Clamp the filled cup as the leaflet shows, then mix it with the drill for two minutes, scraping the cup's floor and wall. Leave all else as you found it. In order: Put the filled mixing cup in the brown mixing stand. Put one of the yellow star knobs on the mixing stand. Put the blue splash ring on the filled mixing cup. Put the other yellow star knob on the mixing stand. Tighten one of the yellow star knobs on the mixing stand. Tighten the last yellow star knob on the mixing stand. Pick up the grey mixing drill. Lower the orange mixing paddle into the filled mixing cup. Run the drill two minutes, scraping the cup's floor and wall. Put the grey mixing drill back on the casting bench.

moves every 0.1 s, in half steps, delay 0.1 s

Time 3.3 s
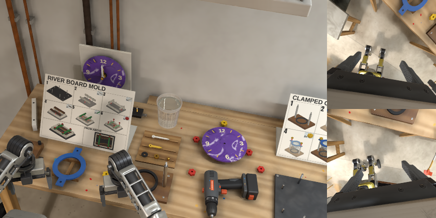C544 R484807452500600500598500521110e519777394 L408798455500600500598500522110e376771396

hold
R500496500 L500496500
R500488500e500488500 L500488500e500488500
R500478500e500476500 L500478500e499474499
R500468500e500466500 L500468500e499464499
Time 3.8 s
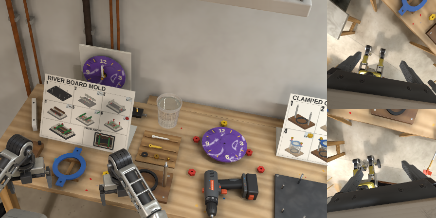C544 R484805452500600500598500521110e519774394 L407795455500600500598500522110e376769396

R500460500e500460500 L500460500e501462501
R500450500e497456500 L500450500e504464504
R500450500e496456501 L500450500e504464504
R500458500e499458501 L500458500e501462501
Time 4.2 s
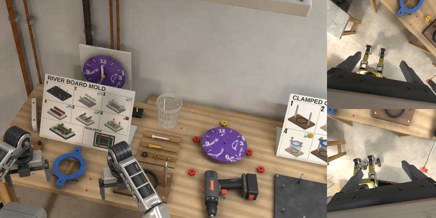C544 R484796452500600500598500521110e519767394 L407786455500600500598500522110e376762397

R500462500e500460500 L501462501e500460500
R500460500e500460500 L500460500e500460500
R500458500e500460500 L500458500e501462501
R500460500e500460500 L500460500e500460500
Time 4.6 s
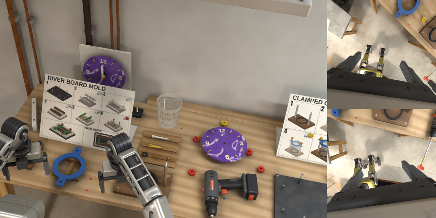C544 R484787452500600500598500521110e519758394 L408777455500600500598500522110e376754397

R500460500e500460500 L500460500e500460500
R500462500e501462501 L500462500e499458499
R500462500e501460501 L500462500e499458499
R500460500e500460500 L500460500e500458500
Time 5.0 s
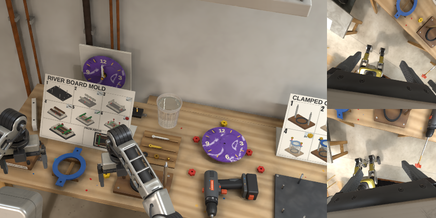C544 R483778452500600500598500521110e519750394 L408769455500600500598500522110e376745397

R500460500e500460500 L500460500e500460500
R500462500e500460500 L500462500e500460500
R500462500e500460500 L500460500e500460500
R500460500e500460500 L500458500e500460500
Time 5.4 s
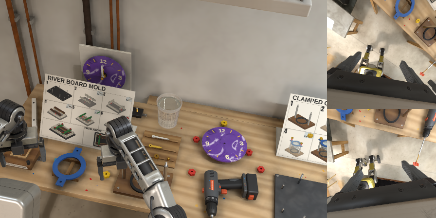C544 R484769452500600500598500521110e519741394 L408760455500600500598500522110e376736397

R500458500e500460500 L500458500e500460500
R500460500e500460500 L500462500e500460500
R500468500e503462500 L500468500e497458497
R500478500e504470499 L500478500e493460495
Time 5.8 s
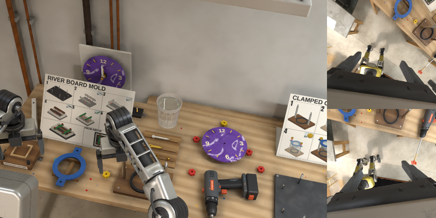C544 R483760452500600500598500521110e519730394 L408750455500600500598500522110e376725397

Re504484499 L500490500e494476497
R500498500
hold
hold
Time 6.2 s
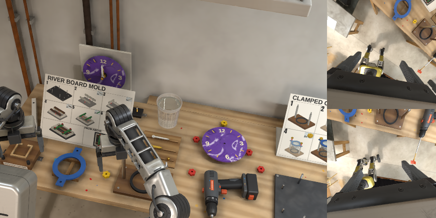C544 R484759452500600500598500521110e520728394 L408749455500600500598500522110e375722396

hold
R510518505505514506497 L523514517503498489500
R521538508509530513500 L549532534507494475500e475512523
R532554511512540516493 L573544545509492462500e460518533
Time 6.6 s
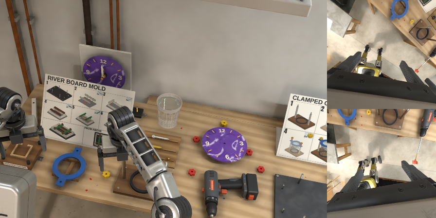C544 R486762453495600504599504511107e524731392 L413753458509600503597491524110e373723399

R535560514515546519490 L583546549509488454500
R536562513516548521500 L585540547507484451500
R538564515516548521495 L582530539505482452500
R535562514515546519500 L566520532505484461500
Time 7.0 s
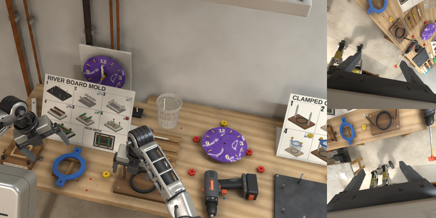C544 R494776456484597519595520476092e536747387 L431761468542590511584457533110e367727405

R533558513513544518495e537578472 L551512524503486468500
R533556513513544518500e525558459 L551508524500482465500
R535556514515544519496e510530445 L560508527496476457500
R533556516513546520500 L562506530494472452500
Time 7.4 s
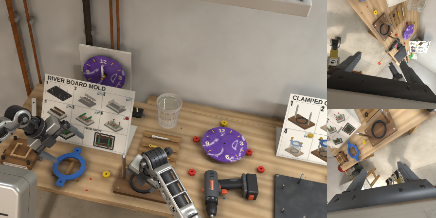C544 R500788459480592533581535453083e542759381 L441764473560578517568439541110e365729407

R532554517510548520495 L559502533493468447500
R525550518509550519500 L551498535490464447500e482514513
R517546522508550520496 L539496535486460448500e487512509
R512538525505550523500 L527496535484458450500e485514511
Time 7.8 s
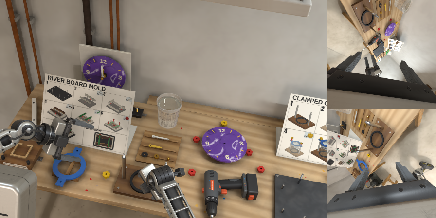C544 R506799463481586548552550431074e541759370 L454764480579553530528424559110e361733411

R506532527502550523496 L515498535483458451500
R499526528500548521500 L503502533481458455500
R493522531499548523496 L493506531479456457500
R484516533496548525500 L482510530479454459500
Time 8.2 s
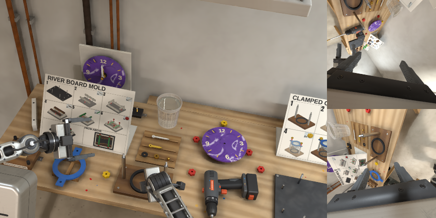C544 R507806469486582555515557419066e541757371 L456764488581529551480432570110e358736413

R478512536494548527496 L470514530478454461500
R471506537494548527500 L459522526476452462500
R465500539492548526497 L451530520476450465500e490508507
R467498535490542525500 L453530513480456472500e491508505
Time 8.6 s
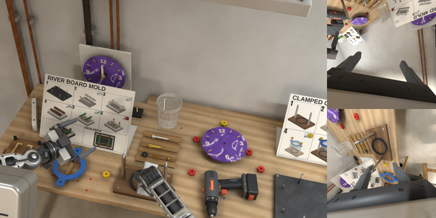C544 R501808477490583555474552418059e542759382 L449768493565518574438457565110e356737414

R472498528492532521500 L459526508485466481500e496504501
R476498524494528517500e502600565 L464522502488472484500e497500500
R479498524494530517496e490640582 L465520500489474485500
R476500527493532519500e469636588 L467522500489478488500
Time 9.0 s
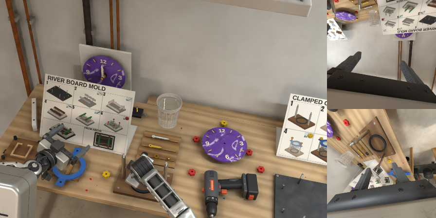C544 R495808483491585552446540426055e543775397 L440774494547518586417475550110e355739415

R470498530493534519497e459594580 L470522497489480491500
R464498532492538521500 L458526492488472489500
R461496538490542525496 L441536483484462485500
R460496539490544528500 L425548474482454484500
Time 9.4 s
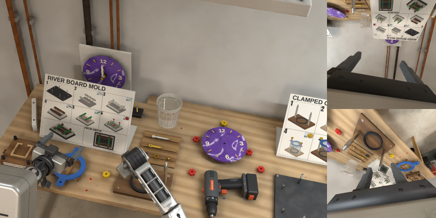C544 R487808491490587549419522445048e532799418 L429781492527524593405489530110e354739414

R460496539490544528500 L411554464481448485500
R463498534490540525500 L406552453479446489500
R469498528493534519500e471496534 L406548444482448492500e499488493
R482498519495522513500e488488516 L419538446486454496500
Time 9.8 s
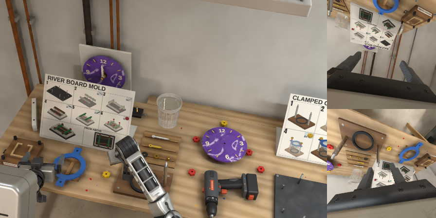C544 R480807498489588546405504469048e524802428 L412791484497535594400500497110e352739414

R494498508498508504497 L436528453490464498500
R499502501500500500497 L460516471494478500500
hold
L499502499
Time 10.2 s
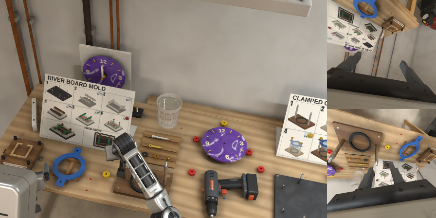C544 R478807500489588545403500475045e522801430 L400796476478540589403500475110e352737413

hold
hold
hold
B500500499
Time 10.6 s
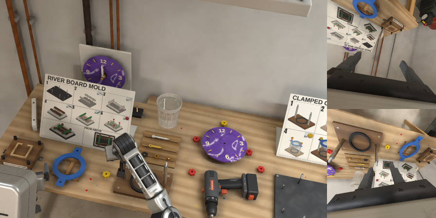C544 R478807500488588545403500475045e522801430 L400796476477540589403500475110e352737413

B501500494
B502500486
B503500476
R503500500 B504500468
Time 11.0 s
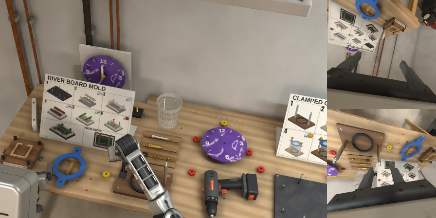C544 R484807498490588546402500479045e525801426 L405796477481540590402500479110e354737416

L503500500 B505500460
R501500499 B507500452
R501500499 B508499444
B508499438
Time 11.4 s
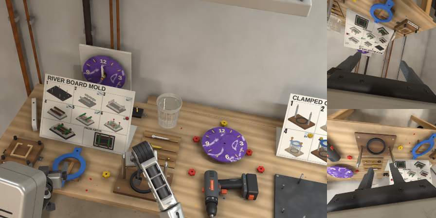C544 R504807490497588547400500493045e534801413 L422796481494540591400500494110e364737428

B508499433
L501498499 B509500429
B510500425
R500500500500502500500 B511499422
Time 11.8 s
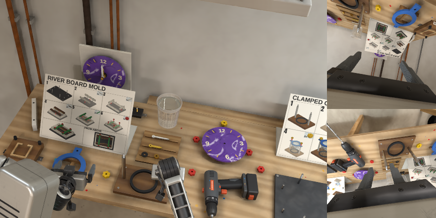C544 R531807472507588546401500515045e543801391 L449796481514540590401500515110e381737442

R501500499 B511499420
B510499420
B510499420
B510499422
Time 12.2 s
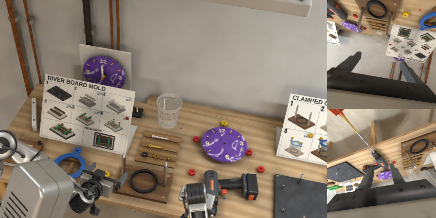C544 R556807446519588543408500539045e548801364 L479796475536540584408500539110e403737454

B510500424
B510500427
B509500432
B508499437
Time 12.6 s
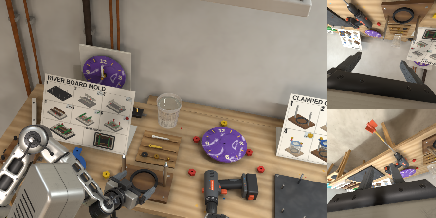C544 R571807421527588539418500557045e547801345 L501796464552540576418500557110e420737458

B508499443
B507500450
R500500503 L500500503 B506500458
B504500466
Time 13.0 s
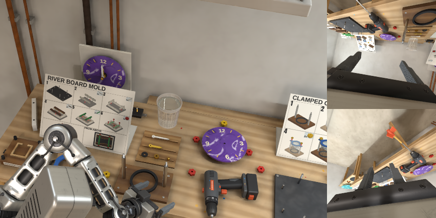C544 R580807396533588533429500571045e542801323 L519796451565540565429500571110e441737460

L499500501 B503500474
B502500483
R498500504500498500500 L499500501 B501500492
B504500501
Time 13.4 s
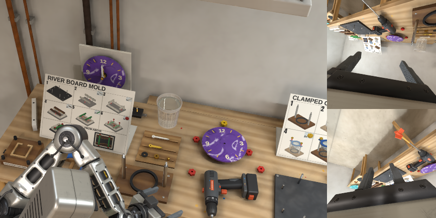C544 R582807388535588531433500574045e540801317 L524796446568540561433500574110e446737460

B511500510
L501502501499500501500 B521500520
B531501528
L501502504 B540501536
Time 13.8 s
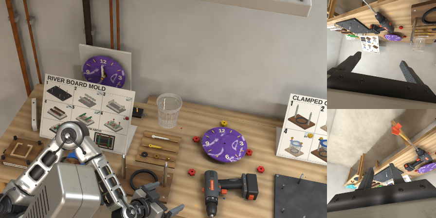C544 R587807402533588533429500570045e549801329 L526796457565541565429500571110e448737467

B548502543
R501502504 B555502550
L500502503 B560503555
R500500503 B564504559
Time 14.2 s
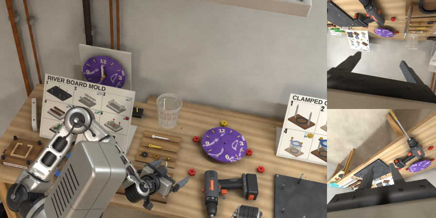C544 R596807436529588537421500561045e565801354 L529796483556541572421500561110e450737480

B566504561
B567504561
B566504561
B564503559
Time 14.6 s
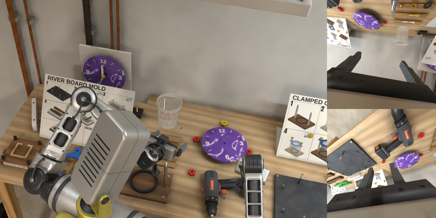C544 R602807488521588542411500545045e587801401 L527796522541541581411500545110e450737503

B561503556
B556503552
B550502546
L499498499 B542502539
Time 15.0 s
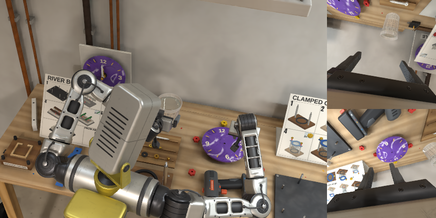C544 R599807535514588545404500529045e599801447 L520796556527541587405500530110e446737525

B534501531
R500498497 B525500523
R502498496 L500498497 B515500514
L502498496
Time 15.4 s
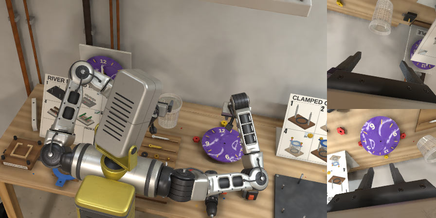C544 R594807559510588546402500521045e602801475 L513796573520541589402500521110e442737537

hold
hold
hold
hold
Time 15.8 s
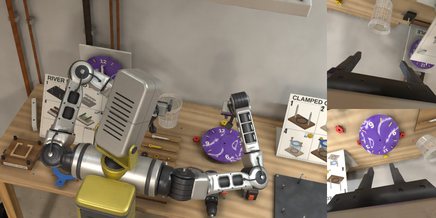C544 R594807559510588546402500520045e602801477 L513796572519541589402500521110e442737538

hold
hold
R502520517500498500500 L507526505
R504540537503496500500 L514556512500498500500
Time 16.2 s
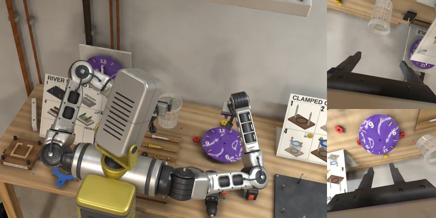C544 R594807559510588546402500520045e602801477 L513796573519541589402500521110e442737538

R507558553503494500500 L520580519500496500500
R508566560504492499500 L524590521500496500500
R507570564506492500500 L526596520500496500500
R507572564506492500500 L526598520e544580519
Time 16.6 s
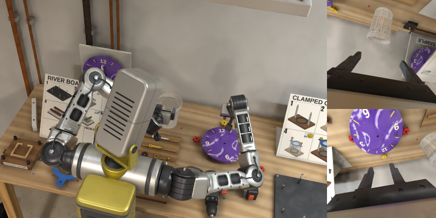C544 R596820571507587548401500515045e600805481 L518814577517541590402500518110e451747541

R508572566506490497500 L524596521500498500500e527602527
R507572567506490497500 L523592520500496500500e514618528
R505572565506492500500 L518578516e506602519
R507568561506494500500 L514560512500498500500e502574509
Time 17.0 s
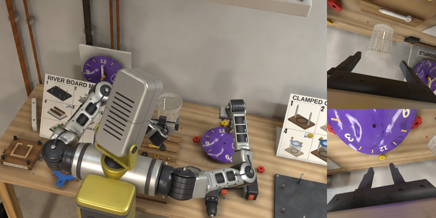C544 R597838587504585552400500508045e592811489 L524837582514541590401500515110e458774547

R506556551504494499500 L508532506e504540502
R505540538504494499500 Le499514501
R503520521
hold
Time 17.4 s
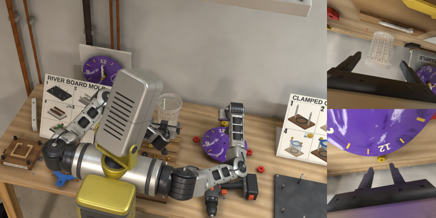C544 R598848595502584554400500504045e588813495 L525841582513541590401500515110e459779547

hold
R500500500
L500502503
L502516517e497520503
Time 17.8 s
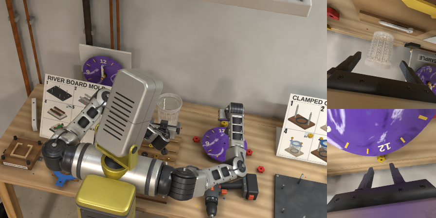C544 R598848596502584554400500504045e588813495 L525841583514541590401500515110e459779548

Re501498499 L504532531e491542505
L507542540
L506542543
L506534543501502499500e496538498
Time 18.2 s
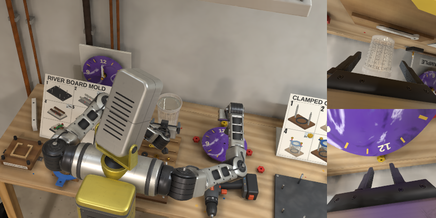C544 R598848596502584554400500504045e588813495 L526848590513541590401500515110e458786548

L506526543e496540498
L506520543e497530497
L507512540
L507508540
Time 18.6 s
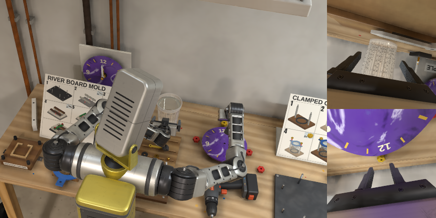C544 R598848596502584554400500504045e588813495 L527854600514540590401500515110e458794547

L507506540
L507506540
L507504537
L503502521
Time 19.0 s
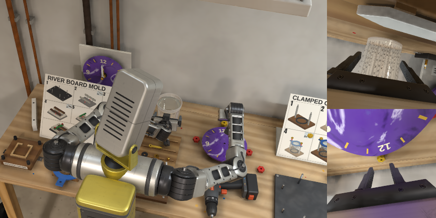C544 R598848596502584554400500504045e588813495 L529855609514540590401500515110e460797546

hold
hold
hold
hold
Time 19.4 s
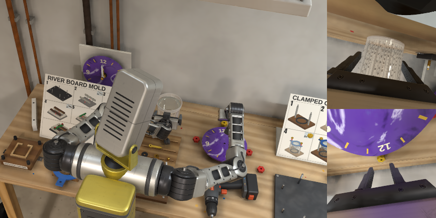C544 R598848596502584554400500504045e588813495 L529855610514540590401500516110e460797545

L500500500500500500495
hold
L500500500500500500495
hold
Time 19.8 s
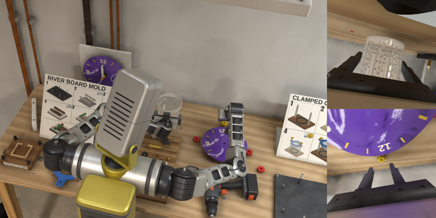C544 R598848596502584554400500504045e588813495 L529855610514540590401500516104e460797545

hold
L499500501500498500495
hold
L500500500500500500505
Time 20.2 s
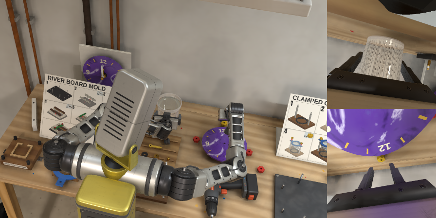C544 R598848596502584554400500504045e588813495 L529855610514540590401500515102e460797545

hold
L500500500500500500505
hold
hold
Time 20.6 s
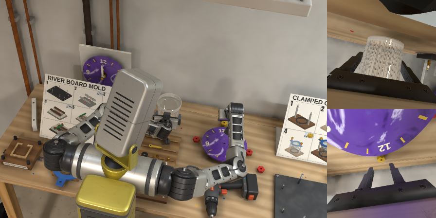C544 R598848596502584554400500504045e588813495 L529855610514540590401500515101e460797545

R501518513
R503538524500498500500
R501546528500496500500
R501542528501496499500
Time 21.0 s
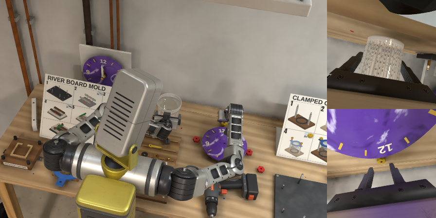C544 R599854600501584554400500503045e584813500 L529855610514540590401500515101e460797545

R500536524
R501530518
R501526518500500500500
R501524516
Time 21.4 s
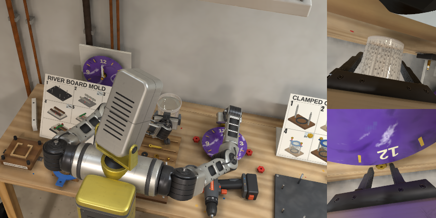C544 R599861604501584555400500501045e580813504 L529855610514540590401500515101e460797545

R501516510
hold
hold
R500500500500500500471
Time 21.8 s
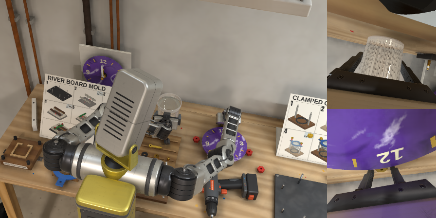C544 R599864606501584555400500501045e577812507 L529855610514540590401500515101e460797545

hold
hold
hold
hold
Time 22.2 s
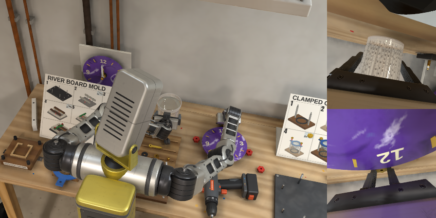C544 R599864606501584555400500501029e577812508 L529855610514540590401500515101e460797545

hold
R499474496 L500478500
R499448490 L500456500
R501434483 L500436500
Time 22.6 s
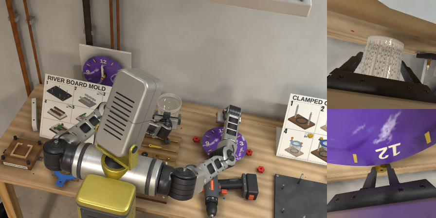C544 R599858605501584555400500501029e580811505 L529852610514542590401500515101e459795546

R498428477 L499432493
R497420470 L500438479501504499500
R495414459e533492468 L497444467501506499500
R493420444 L496444457503506500500
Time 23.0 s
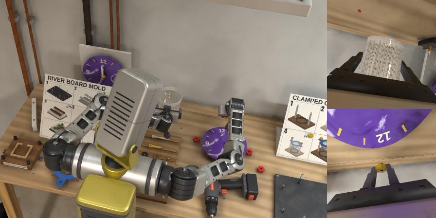C544 R598841599501584555400500501029e587809499 L528840605516542589402501518101e454786549

R495436435500502500500 L497438449503506500500
R493458433 L497436443503508500500
R492468437 L497436443503508500500
R492466432499500501500 L496436445501508499500
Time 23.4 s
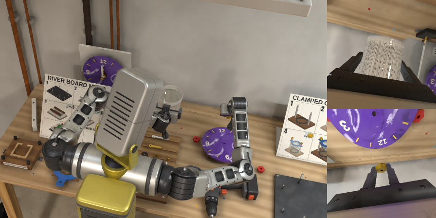C544 R597831587502584555400501503029e593809490 L528829595521541589403500523101e451779551

R491456422499502501500 L497434443501508499500
R491444419 L496434442501508499500
R491436422 L496436442503508500500
R491432425 L497436443503508500500
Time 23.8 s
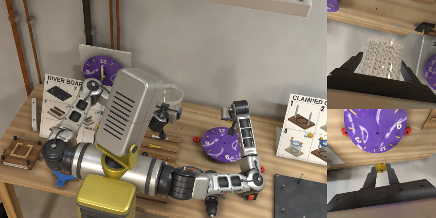C544 R595821570502584555400500504029e600807477 L527816582526542587404500529101e447770551

R492434429499502501500 L497436443501508499500
R493444439 L497442449501508499500
R495458453 L498452459501506499500
R498478474 L498470477
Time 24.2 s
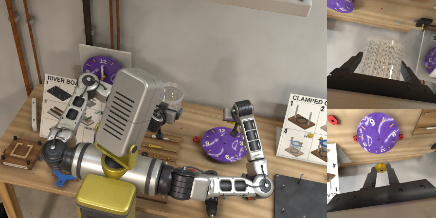C544 R594808556503584554400500505029e605800467 L526805571531542585406500535101e445763550

R499492493500500500500 L500486492
hold
hold
hold
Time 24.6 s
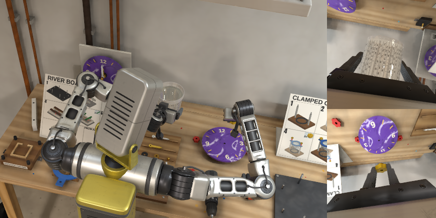C544 R594806554503584554400500505029e605799465 L526803569532541585406500535101e445761550

hold
R500498497 L500494497503500497505
hold
hold
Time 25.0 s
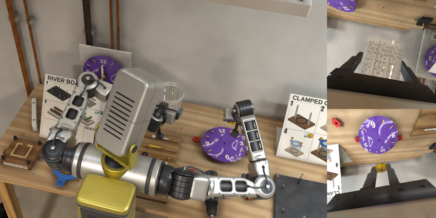C544 R594806554503584554400500505029e606799465 L526802569532541586406501535101e445761550

hold
hold
hold
B496500501
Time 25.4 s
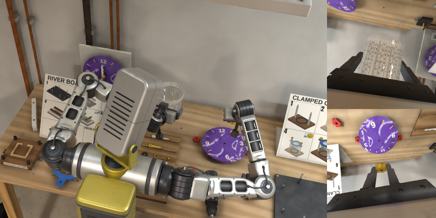C544 R594806554503584554400500505029e606799465 L526803569532541586406501535100e445761550

B487500503
B475500506
L496492493503500500500 B462500509
B451499512
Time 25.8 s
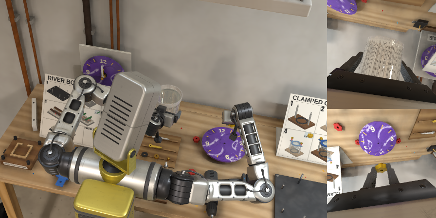C544 R590806546502584554400500503029e603799457 L522803560531541586406501533100e441761539

B444499514
B440499516
L500494497 B439499516
B441499515
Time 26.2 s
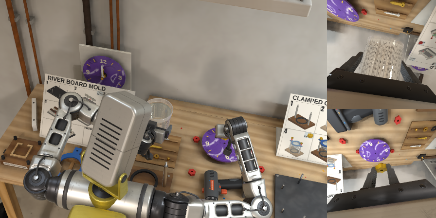C544 R580806526499584554400500498029e597799438 L511803537527540588404500529100e431761512

B446500514
B454500512
B465500509
B477499506
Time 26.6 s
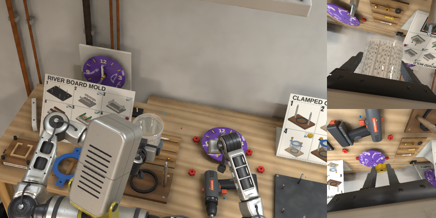C544 R572805509497584554400500495029e593799422 L503802517523540589403500525100e425761490

B489499503
hold
hold
hold
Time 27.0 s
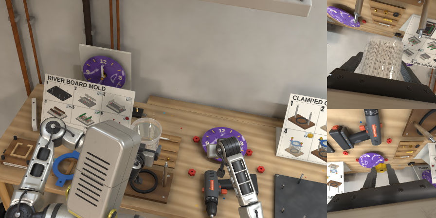C544 R572806507497584554400500494029e593799420 L503802515523540589403500525100e424761487

hold
hold
hold
L500522497
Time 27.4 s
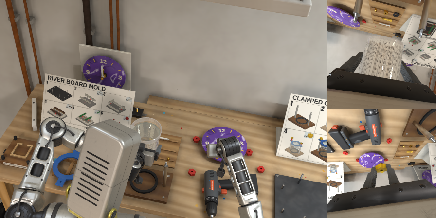C544 R571806507497584554400500494029e593799420 L503802515523540589403500525100e424761487

L499548496
L499566496
L499568499
L499570499
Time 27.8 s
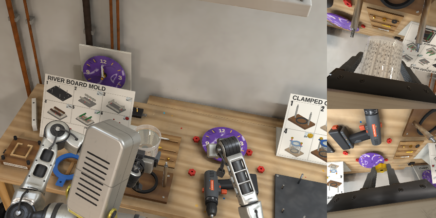C544 R571806507497584554400500494029e593799420 L503814515523540589403500525100e426766488

L500570497
L500570497
L499568499
L499562499
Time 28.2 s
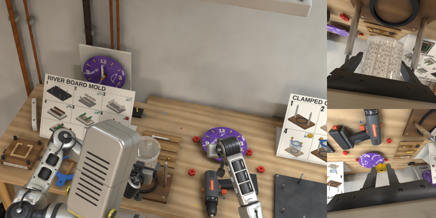C544 R572806507497584554400500494029e593799420 L503831515523540589403500525100e429776489

L499554496
L499544496
L500534497
L500518497
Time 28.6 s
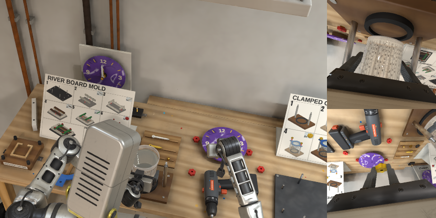C544 R571806507497584554400500494029e593799420 L503843515523540589403500525100e432785489

L499502499
hold
hold
hold
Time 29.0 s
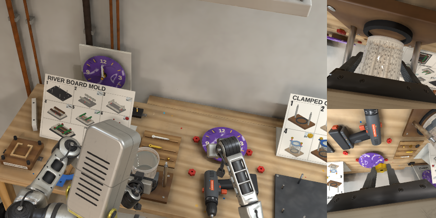C544 R571806507497584554400500494029e593799420 L503845515523540589403500525100e432787488

hold
L499494501
hold
hold
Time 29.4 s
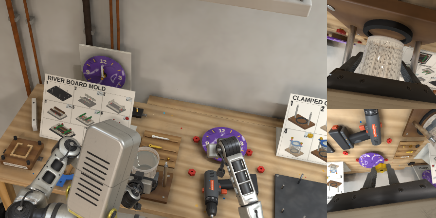C544 R571806507497584554400500494029e593799420 L502845515523540589403500525100e432786489

hold
L501498499
L501502499
L501506499
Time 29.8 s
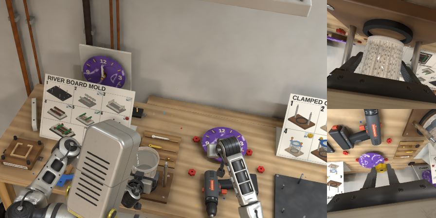C544 R571806507497584554400500494029e593799420 L503845515523540589403500525100e432786489

L501506499
L500504500
L499504499
L500506497
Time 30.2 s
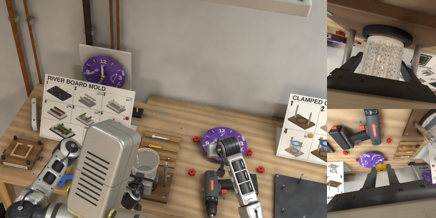C544 R571806507497584554400500494029e593799420 L503848515523540589403500525100e432788488

L500506497
L500506497
L499506499
L499502499
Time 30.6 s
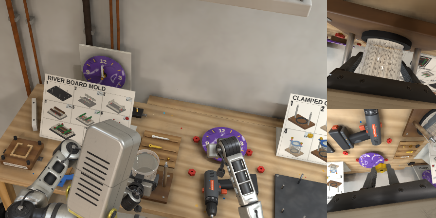C544 R571806507497584554400500494029e593799420 L503850515523540589403500525100e433790488

L500498500
hold
hold
L499496499
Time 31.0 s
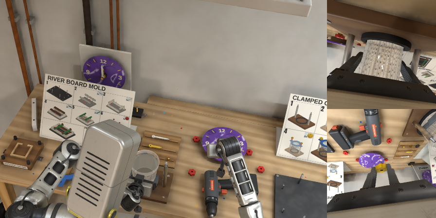C544 R571806507497584554400500494029e593799420 L503850515523540589403500525101e433790488

hold
hold
hold
hold
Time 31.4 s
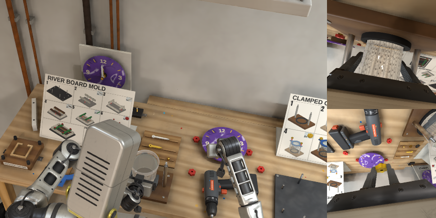C544 R571806507497584554400500494029e593799420 L503850515523540589403500525101e433790488

hold
hold
hold
L500500500500500500510
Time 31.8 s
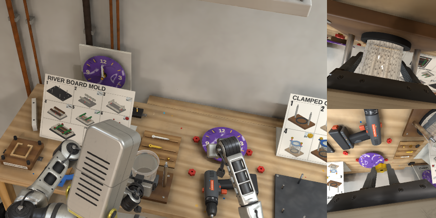C544 R571806507497584554400500494029e593799420 L503850515523540589403500525101e433790488

L500502500500500500508
hold
L500504494
L494496473
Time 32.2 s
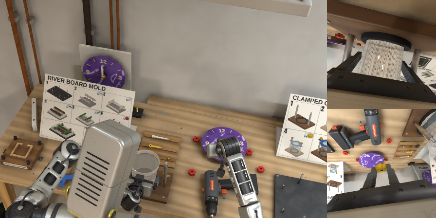C544 R571806507497584554400500494029e593799420 L503850515523540589403500525109e433790488

L487488450
L483480443
L486468445
L491440463
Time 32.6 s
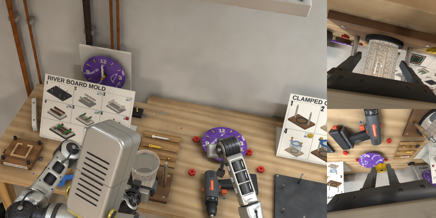C544 R571806507497584554400500494029e593799420 L500847505523540589403500525109e433790488

L495412480
L495398491497498500500
L490398495496498498495
L475418499488494492500
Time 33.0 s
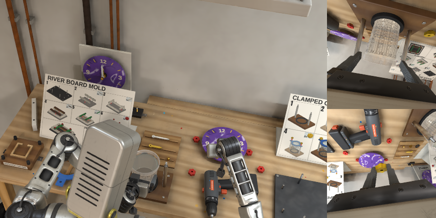C544 R571806507497584554400500494029e593799420 L499828500523541588403501525108e431781489

L456442505478488485495
L444466510473484479500e422486509
L437482511470480479495
L427492512464474478500
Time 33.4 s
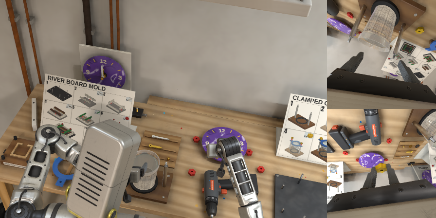C544 R571806507497584554400500494029e593799420 L487816502520555581402519511093e413774491

L417500513460468477495
L412506513459466475500
L412506513460466477495
L412506513460464480500
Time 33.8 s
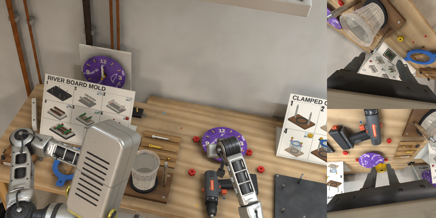C544 R571806507497584554400500494029e593799420 L468817504514575565409535479083e391779488

L412506510458460481495
L410506511461458484500
L412506513461458487495
L413506511461458490500
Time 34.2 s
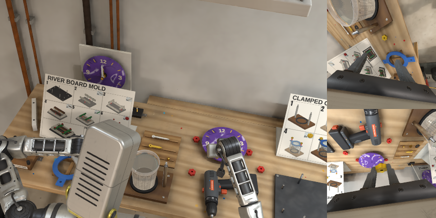C544 R571806507497584554400500494029e593799420 L448818507508590543426534442073e373782480

L413508508462456491500
L413520508465454494500
L415536510465454497500
L422560509466458498500
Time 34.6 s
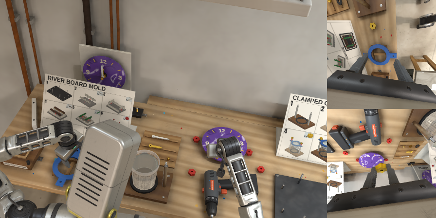C544 R571806507497584554400500494029e593799420 L431821508504598521449520416073e364783474

L432578508472464501500e474516475
L446576506479472503500e484516482
L460558504486480502500
L479534500493488501500
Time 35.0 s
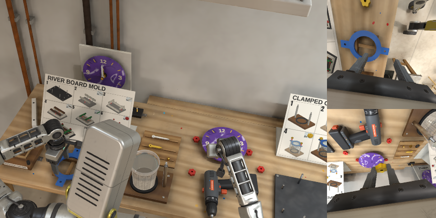C544 R571806507497584554400500494029e593799420 L417838510501600500473500404073e358788468

hold
hold
L501498501
L501504501
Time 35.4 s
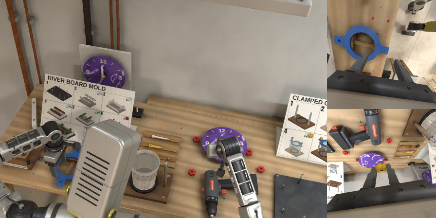C544 R571806507497584554400500494029e593799420 L416839510500600499475500403073e358789467

L500526500
L501550499
L501562499501500501500
L500560500
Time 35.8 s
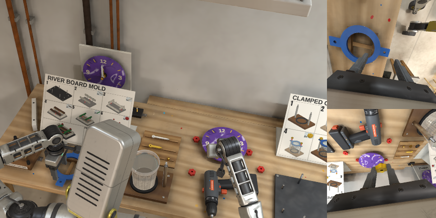C544 R571806507497584554400500494029e593799420 L416847510500600500475500403073e358791467

L500550500
L500538500
L500534500
L500530500
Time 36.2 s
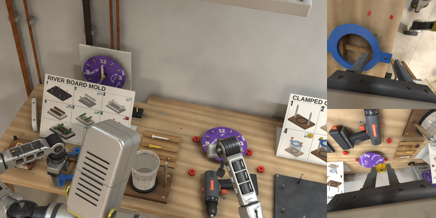C544 R571806507497584554400500494029e593799420 L416857510499600500475500403073e359795467

L500518500
L500506500
hold
L500500500500500500471
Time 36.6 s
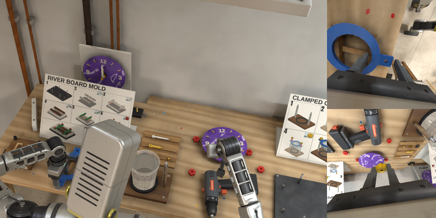C544 R571806507497584554400500494029e593799420 L416861510499600500475500403073e359797467

hold
hold
hold
hold
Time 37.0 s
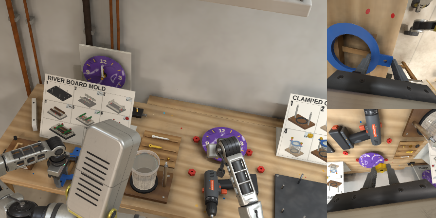C544 R571806507497584554400500494029e593799420 L416861510499600500475500403056e359797467

hold
L500472500
L500446500
L503432500501502499500
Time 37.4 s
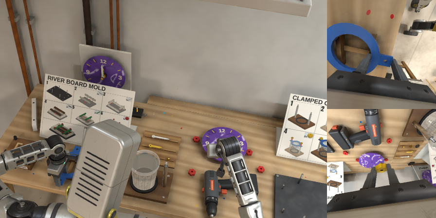C544 R571806507497584554400500494029e593799420 L416856510500600500475500403056e359796467

L507428499500504500500
L515416502500510500500e508466515
L524404503500516500500
L528394501500518500500
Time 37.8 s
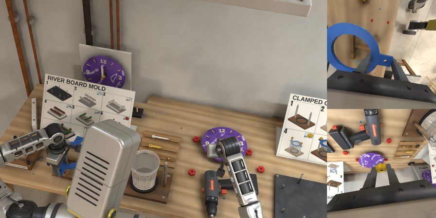C544 R571806507497584554400500494029e593798420 L419836510500600501468500405056e360788469

L531394502500520500500
Re500502500 L541402503500526500500e538458533
L554416505500534500500e545446535
L562444506500540500500e549452534
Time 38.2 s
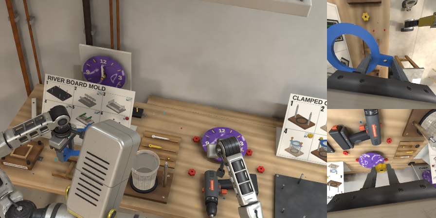C544 R571806507497584554400500494029e593799420 L427817510500600500453500412056e365782474

L568470506500544500500e551456529
L566488508500542500500
L565496506503542500500
L568500506501544499500
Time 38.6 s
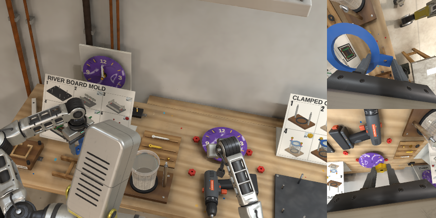C544 R571806507497584554400500494029e593799420 L443811512499600500424500435056e379773483

L572500508501546499500
L576500507501548499500
L576500507500548500500
L575500508500548500500e569492516
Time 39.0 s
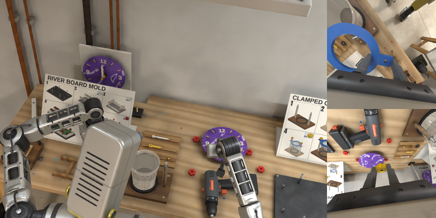C544 R571806507497584554400500494029e593799420 L457811513500600500408500462056e390773487

L575500508501550499500e567490512
L576494507501550499500
L575492508501548499500
L568488506501542499500
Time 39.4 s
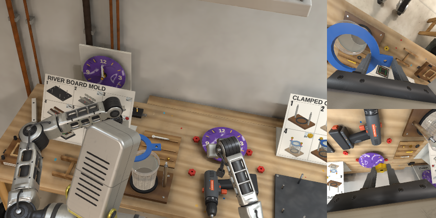C544 R571806507497584554400500494029e593799420 L476810515500600500400500503056e410771490

L552486504500534500500
L530490503500520500500
hold
L500500500
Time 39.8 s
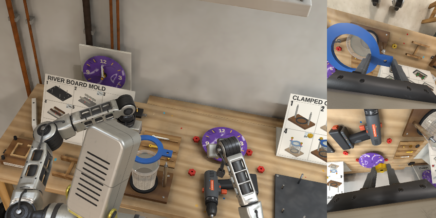C544 R571806507497584554400500494029e593799420 L483808516499600500402499520056e418769490

hold
hold
hold
hold
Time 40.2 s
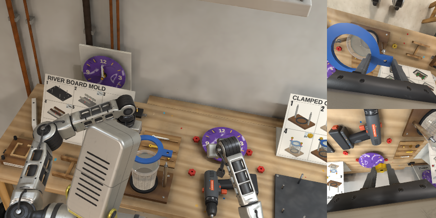C544 R571806507497584554400500494029e593799420 L483808516500600501402499520056e418770490

L500500500
hold
hold
L500524500
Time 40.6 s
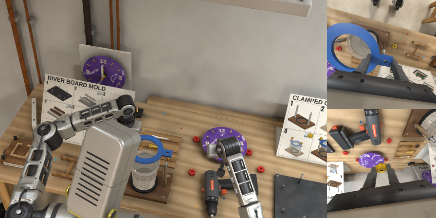C544 R571806507497584554400500494029e593799420 L483808516500600500402499520056e418770490

L500546500
L500554503
L500548503
L500530500500502497500
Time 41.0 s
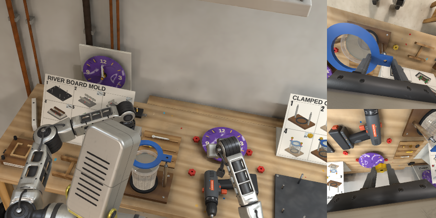C544 R571806507497584554400500494029e593799420 L483818516499600500402499520056e417774491

hold
L500500500500500500500
L500498500
hold
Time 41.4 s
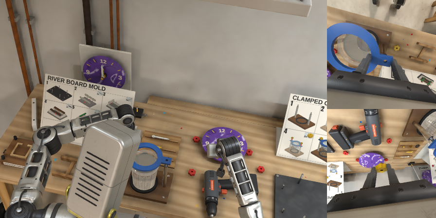C544 R571806507497584554400500494029e593799420 L483820516500600501402500520056e417776491

hold
hold
L500502500
L499506501
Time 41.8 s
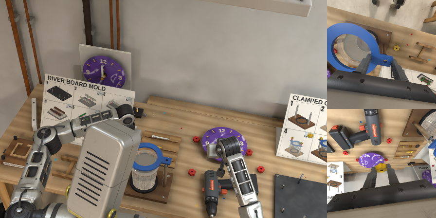C544 R571806507497584554400500494029e593799420 L483820516500600501402500520056e417776491

L499510501e497498500
L500512500
L499510499
L499510499
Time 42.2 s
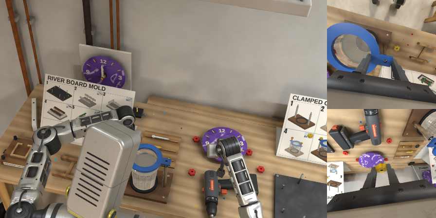C544 R571806507497584554400500494029e593799420 L483823516500600501402500520056e416777491

L500512500
L500512500
L500510500
L500510500
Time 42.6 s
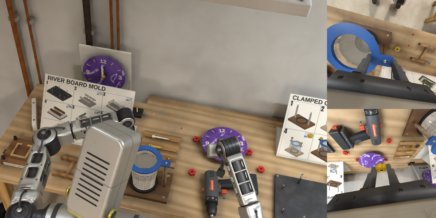C544 R571806507497584554400500494029e593799420 L483825516500600500402500520056e416778491

L500510500
L500512500
L501508499
L501504499
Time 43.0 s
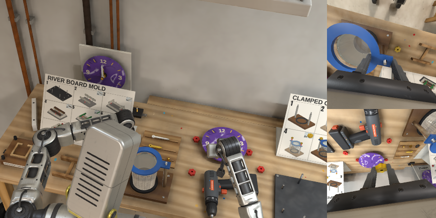C544 R571806507497584554400500494029e593799420 L483827517500600501402500520056e416779491

L500500500
hold
hold
hold
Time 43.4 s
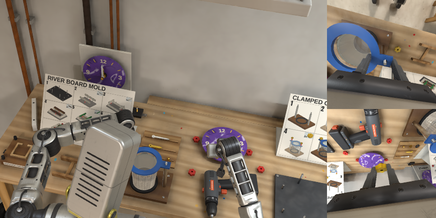C544 R571806507497584554400500494029e593799420 L483827516500600501402500520056e416779491

hold
hold
R473504497500492500500 L500500500500500500516
R446508495500484500500 L500496500
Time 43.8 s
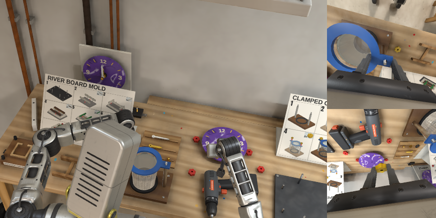C544 R569806507496584554400500492029e593799420 L483827516500600501402500520056e416779491

R425514492497478500500 L500472500
R410516490497474500500 L500446500500498500490
R403516488500472500500 L496434501500492500500
R402516487501470501500 L487438504500486500477
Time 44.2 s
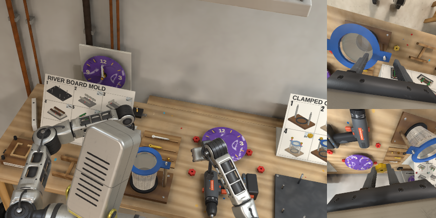C544 R551809505486584552404501474029e590803425 L483817517500600501402500518062e416775491

R403514488500470503500 L480460508500478500500
R407514490499472501500 L471482510500468500500
R423512492501478501500 L463494512500456500500
R442508493501484501500 L457496515499448499500e460494498
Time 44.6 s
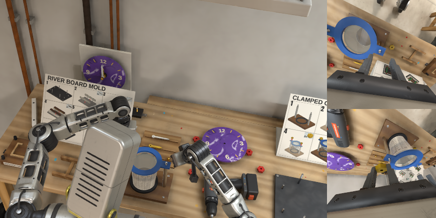C544 R531812502475584548411500455029e586807433 L476812519500600501400500493048e412772491

R469504496501490501500 L454500515499446499500
R492502500 L454500515499446501500
L460502512499452501500
L465502512500460500500
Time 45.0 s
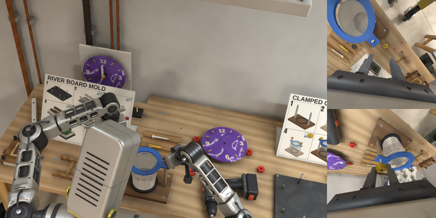C544 R527813502473584548413500451029e585808434 L467811522500600500411500455048e404772490

L465516512500460500500
L465534512500458500500
L471566510499466501500
L480592508500476500500e477540499
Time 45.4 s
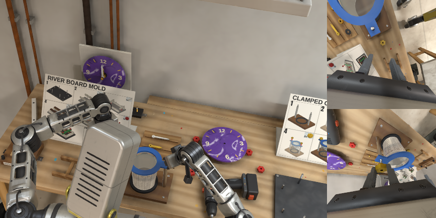C544 R527813502473584548413500451029e585808434 L460817524500600500426500433048e399774490

L486606505500484500500e479544498
L489602502500486500500
L490588501500488500500
L491568502500492500500
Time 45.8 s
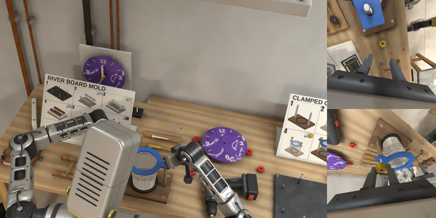C544 R527813502473584548413500451029e585808434 L457839525500600500435500424048e395784489

L496536501500496500500
hold
L500500500
hold
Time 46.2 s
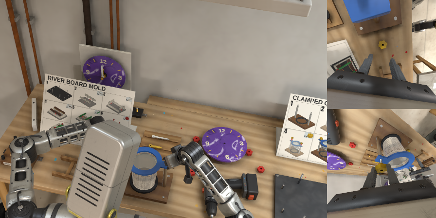C544 R527813502473584548413500451029e585808434 L456846525500600500437500422048e394789489

hold
hold
hold
R500500503
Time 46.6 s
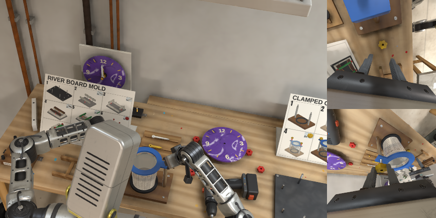C544 R527813502473584548413500451029e585808434 L456846525500600500437500422048e394789489

hold
hold
hold
L503524497
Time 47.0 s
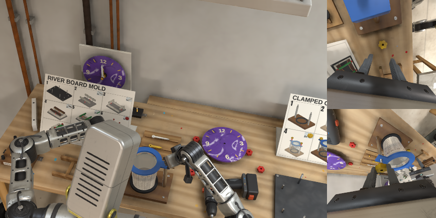C544 R527813502473584548413500451029e584808434 L456846525500600500437500422048e394789489

L506550497
L509560495500502500500
L512554492
L513546488
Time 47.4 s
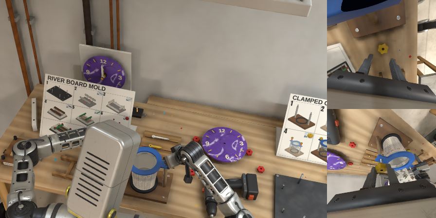C544 R527813502473584548413500451029e584808434 L458857524500600500436500423048e396795488

L515538487e511512501
L515532487
L513524491
L506516495
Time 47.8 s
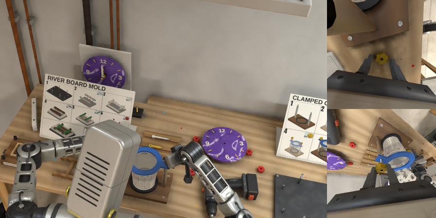C544 R527813502473584548413500451029e584808434 L461864521500600500436500423048e398797488

hold
hold
L500498500500500500468
hold
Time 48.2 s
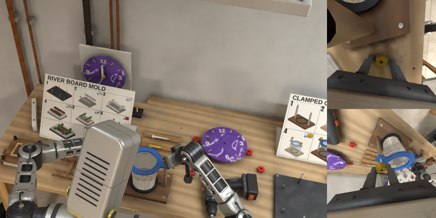C544 R527813502473584548413500451029e584808434 L461865521500600500437500423046e398798488

hold
hold
hold
hold
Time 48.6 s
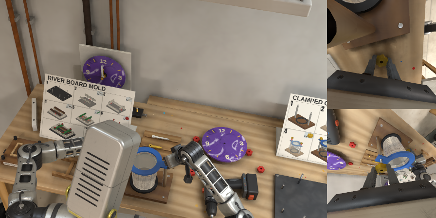C544 R527813502473584548413500451029e584808434 L461865521500600500437500423029e398798488

R499502501
R496504504
R495506507
R497506508
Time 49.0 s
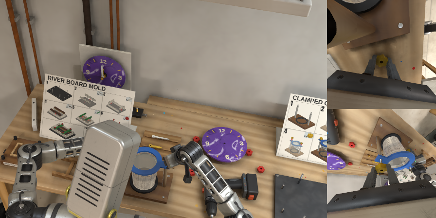C544 R526814503473584547413500451029e584808435 L461865521500600500437500423029e398798488

R497506508
R495506507
R495506507
R495506507
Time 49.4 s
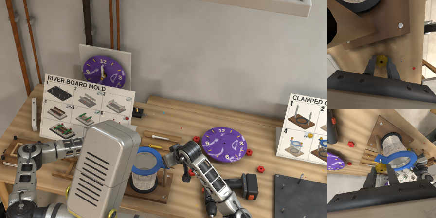C544 R526815505473584548413500451029e583809436 L461865521500600500437500423029e398798488

R495506510
R495506510
R497506508
R495506507
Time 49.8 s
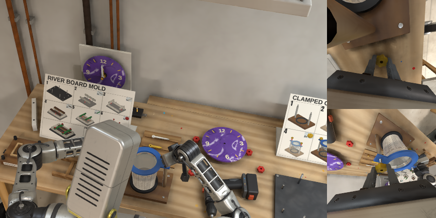C544 R525816506473584548413500451029e582809437 L461865521500600500437500423029e398798488

R495506507
R495506507
R497506506
R498508504
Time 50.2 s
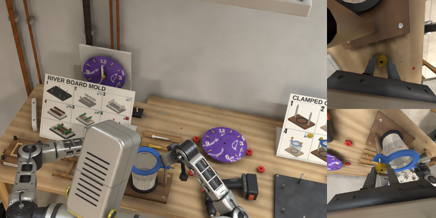C544 R524818508473584548413500451029e581810438 L461865521500600500437500423029e398798488

R500510503
R499510501
R500510500
R500510500
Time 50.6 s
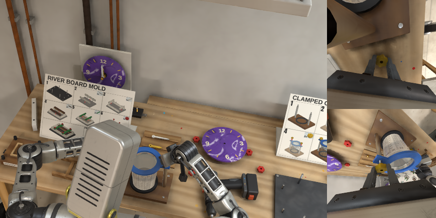C544 R524820508473584548413500451029e581811437 L461865521500600500437500423029e398798488

R500512500
R500510500
R499508499
hold
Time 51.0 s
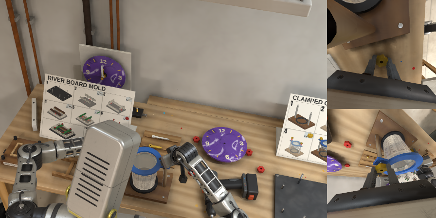C544 R524821508473584548413500451029e581812437 L461865521500600500437500423029e398798488

R500500500
hold
hold
hold
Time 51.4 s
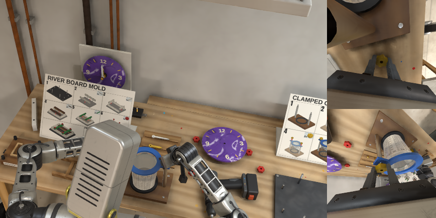C544 R524821508473584548413500451029e581812437 L461865521500600500437500423029e398798488

hold
hold
R499500499499500499515 L491480508
R499500499497500497500 L481458515
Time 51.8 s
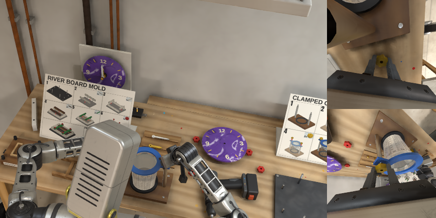C544 R524821508473584548413500451030e581812437 L461865521500600500437500423029e398798488

R500502500489496491500 L476442519
R500504500478490482500 L476436519
R499504499472480475500 L479430516500496500500
R499504499470470470500e477450556 L484430509500492500500
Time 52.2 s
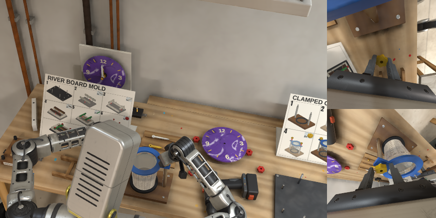C544 R523822508481592533418503444044e577808445 L456850526500600500438500422029e394791488

R500504500469460469500e483432550 L489440499500482500500
R501504499469450469500e484420547 L492452488499472501500
R500504497473432473500e484416539 L492450483499462501500
R501502499477416478500e486418526 L492440480500454500500
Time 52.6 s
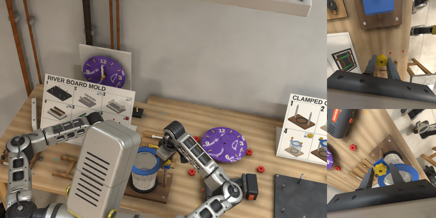C544 R523823508494599510441504420044e574796453 L454839524500600500451500413029e392786488

R501500499486404488500e492428515 L490434477500448500500
R500500500496398496500 L490434477500446500500e483466494
R503502500500394500500 L490436477499448501500e486466494
R500500500500394500500 L491436478500450500500
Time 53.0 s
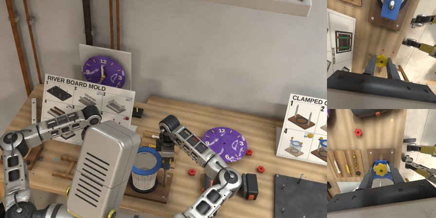C544 R524823508501600500510500401044e572783457 L452825519500600501488501401029e388780487

R500500500500394500500 L492448480500458500500
R497500500500394500500 L495460486500468500500
R500500500500394500500 L497478494499482501500
R500502500500394500500
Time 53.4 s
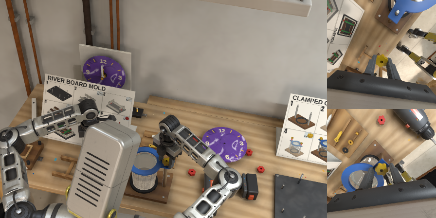C544 R523823508500600500579500439044e572783457 L450814516500600501516501401029e386774486

R500502500499396499500 L500500500
R500500500499396499500
R500500500499394501500
R500500500499402501500
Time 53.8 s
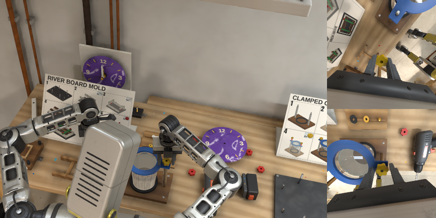C544 R524823508501600500599499514044e572783457 L450814516499600500517500402029e386774486

R500500500500438500500
R500500500500478500472
hold
hold
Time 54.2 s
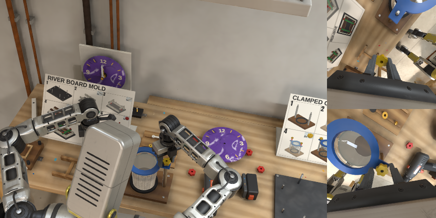C544 R524823508500600500587500549031e572783457 L450814516499600500517500402029e386774486

hold
R499500499500500500500
hold
hold
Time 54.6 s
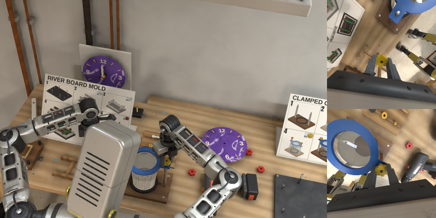C544 R524823508500600500587500549029e572783457 L450814516499600500517500402029e386774486

R499500499500546500500
R499500499500592500500
R499500499500608500500
R499500499500608500500
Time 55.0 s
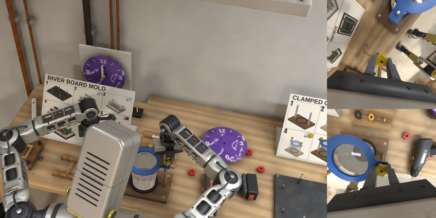C544 R524824508500600500600500508029e572783457 L450814516499600500517500402029e386774486

R499500499500608500500e501492501
R499500499501608499500
R499500499501610499500
R499500499500608500500
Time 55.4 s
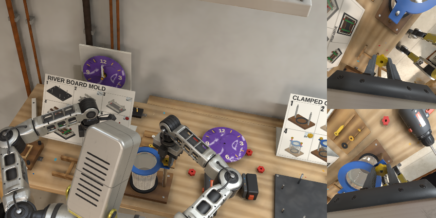C544 R524824508500600500574500433029e573782457 L450814516499600500517500401029e386774486

R499500499500608500500
R497500500500608500500
R497500500500608500500
R497500500500608500500
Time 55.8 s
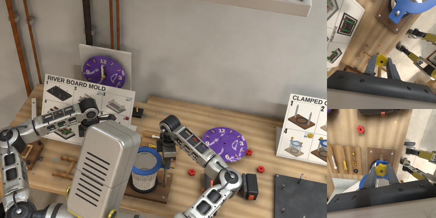C544 R524824508500600500501500400029e573783457 L450814516499600500517500401029e386774486

R497500500500608500500
R497500500500608500500
R497500500500608500500
R497500500500608500500
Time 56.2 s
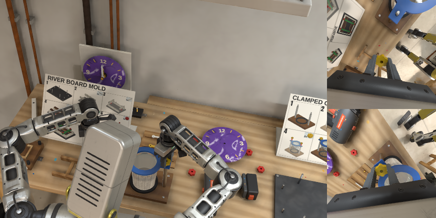C544 R524824508500600500421500439029e573783457 L450814516499600500517500401029e386774486

R497500500500606500500
R497500500500606500500
R497500500500608500500
R497500500500608500500e501496499
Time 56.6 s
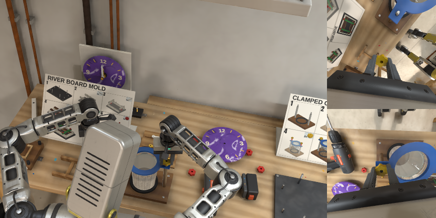C544 R524824508500600500400500505029e572783457 L450814516499600500517500401029e386774486

R497500500500608500500
R497500500500608500500
R499500499500608500500
R499500499500608500500
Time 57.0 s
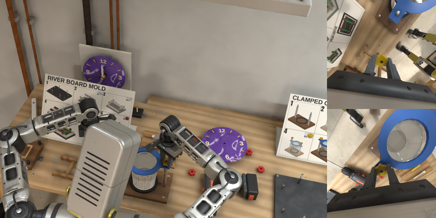C544 R524824508500600500444500583029e573783457 L450814516499600500517500401029e386774486

R499500499500606500500
R499500499500606500500
R499500499500608500500
R499500499500600500500
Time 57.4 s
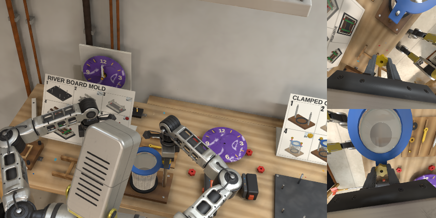C544 R524824508500600500522500598029e572784457 L450814516499600500517500402029e386773486

R499500499500562500500
R499500499500522500500
hold
hold
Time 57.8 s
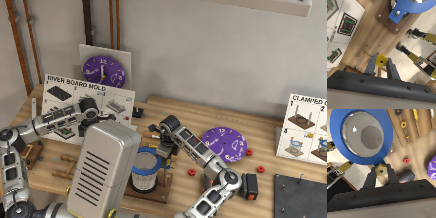C544 R524824508500600500548500588029e572784457 L450814516499600500517500402029e386773486

R499500499500500500515
hold
hold
hold
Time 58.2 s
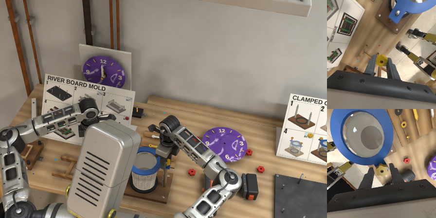C544 R524824508500600500548500588044e572784457 L450814516499600500517500402029e386773486

R500500500500490500500
R500500500500450500500
R500500500499408499500e501490501
R500500500499390499500
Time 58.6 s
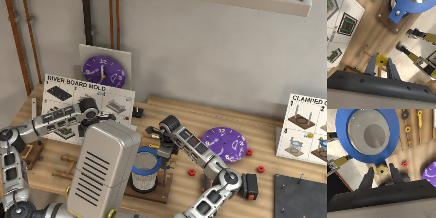C544 R524824508501600500513500599044e572783457 L450814516499600500517500402029e386774486

R500498500500386500500
R500498500499386501500
R500500500500386500500
R499500501500384500500
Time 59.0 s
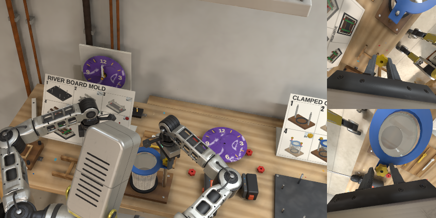C544 R524824508501600500433501575044e572783457 L450814516499600500517500402029e386774486

R500500500500384500500
R500500500499386501500
R500500500499386501500
R500500500500384500500
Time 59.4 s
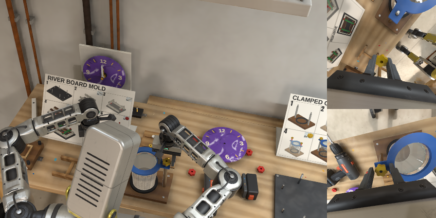C544 R524824508500600499400500508044e572783457 L450814516499600500517500401029e386774486

R500500500500384500500
R500500500500386500500
R500500500500386500500
R500500500500386500500
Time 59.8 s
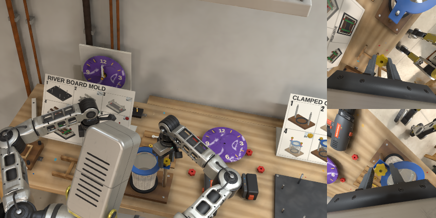C544 R523824508501600500430500428044e572783457 L450814516499600500517500401029e386774486

R500500500499386501500
R500500500499384501500e501496499
R500500500500384500500
R500500500500386500500
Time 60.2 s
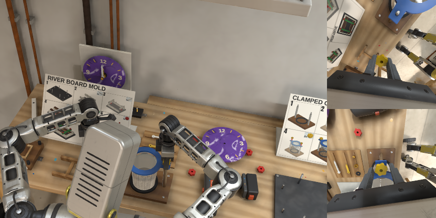C544 R523823508500600500521500402044e572783457 L450814516499600500517500401029e386774486

R500502500500386500500
R500500500500386500500
R500500500500384500500
R500500500500384500500
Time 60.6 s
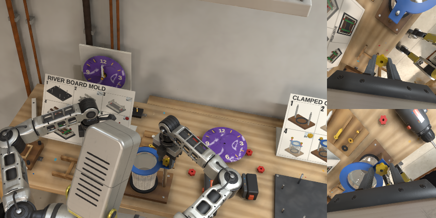C544 R523824508500600500583500444044e572783457 L450814516499600500517500401029e386774486

R501500501500394500472
R501500501500434500500
hold
R497500500500496500500
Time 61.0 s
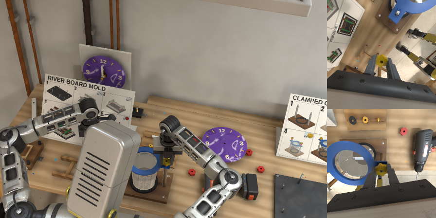C544 R524824508500600500600500502029e573783457 L450814516499600500517500401029e386774486

hold
hold
R497500500500546500500
R497500500500590500500
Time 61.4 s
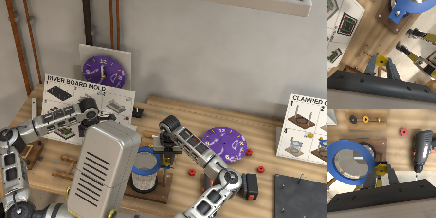C544 R524824508501600500599499490029e572783457 L450814516499600500517500402029e386774486

R497500500500606500500e501492501
R497500500500608500500
R497500500500608500500
R499500499500606500500
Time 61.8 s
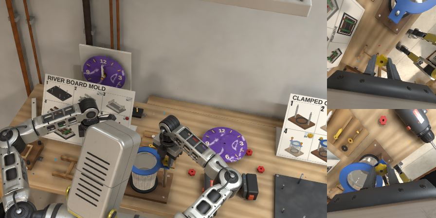C544 R524824508501600500562499421029e572782457 L450814516499600500517500402029e386774486

R499500499500606500500
R499500499500606500500
R499500499500606500500
R499500499500606500500
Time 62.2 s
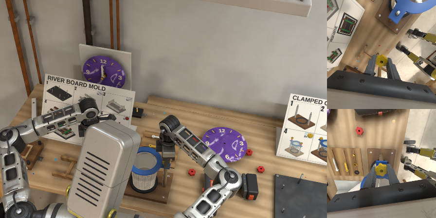C544 R524824508500600500486500401029e572783457 L450814516499600500517500402029e386774486

R499500499500606500500
R499500499501606499500
R499500499501606499500
R499500499501606499500
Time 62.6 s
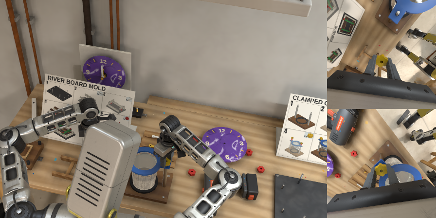C544 R524824508500600500425500434029e572783457 L450814516499600500517500401029e386774486

R499500499501606499500
R499500499501600499500
R499500499500576500500
R497500497500550500500
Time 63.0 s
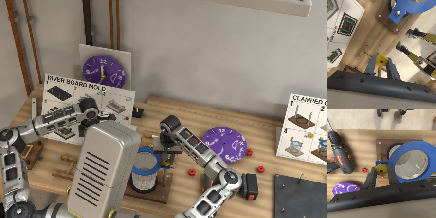C544 R524824508500600500400500509029e572784457 L450814516499600500517500401029e386774486

R497500497499538499500
R497500497499534499500
R497500497500534500500
R497500497500534500500
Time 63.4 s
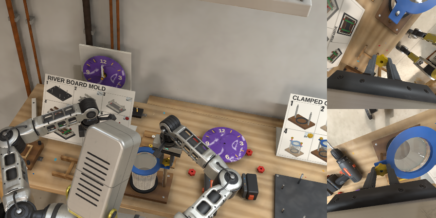C544 R524824508500600500407500536029e572784457 L450814516499600500517500401029e386774486

R497500497499534499500
R497500497499534499500
R497500497500534500500e501490501
R497500497500534500500
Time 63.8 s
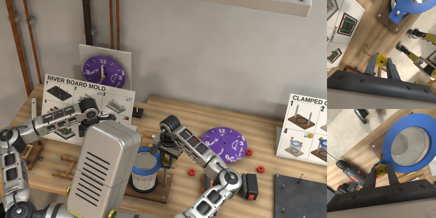C544 R524824508500600500420500559029e573783457 L450814516499600500517500402029e386774486

R497500497499534499500
R497500497499540499500
R497500497500564500500
R497500497500590500500
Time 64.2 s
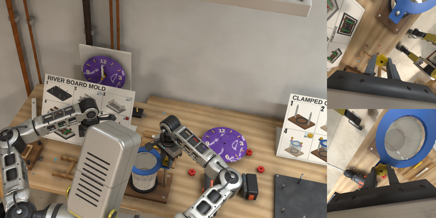C544 R524824508500600500446500584029e573783457 L450814516499600500517500402029e386774486

R496500498499602499500
R496500498500606500500
R496500498500606500500
R496500498500598500500
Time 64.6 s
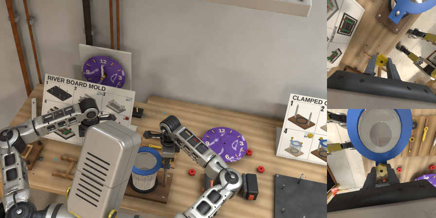C544 R524824508500600500522500598029e573783457 L450814516499600500517500401029e386774486

R497500500500560500500
R497500500500522500500
hold
hold
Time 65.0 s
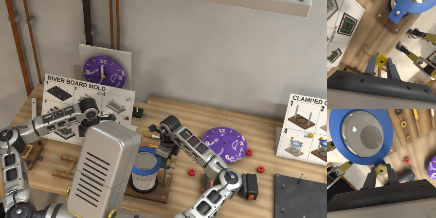C544 R524824508500600500548500588029e573783457 L450814516499600500517500401029e386774486

R497500500500498500515
hold
hold
hold
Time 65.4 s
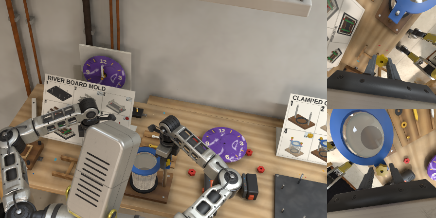C544 R523824508500600500548500588044e572783457 L450814516499600500517500402029e386774486

R500500500500492500500
R500500500500452500500
R500500500500408500500
R500500500500388500500
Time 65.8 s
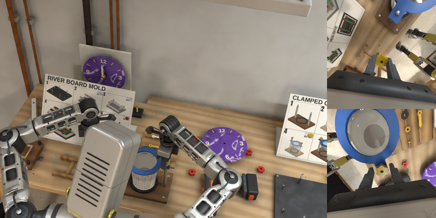C544 R523824508500600500524500597044e572783457 L450814516499600500517500402029e386774486

R500498500500386500500
R500498500500386500500
R500500500500384500500
R500500500500384500500
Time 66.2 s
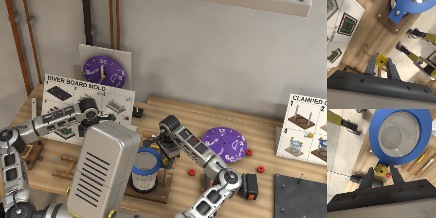C544 R524824508500600500433500574044e572783457 L450814516499600500517500402029e386774486

R500500500500386500500
R500500500500386500500
R500500500500386500500
R500500500500384500500
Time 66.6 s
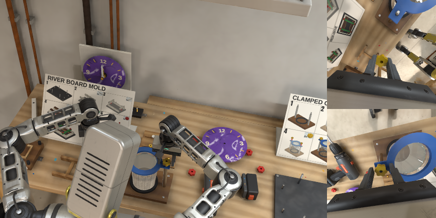C544 R523824508500600500400500507044e572784457 L450814516499600500517500402029e386774486

R500500500500384500500
R500500500500386500500e503494497
R500500500500386500500
R500500500500386500500
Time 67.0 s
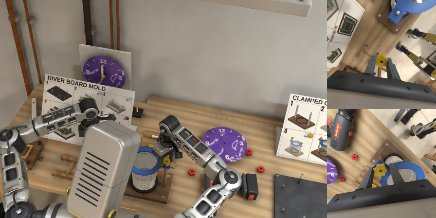C544 R523824508500600500439500421044e572783457 L450814516499600500517500401029e386774486

R500502500500384500500
R500500500500384500500
R501500499500386500500
R500500500500386500500
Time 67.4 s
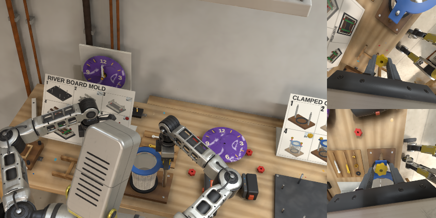C544 R523824508500600500510500401044e572783457 L450814516499600500517500401029e386774486

R500500500500386500500
R500500500499386499500
R500500500499384499500
R500498500499384501500
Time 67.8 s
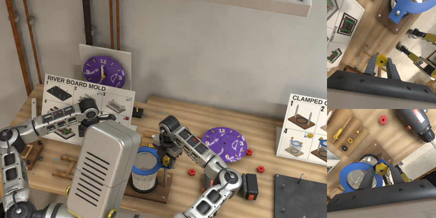C544 R524824508501600500588499453044e572783457 L450814516499600500517500402029e386774486

R500498500499394501472
R501500501500434500500
hold
R499500501500496500500
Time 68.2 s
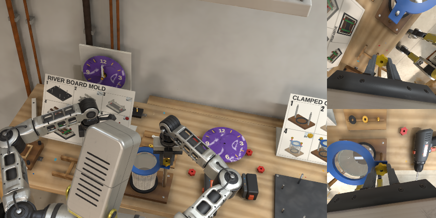C544 R524824508500600500600500503029e572783457 L450814515499600500517500401029e386774486

hold
hold
R499500501500546500500
R499500501500590500500
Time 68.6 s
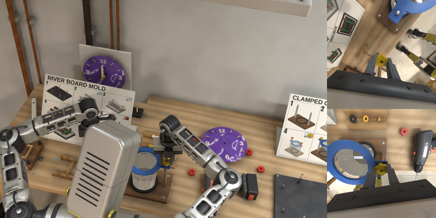C544 R524824508500600499600500499029e572783457 L450814515499600500517500401029e386774486

R499500501501606499500e503492500
R499500501501608499500
R499500501501608499500
R499500501501606499500
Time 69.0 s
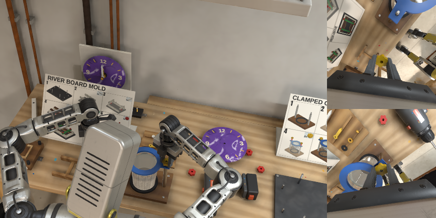C544 R524824508500600500562500421029e572782457 L450814516499600500517500402029e386774486

R500500500501606499500
R500500500500606500500
R500500500500606500500
R500500500501606499500
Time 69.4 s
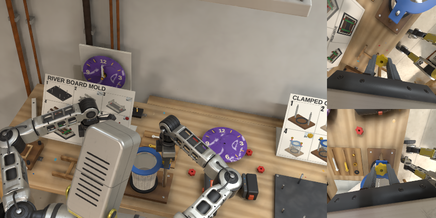C544 R524824508500600500486500401029e572783457 L450814516499600500517500402029e386774486

R499500499500606500500
R499500499500606500500
R500500497500606500500
R500500497500606500500
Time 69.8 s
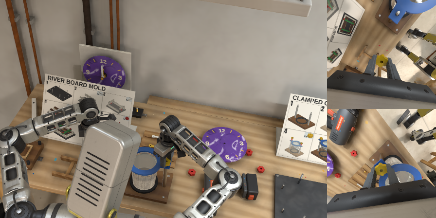C544 R524824508500600500425500434029e572783457 L450814516499600500517500401029e386774486

R500500497500606500500
R497500497500606500500
R497500497500606500500
R497500497499606499500
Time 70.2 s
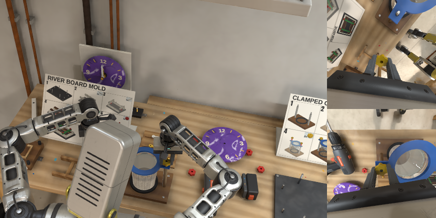C544 R524824508500600500400500508029e572784457 L450814516499600500517500401029e386774486

R497500497499606499500e501496499
R497500497500606500500
R497500497500606500500
R497500497499606499500
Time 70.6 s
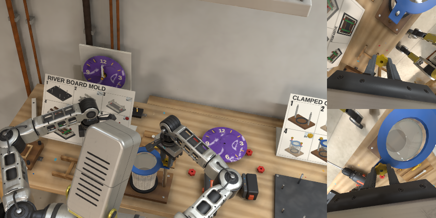C544 R524824508500600500437500578029e573783457 L450814516499600500517500401029e386774486

R496500498499606499500
R496500498500606500500
R496500498500606500500
R496500498500598500500
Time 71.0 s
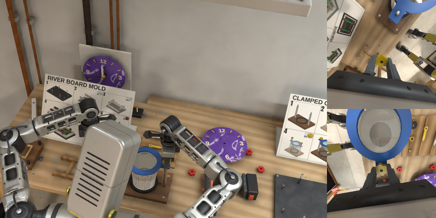C544 R524824508500600500513500599029e573784457 L450814516499600500517500401029e386774486

R496500498500560500500
R496500498500520500500
hold
hold
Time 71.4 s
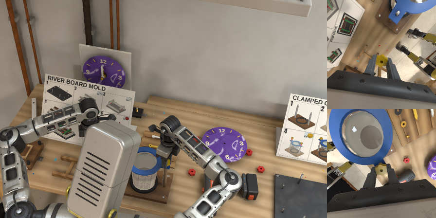C544 R524824508500600500548500588029e573784457 L450814516499600500517500402029e386774486

R500500500500500500500
hold
hold
hold
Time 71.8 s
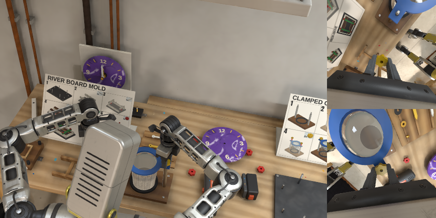C544 R524824508500600500549500587029e573784457 L450814516499600500517500402029e386774486

R500500500500500500515
hold
hold
hold
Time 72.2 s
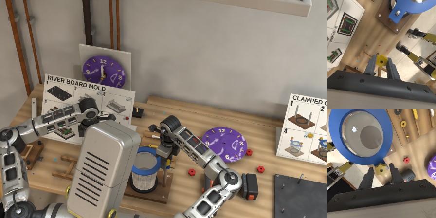C544 R524824508500600500549500587044e573784457 L450814516499600500517500402029e386774486

R499500499500480500500
R497500500500436500500
R497500500500400500500
R499500501499388499500
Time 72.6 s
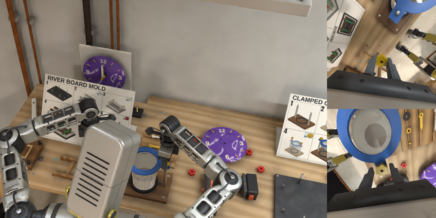C544 R524824508500600500508500600044e573784457 L450814516499600500517500401029e386774486

R500500500499386499500
R500500500500384500500
R500500500500384500500
R500500500500386500500
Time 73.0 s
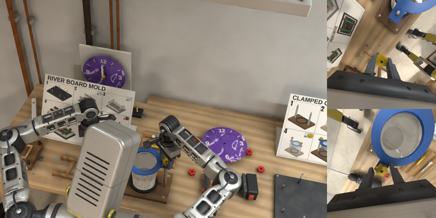C544 R524824508501600500437500577044e572784457 L450814516499600500517500401029e386774486

R500500500499386501500
R500500500499386501500
R500500500500384500500
R500500500500384500500
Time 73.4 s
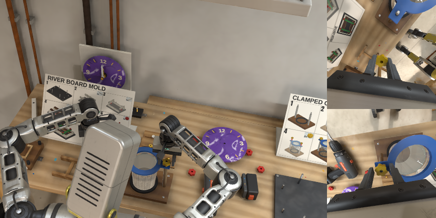C544 R524824508500600499400500502044e572784457 L450814516499600500517500401029e386774486

R500500500500386500500
R500500500500386500500
R500500500500384500500
R500500500500384500500
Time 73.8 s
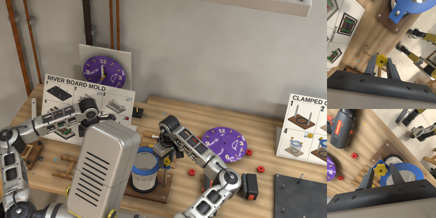C544 R524824508501600500435500424044e572784457 L450814516499600500517500401029e386774486

R500500500499386501500
R500500500499386501500
R500500500500386500500
R500500500500386500500
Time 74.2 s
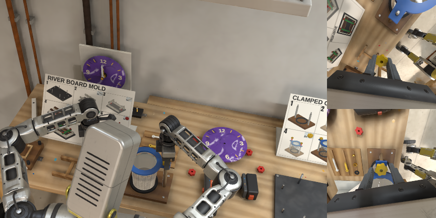C544 R524824508500600500516500401044e572784457 L450814516499600500517500401029e386774486

R500500500500384500500e501494499
R500500500500384500500
R500500500500386500500
R500500500500386500500
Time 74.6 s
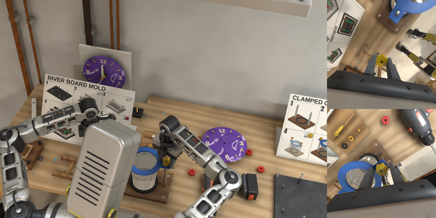C544 R524824508500600500586500449044e572783457 L450814516499600500517500401029e386773486

R500500500500404500472
R500500500500448500500
hold
R497500500500498500500
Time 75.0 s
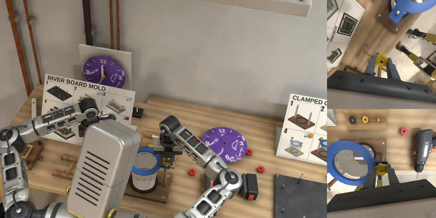C544 R524824508500600500600500502029e573783457 L450814516499600500517500401029e386773486

hold
hold
R497500500500546500500
R497500500500590500500
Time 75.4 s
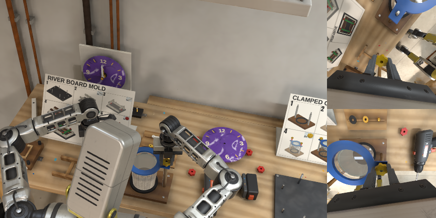C544 R524824508500600500600500498029e573783457 L450814516499600500517500402029e386773486

R499500501500606500500
R499500501500606500500
R499500501500606500500
R499500501500606500500
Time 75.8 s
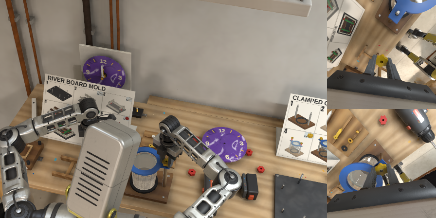C544 R524824508500600500569500428029e572784457 L450814515499600500517500402029e386773486

R500500500500606500500e501494499 Le499500499
R500500500500606500500
R500500500500606500500
R499500499500606500500
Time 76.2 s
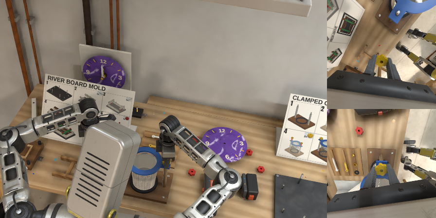C544 R524824508500600500496500400029e572783457 L450814516499600500517500402029e386773486

R499500499501606499500
R499500499501606499500
R499500499501606499500
R499500499501606499500
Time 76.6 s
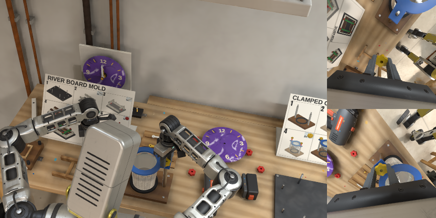C544 R524824508500600500419500442029e572784457 L450814516499600500517500401029e386773486

R499500499501606499500
R499500499501606499500
R497500497500604500500
R497500497500604500500
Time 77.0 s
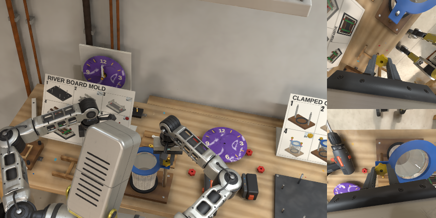C544 R524824508500600500402500518029e572784457 L450814516499600500517500401029e386773486

R497500497499606499500
R497500497500606500500
R497500497500606500500e501496499
R497500497500606500500
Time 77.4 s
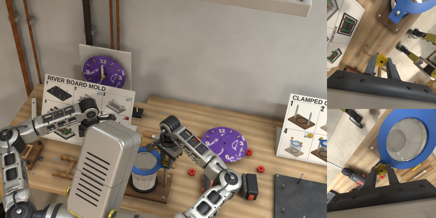C544 R524824508500600500437500578029e572785457 L450814516499600500517500401029e386773486

R496500498500604500500
R496500498500604500500
R496500498500606500500
R496500498500598500500
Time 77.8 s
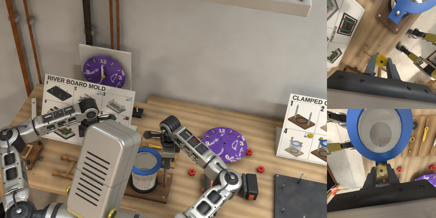C544 R524824508500600500522500598029e572784457 L450814516499600500517500401029e386773486

R496500498500560500500
R497500500500522500500
hold
hold
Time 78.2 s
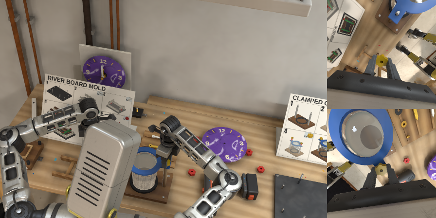C544 R524824508500600500548500588029e572785457 L450814516499600500517500402029e386773486

R497500500500498500515
hold
hold
hold
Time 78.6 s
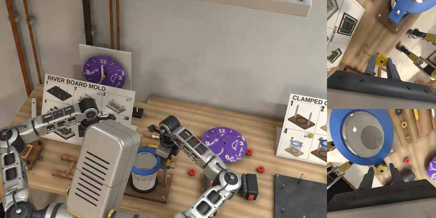C544 R524824508500600500548500588044e572785457 L450814516499600500517500402029e386773486

R500498500500492500500
R500498500500452500500
R500498500500408500500
R500498500500388500500
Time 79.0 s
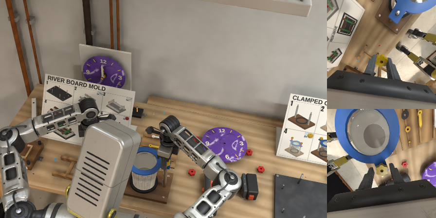C544 R524824508500600500524500597044e572785457 L450814516499600500517500402029e386773486

R500498500500386500500
R500500500500386500500
R500500500500384500500
R500500500500384500500
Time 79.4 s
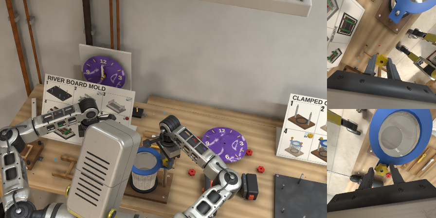C544 R524824508500600500433500574044e572784457 L450814516499600500517500401029e386773486

R500500500500386500500
R500500500500386500500
R500500500500386500500
R500500500500386500500
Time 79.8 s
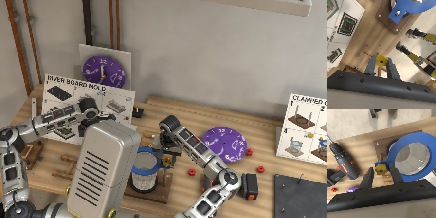C544 R524824508500600500400500507044e572784457 L450814516499600500517500401029e386773486

R500500500500384500500
R500500500500384500500
R500500500500386500500
R500500500500386500500e500492500 Le500502500
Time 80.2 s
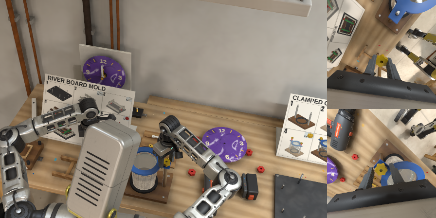C544 R524824508500600500439500421044e572784457 L450814516499600500517500401029e386773486

R500500500500384500500
R500500500500384500500
R500500500500386500500
R500500500499386499500
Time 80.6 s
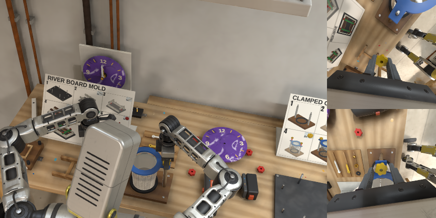C544 R524824508500600500511500401044e572783457 L450814516499600500517500402029e386773486

R500500500499386499500
R500500500499386501500
R500500500499384501500
R500500500500384500500
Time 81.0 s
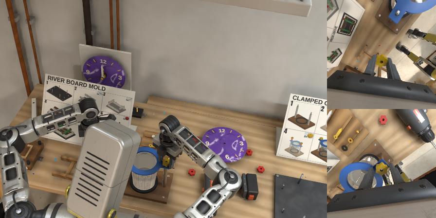C544 R524824508500600500589500453044e572783457 L450814516499600500517500401029e386773486

R500500500500394500472
R500500500500434500500
R500500500500476500500
hold
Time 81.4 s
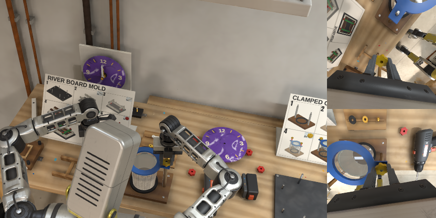C544 R524824508500600500600500503029e572783457 L450814516499600500517500401029e386773486

hold
hold
R499500501500544500500
R499500501500588500500
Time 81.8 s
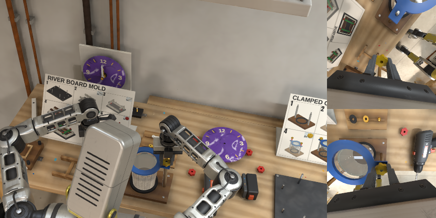C544 R524824508500600500600500500029e572783457 L450814516499600500517500401029e386773486

R499500501500604500500
R499500501500604500500
R499500501501602499500
R499500501501602499500e501494499
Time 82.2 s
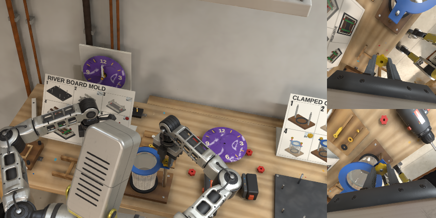C544 R524824508500600499564499423029e572784457 L450814516499600500517500401029e386773486

R500500500501602499500
R500500500501602499500
R500500500501604499500
R500500500501604499500
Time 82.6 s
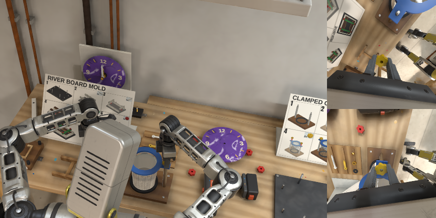C544 R524824508500600500492500400029e572783457 L450814516499600500517500402029e386773486

R499500499501602499500
R499500499501602499500
R499500499501602499500
R499500499500602500500
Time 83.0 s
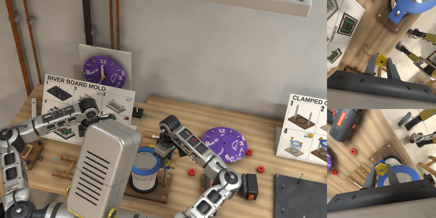C544 R524824508500600500424500435029e572784457 L450814516499600500517500402029e386773486

R500500497500602500500
R499500499499604499500e500494500 Le499500499
R497500497499604499500
R497500497500602500500
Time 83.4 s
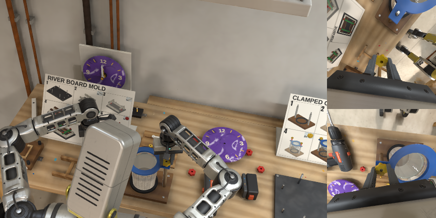C544 R524824508500600500400500498029e572784457 L450814516499600500517500401029e386773486

R497500497500602500500
R497500497499602499500
R497500497499602499500
R497500497499602499500
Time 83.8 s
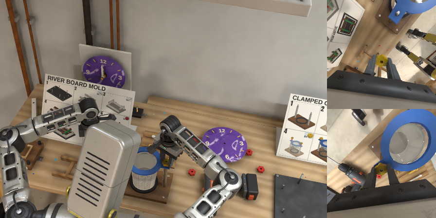C544 R524824508500600500434500575029e572784457 L450814516499600500517500402029e386773486

R497500497500602500500
R496500498500602500500
R496500498499602499500
R496500498500596500500
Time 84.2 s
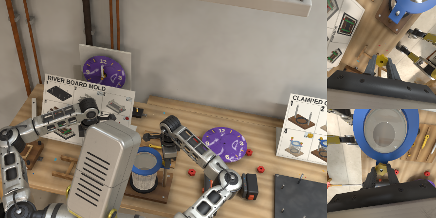C544 R524824508500600500506500600029e572784457 L450814516499600500517500401029e386773486

R496500498500560500500
hold
R496500498500502500500
hold
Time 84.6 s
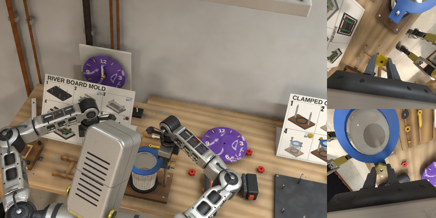C544 R524824508500600500533500594029e572785457 L450814516499600500517500401029e386773486

R500500500500500500500
hold
hold
hold
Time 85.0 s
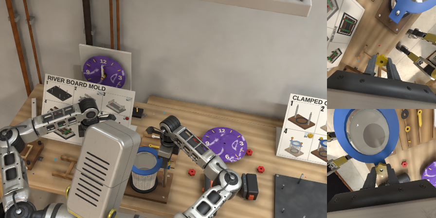C544 R524824508500600500533500594029e572785457 L450814516499600500517500402029e386773486

R500500500500498500517 L513472502501490499500
R499494499 L530448503501478499500
R499470499 L551450503500462500500
R500448500500496500509 L568466506499450499500
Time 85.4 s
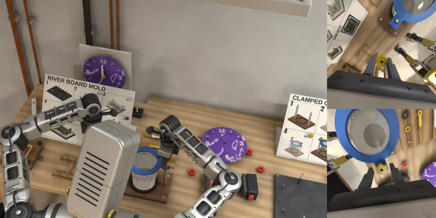C544 R524821508500600500532500595046e572783457 L456806516500600500533500406029e393769487

R510448499500484503500e506440492 L575482508499446499500
R520462495500468503511e518438478 L577498508500444500500
R533484492503456506500e527474470 L576514507500444500500
R539508489501446507508 L572528508501448499500
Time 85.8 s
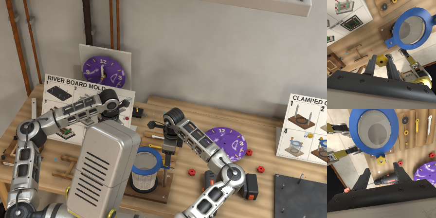C544 R528813507498600500511500599066e575774453 L473805518500600499569500428029e409766489

R541514492501444507500 L553544508501462499500
R540512491504444507500 L534550504501476499500e528516504
R540510491504442507500 L515534502501488499500
R540508491507442507500 L504510499500496500500
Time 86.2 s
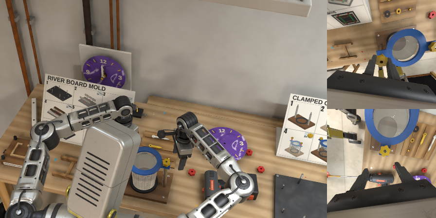C544 R537816505492600500468497595074e581777447 L481814519500600501583500444029e416769490

R540506491507444507500
R540506491508444506503
R541504492508444506500 L500500500
R540504491508444506500
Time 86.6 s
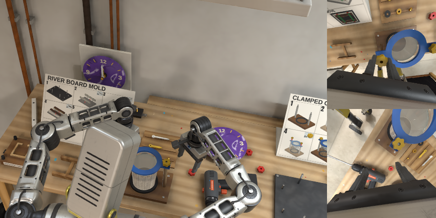C544 R545817503487599501436490576077e585779442 L481814519500600500583500444029e416769490

R540504491508444506500
R540502491510442508500
R540502491510444508500
R542504489511444506500
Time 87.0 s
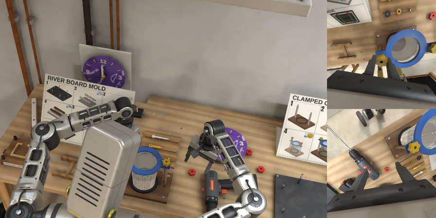C544 R554818501481598501411482541077e589781436 L481814519500600500583500444029e416769490

R540502491511444506500
R540502491512444508500
R540502491514444506500
R542502489514444506500
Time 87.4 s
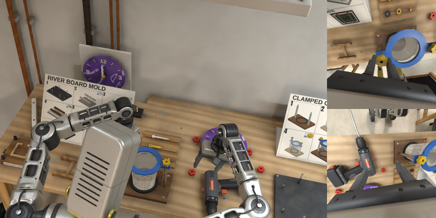C544 R563818499475597500403475499077e591782431 L481814519500600500583500444029e416769490

R540500491515444508500
R540500491515446508500
R540500491517446506500
R540500491518446508500
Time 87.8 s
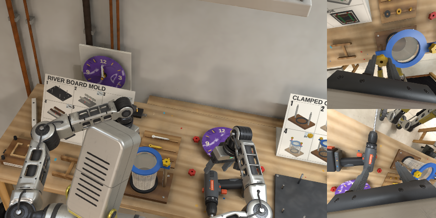C544 R573818497469595500417473452077e593784427 L481814519500600500583500444029e416769490

R540500491518446508500
R539500489517444506500
R539508489518444508500
R542518489518446508500
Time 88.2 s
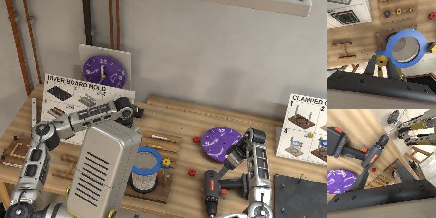C544 R582819494463593498446477419077e593784425 L481814519500600500583500444029e416769490

R543534491519448507500e502502496
R540548491521448508500
R540562491522448510500
R539572492522448510500
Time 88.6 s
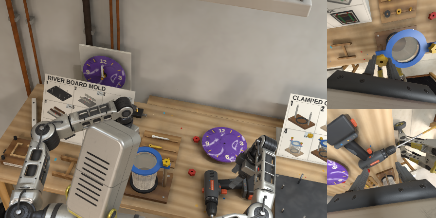C544 R591829492458591497483489402077e593787425 L481814519500600500583500444029e416769490

R533564492519456507500
R526550493515468505500
R513528496510482502500
hold
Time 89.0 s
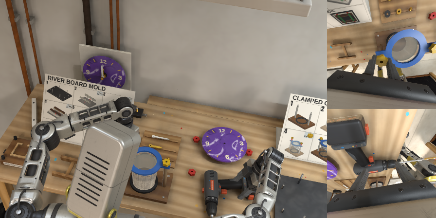C544 R596840491454589496507499400077e592790427 L481814519500600500583500444029e416769490

R500500500
hold
hold
L499504499
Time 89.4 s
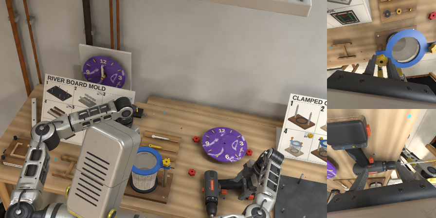C544 R596840491455589496508500400077e592790427 L481814519500600500583500444029e416769490

L499508496
L499510496
L497512497
L497512497
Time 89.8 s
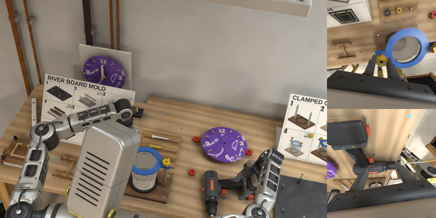C544 R596840491455589496508500400077e592790427 L481816518500600500583500444029e415770490

L499510496
L499508496
L497510497
L499512499
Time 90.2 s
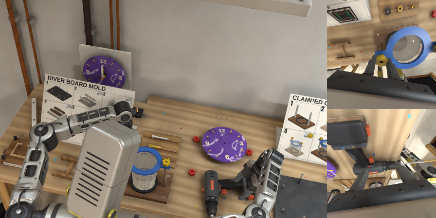C544 R596840491455589496508500400077e592790427 L481818517500600500583500444029e414771491

L499512499
L499510499
L500510500
L500510500
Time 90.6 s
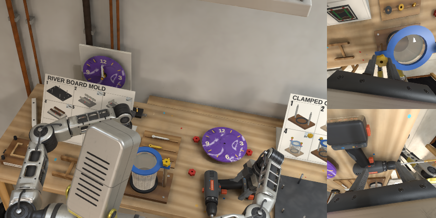C544 R596840491455589496508500400077e592790427 L480820517500600500583500444029e414773491

L501512499
L500512500
L500510500
hold
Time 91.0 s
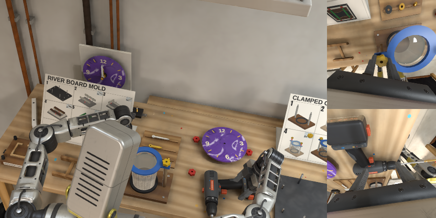C544 R596840491455589496508500400077e592790427 L481823517500600500583500444029e414774491

hold
L501502499500544500500
L501502499500588500500
L501502499500604500500e496500498
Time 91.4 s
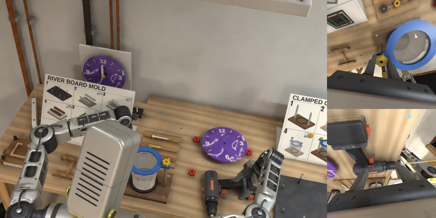C544 R596840491455589496508500400077e592790427 L481823517500600500561500421029e414775491

L499502499500606500500
L499502499500606500500
L500502500500604500500
L500502500501604499500e501500501
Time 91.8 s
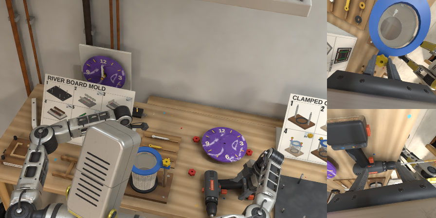C544 R596840491455589496508500400077e592790427 L481823517500600500496500400029e414775491

L500502500501606499500
L500502500500606500500
L500502500501604499500
L500502500501604499500e497498500
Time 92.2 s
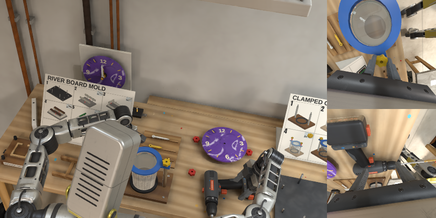C544 R596840491455589496508500400077e592790427 L481823517500600500426500433029e414776491

L500502500501606499500
L500502500501606499500
L500502500501604499500
L500502500501604499500
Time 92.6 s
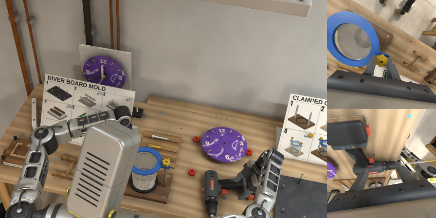C544 R596840491455589496508500400077e592790427 L481823517500600500401500516029e414777491

L500502500501604499500e497496500
L500502500501604499500
L500502500501598499500
L501502499501562499500
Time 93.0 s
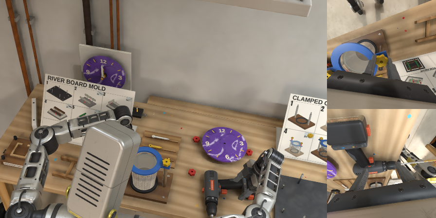C544 R596840491455589496508500400077e592790427 L481823517500600500433500575029e414776491

hold
hold
hold
L501502499501500499515
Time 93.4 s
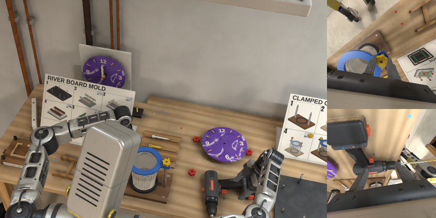C544 R596840491455589496508500400077e592790427 L481823517500600500448500585029e414777491

hold
hold
L499500501
L499500501500474500500
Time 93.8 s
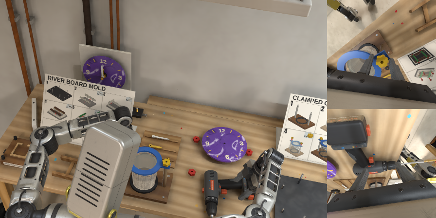C544 R596840491455589496508500400077e592790427 L481824517500600500448500585044e414777491

L500500500499428499500
L501500499499396499500e500494500
L500500500500386500500
L500498500500384500500
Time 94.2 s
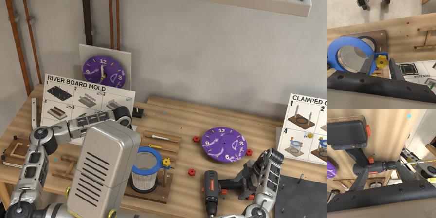C544 R596840491455589496508500400077e592790427 L481824517501600500410501544044e413777491

L500500500499384499500
L500500500497386500500e503496500
L500500500499386501500
L501500501500386500500
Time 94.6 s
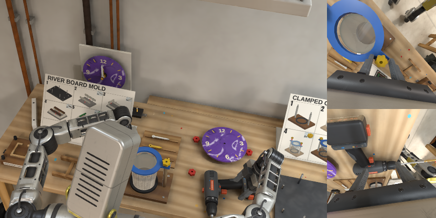C544 R596840491455589496508500400077e592790427 L481824517501600500409500459044e413777491

L500500500500386500500e500496500
L500500500500384500500
L500500500500384500500
L500500500499386499500e500494500
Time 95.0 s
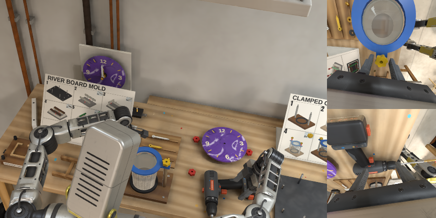C544 R596840491455589496508500400077e592790427 L481824517500600501473501404044e413776491

L500500500499386499500
L500500500497384500500
L500500500497384500500e503496500
L500500500500386500500
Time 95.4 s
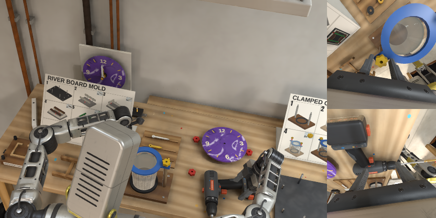C544 R596840491455589496508500400077e592790427 L481824517501600500557499418044e413775491

L500500500500386500500
L500500500499386499500e500494500
L500500500499384499500
L500500500500384500500
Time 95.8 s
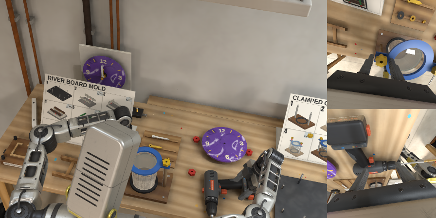C544 R596840491455589496508500400077e592790427 L481824517501600500599499490044e413774491

L500500500499386501500e501494499
L500500500499386499500
L500500500499386499500
L500500500500412500472
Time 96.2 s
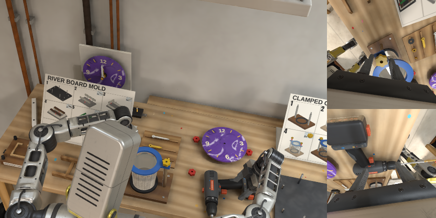C544 R596840491455589496508500400077e592790427 L481824517501600500572499570044e413773491

L500500500500458500500
L500500500500488500500
hold
hold
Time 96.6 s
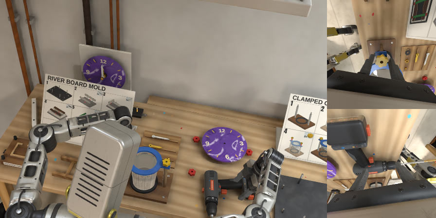C544 R596840491455589496508500400077e592790427 L481824517501600500547499588029e413773491

hold
hold
hold
L500500500500546500500e499492499
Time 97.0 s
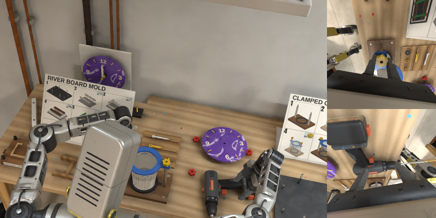C544 R596840491455589496508500400077e592790427 L481824517501600500548499588029e413773491

L500500500500590500500
L500500500501604501500
L500500500501606501500
L500500500501606501500
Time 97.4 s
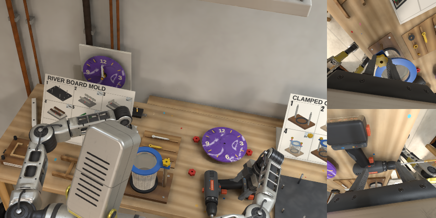C544 R596840491455589496508500400077e592790427 L481824517501600500590500543029e413773491

L500500500501606499500e497500500
L500500500501606499500
L500500500503606500500
L500500500501608499500
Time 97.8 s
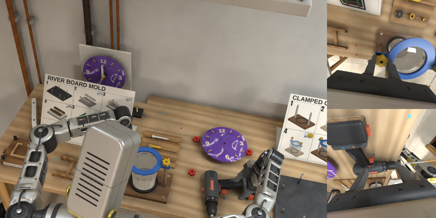C544 R596840491455589496508500400077e592790427 L481824517500600500589500455029e414775491

L500500500501608499500e497500500
L500500500501606499500
L501500499501606499500
L501500499501606499500
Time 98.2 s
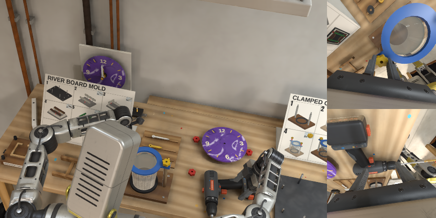C544 R596840491455589496508500400077e592790427 L480824517500600500539500408029e414775491

L501500499501606499500e497500500
L501500499501606499500
L501500499501606499500
L501500499501606499500
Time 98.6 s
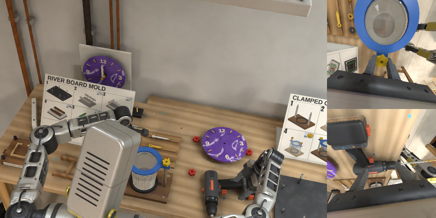C544 R596840491455589496508500400077e592790427 L480824517500600500451500413029e414776491

L501500499501606499500e497500500
L501500499501608499500
L501500499501608499500
L501500499501606499500
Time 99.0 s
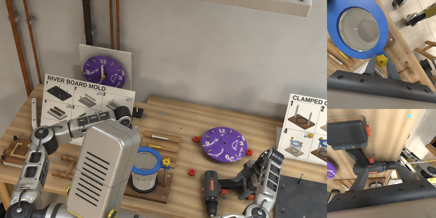C544 R596840491455589496508500400077e592790427 L481824517500600500406500465029e414776491

L501500499501606499500e497498500
L501500499501606499500
L500500497501606499500
L500500497501606499500
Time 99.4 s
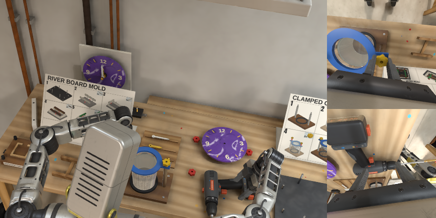C544 R596840491455589496508500400077e592790427 L481824517500600500415500552029e414777491

L500500497501600499500e494498500
L500500497499562499500
L499500499499522499500
hold
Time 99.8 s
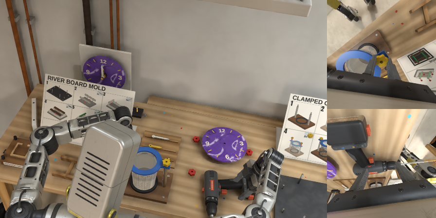C544 R596840491455589496508500400077e592790427 L481824517500600500449500586029e414777491

hold
L500500497500498500515
hold
L500500500
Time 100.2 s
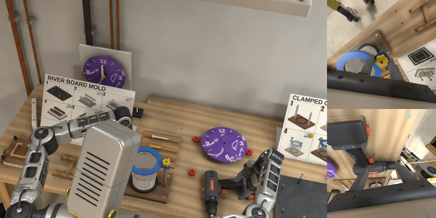C544 R596840491455589496508500400077e592790427 L481824517500600500449500586044e414777491

hold
L500500500499492499500
L500500500499452499500
L500500500500408500500
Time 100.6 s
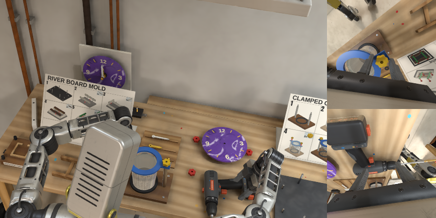C544 R596840491455589496508500400077e592790427 L481824517501600500436501577044e414777491

L500500500500388500500e500496500
L500498500500386500500
L500498500500386500500
L500500500499386499500e500494500
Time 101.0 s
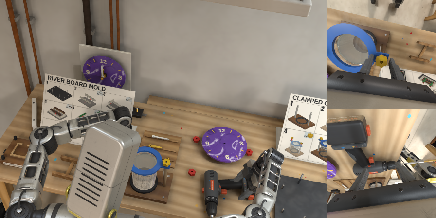C544 R596840491455589496508500400077e592790427 L481824517501600501400500502044e414777491

L500500500499386499500
L500500500500384500500
L500500500499384501500
L500500500497386500500e503494500
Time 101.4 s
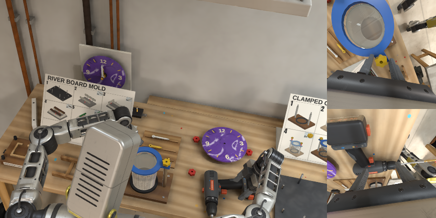C544 R596840491455589496508500400077e592790427 L481824517500600501427501432044e413776491

L500500500499386499500
L500500500500384500500
L500500500500384500500
L500500500500386500500e500496500
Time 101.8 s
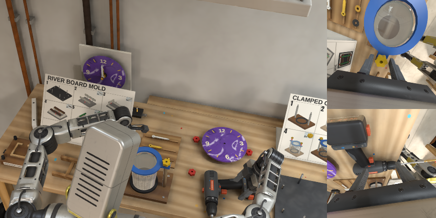C544 R596840491455589496508500400077e592790427 L481824517501600500505500400044e413776491

L500500500499386499500
L500500500499386499500e503492500
L500500500497386500500
L500498500499384499500
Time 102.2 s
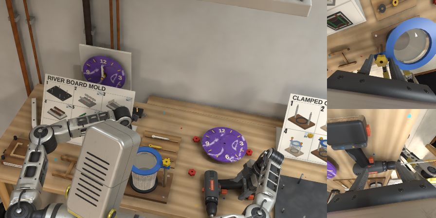C544 R596840491455589496508500400077e592790427 L481824517501600500586500448044e413775491

L500500500500384500500
L500502500499386501500e501492499
L500500500499386499500
L500500500499384499500
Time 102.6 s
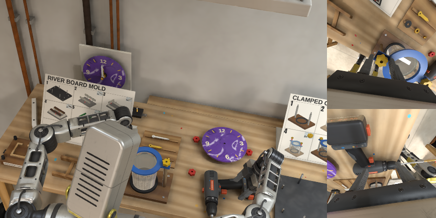C544 R596840491455589496508500400077e592790427 L481824517501600500595499532044e413774491

L500500500500384500500
L500500500500394500472e499490499
L500500500500434500500
hold
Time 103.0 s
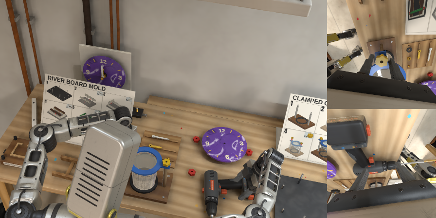C544 R596840491455589496508500400077e592790427 L481824517501600501552499585031e413773491

hold
hold
hold
L500500500500544500500
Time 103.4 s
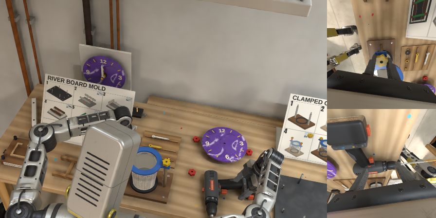C544 R596840491455589496508500400077e592790427 L481824517500600501549499587029e413772491

L500500500500588500500
L500500500500604500500
L500500500500606500500e500502500
L500500500500606500500
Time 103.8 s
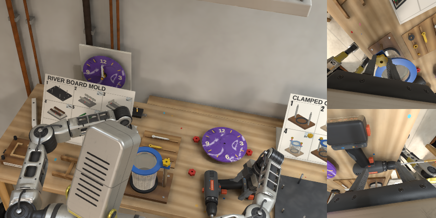C544 R596840491455589496508500400077e592790427 L481824517501600500594499533029e413774491

L500500500501606501500
L500500500501606501500
L500500500501606499500e501500501
L500500500501606499500
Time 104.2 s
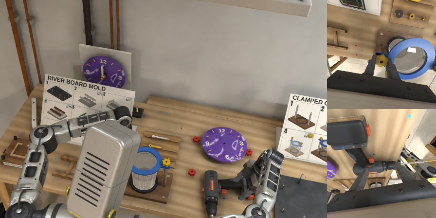C544 R596840491455589496508500400077e592790427 L481824517501600500589499455029e413775491

L500500500503606500500
L500500500503606500500
L501500499501606499500e500496500
L501500499501606499500
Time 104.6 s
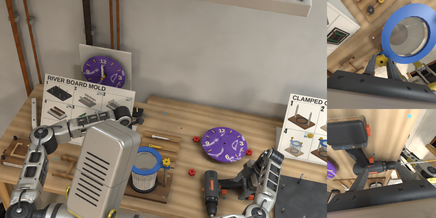C544 R596840491455589496508500400077e592790427 L481824517500600500530500404029e413775491

L501500499501606499500
L501500499501606499500
L501500499501608499500
L501500499501608499500e497498500
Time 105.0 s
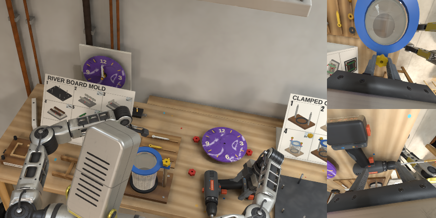C544 R596840491455589496508500400077e592790427 L481824517500600499461500408029e414776491

L501500499501606499500
L501500499501606499500
L501500499501606499500
L501500499501606499500e497502500
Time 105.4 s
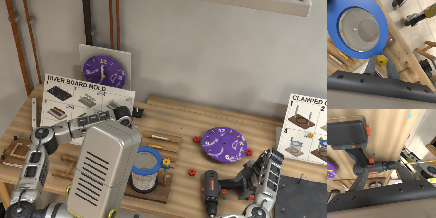C544 R596840491455589496508500400077e592790427 L481824517500600499406500465029e414776491

L501500499501606499500
L501500499501606499500
L501500499501606499500e497500500
L501500499500606497500
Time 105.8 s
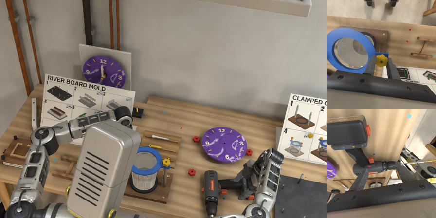C544 R596840491455589496508500400077e592790427 L481824517499600500410500543029e414777491

L501500499500598497500
L501500499500562497500
L501500499500522497500
hold
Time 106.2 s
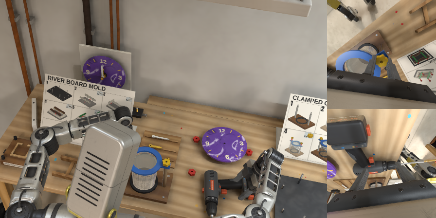C544 R596840491455589496508500400077e592790427 L481824517500600500448500585029e414777491

hold
L501500499500500497515
hold
L499500501
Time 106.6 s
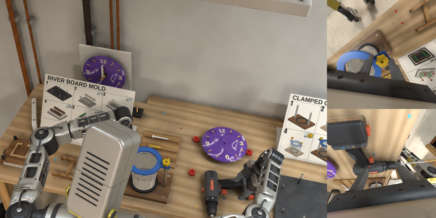C544 R596840491455589496508500400077e592790427 L481824517500600500449500586044e414778491

L499500501500498500500
L500500500500472500500
L500500500500428500500e500494500
L500498500500396500500
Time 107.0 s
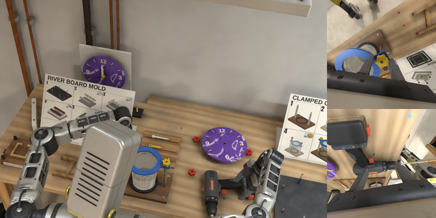C544 R596840491455589496508500400077e592790427 L481824517501600500428500570044e414777491

L500498500500386500500
L500500500499386499500e500496500
L500500500499386499500
L500500500497384500500
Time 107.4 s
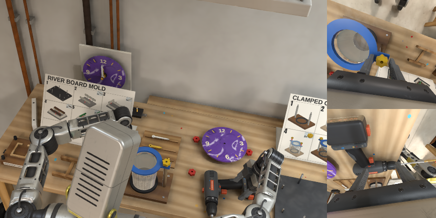C544 R596840491455589496508500400077e592790427 L481824517501600500400501501044e413777491

L500500500499384501500e499498499
L500500500500386500500
L500500500500386500500e496494498
L500500500499384499500
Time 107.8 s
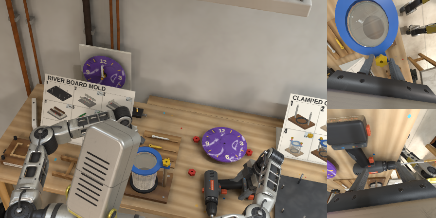C544 R596840491455589496508500400077e592790427 L481824517501600500435501424044e413776491

L500500500499384499500
L500500500499386501500e501492499
L500500500499386501500
L500498500500386500500
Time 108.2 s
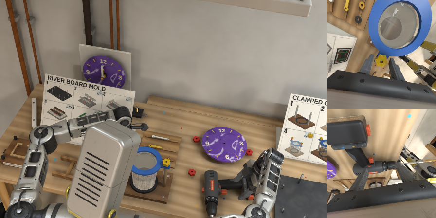C544 R596840491455589496508500400077e592790427 L481824517500600500527500404044e414775491

L500500500499386499500
L500500500499384499500e500494500
L500500500499384499500
L500500500500386500500
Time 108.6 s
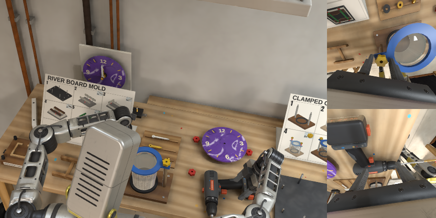C544 R596840491455589496508500400077e592790427 L481824517501600500591499459044e413774491

L500502500499386501500
L500500500499386499500e500494500
L500500500499386499500
L500500500500384500500
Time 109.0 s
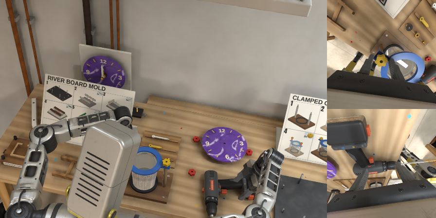C544 R596840491455589496508500400077e592790427 L481824517501600500590499543044e413774491

L501500499500384500500e501490499
L500500500500412500472
L499498501499458499500
L500500500
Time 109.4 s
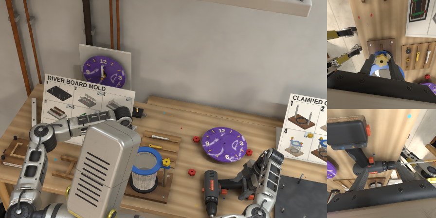C544 R596840491455589496508500400077e592790427 L481824517500600500549499587029e414773491

hold
L500500500500500500500
hold
hold
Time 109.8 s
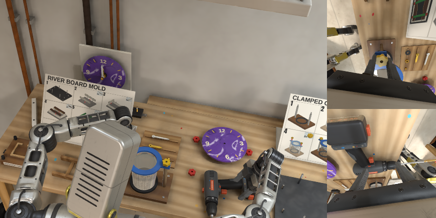C544 R596840491455589496508500400077e592790427 L481824517501600500548500588029e413773491

L500500500500546500500
L500500500500590500500
L500500500500604500500e500502500
L500500500501606499500
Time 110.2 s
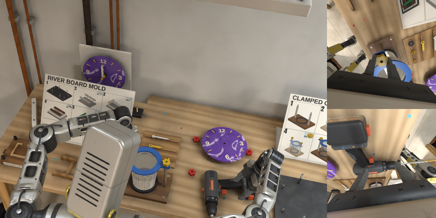C544 R596840491455589496508500400077e592790427 L481824517501600500580500560029e413774491

L500500500503606500500
L500500500503606500500
L500500500501606499500e501502501
L500500500501606499500
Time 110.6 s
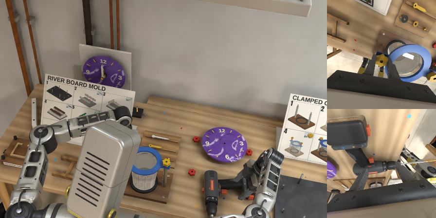C544 R596840491455589496508500400077e592790427 L481824517500600500599499484029e413775491

L500500500501606499500
L500500500503606500500e497500500
L500500500503606500500
L501500499501602499500
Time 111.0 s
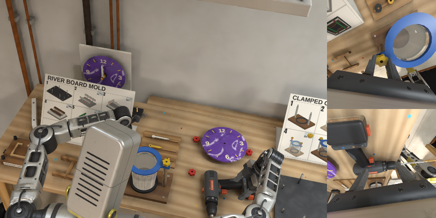C544 R596840491455589496508500400077e592790427 L480824517500600500557500418029e413775491

L501500499501578499500
L501500499501550499500
L501500499501538499500
L501500499501536499500e500494500
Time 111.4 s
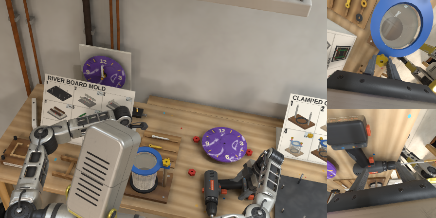C544 R596840491455589496508500400077e592790427 L480824517500600499508499400029e413776491

L501500499501534499500
L501500499501538499500
L501500499501564499500
L501500499501592499500
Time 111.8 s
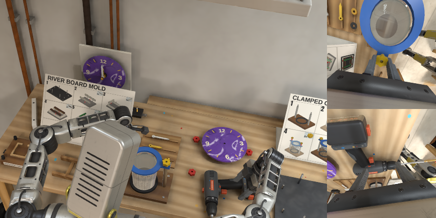C544 R596840491455589496508500400077e592790427 L480824517500600499477499403029e414776491

L501500499501604499500e497500500
L501500499501606499500
L501500499501606499500
L501500499501606499500
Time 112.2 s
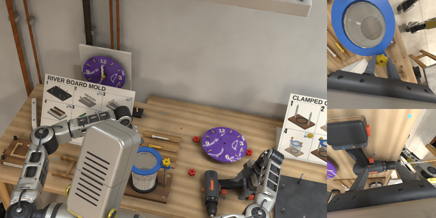C544 R596840491455589496508500400077e592790427 L480824517500600499411499455029e414777491

L501500499503606497500e494500500
L500500497503608497500
L500500497501608499500
L500500497500606500500
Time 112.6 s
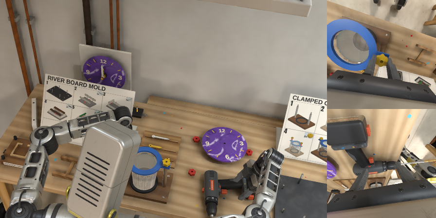C544 R596840491455589496508500400077e592790427 L481824517500600500403500525029e414777491

L500500497500606500500e500498500
L500500497500598500500
L500500497500562500500
hold
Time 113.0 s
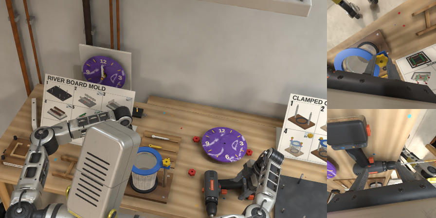C544 R596840491455589496508500400077e592790427 L481824517500600500447500585029e414777491

hold
hold
L499500499500500500515
hold
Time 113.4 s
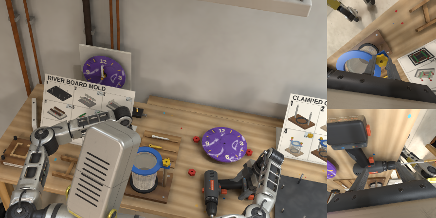C544 R596840491455589496508500400077e592790427 L481824517500600500448500585029e414777491

hold
hold
L500500500500472500500
L500500500500426500500
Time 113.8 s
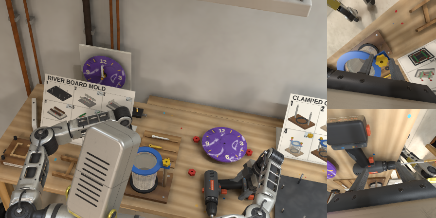C544 R596840491455589496508500400077e592790427 L481824517500600500441500581044e414777491

L500500500500396500500e500494500
L500498500500388500500
L500498500499386499500
L500500500499384499500e500496500
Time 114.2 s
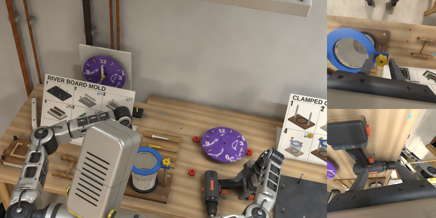C544 R596840491455589496508500400077e592790427 L481824517501600500401501512044e413777491

L500500500500384500500
L500500500500386500500
L500500500499386499500
L500500500499386499500e500492500
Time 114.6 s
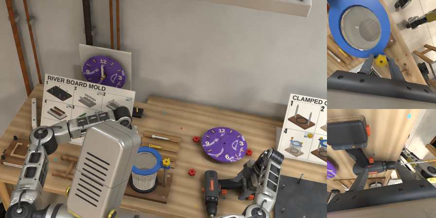C544 R596840491455589496508500400077e592790427 L481824517501600500420501440044e413777491

L500500500499386501500
L500500500499384501500
L500500500499384499500
L500500500499386499500e497496500
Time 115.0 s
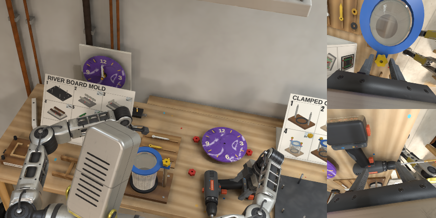C544 R596840491455589496508500400077e592790427 L481824517500600500495500400044e413776491

L500500500499386501500
L500500500499384501500
L500500500500384500500e496496498
L500500500500386500500
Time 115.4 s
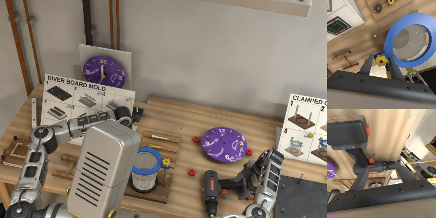C544 R596840491455589496508500400077e592790427 L481824517500600500580500440044e413775491

L500498500499386499500
L500500500499386499500e500492500
L500502500500386500500
L500500500500384500500
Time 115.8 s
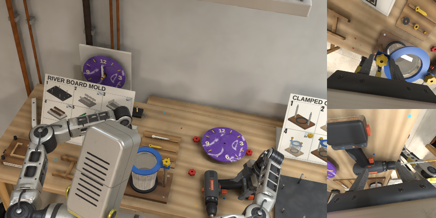C544 R596840491455589496508500400077e592790427 L481824517500600500597500522044e413774491

L500500500499384499500
L500500500499386499500e496492498
L500500500500412500472
L500498500500458500500
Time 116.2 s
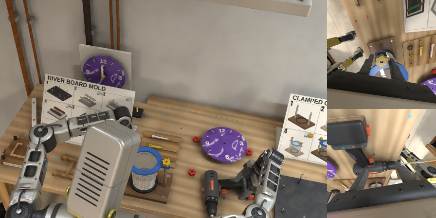C544 R596840491455589496508500400077e592790427 L481824517501600500557499582044e413773491

hold
hold
L500500500500500500500
hold
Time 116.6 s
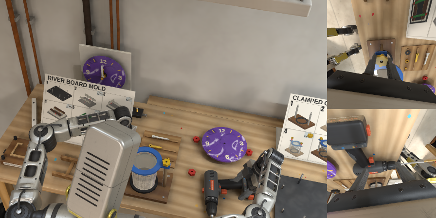C544 R596840491455589496508500400077e592790427 L481824517501600500548499588029e413773491

hold
L500500500500544500500
L500500500500590500500
L500500500500606500500
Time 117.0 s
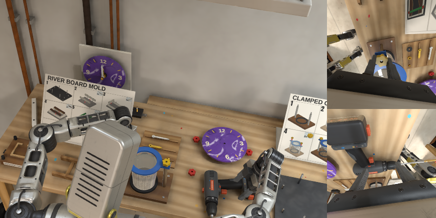C544 R596840491455589496508500400077e592790427 L481824517501600500567499575029e413773491

L500500500501606501500e503500500
L500500500501606501500
L500500500501606501500
L500500500503606500500
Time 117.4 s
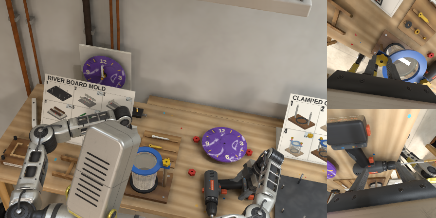C544 R596840491455589496508500400077e592790427 L481824517501600500600499494029e413775491

L500500500503606500500e500496500
L500500500503606500500
L500500500503606500500
L500500500503606500500
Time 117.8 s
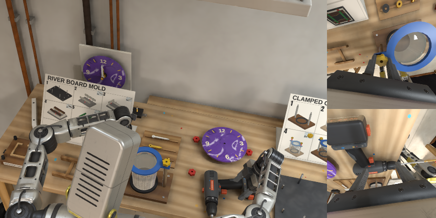C544 R596840491455589496508500400077e592790427 L481824517501600500572499431029e413775491

L501500499503606500500
L501500499503606500500e500498500
L501500499503608500500
L501500499503608500500
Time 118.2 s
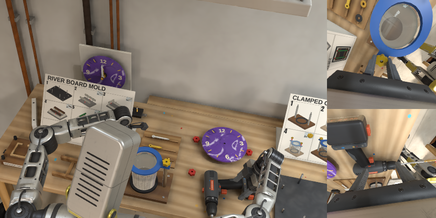C544 R596840491455589496508500400077e592790427 L480824517500600500490500401029e414776491

L501500499501606499500
L501500499501606499500e497498500
L501500499501606499500
L501500499501606499500
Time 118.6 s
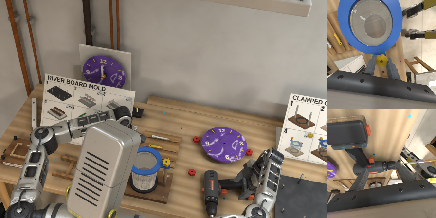C544 R596840491455589496508500400077e592790427 L481824517500600500428500431029e414776491

L501500499501606499500
L501500499501606499500e497502500
L501500499501608499500
L501500499501608499500
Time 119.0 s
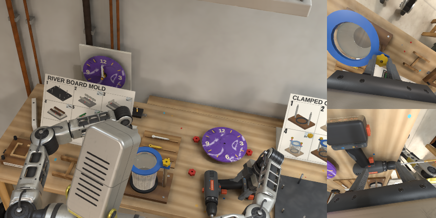C544 R596840491455589496508500400077e592790427 L481824517500600500400500504029e414777491

L501500499501606499500e497498500
L501500499501606499500
L501500499501600499500
L500500497501562499500
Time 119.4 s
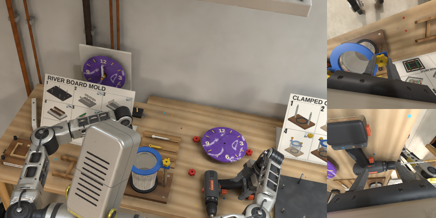C544 R596840491455589496508500400077e592790427 L481824517500600500433500574029e414777491

L499500499500522497500
hold
hold
L500500500500500500500
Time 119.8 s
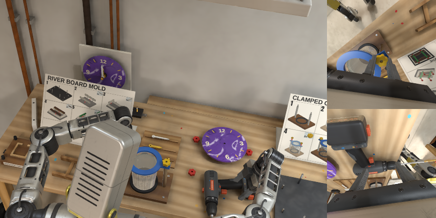C544 R596840491455589496508500400077e592790427 L481824517500600500448500586029e414778491

hold
hold
hold
L500500500500500500515
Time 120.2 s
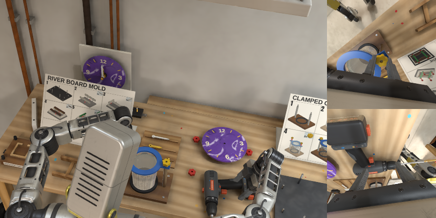C544 R596840491455589496508500400077e592790427 L481824517500600500448500586029e414778491

hold
hold
hold
L500500500500496500500
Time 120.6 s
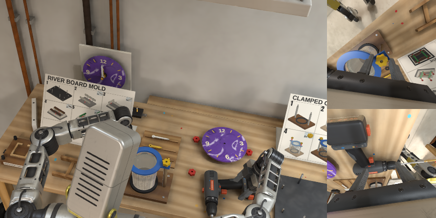C544 R596840491455589496508500400077e592790427 L481824517500600500448500586044e414778491

L500500500500460500500
L499498499500414500500
L499498499500392500500
L500500500500386500500e496494498
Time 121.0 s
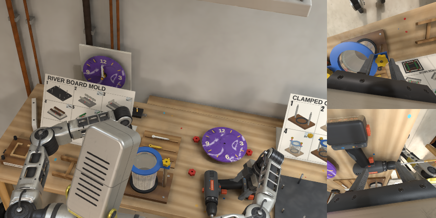C544 R596840491455589496508500400077e592790427 L480824517500600500412500547044e414778491

L500500500499384499500
L500498500499384499500
L500500500500386500500
L500500500499386501500e503498500
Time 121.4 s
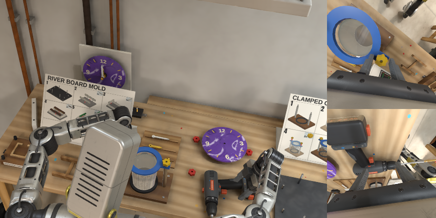C544 R596840491455589496508500400077e592790427 L480824517501600500407501463044e413778491

L501500499497386500500
L500500500500386500500e500496500
L500502500500386500500
L500500500500384500500
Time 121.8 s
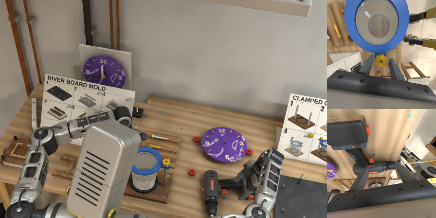C544 R596840491455589496508500400077e592790427 L481824517501600500468501405044e413777491

L500500500499384499500e500492500
L500500500499386499500
L500498500499386501500
L500500500499384501500
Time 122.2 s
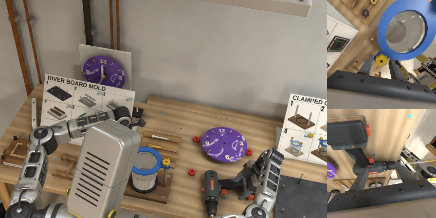C544 R596840491455589496508500400077e592790427 L480824517500600500553500415044e414776491

L500500500499384499500
L500500500499386499500e497496500
L500500500500386500500
L500500500500386500500
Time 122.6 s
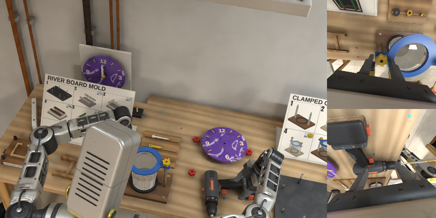C544 R596840491455589496508500400077e592790427 L481824517500600500599500486044e414776491

L500502500499386499500e500494500
R500500500 L500500500499384499500
L500498500500384500500
L500498500500388500472
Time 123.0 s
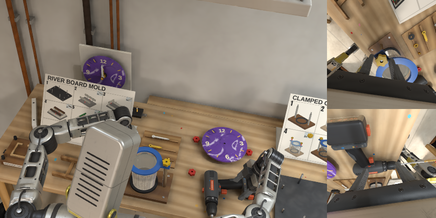C544 R596840491455589496508500400077e592790427 L481824517501600500574499567044e413775491

L500502500500424500500
hold
L500500500500496500500
hold
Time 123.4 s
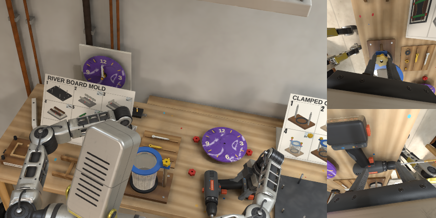C544 R596840491455589496508500400077e592790427 L481824517500600501548499588029e414776491

hold
L500502500500544500500
L500502500500588500500e500496500
L500502500500604500500
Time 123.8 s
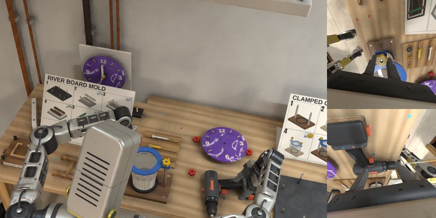C544 R596840491455589496508500400077e592790427 L481824517500600500566499575029e414776491

L500502500500604500500
L500502500500604500500
L500502500500604500500
L500502500500604500500e500500500
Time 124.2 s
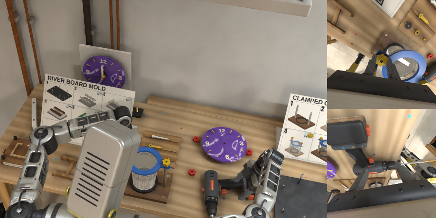C544 R596840491455589496508500400077e592790427 L481824517500600500600499496029e414777491

L500502500501604499500
L500502500501606499500
L500502500503606500500
L500502500503606500500e500496500
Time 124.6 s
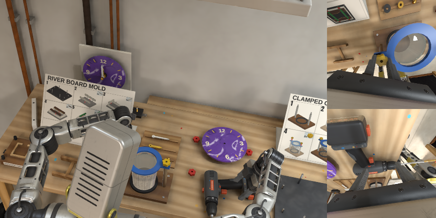C544 R596840491455589496508500400077e592790427 L481824517500600500574499433029e414777491

L500502500501604499500
L501500499500606500500
R500500500 L500500500500486500500
L500500500500442500500
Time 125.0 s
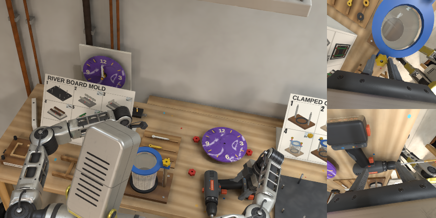C544 R596840491455589496508500400077e592790427 L481824517500600500530500405033e414777491

hold
hold
hold
L500500500500500500514
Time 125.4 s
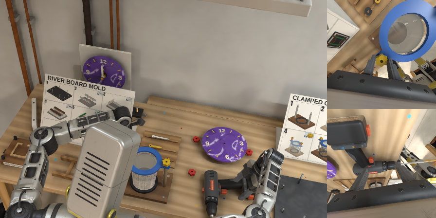C544 R596840491455589496508500400077e592790426 L480824517500600500541500409032e413777491

hold
hold
hold
L500498500
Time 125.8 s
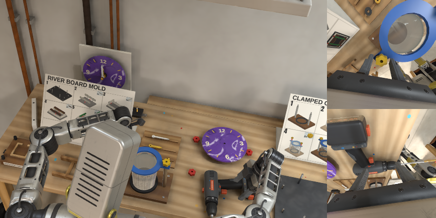C544 R596840491455589496508500400077e592790426 L481824517500600500541500409046e413777491

L500478500
L497456500e500470497
L490442498
L478438496500500500505
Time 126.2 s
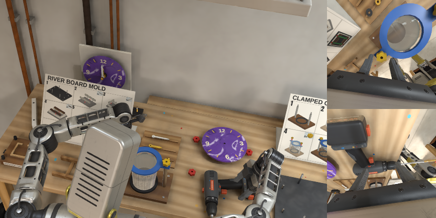C544 R596840491455589496508500400077e592790426 L480818517500600500541500409046e414774491

L455446492
L434456490500500500504
L424462488e430476488
L421466488499500501503e426468481
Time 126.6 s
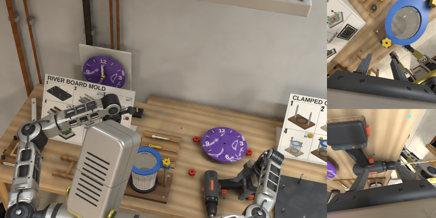C544 R596840491455589496508500400077e592790426 L467805515501600501541500409054e401767489

L421466488e429472478
L424466488499500501503e432468473
L435470488e443472473
L448476490e457486479
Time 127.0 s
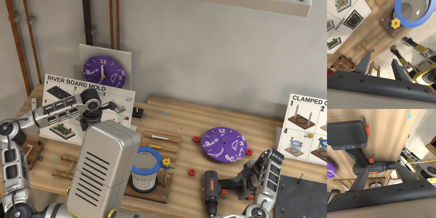C544 R596840491455589496508500400077e592790426 L452799512501600500541500409060e389762485

L471488494
L490496498
hold
hold
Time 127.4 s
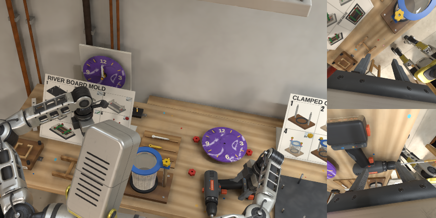C544 R596840491455589496508500400077e592790426 L447796511500600500541500409060e383760482

hold
B509500500
B523500500
B537500500
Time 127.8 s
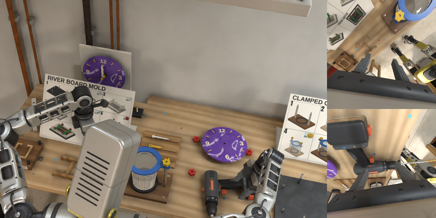C544 R597840492455589497508501400077e592790428 L447796513500600500541500409060e384760483

B543500500
B539500500
B525500500
hold
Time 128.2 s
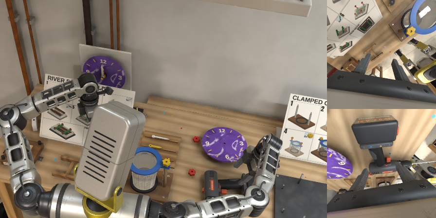C544 R599841511455589496508500400077e595790447 L450797532500600500541500409060e386760502

hold
hold
hold
R500502503
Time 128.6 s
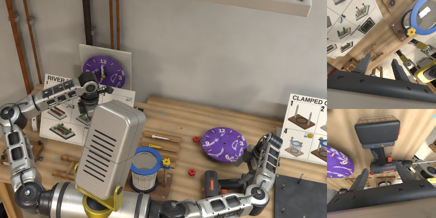C544 R599840510455589496508500400077e595790446 L449796531500600500541500409060e386760502

hold
hold
hold
R504522502500500503500
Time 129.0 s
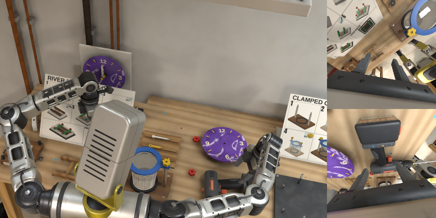C544 R599840510455589496508500400077e595790446 L449796531500600500541500409060e386760502

R507546502500500506500
R506556503500500508500
R503556503500500508500
R496548501
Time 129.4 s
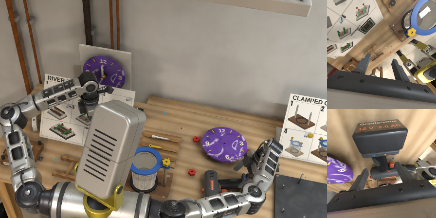C544 R600850511450587496508500400077e593793449 L449796531500600500541500409060e386760502

R489540499
R483536499500500500500
R480536499
R480534499
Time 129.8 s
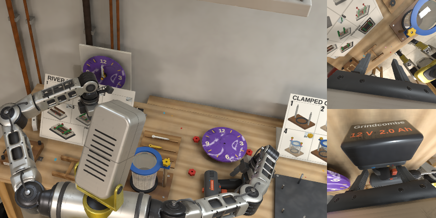C544 R597860511449586496508500400077e592798450 L449796531500600500541500409060e386760502

R482530498
R489518499
hold
R500500500
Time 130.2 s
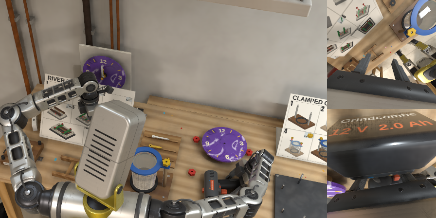C544 R594864511449586496508500400077e592800450 L449796531500600500541500409060e386760502

R500500500500500500460
R500500500500500500460
R500500500500500500460
R501500499500500500476
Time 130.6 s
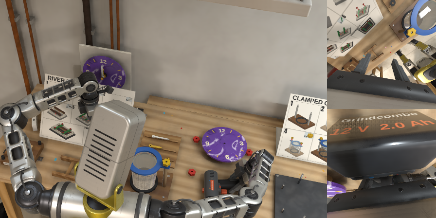C544 R594864511449586496508500400044e592800450 L449796531500600500541500409060e386760502

hold
R500500500
hold
hold
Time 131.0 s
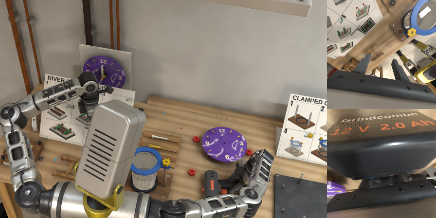C544 R594864511449586496509500400044e592800450 L449796531500600500541500409060e386760502

R500490500
R500478500
R500468500
R499464499
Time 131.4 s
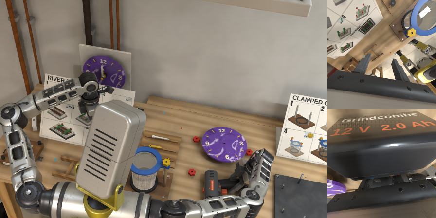C544 R594863511451587497508501400044e593799448 L450797531500600500541500409060e386761502

R497472500
R499476499494500505500
hold
hold
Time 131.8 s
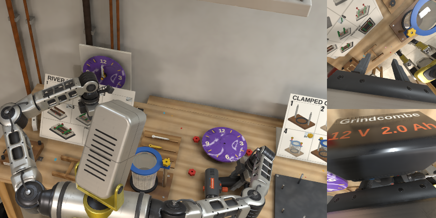C544 R595859511451587497508501400044e593798447 L450796531500600500541500409060e386760502

R499492499495500507500
hold
R497476497 L503490497499496493514
R496450496495500507500 L512472495498488480500
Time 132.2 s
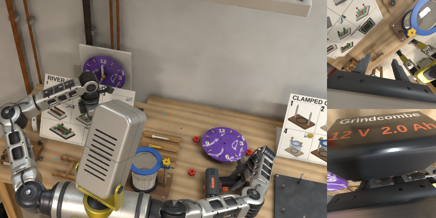C544 R595859511449586496508500400044e593798449 L450796531501600500541500409060e386760502

R499424499500500508500 L519454494496482469519
R502408509510500508500 L526440493493476460500
R506396516520500504500 L530434492489474456500
R505390517527500503500 L530430492487474453500
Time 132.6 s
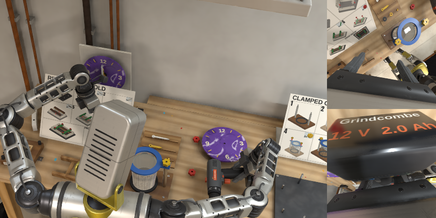C544 R595840513447585504509510401044e595792445 L456783530530595497554481418090e382761500

R501390518530500503500 L529428490484474452500
R493390519530500503500 L529428490482476454500e478502488
R488388522531500502500 L529426493482478454500
R483388523531500502500 L529424493480478454500
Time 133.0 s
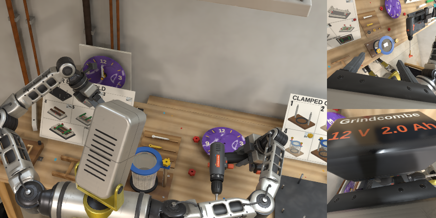C544 R595821517448583523509532406044e597788439 L462770528558581495557455431090e378762498

R479390522530500503500 L527424491477480454500
R476392521530500503500 L527424491477482454500
R475392523531500502500 L526424493477484454500
R473390521531500502500e502482493 L524422491474486453500e487512495
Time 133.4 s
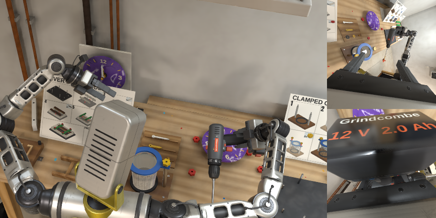C544 R590795524450574545510557419044e598783435 L469751527586551494542424451090e374765497

R471390521531500502500 L523422493471486453500
R469390520530500503500 L523422493471488453500
R466392522530500503500 L523422493472490455500
R465392521531500502500 L520422492472494455500
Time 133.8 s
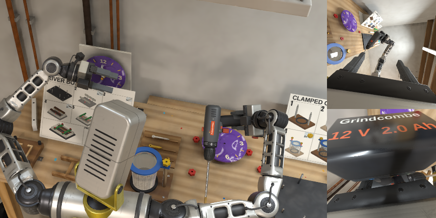C544 R584776528450563560511573433044e598781435 L474735526598522495519406471090e373767497

R464392517531496502500 L516430491475496458500
R462392515530494503500 L513444494479498465500e518526516
R461392516530494503500 L507462496486500478500e515524513
R458392516531492504500 L501484499493500490500e510510508
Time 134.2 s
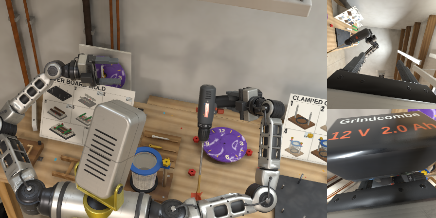C544 R575751533449545573514588455044e597777442 L478721525600492496491401489090e376773499

R454392515531490504500
R451394512531488504500
R448396512531486504500
R444398510529484506500 L499500499
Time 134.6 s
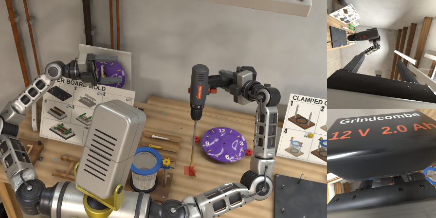C544 R566732537442529576516596476044e594773449 L478720525599490496490401490090e376773500

R439402507526480508500e472470541
R430408504524476508500e468468542
R418424502519470507500e462472545
R404446498512464508500
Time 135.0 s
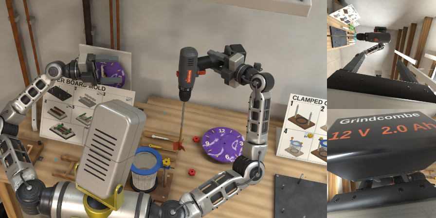C544 R552712539429513569516599497044e587766459 L478720525599490496490401490090e376773500

R397468494505458506500
R395482485501456504500
R398492477501456504500
R404494471501458504500
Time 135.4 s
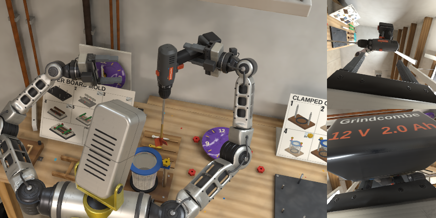C544 R527707536408509539513599507044e575761473 L478720525599490496490401490090e376773500

R419494471500466503500
R435494473498476504500
R460496480498486504500
R485494489
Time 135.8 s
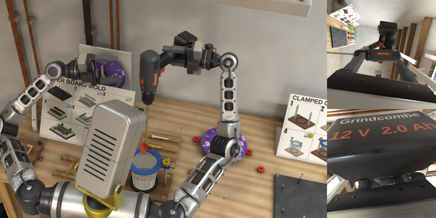C544 R513708531403508521510599510044e570762478 L478720525599490496490401490090e376773500

hold
hold
hold
hold
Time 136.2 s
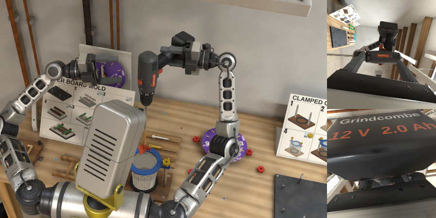C544 R512707531402508520510599510044e569762478 L478720525599490496490401490090e376773500

R500494497499500501500
R499492496 L499498496
hold
L499498496
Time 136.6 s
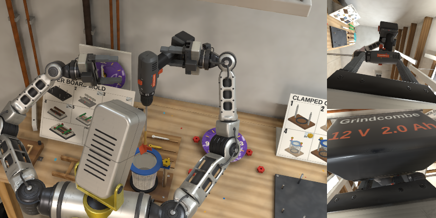C544 R512707530402509520511599510044e569761478 L478720525599490496490401490090e376773500

hold
hold
R499514499497498503500 L507520502500504500500
R499534499499496501500 L515540505501508501500
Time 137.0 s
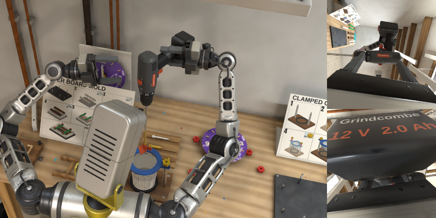C544 R512709530402509519511599510044e570763478 L479722525599490495490401490090e376774500

R500546500499496501500 L518548508501510501500
R499544499 L518546508501512501500
R499544496 L517546506503512500500
R499546496 L518546505503510500500
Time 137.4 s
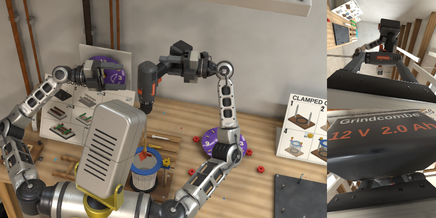C544 R512720531402509518511599511044e574772477 L483733527599491487490401489090e381782503

R501546499 L519546507501510501500e526538511
R501546499 L522546507501512501500e533538513
R500542497 L525546504501512501500
R499540499 L525544501501512501500
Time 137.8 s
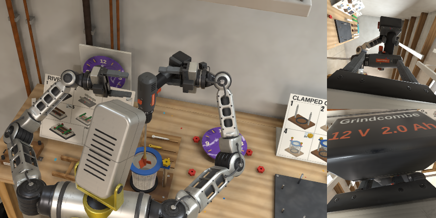C544 R512730531402509518511599511044e576779476 L487742528598492479490401489090e386788505

R500536497 L527542500501514501500
R500536497 L528542501501514501500
R500536497 L533540500501514501500
R499536499e511524485 L533538497501514501500
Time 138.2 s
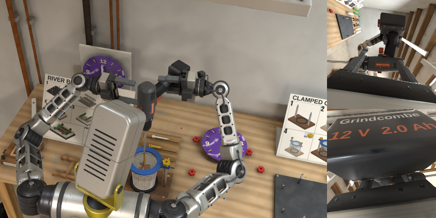C544 R512740531402509518511599511044e579787473 L493751529595493469490401489090e393793507

R499538499e511522485 L531538496501514501500
R500538497 L528536499501514501500e545520505
R500538497 L517522501e534514504
R500534497 L506504497501502501500e511504501
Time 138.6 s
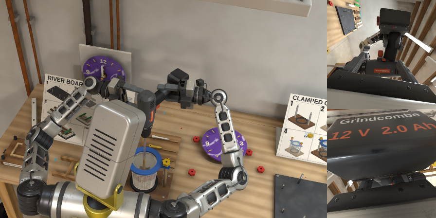C544 R512750531402509518511599511044e581792470 L500759529591495459489401489090e402797509

R499518496
hold
hold
hold
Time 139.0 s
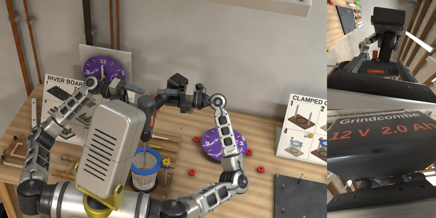C544 R512754530402509518511599511044e582796468 L500759529591495459490401489090e404798509

L499500499
hold
hold
hold
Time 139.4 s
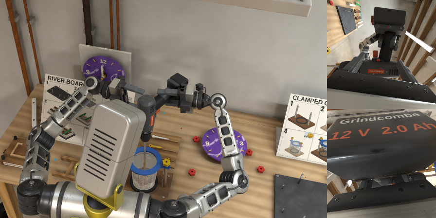C544 R512754530402509518511599511044e582796468 L500760529591495459490401489090e404798509

hold
hold
hold
R499496499
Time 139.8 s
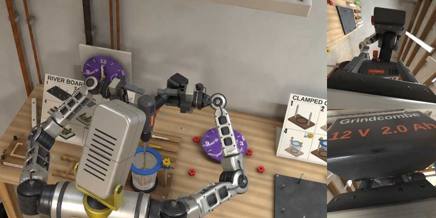C544 R512754530402509518511599511044e582796468 L500760529591495459490401489090e404798509

R499500499
R499500499
R501500499
R501500499
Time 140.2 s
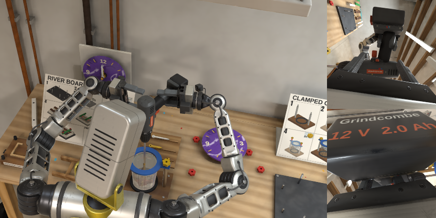C544 R512755531402509518511599511044e582796468 L500760529591495459490401489090e404798509

R500500497
R499500499
R499500499
R499500499
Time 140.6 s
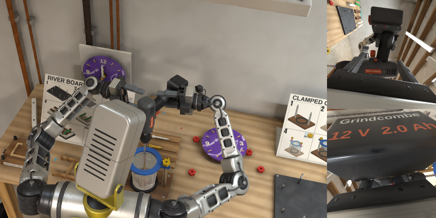C544 R512757531402509518511599511044e582797467 L500760529591495459490401489090e404798509

R500498497
R500500497
R499502499
R499496499
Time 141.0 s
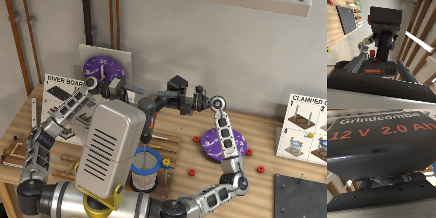C544 R512757530402509518511599511044e582797467 L500760529591495459490401489090e404798509

hold
hold
hold
hold
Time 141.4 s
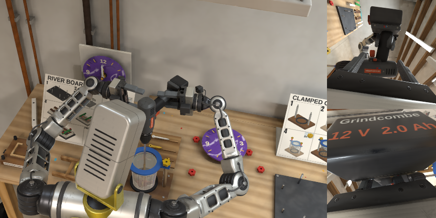C544 R512757531402509518511599511044e582797467 L500760529591495459490401489090e404798509

hold
R496492498499498501500 L517496492
R496490498500496503500 L533494486
L536496483
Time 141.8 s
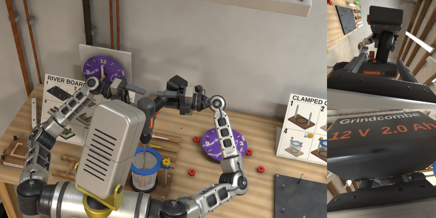C544 R511757531402509517511599511044e582797467 L503759528591495459490401489090e405798509

L533496483
L531496483
L531498483
L529498484
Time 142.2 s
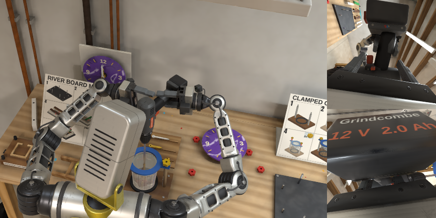C544 R511757531402509516511599512044e581797468 L510759525591495459490401489090e409797509

L528496486
L516498491
L506500495
R499494499
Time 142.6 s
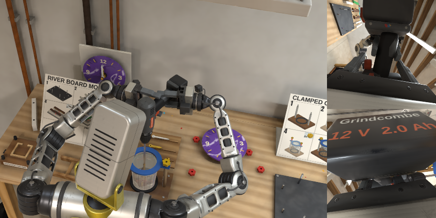C544 R512756531402509516511599512044e581797468 L515758522591495459490401489090e413797510

hold
L499500499500500500460
L499500499500500500460
L499498499500500500460
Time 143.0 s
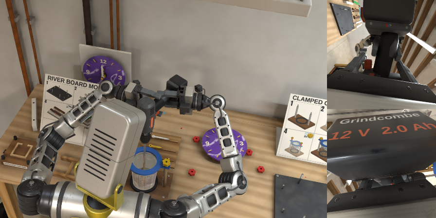C544 R511756531402509516511599512044e581797468 L515759522591496459490401489074e413797510

L497494497500500500469
hold
hold
hold
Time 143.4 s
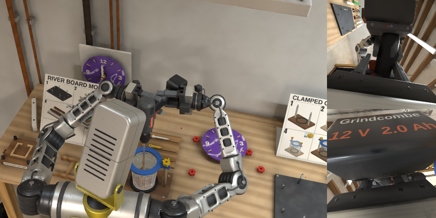C544 R511756530402508516510599512044e581797468 L515759522591496460491401489059e413797510

hold
hold
hold
hold
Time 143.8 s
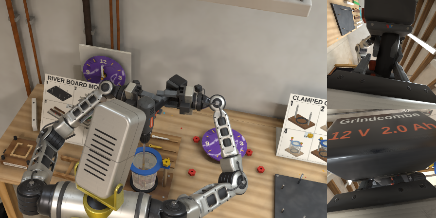C544 R511756530402508516510599511044e581797468 L515759522591496460491401489059e413797510

hold
hold
hold
hold
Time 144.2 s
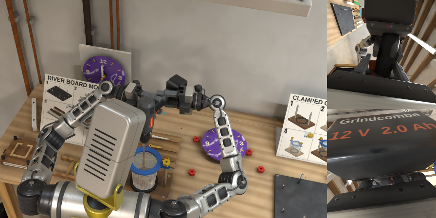C544 R511756530402508516510599511044e581797468 L515759522591496460491401489059e413797510

hold
hold
hold
hold
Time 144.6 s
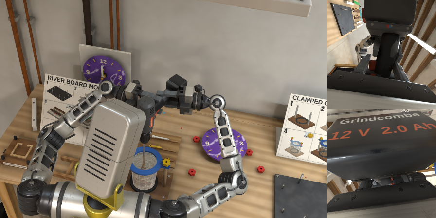C544 R511756530402508516510599511044e581797468 L515759522591496460491401489059e413797510

hold
hold
hold
hold
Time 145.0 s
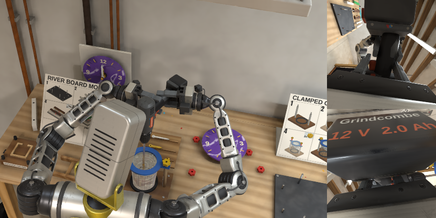C544 R511756530402508516510599511044e581797468 L515759522591496460491401489059e413797510

hold
hold
hold
hold
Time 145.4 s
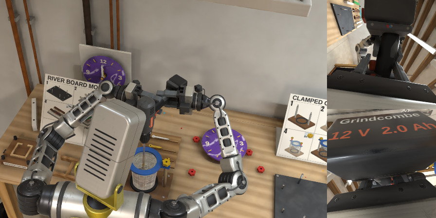C544 R511756530402508516510599511044e581797468 L515759522591496460491401489059e413797510

hold
hold
hold
hold
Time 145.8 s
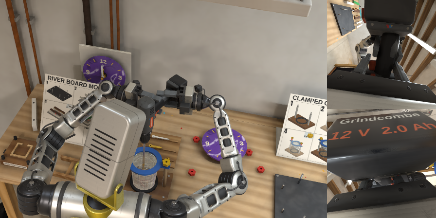C544 R511756530402508516510599511044e581797468 L515759522591496460491401489059e413797510

hold
hold
R503498500 L500498497
R506500500 L504500499
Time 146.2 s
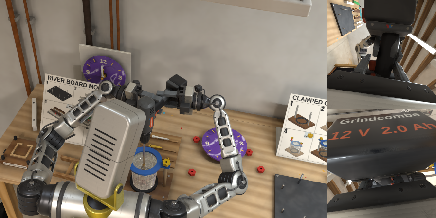C544 R511756531402508516510599511044e581797468 L515759522591496460491401489059e413797510

R507500499
R504498496 L503498494
R503498494
R502496493 L499496493
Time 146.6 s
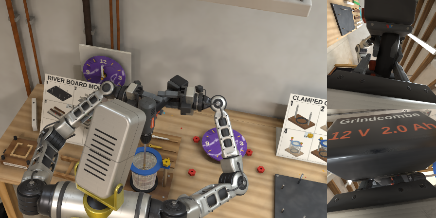C544 R512757530402508516510599511044e582798467 L516759522591496460491401489059e414797510

R500496494 L497496494
R497496494 L495496494
R496496496 L493496495
R496496496 L493496495
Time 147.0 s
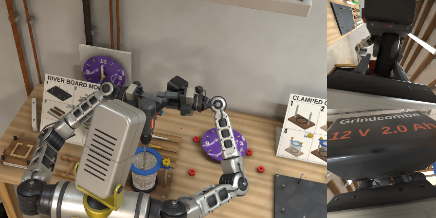C544 R512757529402508516510599511044e582798467 L516759521591496459491401489059e413797510

R496498498 L493498498
R496498501 L493498501
R496496504 L493496504
R495496507 L494496505
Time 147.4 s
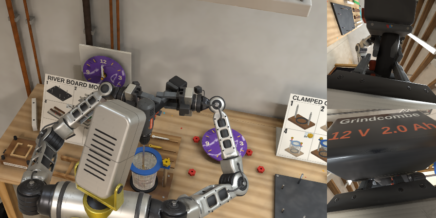C544 R511757530402508516510599511044e582798467 L515759522591496459491401489059e412798509

R498496507 L495496507
R501496507 L498496507
R503496506 L500496506
R505496506 L503496506
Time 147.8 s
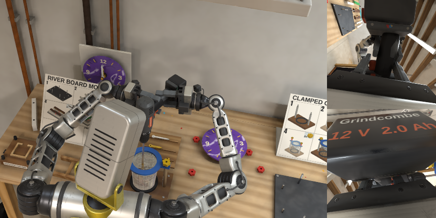C544 R511757532402508516510599511044e581798469 L514759524591496459491401489059e413797510

R510496505 L507496505
R511496503 L510498502e507492502
R511498498 L509498498e501492501
R512496495 L509496495
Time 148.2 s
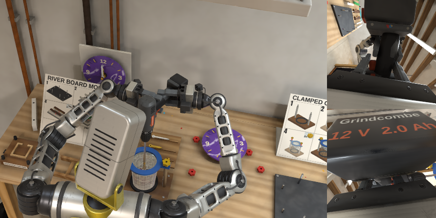C544 R512757533402508516510599511044e580797469 L516759525591496459490401489059e414796510

R510496493 L509496492
R510496491 L508496490
R508496490 L503496489
R505496487 L502496487
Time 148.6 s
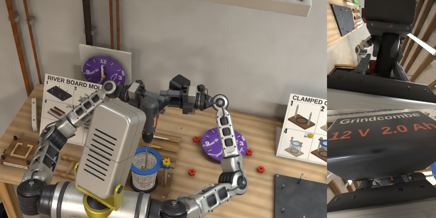C544 R514757531402508516510599511044e581797468 L518759523591496459491401489059e415796510

R502496487 L499496487
R499496487 L496496487
R496498487 L494498487
R495498488 L492498488
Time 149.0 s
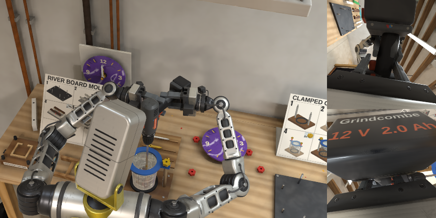C544 R514757529402508516510599511044e583798466 L518759521591496459491401489059e414797510

R492496491 L489496491
R490496492 L488496492
R490498495 L487498495
R490496498 L487496498
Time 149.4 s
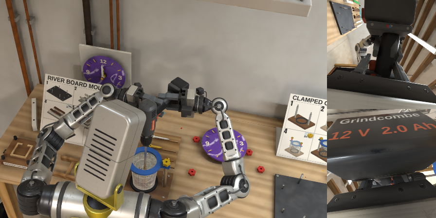C544 R512757527402508516510599511044e583798465 L516759519591496459491401489059e412797509

R489496499 L487496498
R490496501 L487496501
R490498504 L489496502
R491496505 L488496505
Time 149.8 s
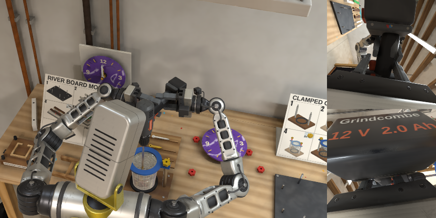C544 R510757528402508516510599511044e582798467 L514759520591496460491401489059e410798509

R493496507 L490496507
R494496508 L493496507
R497498508 L494498508
R498498510 L494498508
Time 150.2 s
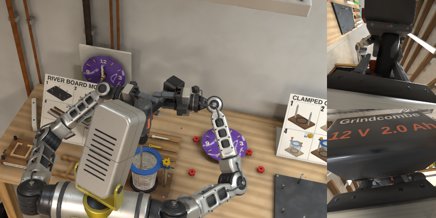C544 R509757530402508516510599511044e581798468 L513759522591496460491401489059e410798509

R500496508 L497496508
R502496509 L500496508
R504496510 L501496510
R505496509 L502496509
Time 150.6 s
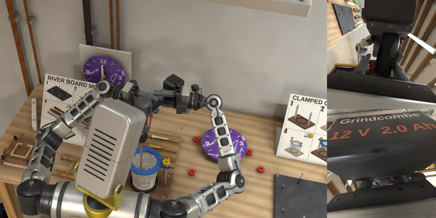C544 R509757532402508516510599511044e580798470 L513759524591496459491401489060e411797510

R507496507 L505496506
R508496506 L507496505
R510496505 L507496505
R511496503 L508496503
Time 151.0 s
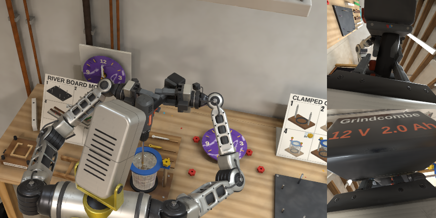C544 R510757534402508516510599511044e579797471 L514759526591496459491401489059e413796510

R511496501 L508496500
R513496499 L510496499
R513496499 L510496499
R511496498 L510496496
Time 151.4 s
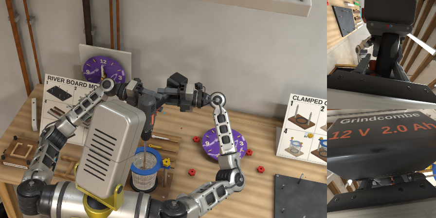C544 R513757535402508516510599511044e579797470 L517759527591496459491401489059e416796510

R512496495 L509496495
R510496493 L509496492
R510496493 L509496492
R509496492 L508496490
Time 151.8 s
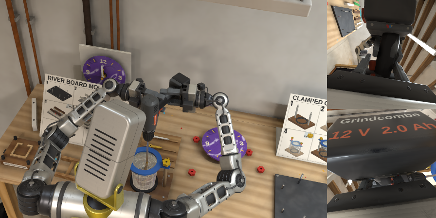C544 R515757534402508516510599511044e580797470 L518759526591496459491401489059e417795510

R506496489 L505496487
R505496487 L504496486
R506496489 L503496489
R503496489 L501496489
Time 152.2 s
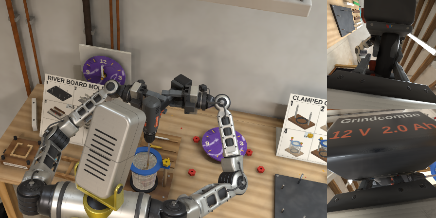C544 R516757532402508516510599511044e582798468 L520759524591496459491401489059e418796510

R501496489 L499496487
R499496487 L498496486
R499498487 L496498487
L498498491
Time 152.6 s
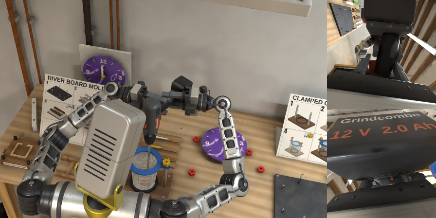C544 R516757529402508516510599511044e583798466 L520759521591496459491401489059e416797510

hold
hold
hold
hold
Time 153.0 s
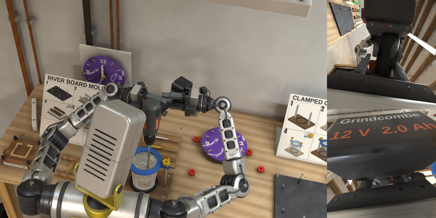C544 R516757529402508516510599511044e583798466 L520759521591496460491401489059e416797510

hold
hold
hold
hold
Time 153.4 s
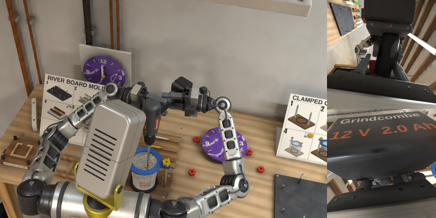C544 R516757529402508516510599511044e583798466 L520759521591496460491401489059e416797510

hold
hold
hold
hold
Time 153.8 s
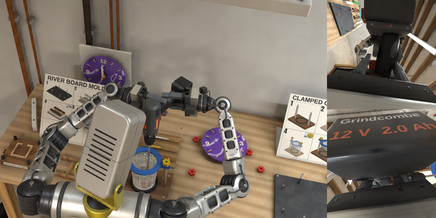C544 R516757529402508516510599511044e583798466 L520759521591496460491401489059e416797510

hold
hold
hold
hold
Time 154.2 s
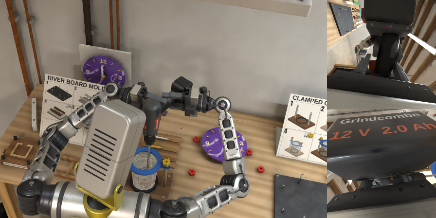C544 R516757529402508516510599511044e583798466 L520759521591496460491401489059e416797510

hold
hold
hold
hold
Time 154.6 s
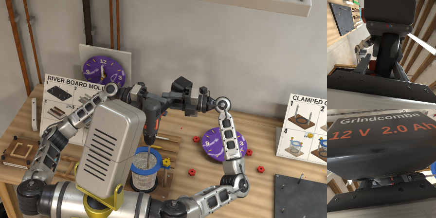C544 R516757529402508516510599511044e583798466 L520759521591496460491401489059e416797510

hold
hold
hold
hold
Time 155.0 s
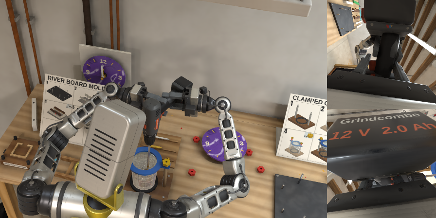C544 R516757529402508516510599511044e583798466 L520759521591496460491401489059e416797510

hold
hold
hold
hold
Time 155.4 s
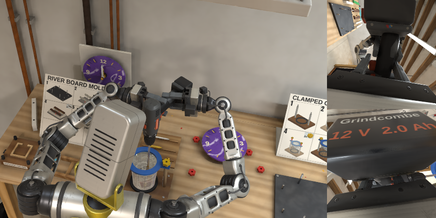C544 R516757529402508516510599511044e583798466 L520759521591496460491401489059e416797510

hold
R499496496 L496496496e493494501
R495496491 L493496490
R493496490 L492496488
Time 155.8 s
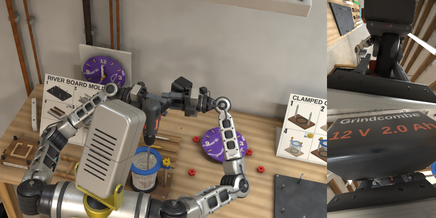C544 R516757528402508516510599511044e583798465 L520759520591496460491401489059e415796510

R493496490 L492496488
R492496491 L491496490
R490498492 L488496492
R489498494 L486498494
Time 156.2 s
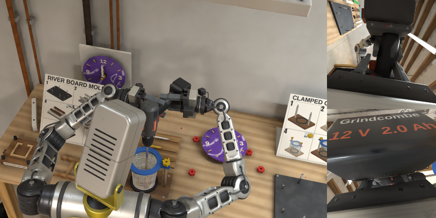C544 R514757527402508516510599512044e584799465 L518759519591496460491401489060e413797510

R490498495 L487496495
R490496498 L489496497
R490496498 L487496498
R489496499 L486496499
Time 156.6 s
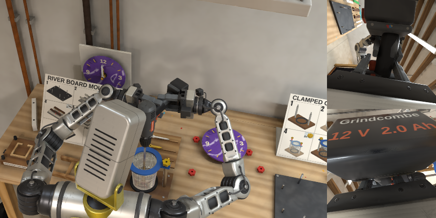C544 R512757526402508516510599512044e583799465 L515759518591496460490401489060e411798509

R489498502e501492501 L487496501
R490498504e500492503 L489496502
R493498504e495498507 L490496504
R491498505 L490496504
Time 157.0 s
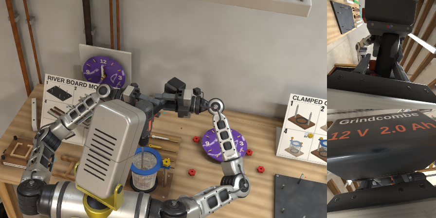C544 R509757527402508516510599511044e583798466 L513759519591496460490401489060e409798509

R493498507 L490496507
R494498508 L491496508
R495498510499500501500 L494496508
R497498508 L495496510
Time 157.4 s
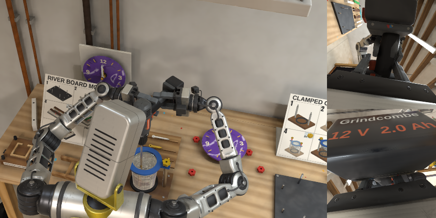C544 R508757529402509516511599511044e581798468 L512759521591496460491401489060e409798509

R500496508 L497496508
R500496508 L498496510
R502496509 L500496508
R505496509 L502496509
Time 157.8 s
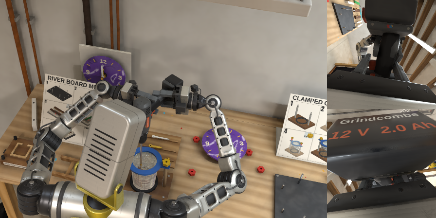C544 R508757531402509516511599511044e580797469 L512759523591496459491401490060e410798509

R505496509 L502496509
R507496507 L504496507
R508496506 L505496506
R510496505 L507496505
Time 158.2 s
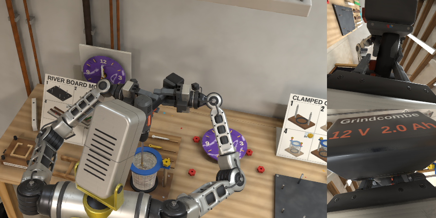C544 R509757534402509516511599511044e579797470 L513759526591496459491401489060e412797510

R511496503 L508496503
R511496503 L508496503
R510496502 L510496502
R511496501 L508496500
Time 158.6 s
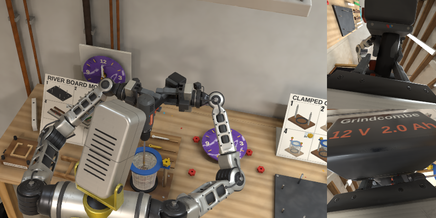C544 R511757535402509516511599511044e579796471 L515759527591496459491401489059e415796510

R511496498 L509496498
R511496498 L510496496
R512496495 L510496496
R510496493 L507496493
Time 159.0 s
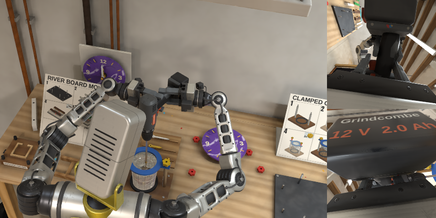C544 R513757535402509516511599511044e580796470 L517759527591496459491401489059e416795510

R509496492 L508496490
R509496492 L508496490
R508496490 L508498490
R506496489 L503498489
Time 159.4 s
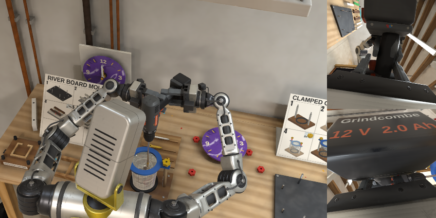C544 R516757533402508516510599511044e581797469 L519759525591496459491401489059e418796510

R505496487 L502498487
R505496487 L502496487
R503496489 L502496487e493496501
R501496489 L498496489
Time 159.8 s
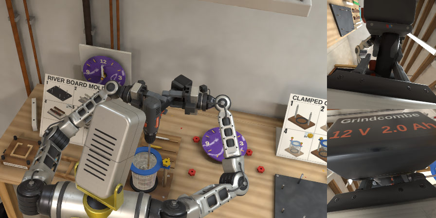C544 R516757531402508516510599511044e582797467 L520759523591496459490401489060e417796510

R498496489 L496498487
R496498487 L495498486
R496498487 L494498487
R495496488 L493496490
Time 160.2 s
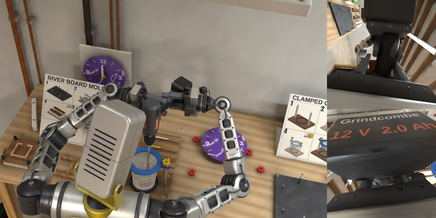C544 R516757528402508516510599511044e583798465 L520759520591496460490401489059e415796510

R493496490 L492496491
R492496491 L489498491
R492498491 L489498491
R490496492 L489496494
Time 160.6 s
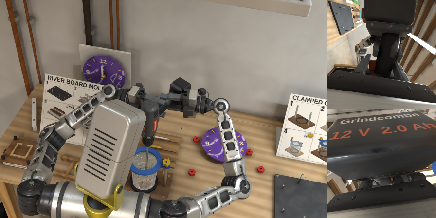C544 R514757527402508516510599511044e584798464 L518759519591495460490401489060e414797510

R490496495 L487496495
R489496497 L486496496
R489498497 L486498496
R489498499 L487498498
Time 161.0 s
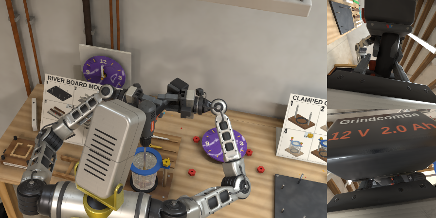C544 R512757526402508517510599511044e584798465 L516759518591495460490401489060e411798509

R491498502 L489496502
R490496504 L487496504
R490496504 L487496504
R491496505 L490496504
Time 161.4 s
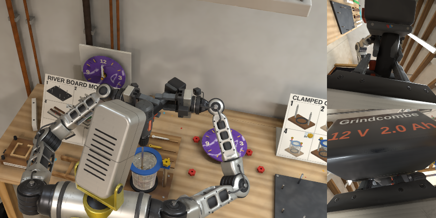C544 R509757527402508516510599511044e583798466 L513759519591495460490401489060e409798509

R493496507 L491496505
R495496507 L493494507
R495496507 L493494507
R495494507 L494494508
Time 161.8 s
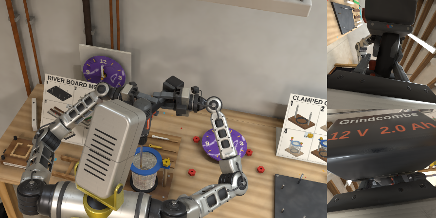C544 R508756529402509516511599511044e582798468 L512759521591495460490401489060e409798509

R497494508 L497494508
R500494508 L498494510
R500496508 L500494508
R502494509 L500494508
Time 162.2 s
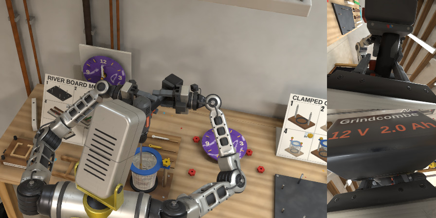C544 R508756531402509516511599511044e580797470 L511759523591496459491401489060e410797509

R505494509 L502494509
R505494509 L504494507
R507494507 L504494507
R507494507 L505494506
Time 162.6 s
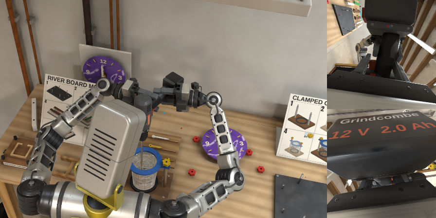C544 R509755534402509516511599511044e579796471 L512758526591496459491401489060e412796510

R510494505 L507494505
R511494503 L508494503
R511494503 L510494502
R511494503 L508494503
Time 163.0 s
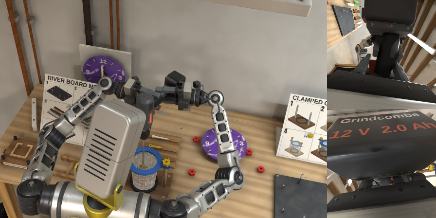C544 R511755535402509516511599511044e578796472 L514758527591496459491401489059e415795510

R511494501 L508494500
R511494498 L509494498
R511494498 L510494496
R511494498 L510492496
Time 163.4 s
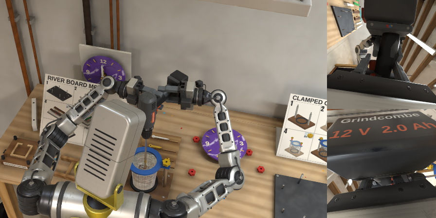C544 R513755535402509516511599511044e579795472 L516757527591496459491401489059e416794510

R512494495 L509492495
R510494493 L507494493
R509496492 L506494492
R508496490 L508494490
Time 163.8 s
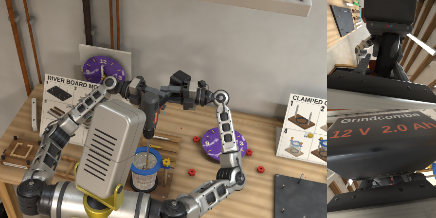C544 R515754534402509516510599511044e580795471 L519757526591496459491401489059e418793510

R508496490 L506494489
R506496489 L506494489
R503496489 L503494489
R502494487 L502492487500500497500e492498500
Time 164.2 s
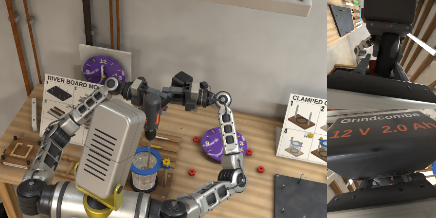C544 R517754532402508516510599511044e581796469 L520756524591496459491401489059e419793510

R502496487 L501494486
R502496487 L499494487
R501496489 L499494487
R498494489 L496492487
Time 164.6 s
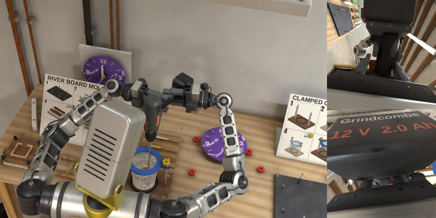C544 R517753530402508516510599511044e582796467 L521756522591496460490401489060e417793510

R496496487 L494494487
R495496488 L494494487
R496496490 L495494488
R495496491e506494495 L493494490
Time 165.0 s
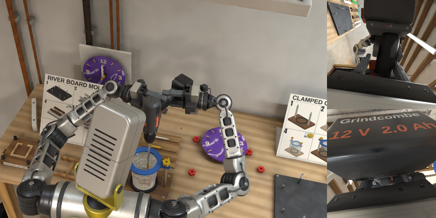C544 R516753528402508516510599511044e583796466 L520755520591495460490401489060e416794510

R492496491 L491494490
R492496491 L489494491
R490496492 L489494491
R490496492 L489496494
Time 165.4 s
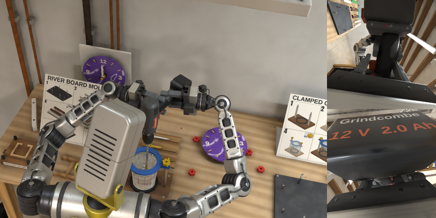C544 R514752526402508516510599511044e584796465 L518755518591495460490401489060e414794510

R490496495 L489494494
R489496497 L487494495
R487496498 L487494498
R487496498 L487494498
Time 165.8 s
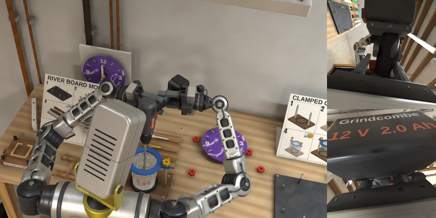C544 R512752526402508516510599511044e584796466 L516754518591495460490401489060e412795510

L490494498
R496498498
L497496497
R500498497
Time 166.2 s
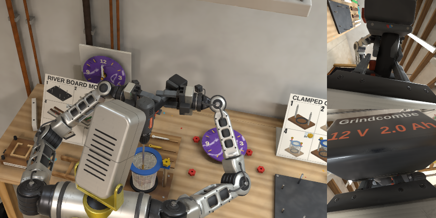C544 R511752526402508516510599511044e583796466 L514754518591495460490401489060e411795510

hold
hold
hold
hold
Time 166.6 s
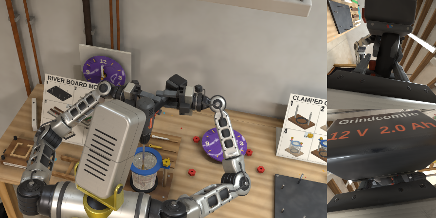C544 R511752525402508516510599511044e583796466 L514754517591495460490401489060e411795510

hold
hold
hold
hold
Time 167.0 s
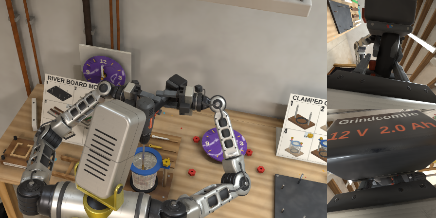C544 R511752525402508516510599511044e583796466 L514754517591495460490401489060e411795510

hold
hold
hold
hold
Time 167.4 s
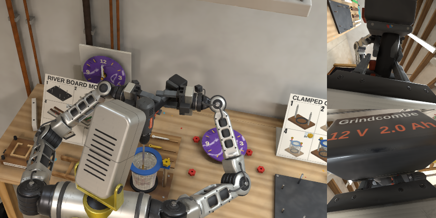C544 R511752525402508516510599511044e583796466 L514754517591495460490401489060e411795510

hold
hold
hold
hold
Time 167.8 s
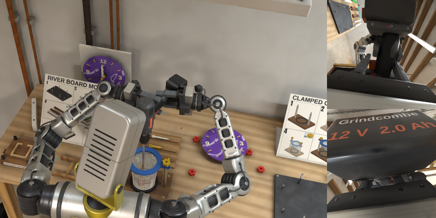C544 R511752525402508516510599511044e583796466 L514754517591495460490401489060e411795510

hold
hold
hold
hold
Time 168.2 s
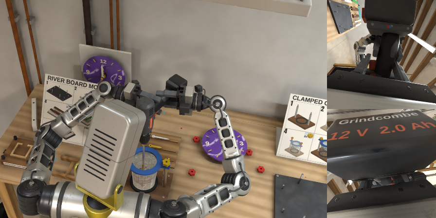C544 R511752525402508516510599511044e583796466 L514754517591495460490401489060e411795510

hold
hold
hold
hold
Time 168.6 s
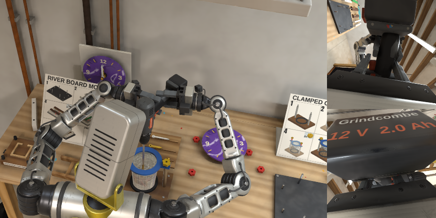C544 R511752525402508516510599511044e583796466 L514754517591495460490401489060e411795510

hold
hold
hold
hold
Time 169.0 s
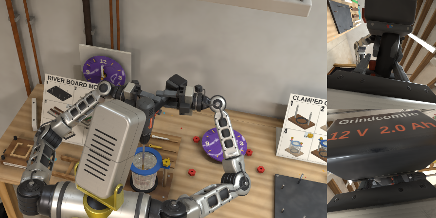C544 R511752525402508516510599511044e583796466 L514754517591495460490401489060e411795510

hold
hold
hold
hold
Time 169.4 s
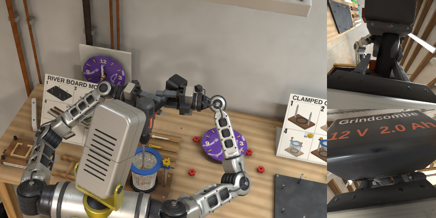C544 R511752525402508516510599511044e583796466 L514754517591495460490401489060e411795510

hold
hold
hold
hold
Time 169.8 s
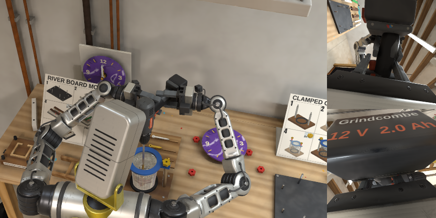C544 R511752525402508516510599511044e583796466 L514754517591495460490401489060e411795510

hold
hold
hold
hold
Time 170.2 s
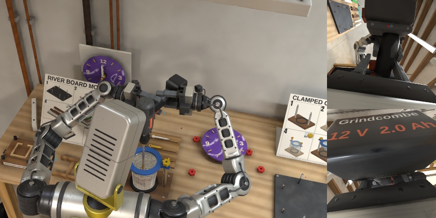C544 R511752525402508516510599511044e583796466 L514754517591495460490401489060e411795510

hold
hold
hold
hold
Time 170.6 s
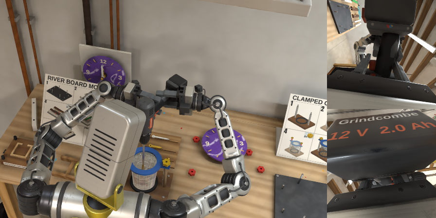C544 R511752525402508516510599511044e583796466 L514754517591495460490401489060e411795510

hold
hold
hold
hold
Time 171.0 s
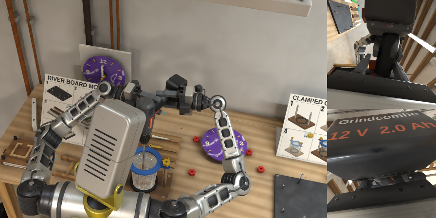C544 R511752525402508516510599511044e583796466 L514754517591495460490401489060e411795510

R496496501 L494494500
R493496504 L490492504
R490496504 L488492505
R490496504 L487494504
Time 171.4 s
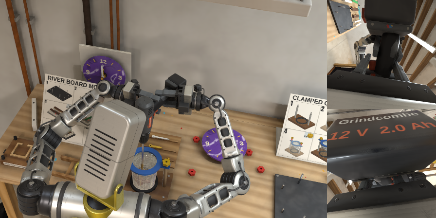C544 R510751526402508516510599511044e583795467 L513754518591496460490401489060e410795510

R490496504 L490494504
R493496507 L491494505
R494496508 L493494507
R497496508 L494494508
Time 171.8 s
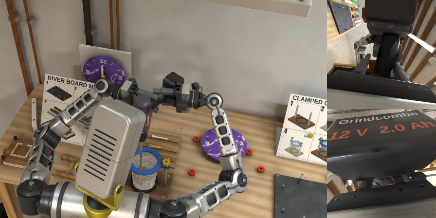C544 R508751528402509516510599511044e581795469 L511754520591495460490401489060e409795510

R497496508 L494492508
R497496508 L495492507
R500496508 L497492508
R501496510 L500492508
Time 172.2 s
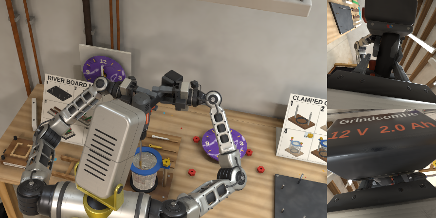C544 R507751530402509516511599511044e580794471 L511753522591496460491401489060e410794510

R502496509 L500494508
R502496509 L500494508
R502496509 L501492507
R505494509 L504492507
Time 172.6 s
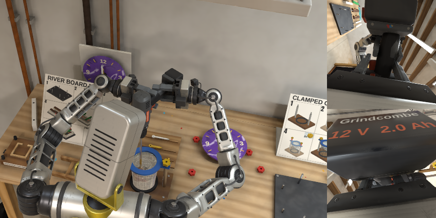C544 R507750533402509516511599511044e578793472 L511753525591496459491401489060e412793510

R507496507 L507492507
R508496506 L507492507
R508496506 L507492507
R508496503 L507492505
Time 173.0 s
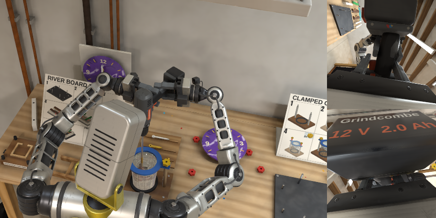C544 R509750534402509516511599511044e578793473 L513753526591496459491401489060e414792510

R510496502 L508494503
R511496501 L510494502
R511494501 L510492502
R511494501 L508492500
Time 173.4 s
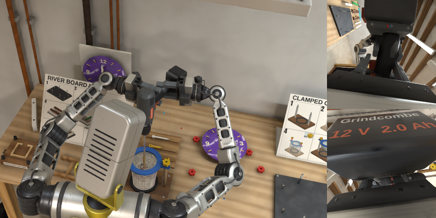C544 R511750535402509516511599511044e578792473 L515752527591496459491401489059e416791511

R510494499 L509494498
R510496496 L509494498
R512494495 L509494495
R512494495 L509494495
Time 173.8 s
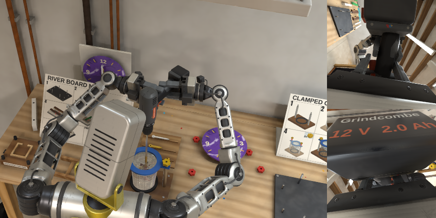C544 R514749535402509516511599511044e578792473 L517752527591496459491401489059e419790511

R512494495 L509494495
R510494493 L507494493
R509496492 L508494490e500496500
R508496490 L506494489e496492501
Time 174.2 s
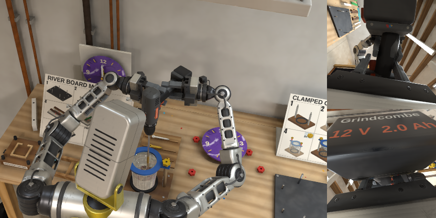C544 R516749534402508516510599511044e579792472 L519751526591496459490401489059e420790511

R506496489 L506494489e500498500
R506496489 L505494490
R506496489 L503494489
R502496487 L502494487
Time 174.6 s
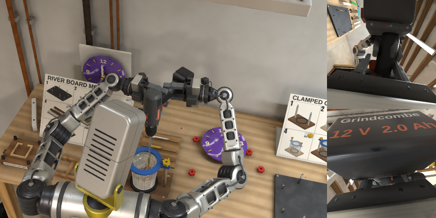C544 R517748532402508516510599511044e581792470 L521751524591496459490401489059e420789511

R501496486 L499494487
R499496487 L499494487
R501494489 L499494487
R499496487 L499494487
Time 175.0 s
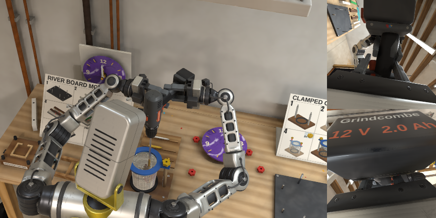C544 R517748530402508516510599511044e582792469 L521750522591495460490401489059e419790511

R496496487 L496494487
R495496488 L494494487
R493496490 L492494488
R495496488 L495494488
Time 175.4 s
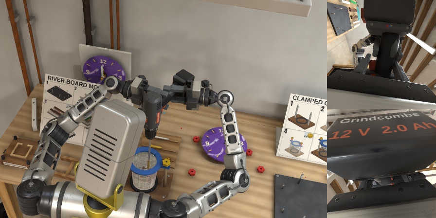C544 R516747528402508516510599511044e583793468 L520750520591495460490401489059e417791511

R495496488 L495494488
R492496491 L491494490
R489496494 L488494492
R489496494 L488494492
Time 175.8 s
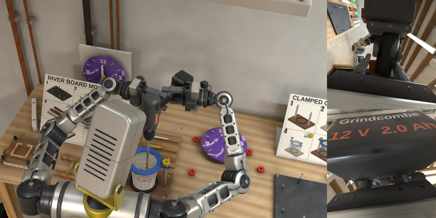C544 R515747526402508516510599511044e583793467 L519750518591495460490401489060e416791511

R490496492 L489494491
R490496492 L490494492
R489496497 L489494497
R489496499 L487494498
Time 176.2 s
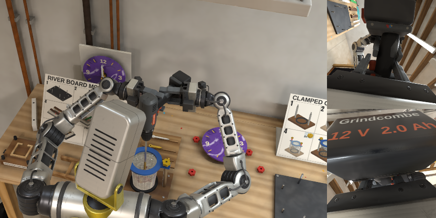C544 R513747525402508517510599511044e583793467 L516749517591495460490401489060e413792511

R489496499 L487494498
R489496499 L487494498
R489496499 L487494498
R489498502 L487494501
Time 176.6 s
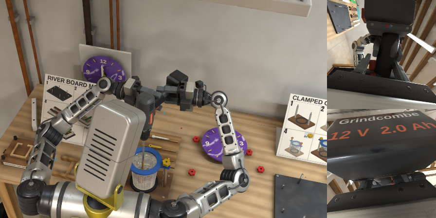C544 R510746525402509516510599511044e582793468 L514749517591495460490401489059e411792510

R490496504 L490494504
R491496505 L490494504
R491496505 L491494505
R491496505 L491494505
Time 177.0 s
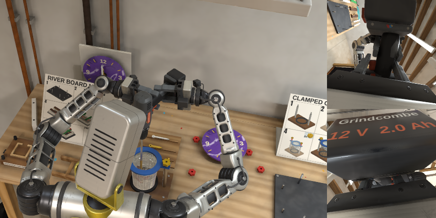C544 R508746527402508516510599511044e581793470 L512749519591495460490401489060e411792510

R493496507 L491494505
R495496507 L493494507
R497496508 L497494508
R498496510 L497492508
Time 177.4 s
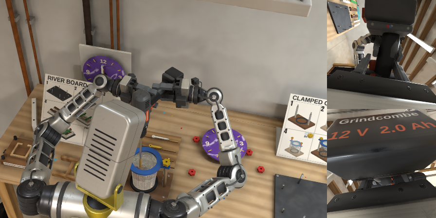C544 R507746528402509516511599511044e580792471 L511748520591495459490401489059e410792510

R497496508 L497492508
R497496508 L497492508
R500496508 L500492508
R502496509 L500494508
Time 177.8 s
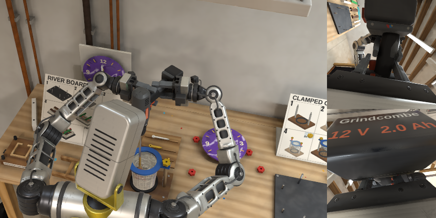C544 R507745531402509516511599511044e578791473 L510748523591496459491401489060e412790511

R502496509 L502494509
R504496510 L502492509
R505496509 L504492507
R507496507 L504494507
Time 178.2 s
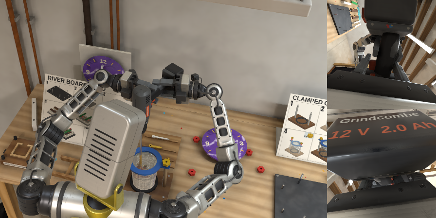C544 R507745533402509516511599511044e577790475 L511748525591496459491401489059e413789511

R508496506 L505492506e506492500
R508494506 L507492505e506492500
R508494506e503492497 L507492505e508494500
R510496505 L507494505
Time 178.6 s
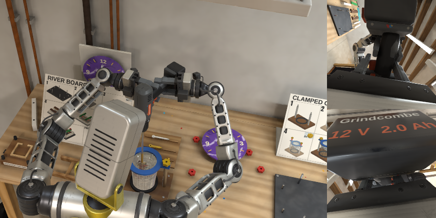C544 R509745535402509516511599511044e577789475 L513747527591496459491401489059e415788511

R510496502 L510494502
R511496501 L510494502
R511494501 L510492499
R510494499 L510492499
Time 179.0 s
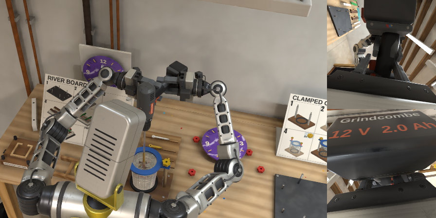C544 R511744536402509516511599511044e577788475 L515747528591496459491401489059e418787511

R510494499 L510494499
R511496498 L509494498
R510496496 L509494495
R510494493 L509494495
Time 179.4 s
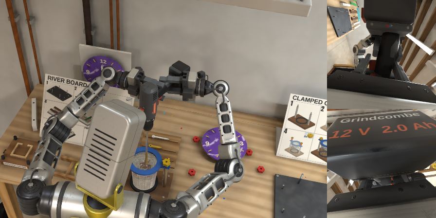C544 R513744536402509516511599511044e577788475 L517747528591496459491401489059e419786511

R510494493 L510494493
R510496493 L510494493
R509496492 L507494493
R506498492 L505496490
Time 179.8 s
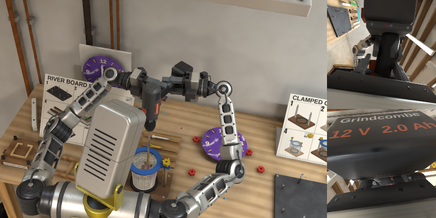C544 R516744535402508516510599511044e578788473 L520746527591496459491401489059e421786511

R505498490 L503498489
R506500489 L505498487
R506498489 L505498487
R506498489 L505498487
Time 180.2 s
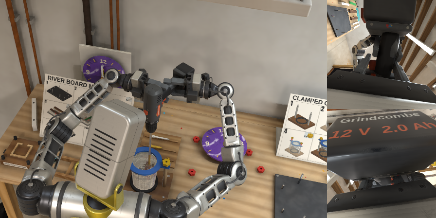C544 R517744533402508516510599511044e579788472 L521747525591496459490401489059e421786511

R502500487 L502498487
R499500487 L499498487
R499500487 L499498487
R499500487 L499498487
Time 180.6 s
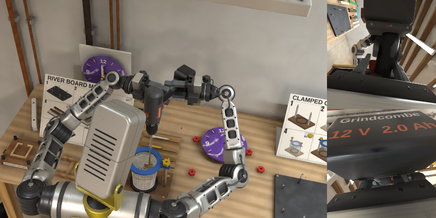C544 R518744531402508516510599511044e581789470 L521747523591495459490401489059e420787511

R499500487 L499498487
R498498489 L496498487
R495498488 L495496488
R492500488 L492498488
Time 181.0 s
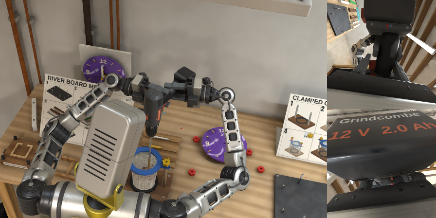C544 R517745528402508516510599511044e582791468 L521747520591495460490401489059e419789511

R492500488 L492498488
R493500490 L492498488
R492500491 L492498491
R490500492 L490498492
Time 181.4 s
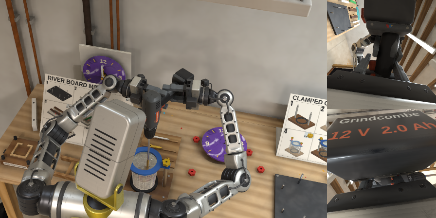C544 R516745526402508516510599511044e583792467 L519748518591495460490401489059e416790511

R489500494 L489498494e487496501
R489500494 L488498492
R489498494 L488496492
R490500495 L489498494
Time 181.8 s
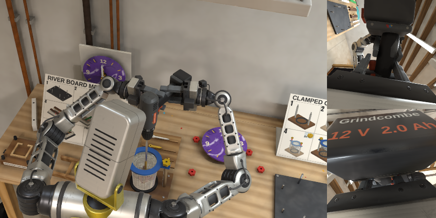C544 R514746525402508516510599511044e583792467 L517748517591495460490401489059e414790511

R490500498 L489498497
R489500499 L489498499
R489500499 L487496498
R489500499 L487498498
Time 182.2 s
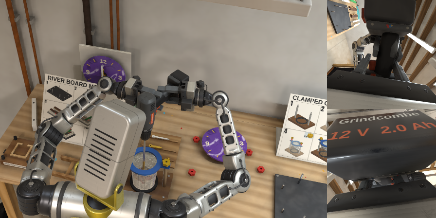C544 R511746525402508516510599511044e583792468 L515749517591495460490401489060e412791511

R490500501 L487498501
R490500504 L489498502
R491500505 L490498504
R491500505 L491498505
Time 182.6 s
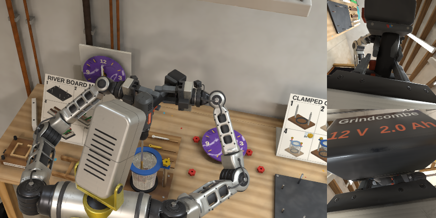C544 R509747526402508516510599511044e582793469 L513749518591495460490401489060e410792510

R493500507 L491496505
R493500507 L491496505
R493500507 L493496507
R497500508 L494498508
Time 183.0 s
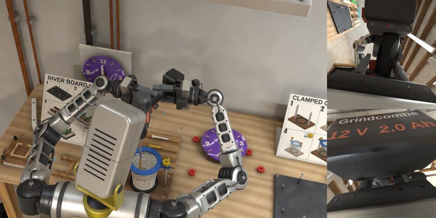C544 R507747528402508516510599511044e581792470 L511750520591496460490401489060e410792510

R497500508 L497498508
R500500508 L497496508
R498500507 L495496507
R498498504 L496496504
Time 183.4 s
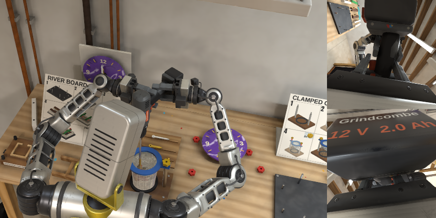C544 R507748530402509516511599511044e579792472 L511750522591496459490401489059e410792510

hold
hold
hold
hold
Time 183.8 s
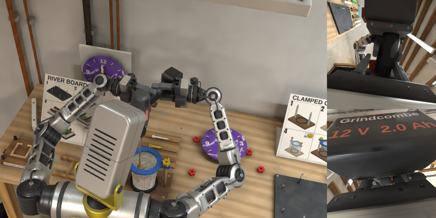C544 R507748530402509516511599511044e579792472 L510750522591496459490401489059e410792510

hold
hold
hold
hold
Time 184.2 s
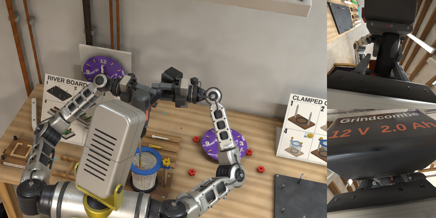C544 R507748531402509516511599511044e579792472 L510750522591496459491401489059e410792510

hold
hold
L499494499
hold
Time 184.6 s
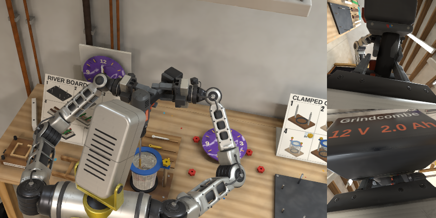C544 R507748531402509516511599511044e579792472 L510750522591496459491401489060e410792510

hold
hold
hold
hold
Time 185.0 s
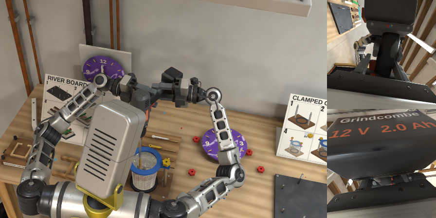C544 R507748531402509516511599511044e579792472 L510750522591496459491401489060e410792510

hold
hold
hold
hold
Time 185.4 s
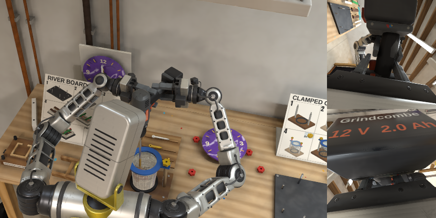C544 R507748531402509516511599511044e579792472 L510750522591496459491401489060e410792510

hold
hold
hold
hold
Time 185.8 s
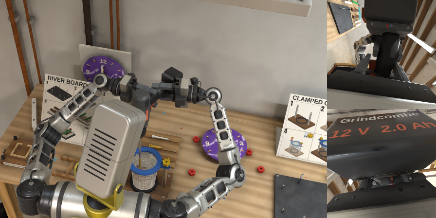C544 R507748531402509516511599511044e579792472 L510750522591496459491401489060e410792510

hold
hold
hold
hold
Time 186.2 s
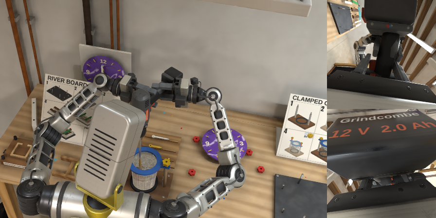C544 R507748531402509516511599511044e579792472 L510750522591496459491401489060e410792510

hold
R500498500
R501500504 L500496503
R504500507 L501498507
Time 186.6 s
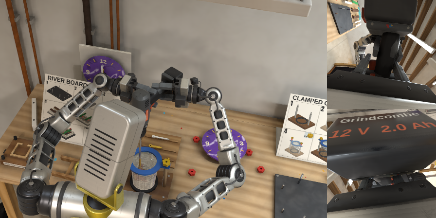C544 R507748531402509516511599511044e579792472 L510750523591496459491401489060e411792510

R505500509 L502496509
R505498509 L502496509
R504500507 L502496509
R505500506 L504496507
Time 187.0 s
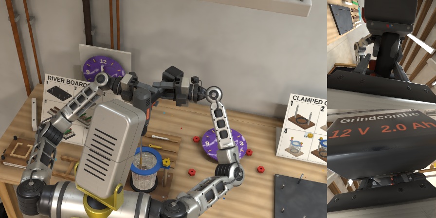C544 R508748533402509516511599511044e578792473 L511751525591496459491401489059e412791511

R508500506 L505496506
R510498505 L507496505
R510500505 L507496505
R510500505 L507496505
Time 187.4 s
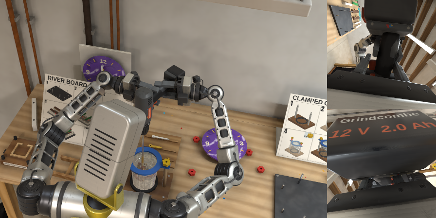C544 R509749535402509516511599511044e577792474 L513751527591496459491401489059e415791511

R510500502 L508496503
R510498499 L508496500
R511500498 L510496499
R511500498 L510498499
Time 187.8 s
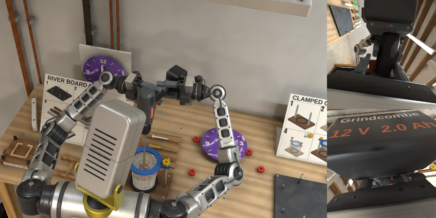C544 R512749536402509516511599511044e578792473 L515752527591496459491401489059e417790511

R511500498 L510498499
R510498496 L510496496
R510498493 L509496495
R509500492 L507498493
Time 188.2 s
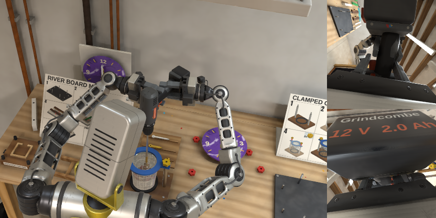C544 R514750535402509516511599511044e579792473 L518752527591496459491401489060e419790511

R509500492 L507498493
R509500492 L507498493
R508500490 L508498490
R506500489 L506498489
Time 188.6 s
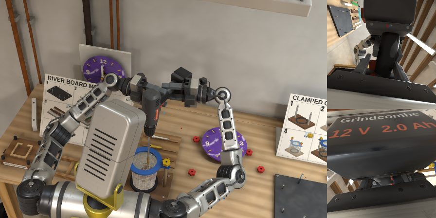C544 R516750534402508516510599511044e580793471 L520753526591496459490401489059e419791510

R505500487 L503496489
R503500489 L503496489
R503500489 L503498489
R502500487 L501498489e493498501
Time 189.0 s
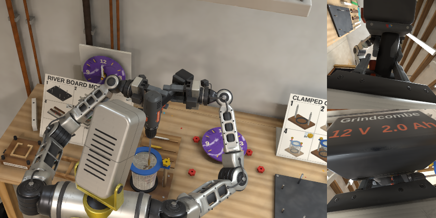C544 R517751532402508516510599511044e581794469 L521753524591496459490401489059e419792510

R499500487 L499498487
R498500486 L498496486
R499500487 L498498486
R498500489 L496498487
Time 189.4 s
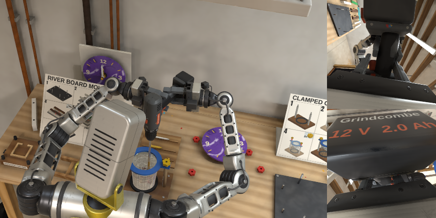C544 R517751529402508516510599511044e582795467 L521754521591495460490401489060e417792510

R495500488 L495498488
R493500490 L492498488
R493500490 L492498488
R493500490e508498490 L493498490
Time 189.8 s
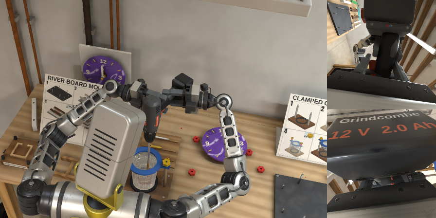C544 R516752527402508516510599511044e583796466 L520754519591495460490401489059e415794510

R492500491 L492498491
R490500492 L490498492
R489500494 L489498494
R489500494 L489498494
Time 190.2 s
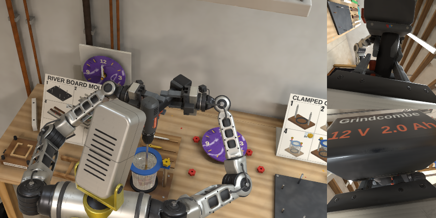C544 R514752526402508517510599511044e584796465 L518755518591495460490401489060e413795510

R489500494 L489498494
R489500497 L489498497
R489500499 L487498498
R489500499 L489498499
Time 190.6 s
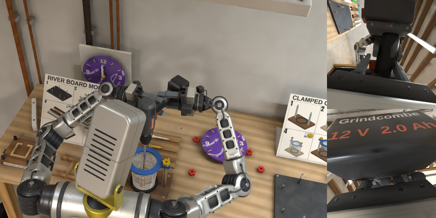C544 R512753525402508516510599511044e584796465 L516755518591495460490401489060e412795510

R489500499 L489496499
R489500502 L487498501
R490500504 L490498504
R493500507 L491498505
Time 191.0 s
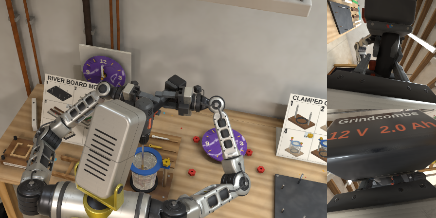C544 R510753526402508516510599511044e583796466 L513756518591495460490401489059e410796510

R493500507 L491498505
R493500507 L491498505
R493500507 L491498505
R497500508 L494498505
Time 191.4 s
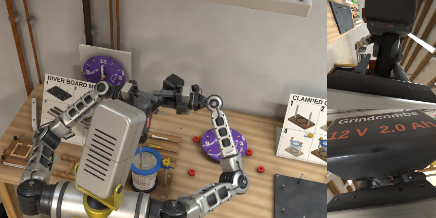C544 R508754528402509516510599511045e582796468 L512756520591495460490401489060e409797509

R498500510 L497498508
R498500510 L497496508
R500500508 L497496508
R500500508 L498496507
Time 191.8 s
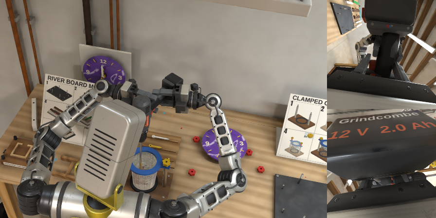C544 R507754531402509516511599511044e580796470 L511757523591495459490401489060e410796510

R502500509 L501496507
R505500509 L502498509
R505500509 L502496509
R505498509 L504496507
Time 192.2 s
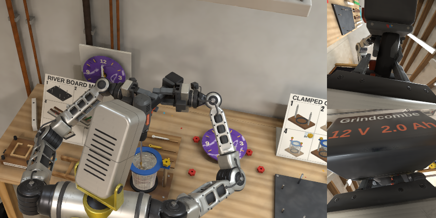C544 R508755533402509516511599511044e580796471 L512758524591496459491401489060e411796510

R508498506 L505496506
R510500505 L507498505
R510500505 L508498503
R510500505 L508496503
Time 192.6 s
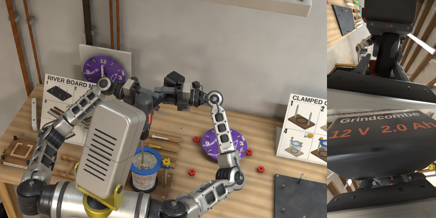C544 R510755534402509516511599511044e579796471 L513758526591496459491401489059e413795510

R510498502 L508496500
R511498501 L510496499
R513500499 L510498499
R511500498 L510498499
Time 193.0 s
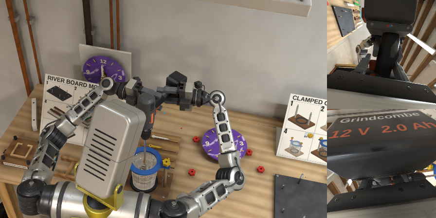C544 R512756535402509516511599511044e579796471 L516758527591496459491401489060e415795510

R510500496 L509498495
R510500493 L507496493
R509500492 L507498493
R509500492 L509496492e503498500
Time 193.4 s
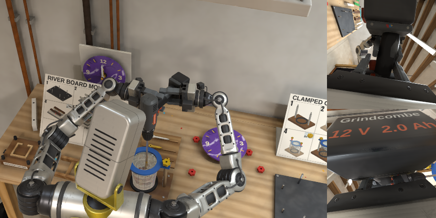C544 R514757534402509516511599511044e580796470 L518759526591496459491401489059e417795510

R509498492 L508496490e497498500
R506498489 L505494490
R506498489 L503496489
R505498487 L503496489
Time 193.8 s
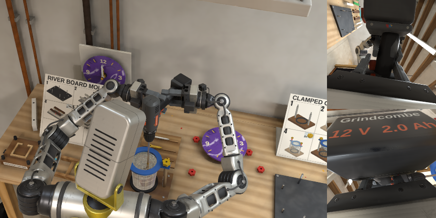C544 R516757532402509516510599511044e582797468 L520759524591496459490401489059e417795510

R503498489 L502496487
R501498489 L499494487
R499496487 L499494487
R499498487 L498494486
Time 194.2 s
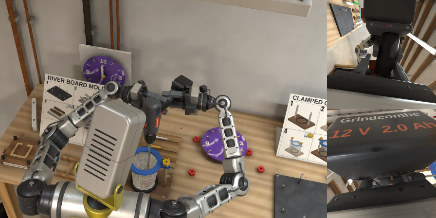C544 R516757530402508516510599511044e583797466 L520759522591496459490401489059e416796510

R496498487 L496496487
R495500488 L495496488
R493498490 L492496488
R493498490 L492494488
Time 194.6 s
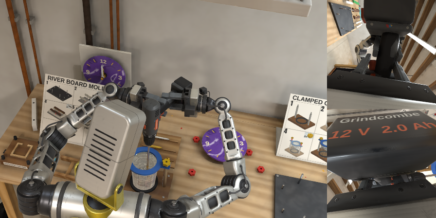C544 R516757528402508516510599511044e584798465 L519759520591496460490401489059e415797510

R492498491 L491494490
R490498492 L490496492
R489498494 L489496494
R489498494 L489496494
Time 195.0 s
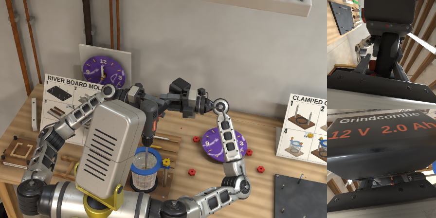C544 R514757527402508516510599511044e584798464 L518759519591495460490401489059e413797510

R490498495 L489494494
R490498498 L489494497
R487498501 L486494499
R487498501 L486496499
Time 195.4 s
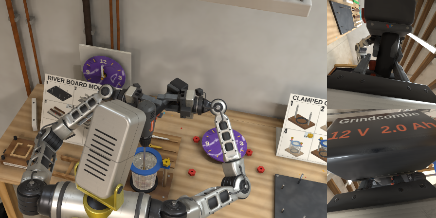C544 R511757526402508516510599511044e583799465 L515759518591496460490401489060e411798509

R489498502 L487496501
R493498504 L490494504
R493498507 L491494505
R493498507 L491494505
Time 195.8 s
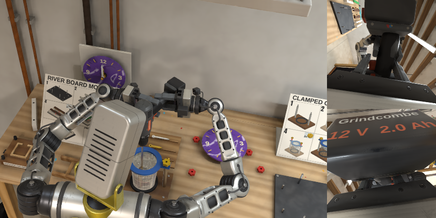C544 R509757528402508516510599511044e582798466 L513759520591496460490401489060e409798509

R493498507 L491494505
R495498507 L494496508
R498498510 L497496508
R498498510 L497494508
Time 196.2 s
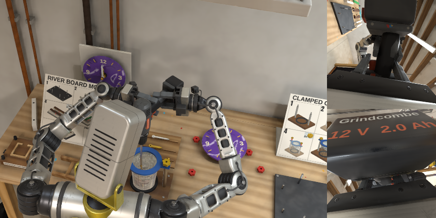C544 R508757530402509516511599511044e581798468 L512759522591496459490401489060e410798509

R500498508 L497494508
R502498509 L500494508
R504498510 L502494509
R504498510 L502494509
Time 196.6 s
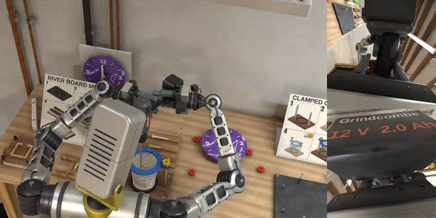C544 R508757532402509516511599511044e580797470 L512759524591496459491401489059e411797510

R504498507 L504494507
R508498506 L505494506
R510496505 L507494505
R510496505 L507494505
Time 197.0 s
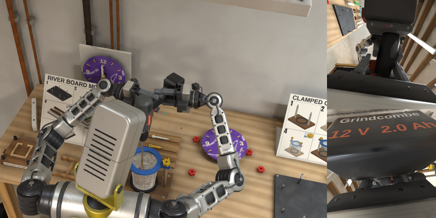C544 R510757534402509516511599511044e579797471 L513759526591496459491401489059e413796510

R506498503e504494496 L506494503
R503498500
hold
hold
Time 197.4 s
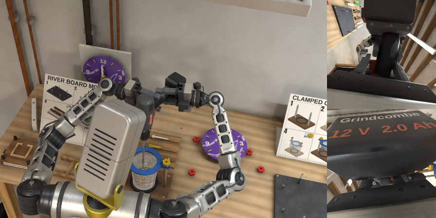C544 R510757534402509516511599511044e580796470 L514759526591496459491401489059e414796510

hold
hold
hold
hold
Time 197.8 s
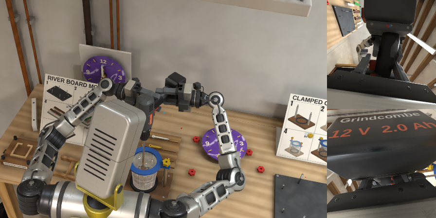C544 R510757535402509516511599511044e580796470 L514759526591496459491401489059e414796510

hold
hold
hold
hold
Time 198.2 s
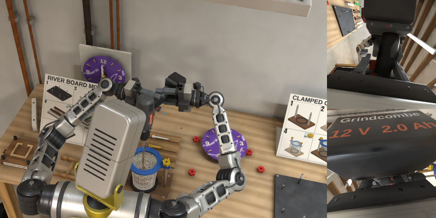C544 R510757535402509516511599511044e579796470 L514759526591496459491401489059e414796510

hold
hold
hold
hold
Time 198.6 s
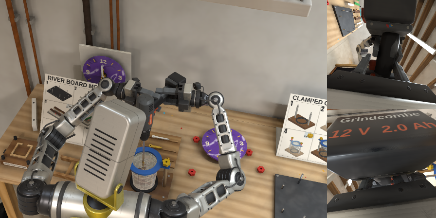C544 R510757535402509516511599511044e579796470 L514759526591496459491401489059e414796510

hold
hold
hold
hold
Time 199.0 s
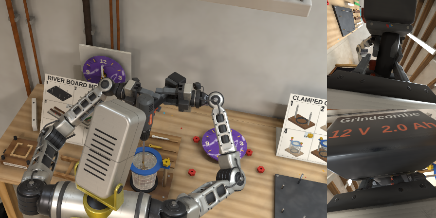C544 R510757535402509516511599511044e579796470 L514759526591496459491401489059e414796510

hold
hold
hold
hold
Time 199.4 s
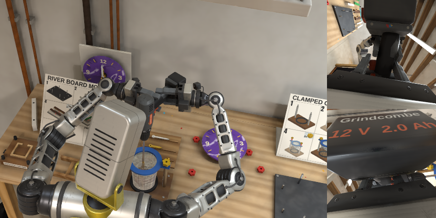C544 R510757535402509516511599511044e579796470 L514759526591496459491401489059e414796510

hold
hold
hold
hold
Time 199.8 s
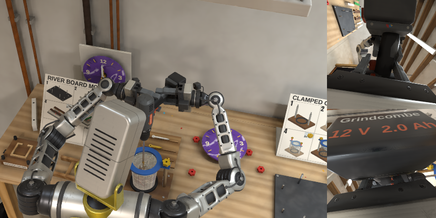C544 R510757535402509516511599511044e579796470 L514759526591496459491401489059e414796510

hold
hold
hold
R501498499 L501496499
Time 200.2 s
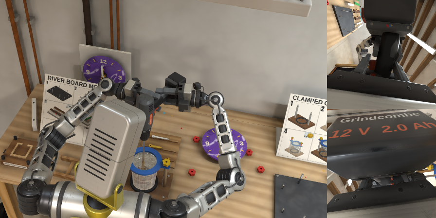C544 R510757535402509516511599511044e579796470 L514759526591496459491401489059e414796510

R507498499 L504494499
R511496501 L510494499
R513496499 L511494501
R511498498 L510496499
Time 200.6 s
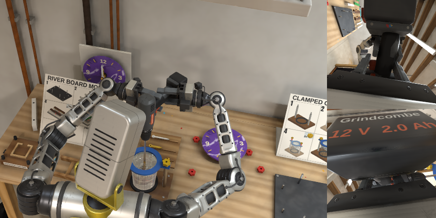C544 R512757535402509516511599511044e580796470 L516759527591496459491401489059e416795510

R510498496 L509496495
R510496493 L509494495
R510496493 L509494492
R509498492 L508494490
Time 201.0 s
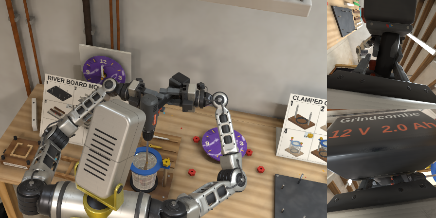C544 R515757534402509516510599511044e581796469 L518759526591496459491401489059e417795510

R506498489 L506494489
R505498487 L503494489
R505498487 L503494489
R503498489 L502496487
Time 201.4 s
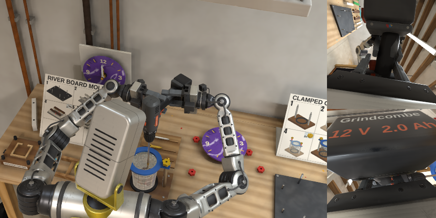C544 R516757532402509516510599511044e582796467 L520759524591496459491401489059e418796510

R499498487 L499496487e490498501
R499498487 L496496487e490498501
R499496487 L496494487
R498498489 L495494488
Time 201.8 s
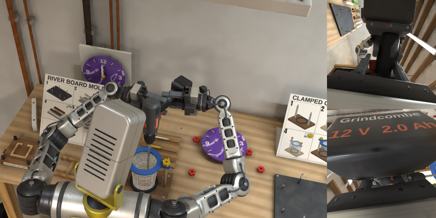C544 R516757530402509516510599511044e583797466 L520759522591496459490401489059e416796510

R493498490 L493496490
R493498490 L491496490
R493498490 L491494490
R492498491 L490494492
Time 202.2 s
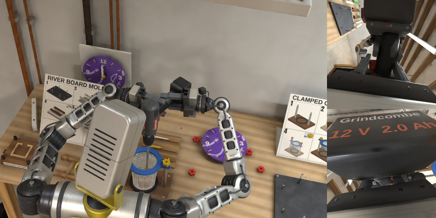C544 R515757528402508516510599511044e584798465 L518759520591496460490401489059e414797510

R490498495 L489496494
R489498497 L487496495
R489498497 L486494496
R489498499 L487494498
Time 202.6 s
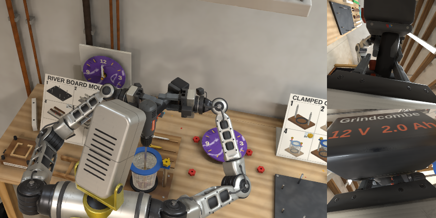C544 R512757527402508516510599511044e584798465 L516759519591496460490401489059e412797509

R490498501 L489496502
R490498504 L489494502
R491498505 L490494504
R493498507 L491494505
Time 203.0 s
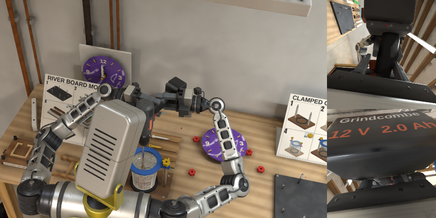C544 R510757528402508516510599511044e583798466 L514759520591496460490401489059e411798509

R494498508 L493496507
R497498508 L495496507
R500498508 L497496508
R500498508 L500494508
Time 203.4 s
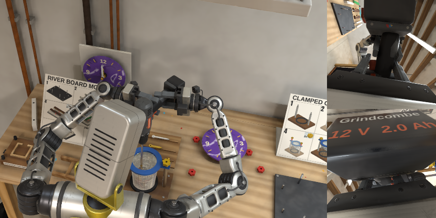C544 R509757530402508516510599511044e582798468 L513759522591495460490401489059e410798509

R502498509 L501494507
R504498507 L504494507
R508498506 L505494506
R510498505 L508494503
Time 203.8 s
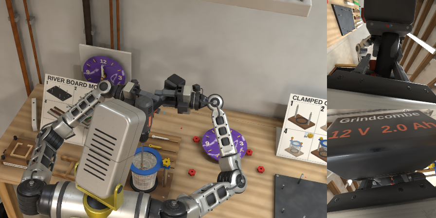C544 R510757532402508516510599511044e580797469 L514759524591496459490401489059e412797510

R511498503 L510494502
R511498501 L510496499
R511498498 L510496496
R510498493 L509496495
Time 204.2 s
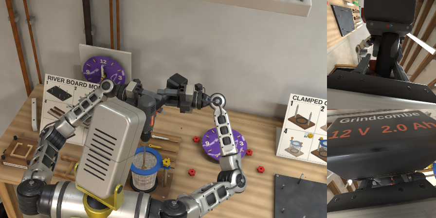C544 R512757533402508516510599511044e580797469 L516759525591495459490401489059e414796510

R509498492 L507494493
R508498490 L505494490
R503498489 L503494489
R501498489 L499494487
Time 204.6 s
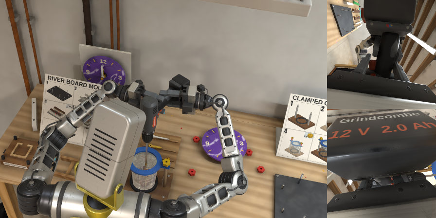C544 R514757531402508516510599511044e582797467 L518759523591496459490401489059e415796510

R498498489 L496494487
R496498490 L493496490
R493498493 L492496491
R493498495 L492494494
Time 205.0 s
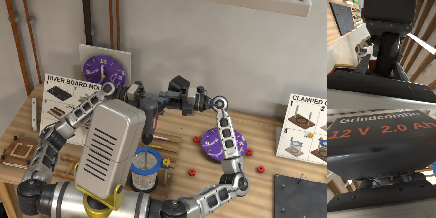C544 R513757529402508516510599511044e582798466 L517759521591496459490401489059e414797510

R492498497 L492494497
R492498500 L492494500
R493498501 L493496501
R494498503 L493494501
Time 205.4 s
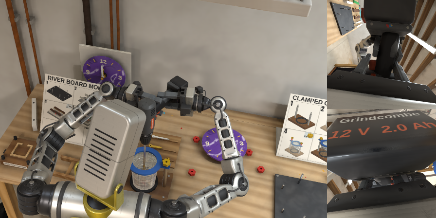C544 R512757529402508516510599511044e582798467 L515759521591496459490401489059e413797509

R494498503 L494496503
R496498504 L494494503
R497498506 L496496504
R500498506 L498496504
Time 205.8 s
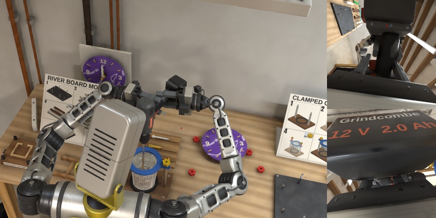C544 R511757530402508516510599511044e581798468 L514759522591496459490401489059e412798509

R503498506 L501494504
R505496506 L504494504
R507498505 L506494503
R508498503 L507496502
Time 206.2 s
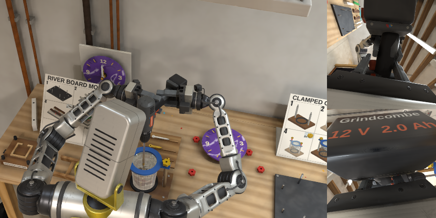C544 R511757532402508516510599511044e581797469 L515759524591496459490401489059e413797510

R510498499 L510496499
R510498496 L510494496e504492502
R510498493 L509496492
R507498493 L506494492
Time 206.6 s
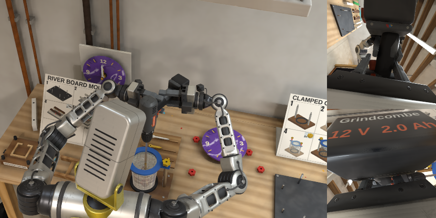C544 R514757532402508516510599511044e581797468 L518759524591496459490401489059e415796510

hold
hold
hold
hold
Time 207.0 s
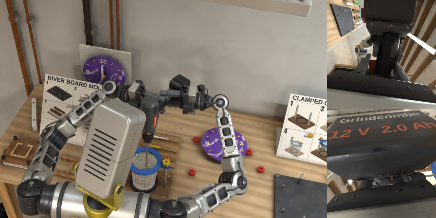C544 R514757532402508516510599511044e581797468 L518759524591496459490401489059e415796510

hold
hold
hold
hold
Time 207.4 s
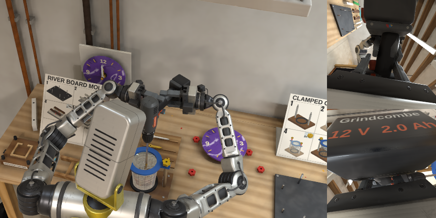C544 R514757532402508516510599511044e581797468 L518759524591496459490401489059e415796510

R500498497
hold
hold
hold
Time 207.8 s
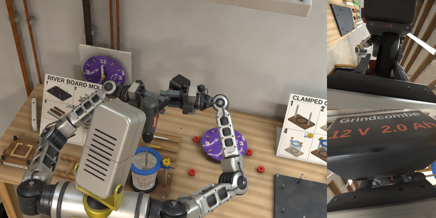C544 R514757531402508516510599511044e582797468 L518759523591496459490401489059e415796510

hold
hold
hold
hold
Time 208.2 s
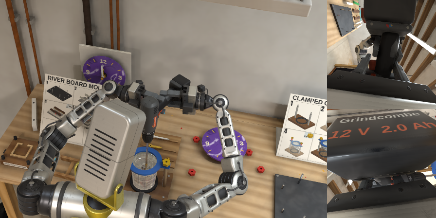C544 R514757531402508516510599511044e582797468 L518759523591496459490401489059e415796510

hold
hold
hold
hold
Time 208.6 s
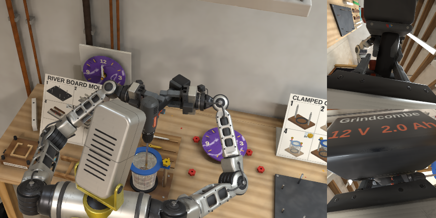C544 R514757531402508516510599511044e582797468 L518759523591496459490401489059e415796510

hold
hold
hold
hold
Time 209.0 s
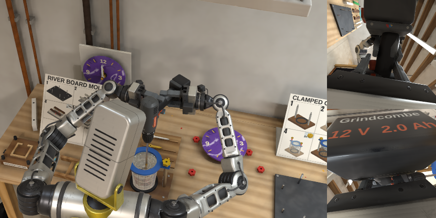C544 R514757531402508516510599511044e582797468 L518759523591496459490401489059e415796510

hold
hold
hold
hold
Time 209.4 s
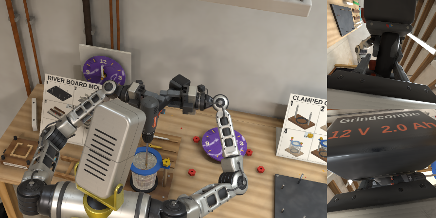C544 R514757531402508516510599511044e582797468 L518759523591496459490401489059e415796510

hold
hold
hold
hold
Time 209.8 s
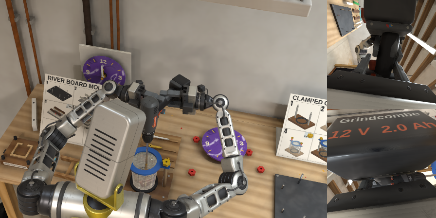C544 R514757531402508516510599511044e582797468 L518759523591496459490401489059e415796510

hold
hold
hold
hold
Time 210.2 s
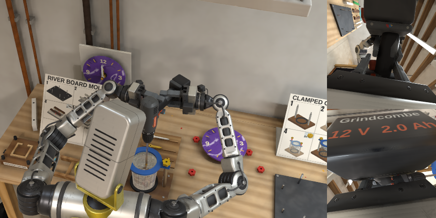C544 R514757531402508516510599511044e582797468 L518759523591496459490401489059e415796510

hold
hold
hold
hold
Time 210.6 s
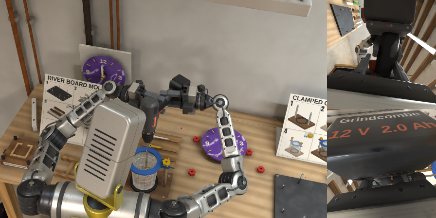C544 R514757531402508516510599511044e582797468 L518759523591496459490401489059e415796510

hold
hold
hold
hold
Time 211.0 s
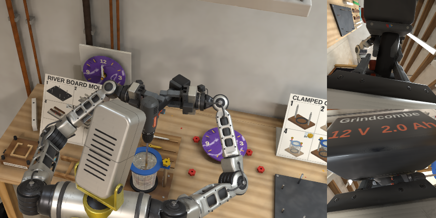C544 R514757531402508516510599511044e582797468 L518759523591496459490401489059e415796510

hold
hold
hold
hold
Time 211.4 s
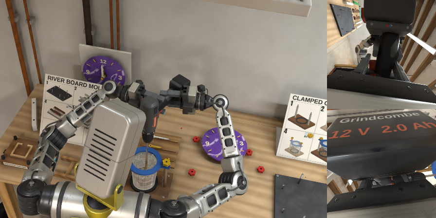C544 R514757531402508516510599511044e582797468 L518759523591496459490401489059e415796510

hold
R500498497
R502498493 L502496493
R503498489 L502496487
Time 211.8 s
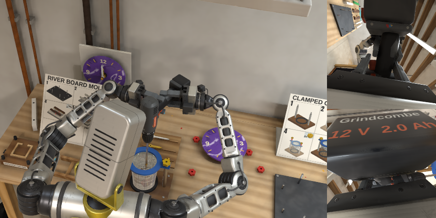C544 R514757531402508516510599511044e582797467 L518759523591496459490401489059e415796510

R501498486 L499496487
R498498489 L496496487
R495498488 L495496488
R493498490 L491496490
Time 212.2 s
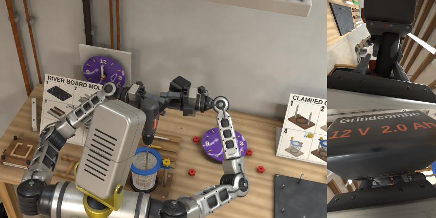C544 R514757529402508516510599511044e583798466 L518759521591496459490401489059e414797510

R492498491 L491496490
R490498495 L489494494
R489498497 L489494497
R489498497 L487494498
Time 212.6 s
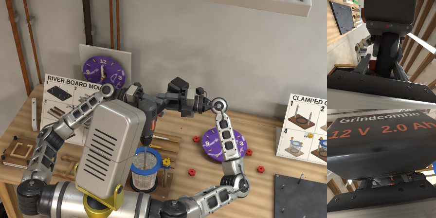C544 R512757528402508516510599511044e583798466 L516759520591496459490401489059e412797510

R489498499 L489496499
R489498502e500492503 L489496502
R490498504e500492503 L490496504
R491498505 L491494505
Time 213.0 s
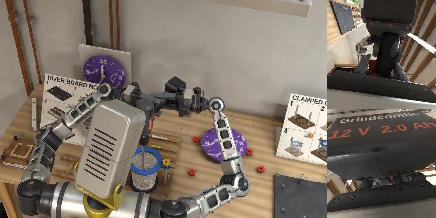C544 R510757528402508516510599511044e583797466 L514759520591495459490401489059e410798509

R494498508 L493494507
R494498508 L494494508
R497498508 L495496507
R500498508 L498494507
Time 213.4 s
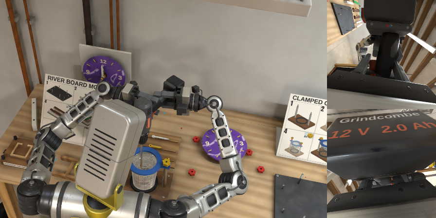C544 R509757530402508516510599511044e581797468 L512759522591495459490401489059e410798509

R502498509 L500494508
R502498509 L501496510
R505498509 L502496509
R507498507 L505494506
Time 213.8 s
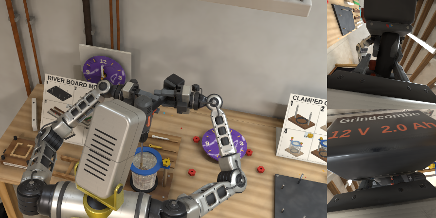C544 R509757533402508516510599511044e580797470 L513759525591496459490401489059e412797510

R508498506 L507494505
R510498505 L507496505
R510498505 L508496503
R510498502 L510494502
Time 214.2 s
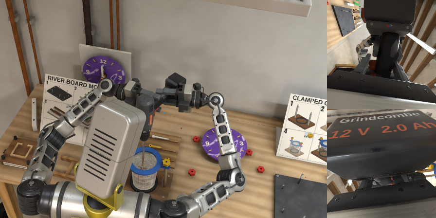C544 R511757534402508516510599511044e580796470 L515759526591496459490401489059e414796510

R511496501 L510494499
R511498498 L510494499
R511498498 L510496496
R510498496 L509496495
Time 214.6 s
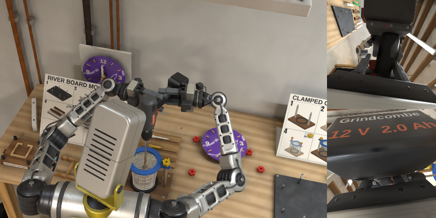C544 R514757535402508516510599511044e580796470 L517759526591496459490401489059e417796510

R510498493 L509494495
R509496492 L509494492
R508496490 L508494490
R506498489 L503496489
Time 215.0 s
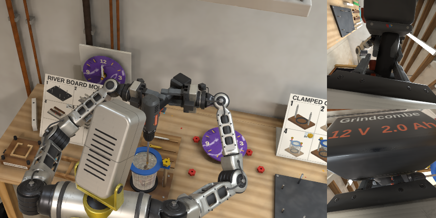C544 R516757533402508516510599511044e581796468 L519759525591495459490401489059e418796510

R505498487 L503496489
R503498489 L503496489
R503498489 L502494487
R499498487 L499496487
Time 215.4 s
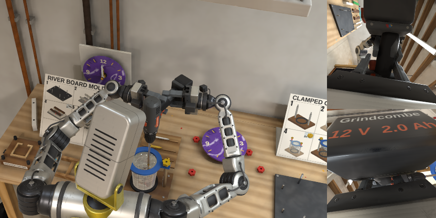C544 R517757531402508516510599511044e583797467 L520759523591496459490401489059e418796510

R499498487 L498494486e493498501
R499498487 L496494487e490496501
R498498489 L495494488
R495498488 L493496490
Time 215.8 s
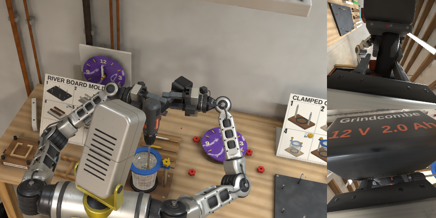C544 R516757529402508516510599511044e584797465 L520759521591496459490401489059e416796510

R493500490 L492496488
R493498490 L491496490
R492498491 L491494490
R489498494 L489494494
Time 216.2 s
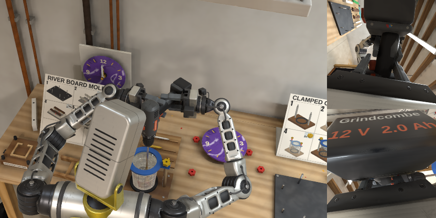C544 R515757527402508516510599511044e584798464 L518759519591495460490401489059e413797510

R489498494 L489496494
R489500494 L487496495
R489498497 L489496497
R489498499 L489494499
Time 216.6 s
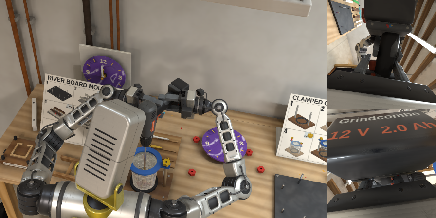C544 R512757526402508517510599511044e584798464 L516759518591495460490401489059e411798509

R490498501 L487494501
R489498499 L487496501
R490498501 L487494501
R491498505 L490494504
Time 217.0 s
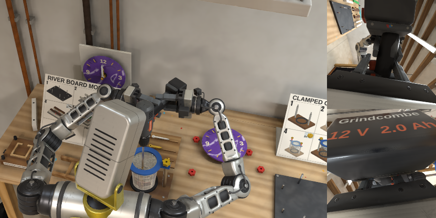C544 R510757527402508517510599511044e583798465 L514759519591495460490401489060e410798509

R493500507 L491496505
R493500507 L491496505
R493498507 L493494507
R495498510 L494494508
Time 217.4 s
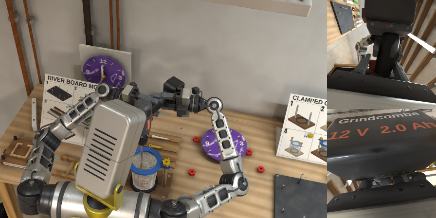C544 R508757528402509516511599511044e582798467 L512759520591495460490401489060e409798509

R498498510 L495496510
R498498510 L497496508
R500498508 L500494508
R502498509 L500494508
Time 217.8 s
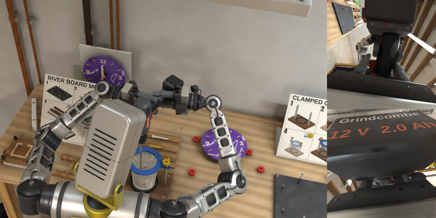C544 R508757531402509516511599511044e580797469 L512759523591495459490401489059e410798509

R505498509 L502494509
R505498509 L504494507
R505498509 L504494507
R508498506 L505494506
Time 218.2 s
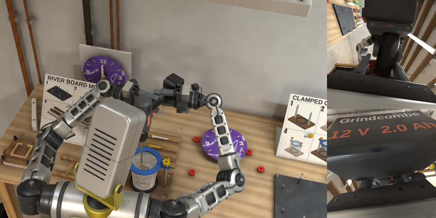C544 R509757533402509516511599511044e579797470 L513759525591496459491401489059e412797510

R510498505 L508494503
R511496503 L510494505
R510498505 L508494503
R510498502 L508494500
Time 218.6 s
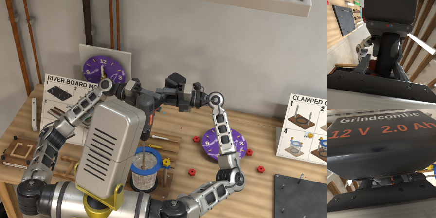C544 R511757535402509516511599511044e579796471 L515759527591496459491401489059e415796510

R510498499 L510494499
R511496498 L511494498
R511498498 L510494496
R510498496 L509494495
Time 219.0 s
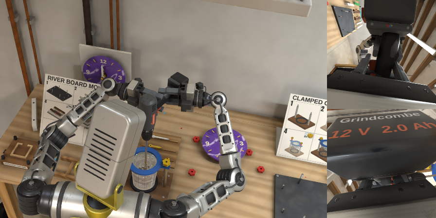C544 R513757535402509516510599511044e580796470 L517759527591496459491401489059e417795510

R510498493 L507494493
R509498492 L508494490
R508498490 L508494490
R508498490 L506496489
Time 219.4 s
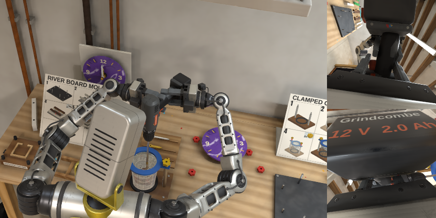C544 R515757533402508516510599511044e581797469 L519759525591496459491401489059e418795510

R506498489 L503496489
R503498489 L502496487
R502498487 L502494487e493496501
R502498487 L501494486
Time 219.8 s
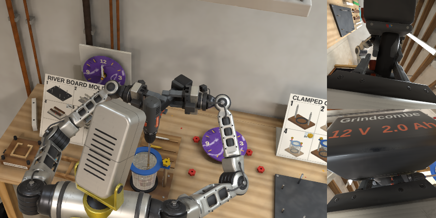C544 R516757531402508516510599511044e582797467 L520759523591496459490401489059e418796510

R499498487 L499494487
R498498489 L496494487
R496498487 L496496487
R495498488 L495496488
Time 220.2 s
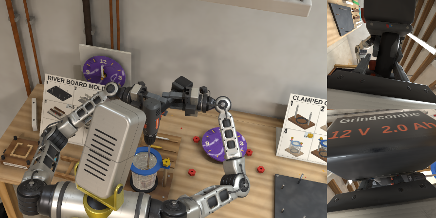C544 R516757529402508516510599511044e583798466 L520759521591495460490401489059e416796510

R493498490 L492496488
R492498491 L491496490
R492498491 L491496490
R493498493e506496492 L492496491
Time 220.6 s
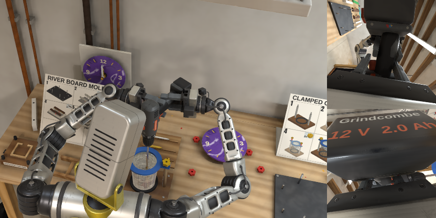C544 R515757527402508516510599511044e584798465 L519759519591495460490401489059e414797510

R497498494
hold
hold
hold
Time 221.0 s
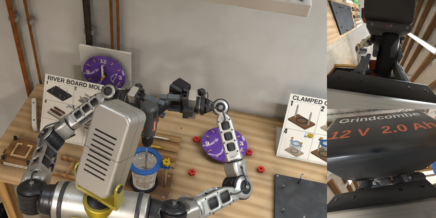C544 R514757526402508516510599511044e585798464 L518760518591495460490401489059e413797510

hold
hold
hold
hold
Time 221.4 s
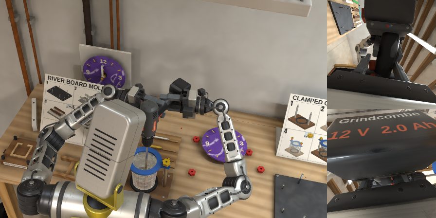C544 R514757526402508516510599511044e585798464 L518759518591495460490401489059e413797510

hold
hold
hold
hold
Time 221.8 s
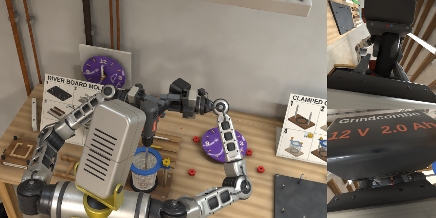C544 R514757526402508516510599511044e585798464 L518759518591495460490401489059e413797510

hold
hold
hold
hold
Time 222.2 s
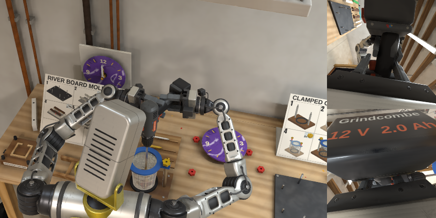C544 R514757526402508516510599511044e585798464 L518759518591495460490401489059e413797510

hold
hold
hold
hold
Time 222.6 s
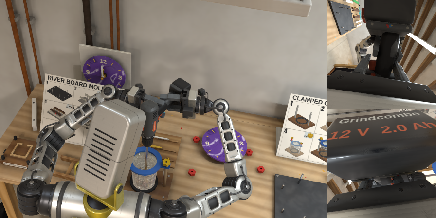C544 R514757526402508516510599511044e585798464 L518759518591495460490401489059e413797510

hold
hold
hold
hold
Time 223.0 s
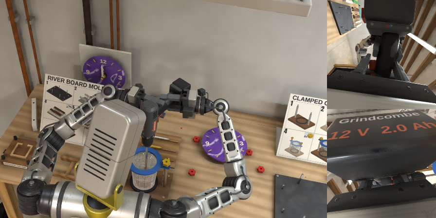C544 R514757526402508516510599511044e585798464 L518759518591495460490401489059e413797510

hold
hold
hold
hold
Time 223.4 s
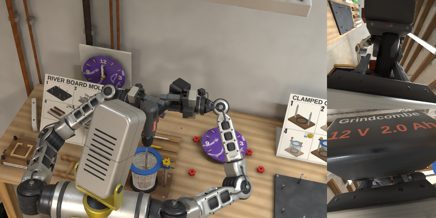C544 R514757526402508516510599511044e585798464 L518759518591495460490401489059e413797510

hold
hold
R497498497 L496494498
R493498498 L492494497
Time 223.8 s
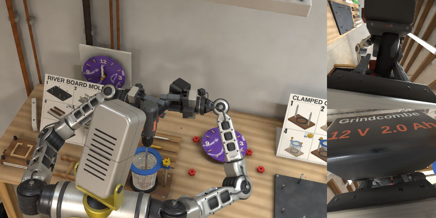C544 R514757526402508516510599511044e585798464 L518759518591495459490401489059e413797510

R489498497 L489494497
R489498497 L486494496
R489498497 L486496496
R489500499 L489496499
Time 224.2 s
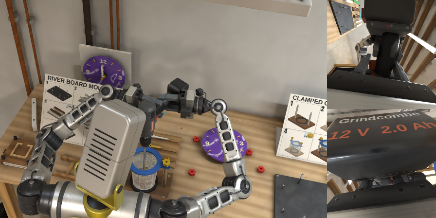C544 R512757526402508516510599511044e584798464 L516759518591495460490401489059e411798509

R489498502 L489494502
R490498504 L489494502
R490500504 L487496504
R491498505 L491494505
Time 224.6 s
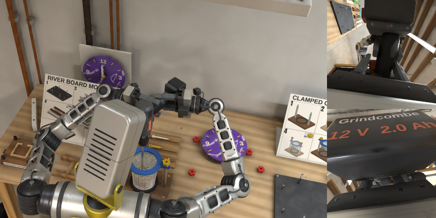C544 R509757527402508516510599511044e583798466 L513759519591495460490401489059e409798509

R493498507 L493492507
R494498508 L493494507
R493496507 L493492507
R495496507 L494490508
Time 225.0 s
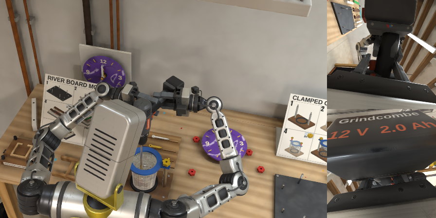C544 R508757529402509516511599511044e582797468 L512759521591496460490401489060e409798509

R500496508 L497492508
R501500510501500499500 L498492510
R500496508 L500492508
R502496509 L500490508
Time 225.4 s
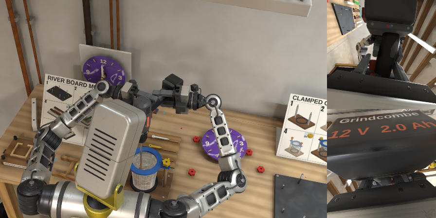C544 R508756531402509516511599512044e581797469 L512759523591496459490401489059e410797509

R504496507 L504492507
R507496507 L505492509
R507496507 L505492509
R505496506 L505494506
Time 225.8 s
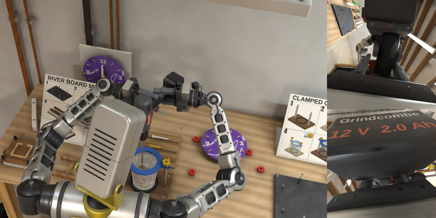C544 R509755534402509516511599512044e579795471 L513758526591495459490401489059e413796510

R507496505 L507494505
R510496502 L508492503
R511496503 L510492502
R511496503 L510494502
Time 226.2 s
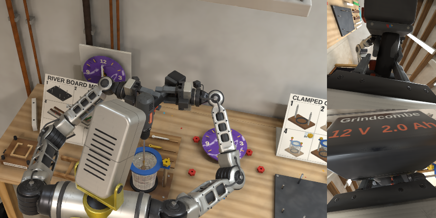C544 R511755535402509516511599511044e579795471 L515758527591495459490401489059e415795510

R511496501 L508494500
R511496498 L509494498
R511496498 L510492496
R511496498 L510492496
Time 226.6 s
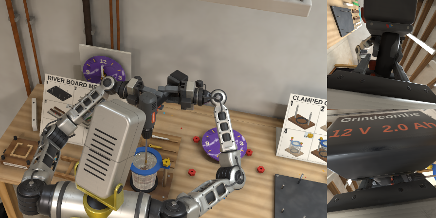C544 R513755535402509516511599512044e579795471 L517757527591495459490401489059e416794510

R512496495 L510494496
R510496493500502500500 L507494493
R509496492 L506494492
R508496490 L506494492
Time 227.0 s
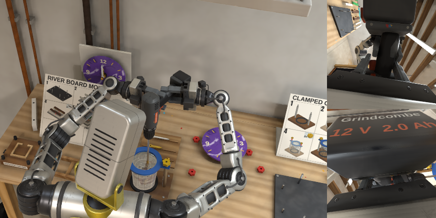C544 R515754534402509516511599511044e580795470 L519757526591495459490401489059e418794510

R508496490 L508494490
R508496490 L506494489
R505496487 L503494489
R502496487 L502494487
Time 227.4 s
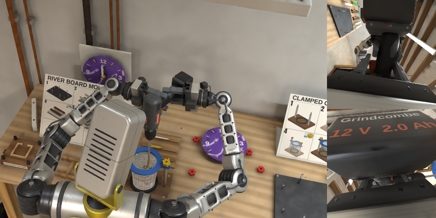C544 R517754533402508516510599511044e581795469 L521756524591495459490401489059e419794510

R502496487 L499494487
R502496487 L501494486
R499496487 L499494487e490494501
R498496489 L496494487
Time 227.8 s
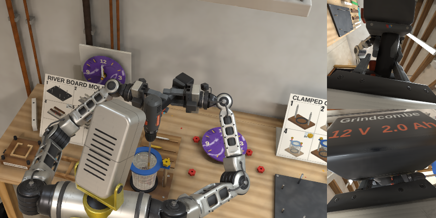C544 R517753530402508517510599512044e583795467 L521756522591495460490401489060e418794510

R495496488 L494494487
R496496487 L495494486
R496498487 L494494487
R493498490 L492494488
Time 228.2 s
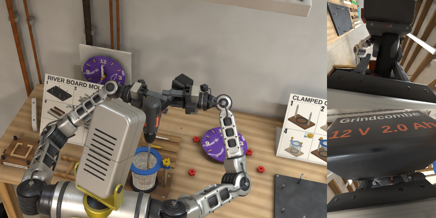C544 R516753527402508517510599512044e584796465 L520755519591495460489401489060e416794510

R492498494 L490494492
R492496494 L490494492
R492496491 L489494491
R490496492 L489494491
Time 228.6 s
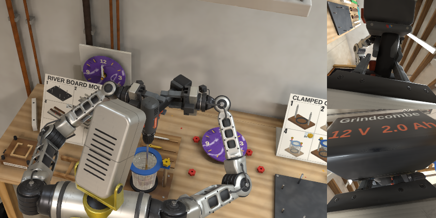C544 R515753526402508517510599512044e584796465 L518755518591495460489401489060e414795510

R490496495 L487494495
R489498497 L486494496
R487498498 L486494496
R489496497 L487494498
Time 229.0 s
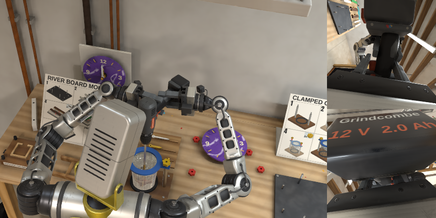C544 R512752525402508517510599512044e584796465 L516755518591495460489401489060e412795510

R489496499 L489492499
R491496502 L489494502
R490498504 L489494502
R490498504 L487494504
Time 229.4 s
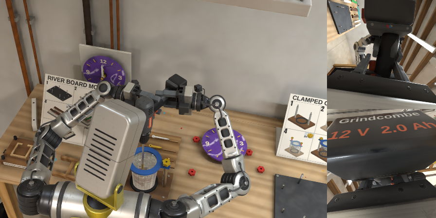C544 R510752526402509517511599512044e583796466 L514754518591495460489401489059e410795510

R490496504 L489492502
R493496507 L491492505
R494496508 L493492507
R495498507 L493494507
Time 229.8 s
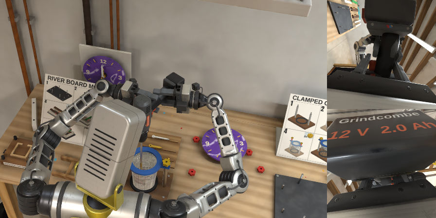C544 R508751528402509517511599512044e581795469 L512754520591495460490401489059e410795510

R495498507 L493494507
R495498510 L494492508
R498496510 L495492510
R501496510 L500492508
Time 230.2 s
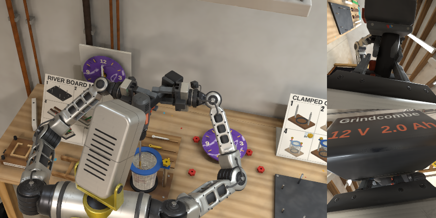C544 R507751530402509516511599512044e580794471 L511754522591495459490401489060e410794510

R502496509 L500492508
R502496509 L500492508
R502498509 L500494508
R504496507 L502494509
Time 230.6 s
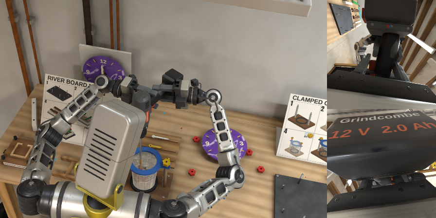C544 R507751532402509516511599512044e579794472 L511753524591496459490401489060e411793510

R507496507 L504492507
R508494506 L507492507
R508496506 L507492507
R508496506 L507492507
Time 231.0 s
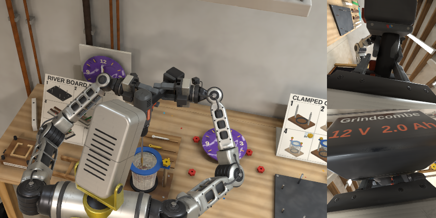C544 R509750534402510516511599512044e578792473 L513753526591496459490401489060e414792510

R508496503 L507494505
R510496502 L508494500
R511496501 L510494502
R511496501 L510492502
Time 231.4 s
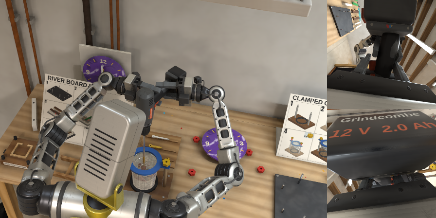C544 R511750535402509516511599511044e578792473 L515752527591496459490401489060e416791511

R511496501 L510492499
R511496498 L509492498
R510494496 L509492495
R512496495 L509494495
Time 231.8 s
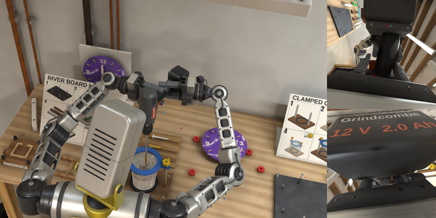C544 R513749536402509516511599511044e578792473 L517752528591496459490401489059e418790511

R512496495 L509494495
R512496495 L509494495
R509496492 L508494490
R508496490 L506494489
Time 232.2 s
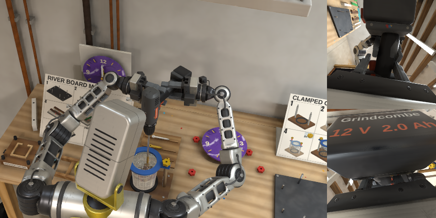C544 R516749535402508516510599511044e579792472 L519752527591496459490401489059e420790511

R508496490e509498489 L506494489
R508496490e512496489 L506494489e497490500
R506496489 L505494487e497490503
R503496489 L502494487e494498500
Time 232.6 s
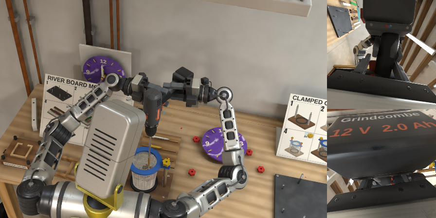C544 R517749533402508516510599511044e581792470 L521751525591496459490401488059e420790511

R502496487 L499494487e497502500
R502496487 L501494486
R502498487 L501494486
R499498487 L498496486
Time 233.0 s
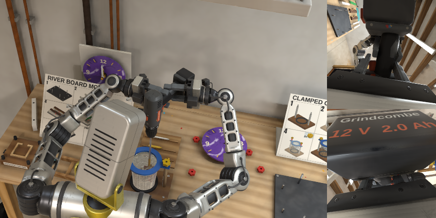C544 R517748530402508517510599512044e582792468 L521751522591495460489401488060e419790511

R498498489 L496494487
R496496490 L494494487
R495496488 L494494487
R495496488 L494494487
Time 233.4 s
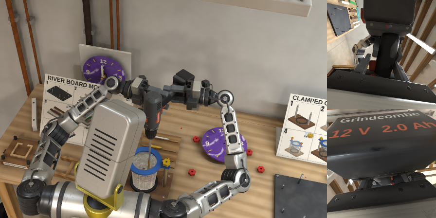C544 R517748528402508517510599511044e583792467 L521750520591495460489401489060e417791511

R495496488 L494494487
R493498490 L491494490
R490498492 L489494491
R490498492 L488494492
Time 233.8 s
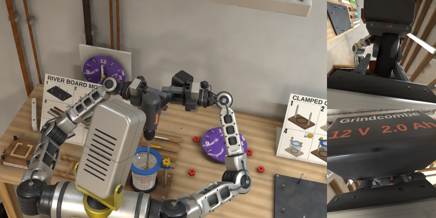C544 R515747526402508517510599512044e584793466 L519750518591495460490401488060e416791511

R489496494 L488494492
R492496494 L489494494
R490498495 L489494494
R489498497 L487494495
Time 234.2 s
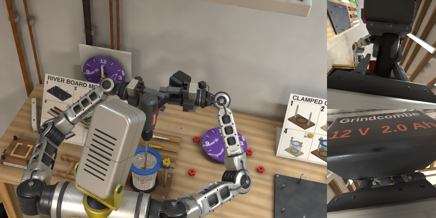C544 R513747525402508517510599512044e584793466 L517750517591495460489401489060e413792511

R489498499 L486494499
R489496499 L486494499
R489498499 L487494498
R490498501 L489494499
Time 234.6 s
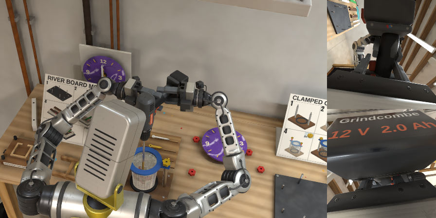C544 R511747525402508517511599512044e583792467 L515749517591495460489401488060e411792510

R490498504 L489494502
R491496505 L488492505
R491496505 L488492505
R491496505 L490492504
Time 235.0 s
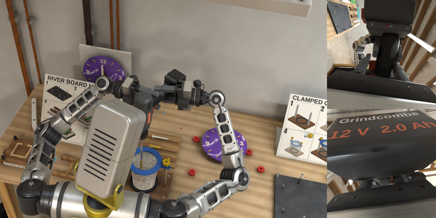C544 R508746526402509517511599512044e582792469 L513749519591495460490401489059e410792510

R493498504 L490494504
hold
hold
hold
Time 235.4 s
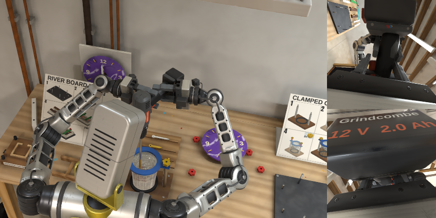C544 R507746527402509517511599512044e581792470 L511749519591495460490401489060e410792510

hold
hold
hold
hold
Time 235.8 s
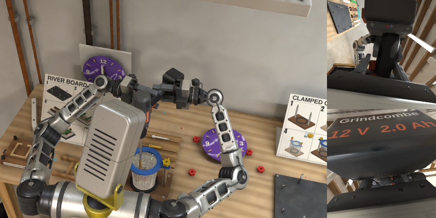C544 R507746527402509517511599512044e581792470 L511749519591495460490401489059e410792510

hold
hold
hold
hold
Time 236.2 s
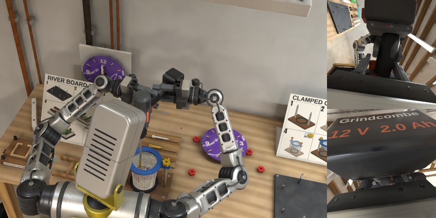C544 R507746527402509517511599512044e581792470 L511749519591495460490401489059e410791510

hold
hold
hold
hold
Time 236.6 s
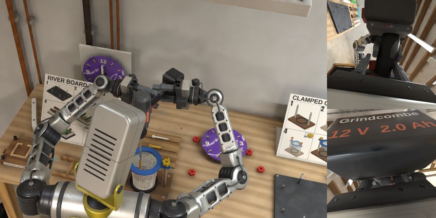C544 R507746527402509517511599512044e581792470 L511749519591495460490401489059e410791510

hold
hold
hold
hold
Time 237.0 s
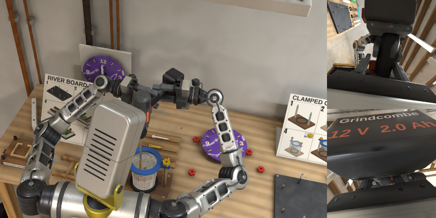C544 R507746527402509517511599511044e581792470 L511749519591495460490401489059e410791510

hold
hold
hold
hold
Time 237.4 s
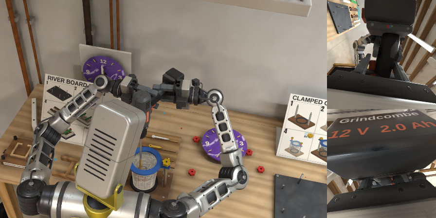C544 R507746527402509517511599512044e581792470 L511749519591495460490401489059e410791510

hold
hold
hold
hold
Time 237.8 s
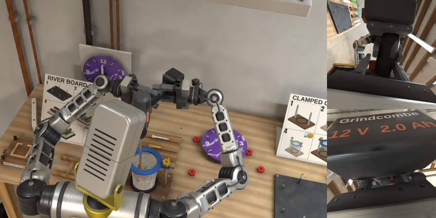C544 R507746527402509517511599512044e581792470 L511749519591496460490401489059e410791510

hold
hold
hold
hold
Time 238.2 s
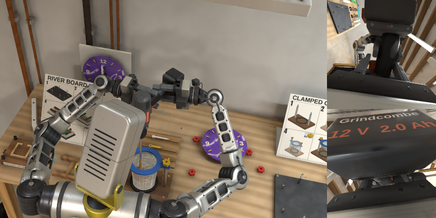C544 R507746527402509517511599512044e581792470 L511749519591496460490401489059e410791510

hold
hold
hold
hold
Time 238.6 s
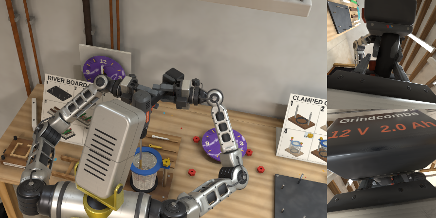C544 R507746527402509517511599512044e581791470 L512749519591495460490401489059e410792510

hold
hold
hold
hold
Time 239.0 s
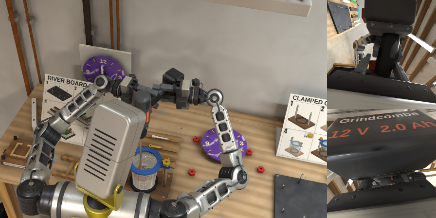C544 R507746527402509517511599512044e581792470 L511749519591495460490401489059e410791510

hold
hold
hold
hold
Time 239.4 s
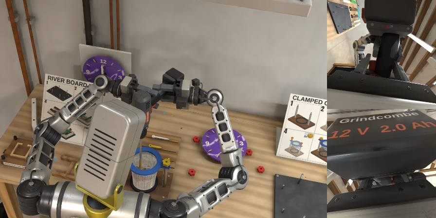C544 R507746527402509517511599512044e581792470 L511749519591496460490401489059e410791510

hold
hold
hold
hold
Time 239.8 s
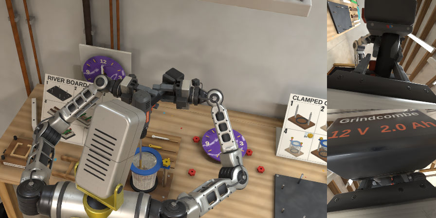C544 R507746527402509517511599512044e581792470 L511749519591496460490401489059e410791510

hold
hold
hold
R500498500 L497494500
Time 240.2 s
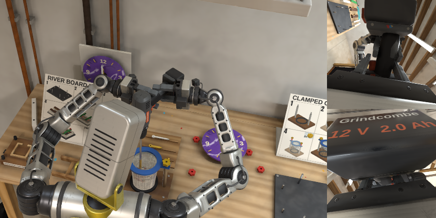C544 R507746527402509517511599512044e581792470 L511749519591496460490401489059e410791510

R498498504 L496494504
R497498508 L495492507
R497496508 L494492508
R497496508 L494492508
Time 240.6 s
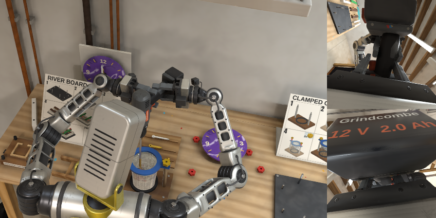C544 R507746529402509517511599512044e580791471 L511749521591495460490401489059e410791510

R497496508 L495492507
R500496508 L497492508
R502498509 L500494508
R504496510 L502494509
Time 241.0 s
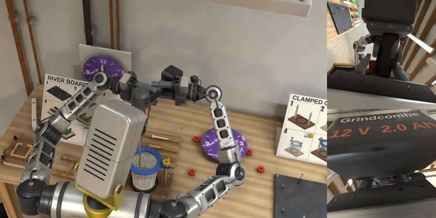C544 R507746531402509516511599512044e578790473 L511748523591496459490401489059e411790511

R504496510 L502492509
R502496509 L502492509
R504496507 L504492507
R508496506 L505492506
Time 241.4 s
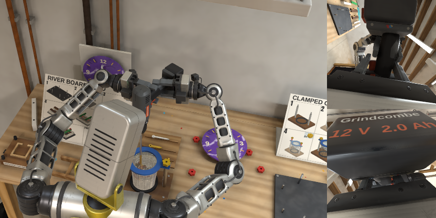C544 R507745534402509516511599512044e577789474 L511748526591496459490401489060e413789511

R508496506 L507494505
R508496506 L507494505
R508496506 L507492505
R510496505 L508492503
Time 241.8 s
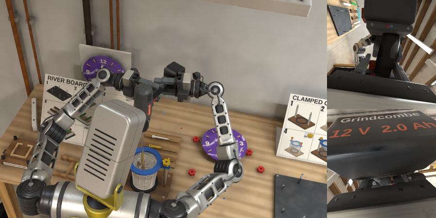C544 R509745535402509516511599511044e577789475 L513747527591496459490401489060e416788511

R510496502 L510494502
R511496501 L510494499
R511496501 L510492499
R511496501 L510492499
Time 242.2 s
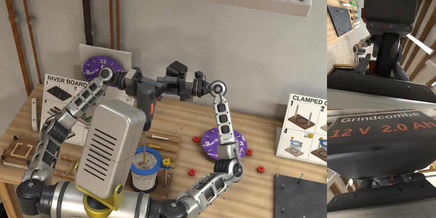C544 R511745536402509516511599511044e577788475 L515747528591496459490401489060e418787511

R511496501 L510494499
R511496498 L510494496
R510496493 L509492495
R510496493 L509492492
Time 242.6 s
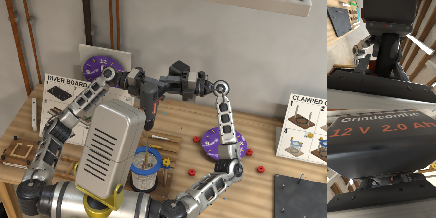C544 R514744536402509516511599511044e577788475 L518747528591495459490401489060e420787511

R510496493 L509494492e501490501
R510496493 L507494493e501490501
R509498492 L506494492
R508500490 L505496490
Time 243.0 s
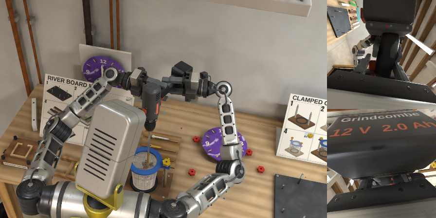C544 R516744535402508516510599511044e578788473 L520746527591496459490401489059e421785511

R506500489 L503498489
R506500489 L503498489
R506500489 L503498489
R505500487 L503498489
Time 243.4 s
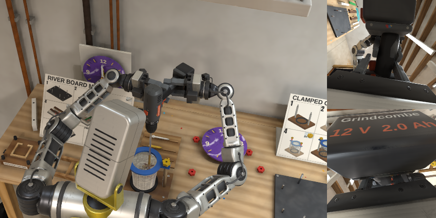C544 R517744533402508516510599511044e580789472 L521747525591495459490401488059e421786511

R502500487 L501498486
R499500487 L498496486
R499500487 L498498486
R501502489 L499498487
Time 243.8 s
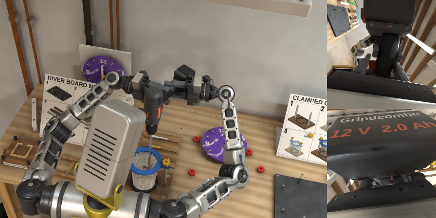C544 R517744530402509517510599511044e581790470 L521747522591495460489401489059e420788511

R501502489 L498498486
R498500489 L495498486
R495500488 L494496487
R495500488 L492498488
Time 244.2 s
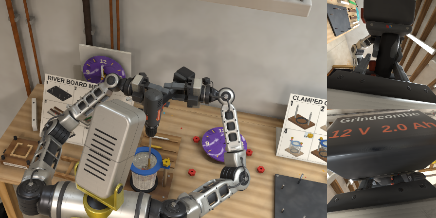C544 R517745528402508517510599512044e582791468 L521747520591495460489401489060e418789511

R493502490 L492498488
R493502490 L491498490
R492500491 L491498490
R490500492 L489498491
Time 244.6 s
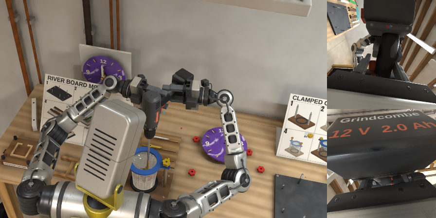C544 R515745526402508517510599512044e583792467 L519748518591495460489401489060e416790511

R489502494 L488498492
R490502495e504494496 L486498494
R490500495e503496497 L489496494
R490500495 L489496494
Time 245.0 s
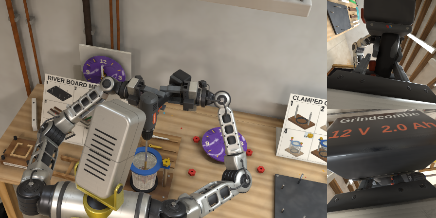C544 R513746525402508517510599512044e584792467 L517748517591495460489401489060e414791511

R490500498 L486496496
R487502501 L486498499
R489502502 L486498499
R490502501 L489498499
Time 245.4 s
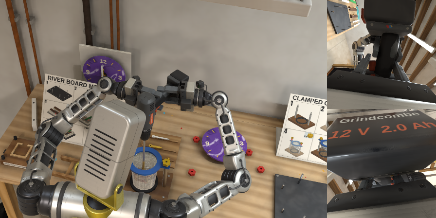C544 R511746525402508517510599512044e583792467 L515749517591495460489401489060e412792510

R490500501 L489496499
R490500504 L489496502
R491502505 L488498505
R493502507 L490498507
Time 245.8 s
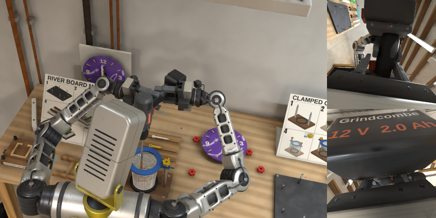C544 R509747526402508517511599512044e582792468 L513749518591495460490401489060e411792510

R493500507 L490496507
R493500507 L491496505
R495502507 L493498507
R497502508 L495498507
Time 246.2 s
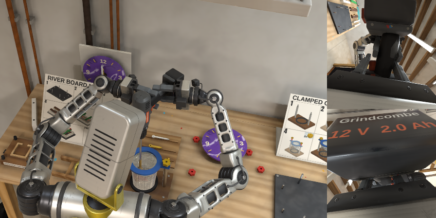C544 R507747528402509517511599512044e581792470 L511750520591495460490401489059e410793510

R498500510 L497496508
R498500510 L497496508
R497500508 L495496507
R500500508 L498496507
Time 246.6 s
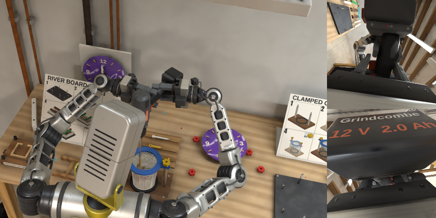C544 R507748530402509516511599512044e580792471 L511750522591495459490401489060e411792510

R502500509 L501496507
R505504509 L502498509
R505500509 L502498509
R505500509 L502496509
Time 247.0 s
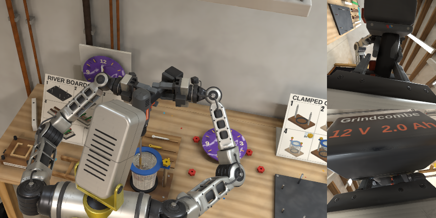C544 R507749533402509516511599512044e579792473 L511751525591496459491401489060e412792510

R507498507 L504494507e504488502
R510500505 L507496505
R510500505 L507496505
R510500505 L507496505
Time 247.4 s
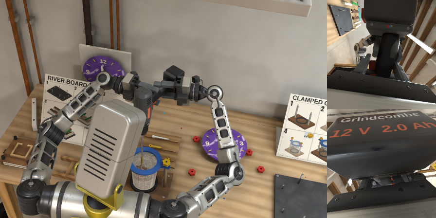C544 R509749534402509516511599512044e578791473 L513751526591496459490401489060e413790511

R510500505 L507496505
R510500502 L507496502
R511500501 L510496499
R513500499 L510496499
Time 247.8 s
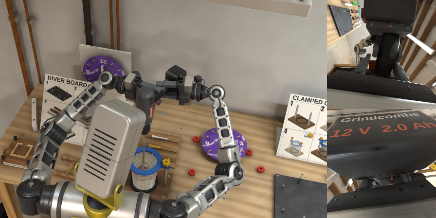C544 R511749536402509516511599512044e578791473 L515752528591496459490401489060e416790511

R513500499 L510496499
R511500498 L509498498
R510500496 L509498495
R512500495 L509498495
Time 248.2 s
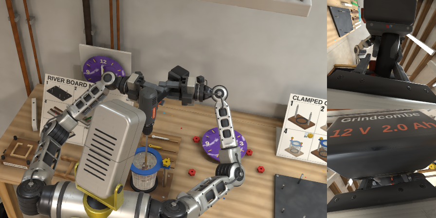C544 R513750535402509516511599511044e579792472 L517752527591496459490401489059e418790511

R510500493 L509496492
R510500493 L509498492
R509500492 L506498492
R508500490 L505498490
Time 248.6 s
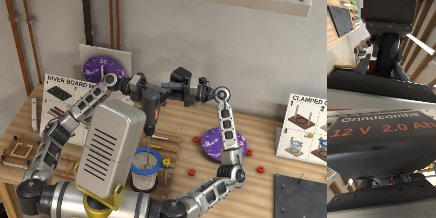C544 R515750534402509516511599511044e580792471 L519753526591495459490401489059e419790511

R506500489 L506498489
R506500489 L505498487
R506500489 L503496489
R503500489 L502496487
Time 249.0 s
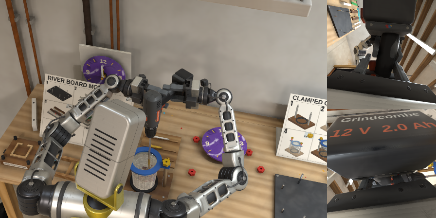C544 R517751532402508516510599511044e581793469 L521753524591496459490401488059e419791511

R502502487 L499498487
R499502487 L498498486
R499500487 L498498486
R501500489 L498496486
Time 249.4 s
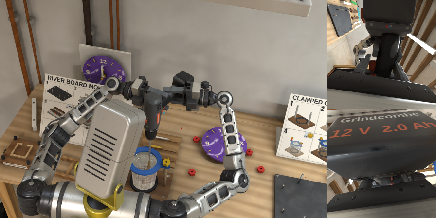C544 R517751530402508516510599511044e583794467 L521754522591495460489401489060e418792510

R498502489 L496498487
R496502490 L495498488
R493502490 L492498488
R493500490 L492498488
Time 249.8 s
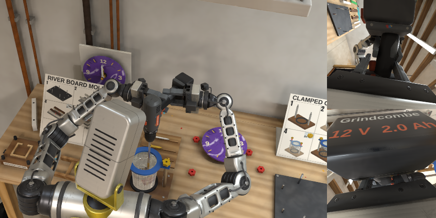C544 R516752528402508517510599511044e583795466 L520754520591495460489401489059e417793510

R493502490 L492498488
R492502491 L491498490
R489502494 L488498492
R489500494 L486498494
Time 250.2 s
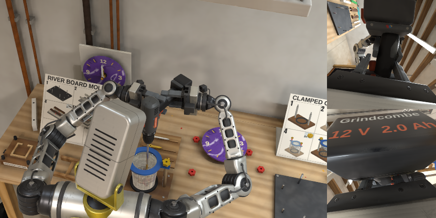C544 R514752526402508517510599512044e584796465 L518755518591495460489401489059e414795510

R490502495 L488498492
R490502495 L489498494
R490500498 L487498498
R489500499 L486496499
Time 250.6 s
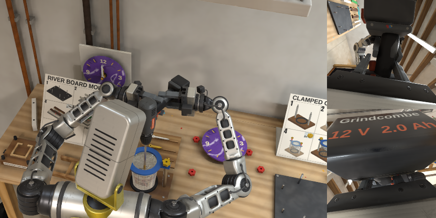C544 R512753525402508517510599512044e584796465 L516755518591495460489401489060e412796510

R487500501 L486496499
R490502501 L487498501
R491502502e498494504 L489498502
R491502505e498494504 L490498504
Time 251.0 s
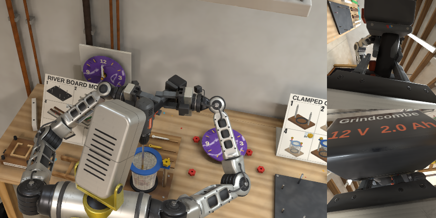C544 R510753526402508517511599512044e583796466 L514756518591495460490401489060e411796510

R491500505 L490496504
R491502505 L488498505
R493500507 L491496505
R494500508 L493496507
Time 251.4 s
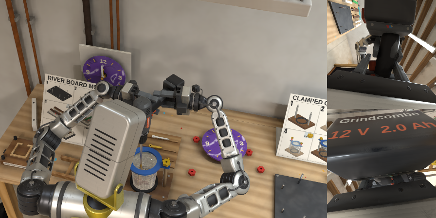C544 R508754528402509517511599512044e582796467 L512756520591495460490401489059e410797509

R497502508 L494496508
R498502510 L497498508e496490501
R498500510 L497496508e499492501
R500500508 L497496508
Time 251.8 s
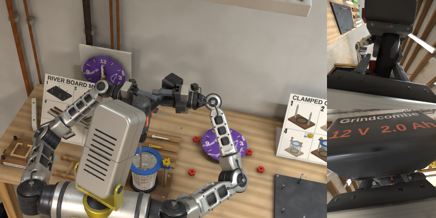C544 R507754530402509516511599512044e581795469 L511757522591495459490401489060e409796510

R502500509 L500496508
R504502510 L502498509
R505502509 L502498509
R504500507 L501496507
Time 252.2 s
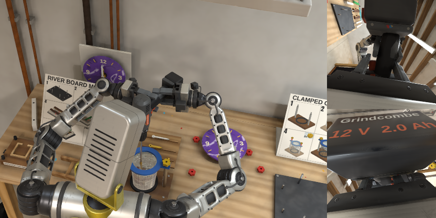C544 R508755532402509516511599512044e580795470 L512757525591496459490401489060e411796510

L500494503
hold
hold
R501498499
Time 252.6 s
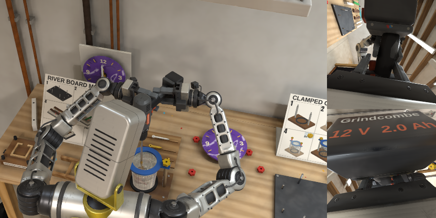C544 R508755533402509516511599512044e580795471 L512757525591496459490401489060e411795510

hold
hold
hold
hold
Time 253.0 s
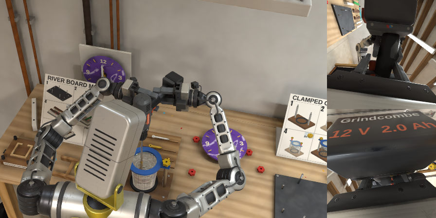C544 R508755533402509516511599512044e580795471 L512757525591496459490401489060e412795510

hold
hold
hold
hold
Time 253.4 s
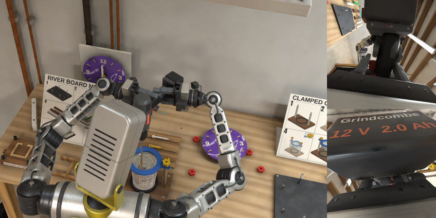C544 R508755533402509516511599512044e580795471 L512757525591496459490401489060e412795510

hold
hold
hold
hold
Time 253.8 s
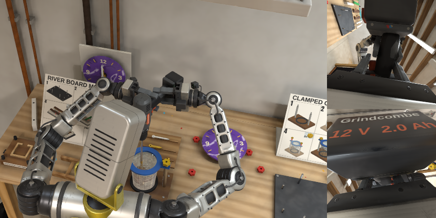C544 R508755533402509516511599512044e580795471 L512757525591496459490401489060e411795510

hold
hold
hold
hold
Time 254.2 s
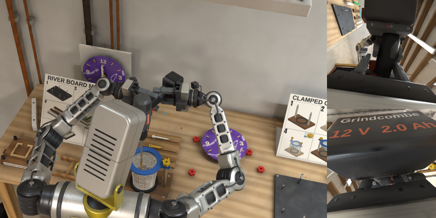C544 R508755533402509516511599512044e580795471 L512757525591496459490401489060e411795510

hold
hold
hold
hold
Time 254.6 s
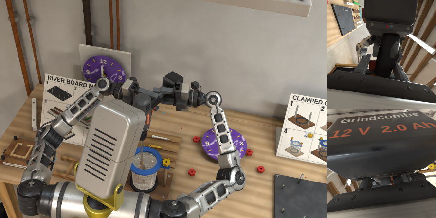C544 R508755533402509516511599512044e580795471 L512757525591496459490401489060e411795510

hold
hold
hold
hold
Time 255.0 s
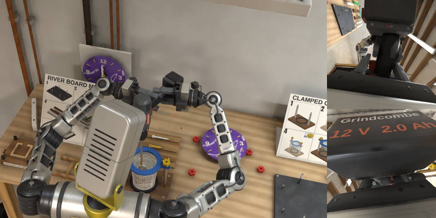C544 R508755533402509516511599512044e580795471 L512757525591496459490401489060e411795510

hold
L499494499
R504500502 L503496503
R510500505 L507496505
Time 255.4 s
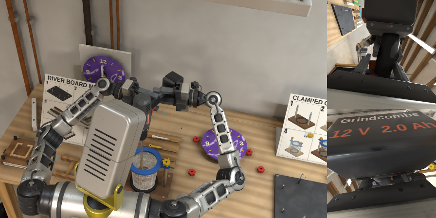C544 R508755533402509517511599511044e580795471 L512758525591495459490401489060e412795510

R510500505 L508498506
R510500505 L507496505
R508500503 L507496502
R511500501 L508496500
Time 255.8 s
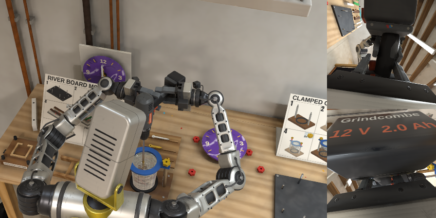C544 R510755535402509516511599511044e579795471 L514758527591496459490401489060e414795510

R513500499 L510498499
R513502499 L510498499
R511500498 L509498498
R510500496 L507496496
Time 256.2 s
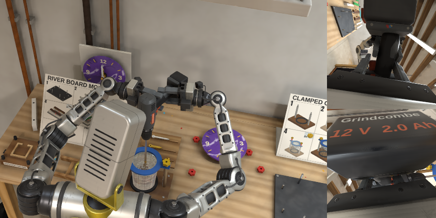C544 R513756535402509516511599511044e580795470 L517759527591496459490401489059e416795510

R510500493 L507496493
R510502493 L507498493
R509502492 L509498492
R508500490 L508496490
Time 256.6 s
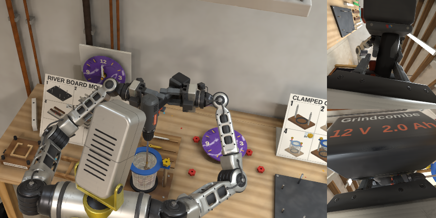C544 R515757534402509516511599511044e581796469 L519759526591496459490401489059e417795510

R506498489 L505494487
R505498487 L505494487
R505498487 L503496489
R503500489 L502496487
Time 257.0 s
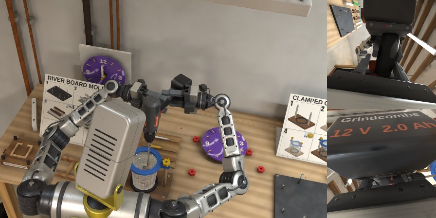C544 R516757532402509516511599511044e582796468 L520759524591495459490401489059e418795510

R501500489 L499496487
R499498487 L498494486
R499498487 L496494487
R498498489 L496494487
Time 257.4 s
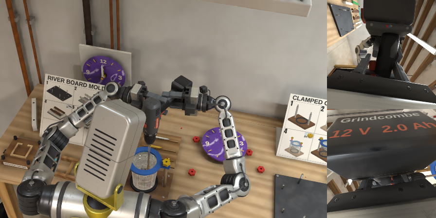C544 R516757529402509516510599511044e583797466 L520759522591495460490401489059e417796510

R495498488 L493496490
R493500490 L492496488
R493500490 L492496488
R492498491 L491494490
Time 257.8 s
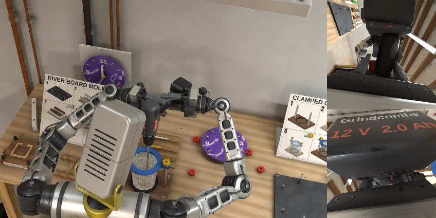C544 R515757527402508517511599512044e584798464 L519759520591495460490401489059e415797510

R490498492 L488494492e484494501
R489498494 L488496492
R490498495 L487496495
R490498498 L489496497
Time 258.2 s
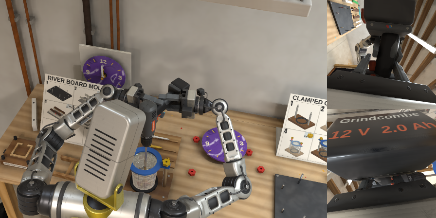C544 R513757526402509517511599511044e584798464 L517759518591495460489401489059e412798509

R489498499 L487496498
R489498499 L486494499
R490498501 L487494501
R490498504 L489494502
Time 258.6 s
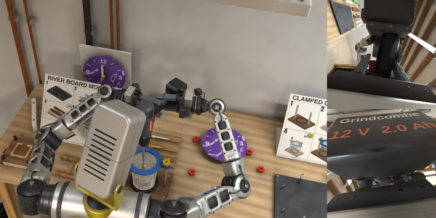C544 R511757526402509517511599512044e584798465 L515759519591495460490401489060e410798509

R491500505 L490496504
R491500505 L488496505
R493500507 L491496505
R494498508 L493494507
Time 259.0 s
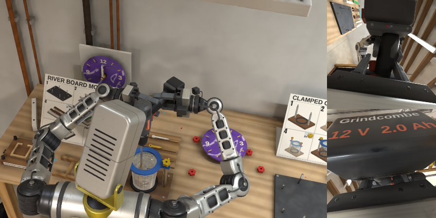C544 R508757528402509517511599512044e582798467 L512759520591495460490401489060e409798509

R495498510 L494494508
R497498508 L494494508
R500498508 L497494508
R502498509 L500494508
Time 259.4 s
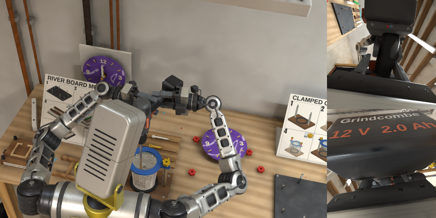C544 R508757530402509517511599512044e581797469 L512759523591495459490401489060e410798509

R502498509 L501494510
R504498510 L502494509
R505498509 L502494509
R507498507 L504494507
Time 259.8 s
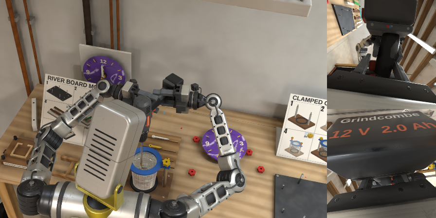C544 R508757533402509516511599512044e580797470 L512759525591496459490401489059e411797510

R508498506 L507494505
R510498505 L507496505
R510498505 L508496503
R510498502 L508494503
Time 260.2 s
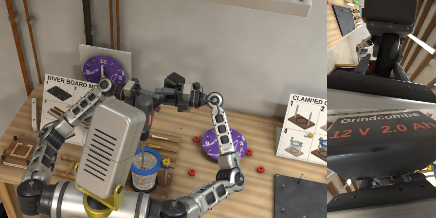C544 R510757534402509516511599512044e579796471 L514759526591495459490401489059e414796510

R511498501 L508494500
R513498499 L510494499
R513498499 L510494499
R511498498 L509494498
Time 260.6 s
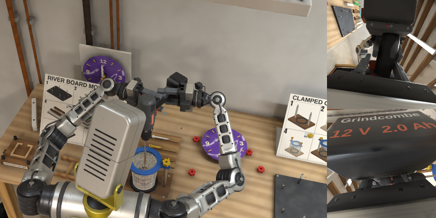C544 R513757535402509516511599512044e580796470 L517759527591496459490401489059e416795510

R510498493 L509494495
R510498493 L509494492
R510498493e509496489 L509494492
R508498490 L506494492
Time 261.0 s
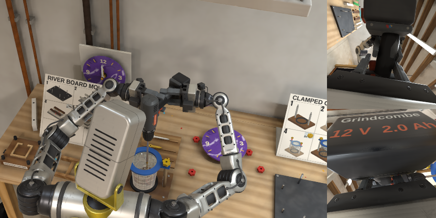C544 R515757534402509516511599511044e580796470 L519759526591496459490401489059e417795510

R506498489 L503494489
R505500487 L503496489
R503500489 L503496489
R502500487 L501496489
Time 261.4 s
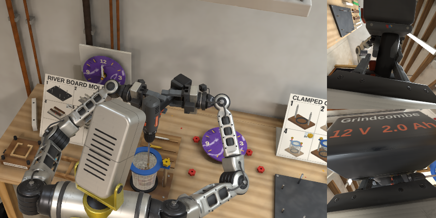C544 R516757532402508517510599511044e582796467 L520759524591496459490401489059e418796510

R499498487 L498494486
R499498487 L496494487
R499498487 L496494487
R496500490 L495496488
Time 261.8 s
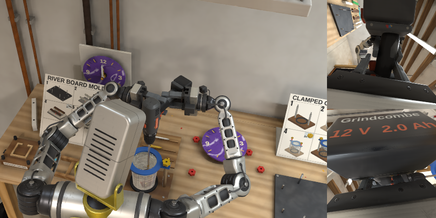C544 R516757530402508517510599512044e583797466 L520759522591495459490401488059e417796510

R493500490 L492496488
R492500488 L491496490
R492498491 L489494491
R490498492 L489494494e486492502
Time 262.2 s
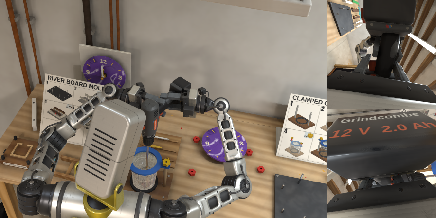C544 R514757527402508517510599512044e584798464 L518759519591495460490401489059e414798509

R490498495 L487494495e484494501
R489498497 L487494495
R490498498 L487494498
R490500501 L487496501
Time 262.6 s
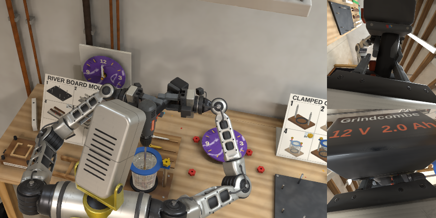C544 R512757527402508517510599511044e584798465 L516759519591495460490401489059e411797509

R489500502 L487496504
R490498504 L487494504
R491498505 L491494505
R495500507 L493496507
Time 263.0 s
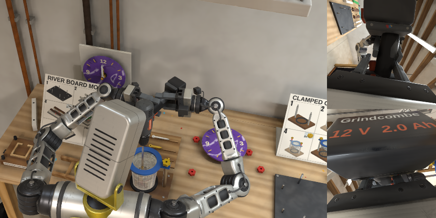C544 R510756528402508517511599512044e583797466 L514759520591495459490401489059e410797509

R497500508 L494496508
R497498508 L497494508
R500498508 L497494508
R502498509 L500496508
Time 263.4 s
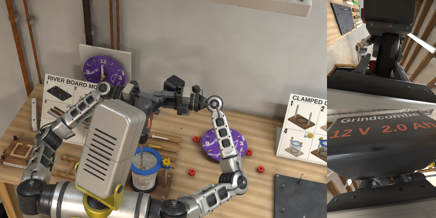C544 R509757531402509517511599512044e581797468 L513759523591495460490401489059e411797509

R505498509 L502494509
R507498507 L505494506
R510498505 L507496505
R511500503 L508496503
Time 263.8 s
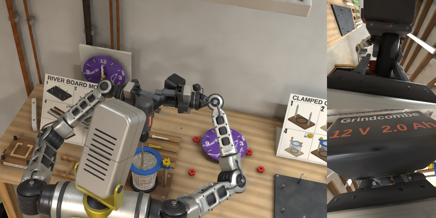C544 R510757533402509517511599511044e581797469 L514759525591495459490401489059e413797510

R511498501 L508496500
R511498498 L509494498
R510498496 L509494498
hold
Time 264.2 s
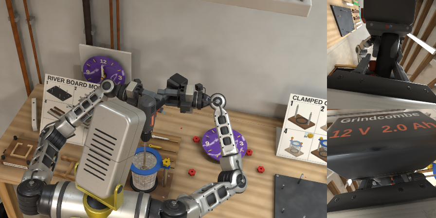C544 R513757533402508517511599512044e581797469 L517759525591495459490401489059e415796510

hold
hold
hold
hold
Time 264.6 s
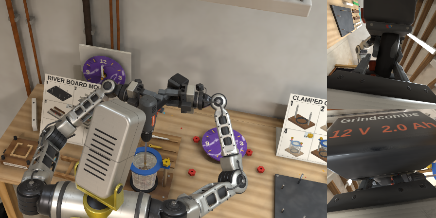C544 R513757533402508517511599511044e581797469 L517759525591495459490401489059e415796510

hold
hold
hold
hold
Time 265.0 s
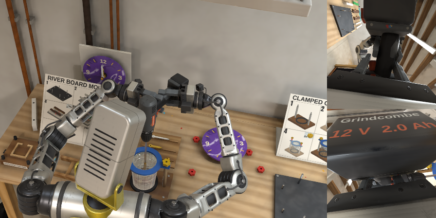C544 R513757533402508517510599511044e581797469 L517759525591495459490401489059e415796510

hold
hold
hold
hold
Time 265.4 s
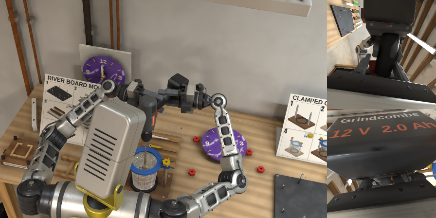C544 R513757533402508517510599511044e581797469 L517759525591495459490401489059e415796510

hold
hold
hold
hold
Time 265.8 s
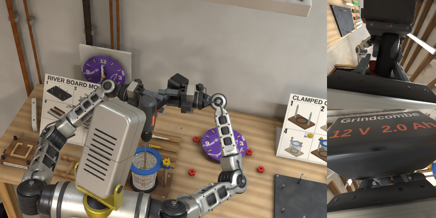C544 R513757533402508517510599511044e581797469 L517759525591495459490401489059e415796510

hold
hold
hold
hold
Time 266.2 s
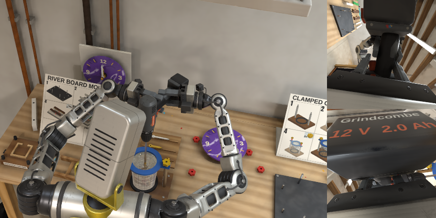C544 R513757533402509517510599511044e581797469 L517759525591495459490401489059e415796510

hold
hold
hold
hold
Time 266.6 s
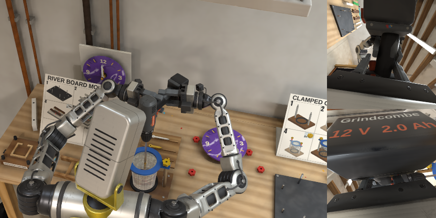C544 R513757533402509517510599511044e581797469 L517759525591495459490401489059e415796510

hold
hold
hold
hold
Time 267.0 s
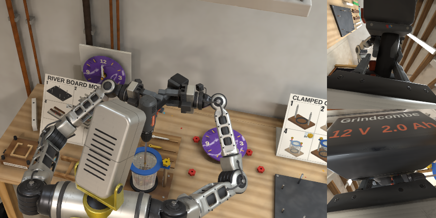C544 R513757533402509517510599511044e581797469 L517759525591495459490401489059e415796510

L500496497
R503498494 L503496494
R508498490 L505496490
R506498489 L505496487
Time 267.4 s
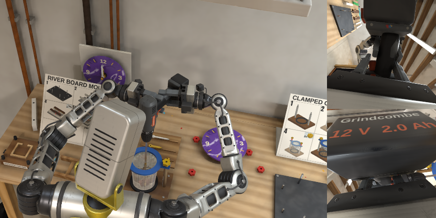C544 R514757532402509517511599511044e581797468 L517759524591495459490401489059e415796510

R503500489 L502496487
R499500487 L498496489
R498498489 L495496488
R495498491 L493494490
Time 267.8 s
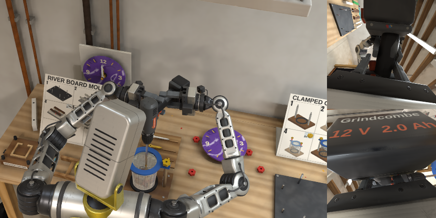C544 R514757530402509517510599511044e582797467 L518759522591495459490401489059e415797510

R493498493 L492496494
R493500495 L492496497
R493498498 L490496498
R493496501 L492492500
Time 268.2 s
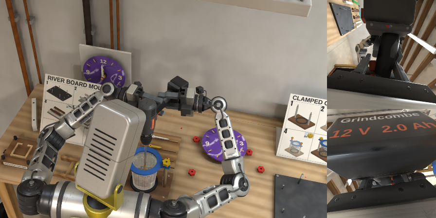C544 R512757529402509517511599511044e583798466 L516759521591495459490401489059e413797509

R494494503 L493490501
R497494503 L496490504
R500494503 L498490504
R501492501 L500488503
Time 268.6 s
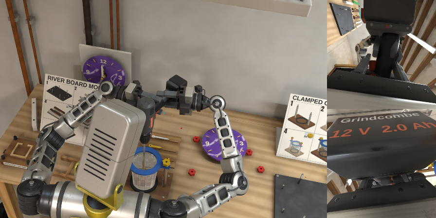C544 R511756530402508517510599511044e582797467 L515758522591495459490401489059e413797510

R503492500 L501488501
R503494500 L501490499
R503494497 L501490499
hold
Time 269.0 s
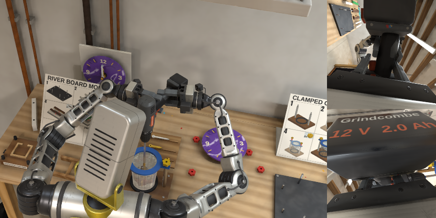C544 R512755531402509517511599511044e582796468 L516757523591495460490401489059e414796510

hold
hold
hold
hold
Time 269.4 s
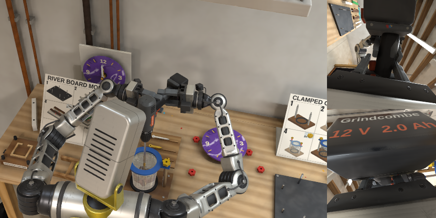C544 R512754531402509517511599511044e582796468 L516757523591495459490401489059e414796510

hold
hold
hold
L499496499
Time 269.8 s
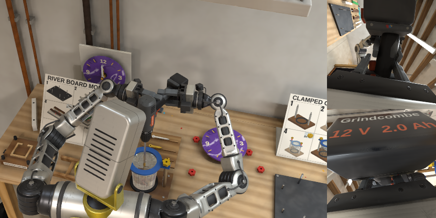C544 R512754531402509517511599511044e582796468 L516757523591495459490401489059e414796510

hold
hold
hold
L499498499500500500533
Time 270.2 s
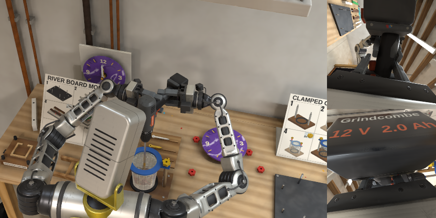C544 R512755531402509517511599511044e582796468 L516757523591495459490401489059e414796510

hold
hold
hold
L499502499
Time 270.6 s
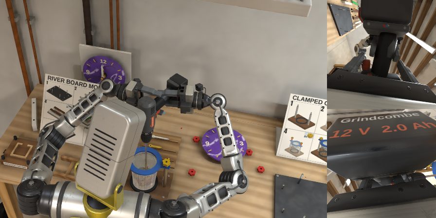C544 R512756531402510517513598512044e582796468 L516756523591495459489401489092e414796510

L478504506
R500490497497500506500 L455502516
L442502523
L441498524499500501500
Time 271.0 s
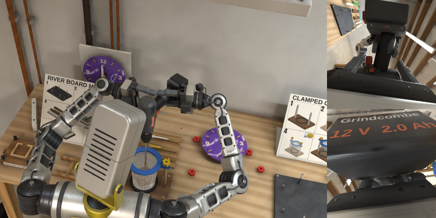C544 R512755530402509516511599512044e582796468 L510757525591495460490401489092e411796510

L445486514499494501500
R499492499 L450470505500488500500
R499478499 L455458498499484499500e448486493
R500464497 L461450492497482497500e447480492
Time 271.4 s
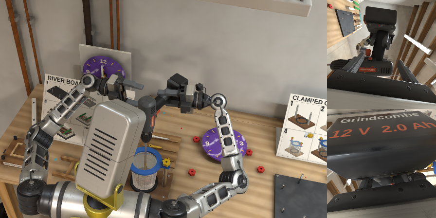C544 R512755531402510516512599512044e582796468 L498753528594495465491401489092e402796509

R500456497 L462446488499482499500
R500458497 L462446488499482499500
R500458500 L462448488497482497500
R500456500 L462448491497482497500
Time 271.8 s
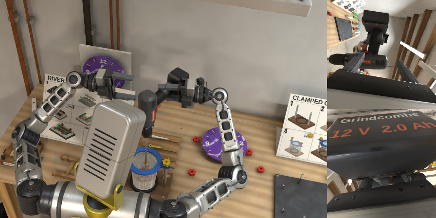C544 R512747530402510516512599512044e581792470 L490741526598493479491401489092e391791507

R500456497 L462446491499482499500
R500456497 L462448488499482499500
R501458499 L464450490499482499500
R501458499 L466454493499482499500e461464478
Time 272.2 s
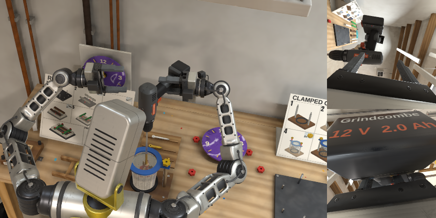C544 R513739531402510516512599512044e579786473 L482730525599492493491401490092e382784503

R501458499e494488503 L479472492e472476484
R499456499e491474508 L493490495e493492495
R499456499498500504500
R501460499
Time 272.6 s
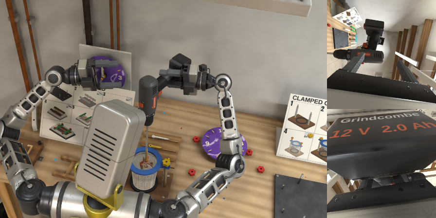C544 R513731531402510516512599512044e577781475 L478725524600491500491401490092e376779500

R500472497
hold
hold
R500494500
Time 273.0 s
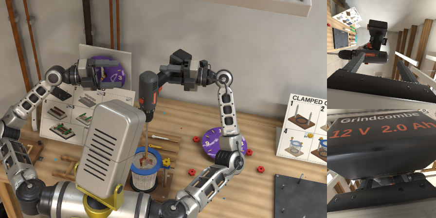C544 R513727531402509516511599512044e576777476 L478725524600491499491401490092e377779500

hold
hold
R500494497497500503500
hold
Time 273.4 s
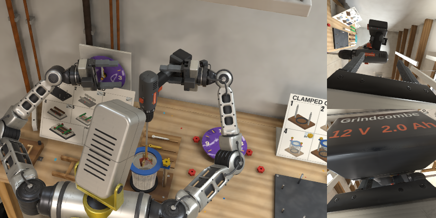C544 R513727531402509516511599512044e576777476 L478725524600491499491401490092e377779500

hold
hold
hold
hold
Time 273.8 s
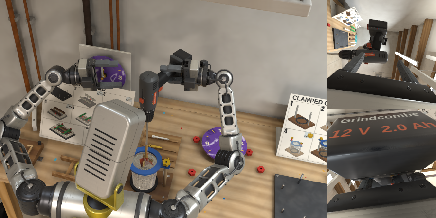C544 R513727531402509516511599511044e576777476 L478725524600491499491401490092e377779500

hold
R499490499
R499470499
R497448497
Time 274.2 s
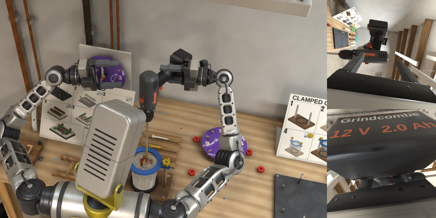C544 R513725531402509516511599511044e575776477 L478725524600491499491401490092e377779500

R499432496
R497430497
R499432499
R499438499
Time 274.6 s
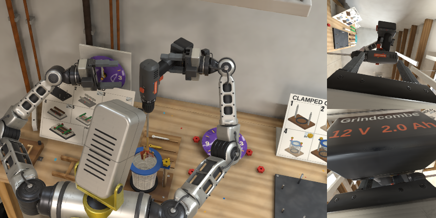C544 R513713531402510516512599511044e571767478 L478725524600491499491401490092e377779500

R497458497
hold
hold
hold
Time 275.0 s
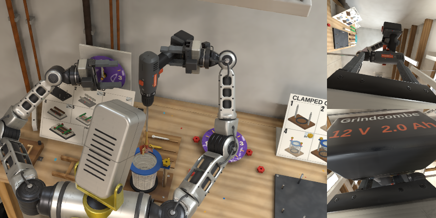C544 R512707531402509516511599511044e568760479 L478725524600491499491401490092e377779500

hold
hold
hold
hold
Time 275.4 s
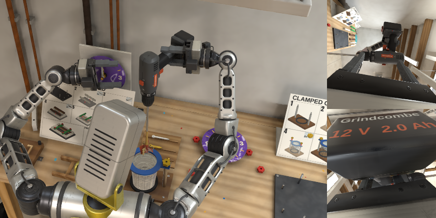C544 R513707531402509516511599511044e568761479 L478725524600491499491401490092e377779500

hold
hold
hold
hold
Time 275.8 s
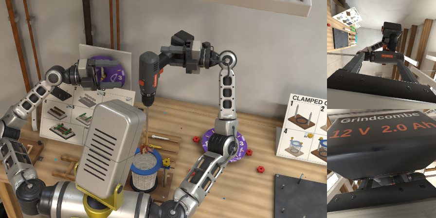C544 R513707531402509516511599511044e568761479 L478725524600491499491401490092e377779500

hold
hold
hold
hold
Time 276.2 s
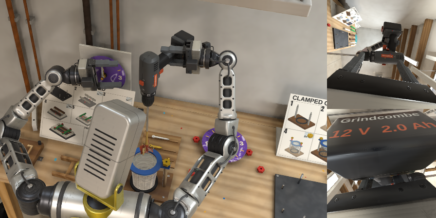C544 R513707531402509516511599511044e568761479 L478725524600491499491401490092e377779500

hold
hold
hold
hold
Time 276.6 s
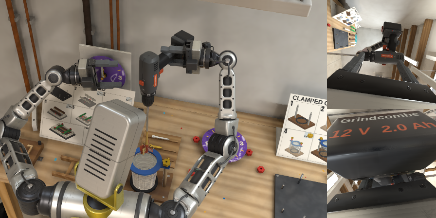C544 R513707531402509516511599511044e568761479 L478725524600491499491401490092e377779500

hold
hold
hold
hold
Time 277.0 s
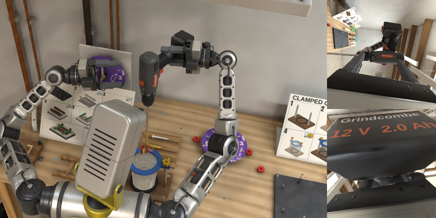C544 R513707531402509516511599511044e568761479 L478725524600491499491401490092e377779500

hold
hold
hold
hold
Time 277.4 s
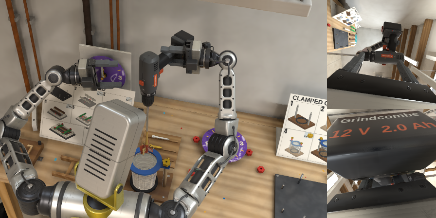C544 R513707531402509516511599511044e568761479 L478725524600491499491401490092e377779500

hold
hold
hold
hold
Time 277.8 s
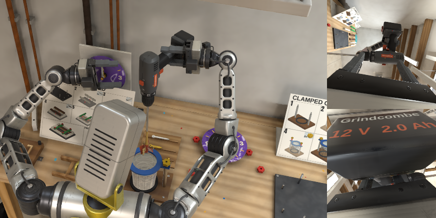C544 R513707531402509516511599511044e568761479 L478725524600491499491401490092e377779500

R504494499 L494502497500498500500
R524494508499506501500 L473512500500496500500
R545496516497516500500 L449524503500492500500
R567496523497528500500 L433532504500490500500
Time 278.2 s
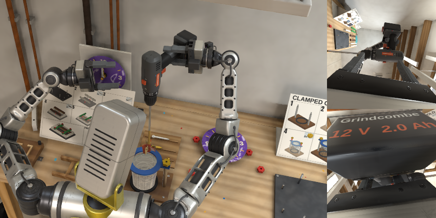C544 R516708532402510520512599511044e568760478 L474727524600491502491401490092e374780499

R581494524499538501500 L429536502501490499500
R591492520500544503500 L426538502500490500500
R594494515498544504500 L425538503500490500500e443526441
R596502508497542503500 L425536503500490500500e451520440
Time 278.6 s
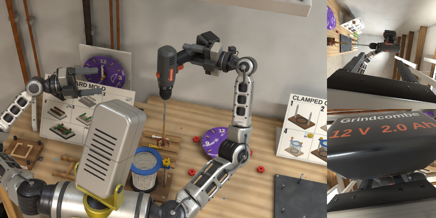C544 R537708538415511551516598506044e578761469 L456736526599491511492401489092e359789486

R593516502494542503500 L423536505500490500500e455520438
R587540497487536501500 L426538505500490500500e462522440
R577562492480530499500 L426538505500490500500e472528445
R564570490477524499500 L425536506500490500500e476530444
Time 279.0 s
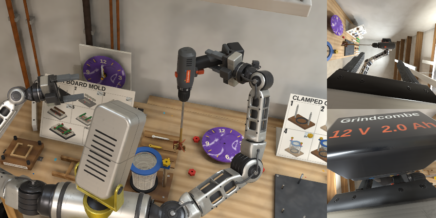C544 R555716538431517570518598494044e586765461 L442743527598491518493401488092e352793475

R557578489476520500500 L423538505500490500500e481534447
R552584486473518500500 L425538503500490500500e491542454
R550586484470516500500 L423538505500490500500e502552466
R546586482469512501500 L422538506500490500500e509560471
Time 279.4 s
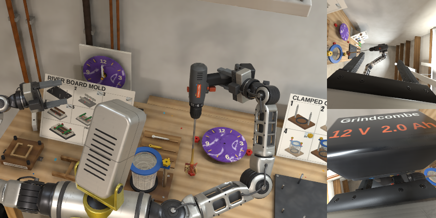C544 R569737536444535575518594470044e594773448 L424753528596491526494401487092e348803462

R542586481470510503500 L422538506500488500500e510554472
R538586479469510504500 L429534505500490500500e508542474
R538588479469508504500 L442530504500492500500e507530481
R536588478469504504500 L464518502
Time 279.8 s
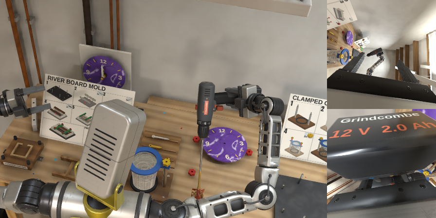C544 R578758532450552569515584448044e597777440 L409760529594491533495401487092e350812456

R535590476469504504500
R531590475466502504500
R530590473466500504500
R528588474467500505500 L497500500
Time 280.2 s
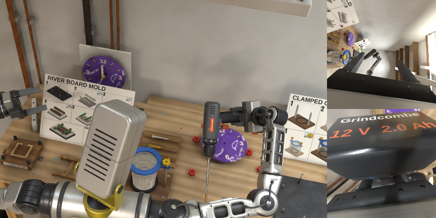C544 R586780528450566556514569429044e598781437 L408761529594491534495401487092e350813456

R528588474467502505500
R524590473464502505500
R523588471464500505500
R521588473464500505500
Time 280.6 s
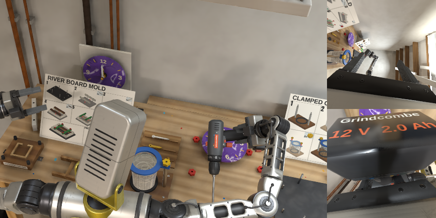C544 R591799523450576541512553416044e598783436 L408761529594491534495401487092e350813456

R521590473464500505500
R516590472464500505500e494510517
R513588472464500505500
R507586475463500504500
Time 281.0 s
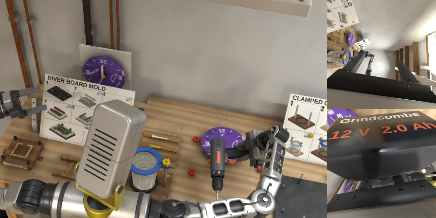C544 R595821518448583522511532406044e597786439 L408761529594491534495401487092e350813456

R501590477463500504500
R495588477464500505500
R491582476467500505500
R491570481474500504500
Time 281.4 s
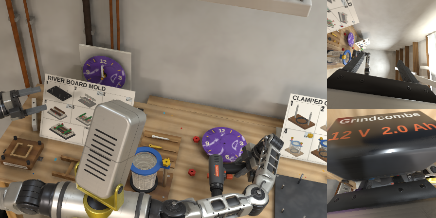C544 R595844513447585498511505401044e594793448 L408761529594491534495401487092e350813456

R494560487484500503500
R496550493
R499542496494500503500
R499520496
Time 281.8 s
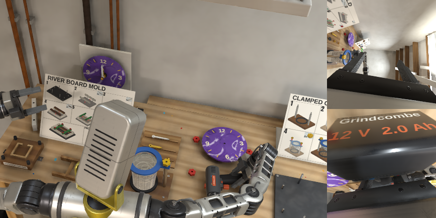C544 R595857512447584494511500401044e592797451 L408761529594491534495401487092e350813456

hold
R497488497
hold
hold
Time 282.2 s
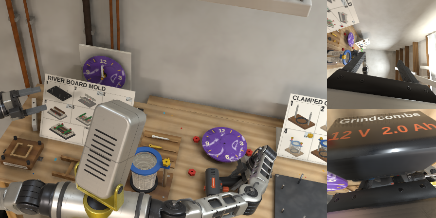C544 R595859511447584494511500401044e591798452 L408761529594491534495401487092e350813456

hold
R497490497494500505500
L497500500
hold
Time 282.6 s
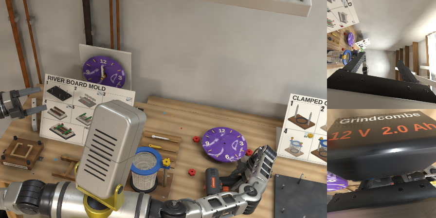C544 R595859512446584493511499401044e591799453 L408761529594491534495401487092e350813456

hold
hold
hold
hold
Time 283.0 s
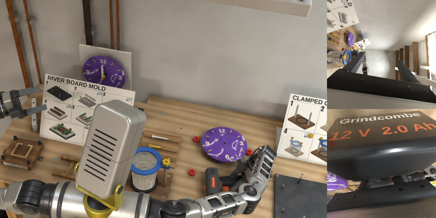C544 R595859512446584493511499401044e591799453 L407761529594491534495401487092e350813456

hold
hold
hold
hold
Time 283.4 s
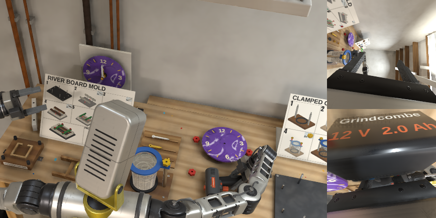C544 R595859512446584493511499401044e591799453 L407761529594491534495401487092e350813456

R497492497
R497498497
R497502497
R497502497
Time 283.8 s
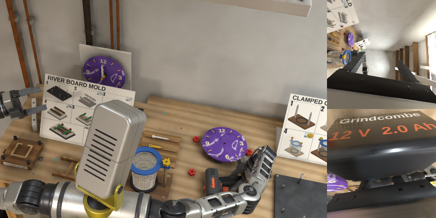C544 R595860512446584493511499401044e591799453 L407761529594491534495401487092e350813456

R497502497
R499502496
R499502496
R497500497
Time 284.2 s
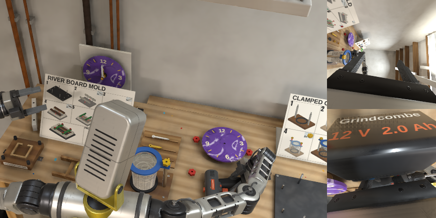C544 R595863511446584493511499401044e590800453 L407761529594491534495401487092e350813456

R497498497
hold
hold
hold
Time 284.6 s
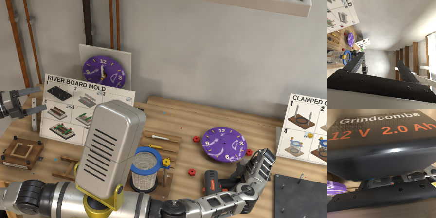C544 R594863511445583493511499401044e589801454 L407761529594491534495401487092e350813456

hold
hold
hold
hold
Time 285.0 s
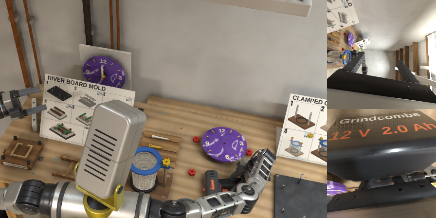C544 R594863511445583493511499401044e589801454 L407761529594491534495401487092e350813456

R500492500496500504500
hold
hold
hold
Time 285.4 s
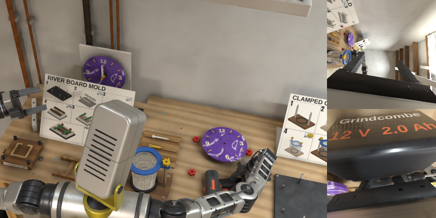C544 R595864512444583493511499401044e589801455 L407761529594491534495401487092e350813456

R500492500
hold
hold
R499492496
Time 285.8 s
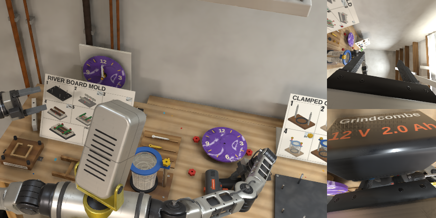C544 R595864512444583493511499401044e588801456 L407761529594491534495401487092e350813456

R496498496500500500532
hold
hold
hold
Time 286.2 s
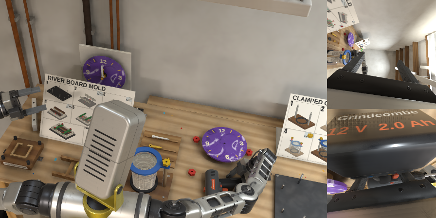C544 R595863512445583494511500401076e589801455 L407761529594491534495401487092e350813456

R501502499
R507488499499500496500
R513468499
R518452499500500497500
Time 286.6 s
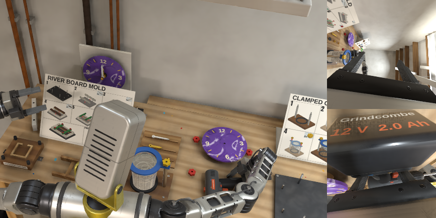C544 R596861512446584493511499401076e589800455 L407761529594491534495401487092e350813456

R523446501
R520440501
R514432501
R508420500
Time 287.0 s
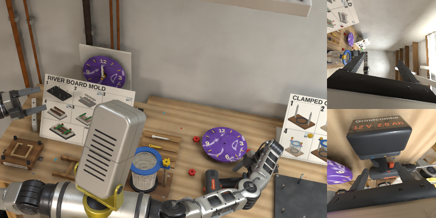C544 R600849512446584493511499401076e590795455 L407761529594491534495401487092e350813456

R501412501
R497418500
R499432499
R500458500
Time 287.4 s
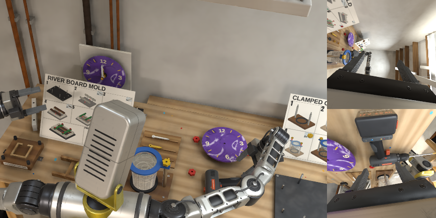C544 R600829512447584494511499401076e592787454 L407761529594491534495401487092e350813456

R499484501
R499498501
hold
hold
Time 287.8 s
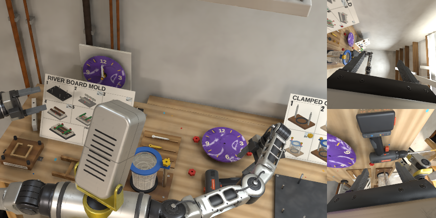C544 R600827512446584493511499401076e592786454 L407761529594491534495401487092e350813456

hold
hold
R503502503
hold
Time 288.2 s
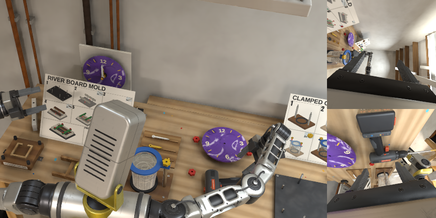C544 R600827512446584493511499401076e592786454 L407761529594491534495401487092e350813456

hold
hold
hold
hold
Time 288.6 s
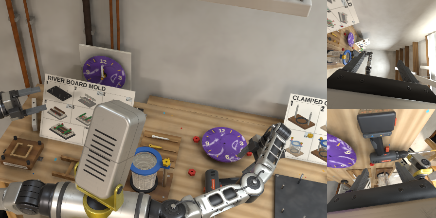C544 R601827512446584493511499401076e591786455 L407761529594491534495401487092e350813456

hold
hold
hold
hold
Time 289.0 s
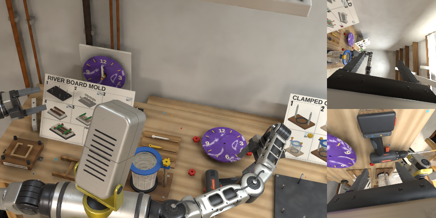C544 R601827512446584493511499401076e591786455 L407761529594491534495401487092e350813456

hold
hold
hold
hold
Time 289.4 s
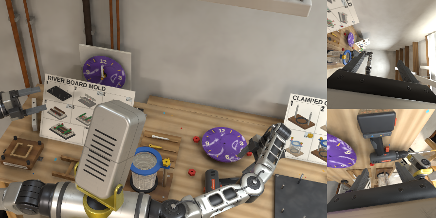C544 R601827512446584493511499401076e591786455 L407761529594491534495401487092e350813456

hold
hold
hold
hold
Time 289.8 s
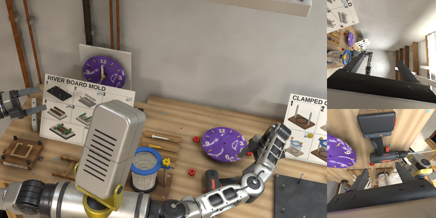C544 R601827512446584493511499401076e591786455 L407761529594491534495401487092e350813456

done
